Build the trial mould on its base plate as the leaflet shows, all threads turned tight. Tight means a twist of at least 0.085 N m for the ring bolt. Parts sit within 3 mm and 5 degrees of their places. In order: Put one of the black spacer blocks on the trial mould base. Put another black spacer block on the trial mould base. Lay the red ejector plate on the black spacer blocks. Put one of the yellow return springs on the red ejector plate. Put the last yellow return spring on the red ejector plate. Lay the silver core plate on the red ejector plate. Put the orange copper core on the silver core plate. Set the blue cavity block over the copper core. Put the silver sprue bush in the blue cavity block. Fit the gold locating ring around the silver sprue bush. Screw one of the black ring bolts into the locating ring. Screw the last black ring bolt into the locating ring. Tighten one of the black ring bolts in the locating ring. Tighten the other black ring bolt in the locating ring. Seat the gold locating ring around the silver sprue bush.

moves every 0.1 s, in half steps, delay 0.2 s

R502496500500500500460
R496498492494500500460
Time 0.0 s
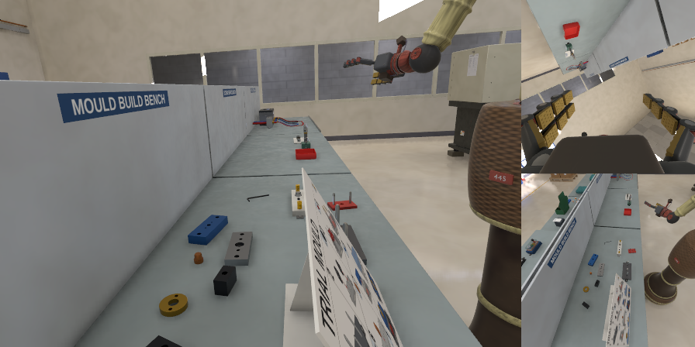C516 R596493549461507592414463466132e679401466

R489498479484500497460
R478496461470500497500
R467496440454500494460
R457498424444498492460
R454498416438498491460
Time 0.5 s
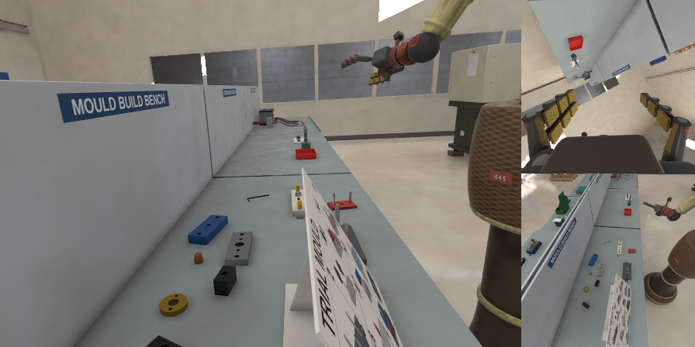C516 R592493542461526589413459474116e683395463

R452498414434498491460
R452498412434498491460
R454496416436498493467
R459496420440498493500
R463496424444498494500
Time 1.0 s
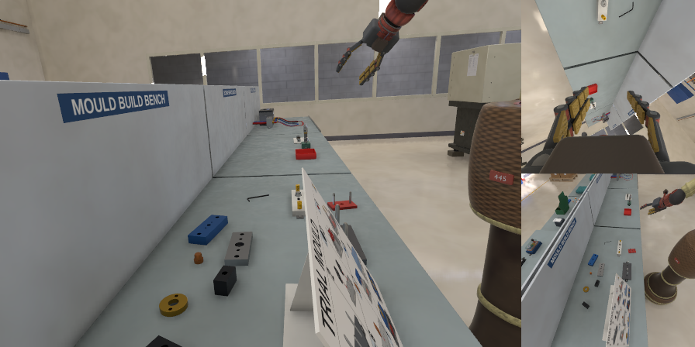C516 R580493519465572561409458497070e684378461

R467498426448498494500
R469498429450498494500
R471496427448498494500
R470496419442498493500
R470496413438498493500
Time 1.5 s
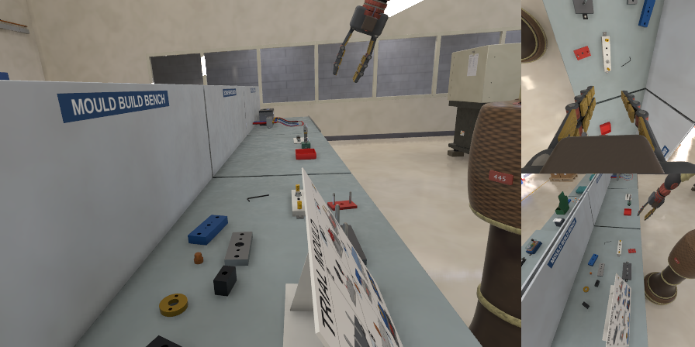C516 R571493501470592526407466512056e678371463

R468496406436498493500
R468494403436498493500
R470494403434498493500
R476492407438496493500
R482492419446496494500
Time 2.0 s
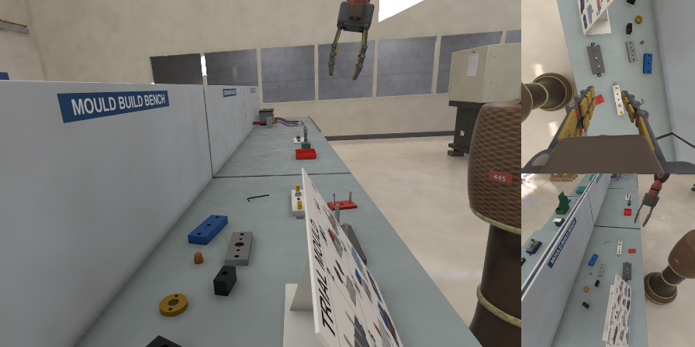C516 R562492475477592469405485526056e664374469

R487492435456498496500
R494494454466500496500
R499496470478500497500
hold
R502498494
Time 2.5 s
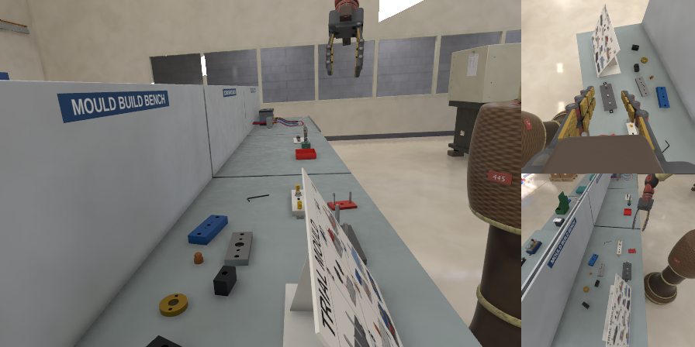C516 R558491460482578440404500528056e654379474

hold
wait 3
R504496498
R506494498
R508494498
R506494498
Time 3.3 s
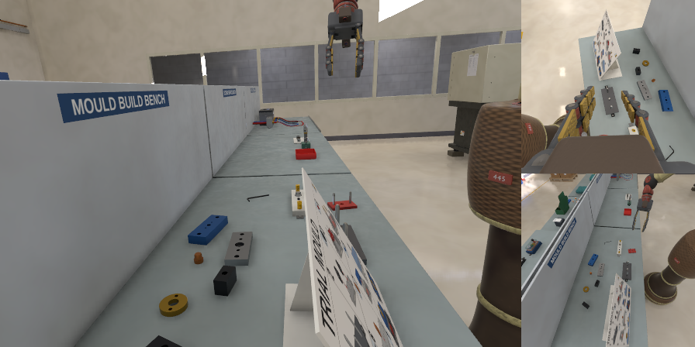C516 R558491460483577439404500527056e653379474

hold
hold
hold
B502501500
B506503500
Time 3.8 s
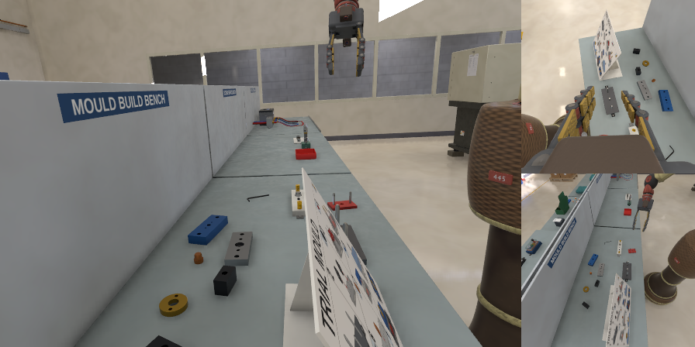C516 R558491460483577439404500527056e654379474

B511505500
B517507500
B523510500
B527513500
B531514500
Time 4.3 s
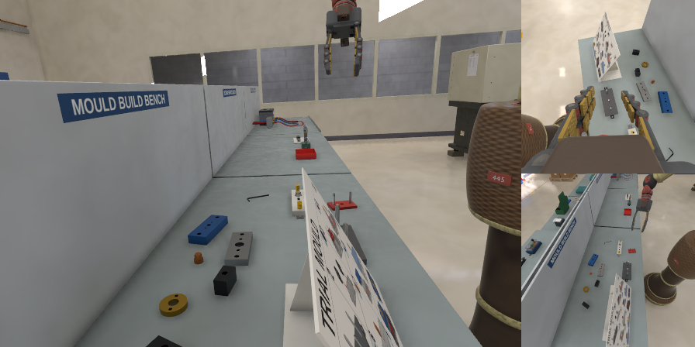C516 R554491456482577438404500527056e647379469

B535515499
B538517499
B540518500
B541519500
B541519500
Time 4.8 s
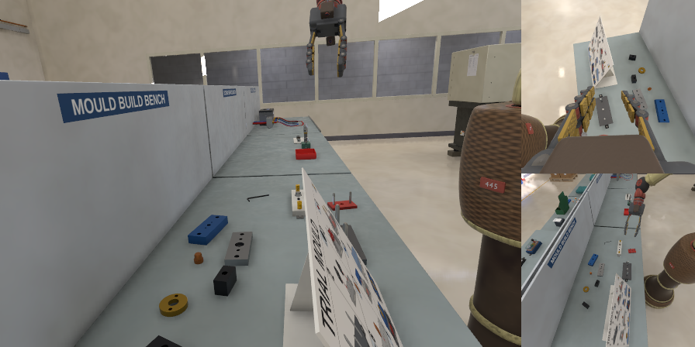C516 R539491443482577439404500528056e633379456

B541518500
B540518500
B538517499
B535516499
B532514500
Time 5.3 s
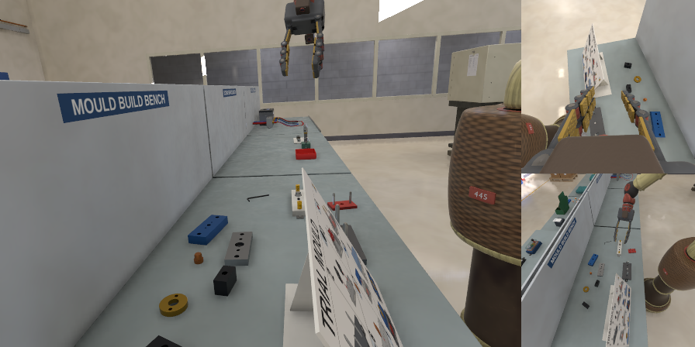C516 R522491428482577439404500528056e616379441

B527512500
B523510500
B518508500
B512506500
B506503500
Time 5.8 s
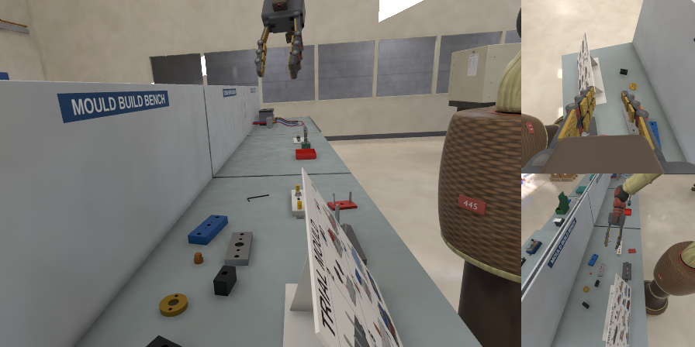C516 R510491417482577439404500528056e605379431

hold
hold
hold
hold
hold
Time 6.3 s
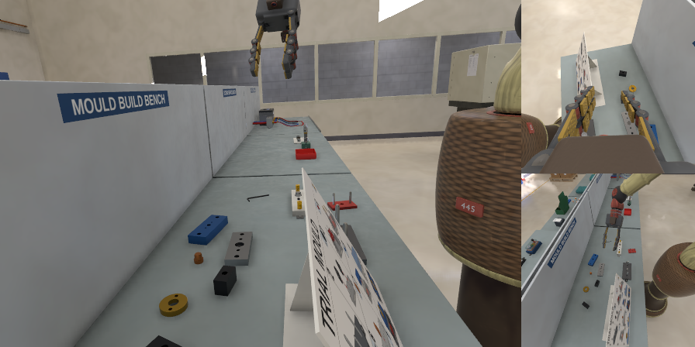C516 R508491416482577439404500528056e603379430

hold
hold
hold
hold
R490502494
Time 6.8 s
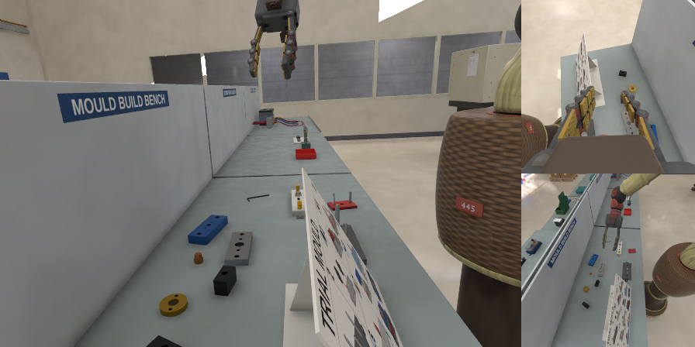C516 R507491415482577439404500528056e603379430

R472506489
R451514482498500500500
R435520479496500502500
R427524477
R425522475498500502500
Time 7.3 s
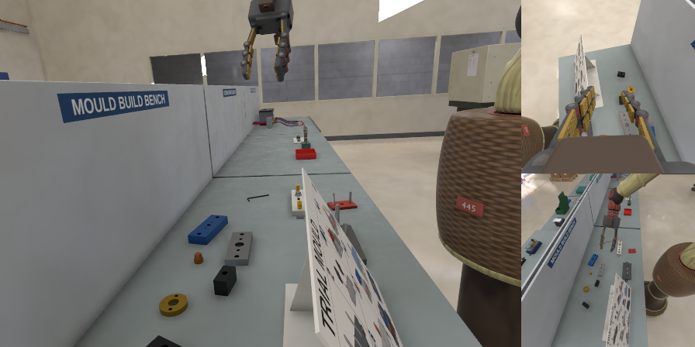C516 R500493413483576438404501527056e594384431

R435518477498500502500
R447516480496502504500
R463510486
R476504491
R490498496500500502500
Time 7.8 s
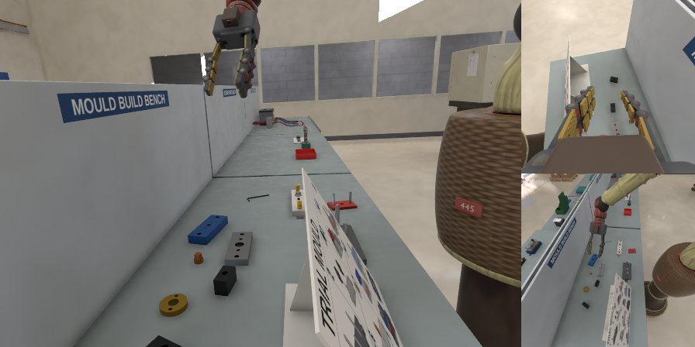C516 R482500407482574436404501527056e582393431

R498498496
hold
hold
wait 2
R504502498e492512500
R504510498e492520500
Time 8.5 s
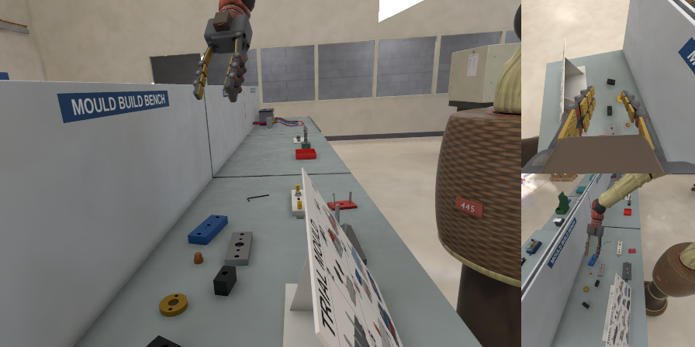C516 R480501407482574435404500527056e580394431

R504520498e490530500
R502526498e490536500
R502532498e490542500
R504538498e490546502
R504544498e490548502
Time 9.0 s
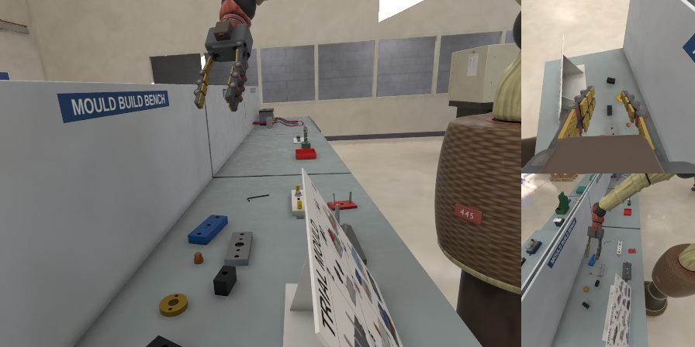C516 R479506407482574436404500527056e580398431

R504542498e490548502
R504536498e492546500
R504532498e492546500
R504534498e492546500
R502538500e490546502
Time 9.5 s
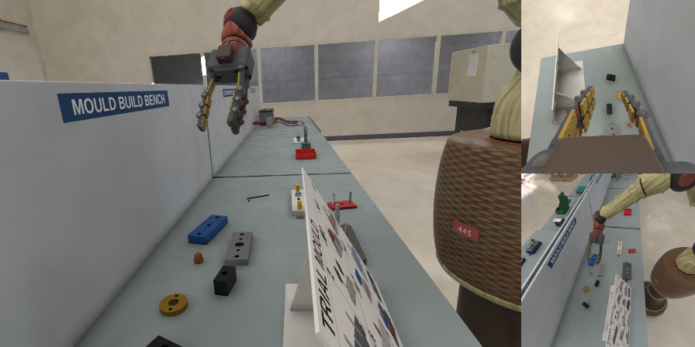C516 R480517406482574435404500527056e580409431

R502532500e490544500
R502534498e492544500
R504534498e492544500
R504534498e492544500
R504530498e492542500
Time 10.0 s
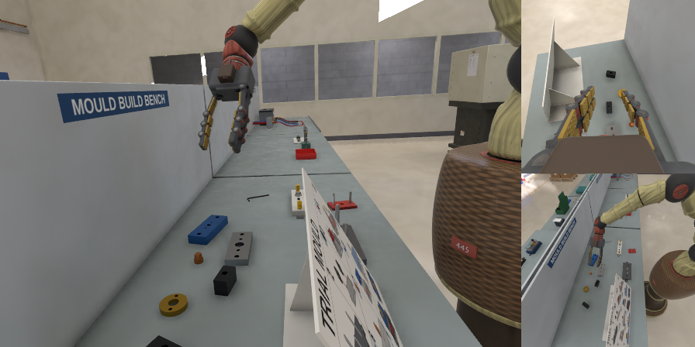C516 R480529407482574435404500527056e579421431

R504534498e492544500
R504536498e492544500
R502534498e492544500
R502532498e492544500
R502530498e492544500
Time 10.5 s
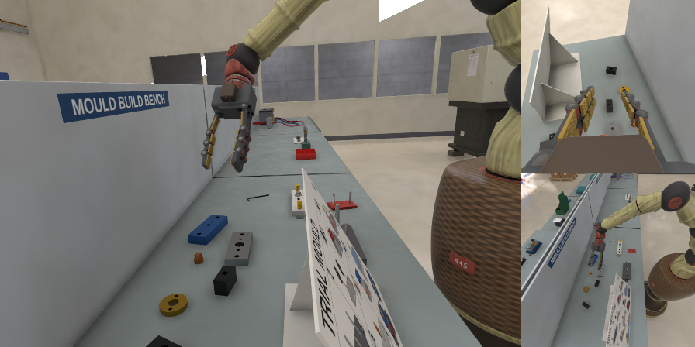C516 R480538407482574435404500527056e579430431

R504534498e492544500
R504532498e492542500
R504534498e492542500
R502530500e492542500
R502534500e492544500
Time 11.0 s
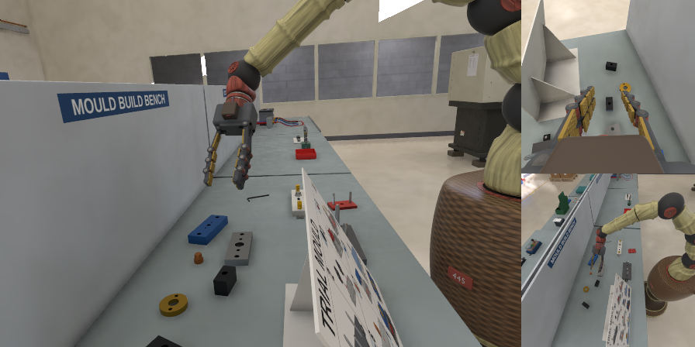C516 R480548406482574435404500527056e579440431

R502532498e492542500
R504530498e492540500
R502530498e492540500
R504530498e492540500
R502528498e492540500
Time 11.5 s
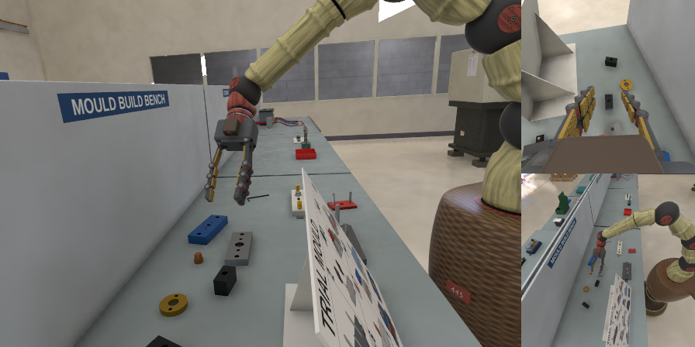C516 R480557407482574435404500527056e579449431

R502528498e494540500
R504532500e492542500
R504534498e492542500
R502532498e492540500
R502530498e492540500
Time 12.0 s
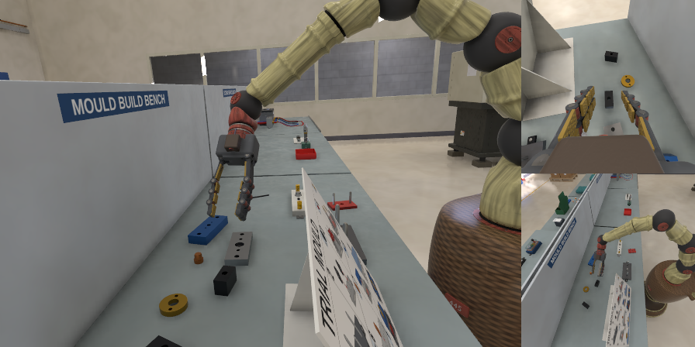C516 R480566407482574435404500527056e579458431

R502528500e494538500
R504528500e494538500
R504528498e492538500
R502528498e492538500
R502528498e492538500
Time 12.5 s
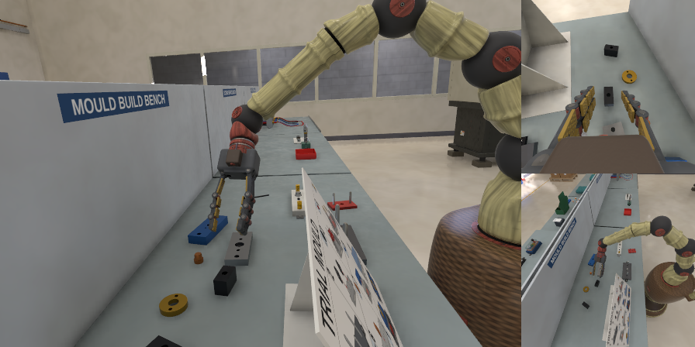C516 R480575407482574435404500527056e579467431

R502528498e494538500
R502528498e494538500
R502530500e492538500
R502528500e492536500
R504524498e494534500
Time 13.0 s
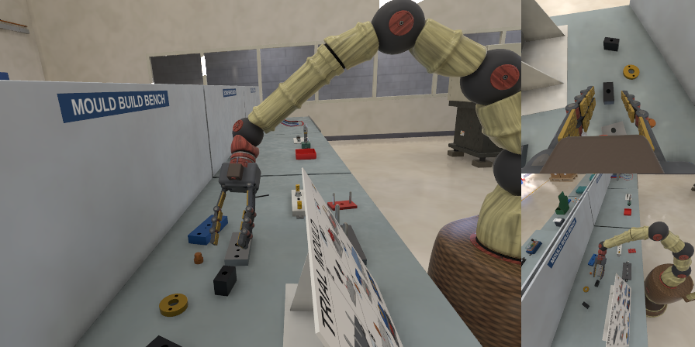C516 R480583406482574436404500527056e579475431

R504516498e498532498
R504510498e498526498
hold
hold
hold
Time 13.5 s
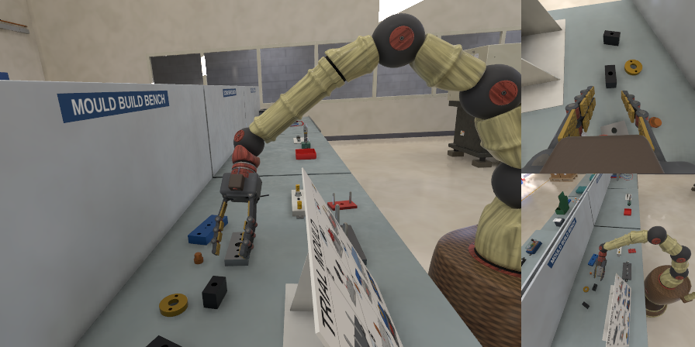C516 R480588406482574435404500527056e580481431

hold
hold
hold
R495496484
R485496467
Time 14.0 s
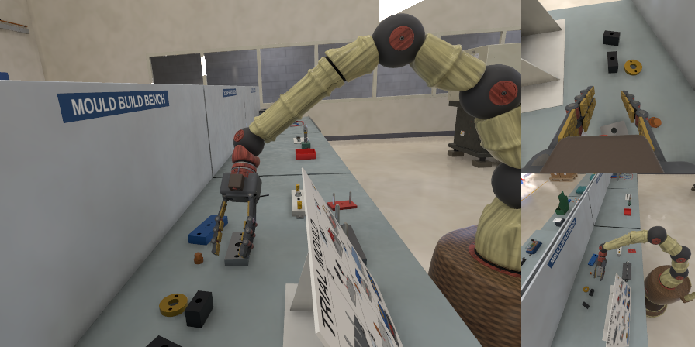C516 R480588406482574435404500527056e580481431

R476498451500498500500
R472498445
R476498451
R486496465498500502500
R495494484
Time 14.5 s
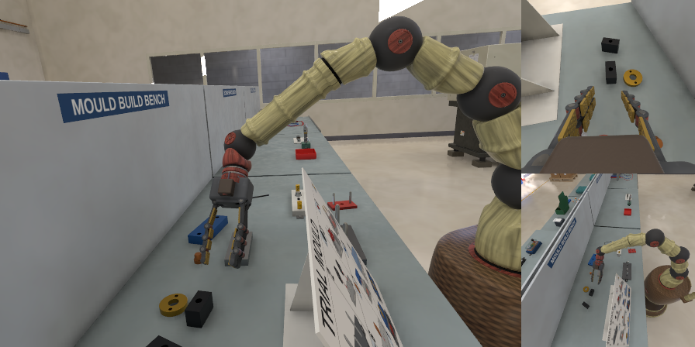C516 R474588396483574435404500526056e577483427

R500496494
hold
hold
hold
R495496484500498500500
R487494469
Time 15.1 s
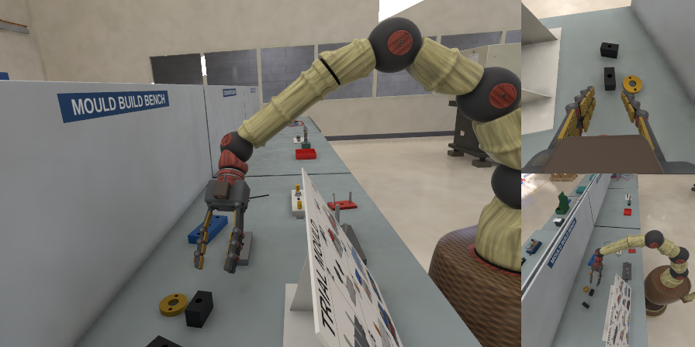C516 R473588393482574435404500526056e575484425

R484494461
R485494467
R493494482
R500496492
hold
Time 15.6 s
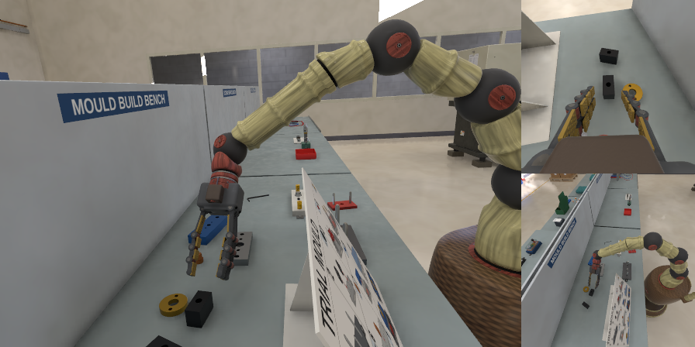C516 R469587386483574435403500525056e573485422

hold
hold
R500506490500498500488
R499516482
R495526472
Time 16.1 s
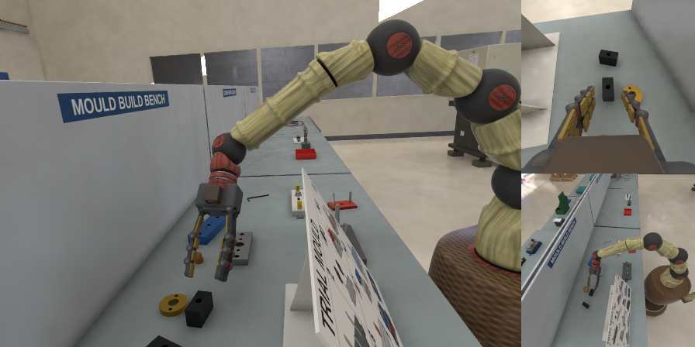C516 R469587385483574434403500525056e573485422

R493528470
R495528470
R495528472
R497522476
R499514484
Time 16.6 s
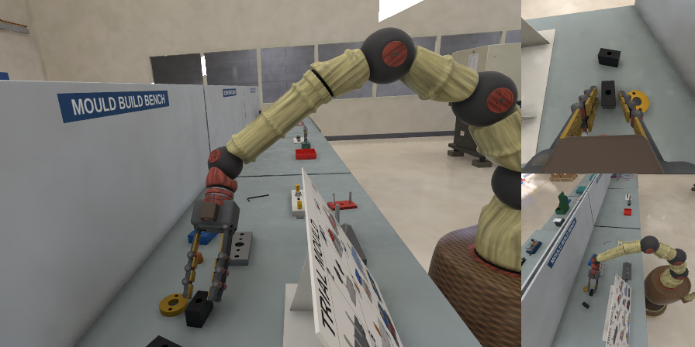C516 R467596378484574434403500524044e569490419

R500504492
hold
hold
R504498500500500500460
R504498498500500500460
R502496498500500500460
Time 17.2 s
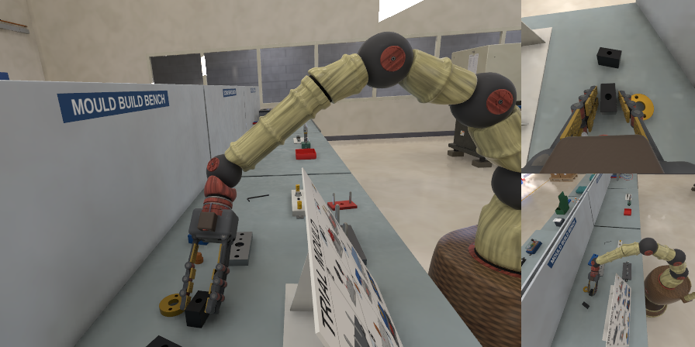C516 R467598376483574434403500525044e568491418

hold
R502496500500500502460
R504498500500500502464
R504498500500500500500
hold
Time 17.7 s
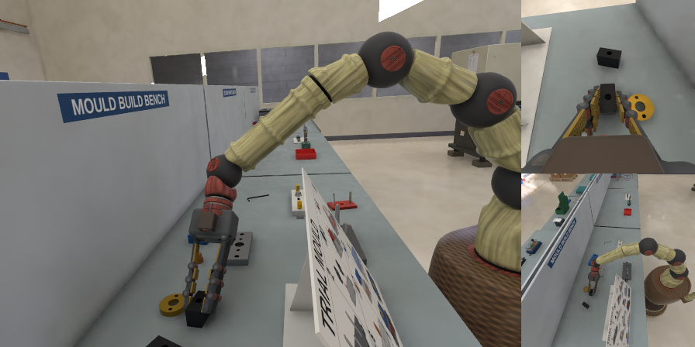C516 R467598375483573434403500525030e568491418

R502494500
R506480502500502500500
R510460506500504500500
R519430515500508502500
R533410525500514502500
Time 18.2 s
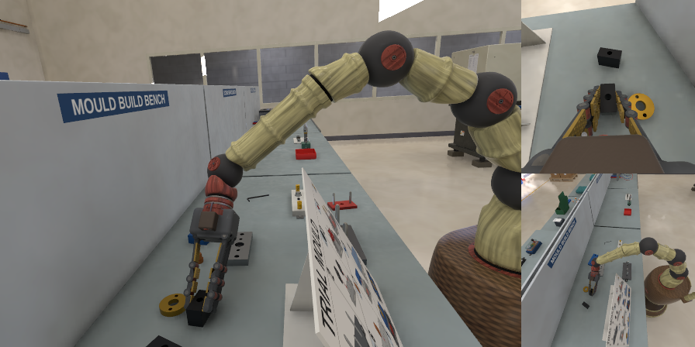C516 R468596376483573434403500526030e570489418

R548408536500520500500
R558416545500526500500
R568436553500530500500
R575452561500534498500
R581468566500536498500
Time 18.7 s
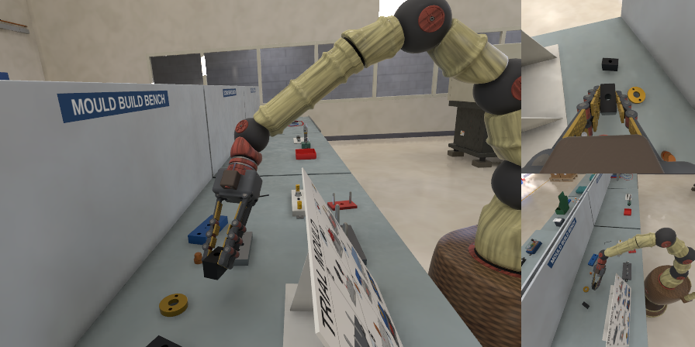C516 R478577385470573438409499542029e586475419

R581476566500538498500
R583484566500538498500
R583488566500538498500
R583492566500536500500
R581496566502536500500
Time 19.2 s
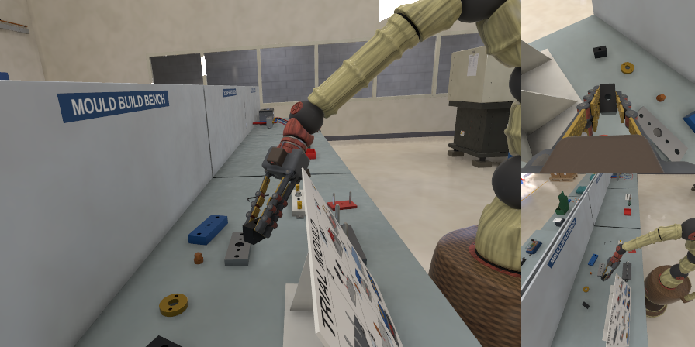C516 R498571402452573451429500570029e614462420

R581496568502538498500
R583496566500538498500
R583496566500538498500
R583498568500538498500
R581496568500538500500
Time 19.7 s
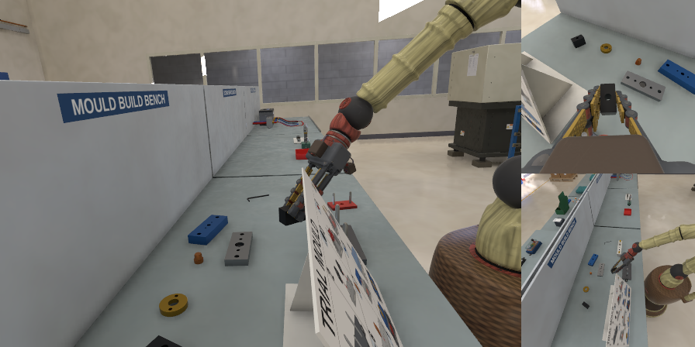C516 R520571420439573470456500590029e639457416

R581496568500538500500
R581496568500538498500
R579496566500538498500
R569496559502534498500
R560496549502528500500
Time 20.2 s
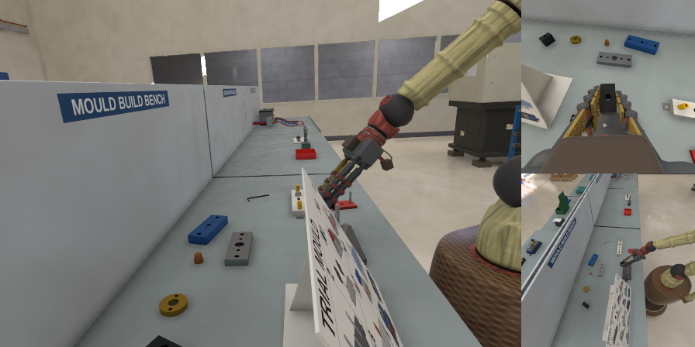C516 R543571439432573494492501600029e664457406

R502496500500500500500
R479496483
hold
hold
hold
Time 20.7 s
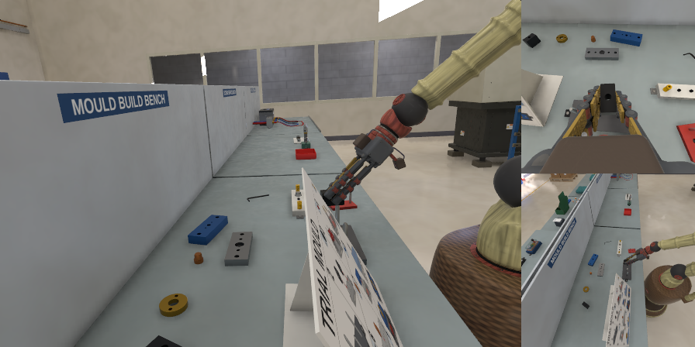C516 R546571442432574499498500600029e667457404

hold
hold
R500496498 B500500498
R500496494500498500500 B500500496
R498494490500496500500 B500500493
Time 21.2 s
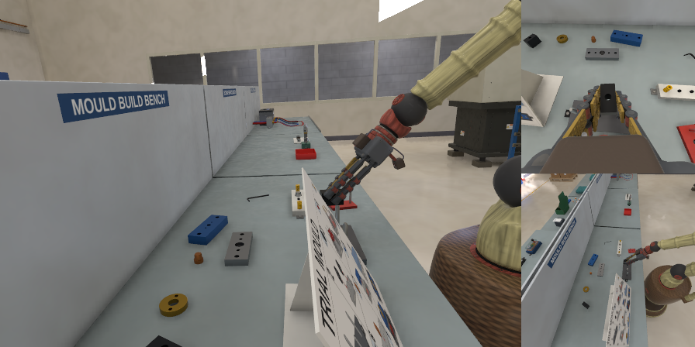C516 R546571442432573499498500600029e667458404

R499494488500496502500 B500500491
R499494484500496502500 B500500489
R499496482500494500500 B500500487
R497496478500494500500 B500500485
R495496476498494500500 B500500484
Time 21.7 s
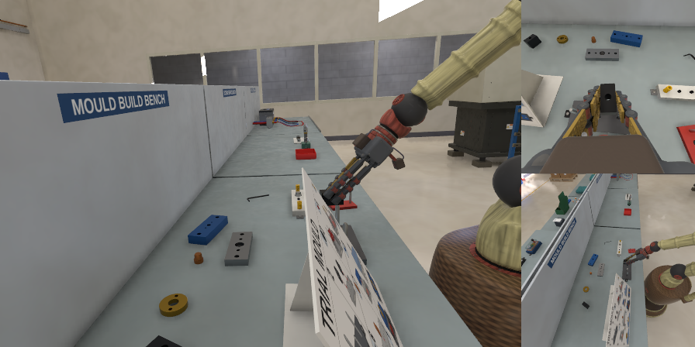C516 R546571442432573499498500600029e667458404

R495494474498492502500 B500500482
R495496472500492502500 B500500481
R495494470500492500500 B500500479
R495494468500492500500 B500500478
R493494468500490500500 B500500477
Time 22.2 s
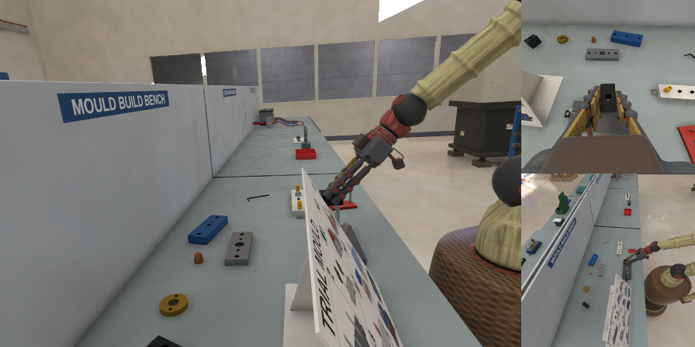C516 R546571442432573499498500600029e667458404

R494496466500490502500 B500500477
R494496464500490502500 B500500476
R494496462498490500500 B500500475
R494494464498490500500 B500500475
R494494466500490500500 B500500475
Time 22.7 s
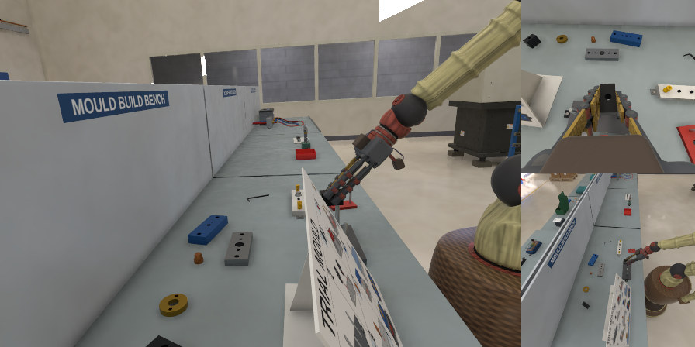C516 R546571442432573499499500600029e668458405

R494494464500490502500 B500500475
R494494464500490502500 B500500476
R496496464500490500500 B500500477
R496496466500490500500 B500500477
R493496470498490500500 B500500478
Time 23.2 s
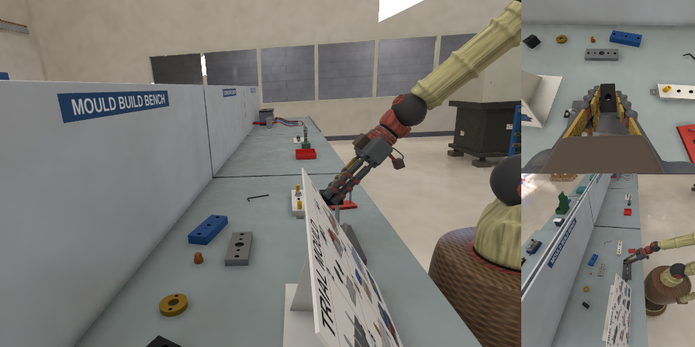C516 R546571442432573499499500600029e668458405

R493494470498492502500 B500500479
R495494472500492502500 B500500480
R497494474500492500500e500494506 B500500482
R497494478500494500500 B500500484
R497494480500494500500 B500500485
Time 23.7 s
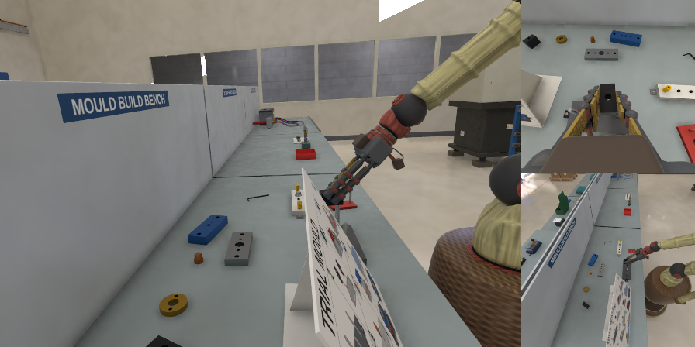C516 R546571443432573499499500600029e668458406

R499496482 B500500487
R499494484500496502500 B500500489
R499496488500496502500 B500500491
R500496492 B500500493
R502496494498498500500 B500500496
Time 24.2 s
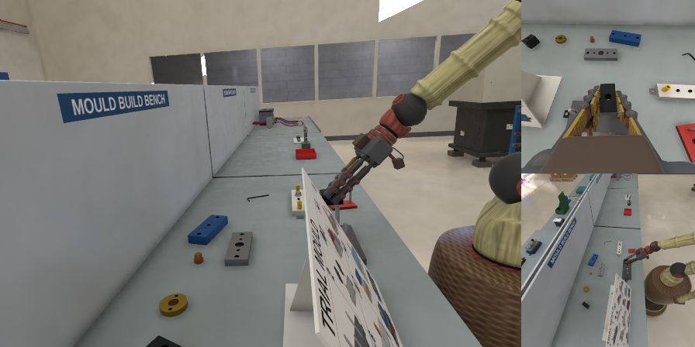C516 R546571443432573500499500600029e669458407

R502494498 B500500498
R502494500
hold
hold
R504496502
R510498508500504500500
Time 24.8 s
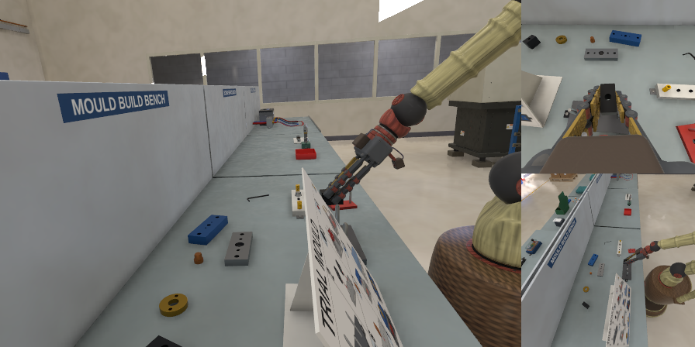C516 R546571443432573499499501600029e668458407

R517500517500508500500
R527502523500512500500
R529506527502514500500
R523506521502510500500
R513508515500506500500
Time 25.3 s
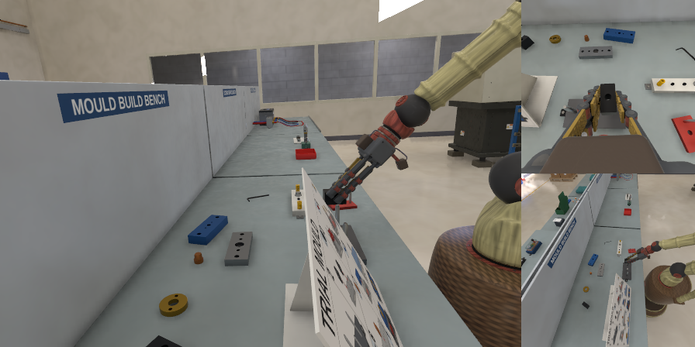C516 R550572447432573504507500600029e671459404

R508506506
R504506502500502500500
R502504500
R502506500
R504514502
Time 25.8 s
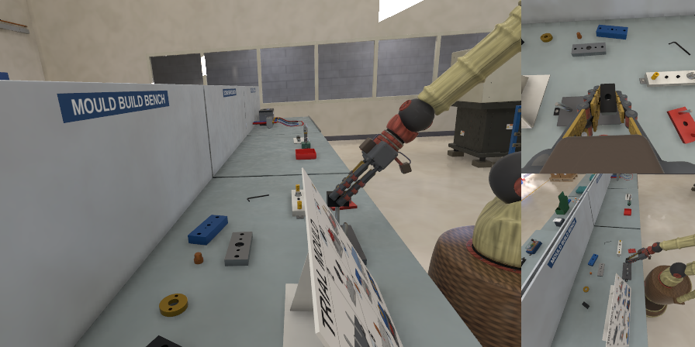C516 R552575449432573506510500600029e670460404

R504522502
R504536500
R502546500
R504550500
R504546500
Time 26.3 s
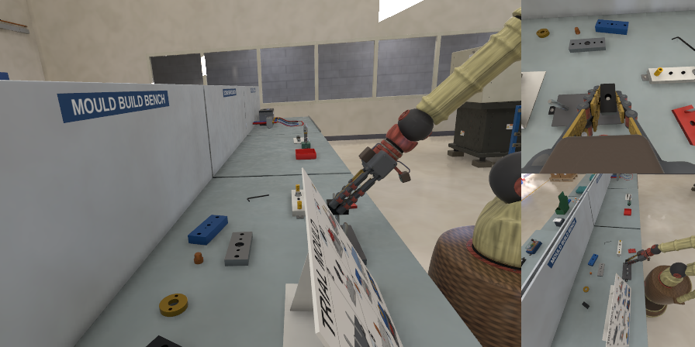C516 R552584449432573506510500600029e668465406

R504536500
R504524500
R504514500
R504508500
R502502500
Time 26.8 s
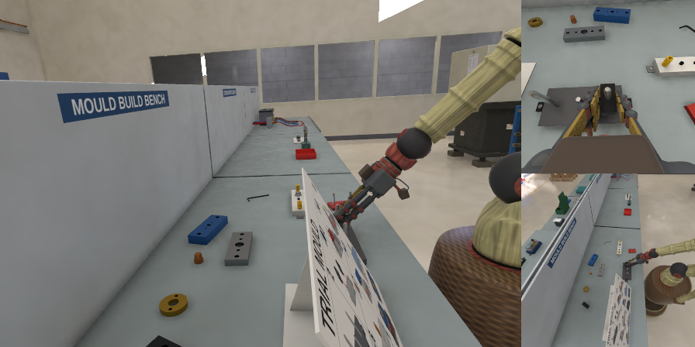C516 R552593449432573507510500600029e666472406

hold
hold
R502500500500500500526
hold
hold
hold
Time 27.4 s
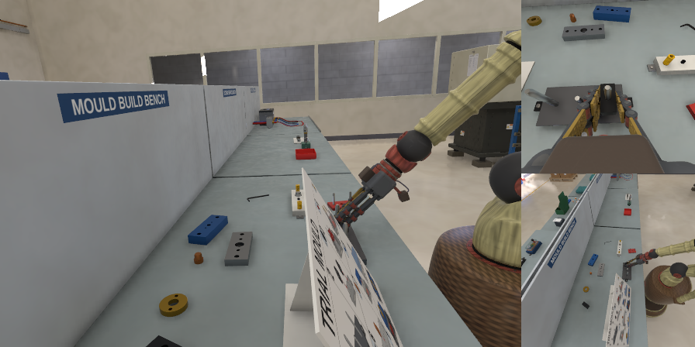C516 R552594449432573507510500600031e666474407

R502496502
hold
hold
hold
hold
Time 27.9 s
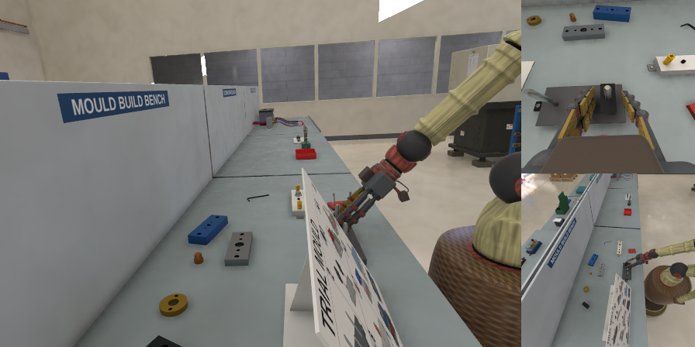C516 R552595449432573507510500600056e666474407

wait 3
R504488500
R504470500
R506450500
R506436500
R506430500
R504428500
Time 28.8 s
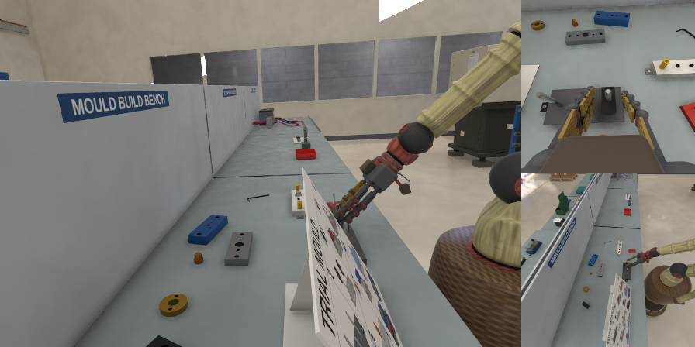C516 R553586449432573507510500600056e669467405

R488442493498500496500
R457466480496500490500
R439488473495498484500
R443498475495498482500e426460545
R457500480495500482500
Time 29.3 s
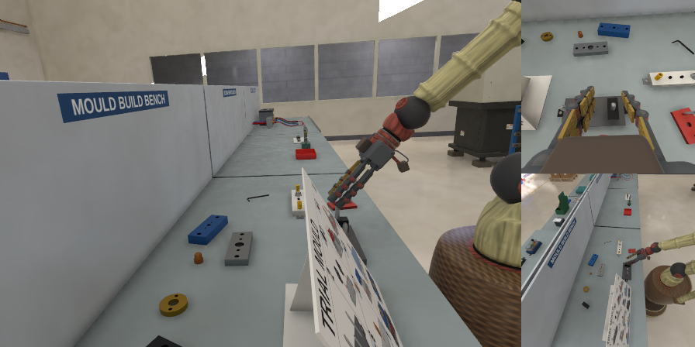C516 R548574446436577506510501599056e668457407

R465498480495500482500
R457502476493500474500
R443506473494500466500
R427510471496502466500
R415510466499502470500
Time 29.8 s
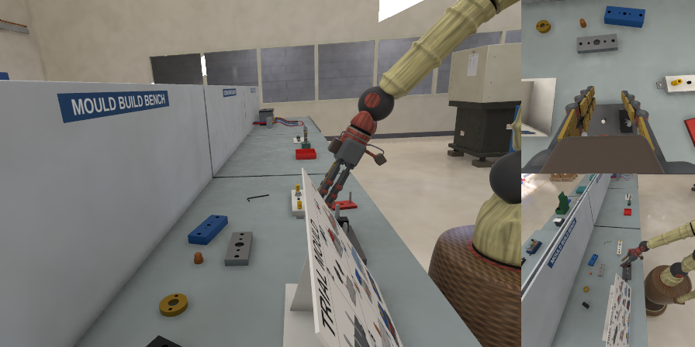C516 R535576439454589502510503599056e648448417

R406508462503504480500
R398508463506506490500
R395508469506510494500
R393508473506512496500
R391506475506516498500
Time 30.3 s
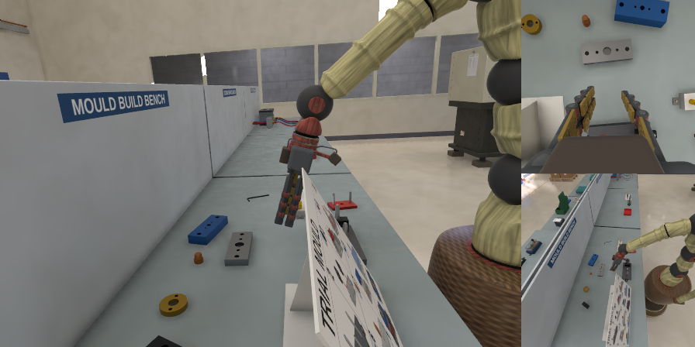C516 R511579430474596506514498599056e618452419

R393506473508520498500
R402504458506522500500
R413504436506520502500
R430502417506516508500
R444502403503514512500
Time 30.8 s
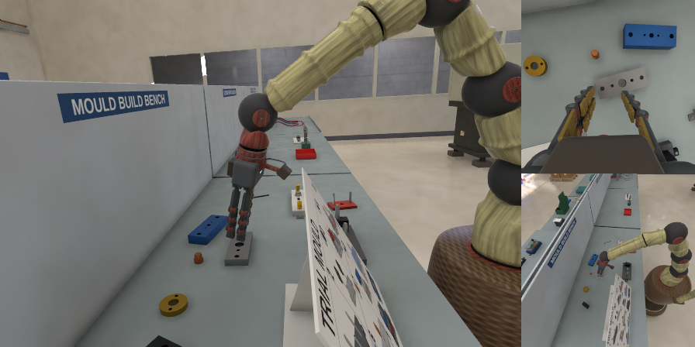C516 R483582420480597516530491595056e592463415

R456502398501510514500
R465502394499508514500
R471504393497508514500
R471504391497508514500
R471504391495506512500
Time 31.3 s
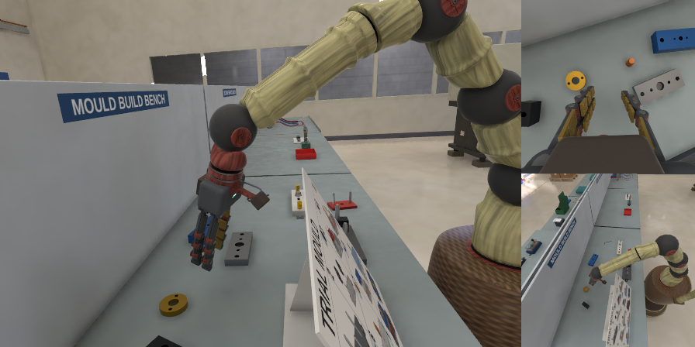C516 R470583394473594522542491590056e582472402

R471502391496506510500
R473502393494508508500
R473502393494508506500
R476502403494506502500
R480502417496504500500
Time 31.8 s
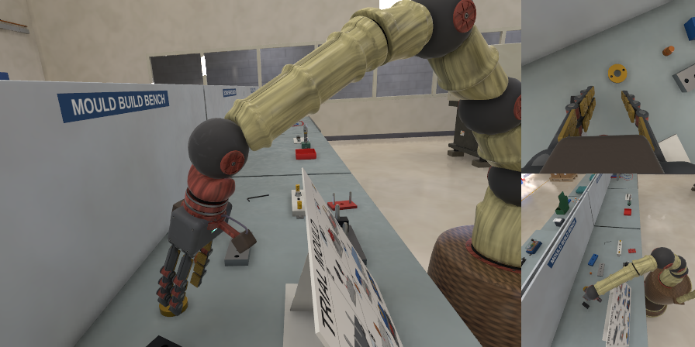C516 R461585362467592521550498587056e575482386

R485500441496502500500
R492498460496502500500
R497496482
hold
hold
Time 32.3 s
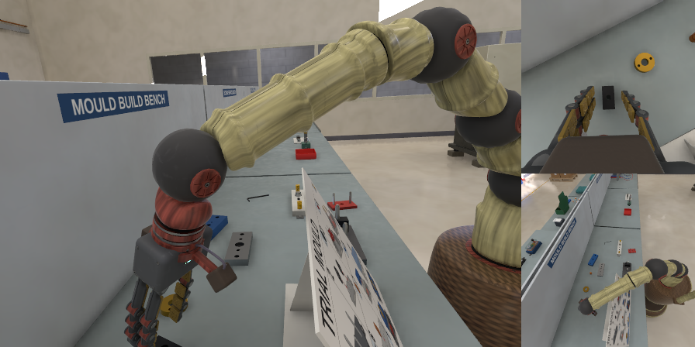C516 R458586347469593520552500585056e570490378

hold
hold
R502496500
hold
R504502502500500502491
R504516506
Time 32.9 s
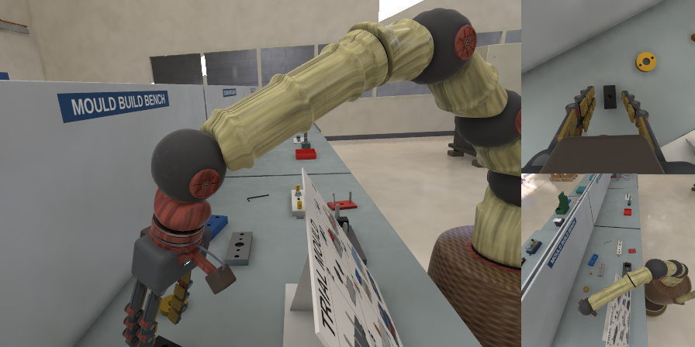C516 R458586346468593519552500585056e570490378

R506530506500498500500
R506542506
R504542504
R504534502
R502520500
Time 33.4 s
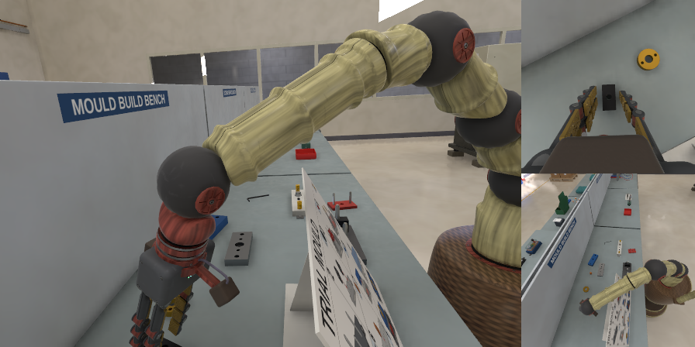C516 R458592347468593519552500586047e569491378

R504508502
hold
hold
hold
hold
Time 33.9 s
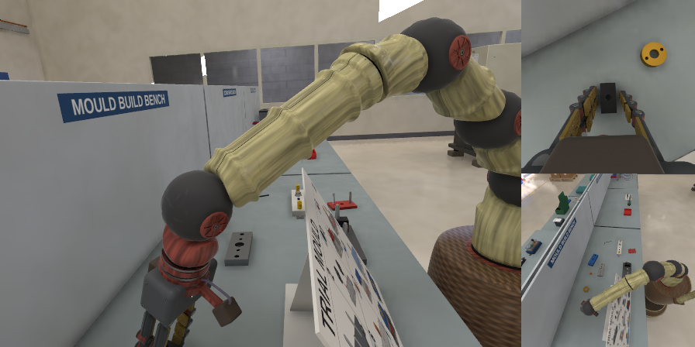C516 R458598347468593519552500586047e568493377

hold
R502496504
hold
R502496504
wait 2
R502496502500500500460
R502496502500500500460
R502496502500500500460
hold
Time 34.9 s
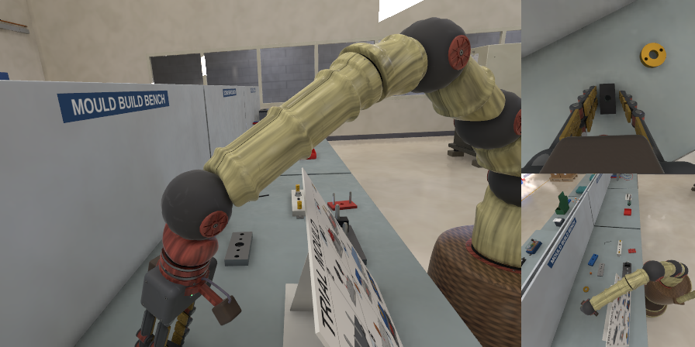C516 R458598348468593519551500586047e568493378

R504494502500500502460
R504494502500500502466
hold
hold
hold
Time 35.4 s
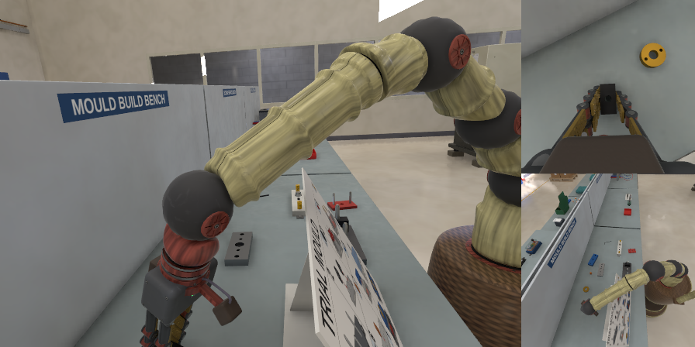C516 R458598348467593519552500586030e568493378

R504484508500498500500
R507472520
R512458547500494500500
R519448571500490500500
R524448589500488500500
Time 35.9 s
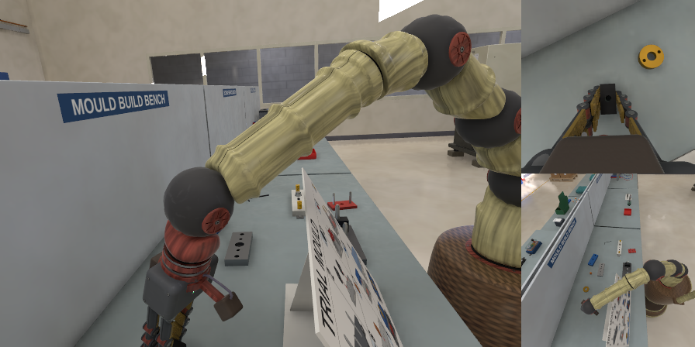C516 R459596350467593519550500586029e571489381

R524450595500488500500
R526456599500488500500
R524458599500486500500
R526456601500486500500
R526456601502486500500
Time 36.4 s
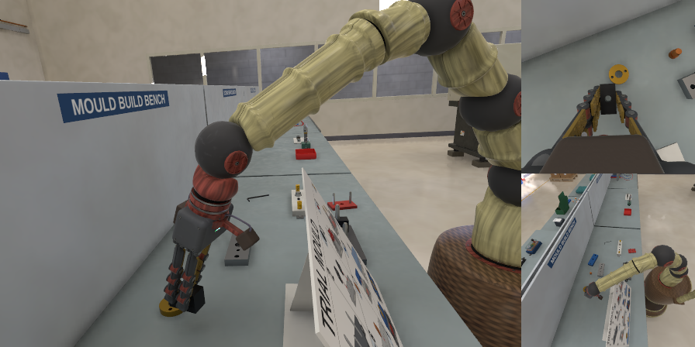C516 R463586371465593515541501591029e578477392

R526456601502486500500
R526458601502488498500
R530456599500488498500
R538458598500488500500
R554462588500490500500
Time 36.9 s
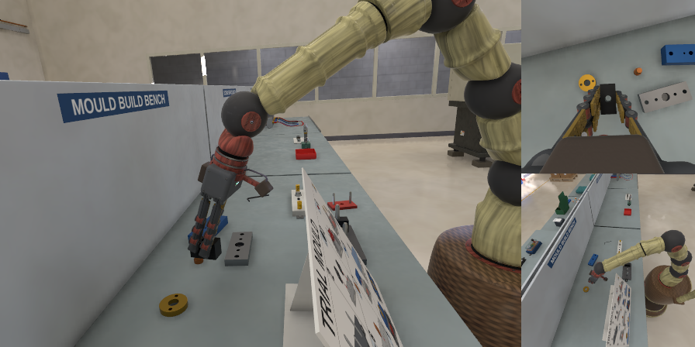C516 R469575400464593510528500596029e591465409

R571468577502494500500
R588476558
R600484540
R609494521500502498500
R612500507500506498500
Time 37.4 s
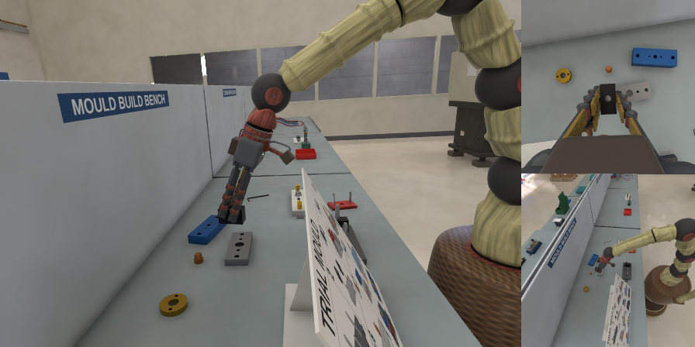C516 R486568420462592508521501598029e609456416

R610504497500508498500
R611504491500506498500
R611504489500504498500
R611504489
R611504491500496498500
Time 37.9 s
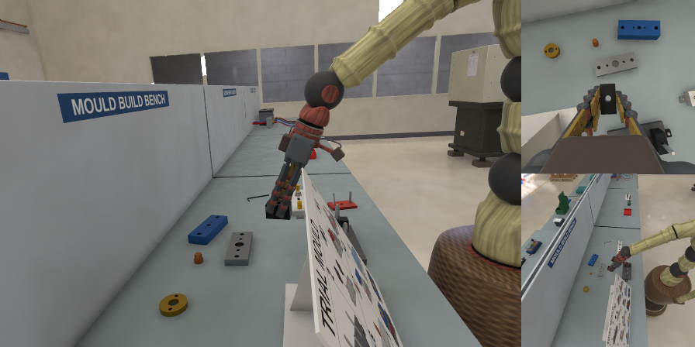C516 R515570421463592510525500597029e633450416

R608502493500490498500
R596498494498484498500
R582496496498482498500
R560494499500484498500
R540494500500486498500
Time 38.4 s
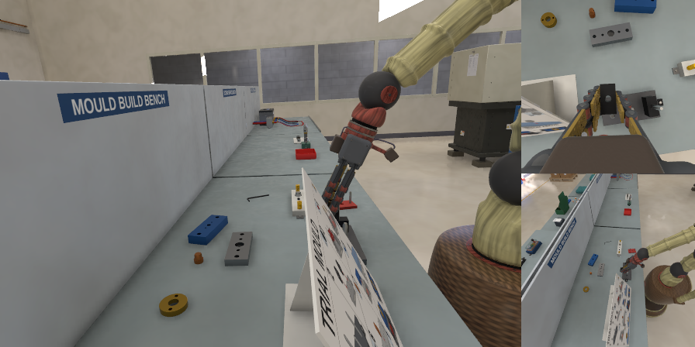C516 R542571419462592506518501598029e657449416

R520494501
R508494500500496500500
Re504506500
hold
R504494502
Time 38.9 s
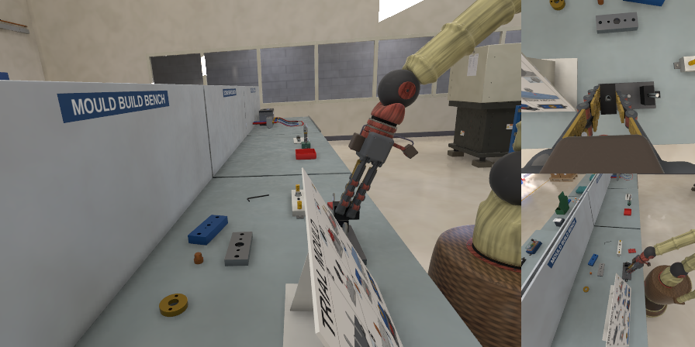C516 R549571419463593503509500600029e662450416

hold
hold
hold
R502502502
R502508502
R502510502
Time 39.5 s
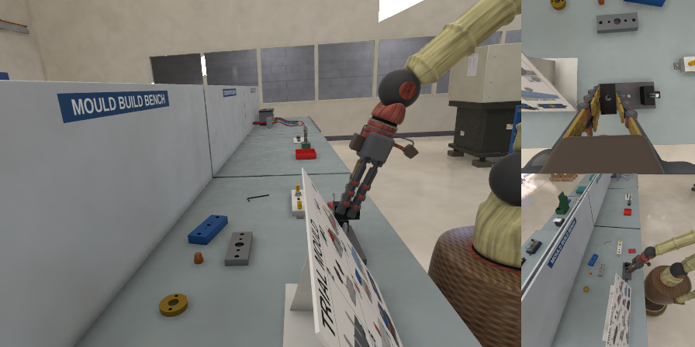C516 R549571419463593503509500600029e663450416

R502506502
R502504502
R502504502
R502504502
R504504502
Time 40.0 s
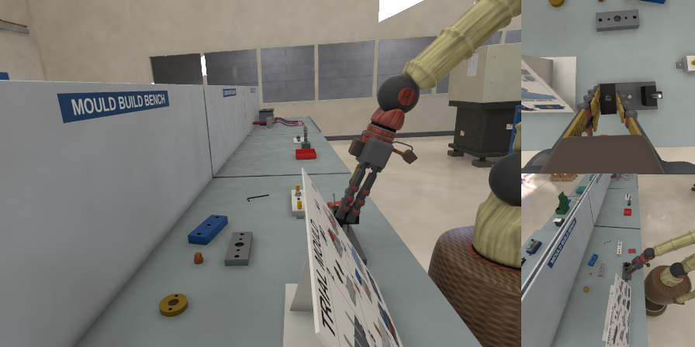C516 R548575419463593503509500600029e660450416

R504512502
R502522500
R502536502
R502544502
R504548502
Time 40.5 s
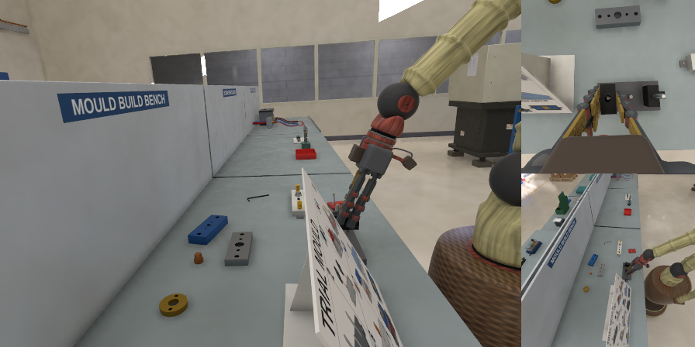C516 R548580419462593503509500600030e655450416

R504546500
R504536500
R504524500
R504512502
R504506502
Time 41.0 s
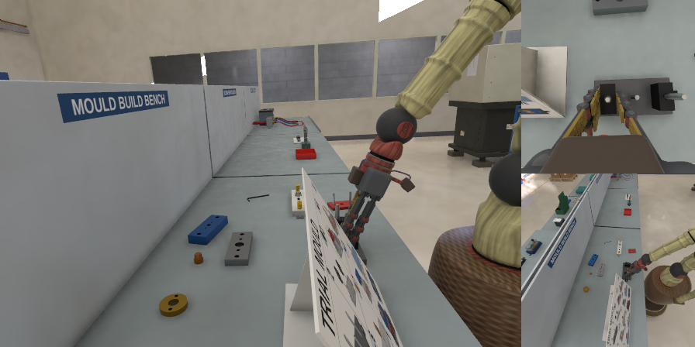C516 R548592419463593503509500600029e645451416

R502502502
hold
hold
R502498502500502500530
hold
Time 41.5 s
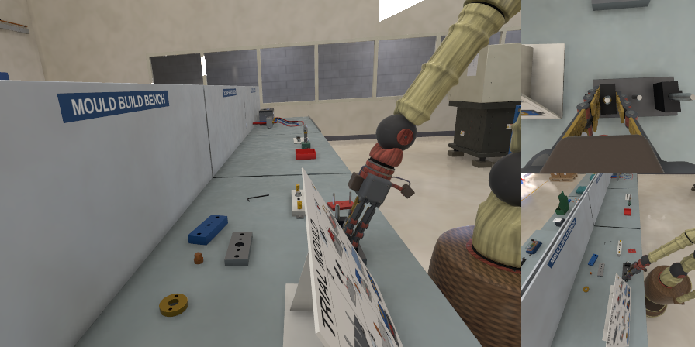C516 R549594419462593503509500600030e644452416

hold
hold
hold
hold
hold
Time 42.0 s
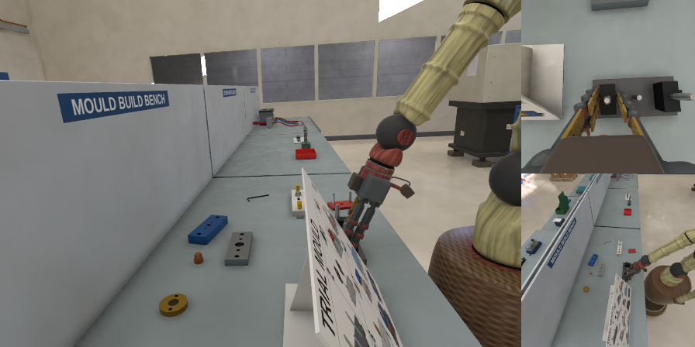C516 R548594420462593504510500599045e643452416

hold
hold
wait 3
R502488500
R504470500
R506452500
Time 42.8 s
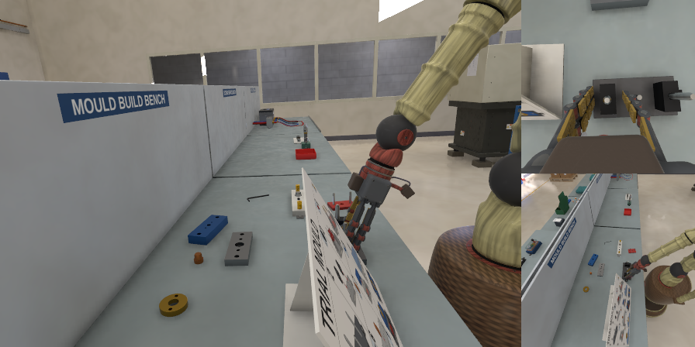C516 R549594419463593504510500599060e644451416

R506438502
R504430502
R502428502
R509442520500498498500e546508496
R516460551498496494500
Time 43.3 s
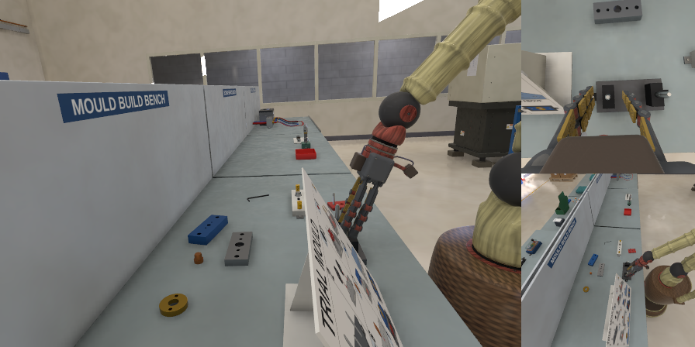C516 R549579419462593504510500600060e658451416

R521478579498496490500
R522486597499494486500
R527496605501494484500
R529498611501494486500
R531500611503494486500
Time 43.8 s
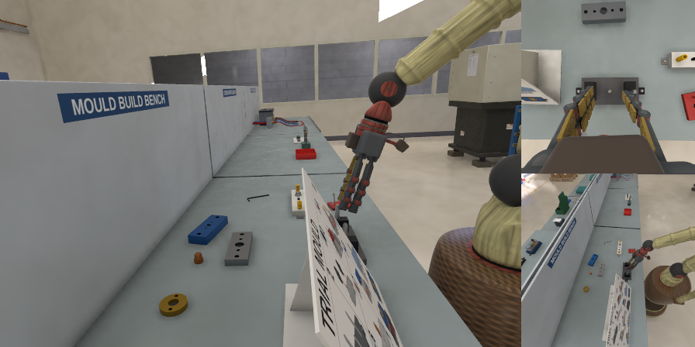C516 R554573439471596500505501600060e659451413

R531502613503494484500
R529502613503494484500
R529502613503492484500
R531504611503492484500
R529512611503494484500
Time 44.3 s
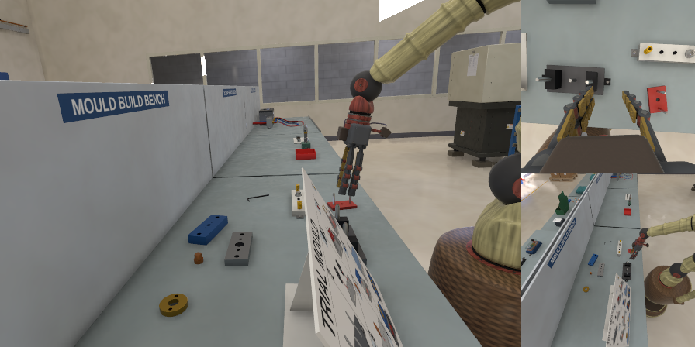C516 R560573465482598498499502600060e649451416

R529524607505494484500
R527538603505494484500
R524546589505494486500
R521550573502496490500
R516546551504498492500
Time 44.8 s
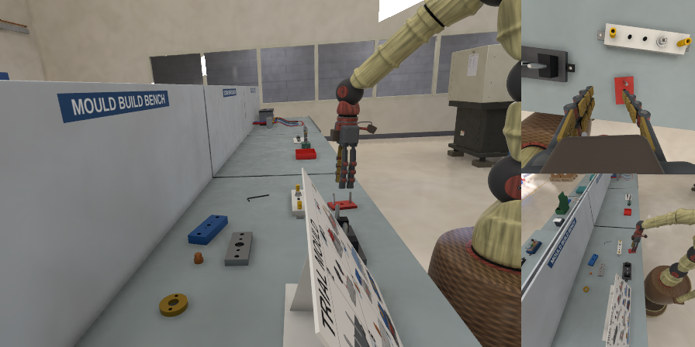C516 R567580494496600498492501600060e632454434

R511536532504498494500
R507522516
hold
R502500500
hold
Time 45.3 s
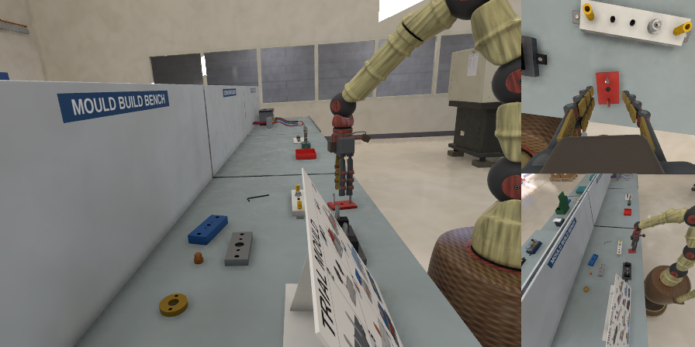C516 R569588503500600499490501600060e627457441

hold
R502498500
hold
hold
hold
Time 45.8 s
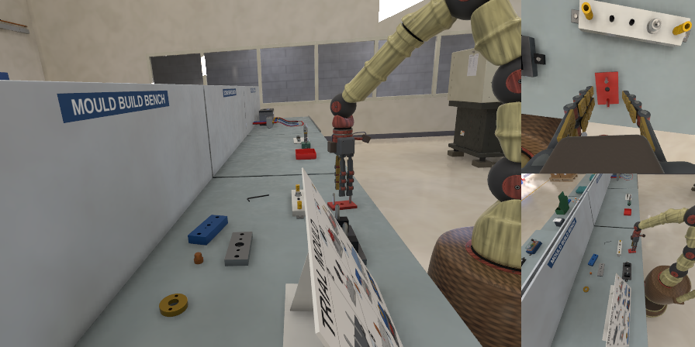C516 R569589503500600500490500600060e626457442

hold
hold
R500498494
hold
R502496496
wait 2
R502498498500500500510
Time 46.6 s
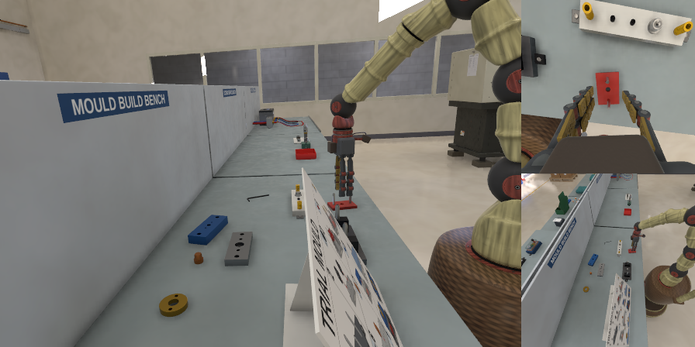C516 R569589502500600500490500600060e626457441

hold
hold
hold
hold
hold
R502498498
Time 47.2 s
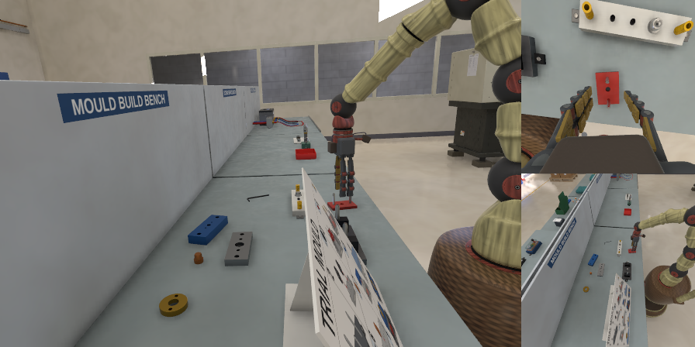C516 R569589502500600500490500600070e626457441

R502512498
R502526496500498500500
R504540496
R502544498
R504538498
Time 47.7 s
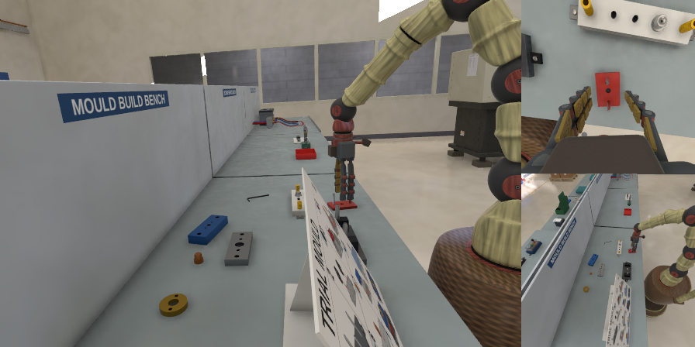C516 R569593502500600500490500599070e625457443

R502526498
R502512498
R502502496
hold
hold
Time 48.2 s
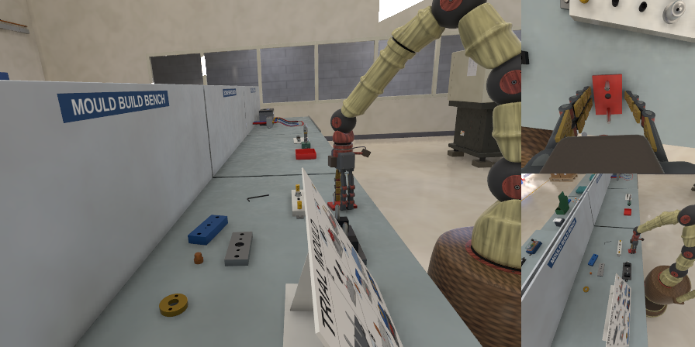C516 R569601502500600500490500599070e622460447

R502496498500500500460
R502498498500500500460
R500498498500500500460
hold
R502496498500500500460
R502496498500500500460
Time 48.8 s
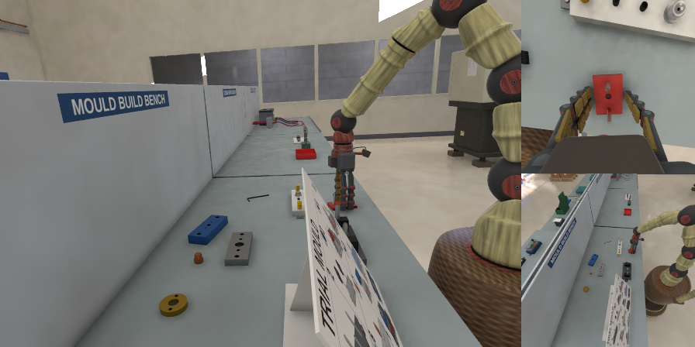C516 R569601502500600500489500599062e621460447

R502496498500500500490
R502496498500500500490
R502492498500500500490
R502478498
R502458500
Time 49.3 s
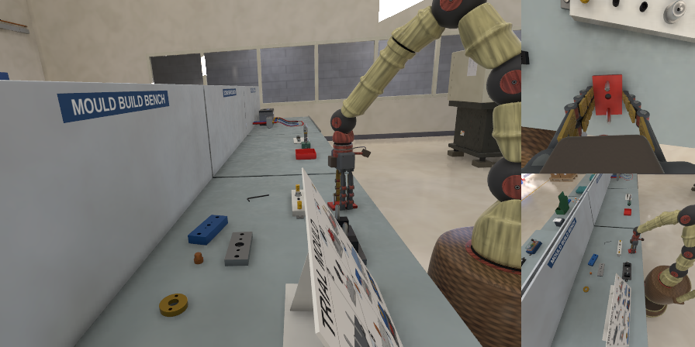C516 R569601502500600500489500599058e622460447

R502428500
R500404496502502502500
R495392482502512502500
R490400462500526500500
R482424443498542500500
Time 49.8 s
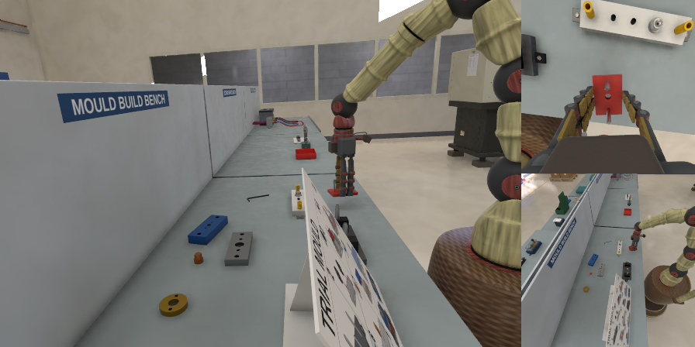C516 R569583501499600500493500600058e630455438

R479448431498552500500
R477468423500556500500
R477478421500558500500
R477486421498558500500
R479490423498556502500
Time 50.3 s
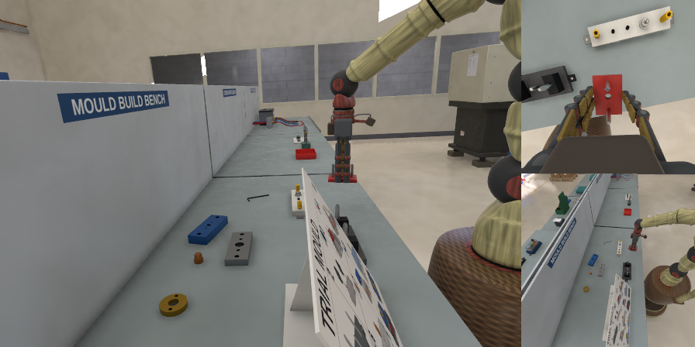C516 R564571484500600501537499593058e637452426

R479494423498556502500
R479494421498558502500
R479496421498558500500
R477498423498558500500
R477498423498558500500
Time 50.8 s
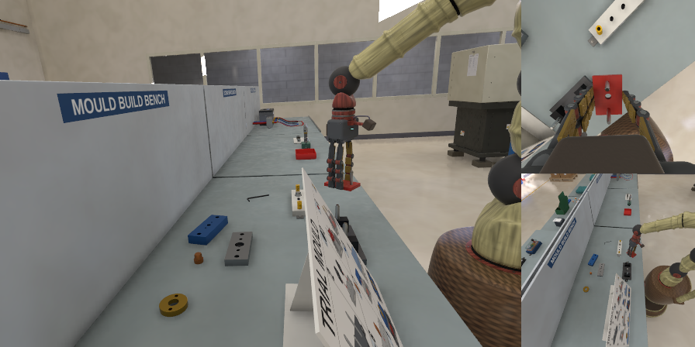C516 R558570463500600501578499562058e640451421

R477498423498558502500
R479500423498556502500
R479502425498556502500
R479514427498556500500
R481526435498550500500
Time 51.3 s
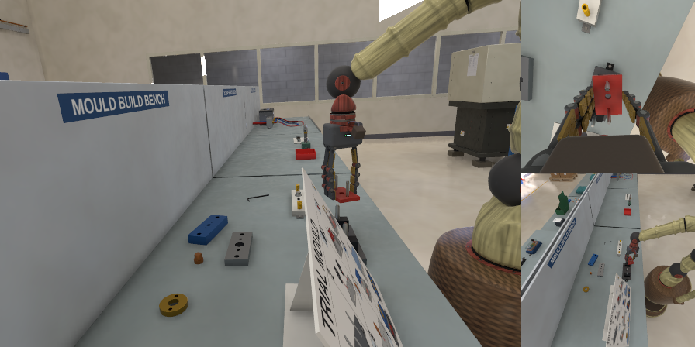C516 R553571445500600501598499520058e641451419

R488546457498532502500
R497556482498514502500
R502550498
R502532502
R502514502
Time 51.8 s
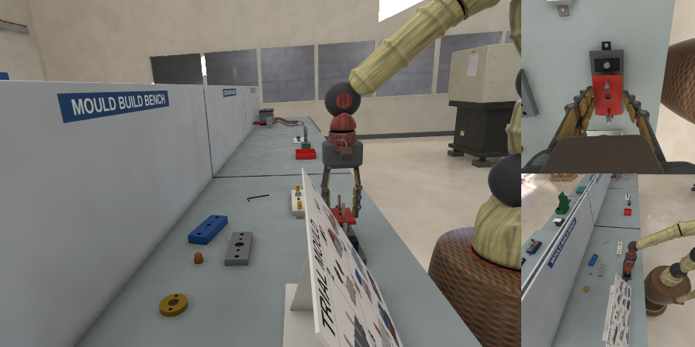C516 R550583434500600500600500490058e633453419

R502502500
hold
R502496500
hold
hold
hold
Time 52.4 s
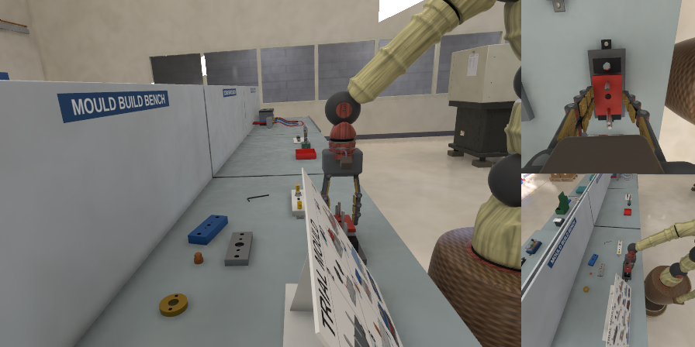C516 R550586434500600500600500490058e632453419

hold
R502494504
hold
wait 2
R504500502
R504502502
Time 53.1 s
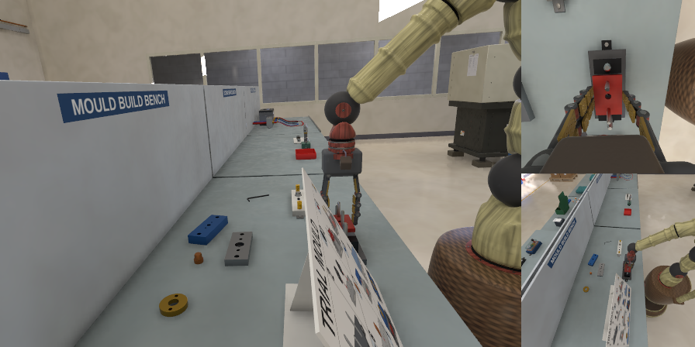C516 R549586434500600500600500490058e632453420

R504502502
hold
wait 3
R502496500
R502498500
R502502500
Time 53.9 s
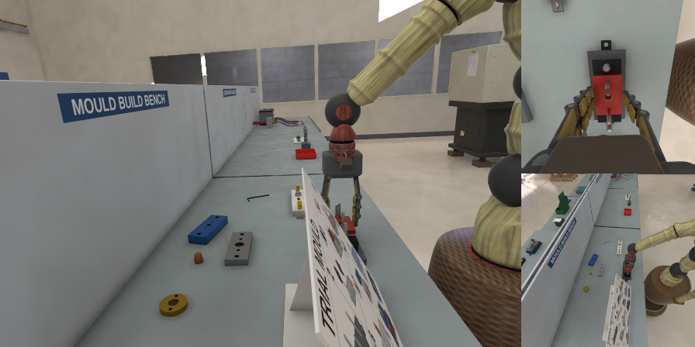C516 R550587435500600500600500490058e631453420

R502502500
R502504500
R502504500
hold
hold
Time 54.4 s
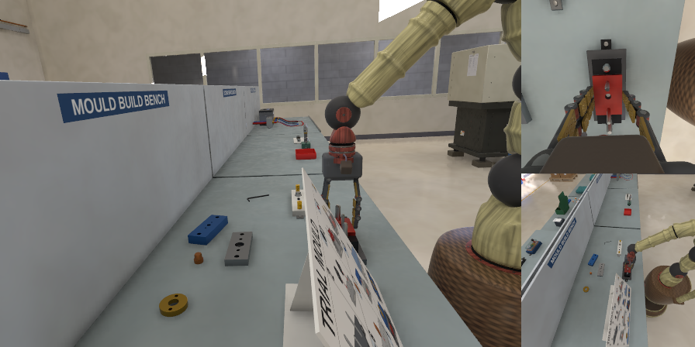C516 R550589434500600500600500490058e630454420

hold
R502504502
R502516502
R502524502
R502524500
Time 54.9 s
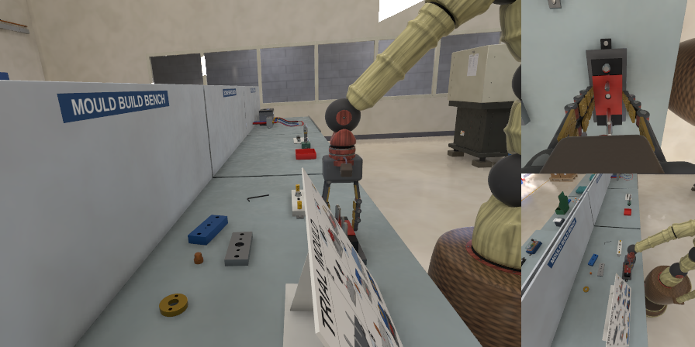C516 R550592434500600500600500490058e628454420

R502520500
R502516500
hold
hold
R502500502500500500512
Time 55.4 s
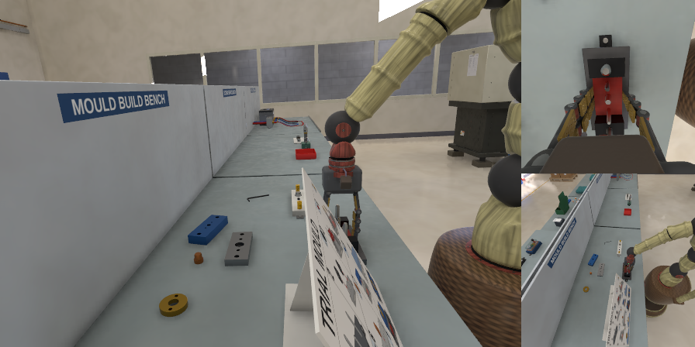C516 R550597434500600500600500490058e625455421

hold
hold
hold
hold
hold
R504494500
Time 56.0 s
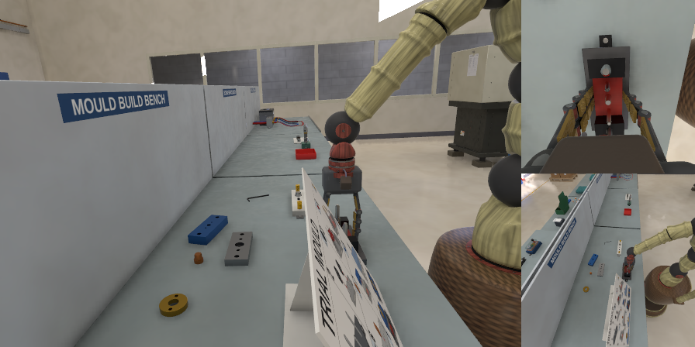C516 R550598434500600500600500490064e624456421

R502480500
R502462500
R502444500
R502436500
R502432502
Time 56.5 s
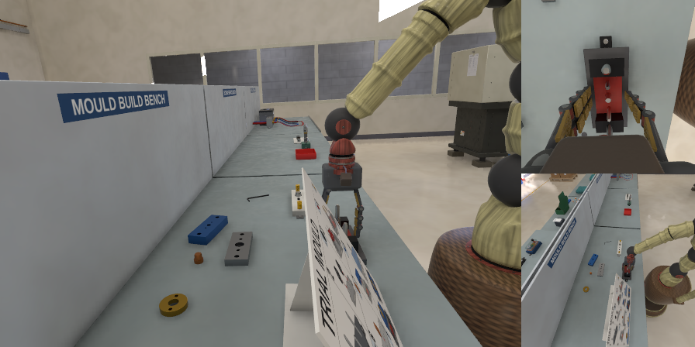C516 R550593434500600500600500490070e629454420

R502434504498502500500
R499446520494514502500
R496462538488530501500
R496478552482542503500
R495488560480548507500
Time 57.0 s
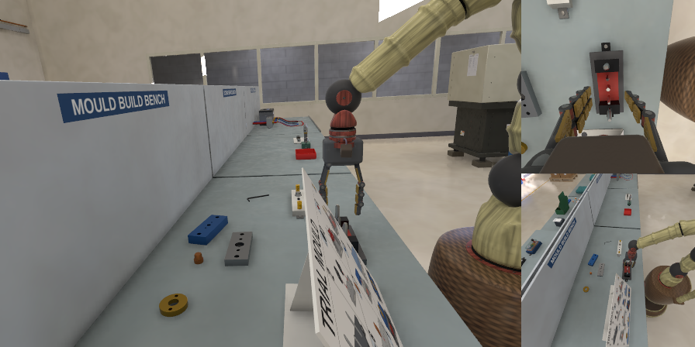C516 R550577437499600497599501484070e637452419

R493494566479552511500
R495496568479556513500
R495496570479558515500
R493496570481558515500
R493498572483556517500
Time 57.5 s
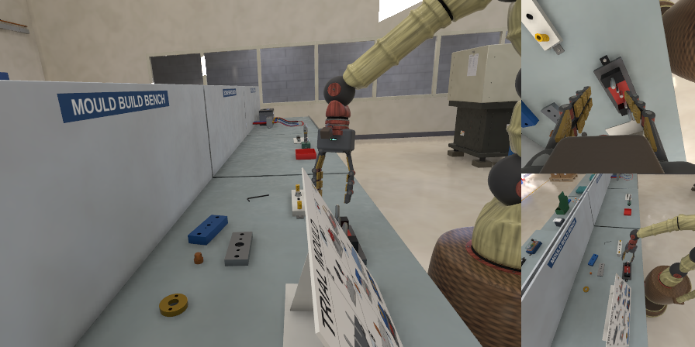C516 R547575453486597481581500441070e636453424

R493500572487558521500e501496516
R493500572489558524500e507496512
R493502572491558524500
R493508570495558524500
R491510568497556524500
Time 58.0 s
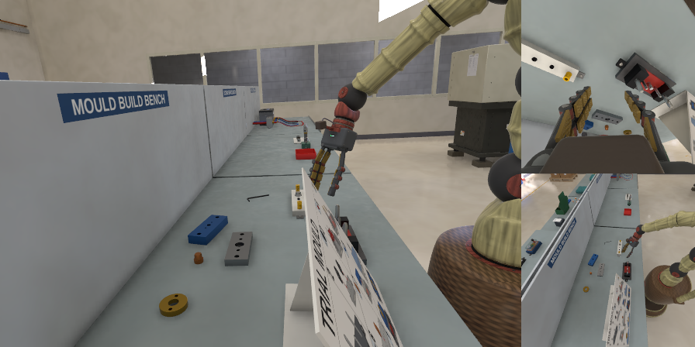C516 R544575472458589481540499408070e637453429

R493512560499550522500
R496516550501542518500
R498516536503532514500
R499512522504522508500
R500506510502510504500
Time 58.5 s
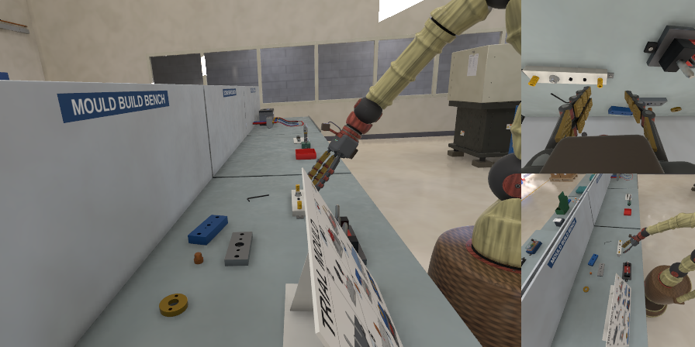C516 R542579487439579500500499400070e637454430

hold
hold
hold
hold
hold
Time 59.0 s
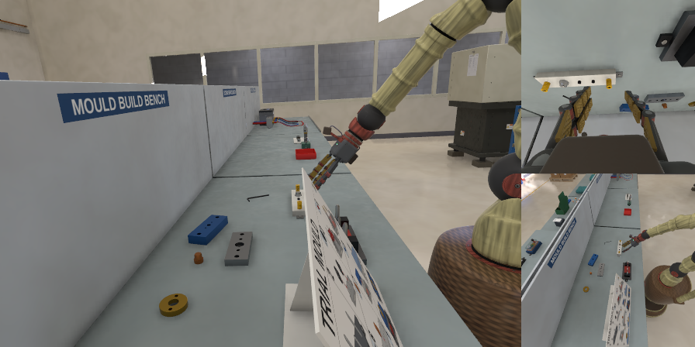C516 R542581491436577506490500401070e637456430

hold
R502498496
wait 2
R500496498
hold
R500498498500502500460
R494506500500502500460
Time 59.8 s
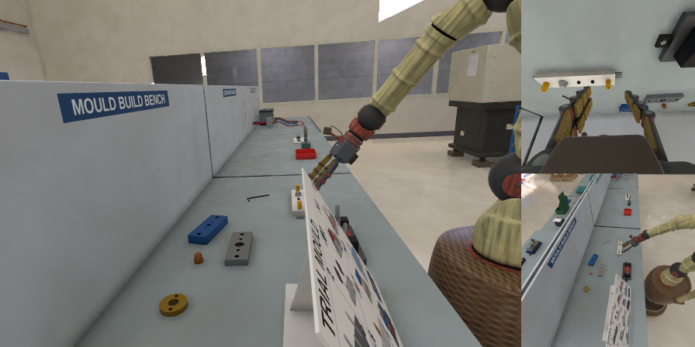C516 R542581490436577506490500401070e637456430

R486516499500500500460
R476526501
R470530503500500502462
R472532503
R476528503
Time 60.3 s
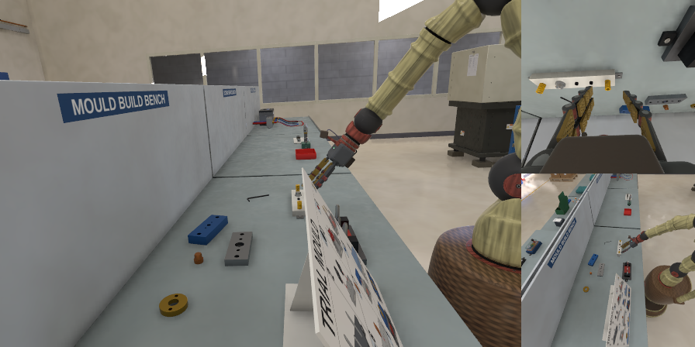C516 R537586490436577507489500401055e632458434

R482520501502500500500
R488514499
R494506500
R498500498
hold
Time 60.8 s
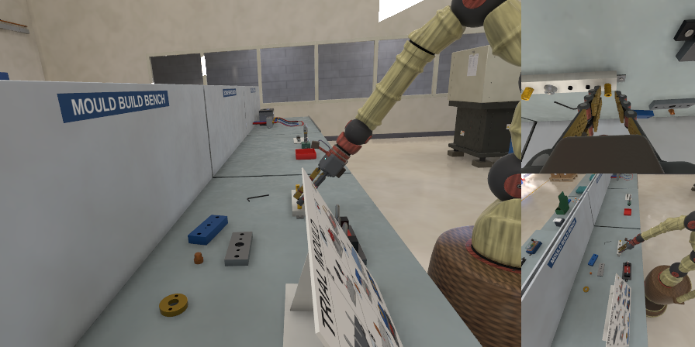C516 R532592491436577507489500401028e627462438

hold
R502496498500500500472
hold
hold
hold
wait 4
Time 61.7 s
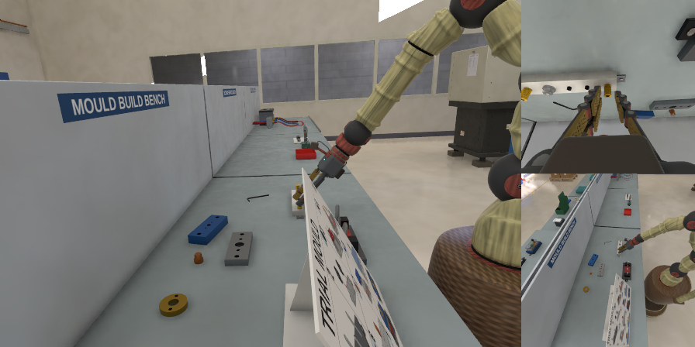C516 R532593491436577507489500401028e627462438

hold
hold
hold
hold
R502494498
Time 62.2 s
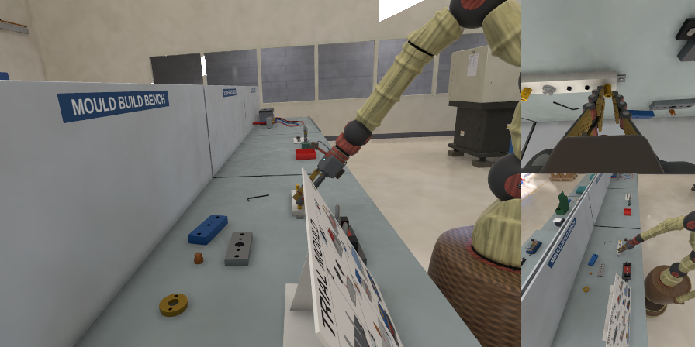C516 R532593491436577507489500401015e627462438

R502484498
R502472496500498500500
R505466484500490500500
R509466468500480500500
R512470454500470500500
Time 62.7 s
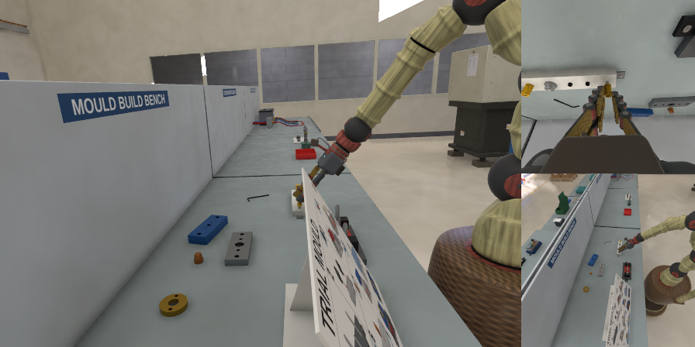C516 R532589490436577506491500400015e628461437

R514474445500460500500
R517478437500454500500
R519480431498450500500
R519478425498446500500
R522478421498442500500
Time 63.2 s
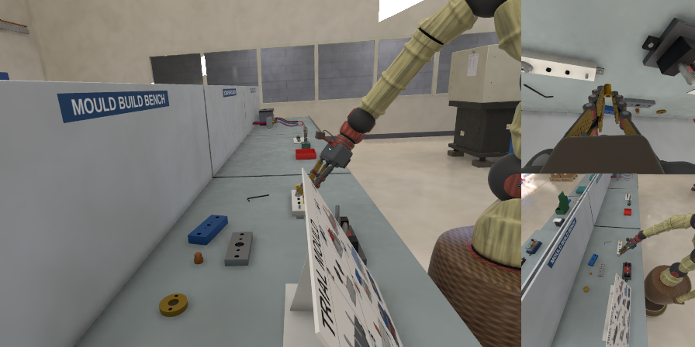C516 R535583477437577486522501403015e632457434

R522478419498440500500
R522478419498440500500
R522476419498440500500
R524478417498440500500
R524480419498440500500
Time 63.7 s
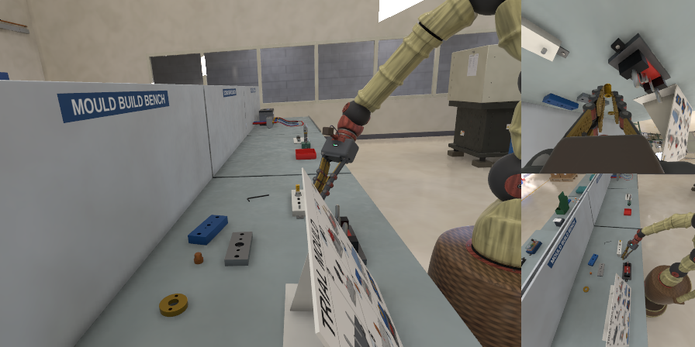C516 R541578457453577457567500426015e632456433

R524480421500442500500
R521482425500446500500
R521486429498448500500
R519498439498454500500
R514510451498464500500
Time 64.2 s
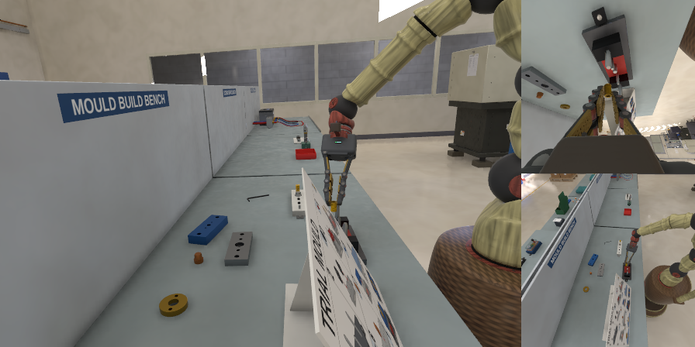C516 R548573435483577439596500472015e629456431

R509522470498478500500
R505526488
R502518500
hold
hold
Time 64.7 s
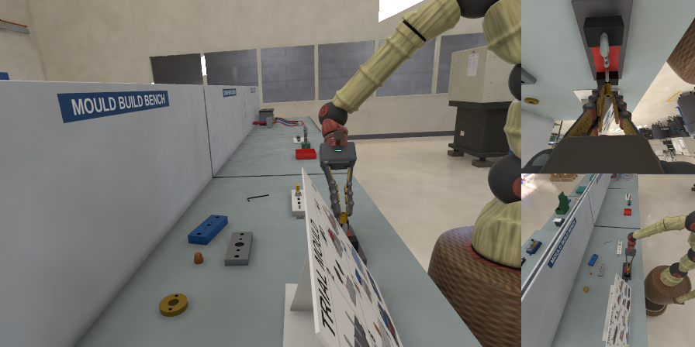C516 R549578428494577436599499490015e623458432

hold
hold
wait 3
R502498502
hold
hold
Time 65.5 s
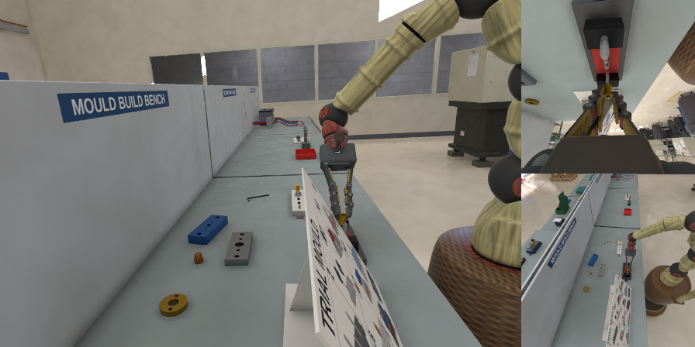C516 R549578429494577436599499490015e623458432

hold
R502500498
R502502496
R502502496
R502500498
hold
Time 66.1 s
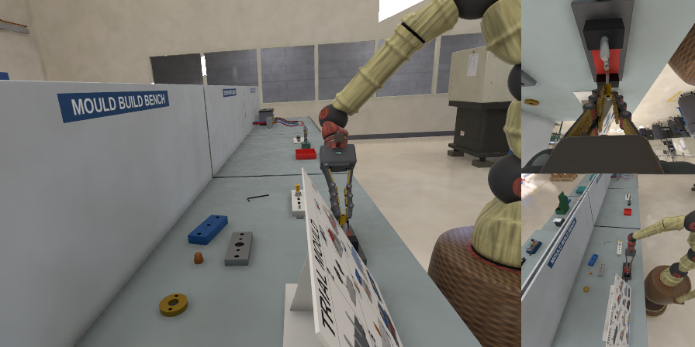C516 R549579429494577436599499490015e623458432

R502498500
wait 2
R502500500502500500500
R502502498
R502502498
R502504500
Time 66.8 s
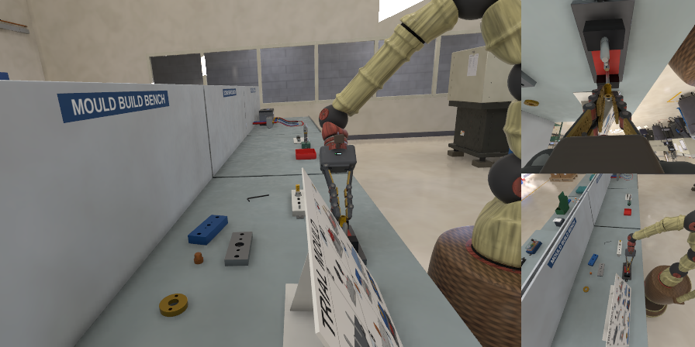C516 R549580429494577437599499490015e622458432

R502506500
R502506500
hold
hold
hold
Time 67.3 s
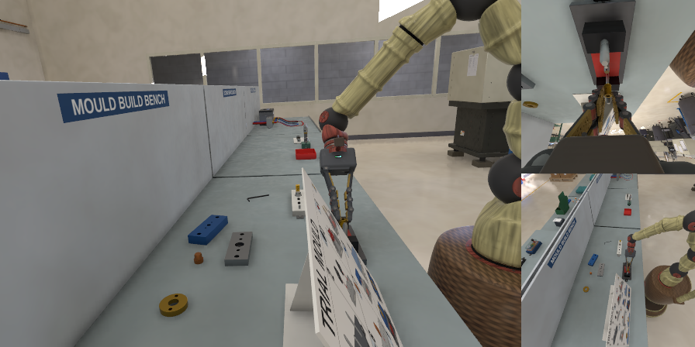C516 R549582428494577437599499490015e622459433

R502510500
R502524500
R502536500
R500536500
R502530500
R502518498
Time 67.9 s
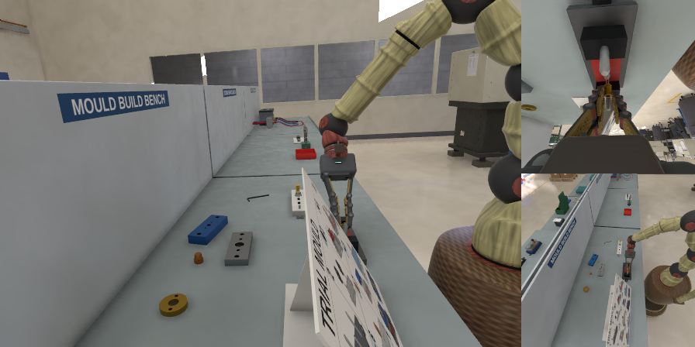C516 R549586429494577437599499490015e619460435

R502508500
hold
R502500500502500500500
hold
R502500500502500500521
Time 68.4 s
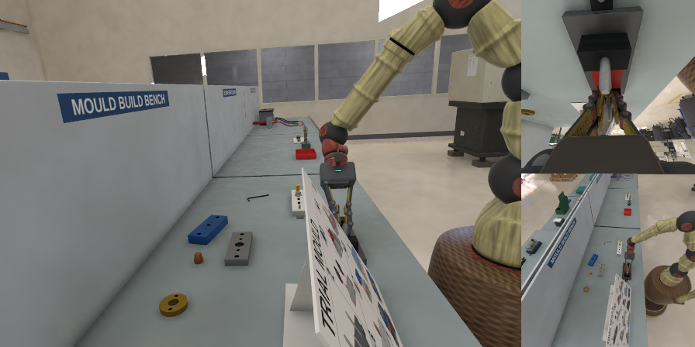C516 R549591428494577436599500489015e616462436

hold
hold
hold
hold
hold
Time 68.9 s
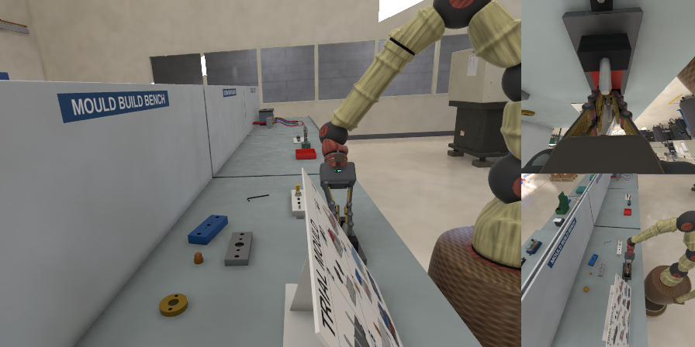C516 R549592429494577437599500490023e616462436

hold
hold
R502496500
R504482506
R503464512
R503446512
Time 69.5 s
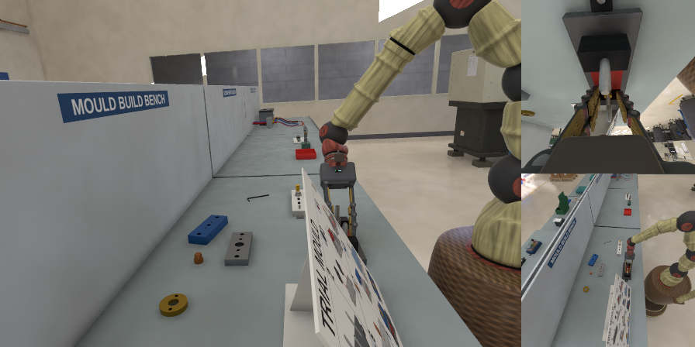C516 R549591429494578437599500489036e616462436

R504436506500498500500
R502436510500492500500
R499442518498484500500
R496464534498468500500
R494484548500454500500
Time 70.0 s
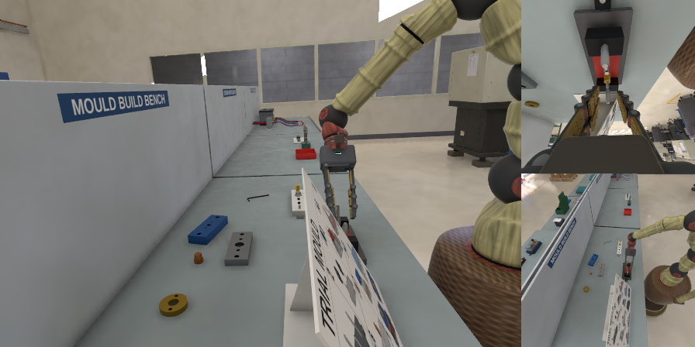C516 R550578431495578437600500491036e623458433

R492498556500444500500
R493500560500438500500
R495502564500434500500
R495504566500434500500
R493506568500434498500
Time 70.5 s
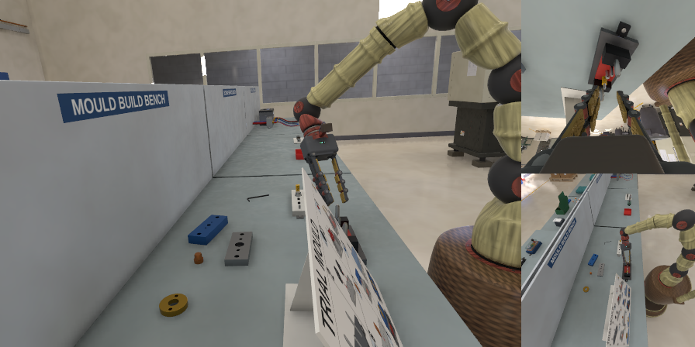C516 R548574444520578440595500532036e610463440

R493506566500432498500
R493506566500432500500
R493504566500432500500
R493504568502432500500
R491506570502432500500
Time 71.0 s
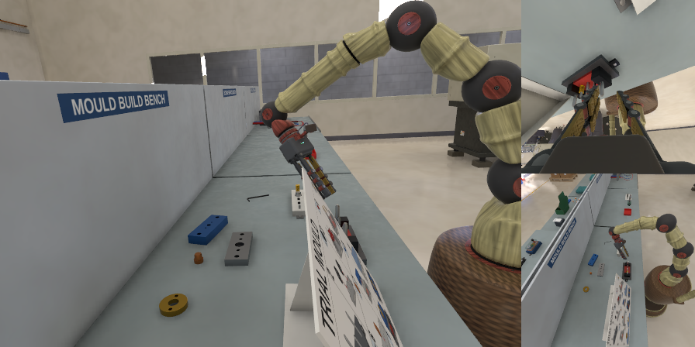C516 R545575462551577461561500580036e593472446

R491506568502432500500
R491504568500432500500
R491504568500430500500
R491504570502430500500
R489504570502432500500
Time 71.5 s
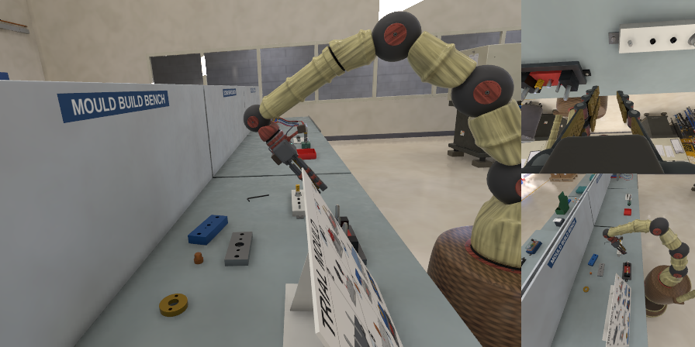C516 R542577482564577500499501600036e585477444

R489504568502432500500
R489504568502430500500
R487504567502430502500
R487504567500432502500
R487504567500432500500
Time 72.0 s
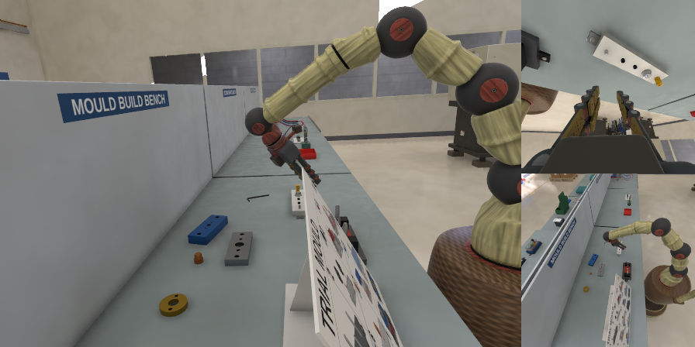C516 R539579498555577534447500585036e587475441

R487504567502432500500
R487504563502434502500
R490502556500440502500
R492502548500448500500
R495504534502462500500
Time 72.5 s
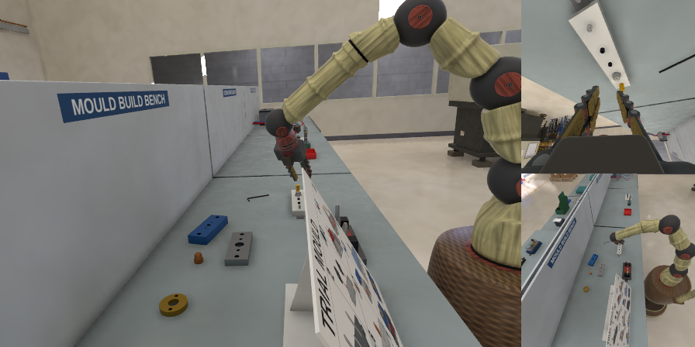C516 R534580518523577560407500536036e599468440

R495502522502474502500
R498498510500486502500
hold
R502498498500498500500
hold
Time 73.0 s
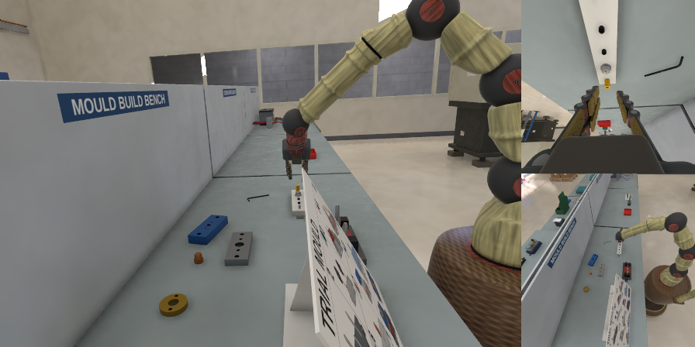C516 R533581525507577564401500511036e604466441

hold
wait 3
R502496496
hold
hold
hold
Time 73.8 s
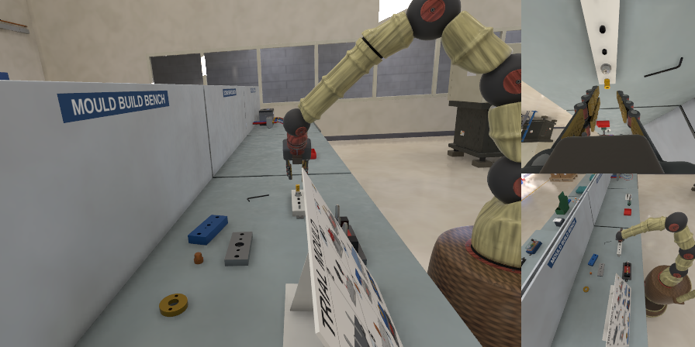C516 R533581525507577564401500511036e604466441

R504506506500500500492
R507516514
R509528524
R509532528
R507532530
R505528526
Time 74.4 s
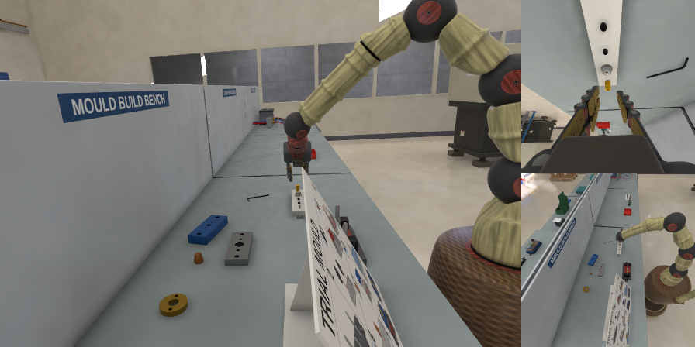C516 R534586528507577564401500511033e601469444

R505520518
R503512512
R502506504
R502500500
hold
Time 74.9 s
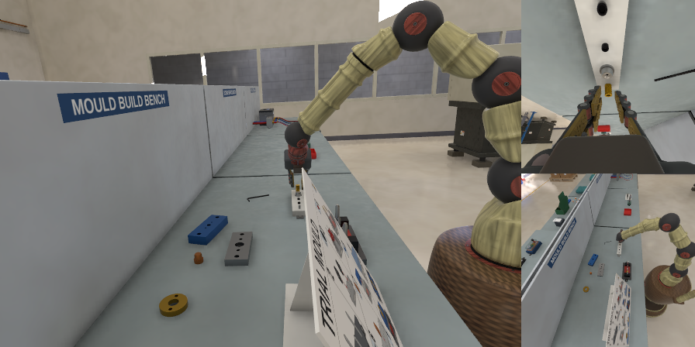C516 R534592534507577564401500511028e599472448

hold
R502496498500500500472
hold
hold
hold
hold
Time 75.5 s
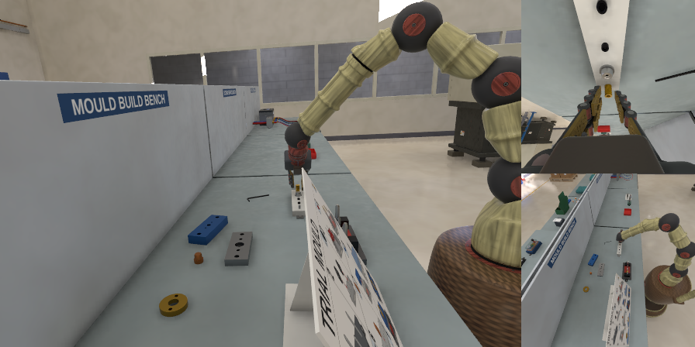C516 R534593534507577564401500511028e599472448

hold
hold
hold
hold
hold
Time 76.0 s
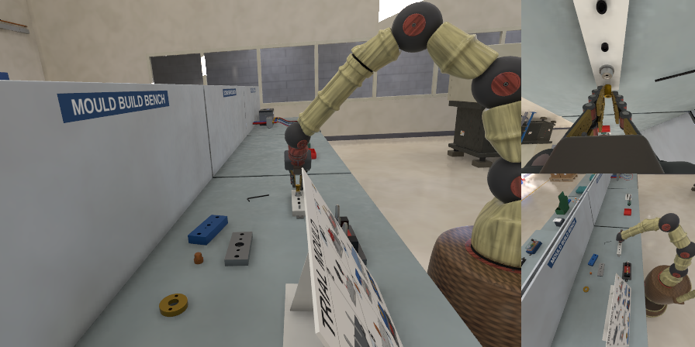C516 R534593534507577564401500511014e599472448

R502494498
R502484498
R502470498
R502454498
R502442496
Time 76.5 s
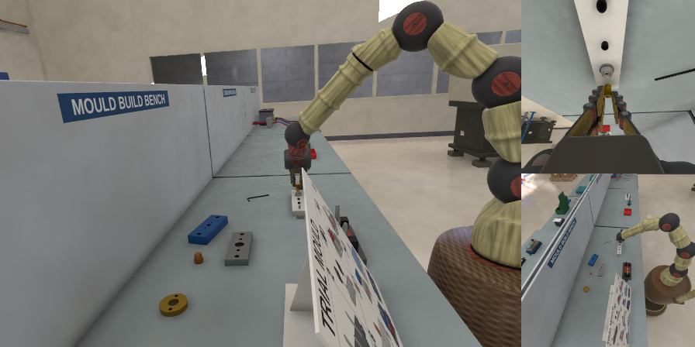C516 R534591534507577564401500511014e599472448

R502422492
R505412480
R508422448
R514444417
R516464399
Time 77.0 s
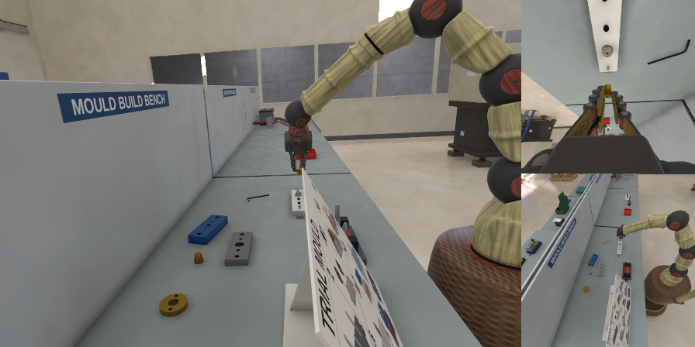C516 R535574532506577564401500510014e606465443

R517478393
R517488391
R519494391
R519498391
R519500393
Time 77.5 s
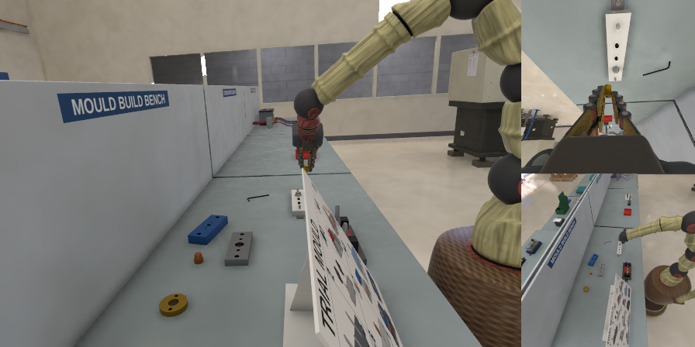C516 R540567502506576564401500510014e619458427

R519498393
R519500393
R517500391
R517502393
R519504393
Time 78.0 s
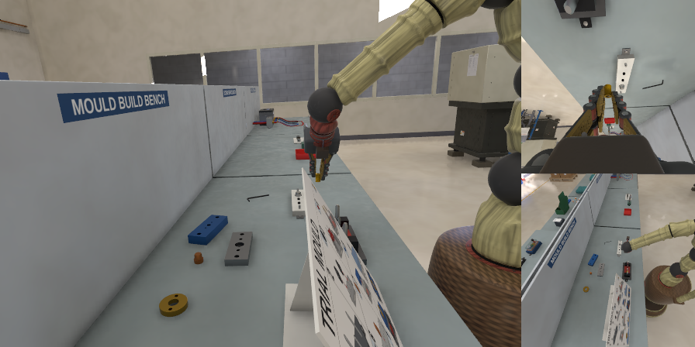C516 R545567474506576565401499510014e627455419

R519504395
R519508395
R516516401
R513532423
R510544450
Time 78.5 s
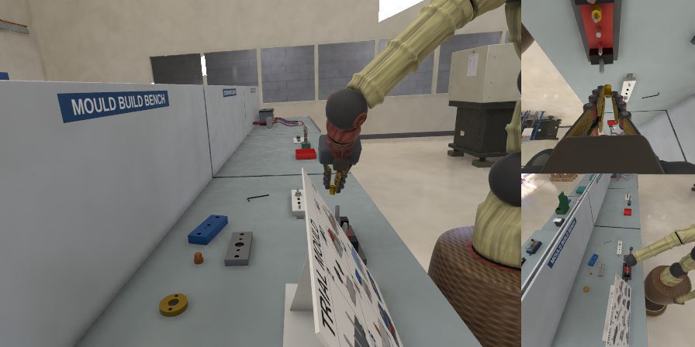C516 R549569446506576565401499510014e630455413

R505546478498500500500
R502536494
R502518500
hold
hold
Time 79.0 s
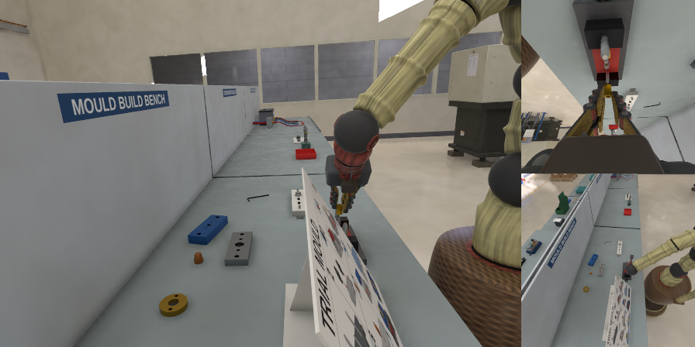C516 R550578439507576564401500510014e624457411

hold
R502498502
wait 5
R502498504
hold
R504498504
hold
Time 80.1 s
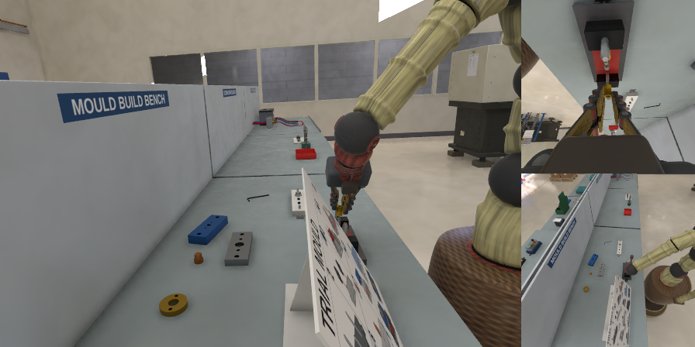C516 R550578439506577564401500510014e624457411

hold
R500500502500500498500
R500502502502500496500
R500502502502500496500
hold
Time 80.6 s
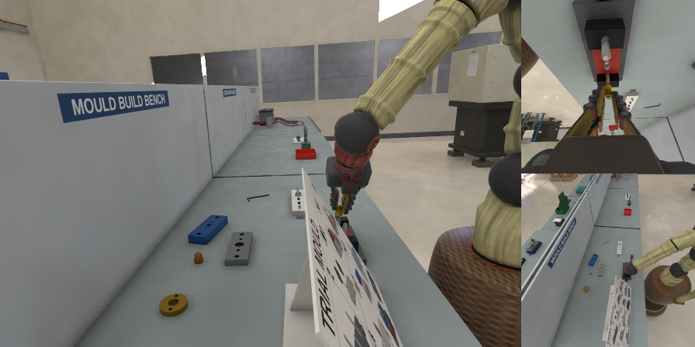C516 R550579440507577564401500510014e624457411

R502498502
hold
hold
R502498500
hold
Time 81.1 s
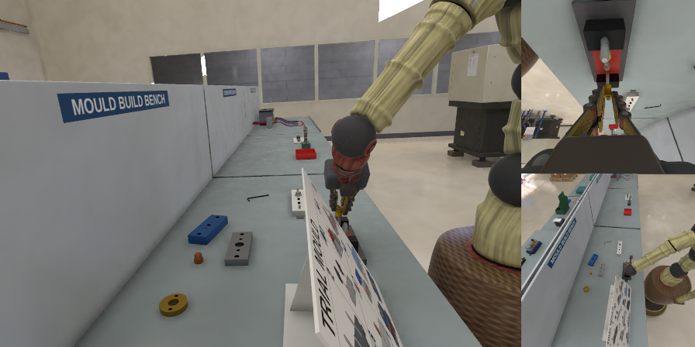C516 R550579440508576565401502510014e622458411

hold
R502500502
R502502502498500500500
R502504502
R504504502
R504504502
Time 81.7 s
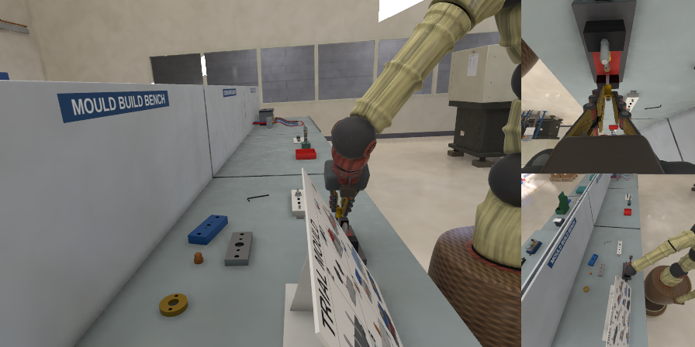C516 R550580440508576564401502510014e621458411

R502504502
R502502502
hold
hold
R502510500
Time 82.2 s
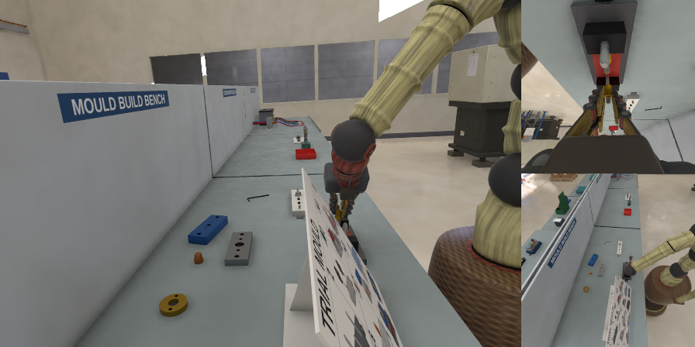C516 R550582440508576564401502510014e621458411

R502524500
R502536502
R502536502
R504530502
R502520500
R502508500
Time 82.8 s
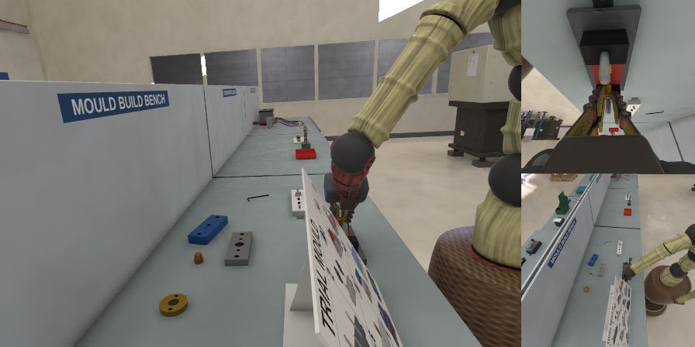C516 R550589440509576564401502510014e616461410

hold
hold
R502500502500500500540
R502500502500500500540
R502500502498500500540
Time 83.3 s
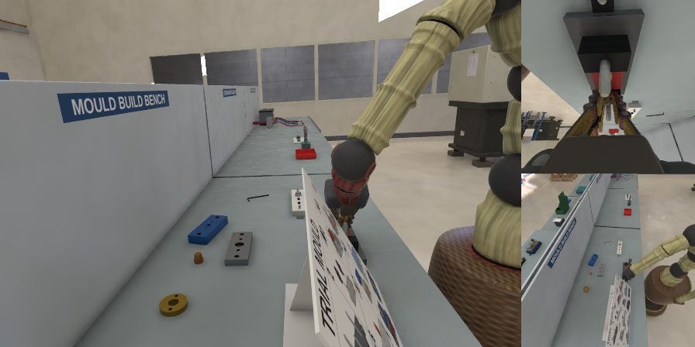C516 R550591440508576565401502510014e614461409

R502500502498500500540
R502500502500500500540
R502498502500500502540
R504496500500500502540
R504496500500500500540
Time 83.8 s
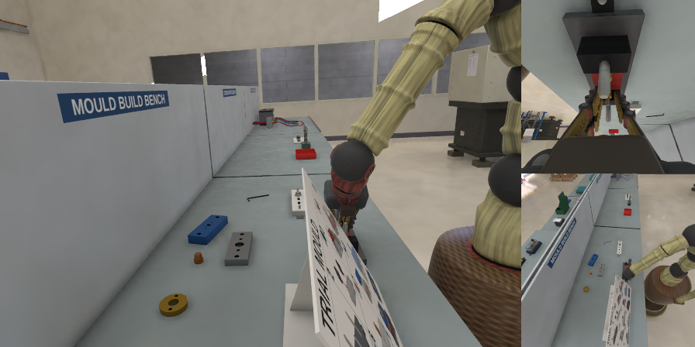C516 R550592440508576564401502510034e614462409

R502496500500500500540
R500498502500500500535
hold
hold
hold
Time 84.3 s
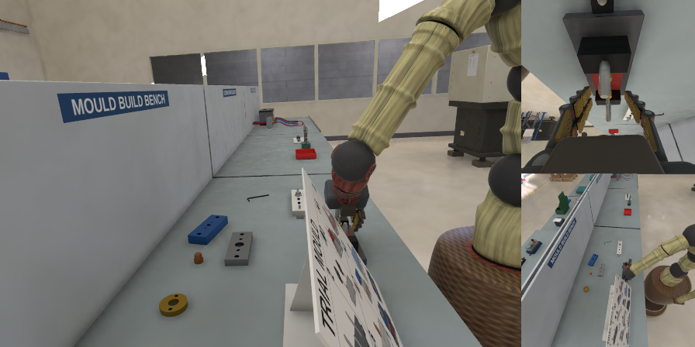C516 R550592440508576565401502510078e614462409

hold
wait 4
R502488498
R500472490
R501454488
R500438492
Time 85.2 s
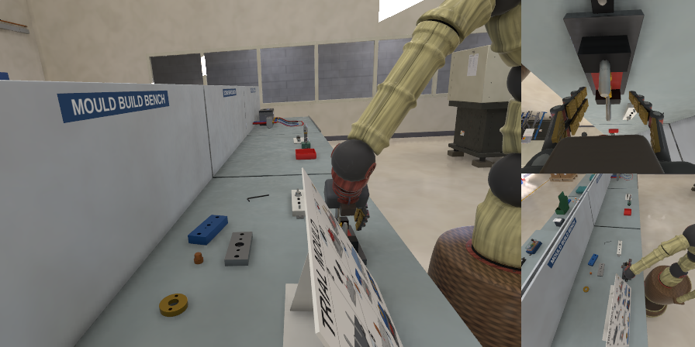C516 R550589439508576565401502510086e615461409

R496434500498500500500
R484438503
R460458510494500502500
R427482517490500502500
R405502524488498501500
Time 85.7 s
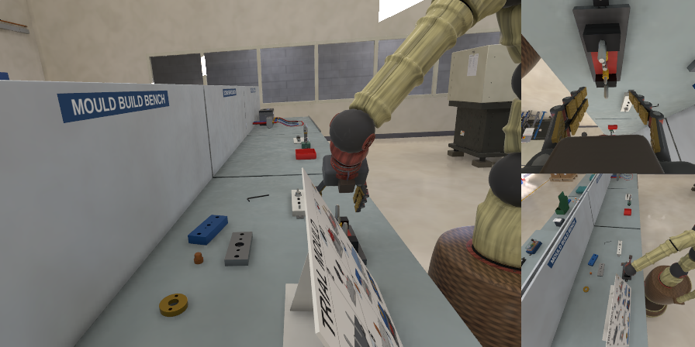C516 R546575438507578563400502510086e622457411

R393512525488498503500
R393516519488498505500
R393518509490496506500
R392520493
R395524477498498504500
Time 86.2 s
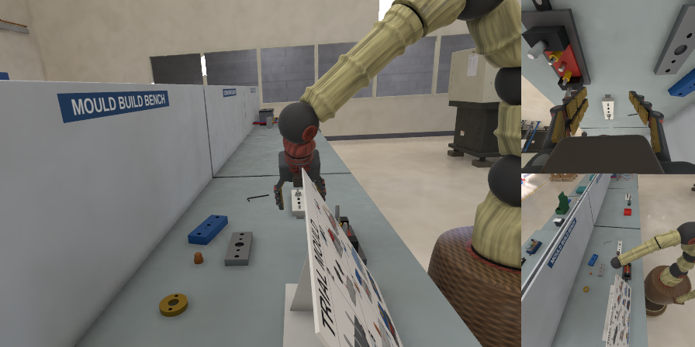C516 R518578442506584554400501509086e603463413

R398526463
R402524456
R410518454
R422512457498498502500
R437504465
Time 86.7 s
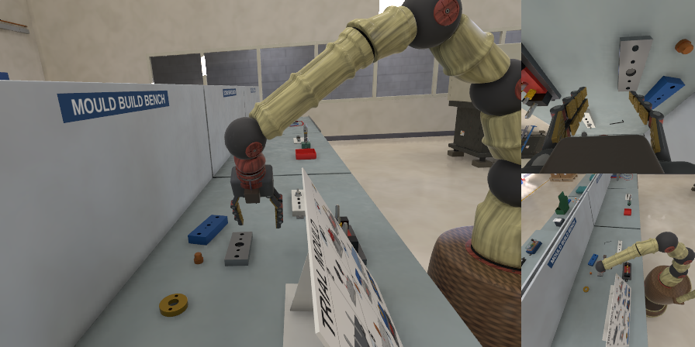C516 R494585434505585553400501508086e585474409

R457500476498498504500
R475496485
R492496494498500502500
hold
R502498502
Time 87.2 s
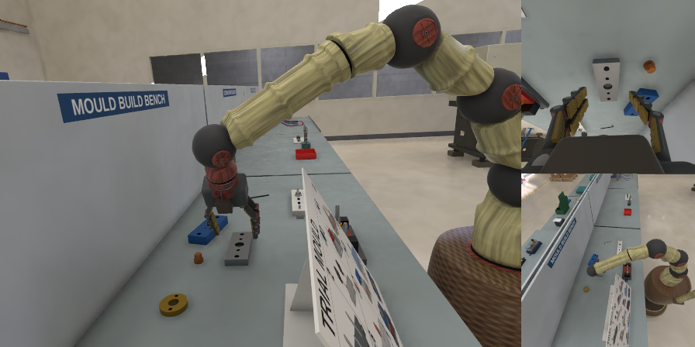C516 R481586426504585552400500508086e574482405

hold
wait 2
R504508508500498500486
R505520514
R507532522500498500500
R507536526
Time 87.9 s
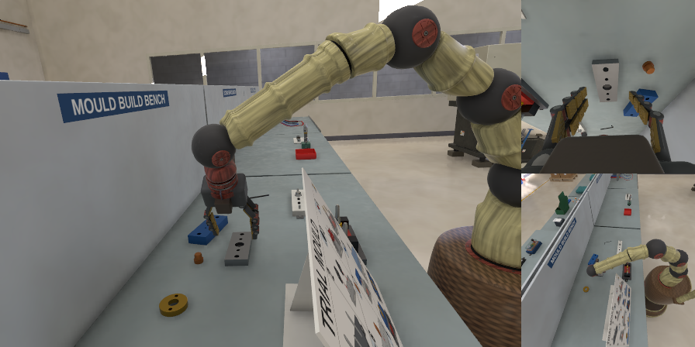C516 R481587427504586552400500507086e573483406

R507536526
R505532524
R503526518
R503518514
hold
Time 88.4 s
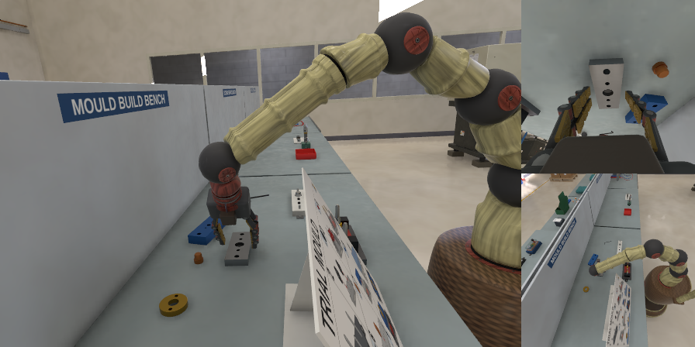C516 R482597433503586552400500506072e571486408

R502498504
hold
hold
R502498500500500500460
R502498500500500500460
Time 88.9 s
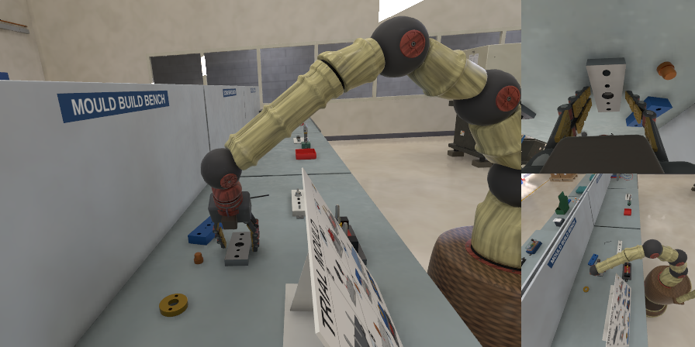C516 R482599434503586552400500506072e570486409

R502496502500500500460
hold
R504496502500500502460
R504496500500500502460
R502496500500500500460
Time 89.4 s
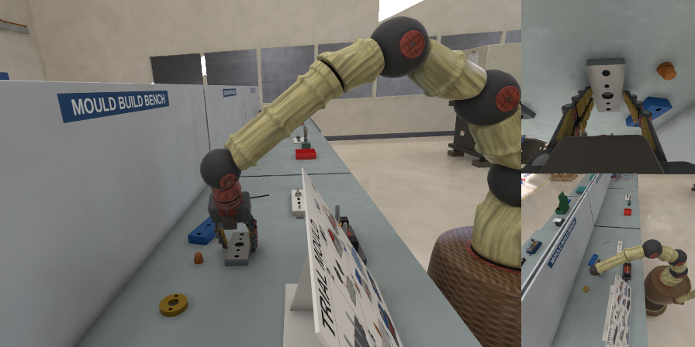C516 R482599434503586552400500506058e571486409

R502496500500500500490
R502494500500500500490
R502482502500500500490
R502464502
R500434502
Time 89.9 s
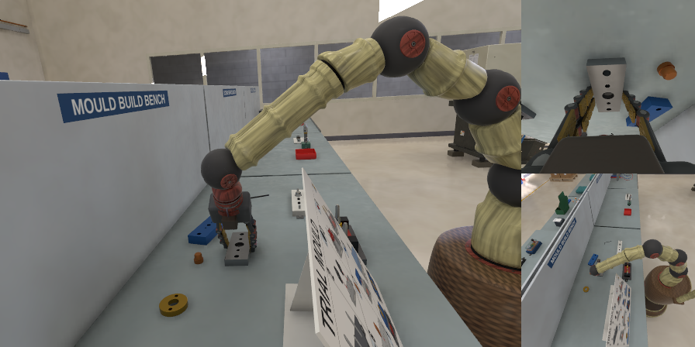C516 R482599434503586552400500506057e571486408

R502410500
R512388499
R526384499
R554398500
R584428502500502500500
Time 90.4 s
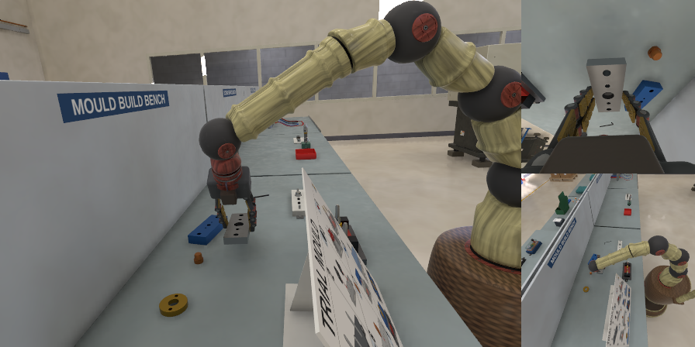C516 R484578434503586551400500506057e579477409

R606454501
R612472501
R614486501500504498500
R612494501
R606498501
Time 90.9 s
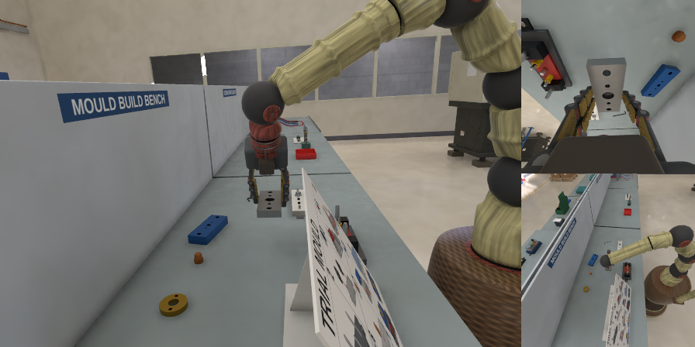C516 R510568435503586551400499507057e602463411

R598500500
R582502502500502498500
R566504501
R548504500
R534502502502502500500
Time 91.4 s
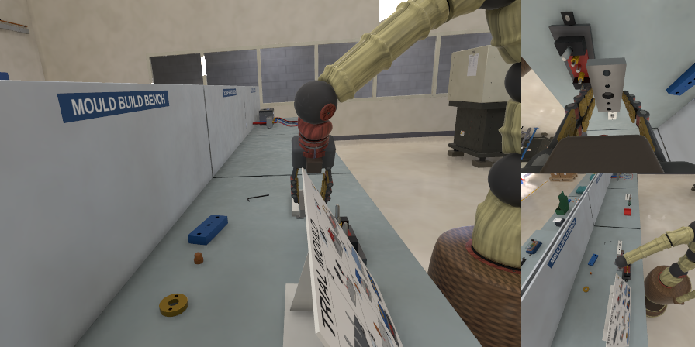C516 R532570435504586551400500508057e618457412

R518498501
R508496500
hold
hold
hold
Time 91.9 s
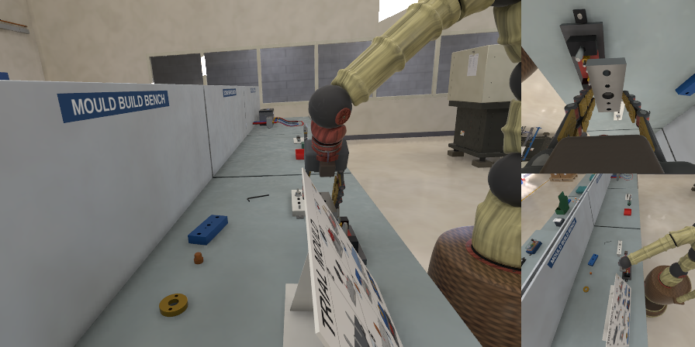C516 R537572436505586551400500509057e622456413

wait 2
R518492497
R534494494
R551496488
R555498486502502498500
R544502490
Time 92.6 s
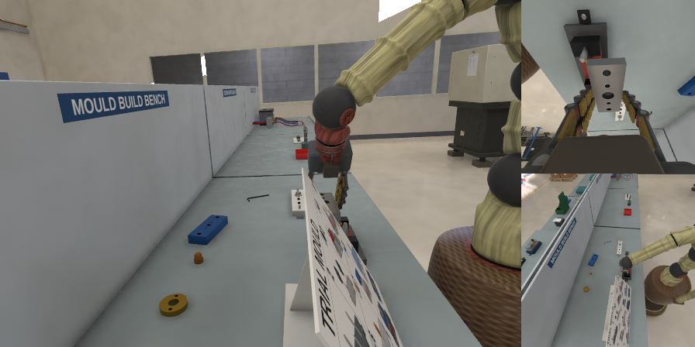C516 R542573435504586551400499509057e627455413

R526504495500500498500
R512504499
R506502500
R504500500
R502502500
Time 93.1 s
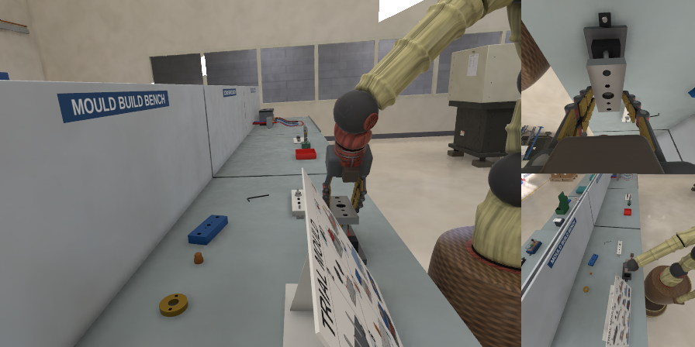C516 R550575433505586551400501510057e630455413

R502510500
R502520500
R502518500
R502508500
R502502500
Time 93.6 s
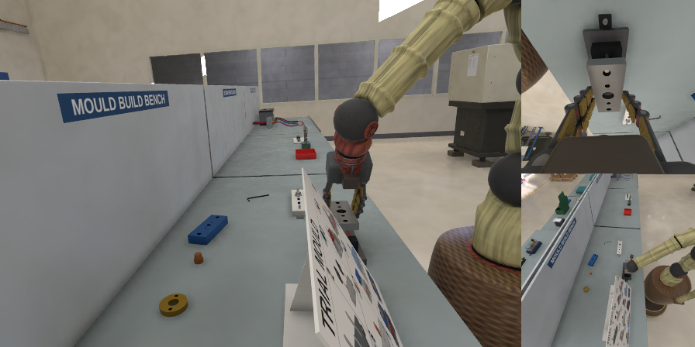C516 R550580433506586551400501510057e627456412

R504504500
R502508500
R502508500
R502506500
R502504500
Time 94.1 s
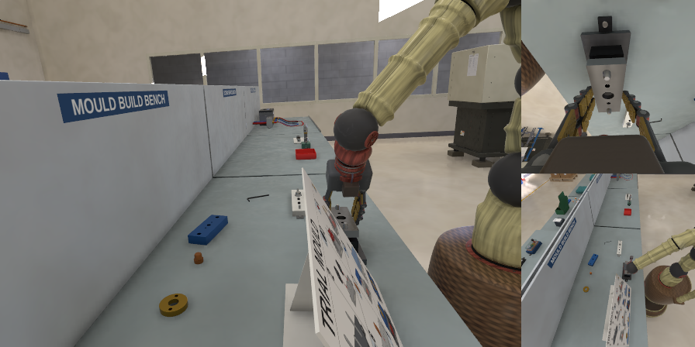C516 R550584433505586552400500510057e625457412

hold
hold
R502500502500500500514
hold
hold
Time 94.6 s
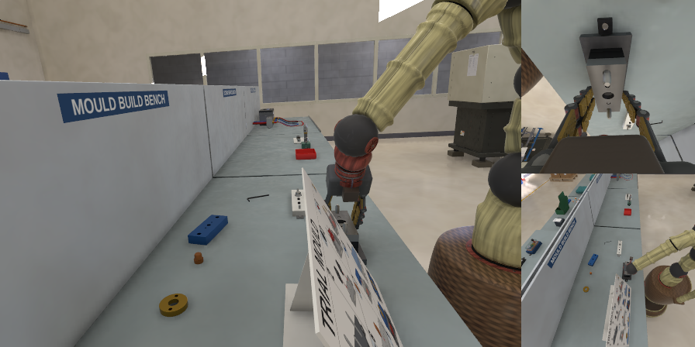C516 R550586433505585552400500510057e624458412

hold
hold
hold
R504494500
R504480500
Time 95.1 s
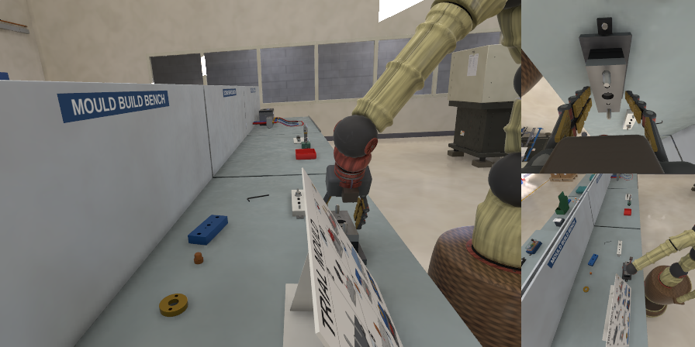C516 R550586433505585552400500510072e623458411

R502462498
R500444496
R494438496498500500500
R464442496494502500500
R432454495488504501500
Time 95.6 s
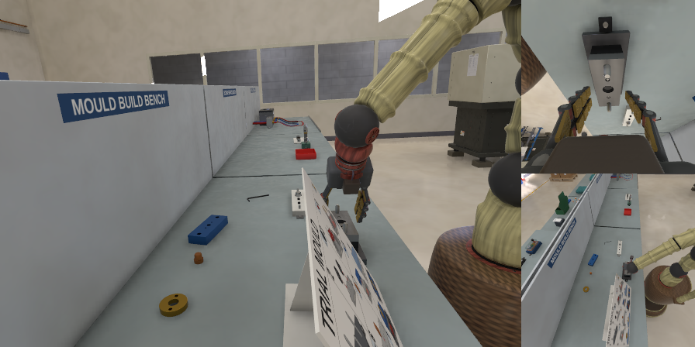C516 R550578432505586552400500509072e629455412

R406472496484504501500
R396484495484504503500
R392490495484506503500
R394494495482506505500
R394496495482504505500
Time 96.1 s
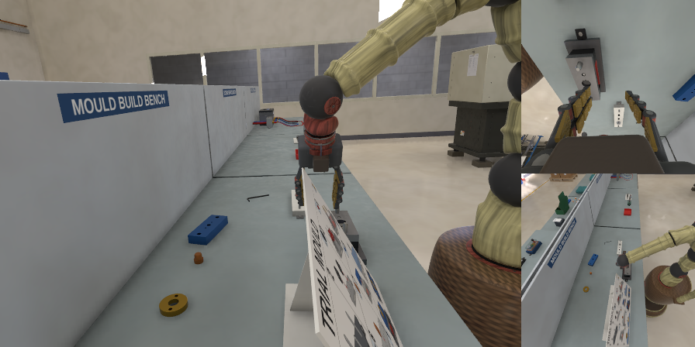C516 R528570430506591541401501513072e614458413

R394496495482504505500
R392496495482504505500
R392498495482504507500
R392498495482504507500
R394500495482504507500
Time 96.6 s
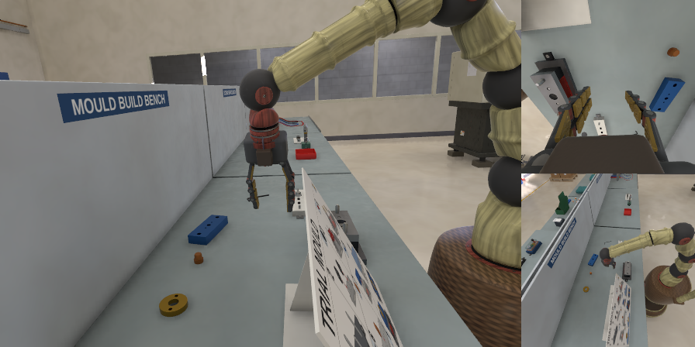C516 R500569428506597525402502518072e593467415

R394506493482504507500
R394514493484504507500
R398526495484504507500
R406536496484504507500
R428546497488502505500
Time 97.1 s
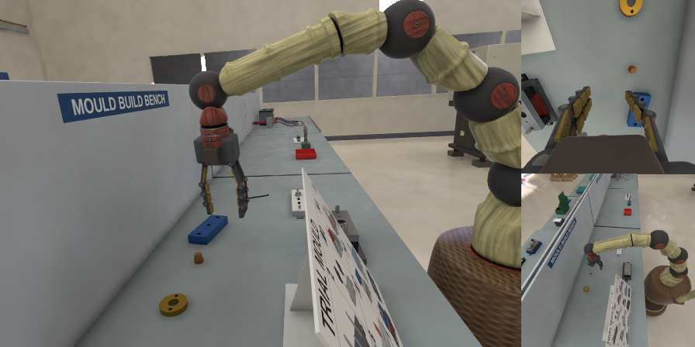C516 R471572425503600509402501522072e571483418

R450552498492502504500
R474544499
R492532500498500504500
R502516500
hold
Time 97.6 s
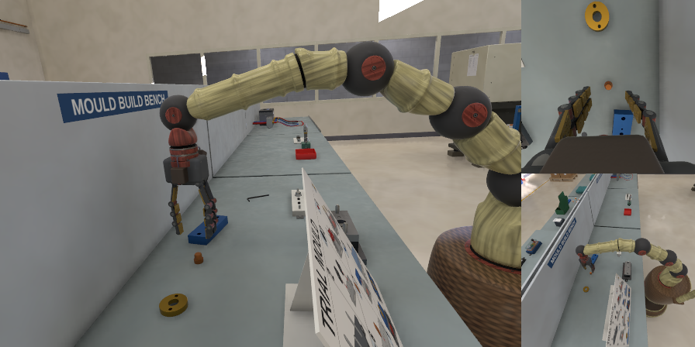C516 R456583424501600501403501523072e560495420

hold
hold
hold
hold
R504512502500500500460
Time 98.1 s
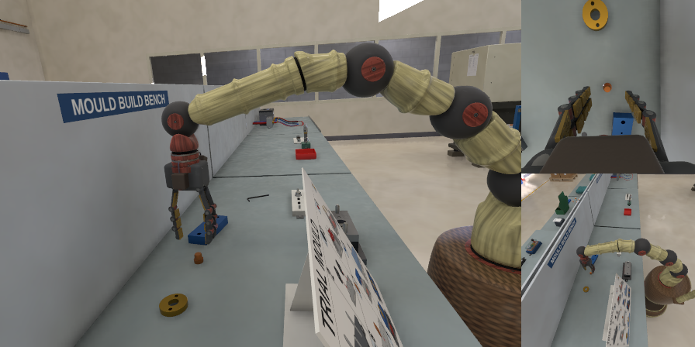C516 R456586424500600500403500523072e560495420

R506530502
R506546502
R504546502
R504538502
R504526500
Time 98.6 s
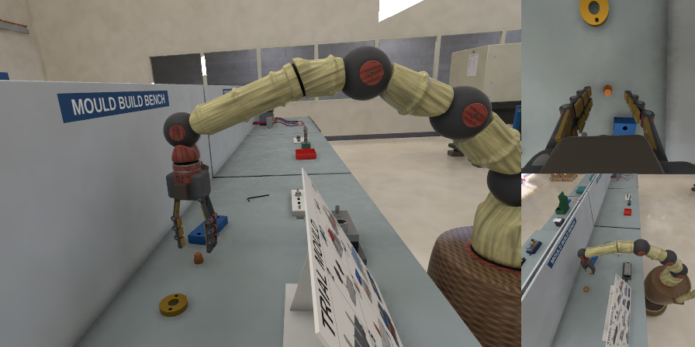C516 R456594424500600500403500523061e559498421

R504512500
hold
hold
R502494502
hold
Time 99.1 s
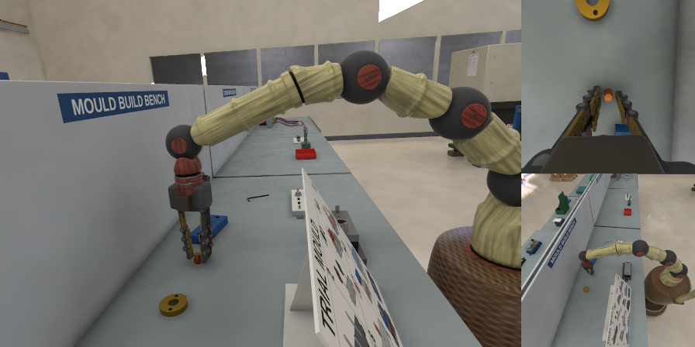C516 R457599424500600500403500523032e558499421

hold
R502496502500500500468
hold
hold
hold
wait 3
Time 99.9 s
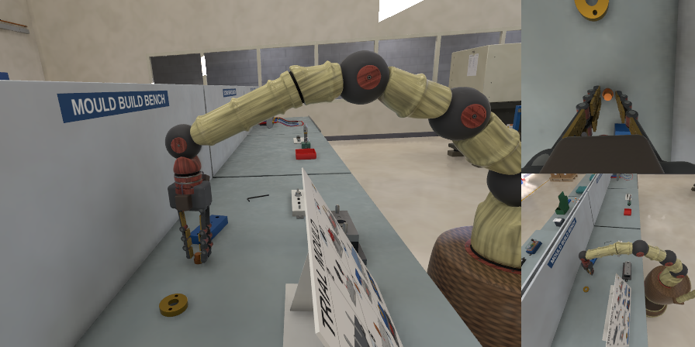C516 R457598424500600500403500523026e558499421

hold
hold
hold
R508490502
R520480503
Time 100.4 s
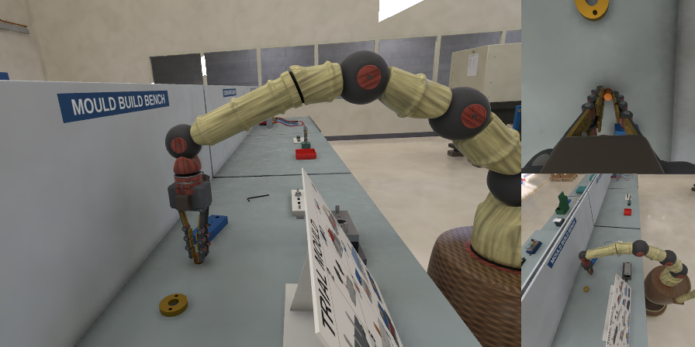C516 R457598424500600500403500523018e558499421

R540468504
R568464507
R588462510
R600466510
R604468511
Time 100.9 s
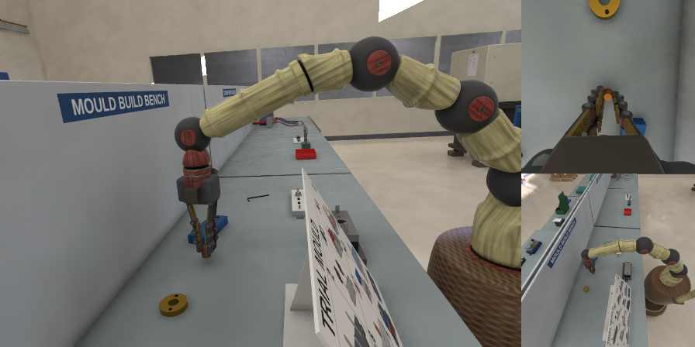C516 R466593425499600500403499523017e569486421

R606470511
R606470513
R606470513
R606470513
R608470511
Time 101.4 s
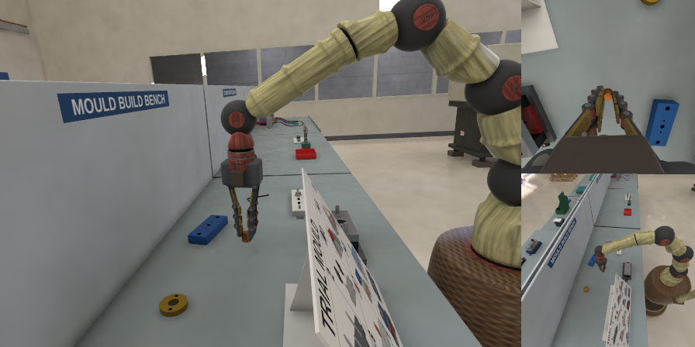C516 R493586428499600500403499523017e591469421

R606470511
R606470511
R606470513
R606470513
R604472513
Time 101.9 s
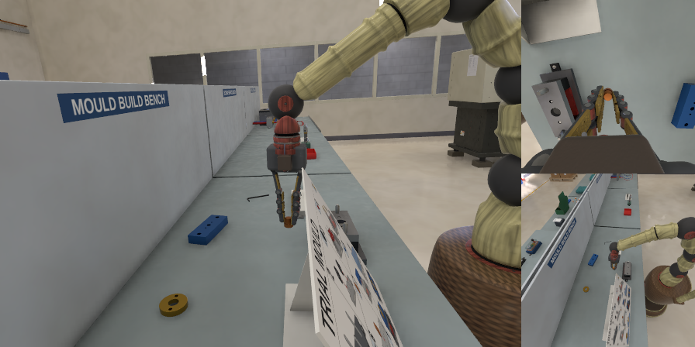C516 R518579431499600500403499523017e611460421

R600476510
R588486508
R574502509e546490494
R550516506e518494499
R522524503
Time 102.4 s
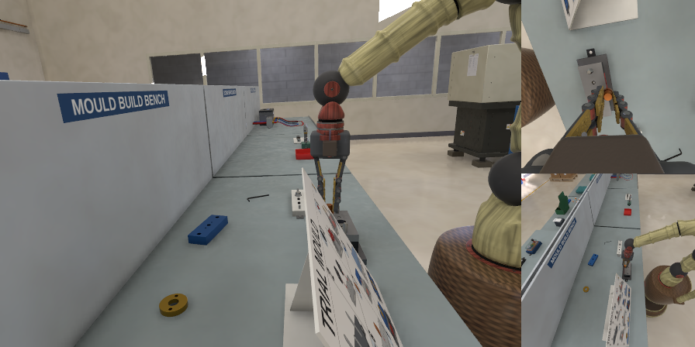C516 R544574434499600500403499523017e635454419

R504522502
hold
hold
hold
hold
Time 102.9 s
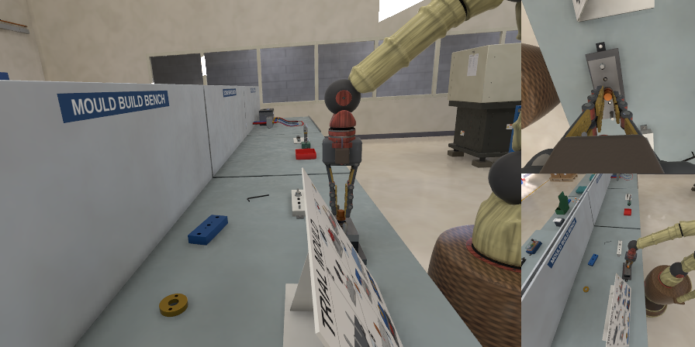C516 R550579435500600500403500523017e637453419

R502498502
hold
hold
hold
R502500500
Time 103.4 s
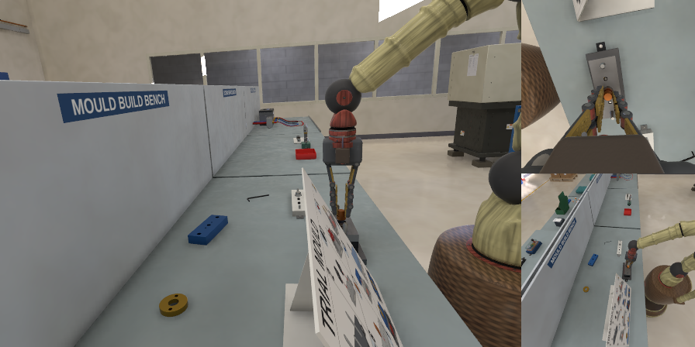C516 R550579435500600500403500523017e637454419

R502502500
R502502500
R502500502
hold
hold
hold
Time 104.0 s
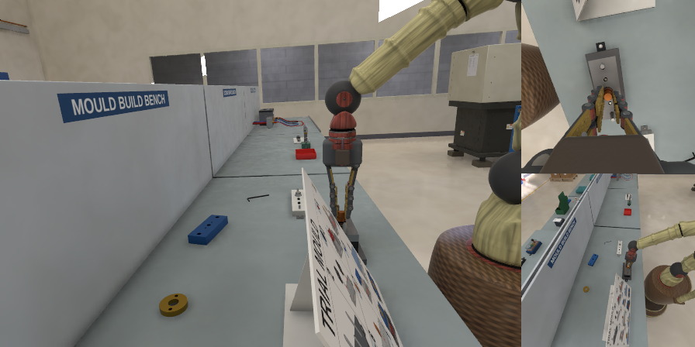C516 R550580435500600500403500523017e636454419

R502498500
R502500500
R502504500
R502504500
R502506500
R502506500
R502508500
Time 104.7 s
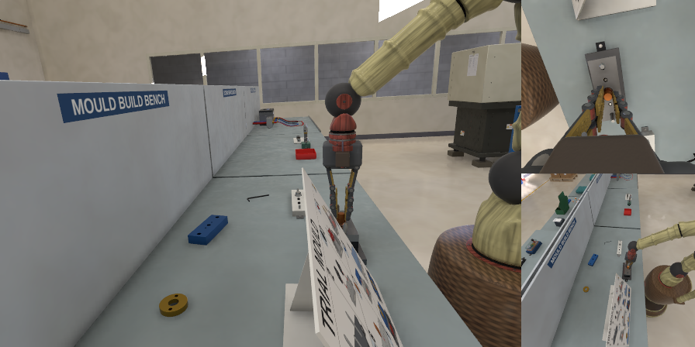C516 R550581434500600500403500523017e635454419

R502508502
R502504502
hold
hold
R502500500500500498540
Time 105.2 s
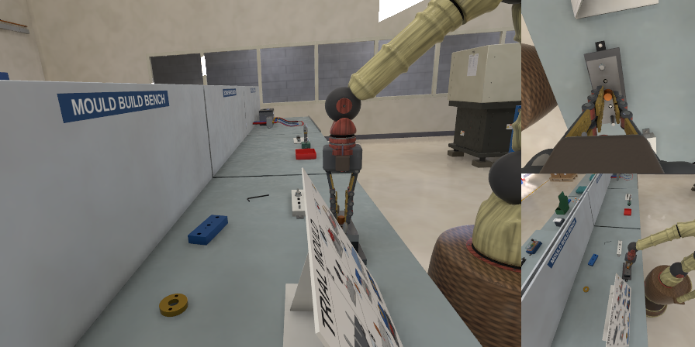C516 R550583434500600500403500523017e634454419

R502500500500500498540
R502500500500500500540
R502500502500500502540
R502498502500500500540
R502498502500500500540
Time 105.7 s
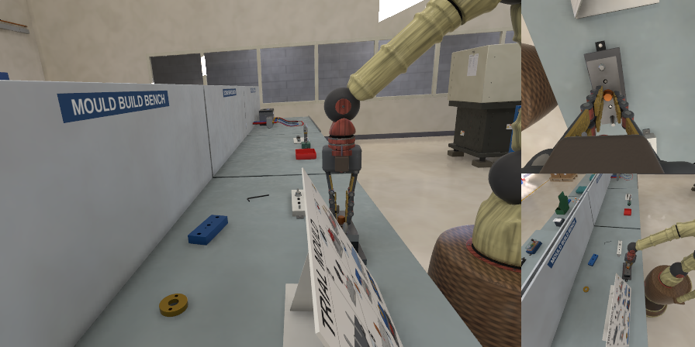C516 R550584434501600500403501523024e634454419

R502498500500500500540
R502496500498500500540
R502496500498500500533
hold
hold
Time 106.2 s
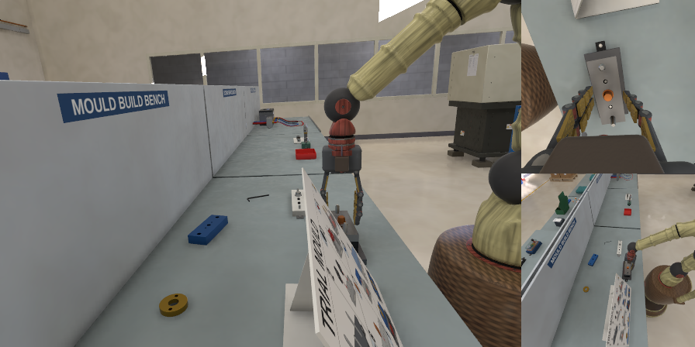C516 R550584434501600500403501523067e634454419

hold
hold
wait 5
R502488502
R502470502
R490460508498502502500
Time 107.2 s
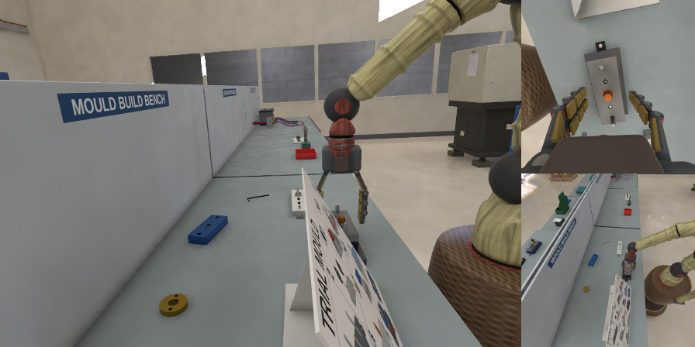C516 R550583434501600500403501523087e634454419

R469462517494502504500
R445478530488502503500
R422494541482502503500
R410506548480502505500
R406510550478504507500
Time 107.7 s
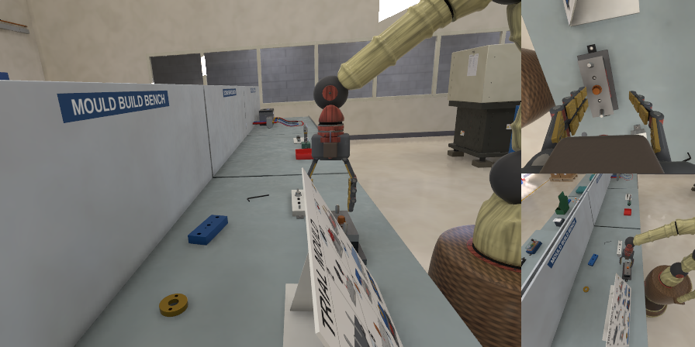C516 R539577439499600491403501525087e627455422

R408510550478504509500
R406510550480504509500
R404510550480504509500
R402512550478504509500
R402512550477504511500
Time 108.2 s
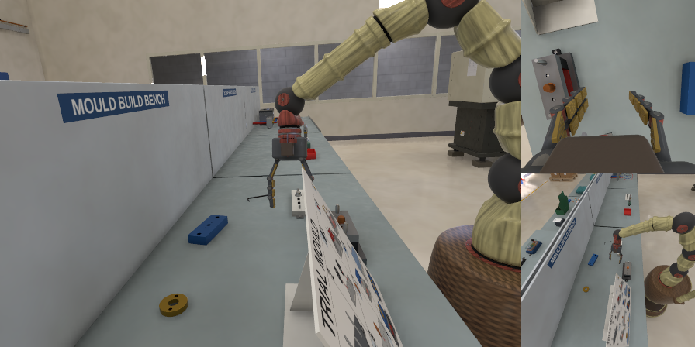C516 R513580452494596472404502527087e603464436

R404512550479504511500
R404510548479504511500
R402510548479504511500
R402512548478504509500
R404510546478504509500
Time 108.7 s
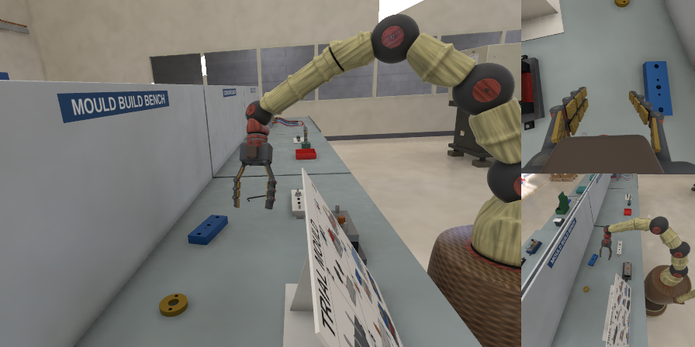C516 R487584465486588454405501530087e583482452

R410510542480504509500
R422506537484504509500
R441504527488504509500
R457502518492504508500
R476498509494502506500
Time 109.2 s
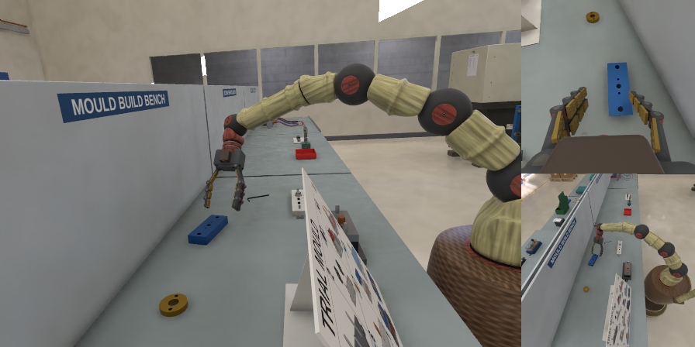C516 R465587476481578440405501532087e567506466

R490496502
R498496498
R502496496500502500500
hold
R502498498
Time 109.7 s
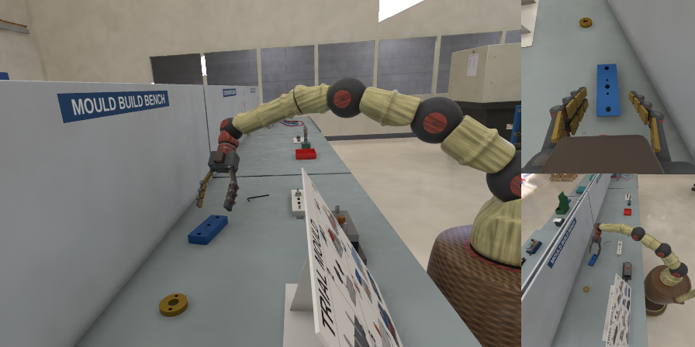C516 R461587477478575438406500533087e565511468

hold
hold
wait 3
R502494494
hold
hold
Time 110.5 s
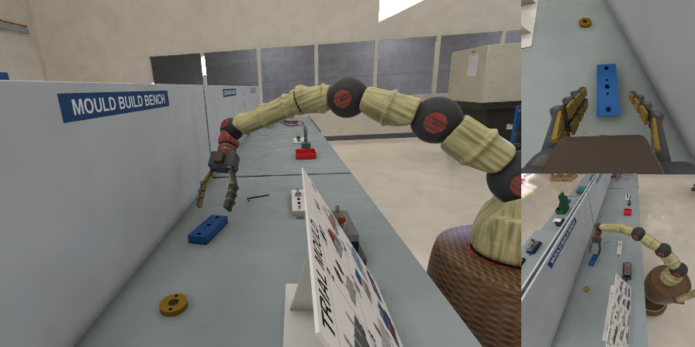C516 R461587477478575438406500533087e565511468

hold
R501506488500498500485
R497516478
R495526470
R493530468
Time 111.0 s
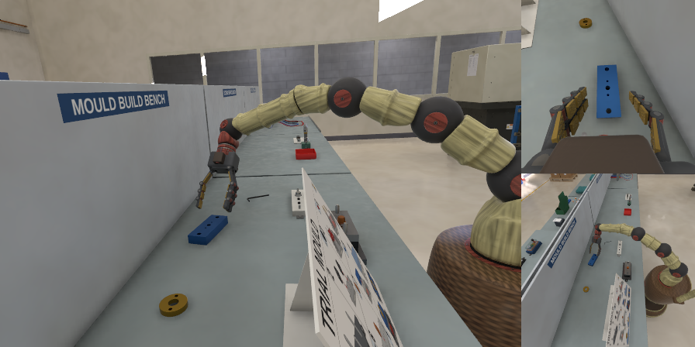C516 R460589475479575438405500532087e564511467

R493530468
R493528470
R495522476
R497514484
R498504490
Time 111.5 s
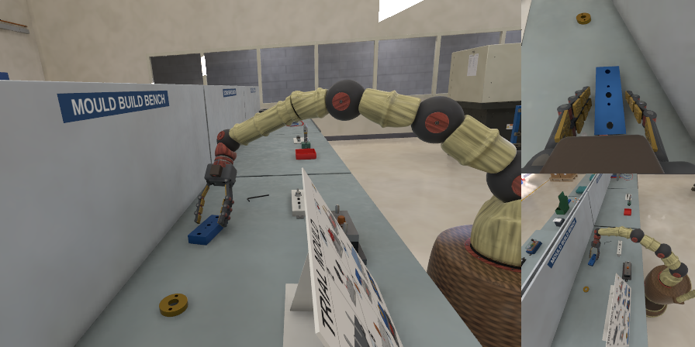C516 R458597468479575438405500532072e562513464

hold
R502496498
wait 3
R502496496502498500460
R502496496502498500460
R502496498500500500460
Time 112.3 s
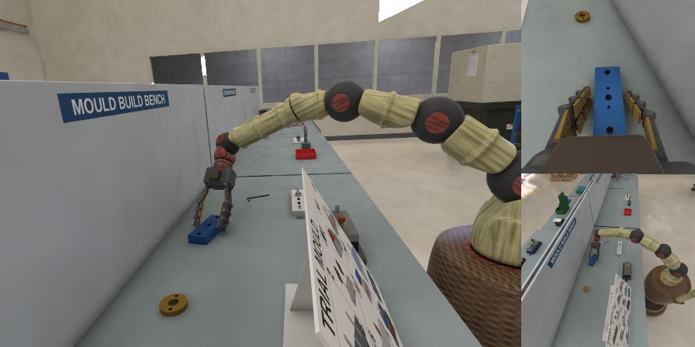C516 R458599467479575438405500532072e562513464

hold
hold
hold
R502496496500500500460
R502496496500500500460
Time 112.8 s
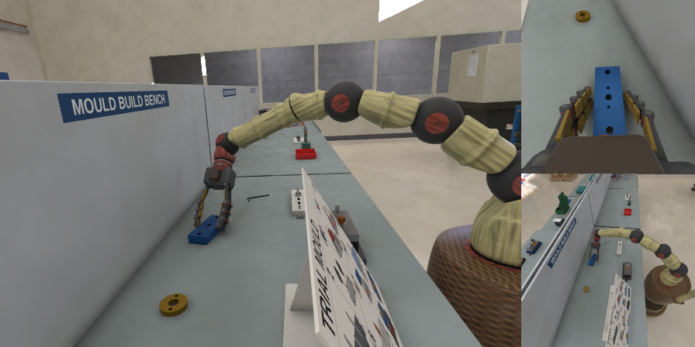C516 R458599467479575438405500532065e562513464

R502496496500500500490
R502496496500500500490
R504488496500500500490
R506476496
R512454495
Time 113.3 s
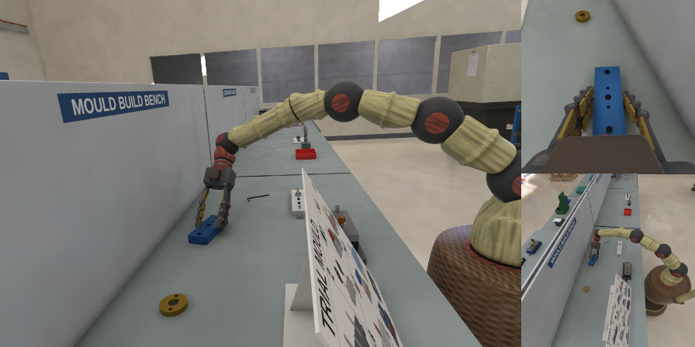C516 R458599467479575438405500532058e562513464

R522432491500498502500
R537414488
R553410482500496500500
R569418477500494500500
R585436470500492500500
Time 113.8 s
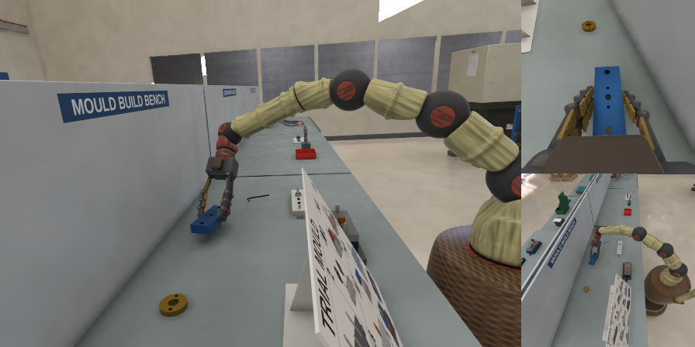C516 R463585465479575438405500531058e569499460

R596454466500492498500
R602468464498492498500
R604478465498492498500
R606484465500492498500
R606488463500490498500
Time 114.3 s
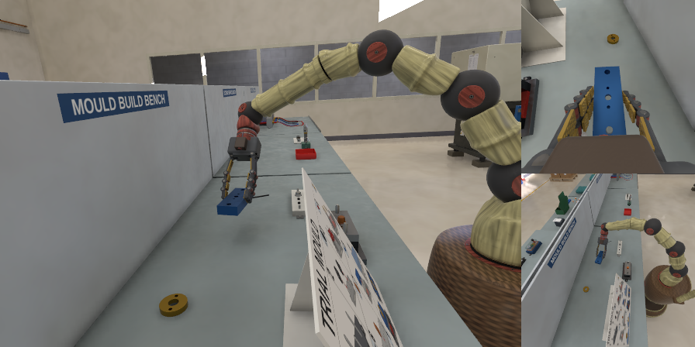C516 R484573458482575437404499526058e583483454

R608492463500490498500
R608494463500490498500
R606494465498492498500
R606494463498492498500
R606496463500492498500
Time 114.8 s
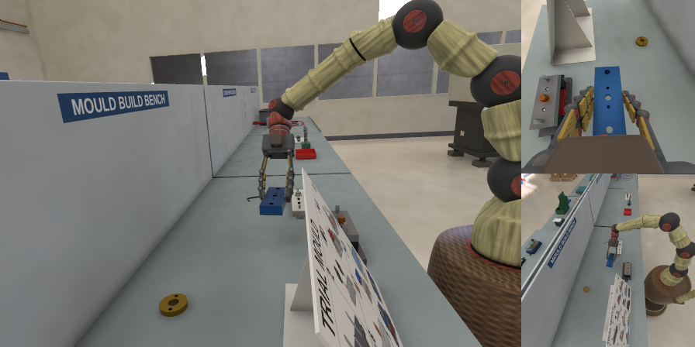C516 R514572448487576436402500519058e604467445

R600496464500490498500
R594496468
R579496473498494498500
R567496479498494498500
R553496484500494498500
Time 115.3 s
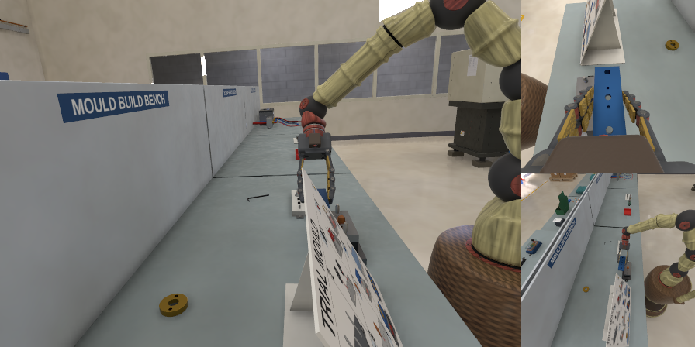C516 R539572439491575435401500514058e620460436

R539496488500496500500
R526494493
R514494497
Re490494508
R502496500
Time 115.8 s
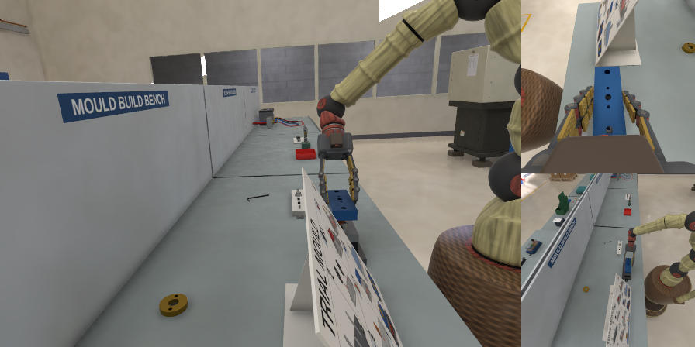C516 R550572436493575435401500511058e625459433

hold
hold
hold
hold
hold
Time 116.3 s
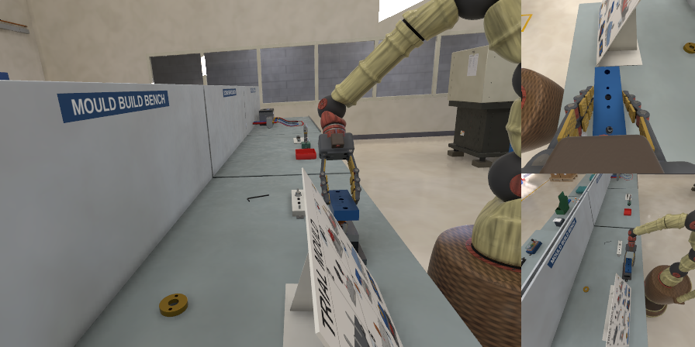C516 R550572436494575435401501510058e625458433

hold
hold
R500496502
hold
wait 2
R502502498500498500500
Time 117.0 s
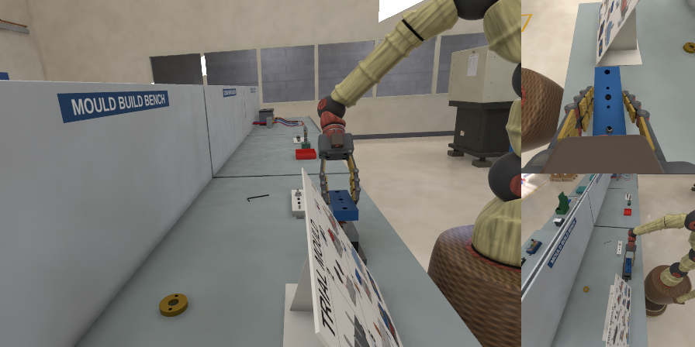C516 R550572436494575435401501510058e624458434

R502508498
R502508500
R502502500
R502500500
R502500500
R502502500
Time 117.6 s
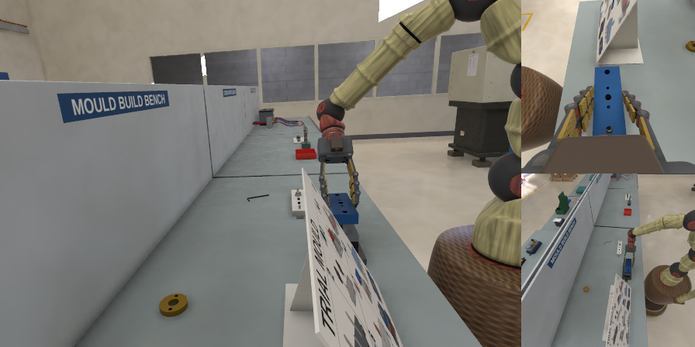C516 R550575436494575435400501509058e623459435

R502504500
R502512500
R502518500
R502520502
R502514502
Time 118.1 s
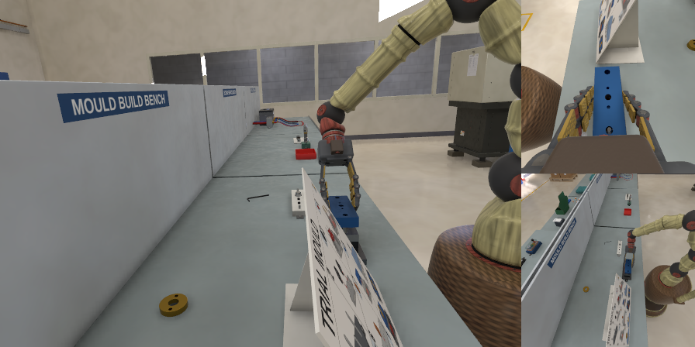C516 R550577436494575435400501510058e622460435

R502506502
hold
hold
R502500500500500500514
hold
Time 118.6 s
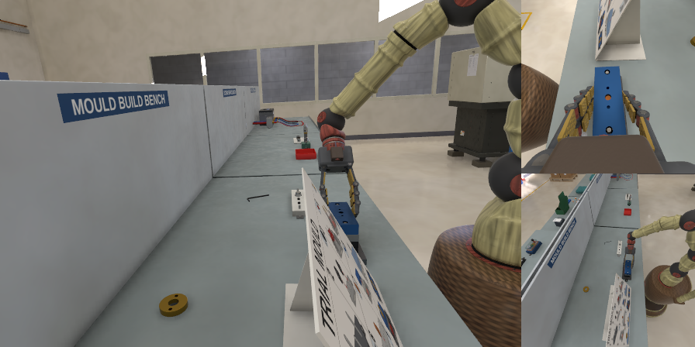C516 R550581436494575434400500509058e620461437

hold
hold
hold
hold
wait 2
R502486502
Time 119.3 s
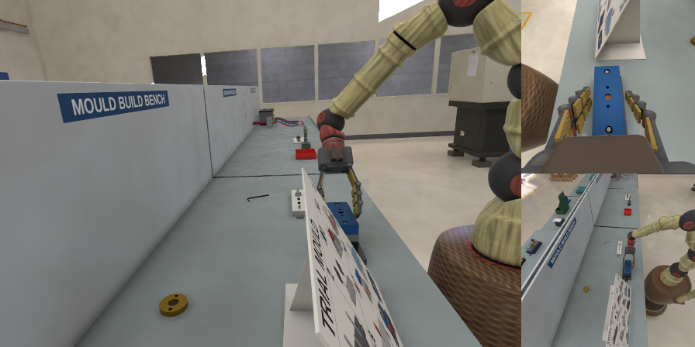C516 R550581436494575434400501509072e620461437

R502468504
R501452520504498500500
R498444542508496498500
R491452570516494499500
R484470595522492499500
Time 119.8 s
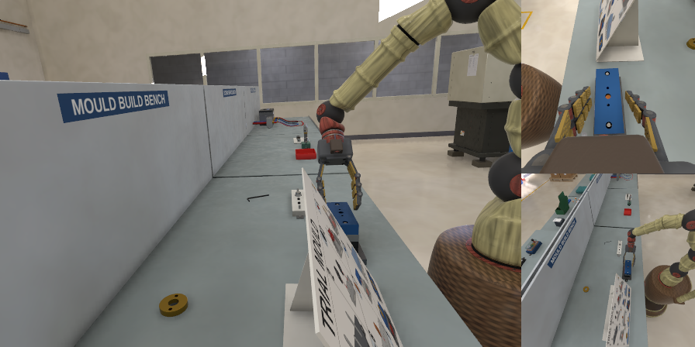C516 R550573440495577436400501508072e623459436

R481486611526490499500
R481494617528490499500
R481496615528490499500
R481496615530492499500
R481498615530492499500
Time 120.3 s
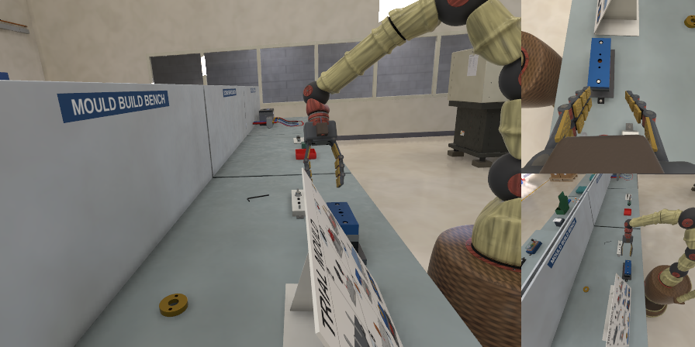C516 R544569468500589454400500500072e618460442

R481500615530490501500
R481502615530490501500
R481504615530490503500
R481512613530490503500
R481520613530490503500
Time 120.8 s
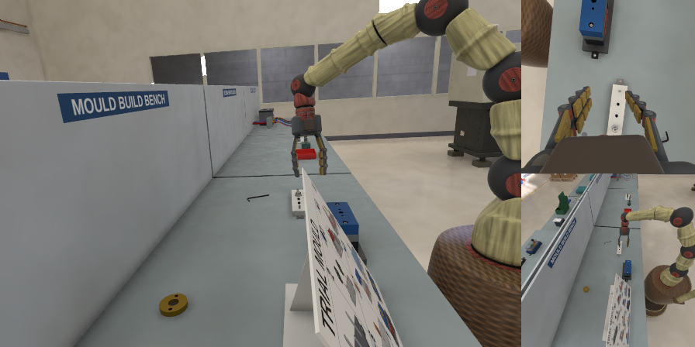C516 R538570499502598478400500492072e611464450

R484530599528492503500
R486542579522494503500
R492544552516496503500
R497540528510498502500
R500528508506498502500
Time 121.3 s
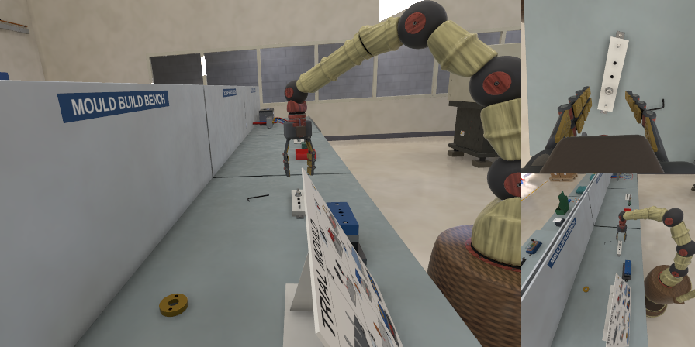C516 R534579523501600497401500485072e606470458

R502512500
hold
hold
hold
hold
R500514496500500500460
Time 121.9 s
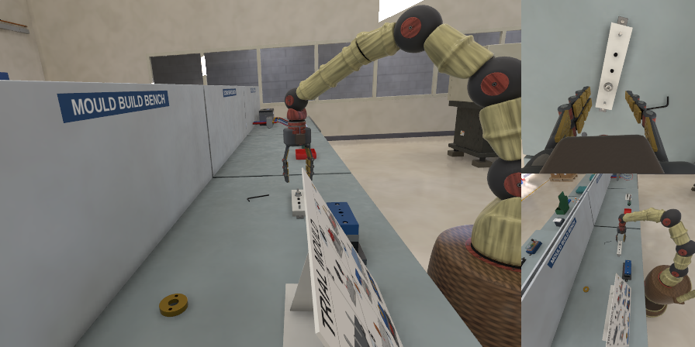C516 R534583524500600500401500484072e605471459

R500530496
R502544496
R502546496
R502540496
R502526498
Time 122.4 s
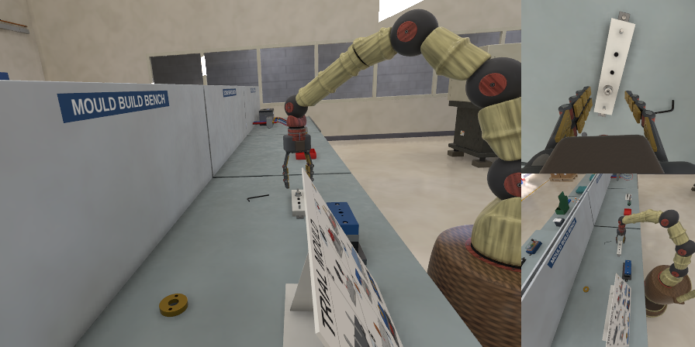C516 R533591524500600499401500484064e603474460

R502510498
hold
hold
hold
hold
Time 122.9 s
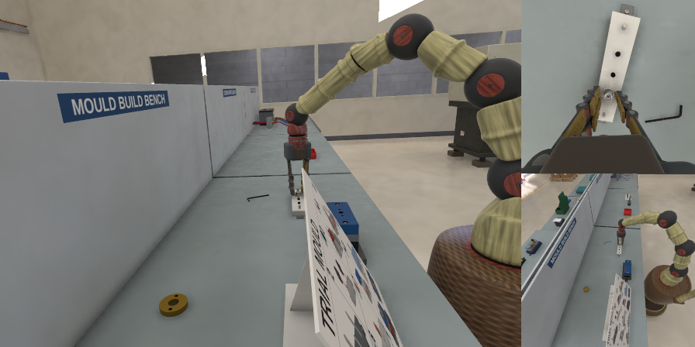C516 R533595524500600500401500484032e602475461

hold
R500496498500500500468
hold
hold
hold
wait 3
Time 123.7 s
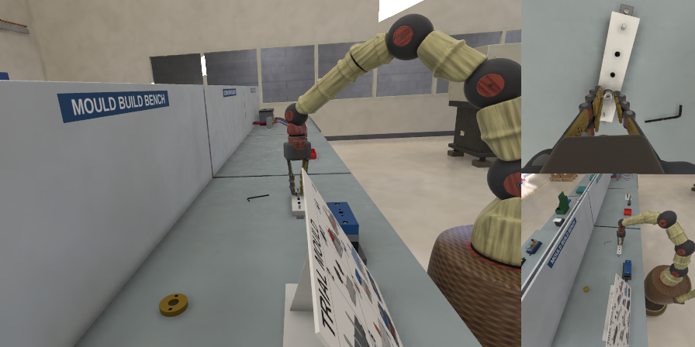C516 R533595524500600500401500484019e602475461

hold
R502490498
R502476498
R502458494
R505442486
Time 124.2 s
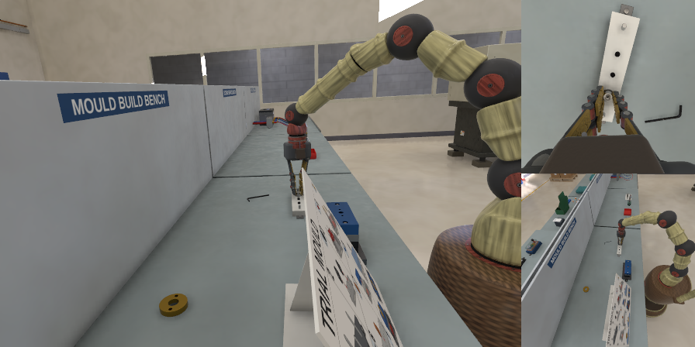C516 R533595524500600500401500484018e602475461

R507428472
R508414456500498500500
R511416434500496498500
R516432413500496498500
R519452395498496500500
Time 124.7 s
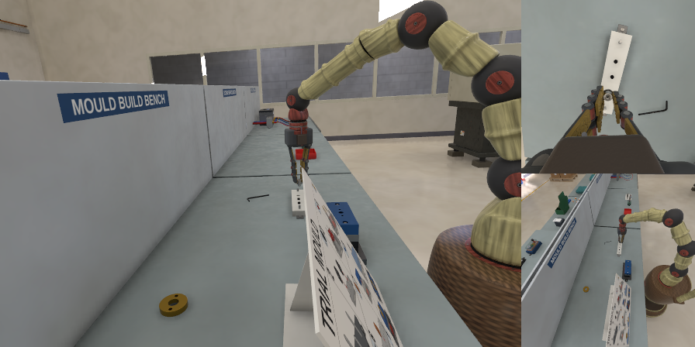C516 R535578517499600500401499483018e609466451

R519466387498494500500
R521478385
R521488385498496498500
R521492383498494500500
R519496381498494500500
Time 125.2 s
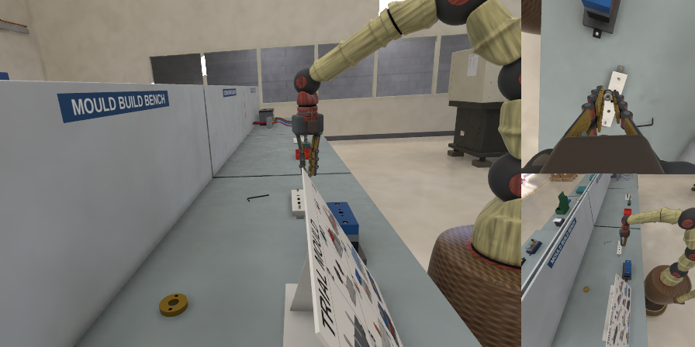C516 R540568490500600501402500480018e622458434

R521496381498494500500
R521498383496494498500
R521498385496494500500
R519500387
R519502395498496500500
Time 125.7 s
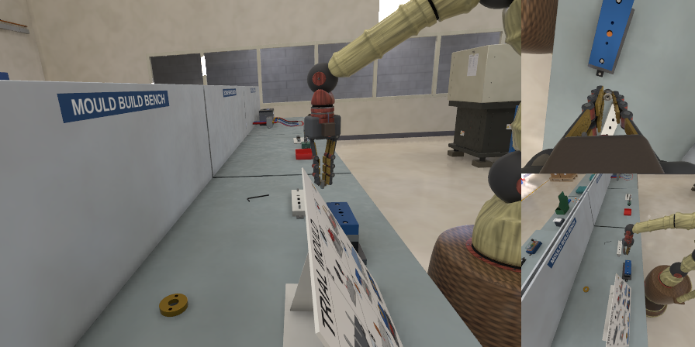C516 R545567459500600501403501474018e635454422

R516506407
R513512429496496498500
R508518454
R505518478498498500500
R502508492
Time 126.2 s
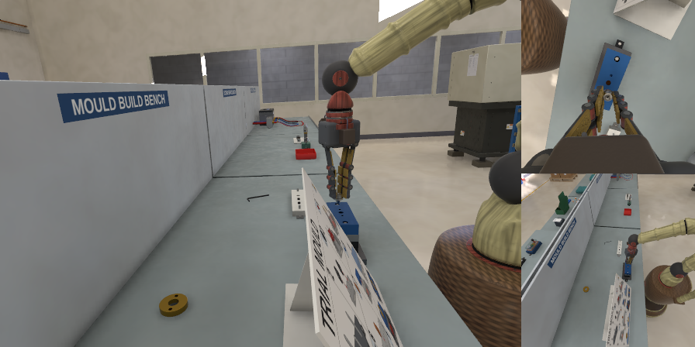C516 R549569437501600501404501472018e641454418

hold
hold
R502498502
hold
hold
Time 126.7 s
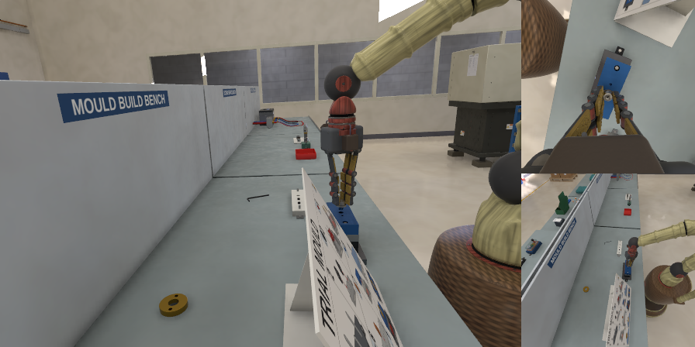C516 R550571434501600500404501471018e641454418

hold
hold
hold
R504496502
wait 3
R502500502
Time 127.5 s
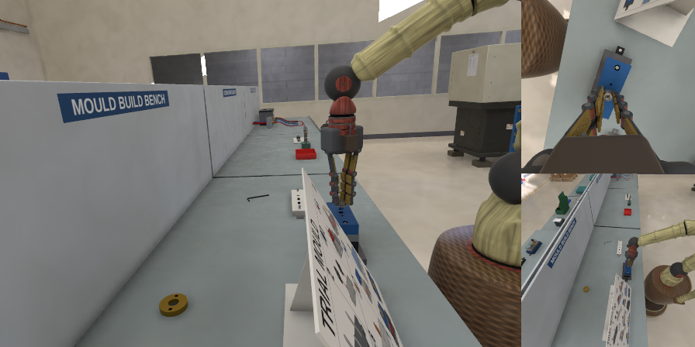C516 R550572434501600500404501471018e641454418

R502502502500500502500
R504502500
R504500500
hold
hold
hold
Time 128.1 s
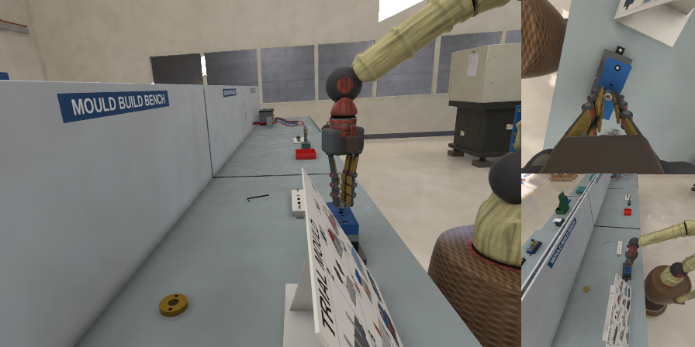C516 R550572434500600500404500471018e641454418

R502498502
R502500502
R502504502
R502506500
R502506500
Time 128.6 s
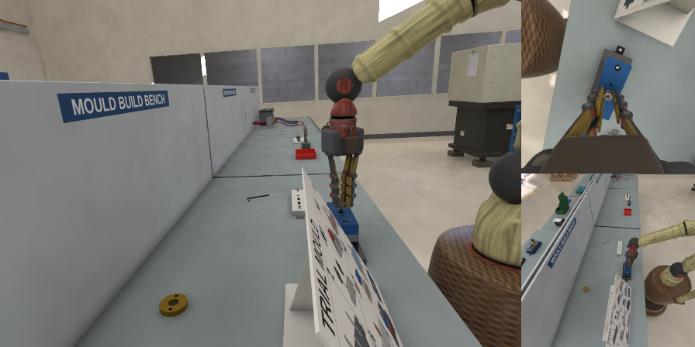C516 R550573434500600500404500471018e641454418

R502504500
R502502502
hold
hold
R502506502
R502514502
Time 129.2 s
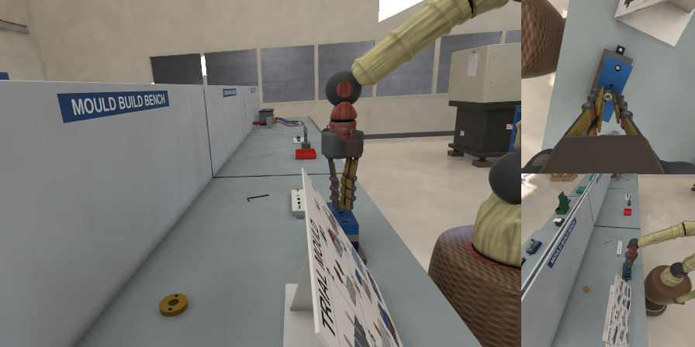C516 R550575434500600500404500471018e640454418

R502520500
R504524500
R504528500
R504530502
R504532500
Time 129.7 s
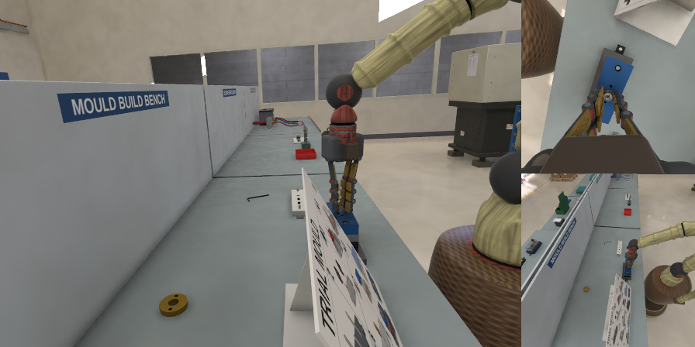C516 R550576434499600500404499471018e639454418

R504530500
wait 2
R504520500
R504512500
R504504500
R504496500
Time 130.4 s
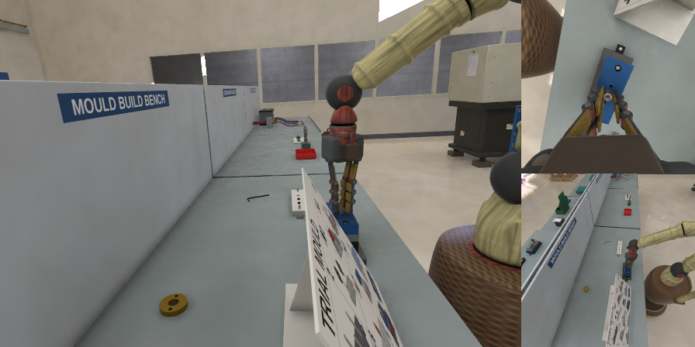C516 R550577434499600500404499471018e638455418

hold
hold
R504496500500500500540
R504496500500500500540
R504496500500500500540
R502496500500500500540
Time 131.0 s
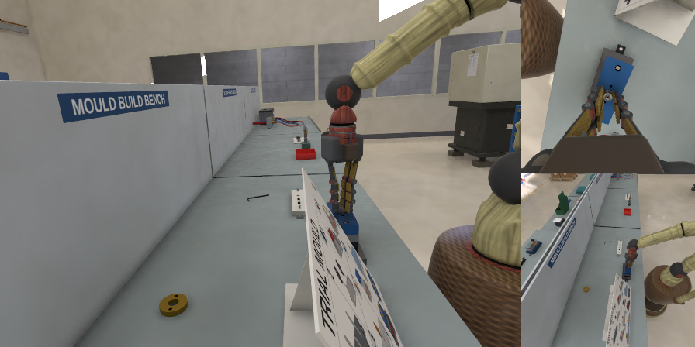C516 R550577434500600500404500471018e639455418

R502496502498500500540
R502496502498500500540
R502498502500500500540
R502498500500500500540
R502498500500500500534
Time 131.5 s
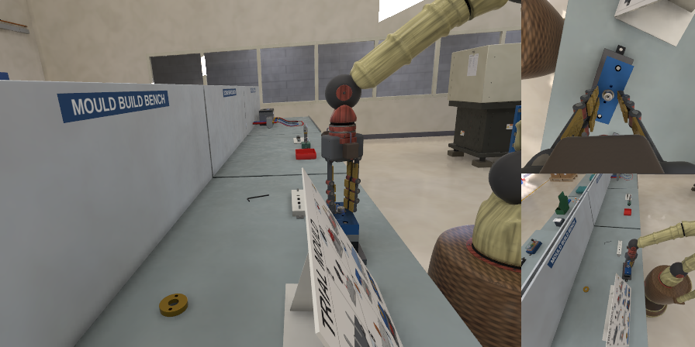C516 R550576434500600499404500471043e639454418

hold
hold
hold
hold
hold
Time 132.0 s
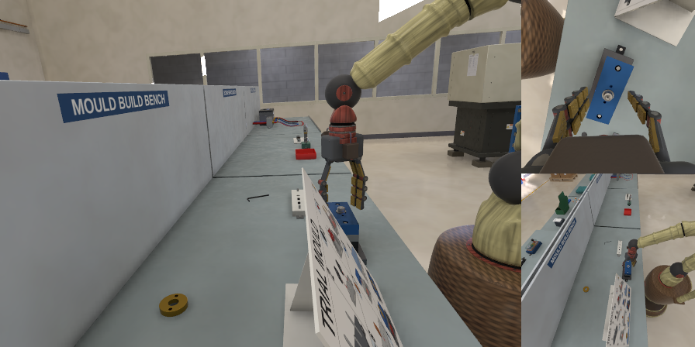C516 R550577434500600500404500471082e639454418

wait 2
R502494502
R502480500
R494466498
R469458485500498500500
R439462469500496500500
R416474458500496500500
R408486454500496500500
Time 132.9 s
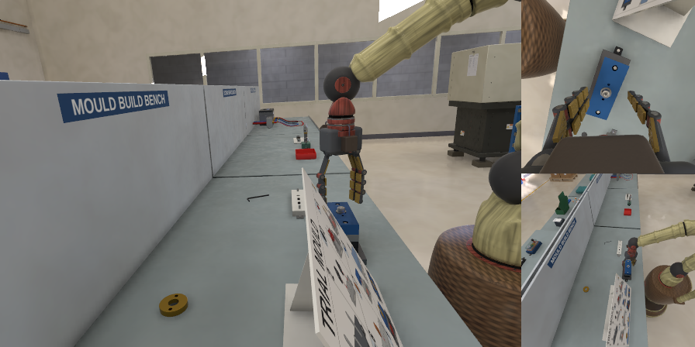C516 R545570432500600500405500470082e636454418

R406490452500494500500
R406492452498494502500
R406494452498496502500
R406496452498496502500
R406496452500494502500
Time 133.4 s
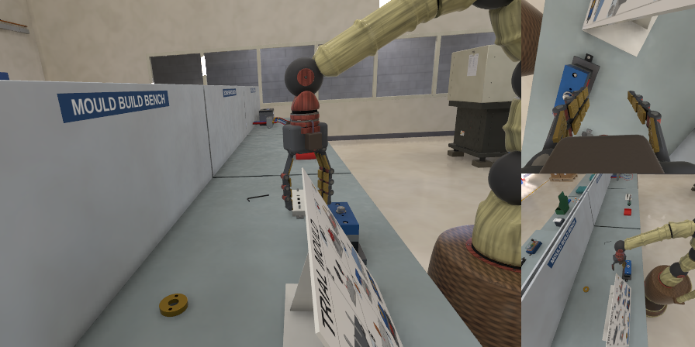C516 R523567420501600500406501466082e620457417

R406498454500494504500
R406498454498496504500
R406498454498496502500
R406498454498494502500
R406498452
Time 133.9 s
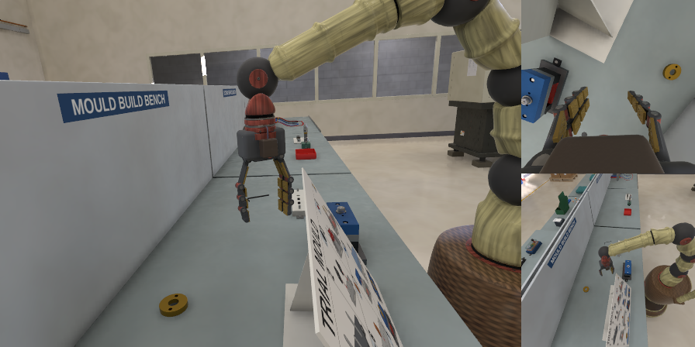C516 R496567406501600500408501462082e593467412

R406500452500496502500
R408506454500494502500
R408516454
R410526458498496504500
R418542460498496504500
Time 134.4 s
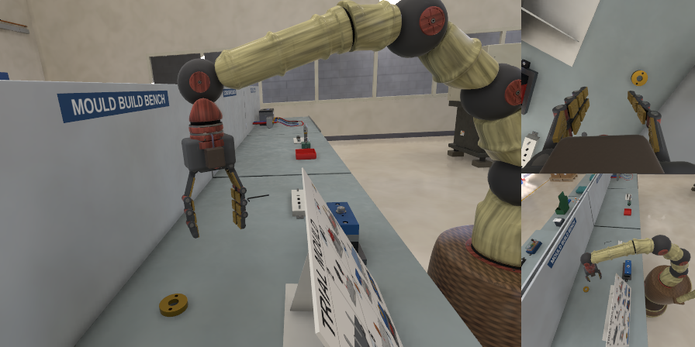C516 R471568392501600501410501457082e571483406

R429556465500496502500
R451564476500496502500
R471562487
R488546495
R498530500
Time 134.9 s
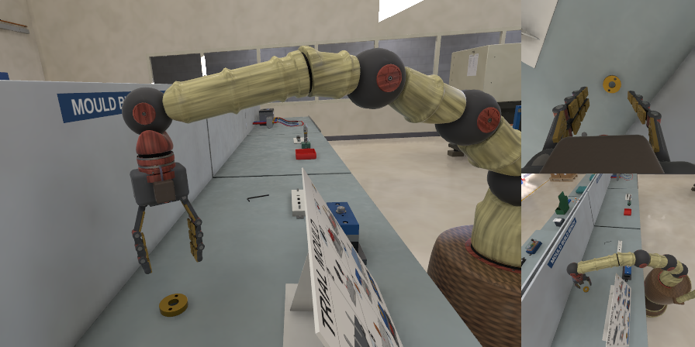C516 R453580383501600501411502455082e556502401

R502516502
hold
hold
hold
hold
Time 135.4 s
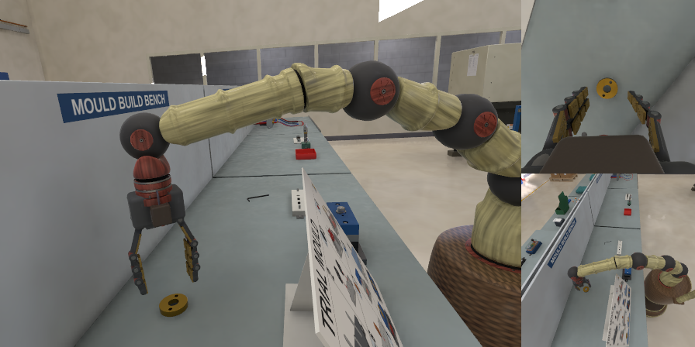C516 R451589382500600500411500454082e554505400

hold
R506512502500500500486
R508530502
R508544502
R506546502
R504540502
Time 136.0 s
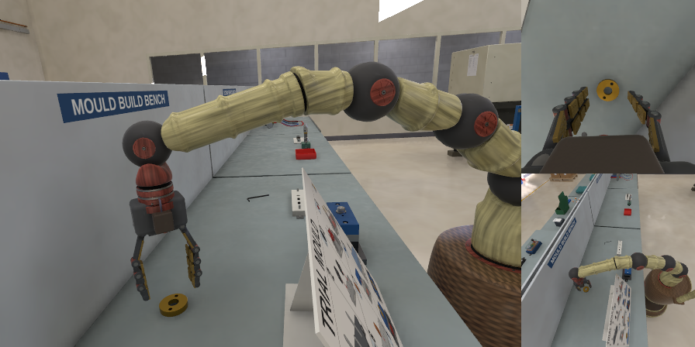C516 R451593382500600500411500454082e554506400

R504526502
R502510502
hold
hold
hold
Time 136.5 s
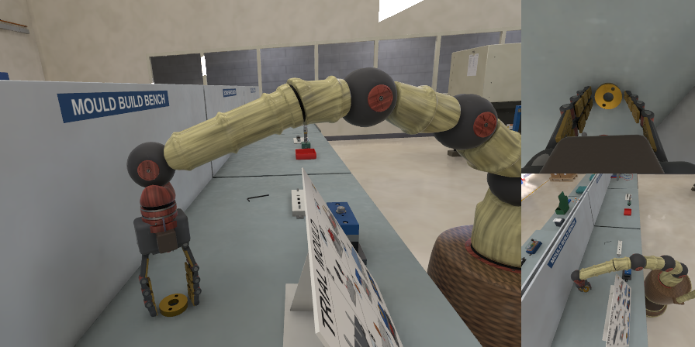C516 R452601382500600500411500454068e553508400

R504496500500500500460
R504496500500500500460
R504496502500500500460
R502496502
R502496502500500502460
R502496500500500502460
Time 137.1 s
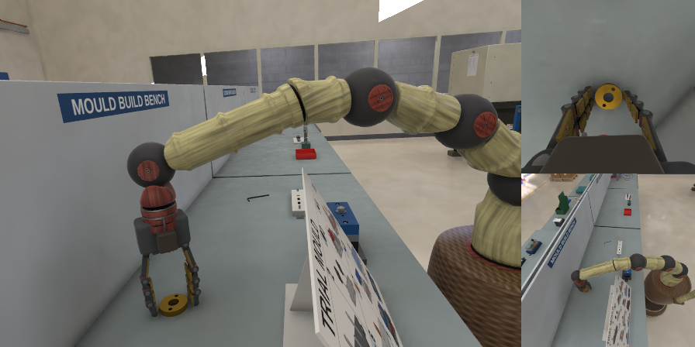C516 R452601382500600500411500454058e553508400

R504496502500500500490
R504496502498500500490
R508490504498500500490
R518478509
R537466520
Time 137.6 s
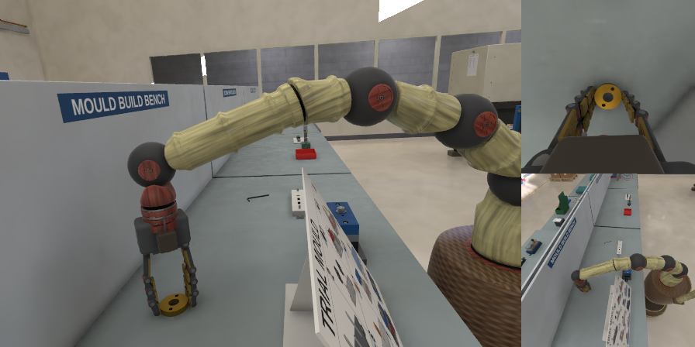C516 R452601383500600500411500454055e554507401

R561458531
R582456542500502500500
R592460548
R594466550
R594468548
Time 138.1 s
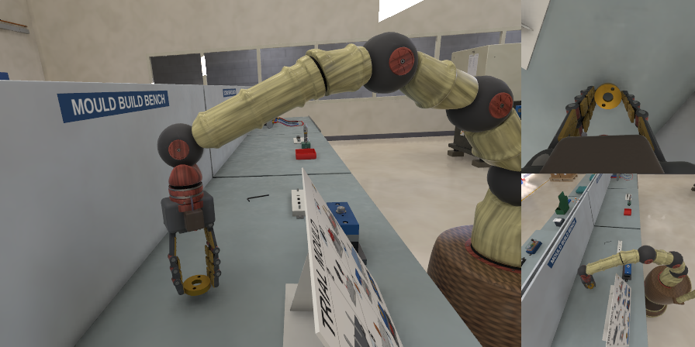C516 R468593391499600499411499455055e568489406

R596466548502502498500
R596466548
R596466550500502498500
R596466550
R596466550500502498500
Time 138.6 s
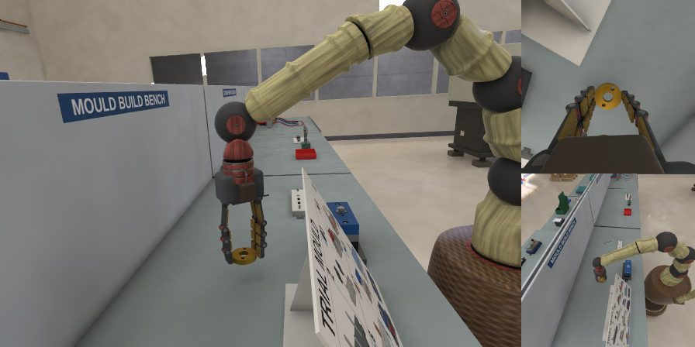C516 R490586402499600500410499456055e585474411

R596466550
R596466548
R596466550500502498500
R596466550
R596466550
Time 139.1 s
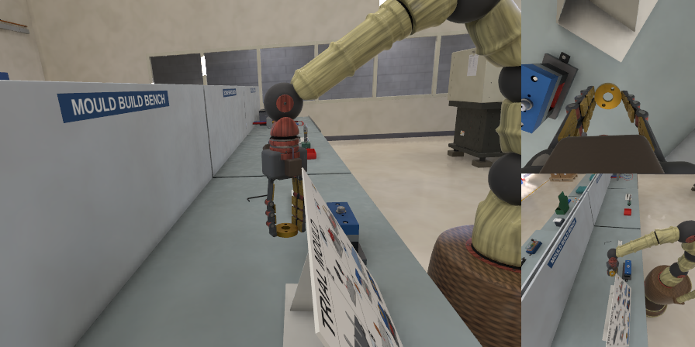C516 R515579415499600500410499457055e607462416

R594468550502502496500
R592468548
R584472546
R576480541
R559492533500502498500
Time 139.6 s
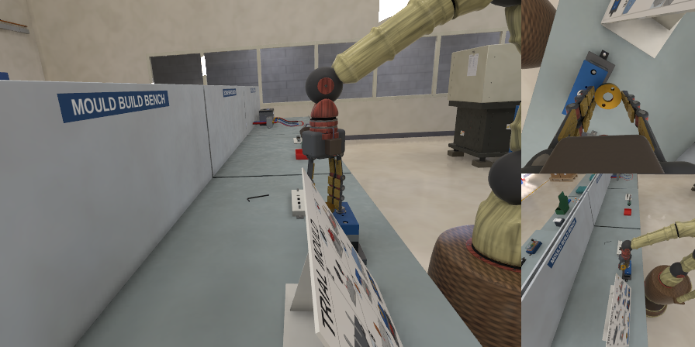C516 R539571428499600500409499459055e630455418

R539502522
R520506511
hold
R502498502
hold
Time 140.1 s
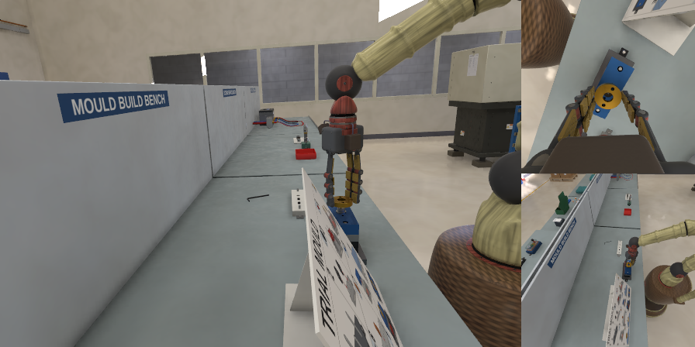C516 R550572434500600500409500459055e641454418

hold
hold
R502498502
R502502500502498502500
R502502500
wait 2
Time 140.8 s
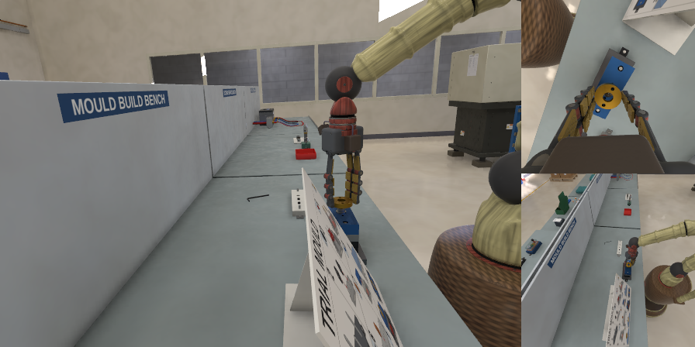C516 R550572434500600500409500459055e641454418

R502498502
hold
hold
hold
R502496500500502500500
R502500500
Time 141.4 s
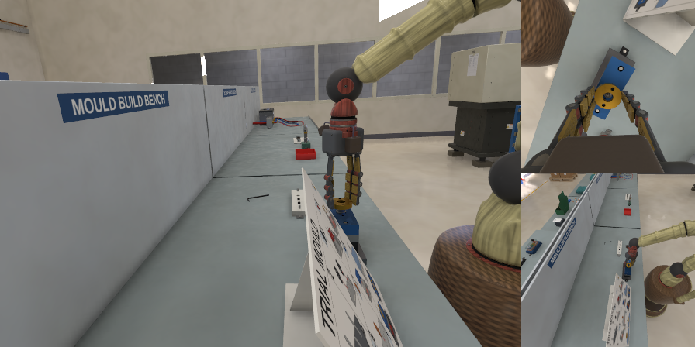C516 R550573434499600501409500459055e641454418

R502502500
R502504502
R502504502
R502506500
R502506500
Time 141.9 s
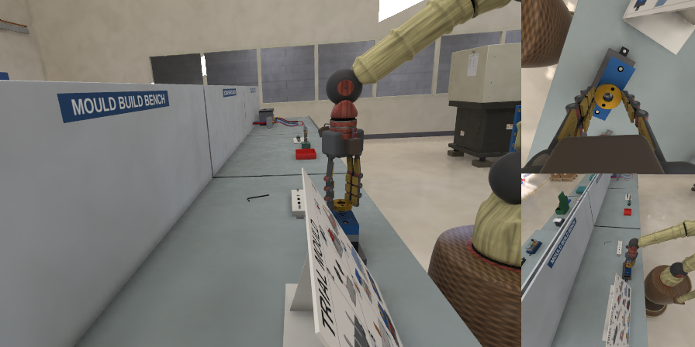C516 R550574434500600501409500459055e641454418

R502508502
R502508502
R504508500
hold
hold
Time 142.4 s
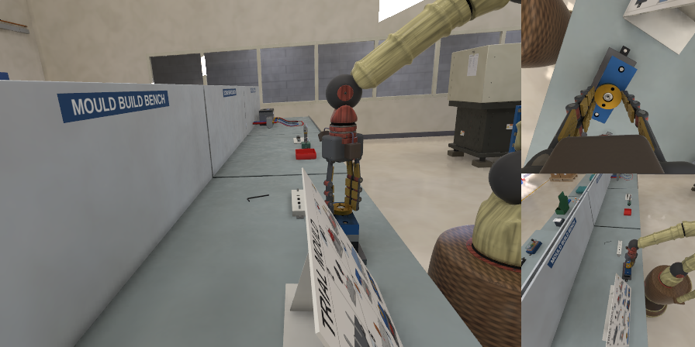C516 R550577434500600501409500459055e639455418

hold
R502498502500500500513
hold
hold
hold
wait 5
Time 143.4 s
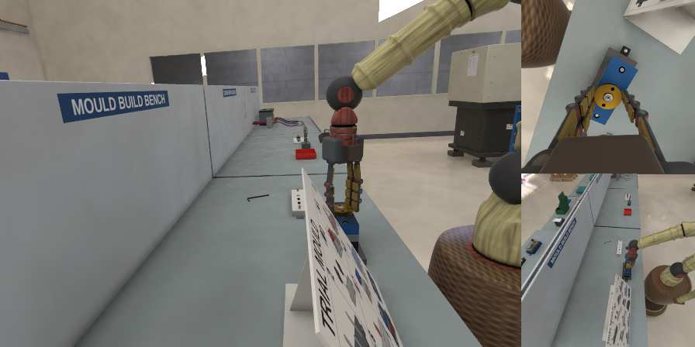C516 R550577434500600501409500459055e639455418

hold
R502488502
R502474502
R497466520
R490470550
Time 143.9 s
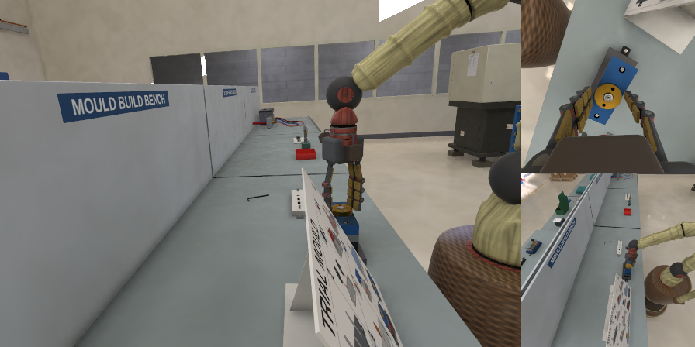C516 R550576434500600501409500459068e640455418

R481482577
R476490593
R476494599
R478496601500500500500
R477496603
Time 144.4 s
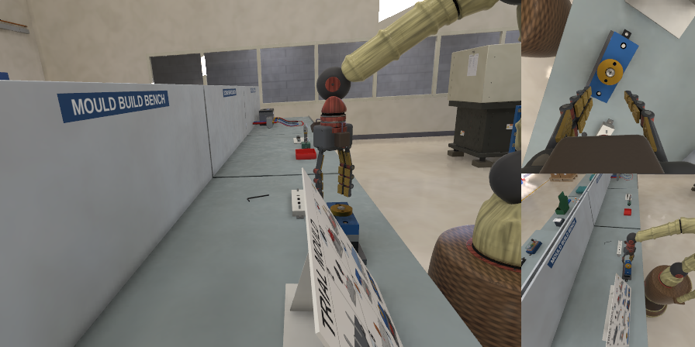C516 R545571451500600500409500459068e633455422

R475498605
R473502605
R475508603
R476516599
R476526595
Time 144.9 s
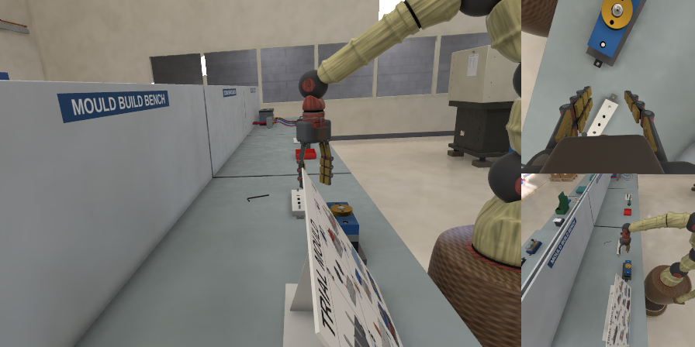C516 R539571475500600499409500459068e623458431

R478534583
R485540567
R490536548
R495530528
R495516514
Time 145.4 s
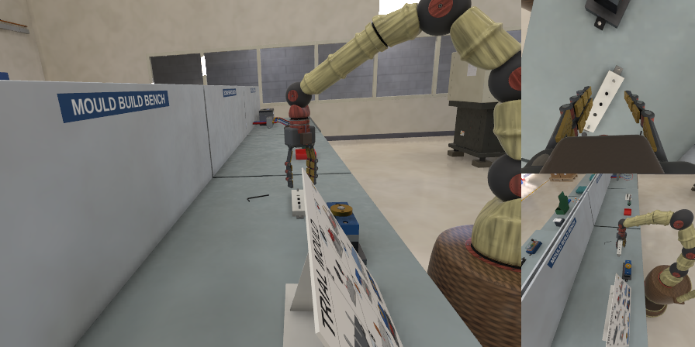C516 R532579498500600499409500459068e610465444

R500506504
R500498500
hold
hold
hold
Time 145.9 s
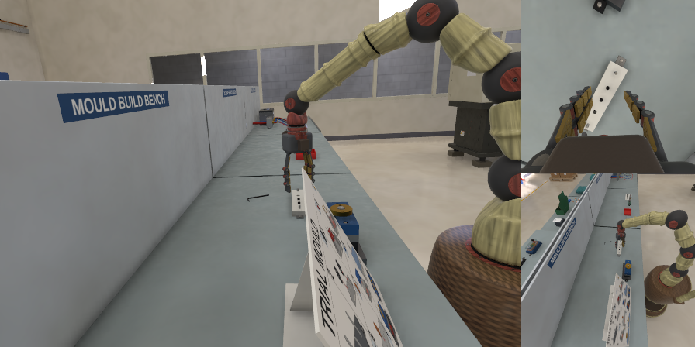C516 R531584503500600500409500459068e607467448

hold
hold
R502496494
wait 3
R502512498500500500460
R502528496500500500460
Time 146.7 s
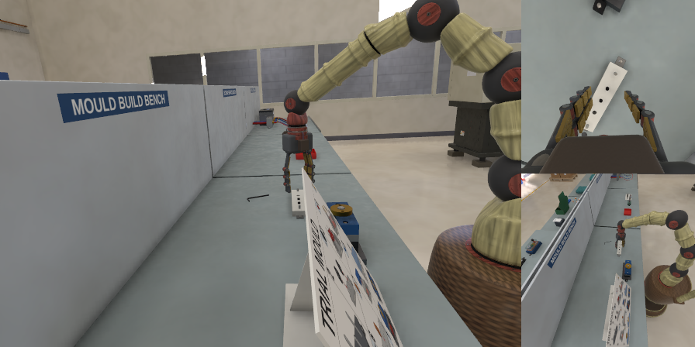C516 R531584502500600500409500459068e607467447

R502544496500500500460
R502546496
R502540498500500500460
R502526498500500500460
R500510498500500502465
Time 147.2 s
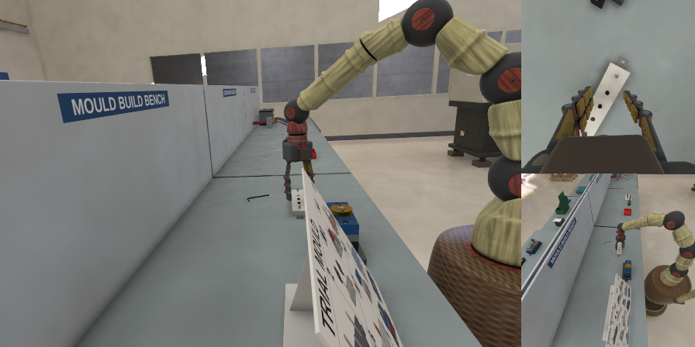C516 R531594502500600500409500459056e604470450

hold
hold
hold
hold
hold
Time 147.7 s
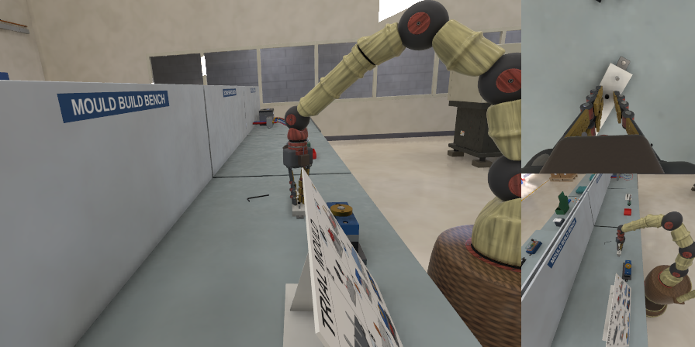C516 R531597502500600500409499459017e603471450

R502496498502500500483
hold
hold
R502496498
hold
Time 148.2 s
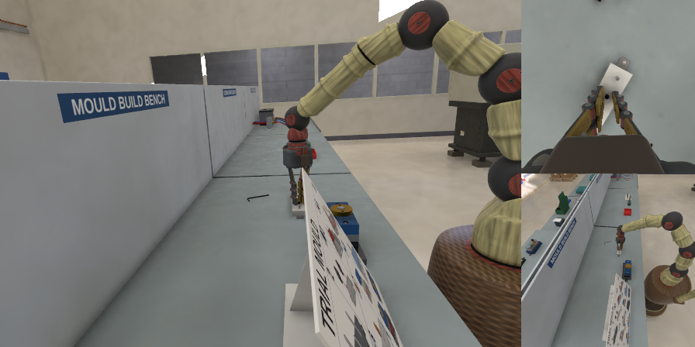C516 R531597502500600500409500459017e604471450

hold
hold
hold
R502490498
R502478498
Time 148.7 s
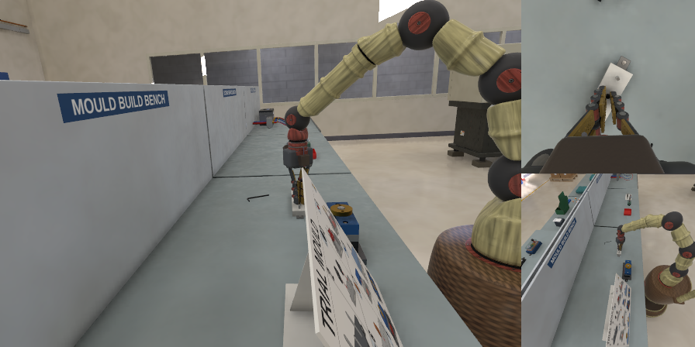C516 R531597502500600500409500459008e604471450

R502464496
R502456494
R503446488
R505432482
R509418468
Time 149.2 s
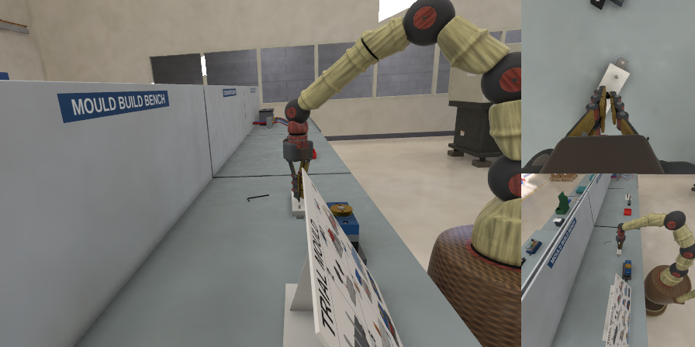C516 R531588501500600500409500459007e607468447

R514414451498502498500
R517422431
R522440415
R526458401498502500500
R527472397
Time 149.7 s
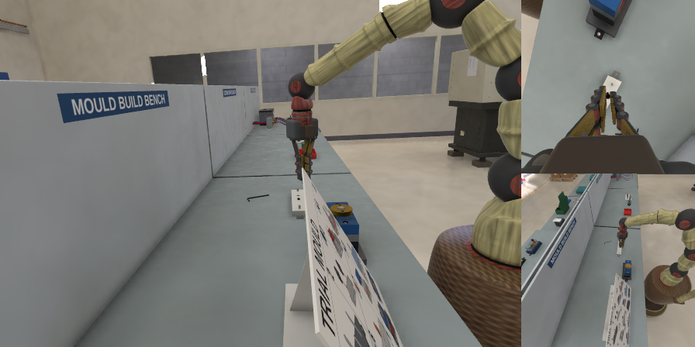C516 R535569487500600501408500460007e618459436

R527482395498502500500
R527488393498502498500
R527492393498502498500
R529496393498502500500
R529500393498502500500
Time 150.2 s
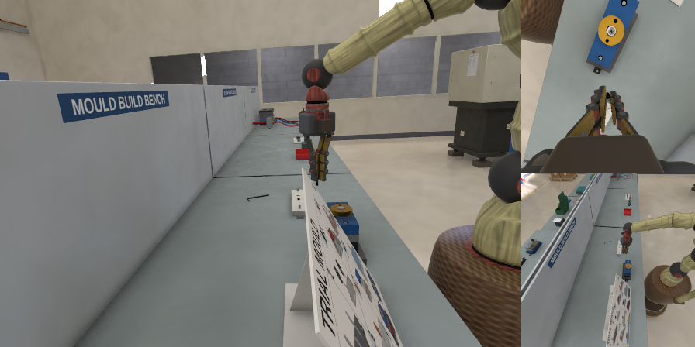C516 R542565460500600501407500462007e632455423

R527500397498504500500
R524502407
R522508419
R517514439
R510518462
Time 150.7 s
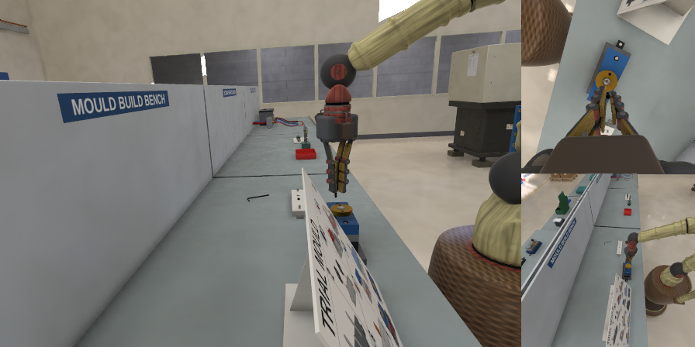C516 R549565435500600501407500464007e643453417

R507514482
R504506494
hold
R502498500
hold
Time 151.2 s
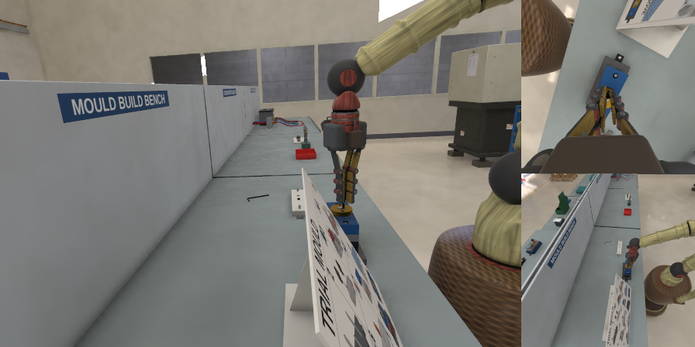C516 R550569429500600500407500464007e644454417

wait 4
R502498506
hold
hold
R502496500500502500500
hold
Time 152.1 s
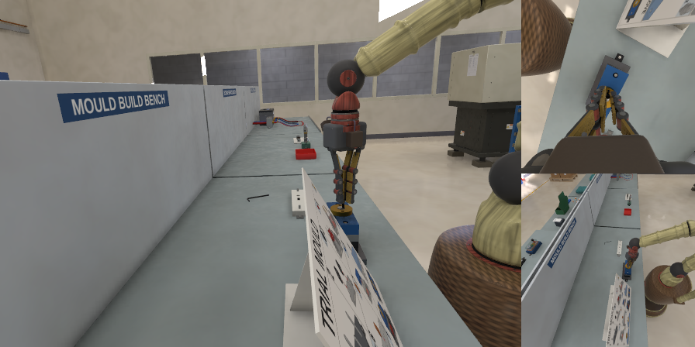C516 R550569430500600500407500464007e643454417

hold
R500500500
R498502498
R500502498
hold
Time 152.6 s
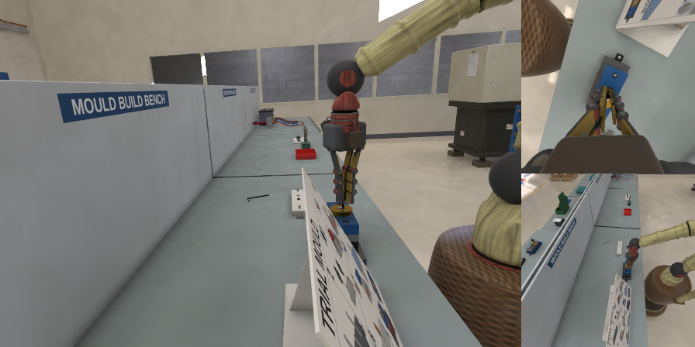C516 R549569429500600500406500465007e643454417

hold
R502498502
hold
hold
hold
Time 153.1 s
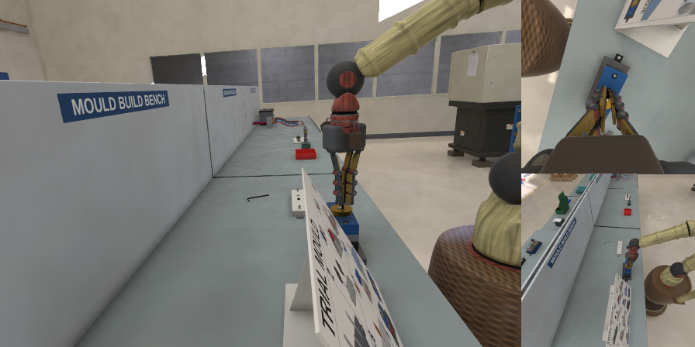C516 R549570429500600500406500465007e643454417

R502498500
R502500500
R502504500
R502508502
R502508502
R504508500
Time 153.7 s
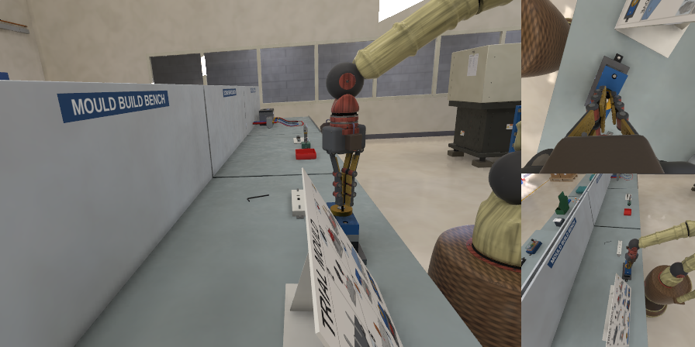C516 R549571429500600500406500465007e642454417

R504506500
R502506500
R502506502
R502506502
hold
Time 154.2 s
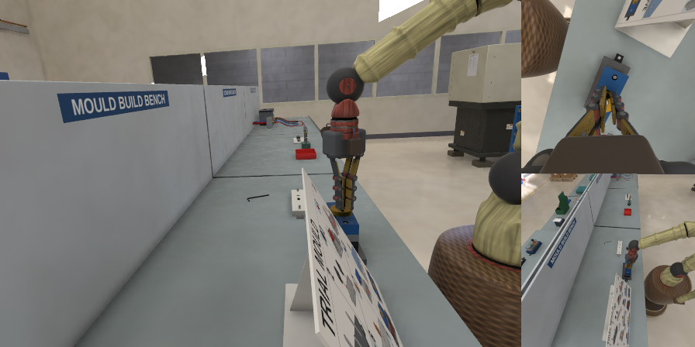C516 R549573429500600500406500465008e641454417

hold
R502500502500546500500
R502498502500592500500
R504498504500612500500
R504498504500614500500
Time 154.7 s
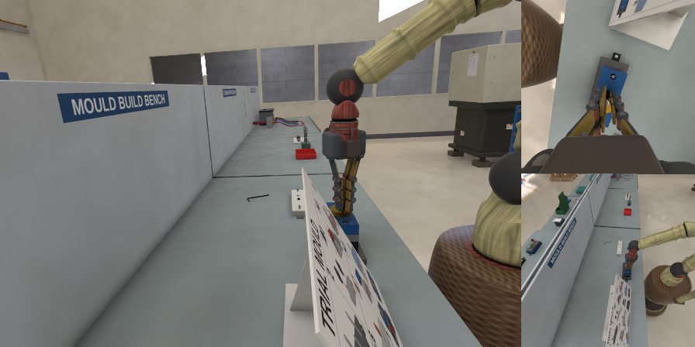C516 R549574429500600500400500496007e640454417

R506498504500614500500
R506498504500614500500
R506498504500614500500
R508498504500614500500
R508498502498614500500
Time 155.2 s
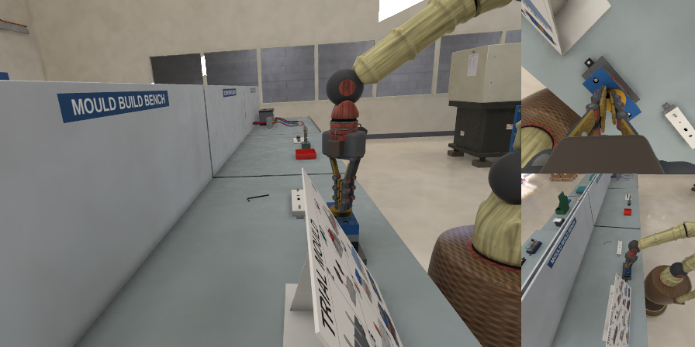C516 R549574429500600500445500584007e641454417

R508498502498616500500
R508498500498616498500
R506498498500614498500
R506498498500614498500
R506498498498614500500
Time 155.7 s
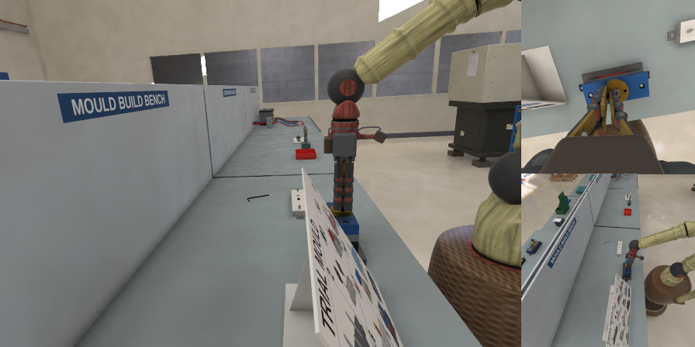C516 R550574430500600500535500594005e641454417

R506498498498614500500
R506498498498614500500
R506498498498614500500
R506498498498614500500
R506498498498614498500
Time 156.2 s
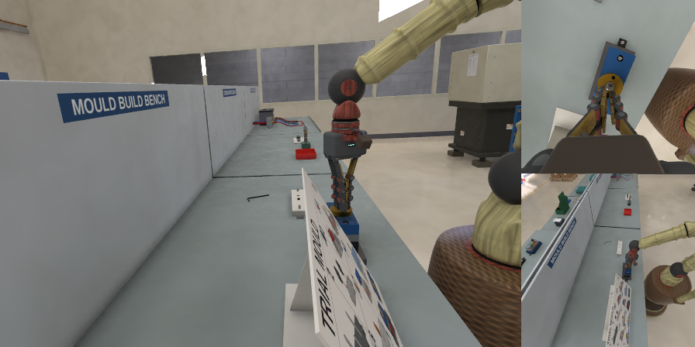C516 R550574429499600500600501508004e642454417

R504498498498614498500
R504498498498614498500
R504498498500614500500
R504496498500616500500
R504494498498608500500
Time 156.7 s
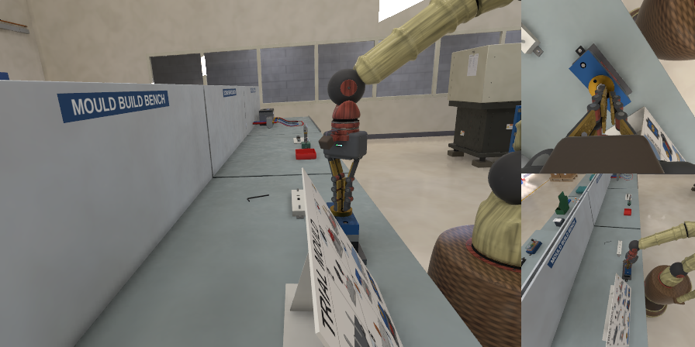C516 R550574429500600500566500425004e642454417

R504494498498568500500
R506494500498526500500
hold
hold
R506494500500500498512
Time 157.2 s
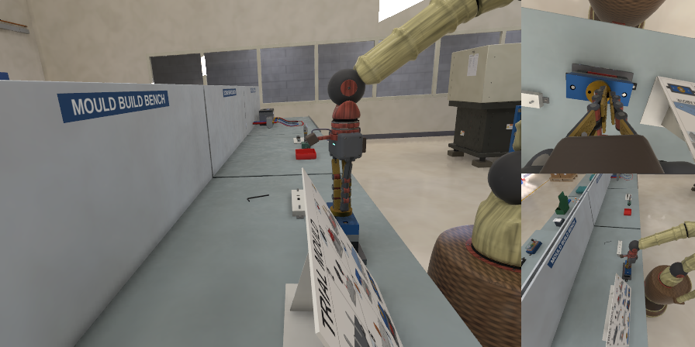C516 R550574429499600500510500400004e642454417

hold
hold
hold
hold
hold
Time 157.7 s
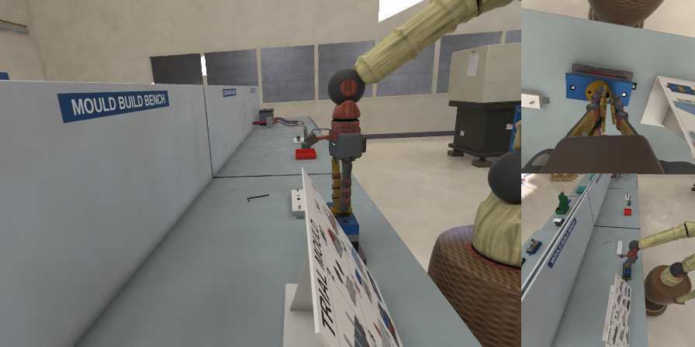C516 R550573429499600500509500400010e642454417

hold
hold
R500490502500496500500
R500474508500492500500
R499468522500480500500
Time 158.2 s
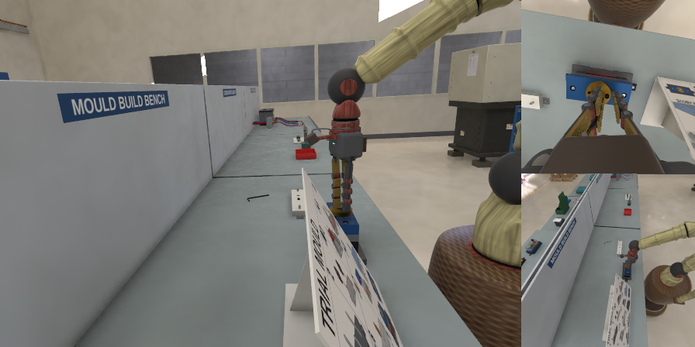C516 R550573429500600500510500400018e641454417

R496474540500462500500
R492486552500448500500
R489492560500442500500
R489496564500438500500
R491496568500434500500
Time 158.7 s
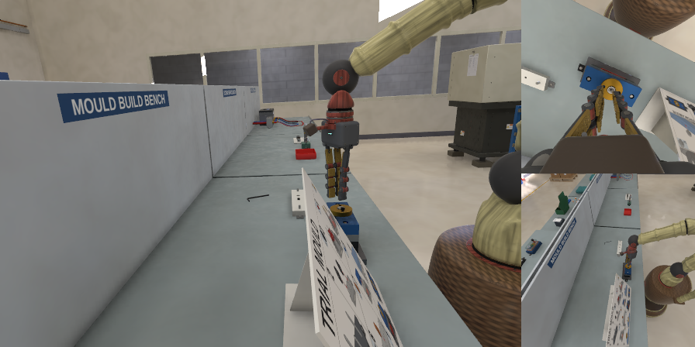C516 R548568439500600500544500410018e640454418

R491496570502432500500
R491496570502432500500
R489498568502432500500
R489498568502432502500
R489496568502432502500
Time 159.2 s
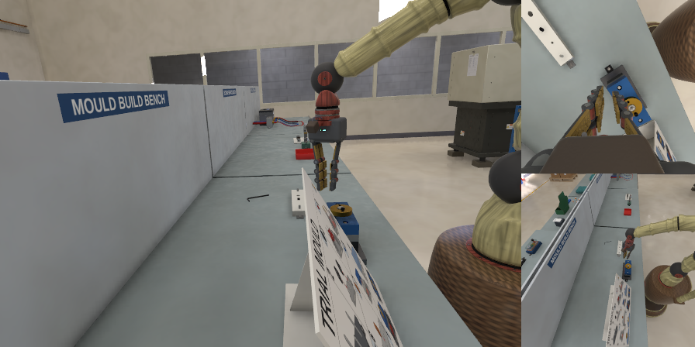C516 R545568455500600499584499446018e634454422

R489496568502432500500
R489498566502432500500
R489498566502432500500
R489496568502432500500
R489498568502432500500
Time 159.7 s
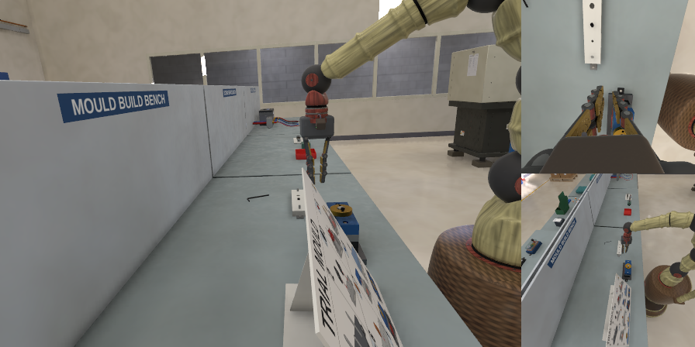C516 R540568474500600500599500511018e625456429

R489500566502432500500
R489502566502432500500
R489506566502432500500
R489514566500432500500
R489522566500432500500
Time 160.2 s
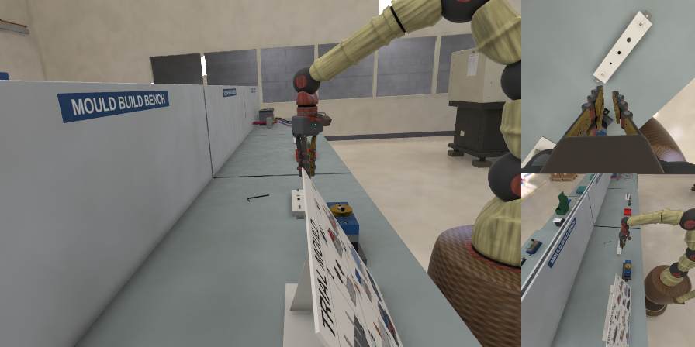C516 R537569492500600500575500567018e617460438

R489532566502432502500
R491540560502438502500
R492546552502446500500
R494542540502456500500
R495534528502468502500
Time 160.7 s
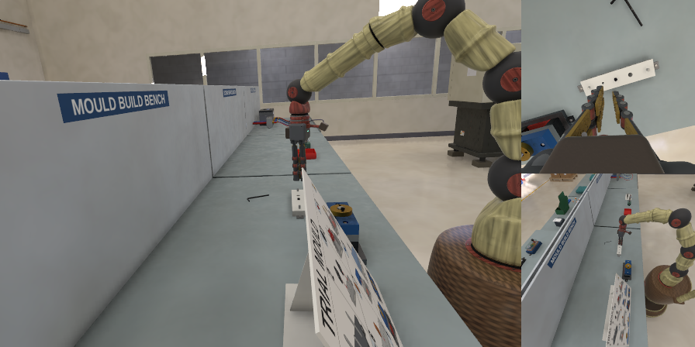C516 R534577507500600499531501595018e610465447

R499520514502482502500
R502506504502492500500
R502498500
hold
hold
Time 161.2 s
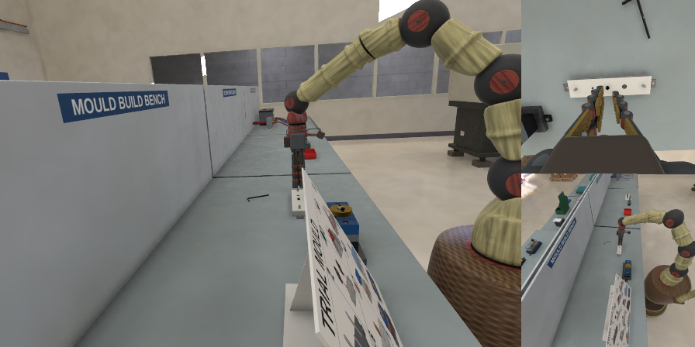C516 R533584513500600500510500599018e606469453

hold
hold
hold
R500496496
R500494494
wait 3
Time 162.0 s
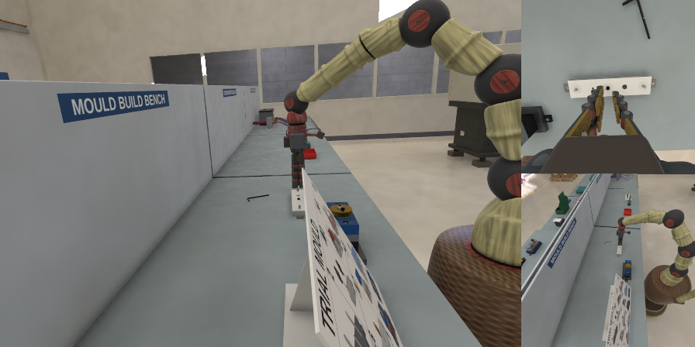C516 R532584513500600500511500599018e606469453

R502512498
R502528500
R502544500
R502546498
R502538496
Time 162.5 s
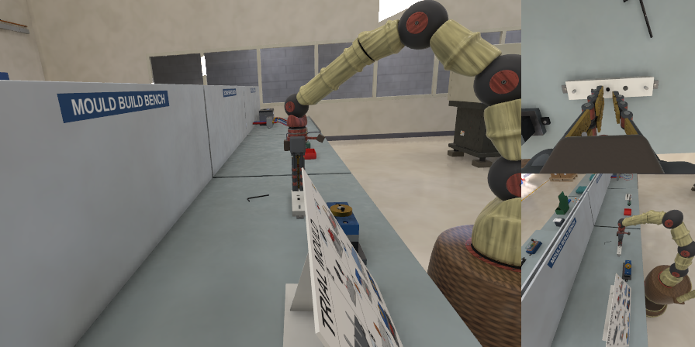C516 R532588513500600500511500599018e605470454

R502524498
R502510498
hold
hold
R502496498500500500482
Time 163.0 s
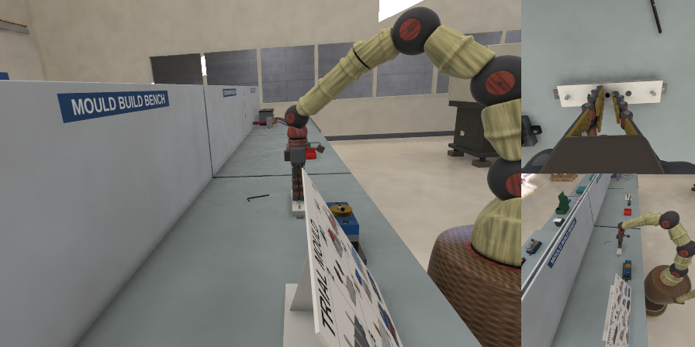C516 R532596513500600500511500599018e602473456

hold
hold
hold
hold
hold
hold
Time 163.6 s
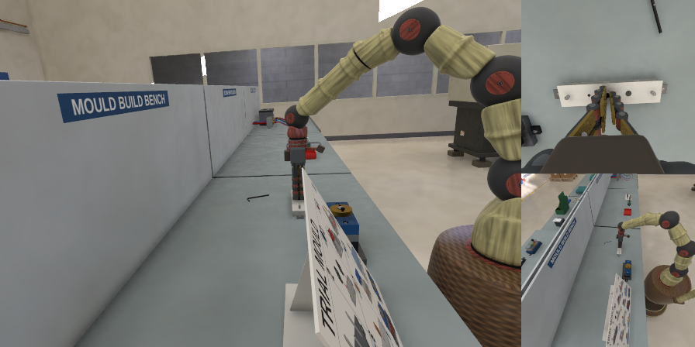C516 R533596513500600500511500599006e602473456

hold
R500494498
R500484498
R502472496
R504464490502494500500
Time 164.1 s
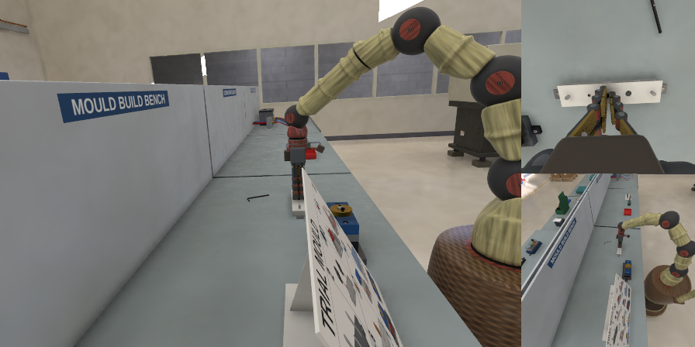C516 R532596513500600500511500599004e603473456

R507464480500486500500
R509466466500476500500
R510470456500468500500
R512472444500460500500
R515474439500456500500
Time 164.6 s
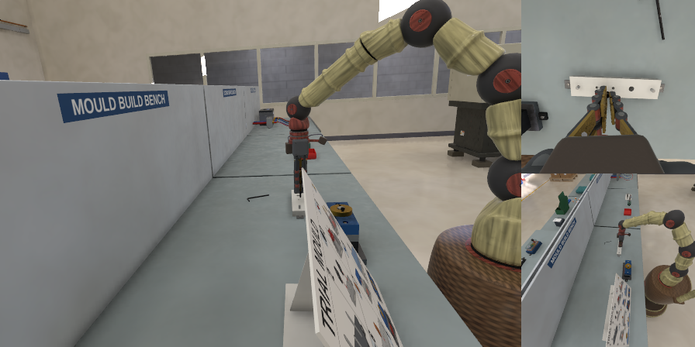C516 R534588508500600500498500600004e606469452

R517472433498452500500
R519472429498448500500
R519472427500446500500
R519474425500444500500
R517472425498444498500
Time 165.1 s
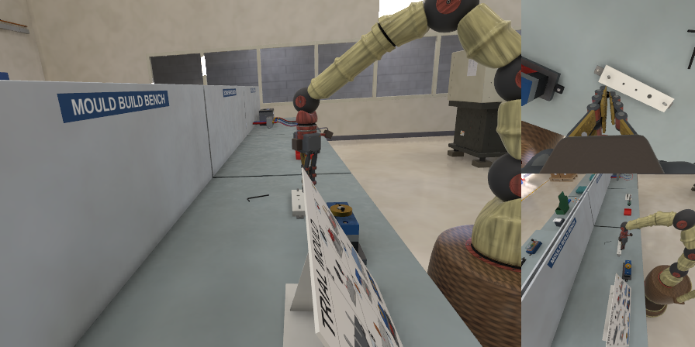C516 R538581490499600501452499588004e616461439

R517472425498444498500
R517472425498444500500
R519474425498444500500
R519472427498444500500
R519472427500444500500
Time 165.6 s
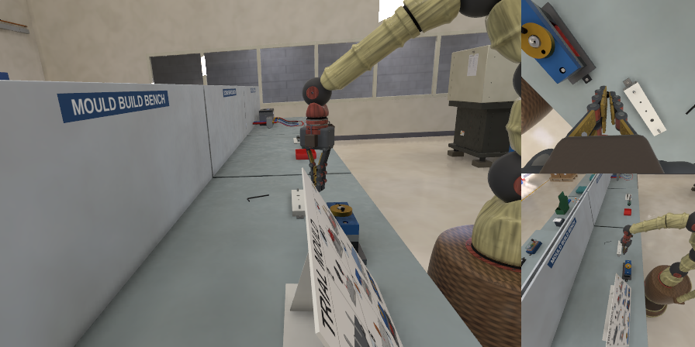C516 R543575470500600500415500552004e626457428

R519474427500446500500
R519474427498446500500
R517476431498448500500
R517480435498450498500
R515486441498454498500
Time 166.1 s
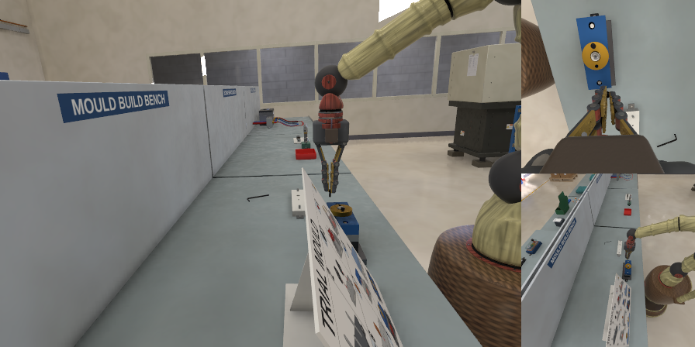C516 R548569451499600501400499505004e638454420

R512490448498462500500
R510500464498472500500
R507506478498482500500
R504506492
R502502498
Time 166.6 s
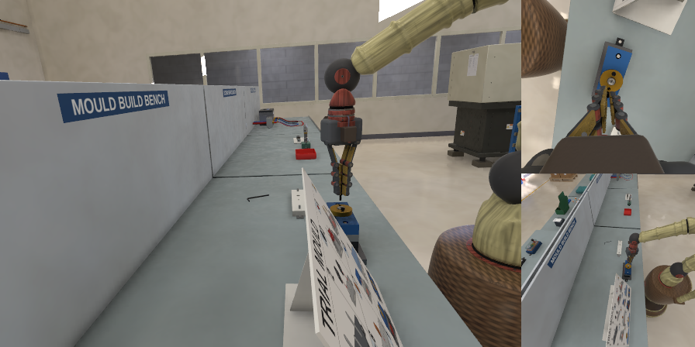C516 R551568440500600500403500475004e643453418

hold
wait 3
R502498502
R502498504
R502498504
R502498504
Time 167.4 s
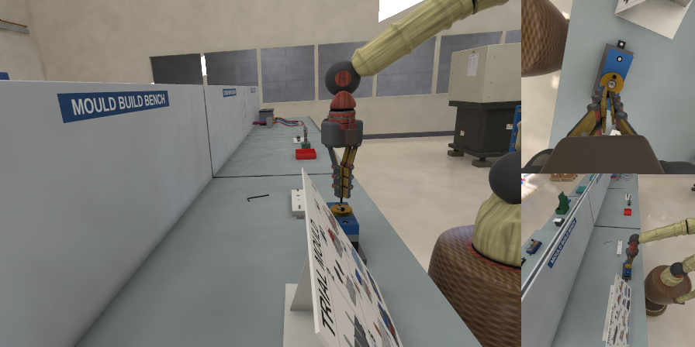C516 R551569439500600500403500474004e642453418

hold
hold
R500498500
R498500498
R498502498
hold
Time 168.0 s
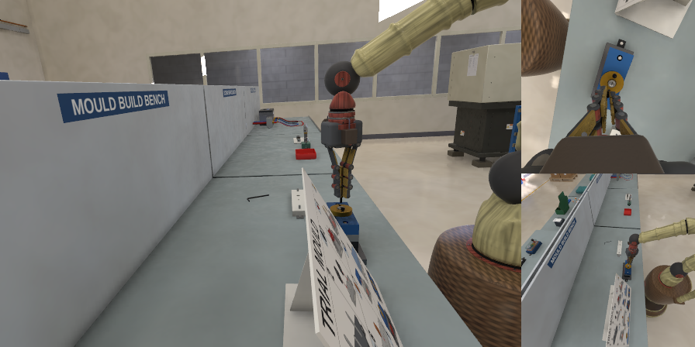C516 R551569439500600500403500474004e642454418

hold
hold
hold
R502500502
R502502500
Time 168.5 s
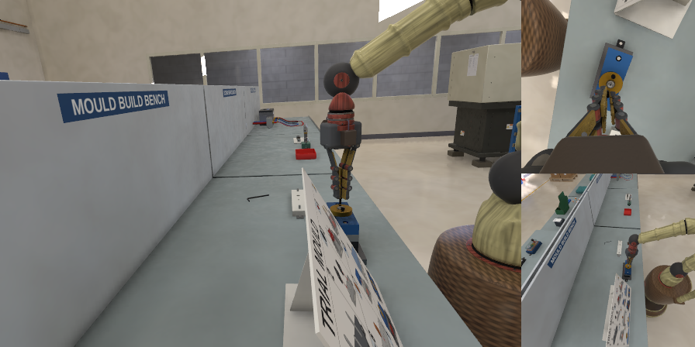C516 R550570439500600500403500474004e641454418

R502504500
R502506500
R502508502
R502508502
R502506502
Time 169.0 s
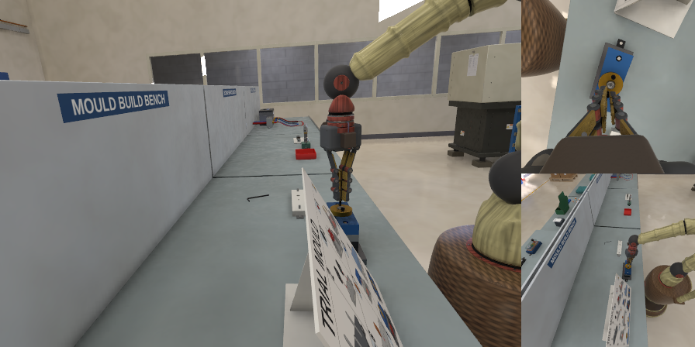C516 R550572439500600500403500474004e640454418

R502504500
R502504500
R502506500
hold
hold
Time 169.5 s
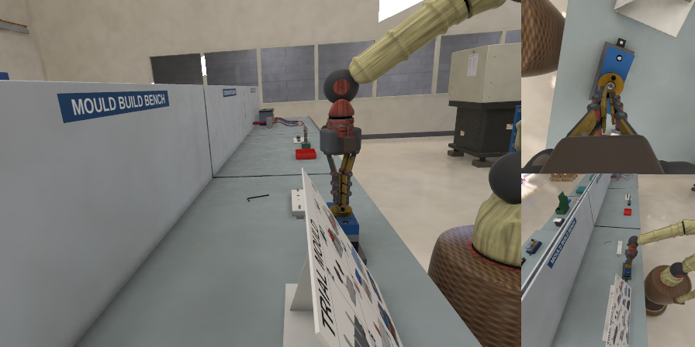C516 R550573439500600500403500474004e640454418

R502500502500546500500
R502498502500592500500
R502498502500614500500
R504498502500614500500
R504498502500614500500
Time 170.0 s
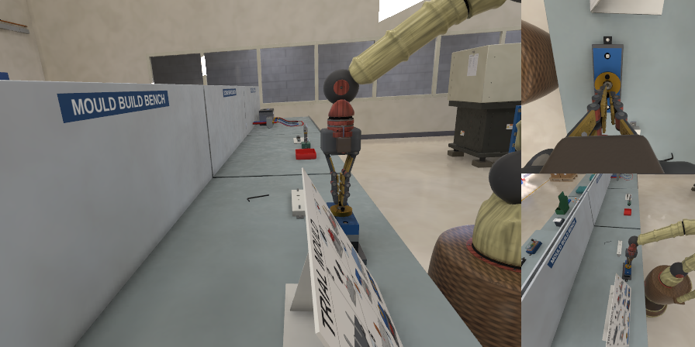C516 R550573439500600500401500515004e639454419

R504498502500614500500
R504498502500614500500
R504498502500614500500
R504498502500616500500
R504498500500616502500
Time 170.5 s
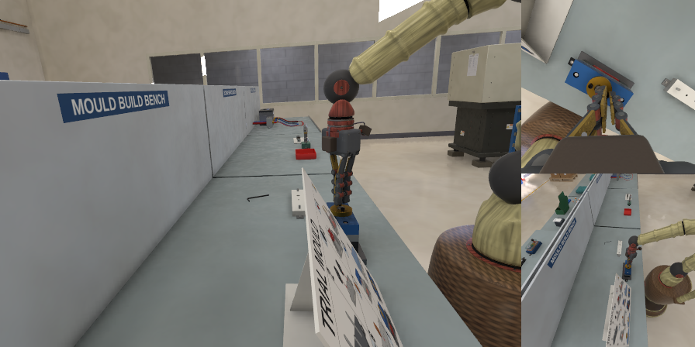C516 R550573440500600500472500596004e640454419

R504498500500614502500
R504498500500614500500
R504498500498614500500
R504498500498614500500
R504498500500614500500
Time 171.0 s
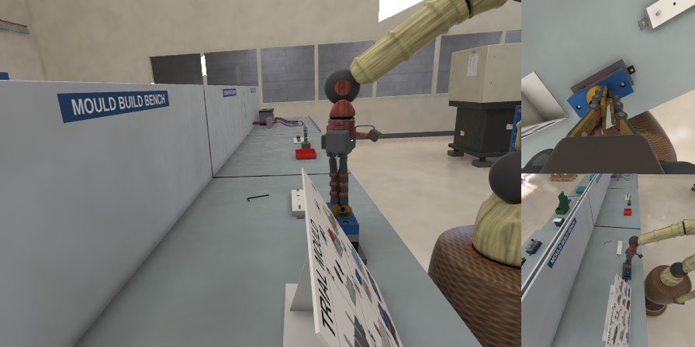C516 R551574439500600500569500572004e640454418

R504498498500614500500
R504498498500616502500
R502498498500616502500
R502498500498614500500
R502498500498614500500
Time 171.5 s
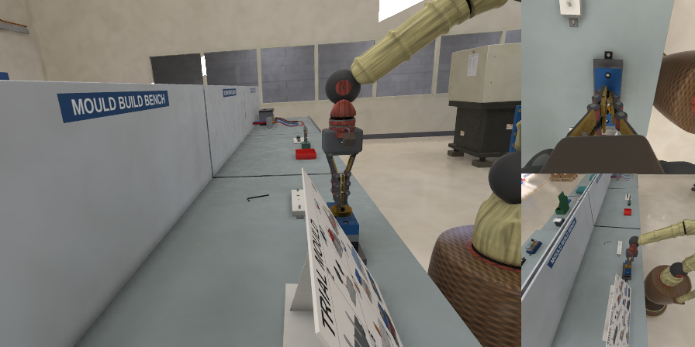C516 R551574439500600501597500477004e641454418

R502498500500614500500
R502496500500614500500
R502496500500614500500
R502494500500608500500
R502494500500570500500
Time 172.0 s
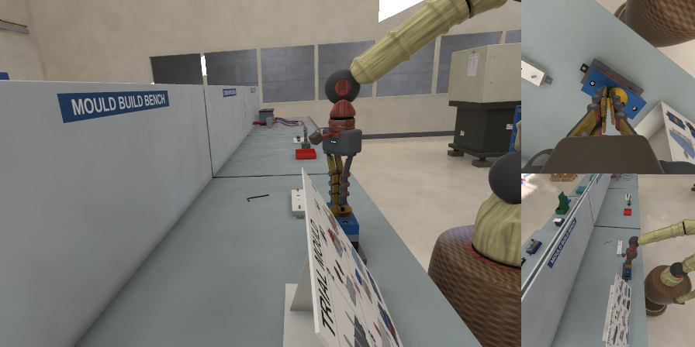C516 R551574439500600500540500408004e640454418

hold
hold
hold
R502494500500500500510
R502494500500500500508
hold
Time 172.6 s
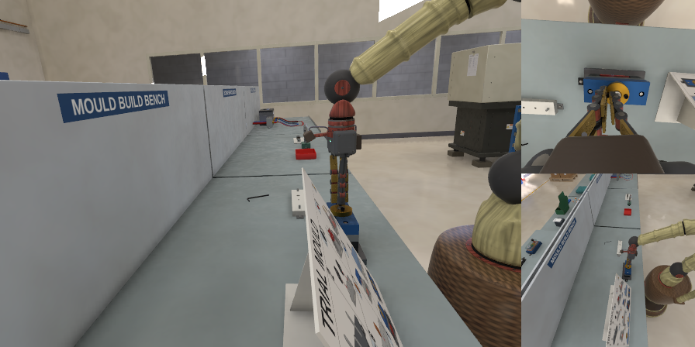C516 R550574439500600500500500400004e640454418

hold
hold
hold
R502498502500476500500
R504498502500432500500
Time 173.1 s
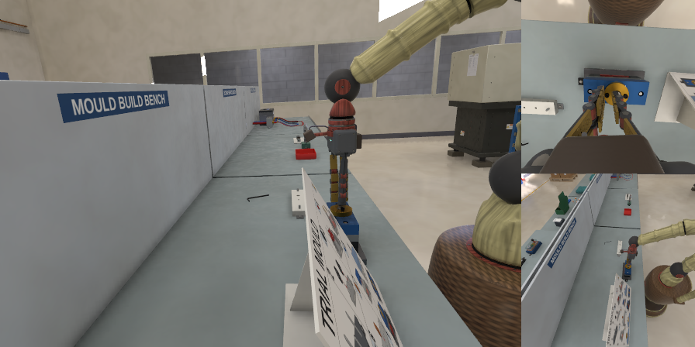C516 R550573439500600500500500400014e640454418

R504498502500400500500
R504498502500390500500
R504500502500390500500
R504498502500390500500
R502498502500388500500
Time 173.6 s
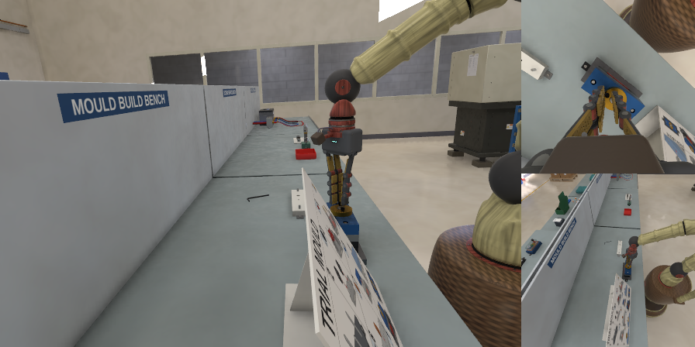C516 R551574439500600500573500431014e640454418

R502496502500388500500
R502498502500388500500
R502496502500390500500
R502498502500390500500
R502498502500388500500
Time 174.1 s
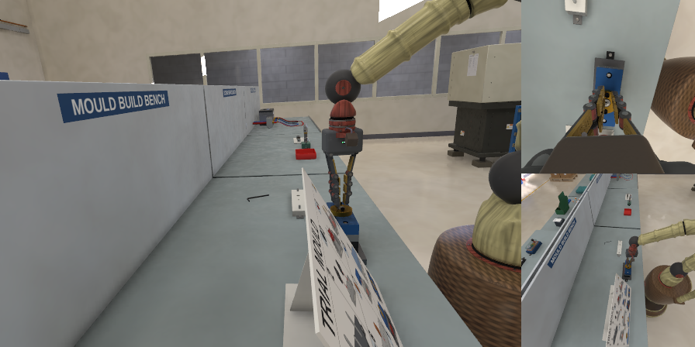C516 R551574439500600500599500515014e640454418

R502498502500388500500
R500496502500388500500
R500496502500390500500
R500498502500390500500
R500498502500388500500
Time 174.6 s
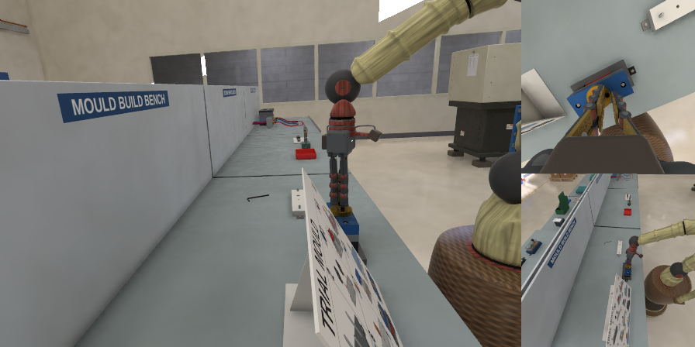C516 R551574439500600500540500592014e640454418

R500498502500388500500
R502496500502388500500
R502498500502390500500
R502498498500390500500
R500498500500388500500
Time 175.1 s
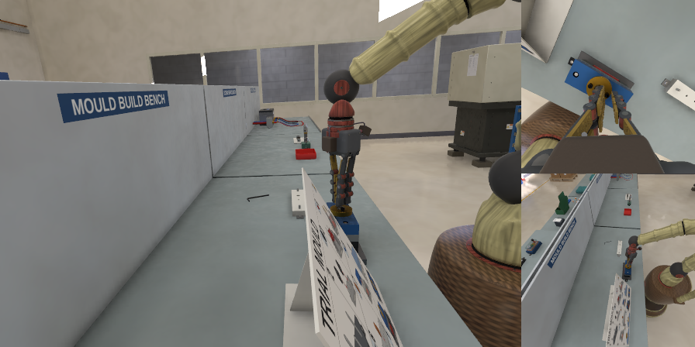C516 R550574440500600500436500577014e640454418

R500496500500388500500
R502498500500390500500
R502498498500390500500
R502498498500388500500
R502498500500412500500
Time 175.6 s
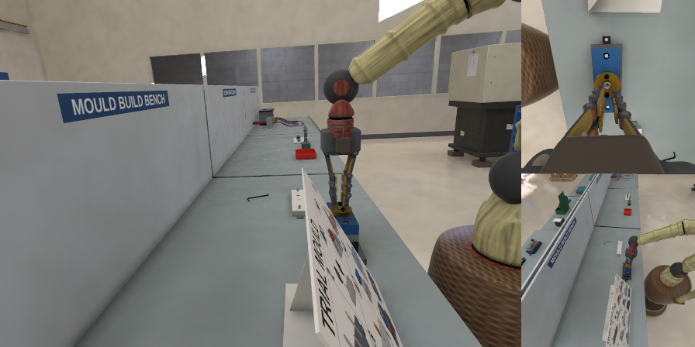C516 R550574439500600500401500488014e639454419

R504498500500456500500
hold
hold
hold
R502498502500500500486
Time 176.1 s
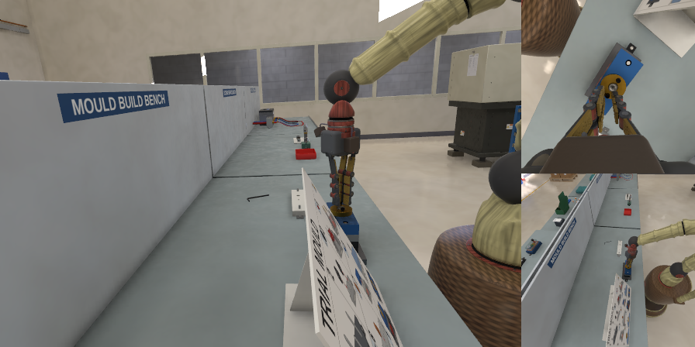C516 R550574439500600500413500450014e639454418

hold
hold
hold
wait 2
R502498500
hold
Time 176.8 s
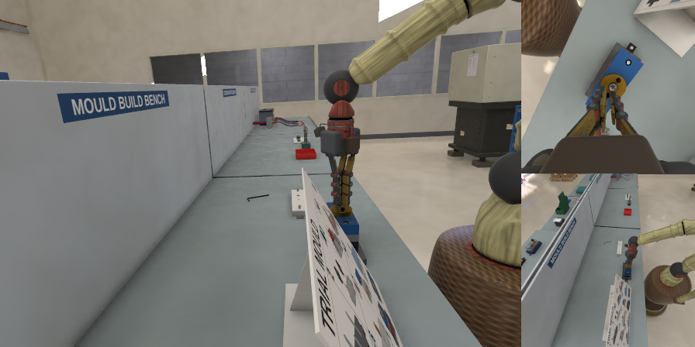C516 R550574439500600500413500450006e639454419

hold
hold
R502498500500524502500
R502498502500566502500
R502498502500598502500
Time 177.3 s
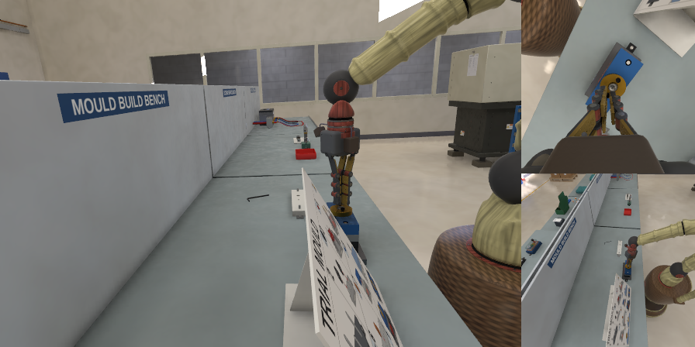C516 R550574439500600500411500455004e639454418

R502498502498610500500
R502498502498612500500
R502498502500612500500
R504498502500610500500
R504498502500610500500
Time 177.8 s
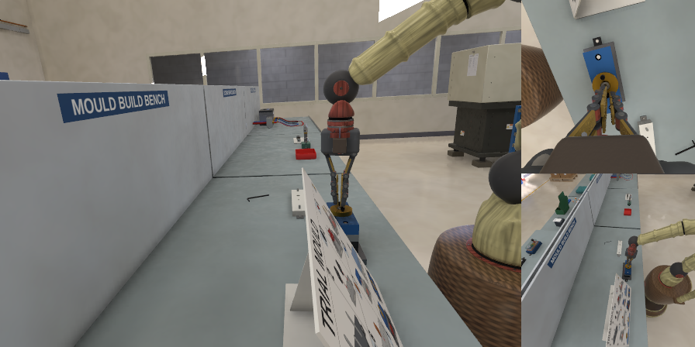C516 R550574439500600500412500547004e639454419

R504498502500612500500
R504498502500612500500
R504498502500612502500
R504498500500610500500
R504498500500610500500
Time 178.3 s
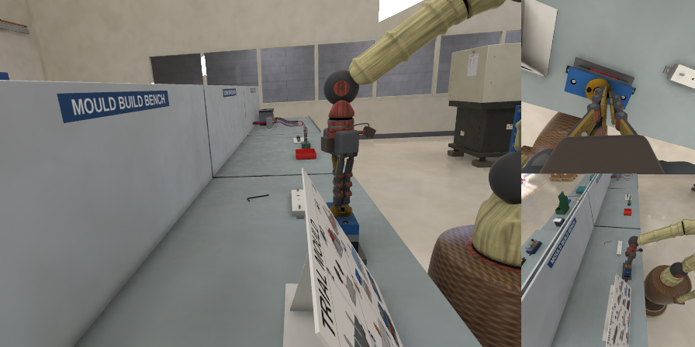C516 R550574440500600500493500600004e640454419

R504498500500612500500
R504498500500612500500
R504498500500612500500
R504498500500612502500
R504498500500610502500
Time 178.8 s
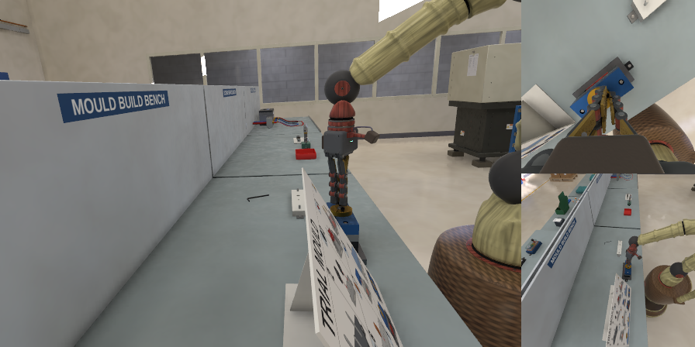C516 R551574439500600500580500560004e640454418

R502498500500610500500
R502498500498612500500
R502498500498612500500
R502498500500612500500
R502498500500610500500
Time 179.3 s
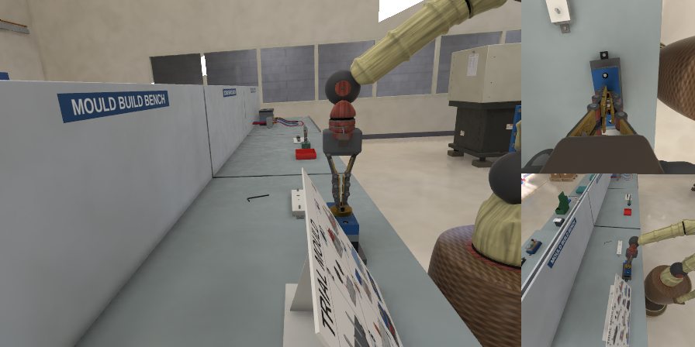C516 R551574439500600500593500464004e640454418

R502498500500610500500
R502496500500612500500
R500496500500612500500
R502496500500588500500
R502496500500544500500
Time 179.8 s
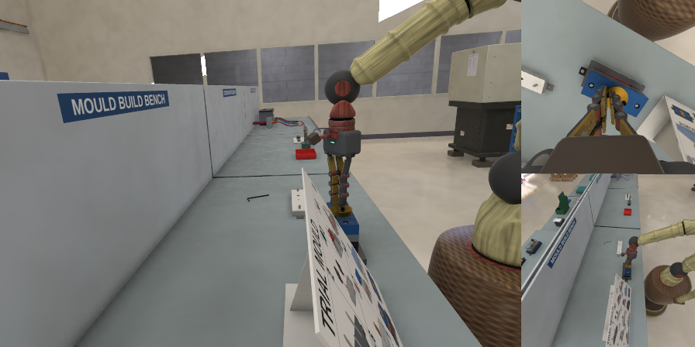C516 R551574439500600500529500404004e640454418

hold
hold
R502496500500500500510
R502496500500500500508
hold
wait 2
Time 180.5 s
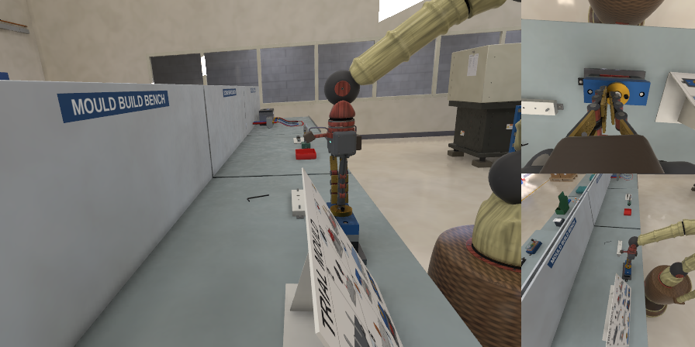C516 R550574439500600500500500400004e640454418

hold
R502498502
hold
R502498502500492502500
R504496502500456500500
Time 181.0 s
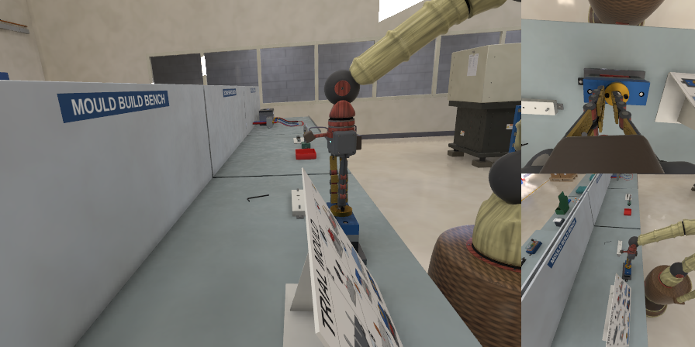C516 R550574439500600500500500400014e640454418

R504496500500416500500
R502496500500394500500
R504498502500388500500
R504498502500388500500
R504498502500390500500
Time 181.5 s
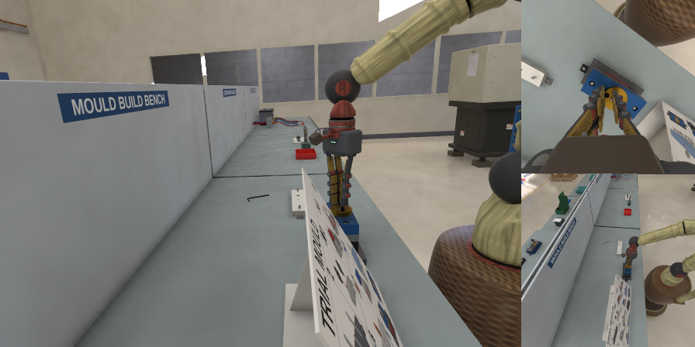C516 R551574439500600500565500424014e640454418

R502496502500390500500
R502496504500388500500
R502496504500388500500
R502498502500388500500
R502498502500388500500
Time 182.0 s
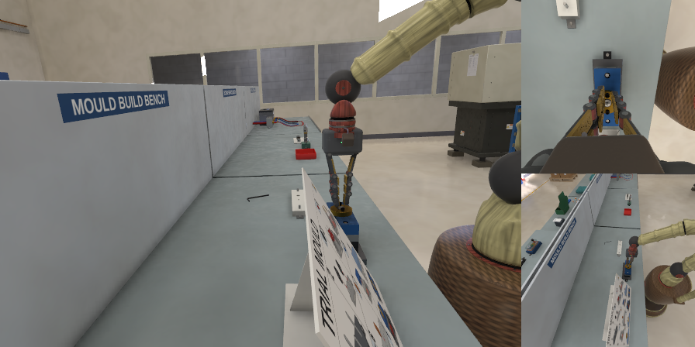C516 R551574439500600500600500504014e640454418

R502498502500390500500
R500496502500390500500
R500496502500388500500
R500498502502388500500
R502498502502390500500
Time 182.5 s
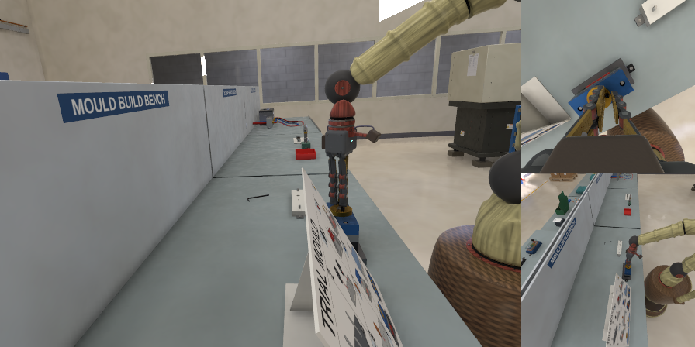C516 R550574440500600500541500591014e640454419

R502498500500390500500
R500496500500388500500
R500498500500388500500
R500498500500388500500
R502498500500390500500
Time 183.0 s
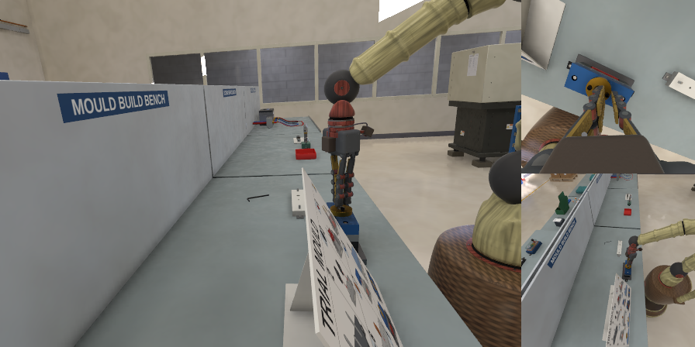C516 R550574440500600500453500588014e640454419

R502498500500390500500
R502498498500388500500
R502498498500388500500
R502498498500388500500
R502498500500396502500
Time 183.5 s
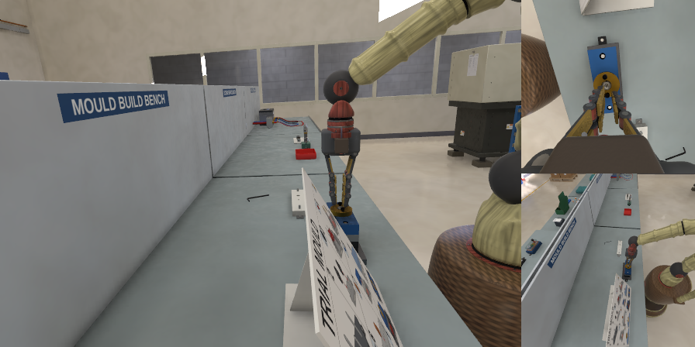C516 R550574439500600500400500507014e639454419

R502498500500434502500
hold
R502496500500496500500
hold
hold
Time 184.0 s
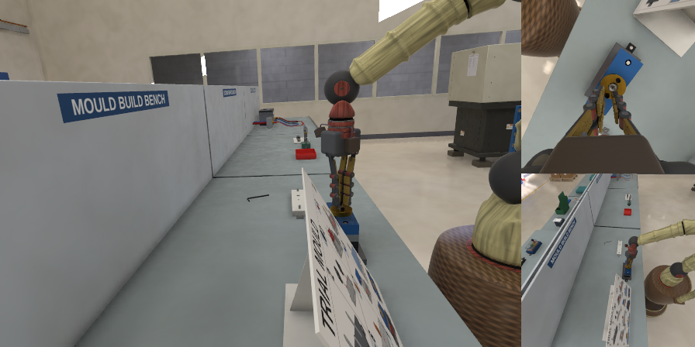C516 R550574439500600500413500450014e639454419

R502498502500500500486
hold
hold
hold
hold
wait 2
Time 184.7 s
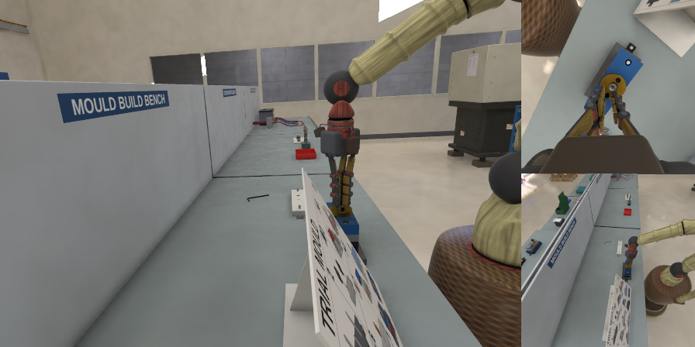C516 R550574439500600500414500450008e639454419

hold
hold
hold
R502498500500508500500
R502498502500546500500
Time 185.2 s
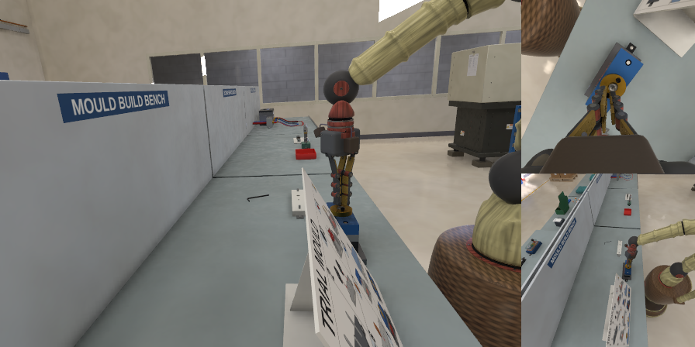C516 R550574439500600500414500450004e639454419

R502498502500586502500
R502498502500606502500
R502498502500610500500
R502498502500612500500
R502498502500612500500
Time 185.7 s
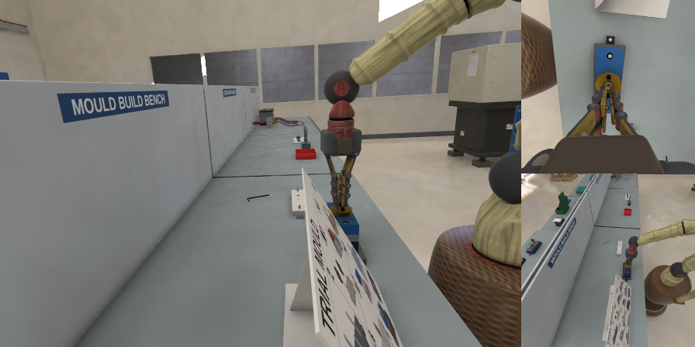C516 R550574439500600500402500519004e639454419

R504498502500610500500
R504498502500610500500
R504498502500612502500
R504498502500612502500
R504498502500610500500
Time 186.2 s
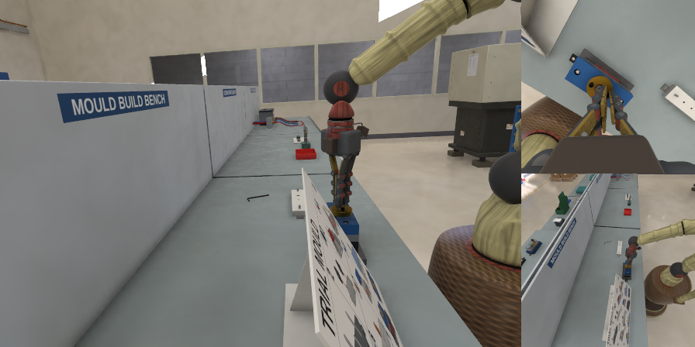C516 R550574440500600500454500589004e639454419

R504498502498610500500
R504498500500612500500
R504498500500612500500
R504498500500612500500
R504498500500612502500
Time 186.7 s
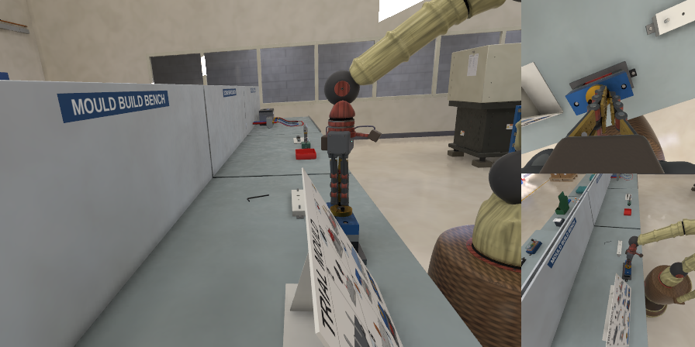C516 R551574440500600500559500581004e640454419

R504498500500610500500
R502498500500610500500
R502498500500612500500
R502498500500612502500
R502498500500610502500
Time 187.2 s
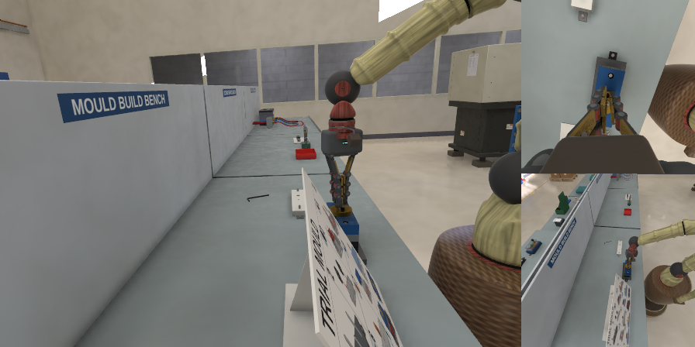C516 R551574439500600500600500493004e640454418

R502498500500610500500
R500498500498612500500
R500496500498612500500
R500496500500612502500
R500496500500604502500
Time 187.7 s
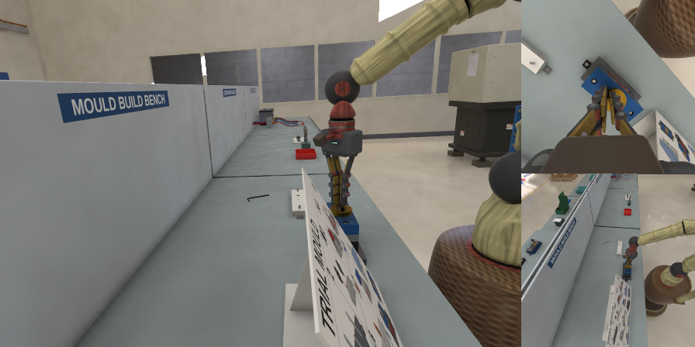C516 R551574439500600500548500412004e640454419

R502496502500566500500
R502496502500526500500
hold
hold
R502496500500500500510
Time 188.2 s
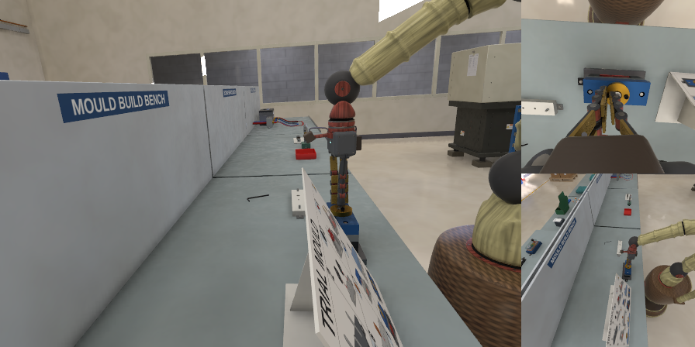C516 R550574439500600500500500400004e640454418

R502496500500500500508
hold
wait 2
R502498502
R502498502500492500500
R504496502500454500500
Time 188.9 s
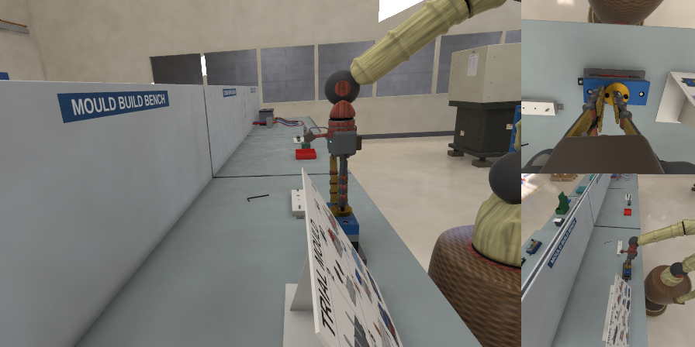C516 R550574439500600500500500400014e640454418

R504496500500414500500
R504496500500394500500
R504496502500390500500
R504496504500388500500
R502498502500388500500
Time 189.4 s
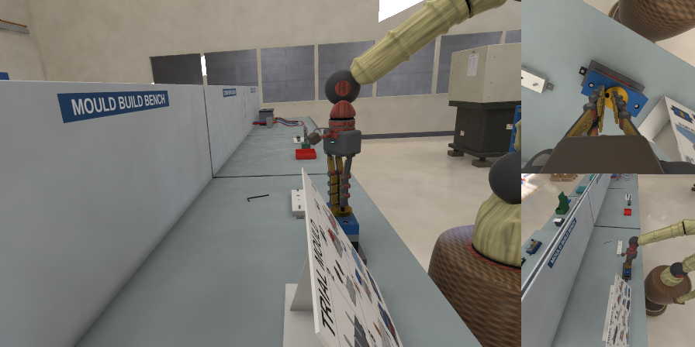C516 R551574439500600500557500418014e640454418

R502498502500390500500
R502498502500390500500
R502496502500388500500
R502496502500388500500
R502496502500388500500
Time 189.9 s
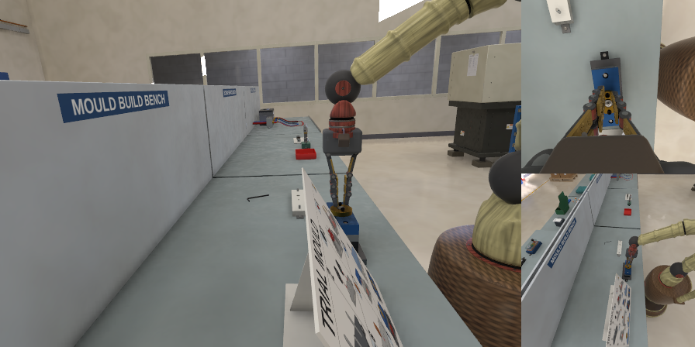C516 R551574439500600500600500494014e640454418

R502498502500390500500
R500498502500390500500
R500498502500388500500
R500498502500388500500
R502498502502388500500
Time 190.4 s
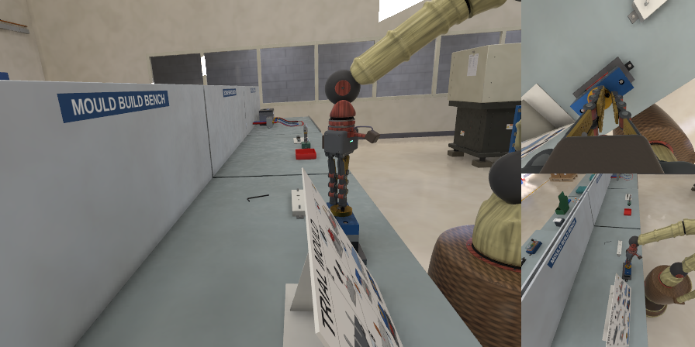C516 R551574439500600500558500581014e640454418

R502496502502390500500
R500496500500390500500
R500496500500388500500
R500498500500388500500
R502498500500388500500
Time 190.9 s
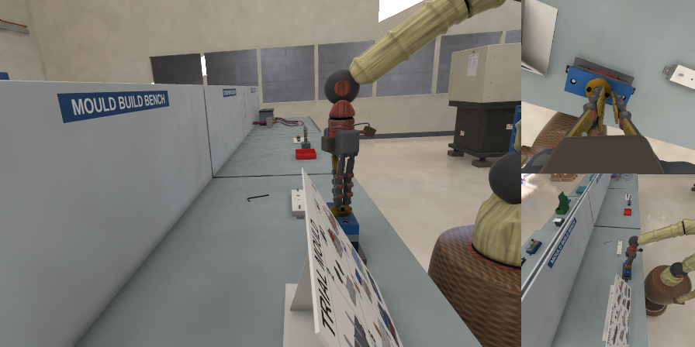C516 R550574440500600500463500593014e640454419

R502498500500390500500
R502498500500390500500
R502498498500388500500
R502500498500388500500
R502500498500396500500
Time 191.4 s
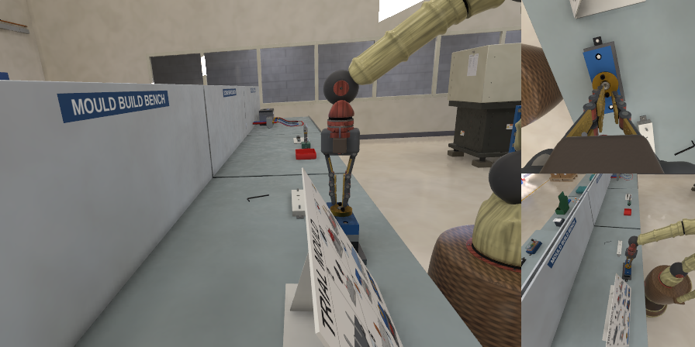C516 R550574439500600500400500508014e639454419

R502498500500434502500
R502498500500474502500
hold
hold
R502498502500502500486
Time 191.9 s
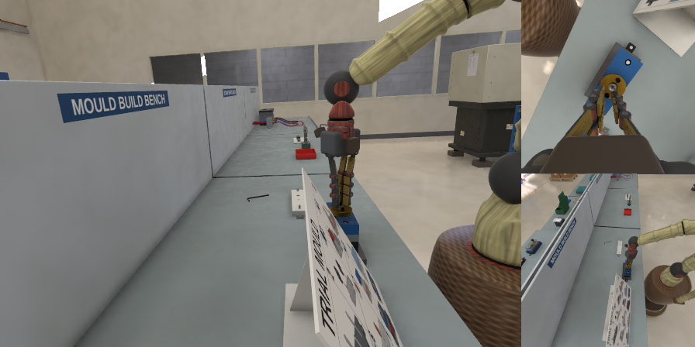C516 R550574439500600500414500450014e639454419

hold
hold
hold
hold
hold
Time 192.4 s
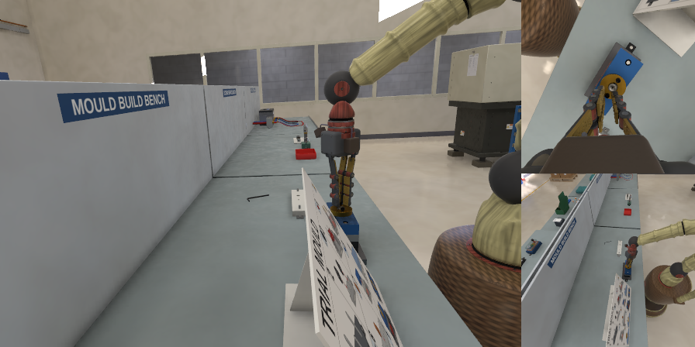C516 R550574439500600500413500450010e639454419

hold
hold
R502496500500506500500
R502496502500544500500
R502496502500586500500
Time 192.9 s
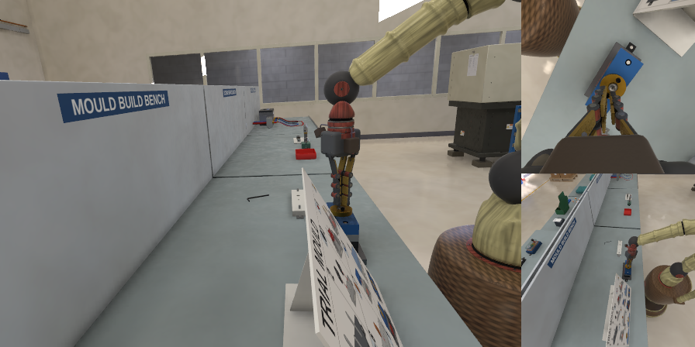C516 R550574439500600500412500452005e639454419

R502496502500608500500
R502496504500610500500
R502496504500610500500
R502496502500610502500
R504496502500612502500
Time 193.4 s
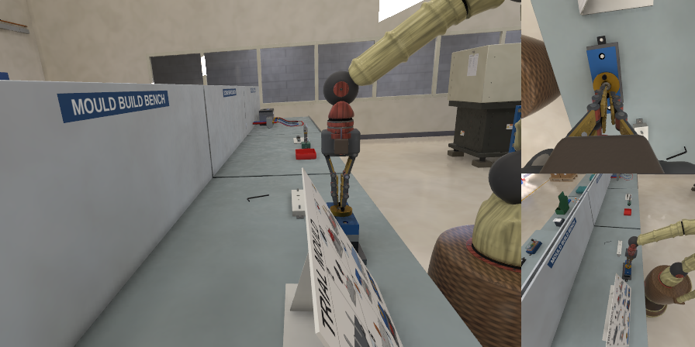C516 R550574439500600500407500538004e639454419

R504496502500612500500
R504496502498612500500
R504496502498610500500
R504496502500610500500
R504496500500612500500
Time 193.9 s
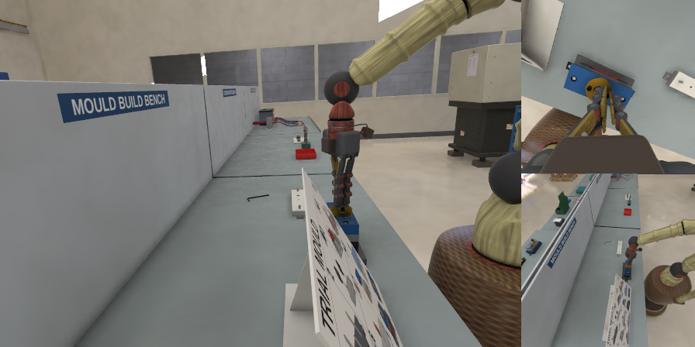C516 R550574440500600500483500598004e639454419

R504496500500612500500
R504496500500612500500
R504496500500610500500
R504496500500610502500
R502496500500612502500
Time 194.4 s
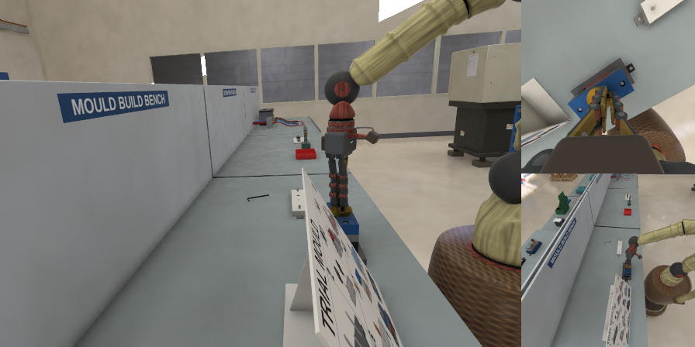C516 R551574440500600500567500574004e639454419

R502496500500612500500
R502496500498610500500
R502496500498610502500
R502496500500612502500
R502496500500612500500
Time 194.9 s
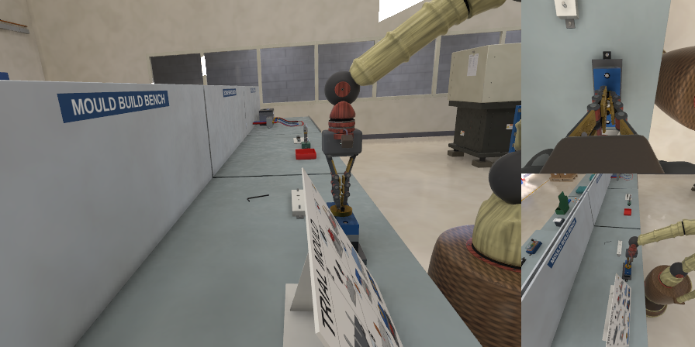C516 R551574439500600500597500474004e640454418

R500496500500612500500
R500496500500612500500
R500496500500610500500
R500496500500604500500
R500494500500566500500
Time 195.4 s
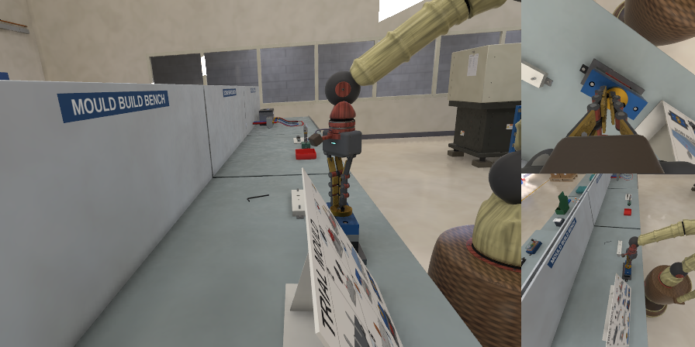C516 R551575439500600500538500408004e640454418

R502494500500526500500
hold
hold
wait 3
R502492500
hold
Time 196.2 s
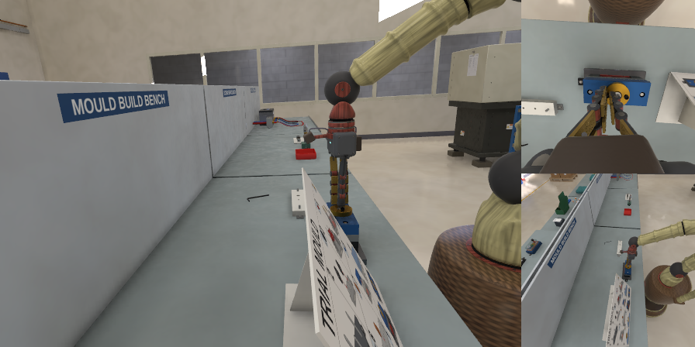C516 R550574439500600501500501400004e640454418

hold
R502492500498500502510
R502492500498500502508
hold
hold
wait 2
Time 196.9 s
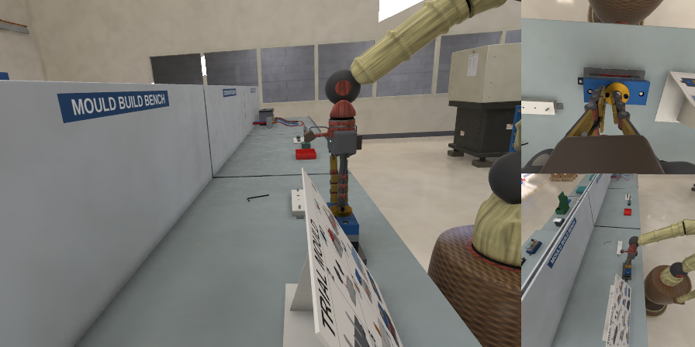C516 R550574439499600500500500400014e640454418

R504498502500476500500
R504498502500434500500
R504496502500402500500
R504496502502390500500
R504496502502388500500
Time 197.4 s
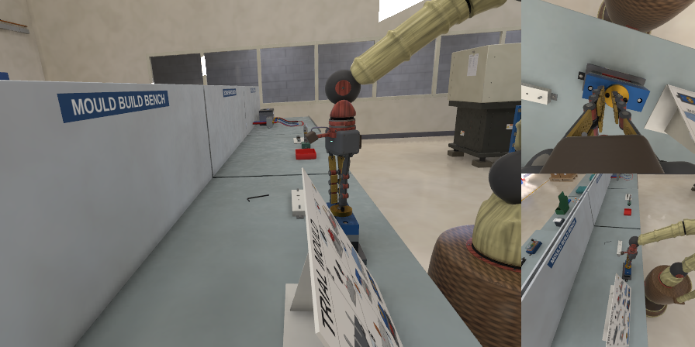C516 R551574439500600500539500408014e640454418

R504496500500388500500
R502496502500388500500
R502498502500390500500
R502498502500390500500
R502498502500388500500
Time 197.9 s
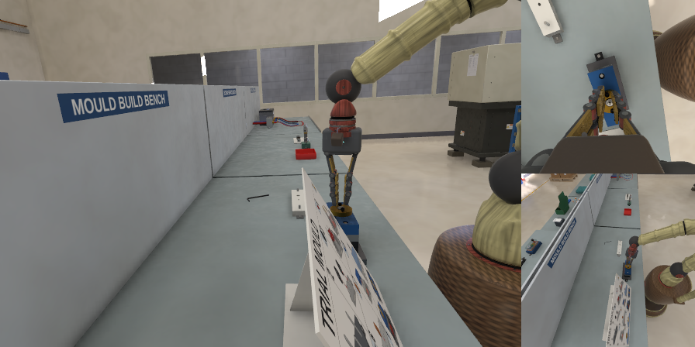C516 R551573439500600500599500484014e640454418

R502496504500388500500
R502496504502388500500
R502496502502390500500
R502498500500390500500
R500498502500388500500
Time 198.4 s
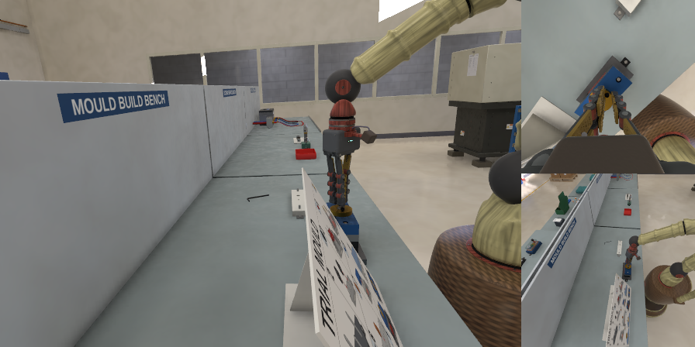C516 R551573440500600500566500575014e640454418

R500498502500388500500
R500498502500388500500
R500496500500390500500
R500496500502390500500
R502496500502388500500
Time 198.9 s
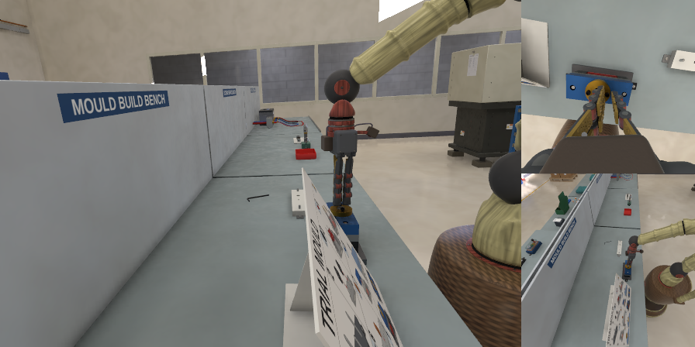C516 R550574440500600500472500596014e640454419

R502498500500388500500
R502498500500390500500
R500498500500390500500
R502500498500388500500
R502500498500388500500
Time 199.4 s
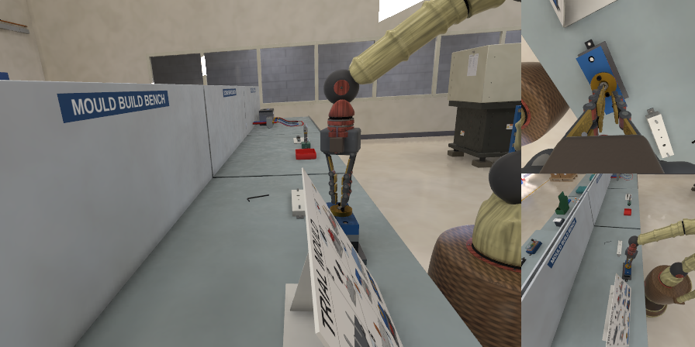C516 R550574439500600500404500528014e639454419

R502500498500388500500
R502498500500414500500
R502498500500456500500
hold
hold
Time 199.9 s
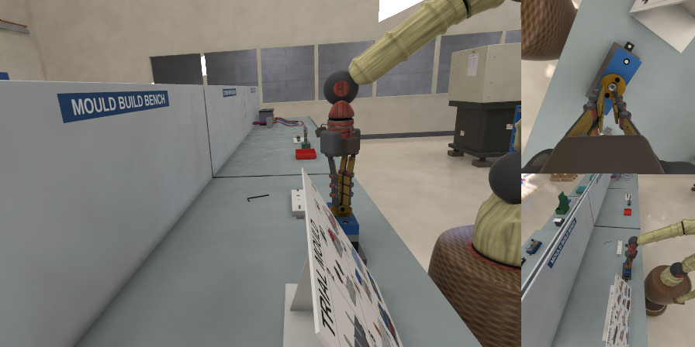C516 R550574439501600500413500450014e639454419

hold
hold
R502498502
R502500502
R502500502
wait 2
R502500502500500502486
hold
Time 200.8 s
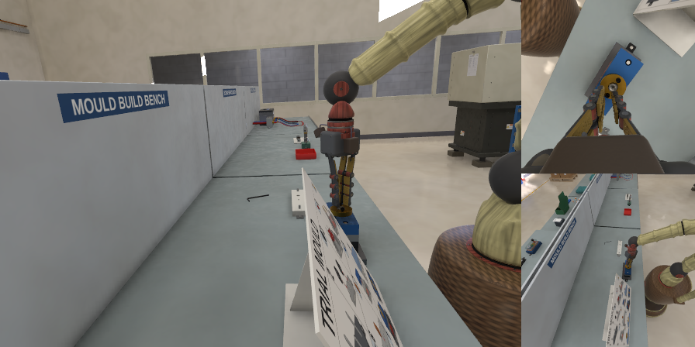C516 R550574439500600500413500450014e639454419

hold
hold
hold
hold
hold
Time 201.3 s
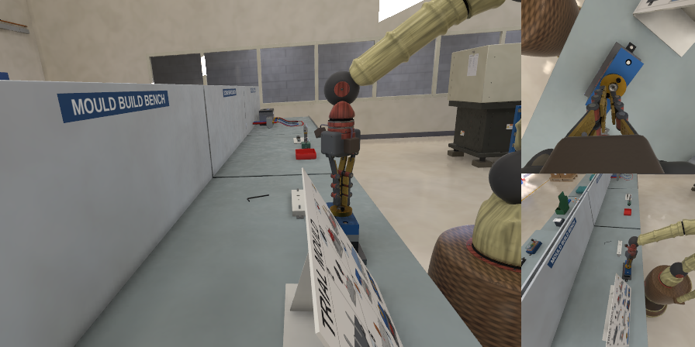C516 R550574439500600500413500450006e639454419

hold
R502498502500524500500
R502498502500566500500
R502498504500598500500
R502498504500610500500
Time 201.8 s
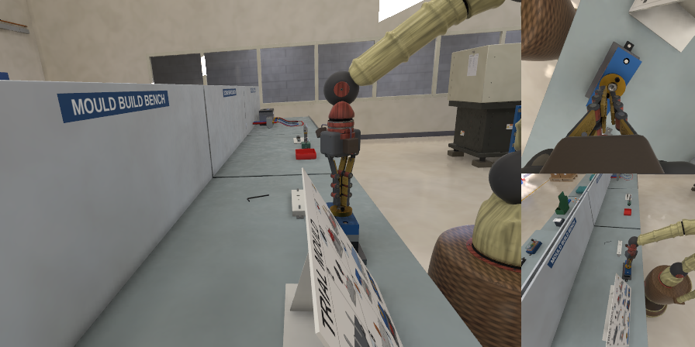C516 R550574439500600500405500470004e639454419

R502498504500612500500
R502498504500612500500
R504498504500610502500
R504498504500610502500
R504498502500612500500
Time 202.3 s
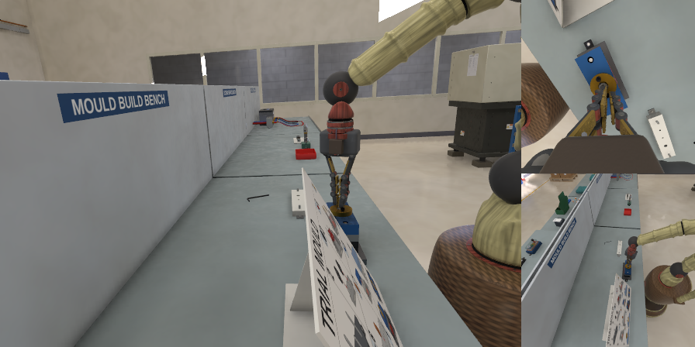C516 R550575439500600500423500564004e639454419

R504498502500612500500
R504498502500612500500
R504498502500612500500
R504498502500610500500
R504498502500610500500
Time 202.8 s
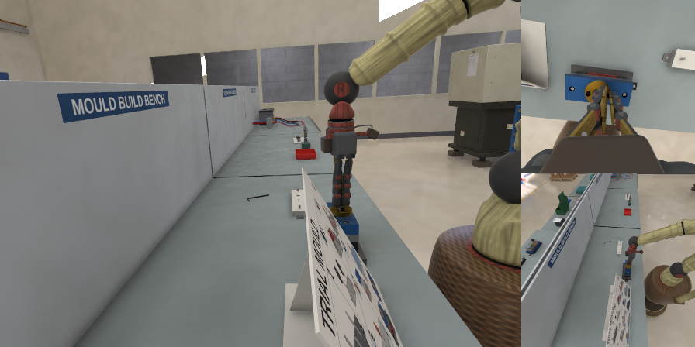C516 R550575440500600500503500600004e639454419

R504498502500612500500
R504498500500612502500
R504498500500612502500
R502498500500612500500
R502498500500610500500
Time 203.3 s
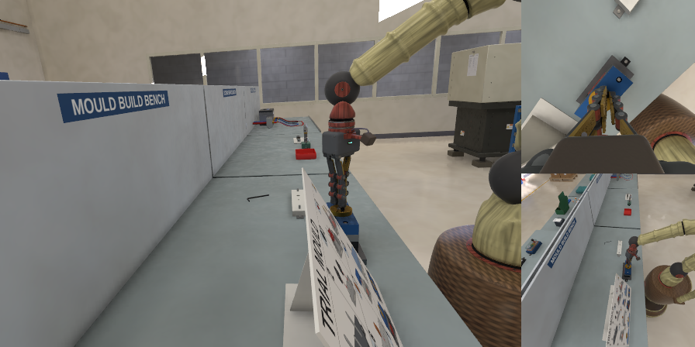C516 R551575439500600500591500542004e640454419

R502498500500610500500
R502496500500612500500
R502496500500612500500
R502496500500602500500
R502496500500584500500
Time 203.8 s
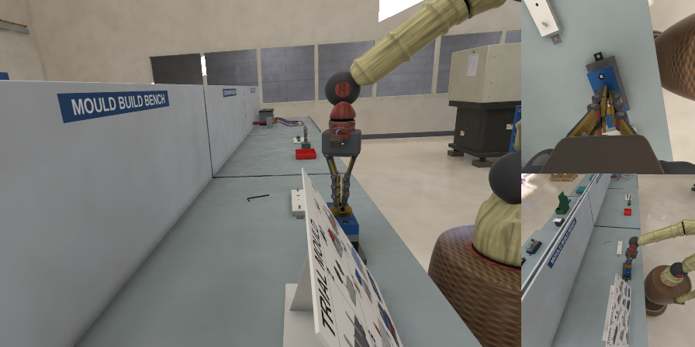C516 R551575439500600500589500454004e640454419

R502498500500564500500
R502498502500548502500
R502498502500530502500
R502498502500514500500
hold
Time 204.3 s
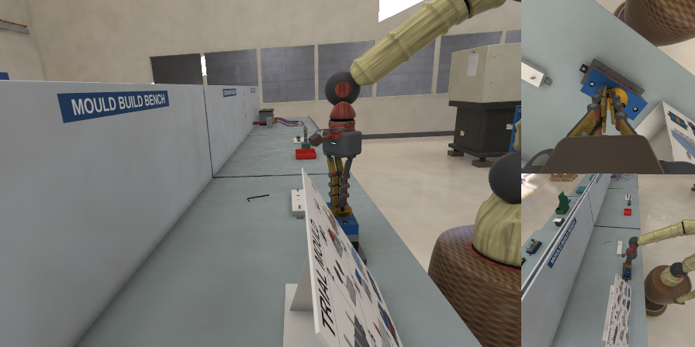C516 R551575439500600500544500410004e640454418

hold
R502498502500502500510
hold
hold
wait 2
R502498502500500500500
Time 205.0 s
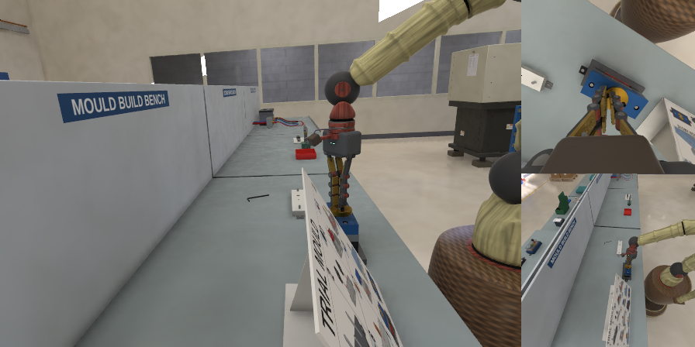C516 R551575439500600500543500410004e639454419

hold
hold
R504498500500498500500
R504496500500484500500
R502492500500464500500
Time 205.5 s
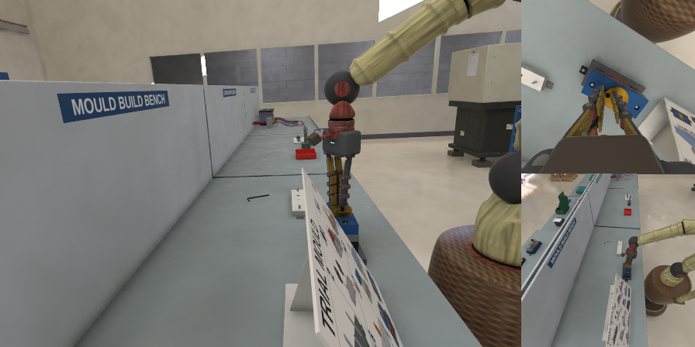C516 R550574439500600500543500410016e639454419

R502486500500440500500
R502482500500418500500
R502484498500406500500
R500488494500402500500
R500494492500400500500
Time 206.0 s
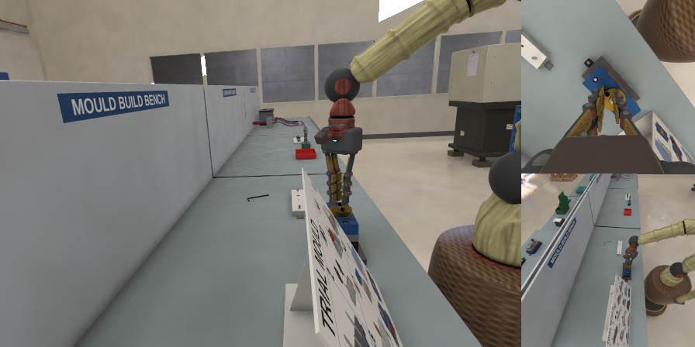C516 R551572439500600500575500434016e640453418

R500496492500398500500
R500498492500398500500
R500496492500398500500
R502498492500398500500
R502498492500400500500
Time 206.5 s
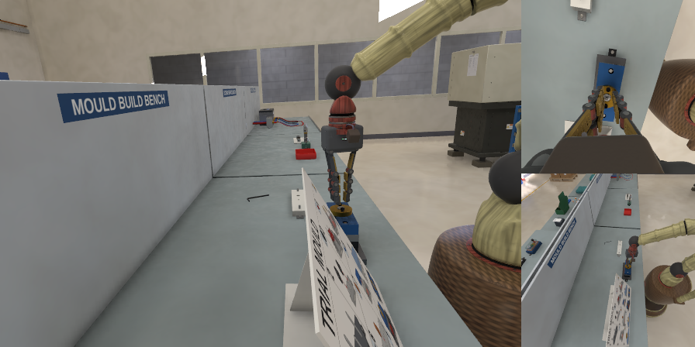C516 R550571437500600500598500519016e641453418

R500498492500400500500
R500496492500398500500
R500496490500398500500
R500496490500400500500
R500498492500400500500
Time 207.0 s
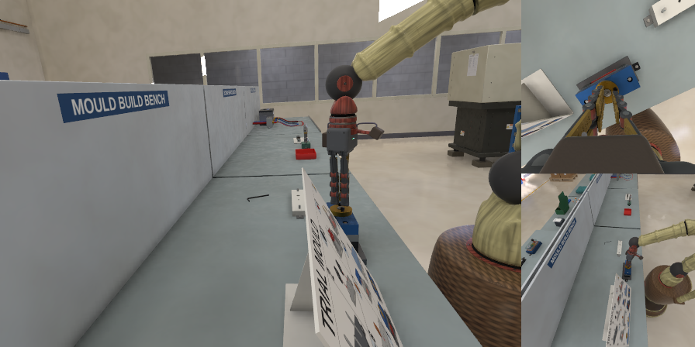C516 R550571434500600500545500589016e641453418

R500498492500398500500
R502498492500398500500
R502496492500400500500
R500496492500400500500
R500498490500398500500
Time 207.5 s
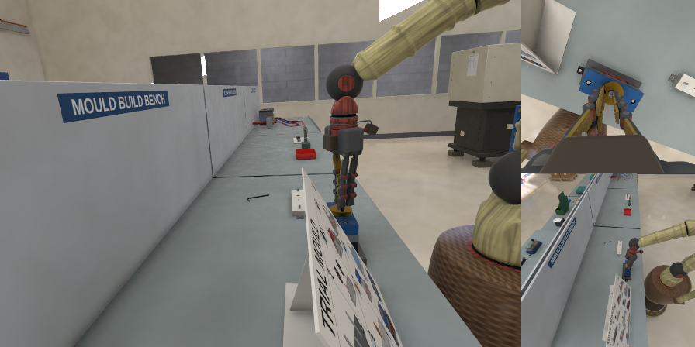C516 R550571431500600500448500586016e642453417

R500498490500398500500
R502498492500398500500
R502502496500400500500
R502506498500402500500
R502508500500412500500
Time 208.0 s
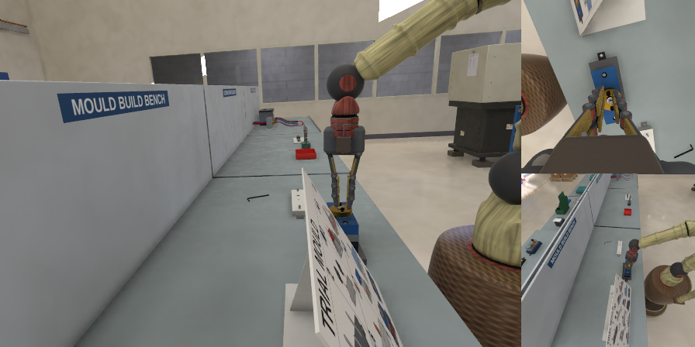C516 R549571429500600500402500520016e642453417

R502508502500424500500
R502506502500444500500
R502502502500462500500
R502500500500480500500
hold
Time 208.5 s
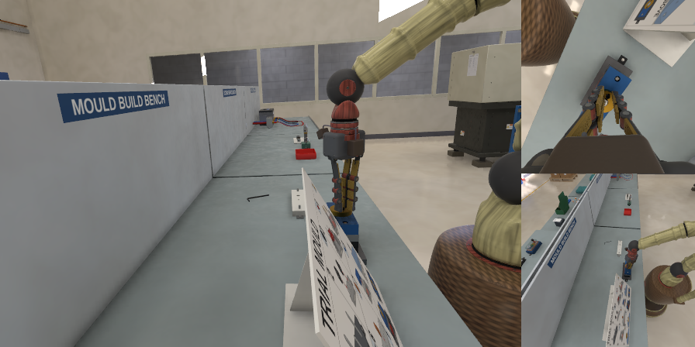C516 R549574429500600500414500449016e640454417

hold
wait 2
R502498504
R500498504
hold
hold
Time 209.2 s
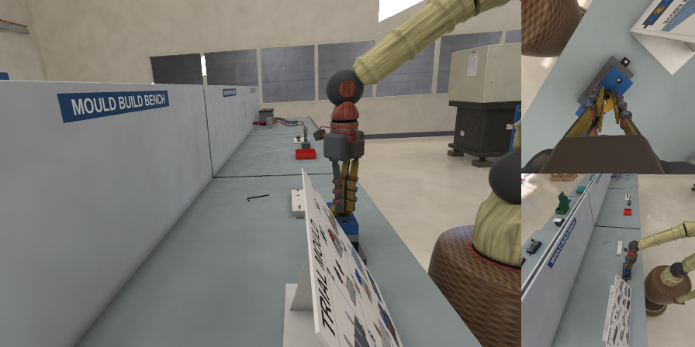C516 R549574429500600500419500442016e640454417

hold
R502496502500500500484
hold
hold
hold
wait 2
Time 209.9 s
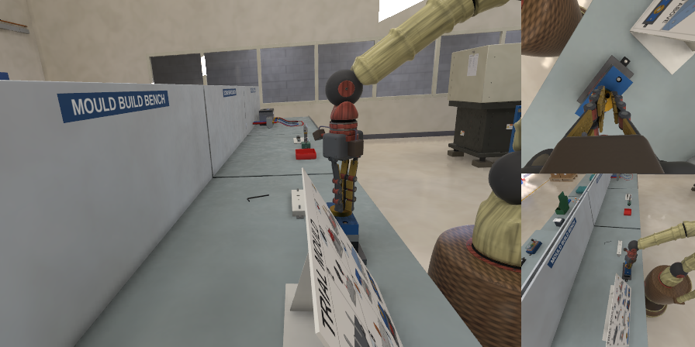C516 R549574429500600500419501442007e640454417

hold
hold
R502498502500524502500
R502498502500566502500
R502498502500598500500
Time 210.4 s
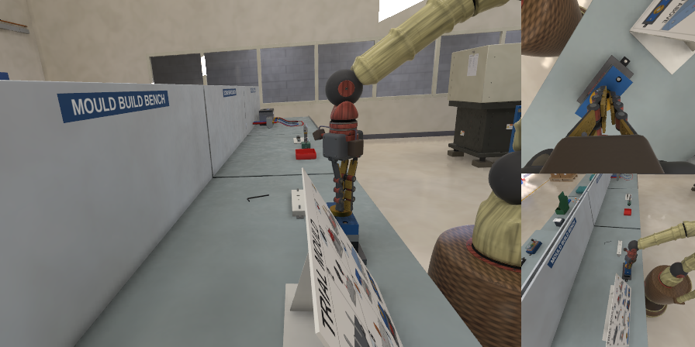C516 R549574429500600500418500443004e640454417

R502498504498610500500
R502498504498610500500
R504498504500610500500
R504498502500612500500
R504498502500612500500
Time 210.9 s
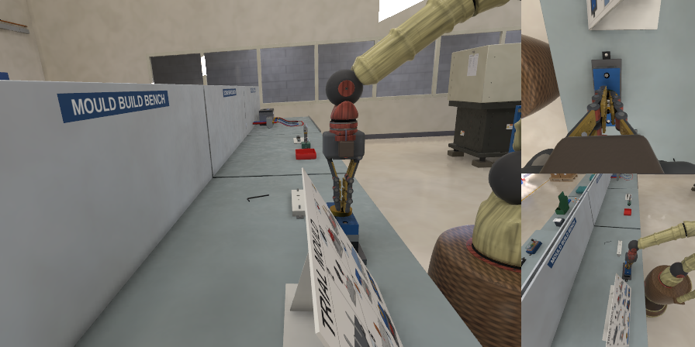C516 R549574429500600500404500528004e640454417

R504498502500612500500
R504498502498610500500
R504498502498610500500
R504498502500612500500
R504498502500612500500
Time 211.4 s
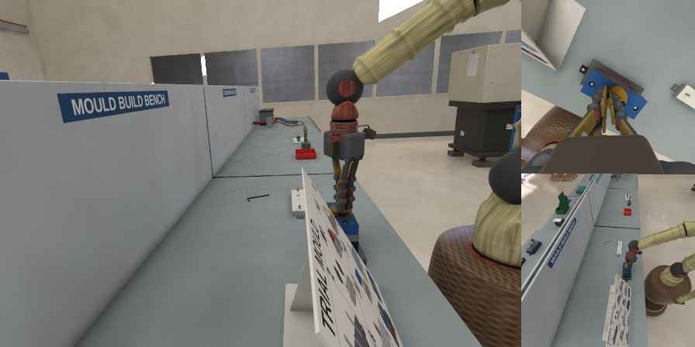C516 R549574430500600500472500596004e640454417

R504498502498612500500
R504498500498612500500
R504498500500612500500
R504498500500610500500
R504498500500610500500
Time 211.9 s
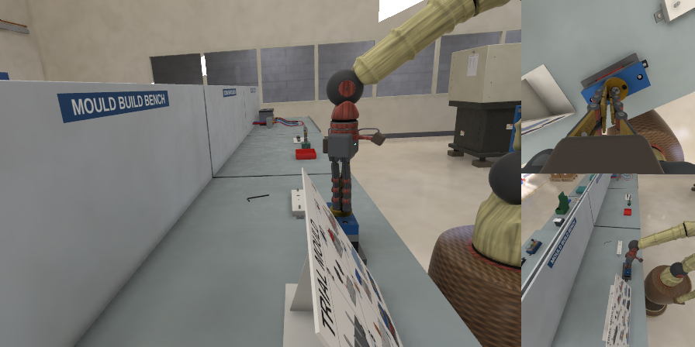C516 R550574430500600500567500574004e640454417

R504498500500612500500
R504498500500612500500
R502498500500612502500
R502498500500610502500
R502498500500610500500
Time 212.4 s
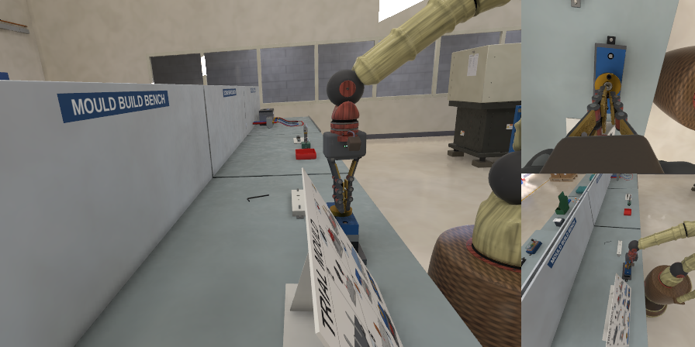C516 R550574429500600500599500483004e640454417

R502498500498612500500
R502498500498612502500
R502498500500612502500
R502498500500588500500
R502496502500544500500
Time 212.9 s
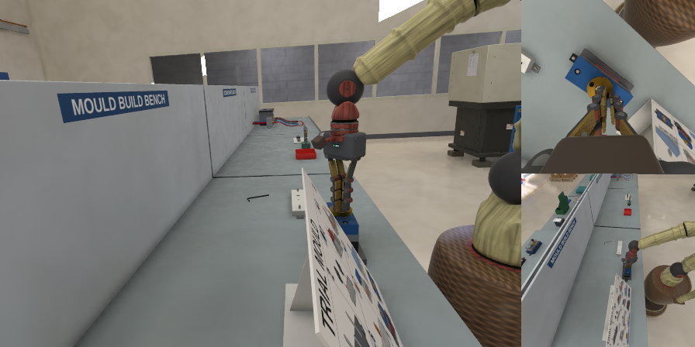C516 R550574429500600500538500408004e640454417

hold
hold
R502496502500500500510
R502496502500500500508
hold
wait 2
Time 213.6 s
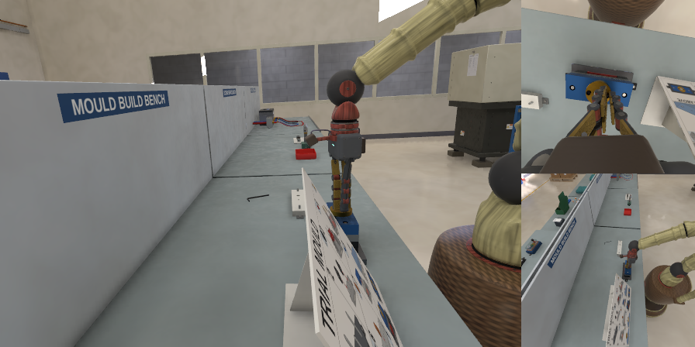C516 R549574429500600500510500400004e640454417

hold
R502498500500492500500
R504498500500456500500
R504498502500416500500
R504498502500394500500
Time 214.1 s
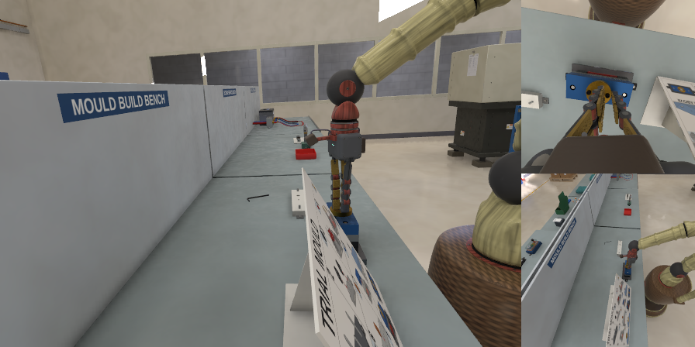C516 R549574429500600500512500401014e640454417

R504496502500388500500
R504496502500388500500
R502496504500388500500
R502498504500390500500
R502498502500390500500
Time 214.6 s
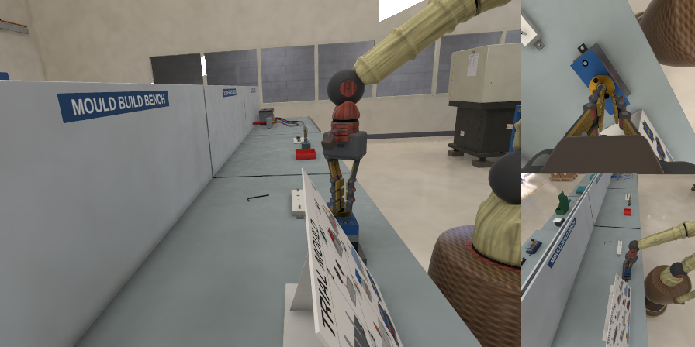C516 R550574429500600500585500447014e641454417

R502498502500388500500
R502498502500388500500
R502498504500388500500
R502496502500390500500
R500496502500390500500
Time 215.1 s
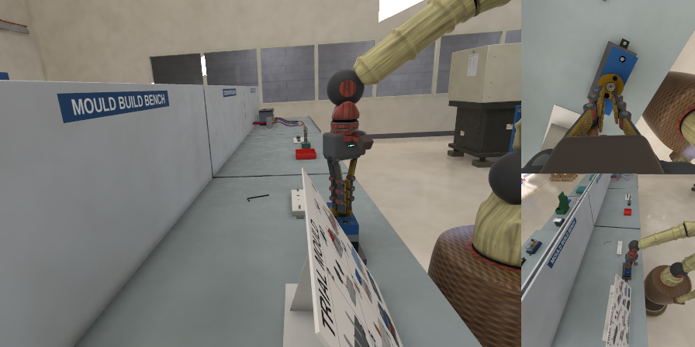C516 R550574429500600500586500552014e640454417

R500496502500388500500
R500498502500388500500
R502498502500388500500
R502498502500390500500
R500498500500390500500
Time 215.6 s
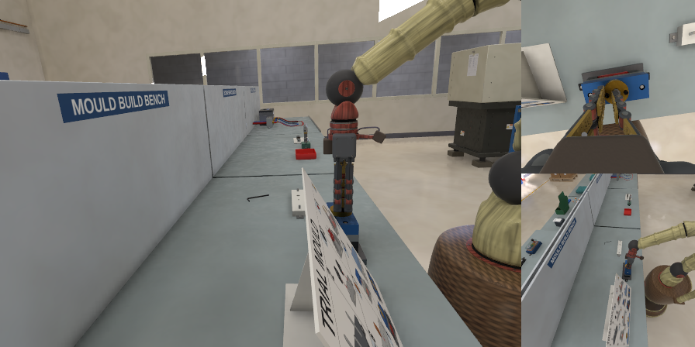C516 R549574430500600500512500599014e640454417

R500496500500388502500
R500496500500388502500
R502496500500390500500
R502498500502390500500
R500498500502388500500
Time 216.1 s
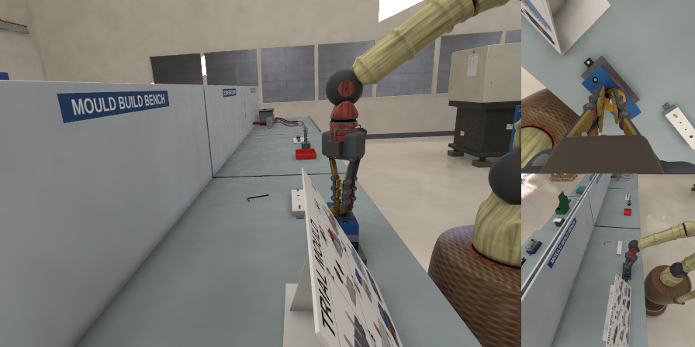C516 R549574430500600500422500563014e640454417

R502498500500388500500
R502498500500388500500
R502498500500396500500
R502498500500434500500
hold
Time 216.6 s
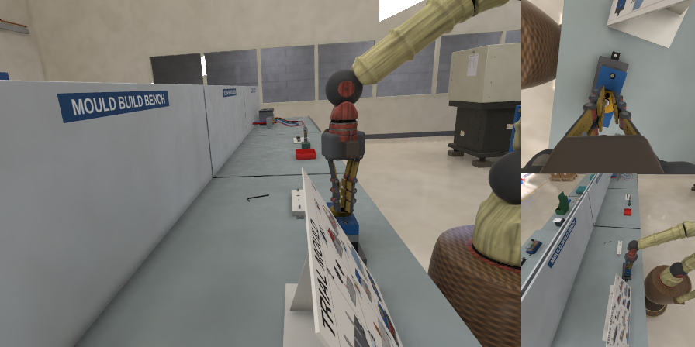C516 R549574429500600500405500468014e640454417

hold
R504498502500500500500
hold
R502498500500500500486
R502498500
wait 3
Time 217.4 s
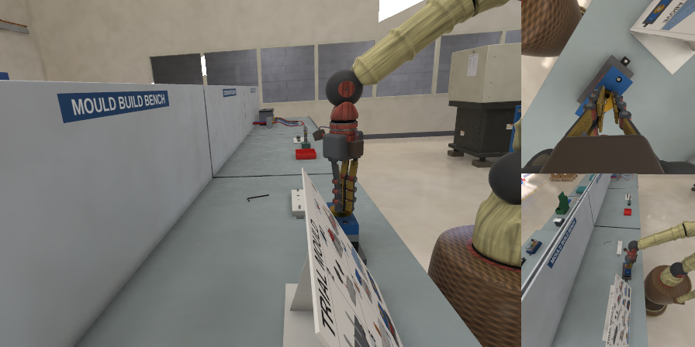C516 R549574429500600501419501442014e639454417

hold
hold
hold
hold
hold
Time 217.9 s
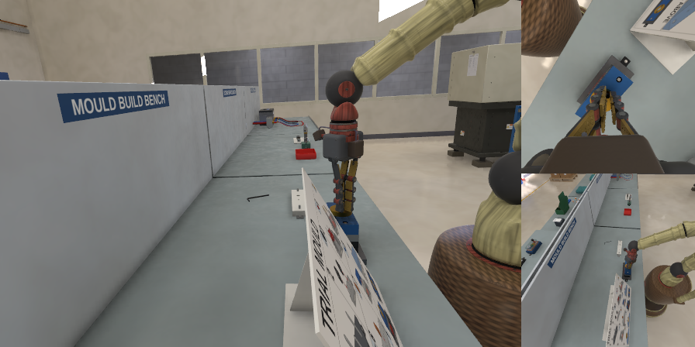C516 R549574429500600500419501442006e639454417

R502498502498508502500
R502496502498544502500
R502498502500584500500
R502498502500606500500
R502496504500612500500
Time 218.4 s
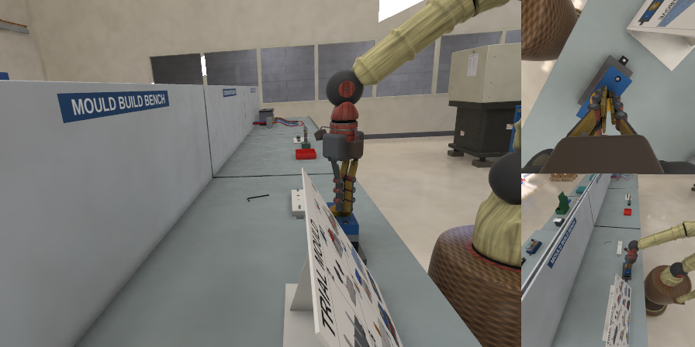C516 R549574429500600500408500460004e640454417

R504496504500612500500
R504498502500610500500
R504498502500610500500
R504498502498612500500
R504498502498612500500
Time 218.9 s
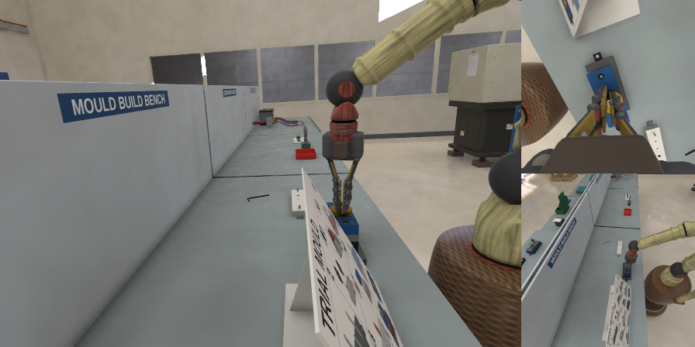C516 R549574429500600500412500547004e640454417

R504496502500612500500
R504496502500610500500
R504498502498610500500
R504496502498612500500
R504496500500612500500
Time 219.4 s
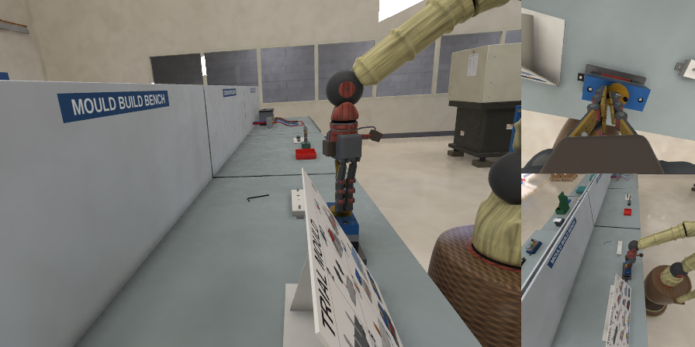C516 R549575430500600500493500600004e640454417

R504496500500610500500
R504498500500610500500
R504498500500612502500
R504498500500612502500
R504498500500612500500
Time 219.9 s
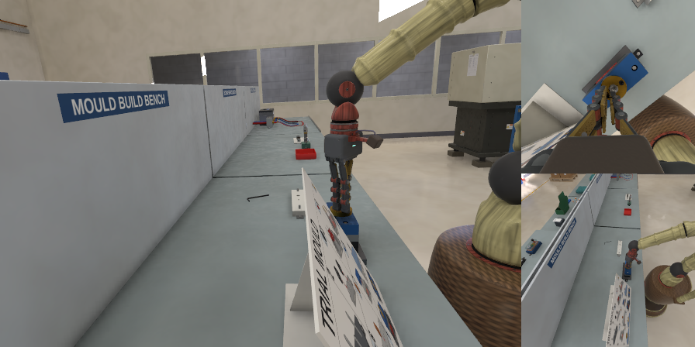C516 R550575429500600500580500560004e640454417

R502496500500612500500
R502498500500610500500
R502496500500610500500
R502496500500612502500
R502496500500612502500
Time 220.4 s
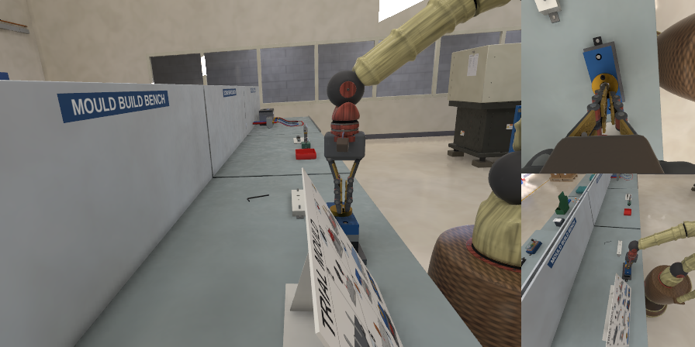C516 R550575429500600500589500455004e640454417

R502496500500610500500
R500496502498604500500
R502496502498568500500
hold
hold
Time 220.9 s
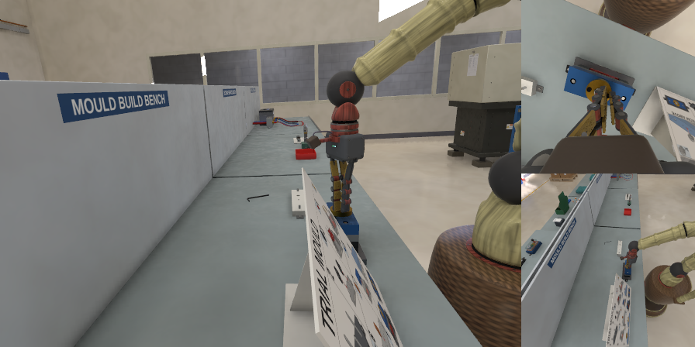C516 R549575429500600500514500401004e640454417

hold
R502496502500500500510
R502496502500500500508
hold
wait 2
R502496502
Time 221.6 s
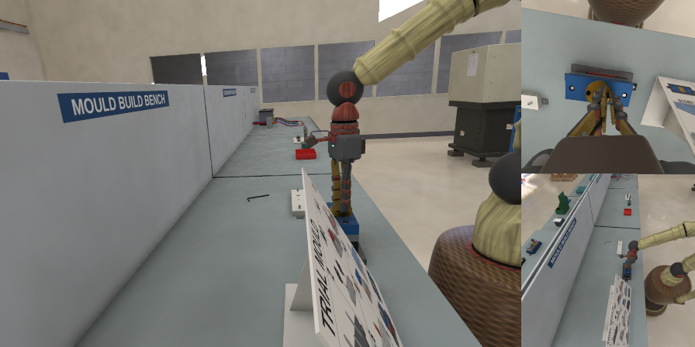C516 R549575429500600500510500400007e640454417

R502496502502476500500
R504496502502434500500
R504496502500402502500
R504498502500390500500
R504496502500388500500
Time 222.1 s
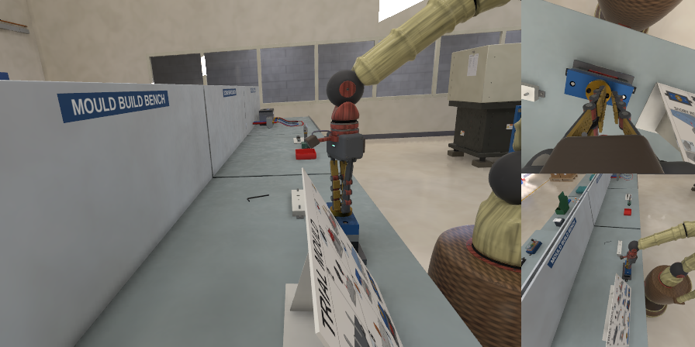C516 R550574429500600501530500405014e640454417

R502496502500388500500
R502496504500390500500
R504498504500390500500
R502498502500388500500
R502498502500388500500
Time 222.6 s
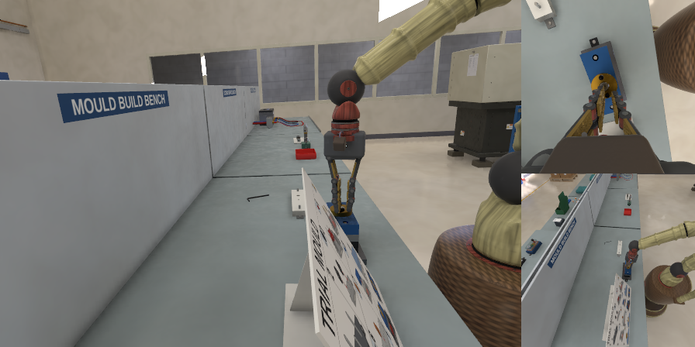C516 R550574429500600500599500484014e641454417

R502496502500388500500
R502496504500390500500
R500496502500390500500
R500498502500388500500
R500498502500388500500
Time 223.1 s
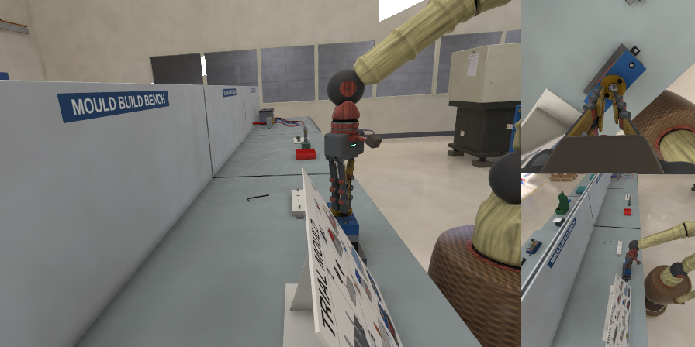C516 R550574430500600500574500568014e641454417

R502498502502388500500
R502498502502388500500
R500498500500390500500
R500496500500390500500
R500496500500388500500
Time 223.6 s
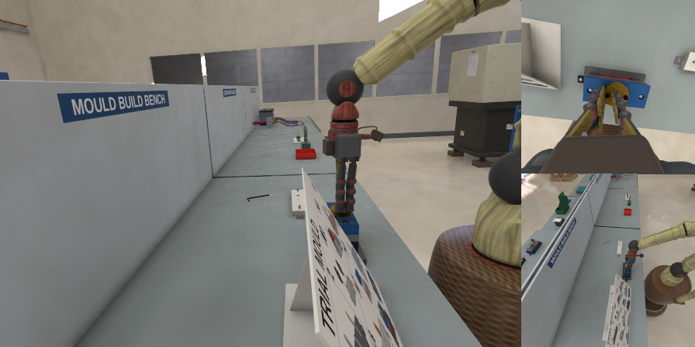C516 R549574430500600500482500598014e640454417

R502496500500388500500
R502498500500390500500
R502498500500390500500
R502500500500388500500
R502500500500388500500
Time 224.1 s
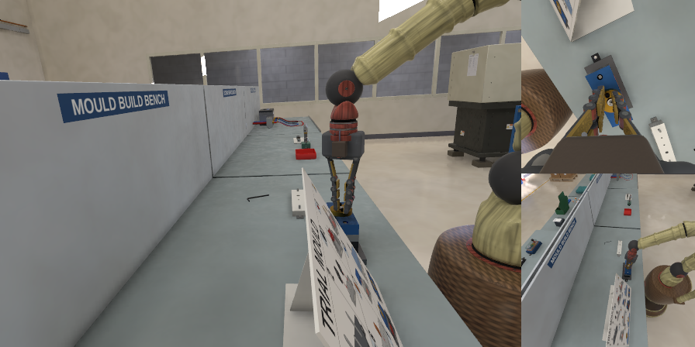C516 R549574429500600500407500537014e640454417

R502498500500390500500
R502500500500414500500
R502500500500456502500
R502500502500486502500
hold
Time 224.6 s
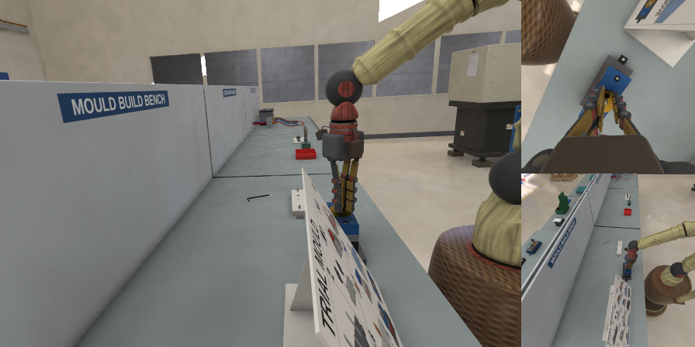C516 R549574429501600500417501444014e640454417

hold
R502500502500502500486
hold
hold
hold
hold
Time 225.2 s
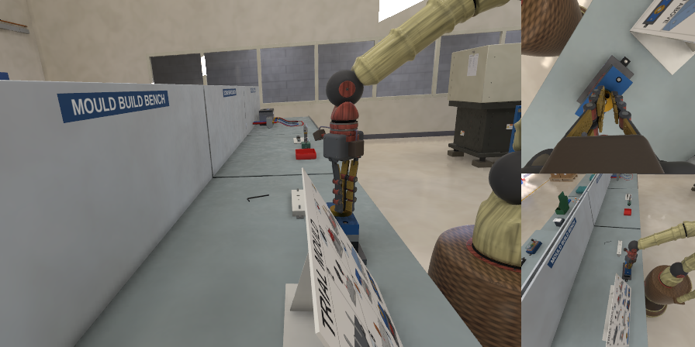C516 R549574429500600501419500442014e640454417

hold
hold
hold
hold
hold
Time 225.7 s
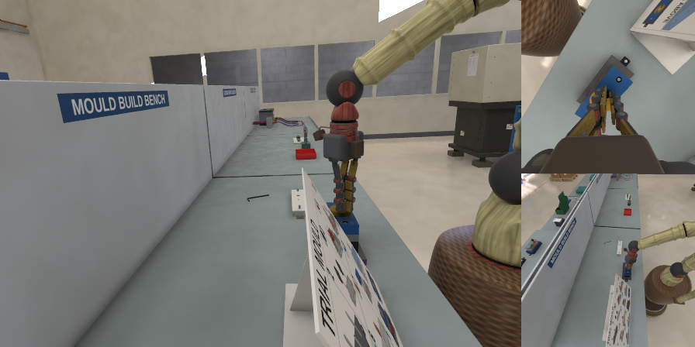C516 R549574429500600500419500442005e640454417

R502498502500524500500
R502498502498568500500
R502498504498600500500
R502498504500610500500
R502498504500610500500
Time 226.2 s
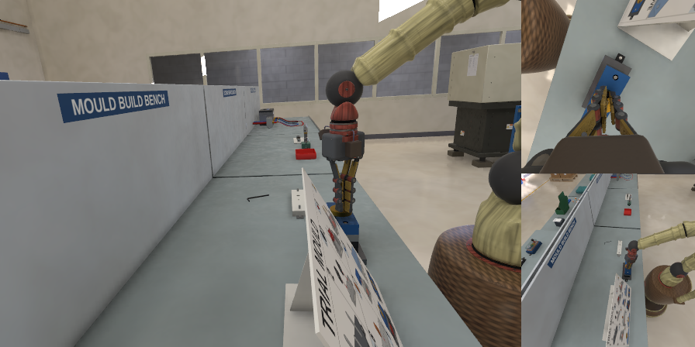C516 R549574429500600500402500479004e639454418

R502498504500610500500
R502498504500612500500
R502498502500612500500
R504498502500610500500
R504498502500610500500
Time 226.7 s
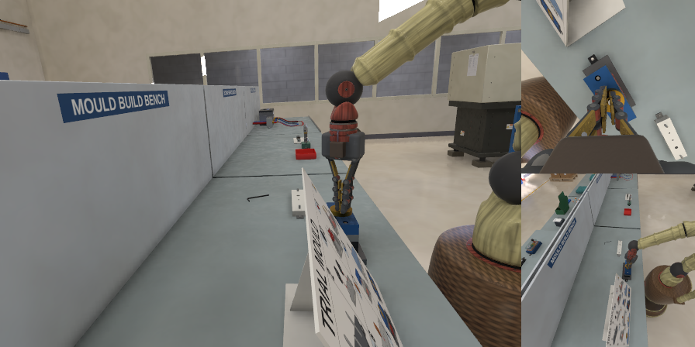C516 R549574430500600500423500564004e639454418

R504498502500612500500
R504498502500612500500
R504498502500610500500
R504498502500610502500
R504498500500612502500
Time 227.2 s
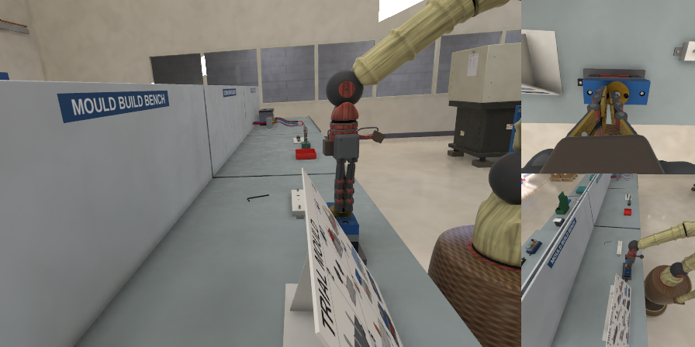C516 R549575430500600500513500599004e640454417

R504498500498612500500
R504498500498612500500
R502498500500612500500
R502498500500610500500
R502498500500610502500
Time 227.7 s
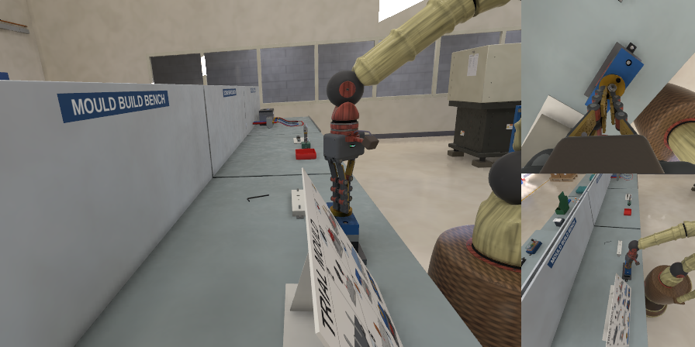C516 R550575429500600500591500542004e640454417

R502498500500612502500
R502498500500612502500
R502498500500610500500
R500498500500610500500
R500498500500612500500
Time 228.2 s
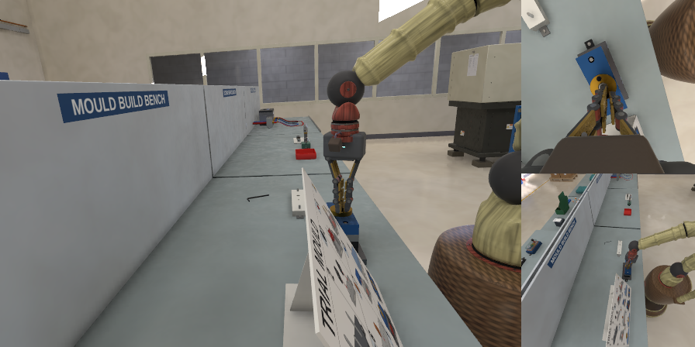C516 R550575429500600500578500438004e640454417

R500498500500612502500
R500496502500588502500
R502496502500544502500
hold
hold
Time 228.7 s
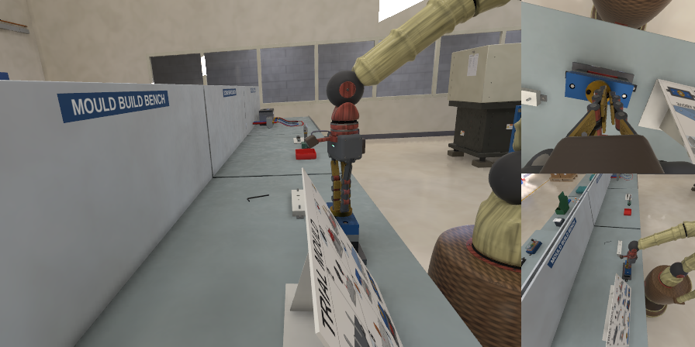C516 R549575429500600500511500401004e640454417

R502496502500500500510
R502496502500500500508
hold
hold
hold
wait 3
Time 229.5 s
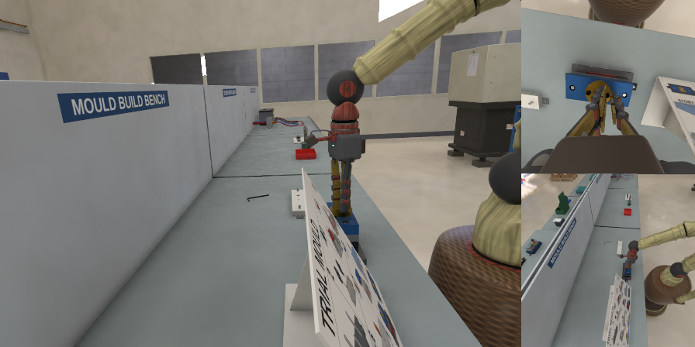C516 R549574429500600500510500400014e640454417

R502500500500492500500
R502498500500456500500
R504498502500416500500
R504496502500394500500
R504496502500388500500
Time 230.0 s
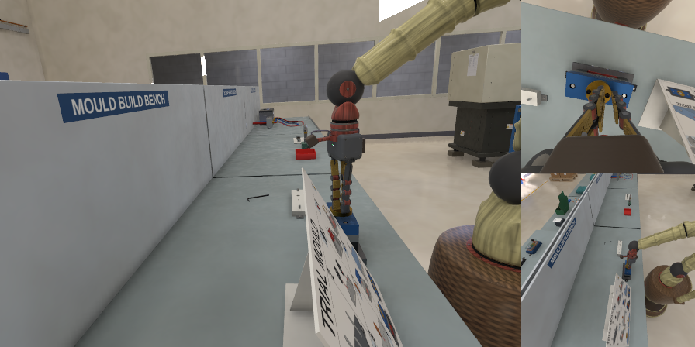C516 R549574429500600501530500405014e640454417

R504496502498388500500
R504496504498388500500
R502496504500388500500
R502498502500388500500
R502498502500390500500
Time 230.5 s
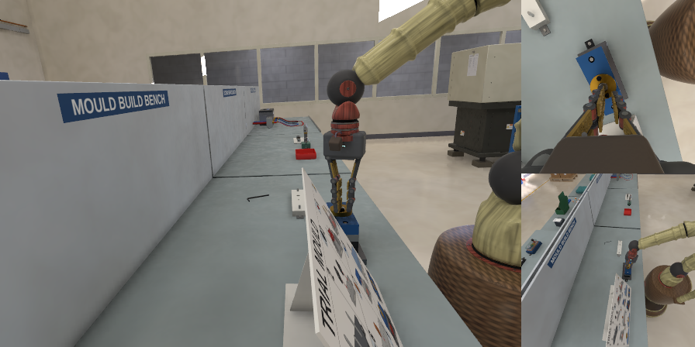C516 R550574429500600500597500474014e640454417

R502498502500390500500
R502496502500388500500
R502496502500388500500
R500496504500390500500
R500498504500390500500
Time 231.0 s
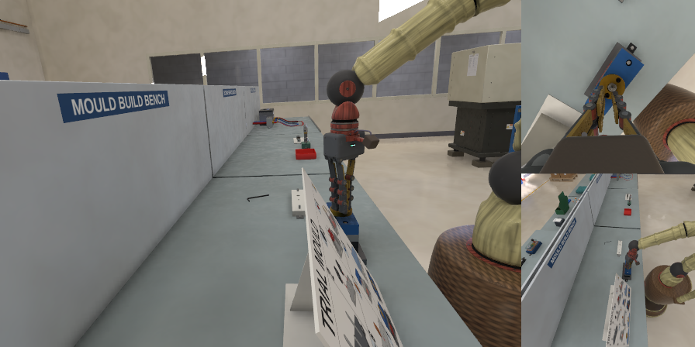C516 R550574429500600500580500560014e640454417

R500498502500388500500
R500498500500388500500
R500496500500388500500
R500498500500390500500
R502498500500390502500
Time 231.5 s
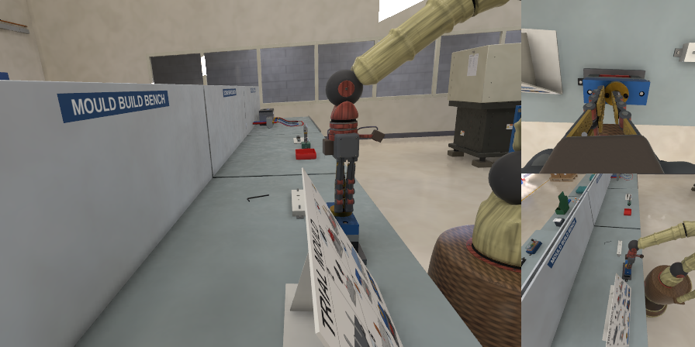C516 R549574430500600500492500600014e640454418

R502498500500388502500
R502496500500388500500
R500498500500388500500
R500498500500390500500
R502500500502390500500
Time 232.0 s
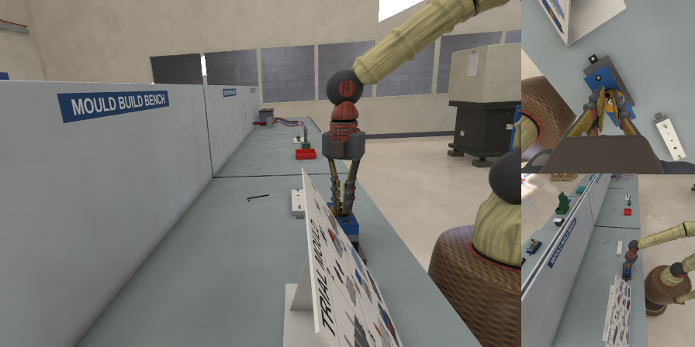C516 R549574429500600500411500546014e640454417

R502500500502388500500
R502500500500396500500
R502500502498434500500
R502500502498474502500
R502500502500496502500
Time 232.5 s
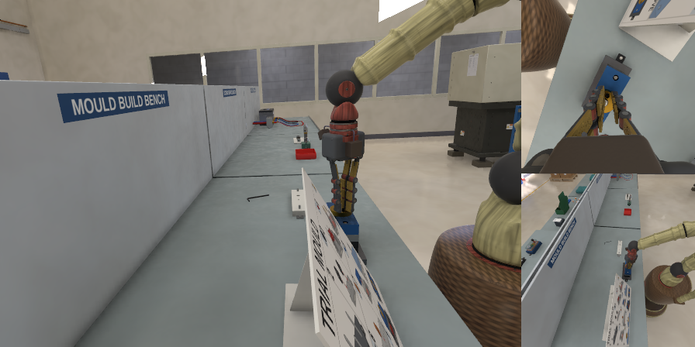C516 R549574429500600501413501452014e639454417

hold
hold
R502500502500500500486
hold
hold
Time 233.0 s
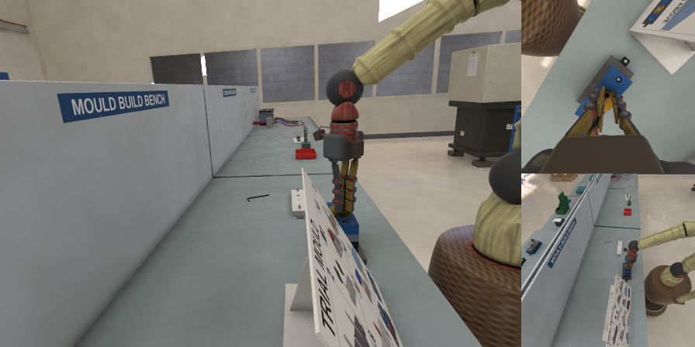C516 R549574429500600500419500442014e640454417

hold
hold
hold
hold
hold
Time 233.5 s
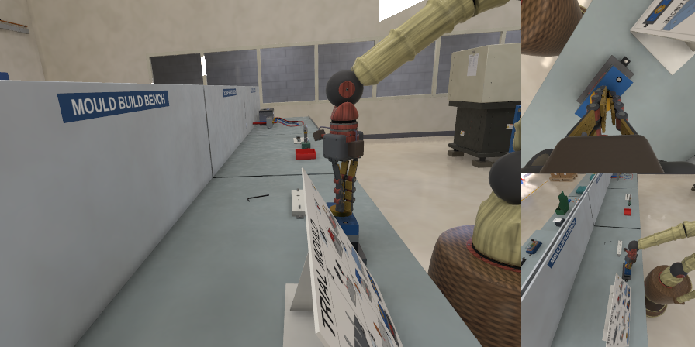C516 R549574429500600501419500441005e639454417

R502500502498508500500
R502500502498546500500
R502500504500586500500
R502500504500608500500
R502500504500612500500
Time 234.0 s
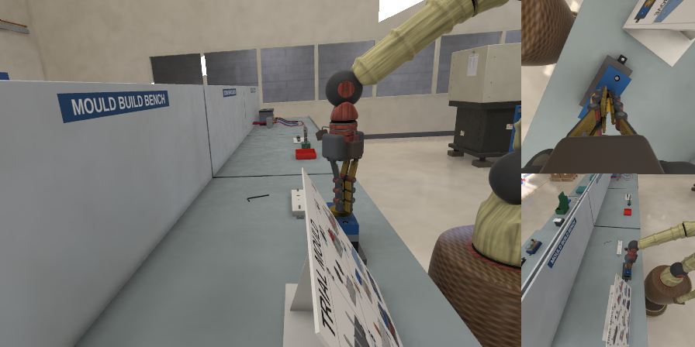C516 R549575429500600500408500460004e639454418

R502500504500612500500
R502500504500614500500
R502500504500614500500
R504500504500612500500
R504500502500612500500
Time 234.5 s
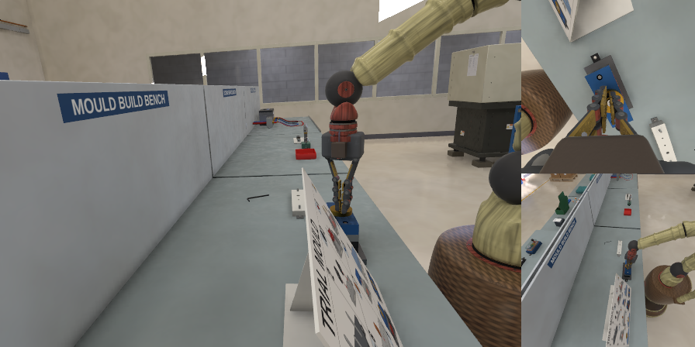C516 R549575430500600500423500564004e639454418

R504500502500614500500
R504500502500614500500
R504498502500612500500
R504498502500612500500
R504498502500612500500
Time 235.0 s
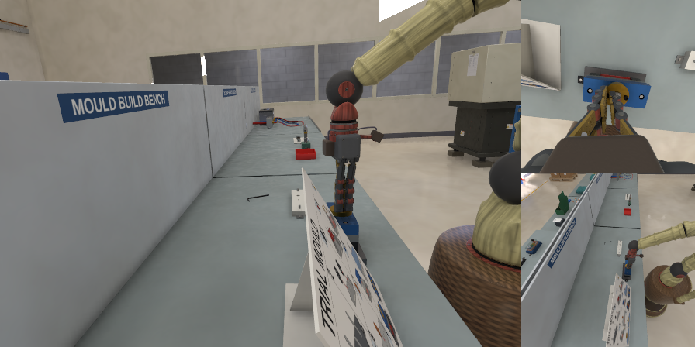C516 R549575430500600500513500599004e639454418

R504498502500612500500
R504498500500612500500
R504498500500612502500
R502498500500612502500
R502498500500612500500
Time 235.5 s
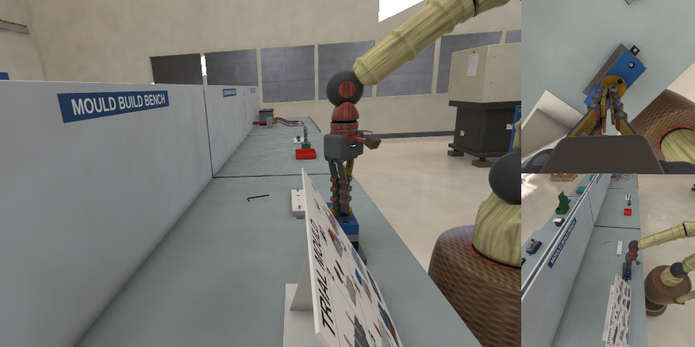C516 R550575429500600500586500551004e640454417

R502498500500610500500
R502498500500610500500
R502498500498608502500
R502498500498594502500
R502498500498576500500
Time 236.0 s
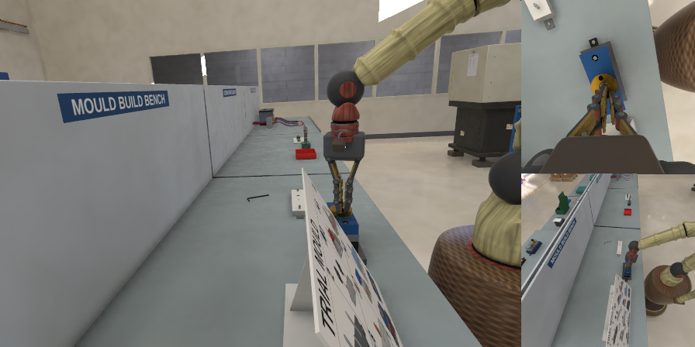C516 R550575429500600501589500455004e640454417

R502498502498556500500
R502498502498538500500
R502498502500520500500
R502498502500508500500
hold
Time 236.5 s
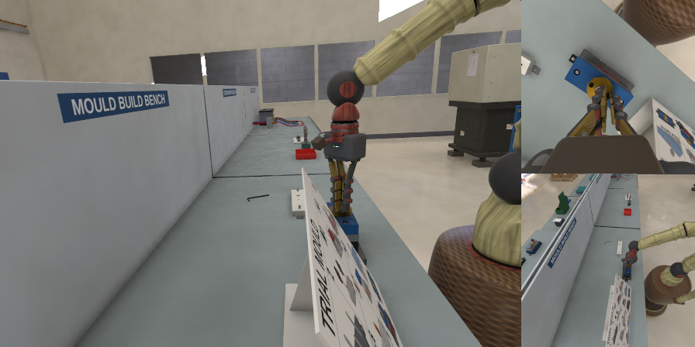C516 R550575429500600500552500415004e640454417

hold
R502498502500508500500
R502498502500514500500
R502498502500510500500
hold
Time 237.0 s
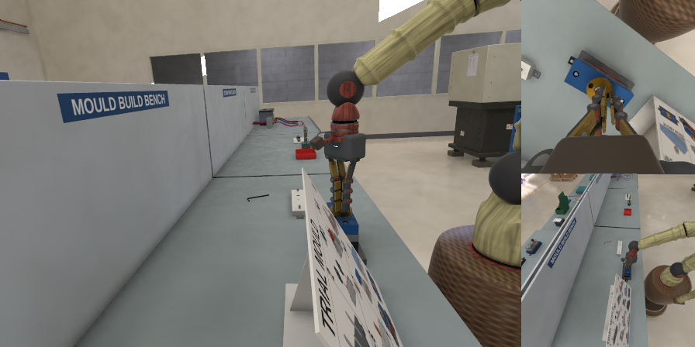C516 R549575429500600500546500411004e640454417

hold
R502498502500512500500
R502498502500520500500
R502498502500516500500
hold
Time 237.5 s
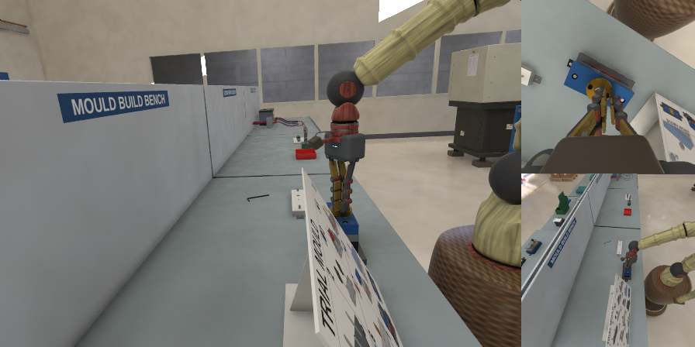C516 R549575429500600500538500408004e640454417

hold
R502498502500512500500
R502498502500520500500
R502498502500516500500
hold
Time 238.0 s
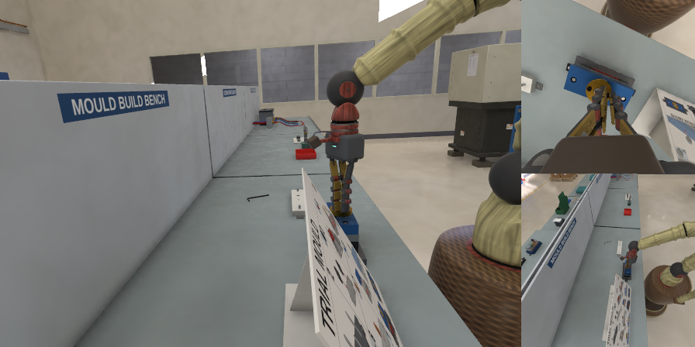C516 R549575429500600500531500405004e640454417

hold
R502498502500522500500
R502498502498540500500
R502498502498532500500
R502498502500514500500
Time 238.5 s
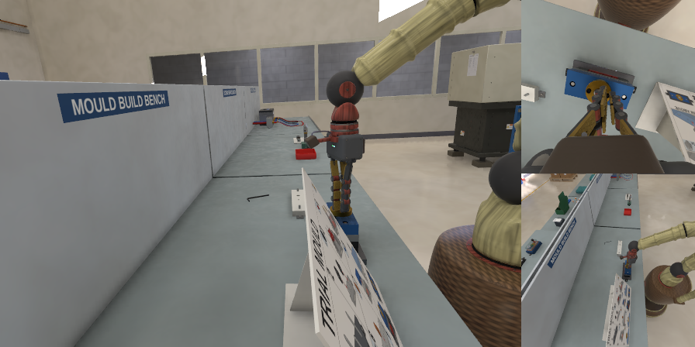C516 R549575429500600500513500401004e640454417

hold
hold
R502498502500500502510
R502498502500500502508
hold
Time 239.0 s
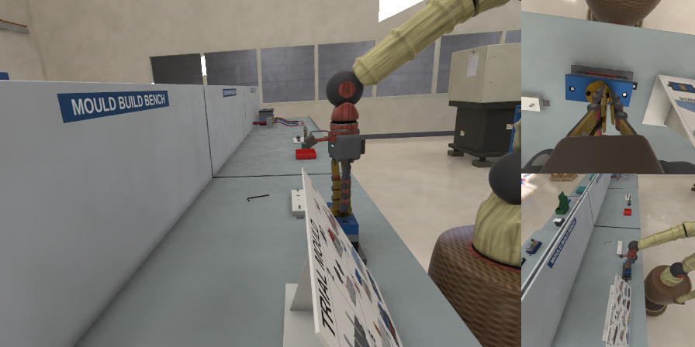C516 R549575429500600500507500400004e640454417

hold
R502500502
hold
R502500500500498500500
R502500502500484500500
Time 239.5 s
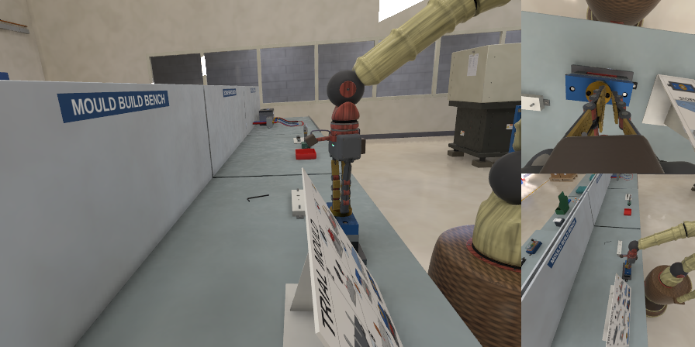C516 R549574429500600500506500400013e640454417

R502498502500464500500
R504496502500434500500
R504496502500408500500
R504496502500396500500
R504496502500392500500
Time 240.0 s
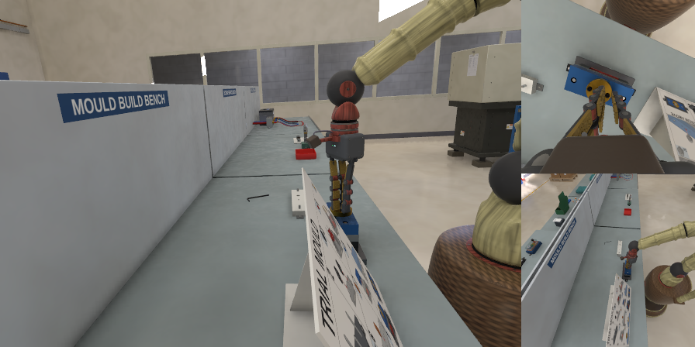C516 R550574429500600500548500413014e640454417

R504496502500392500500
R502496502500392500500
R502496502500392500500
R502498502500396500500
R502498502500420500500
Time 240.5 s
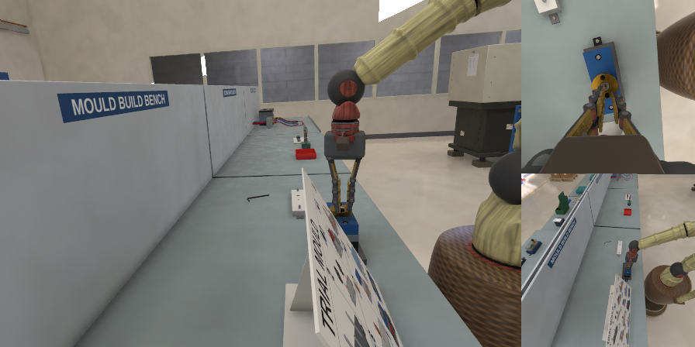C516 R550574429500600500598500481014e641453417

R502498502500444500500
R502500504500446500500
R502502502500442500500
R502500502500460500500
hold
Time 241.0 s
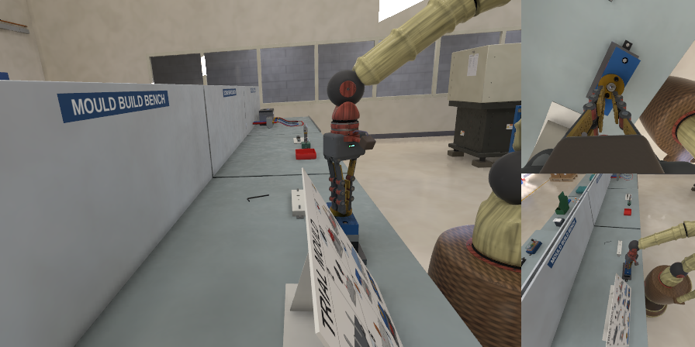C516 R550574430500600500587500550014e640454417

hold
hold
R502502502500500500486
hold
hold
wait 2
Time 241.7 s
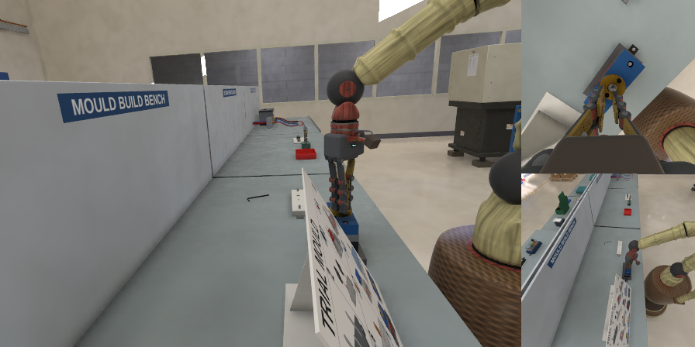C516 R550574430500600500583500556014e640454417

hold
hold
hold
hold
hold
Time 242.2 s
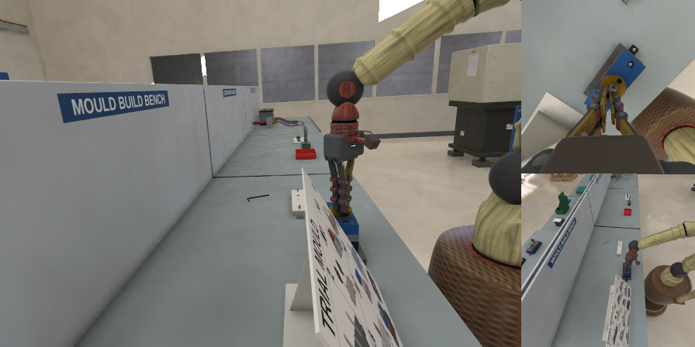C516 R550575430500600500583500556005e640454417

R502498502500506500500
R502498500500524500500
R502498500500540500500
R502498500500532500500
hold
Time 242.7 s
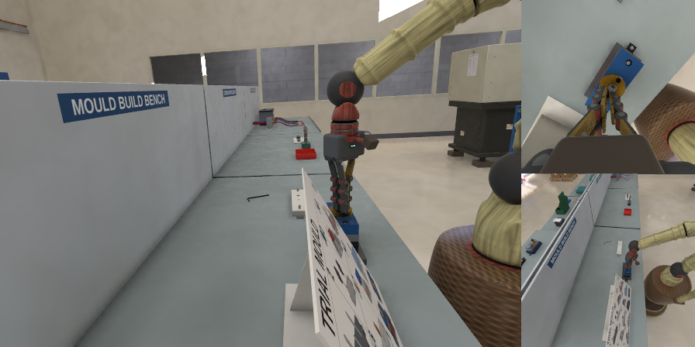C516 R550575430500600500590500544004e640454417

hold
hold
R502498502500502500520
hold
hold
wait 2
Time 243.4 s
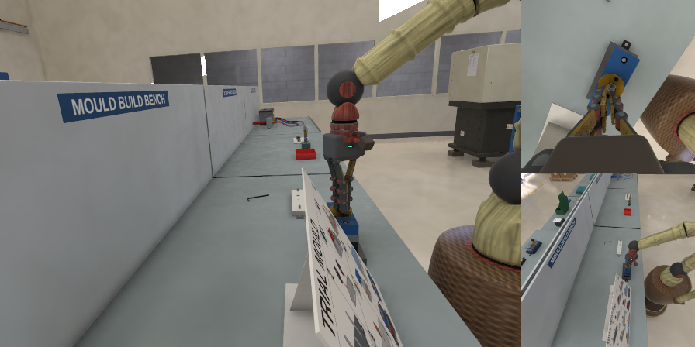C516 R550575430500600500593500538005e640454417

hold
hold
hold
R502492500
R502478500
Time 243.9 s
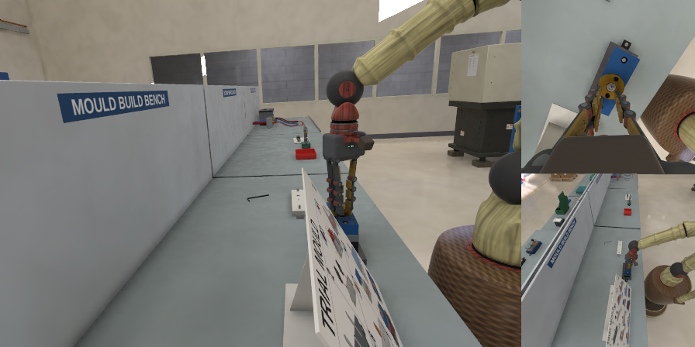C516 R550575430500600500593499538026e640454417

R504464500500500504500
R508458502500500510500
R514458501501500516500
R516460499503502520500
R516462499503502522500
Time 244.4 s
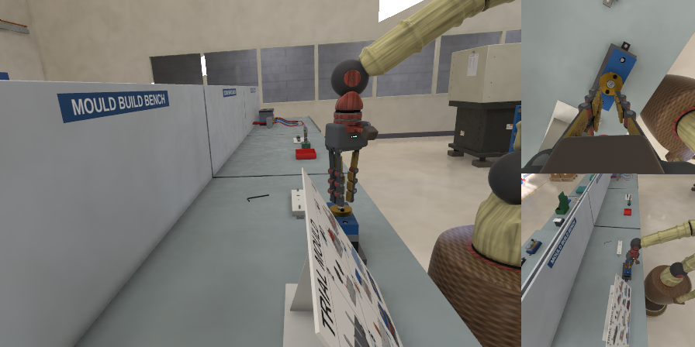C516 R551567429494600501593505538026e649453416

R518462499503502524500
R520462499503502528500
R522460499505500530500
R522458499505500530500
R522458497505500530500
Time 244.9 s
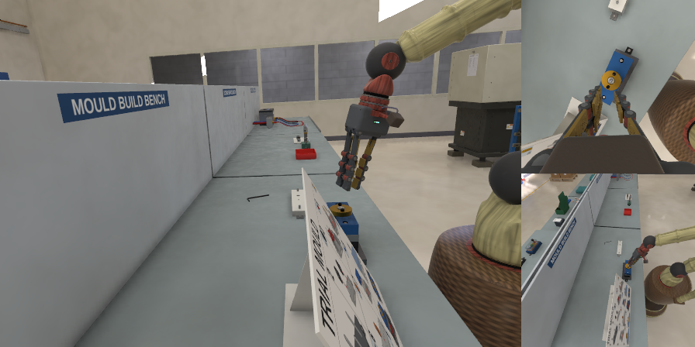C516 R555559429473596503590524536026e667454413

R520460497505498530500
R520464499505498526500
R516472501505498520500
R512480501503498514500
R506488500502500508500
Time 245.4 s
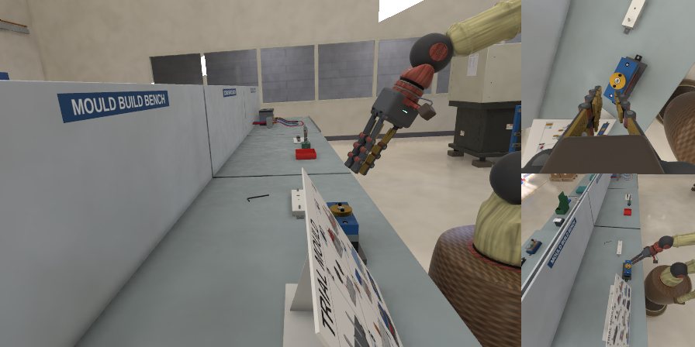C516 R560549428449586507581545539026e693461410

R502492502500500504500
hold
R502498502500500500500
hold
hold
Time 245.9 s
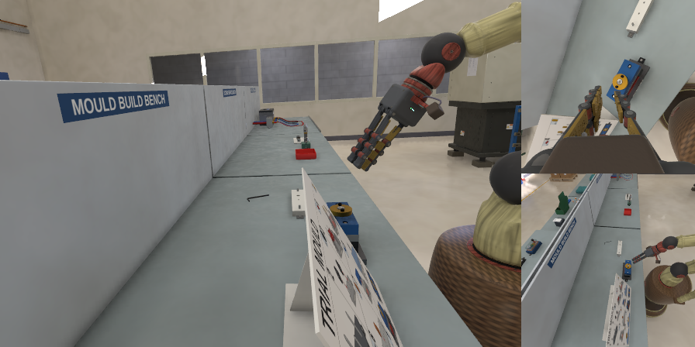C516 R561547428444583508578549540026e700465409

hold
hold
hold
hold
hold
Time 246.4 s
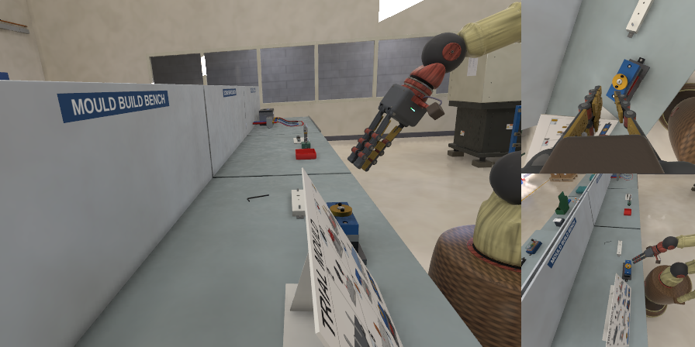C516 R561547428444583508578549540026e700465409

hold
hold
hold
hold
hold
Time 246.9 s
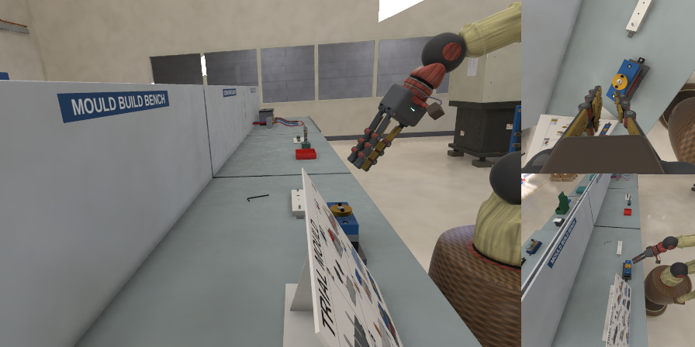C516 R561547428444583508578549540026e700465409

done
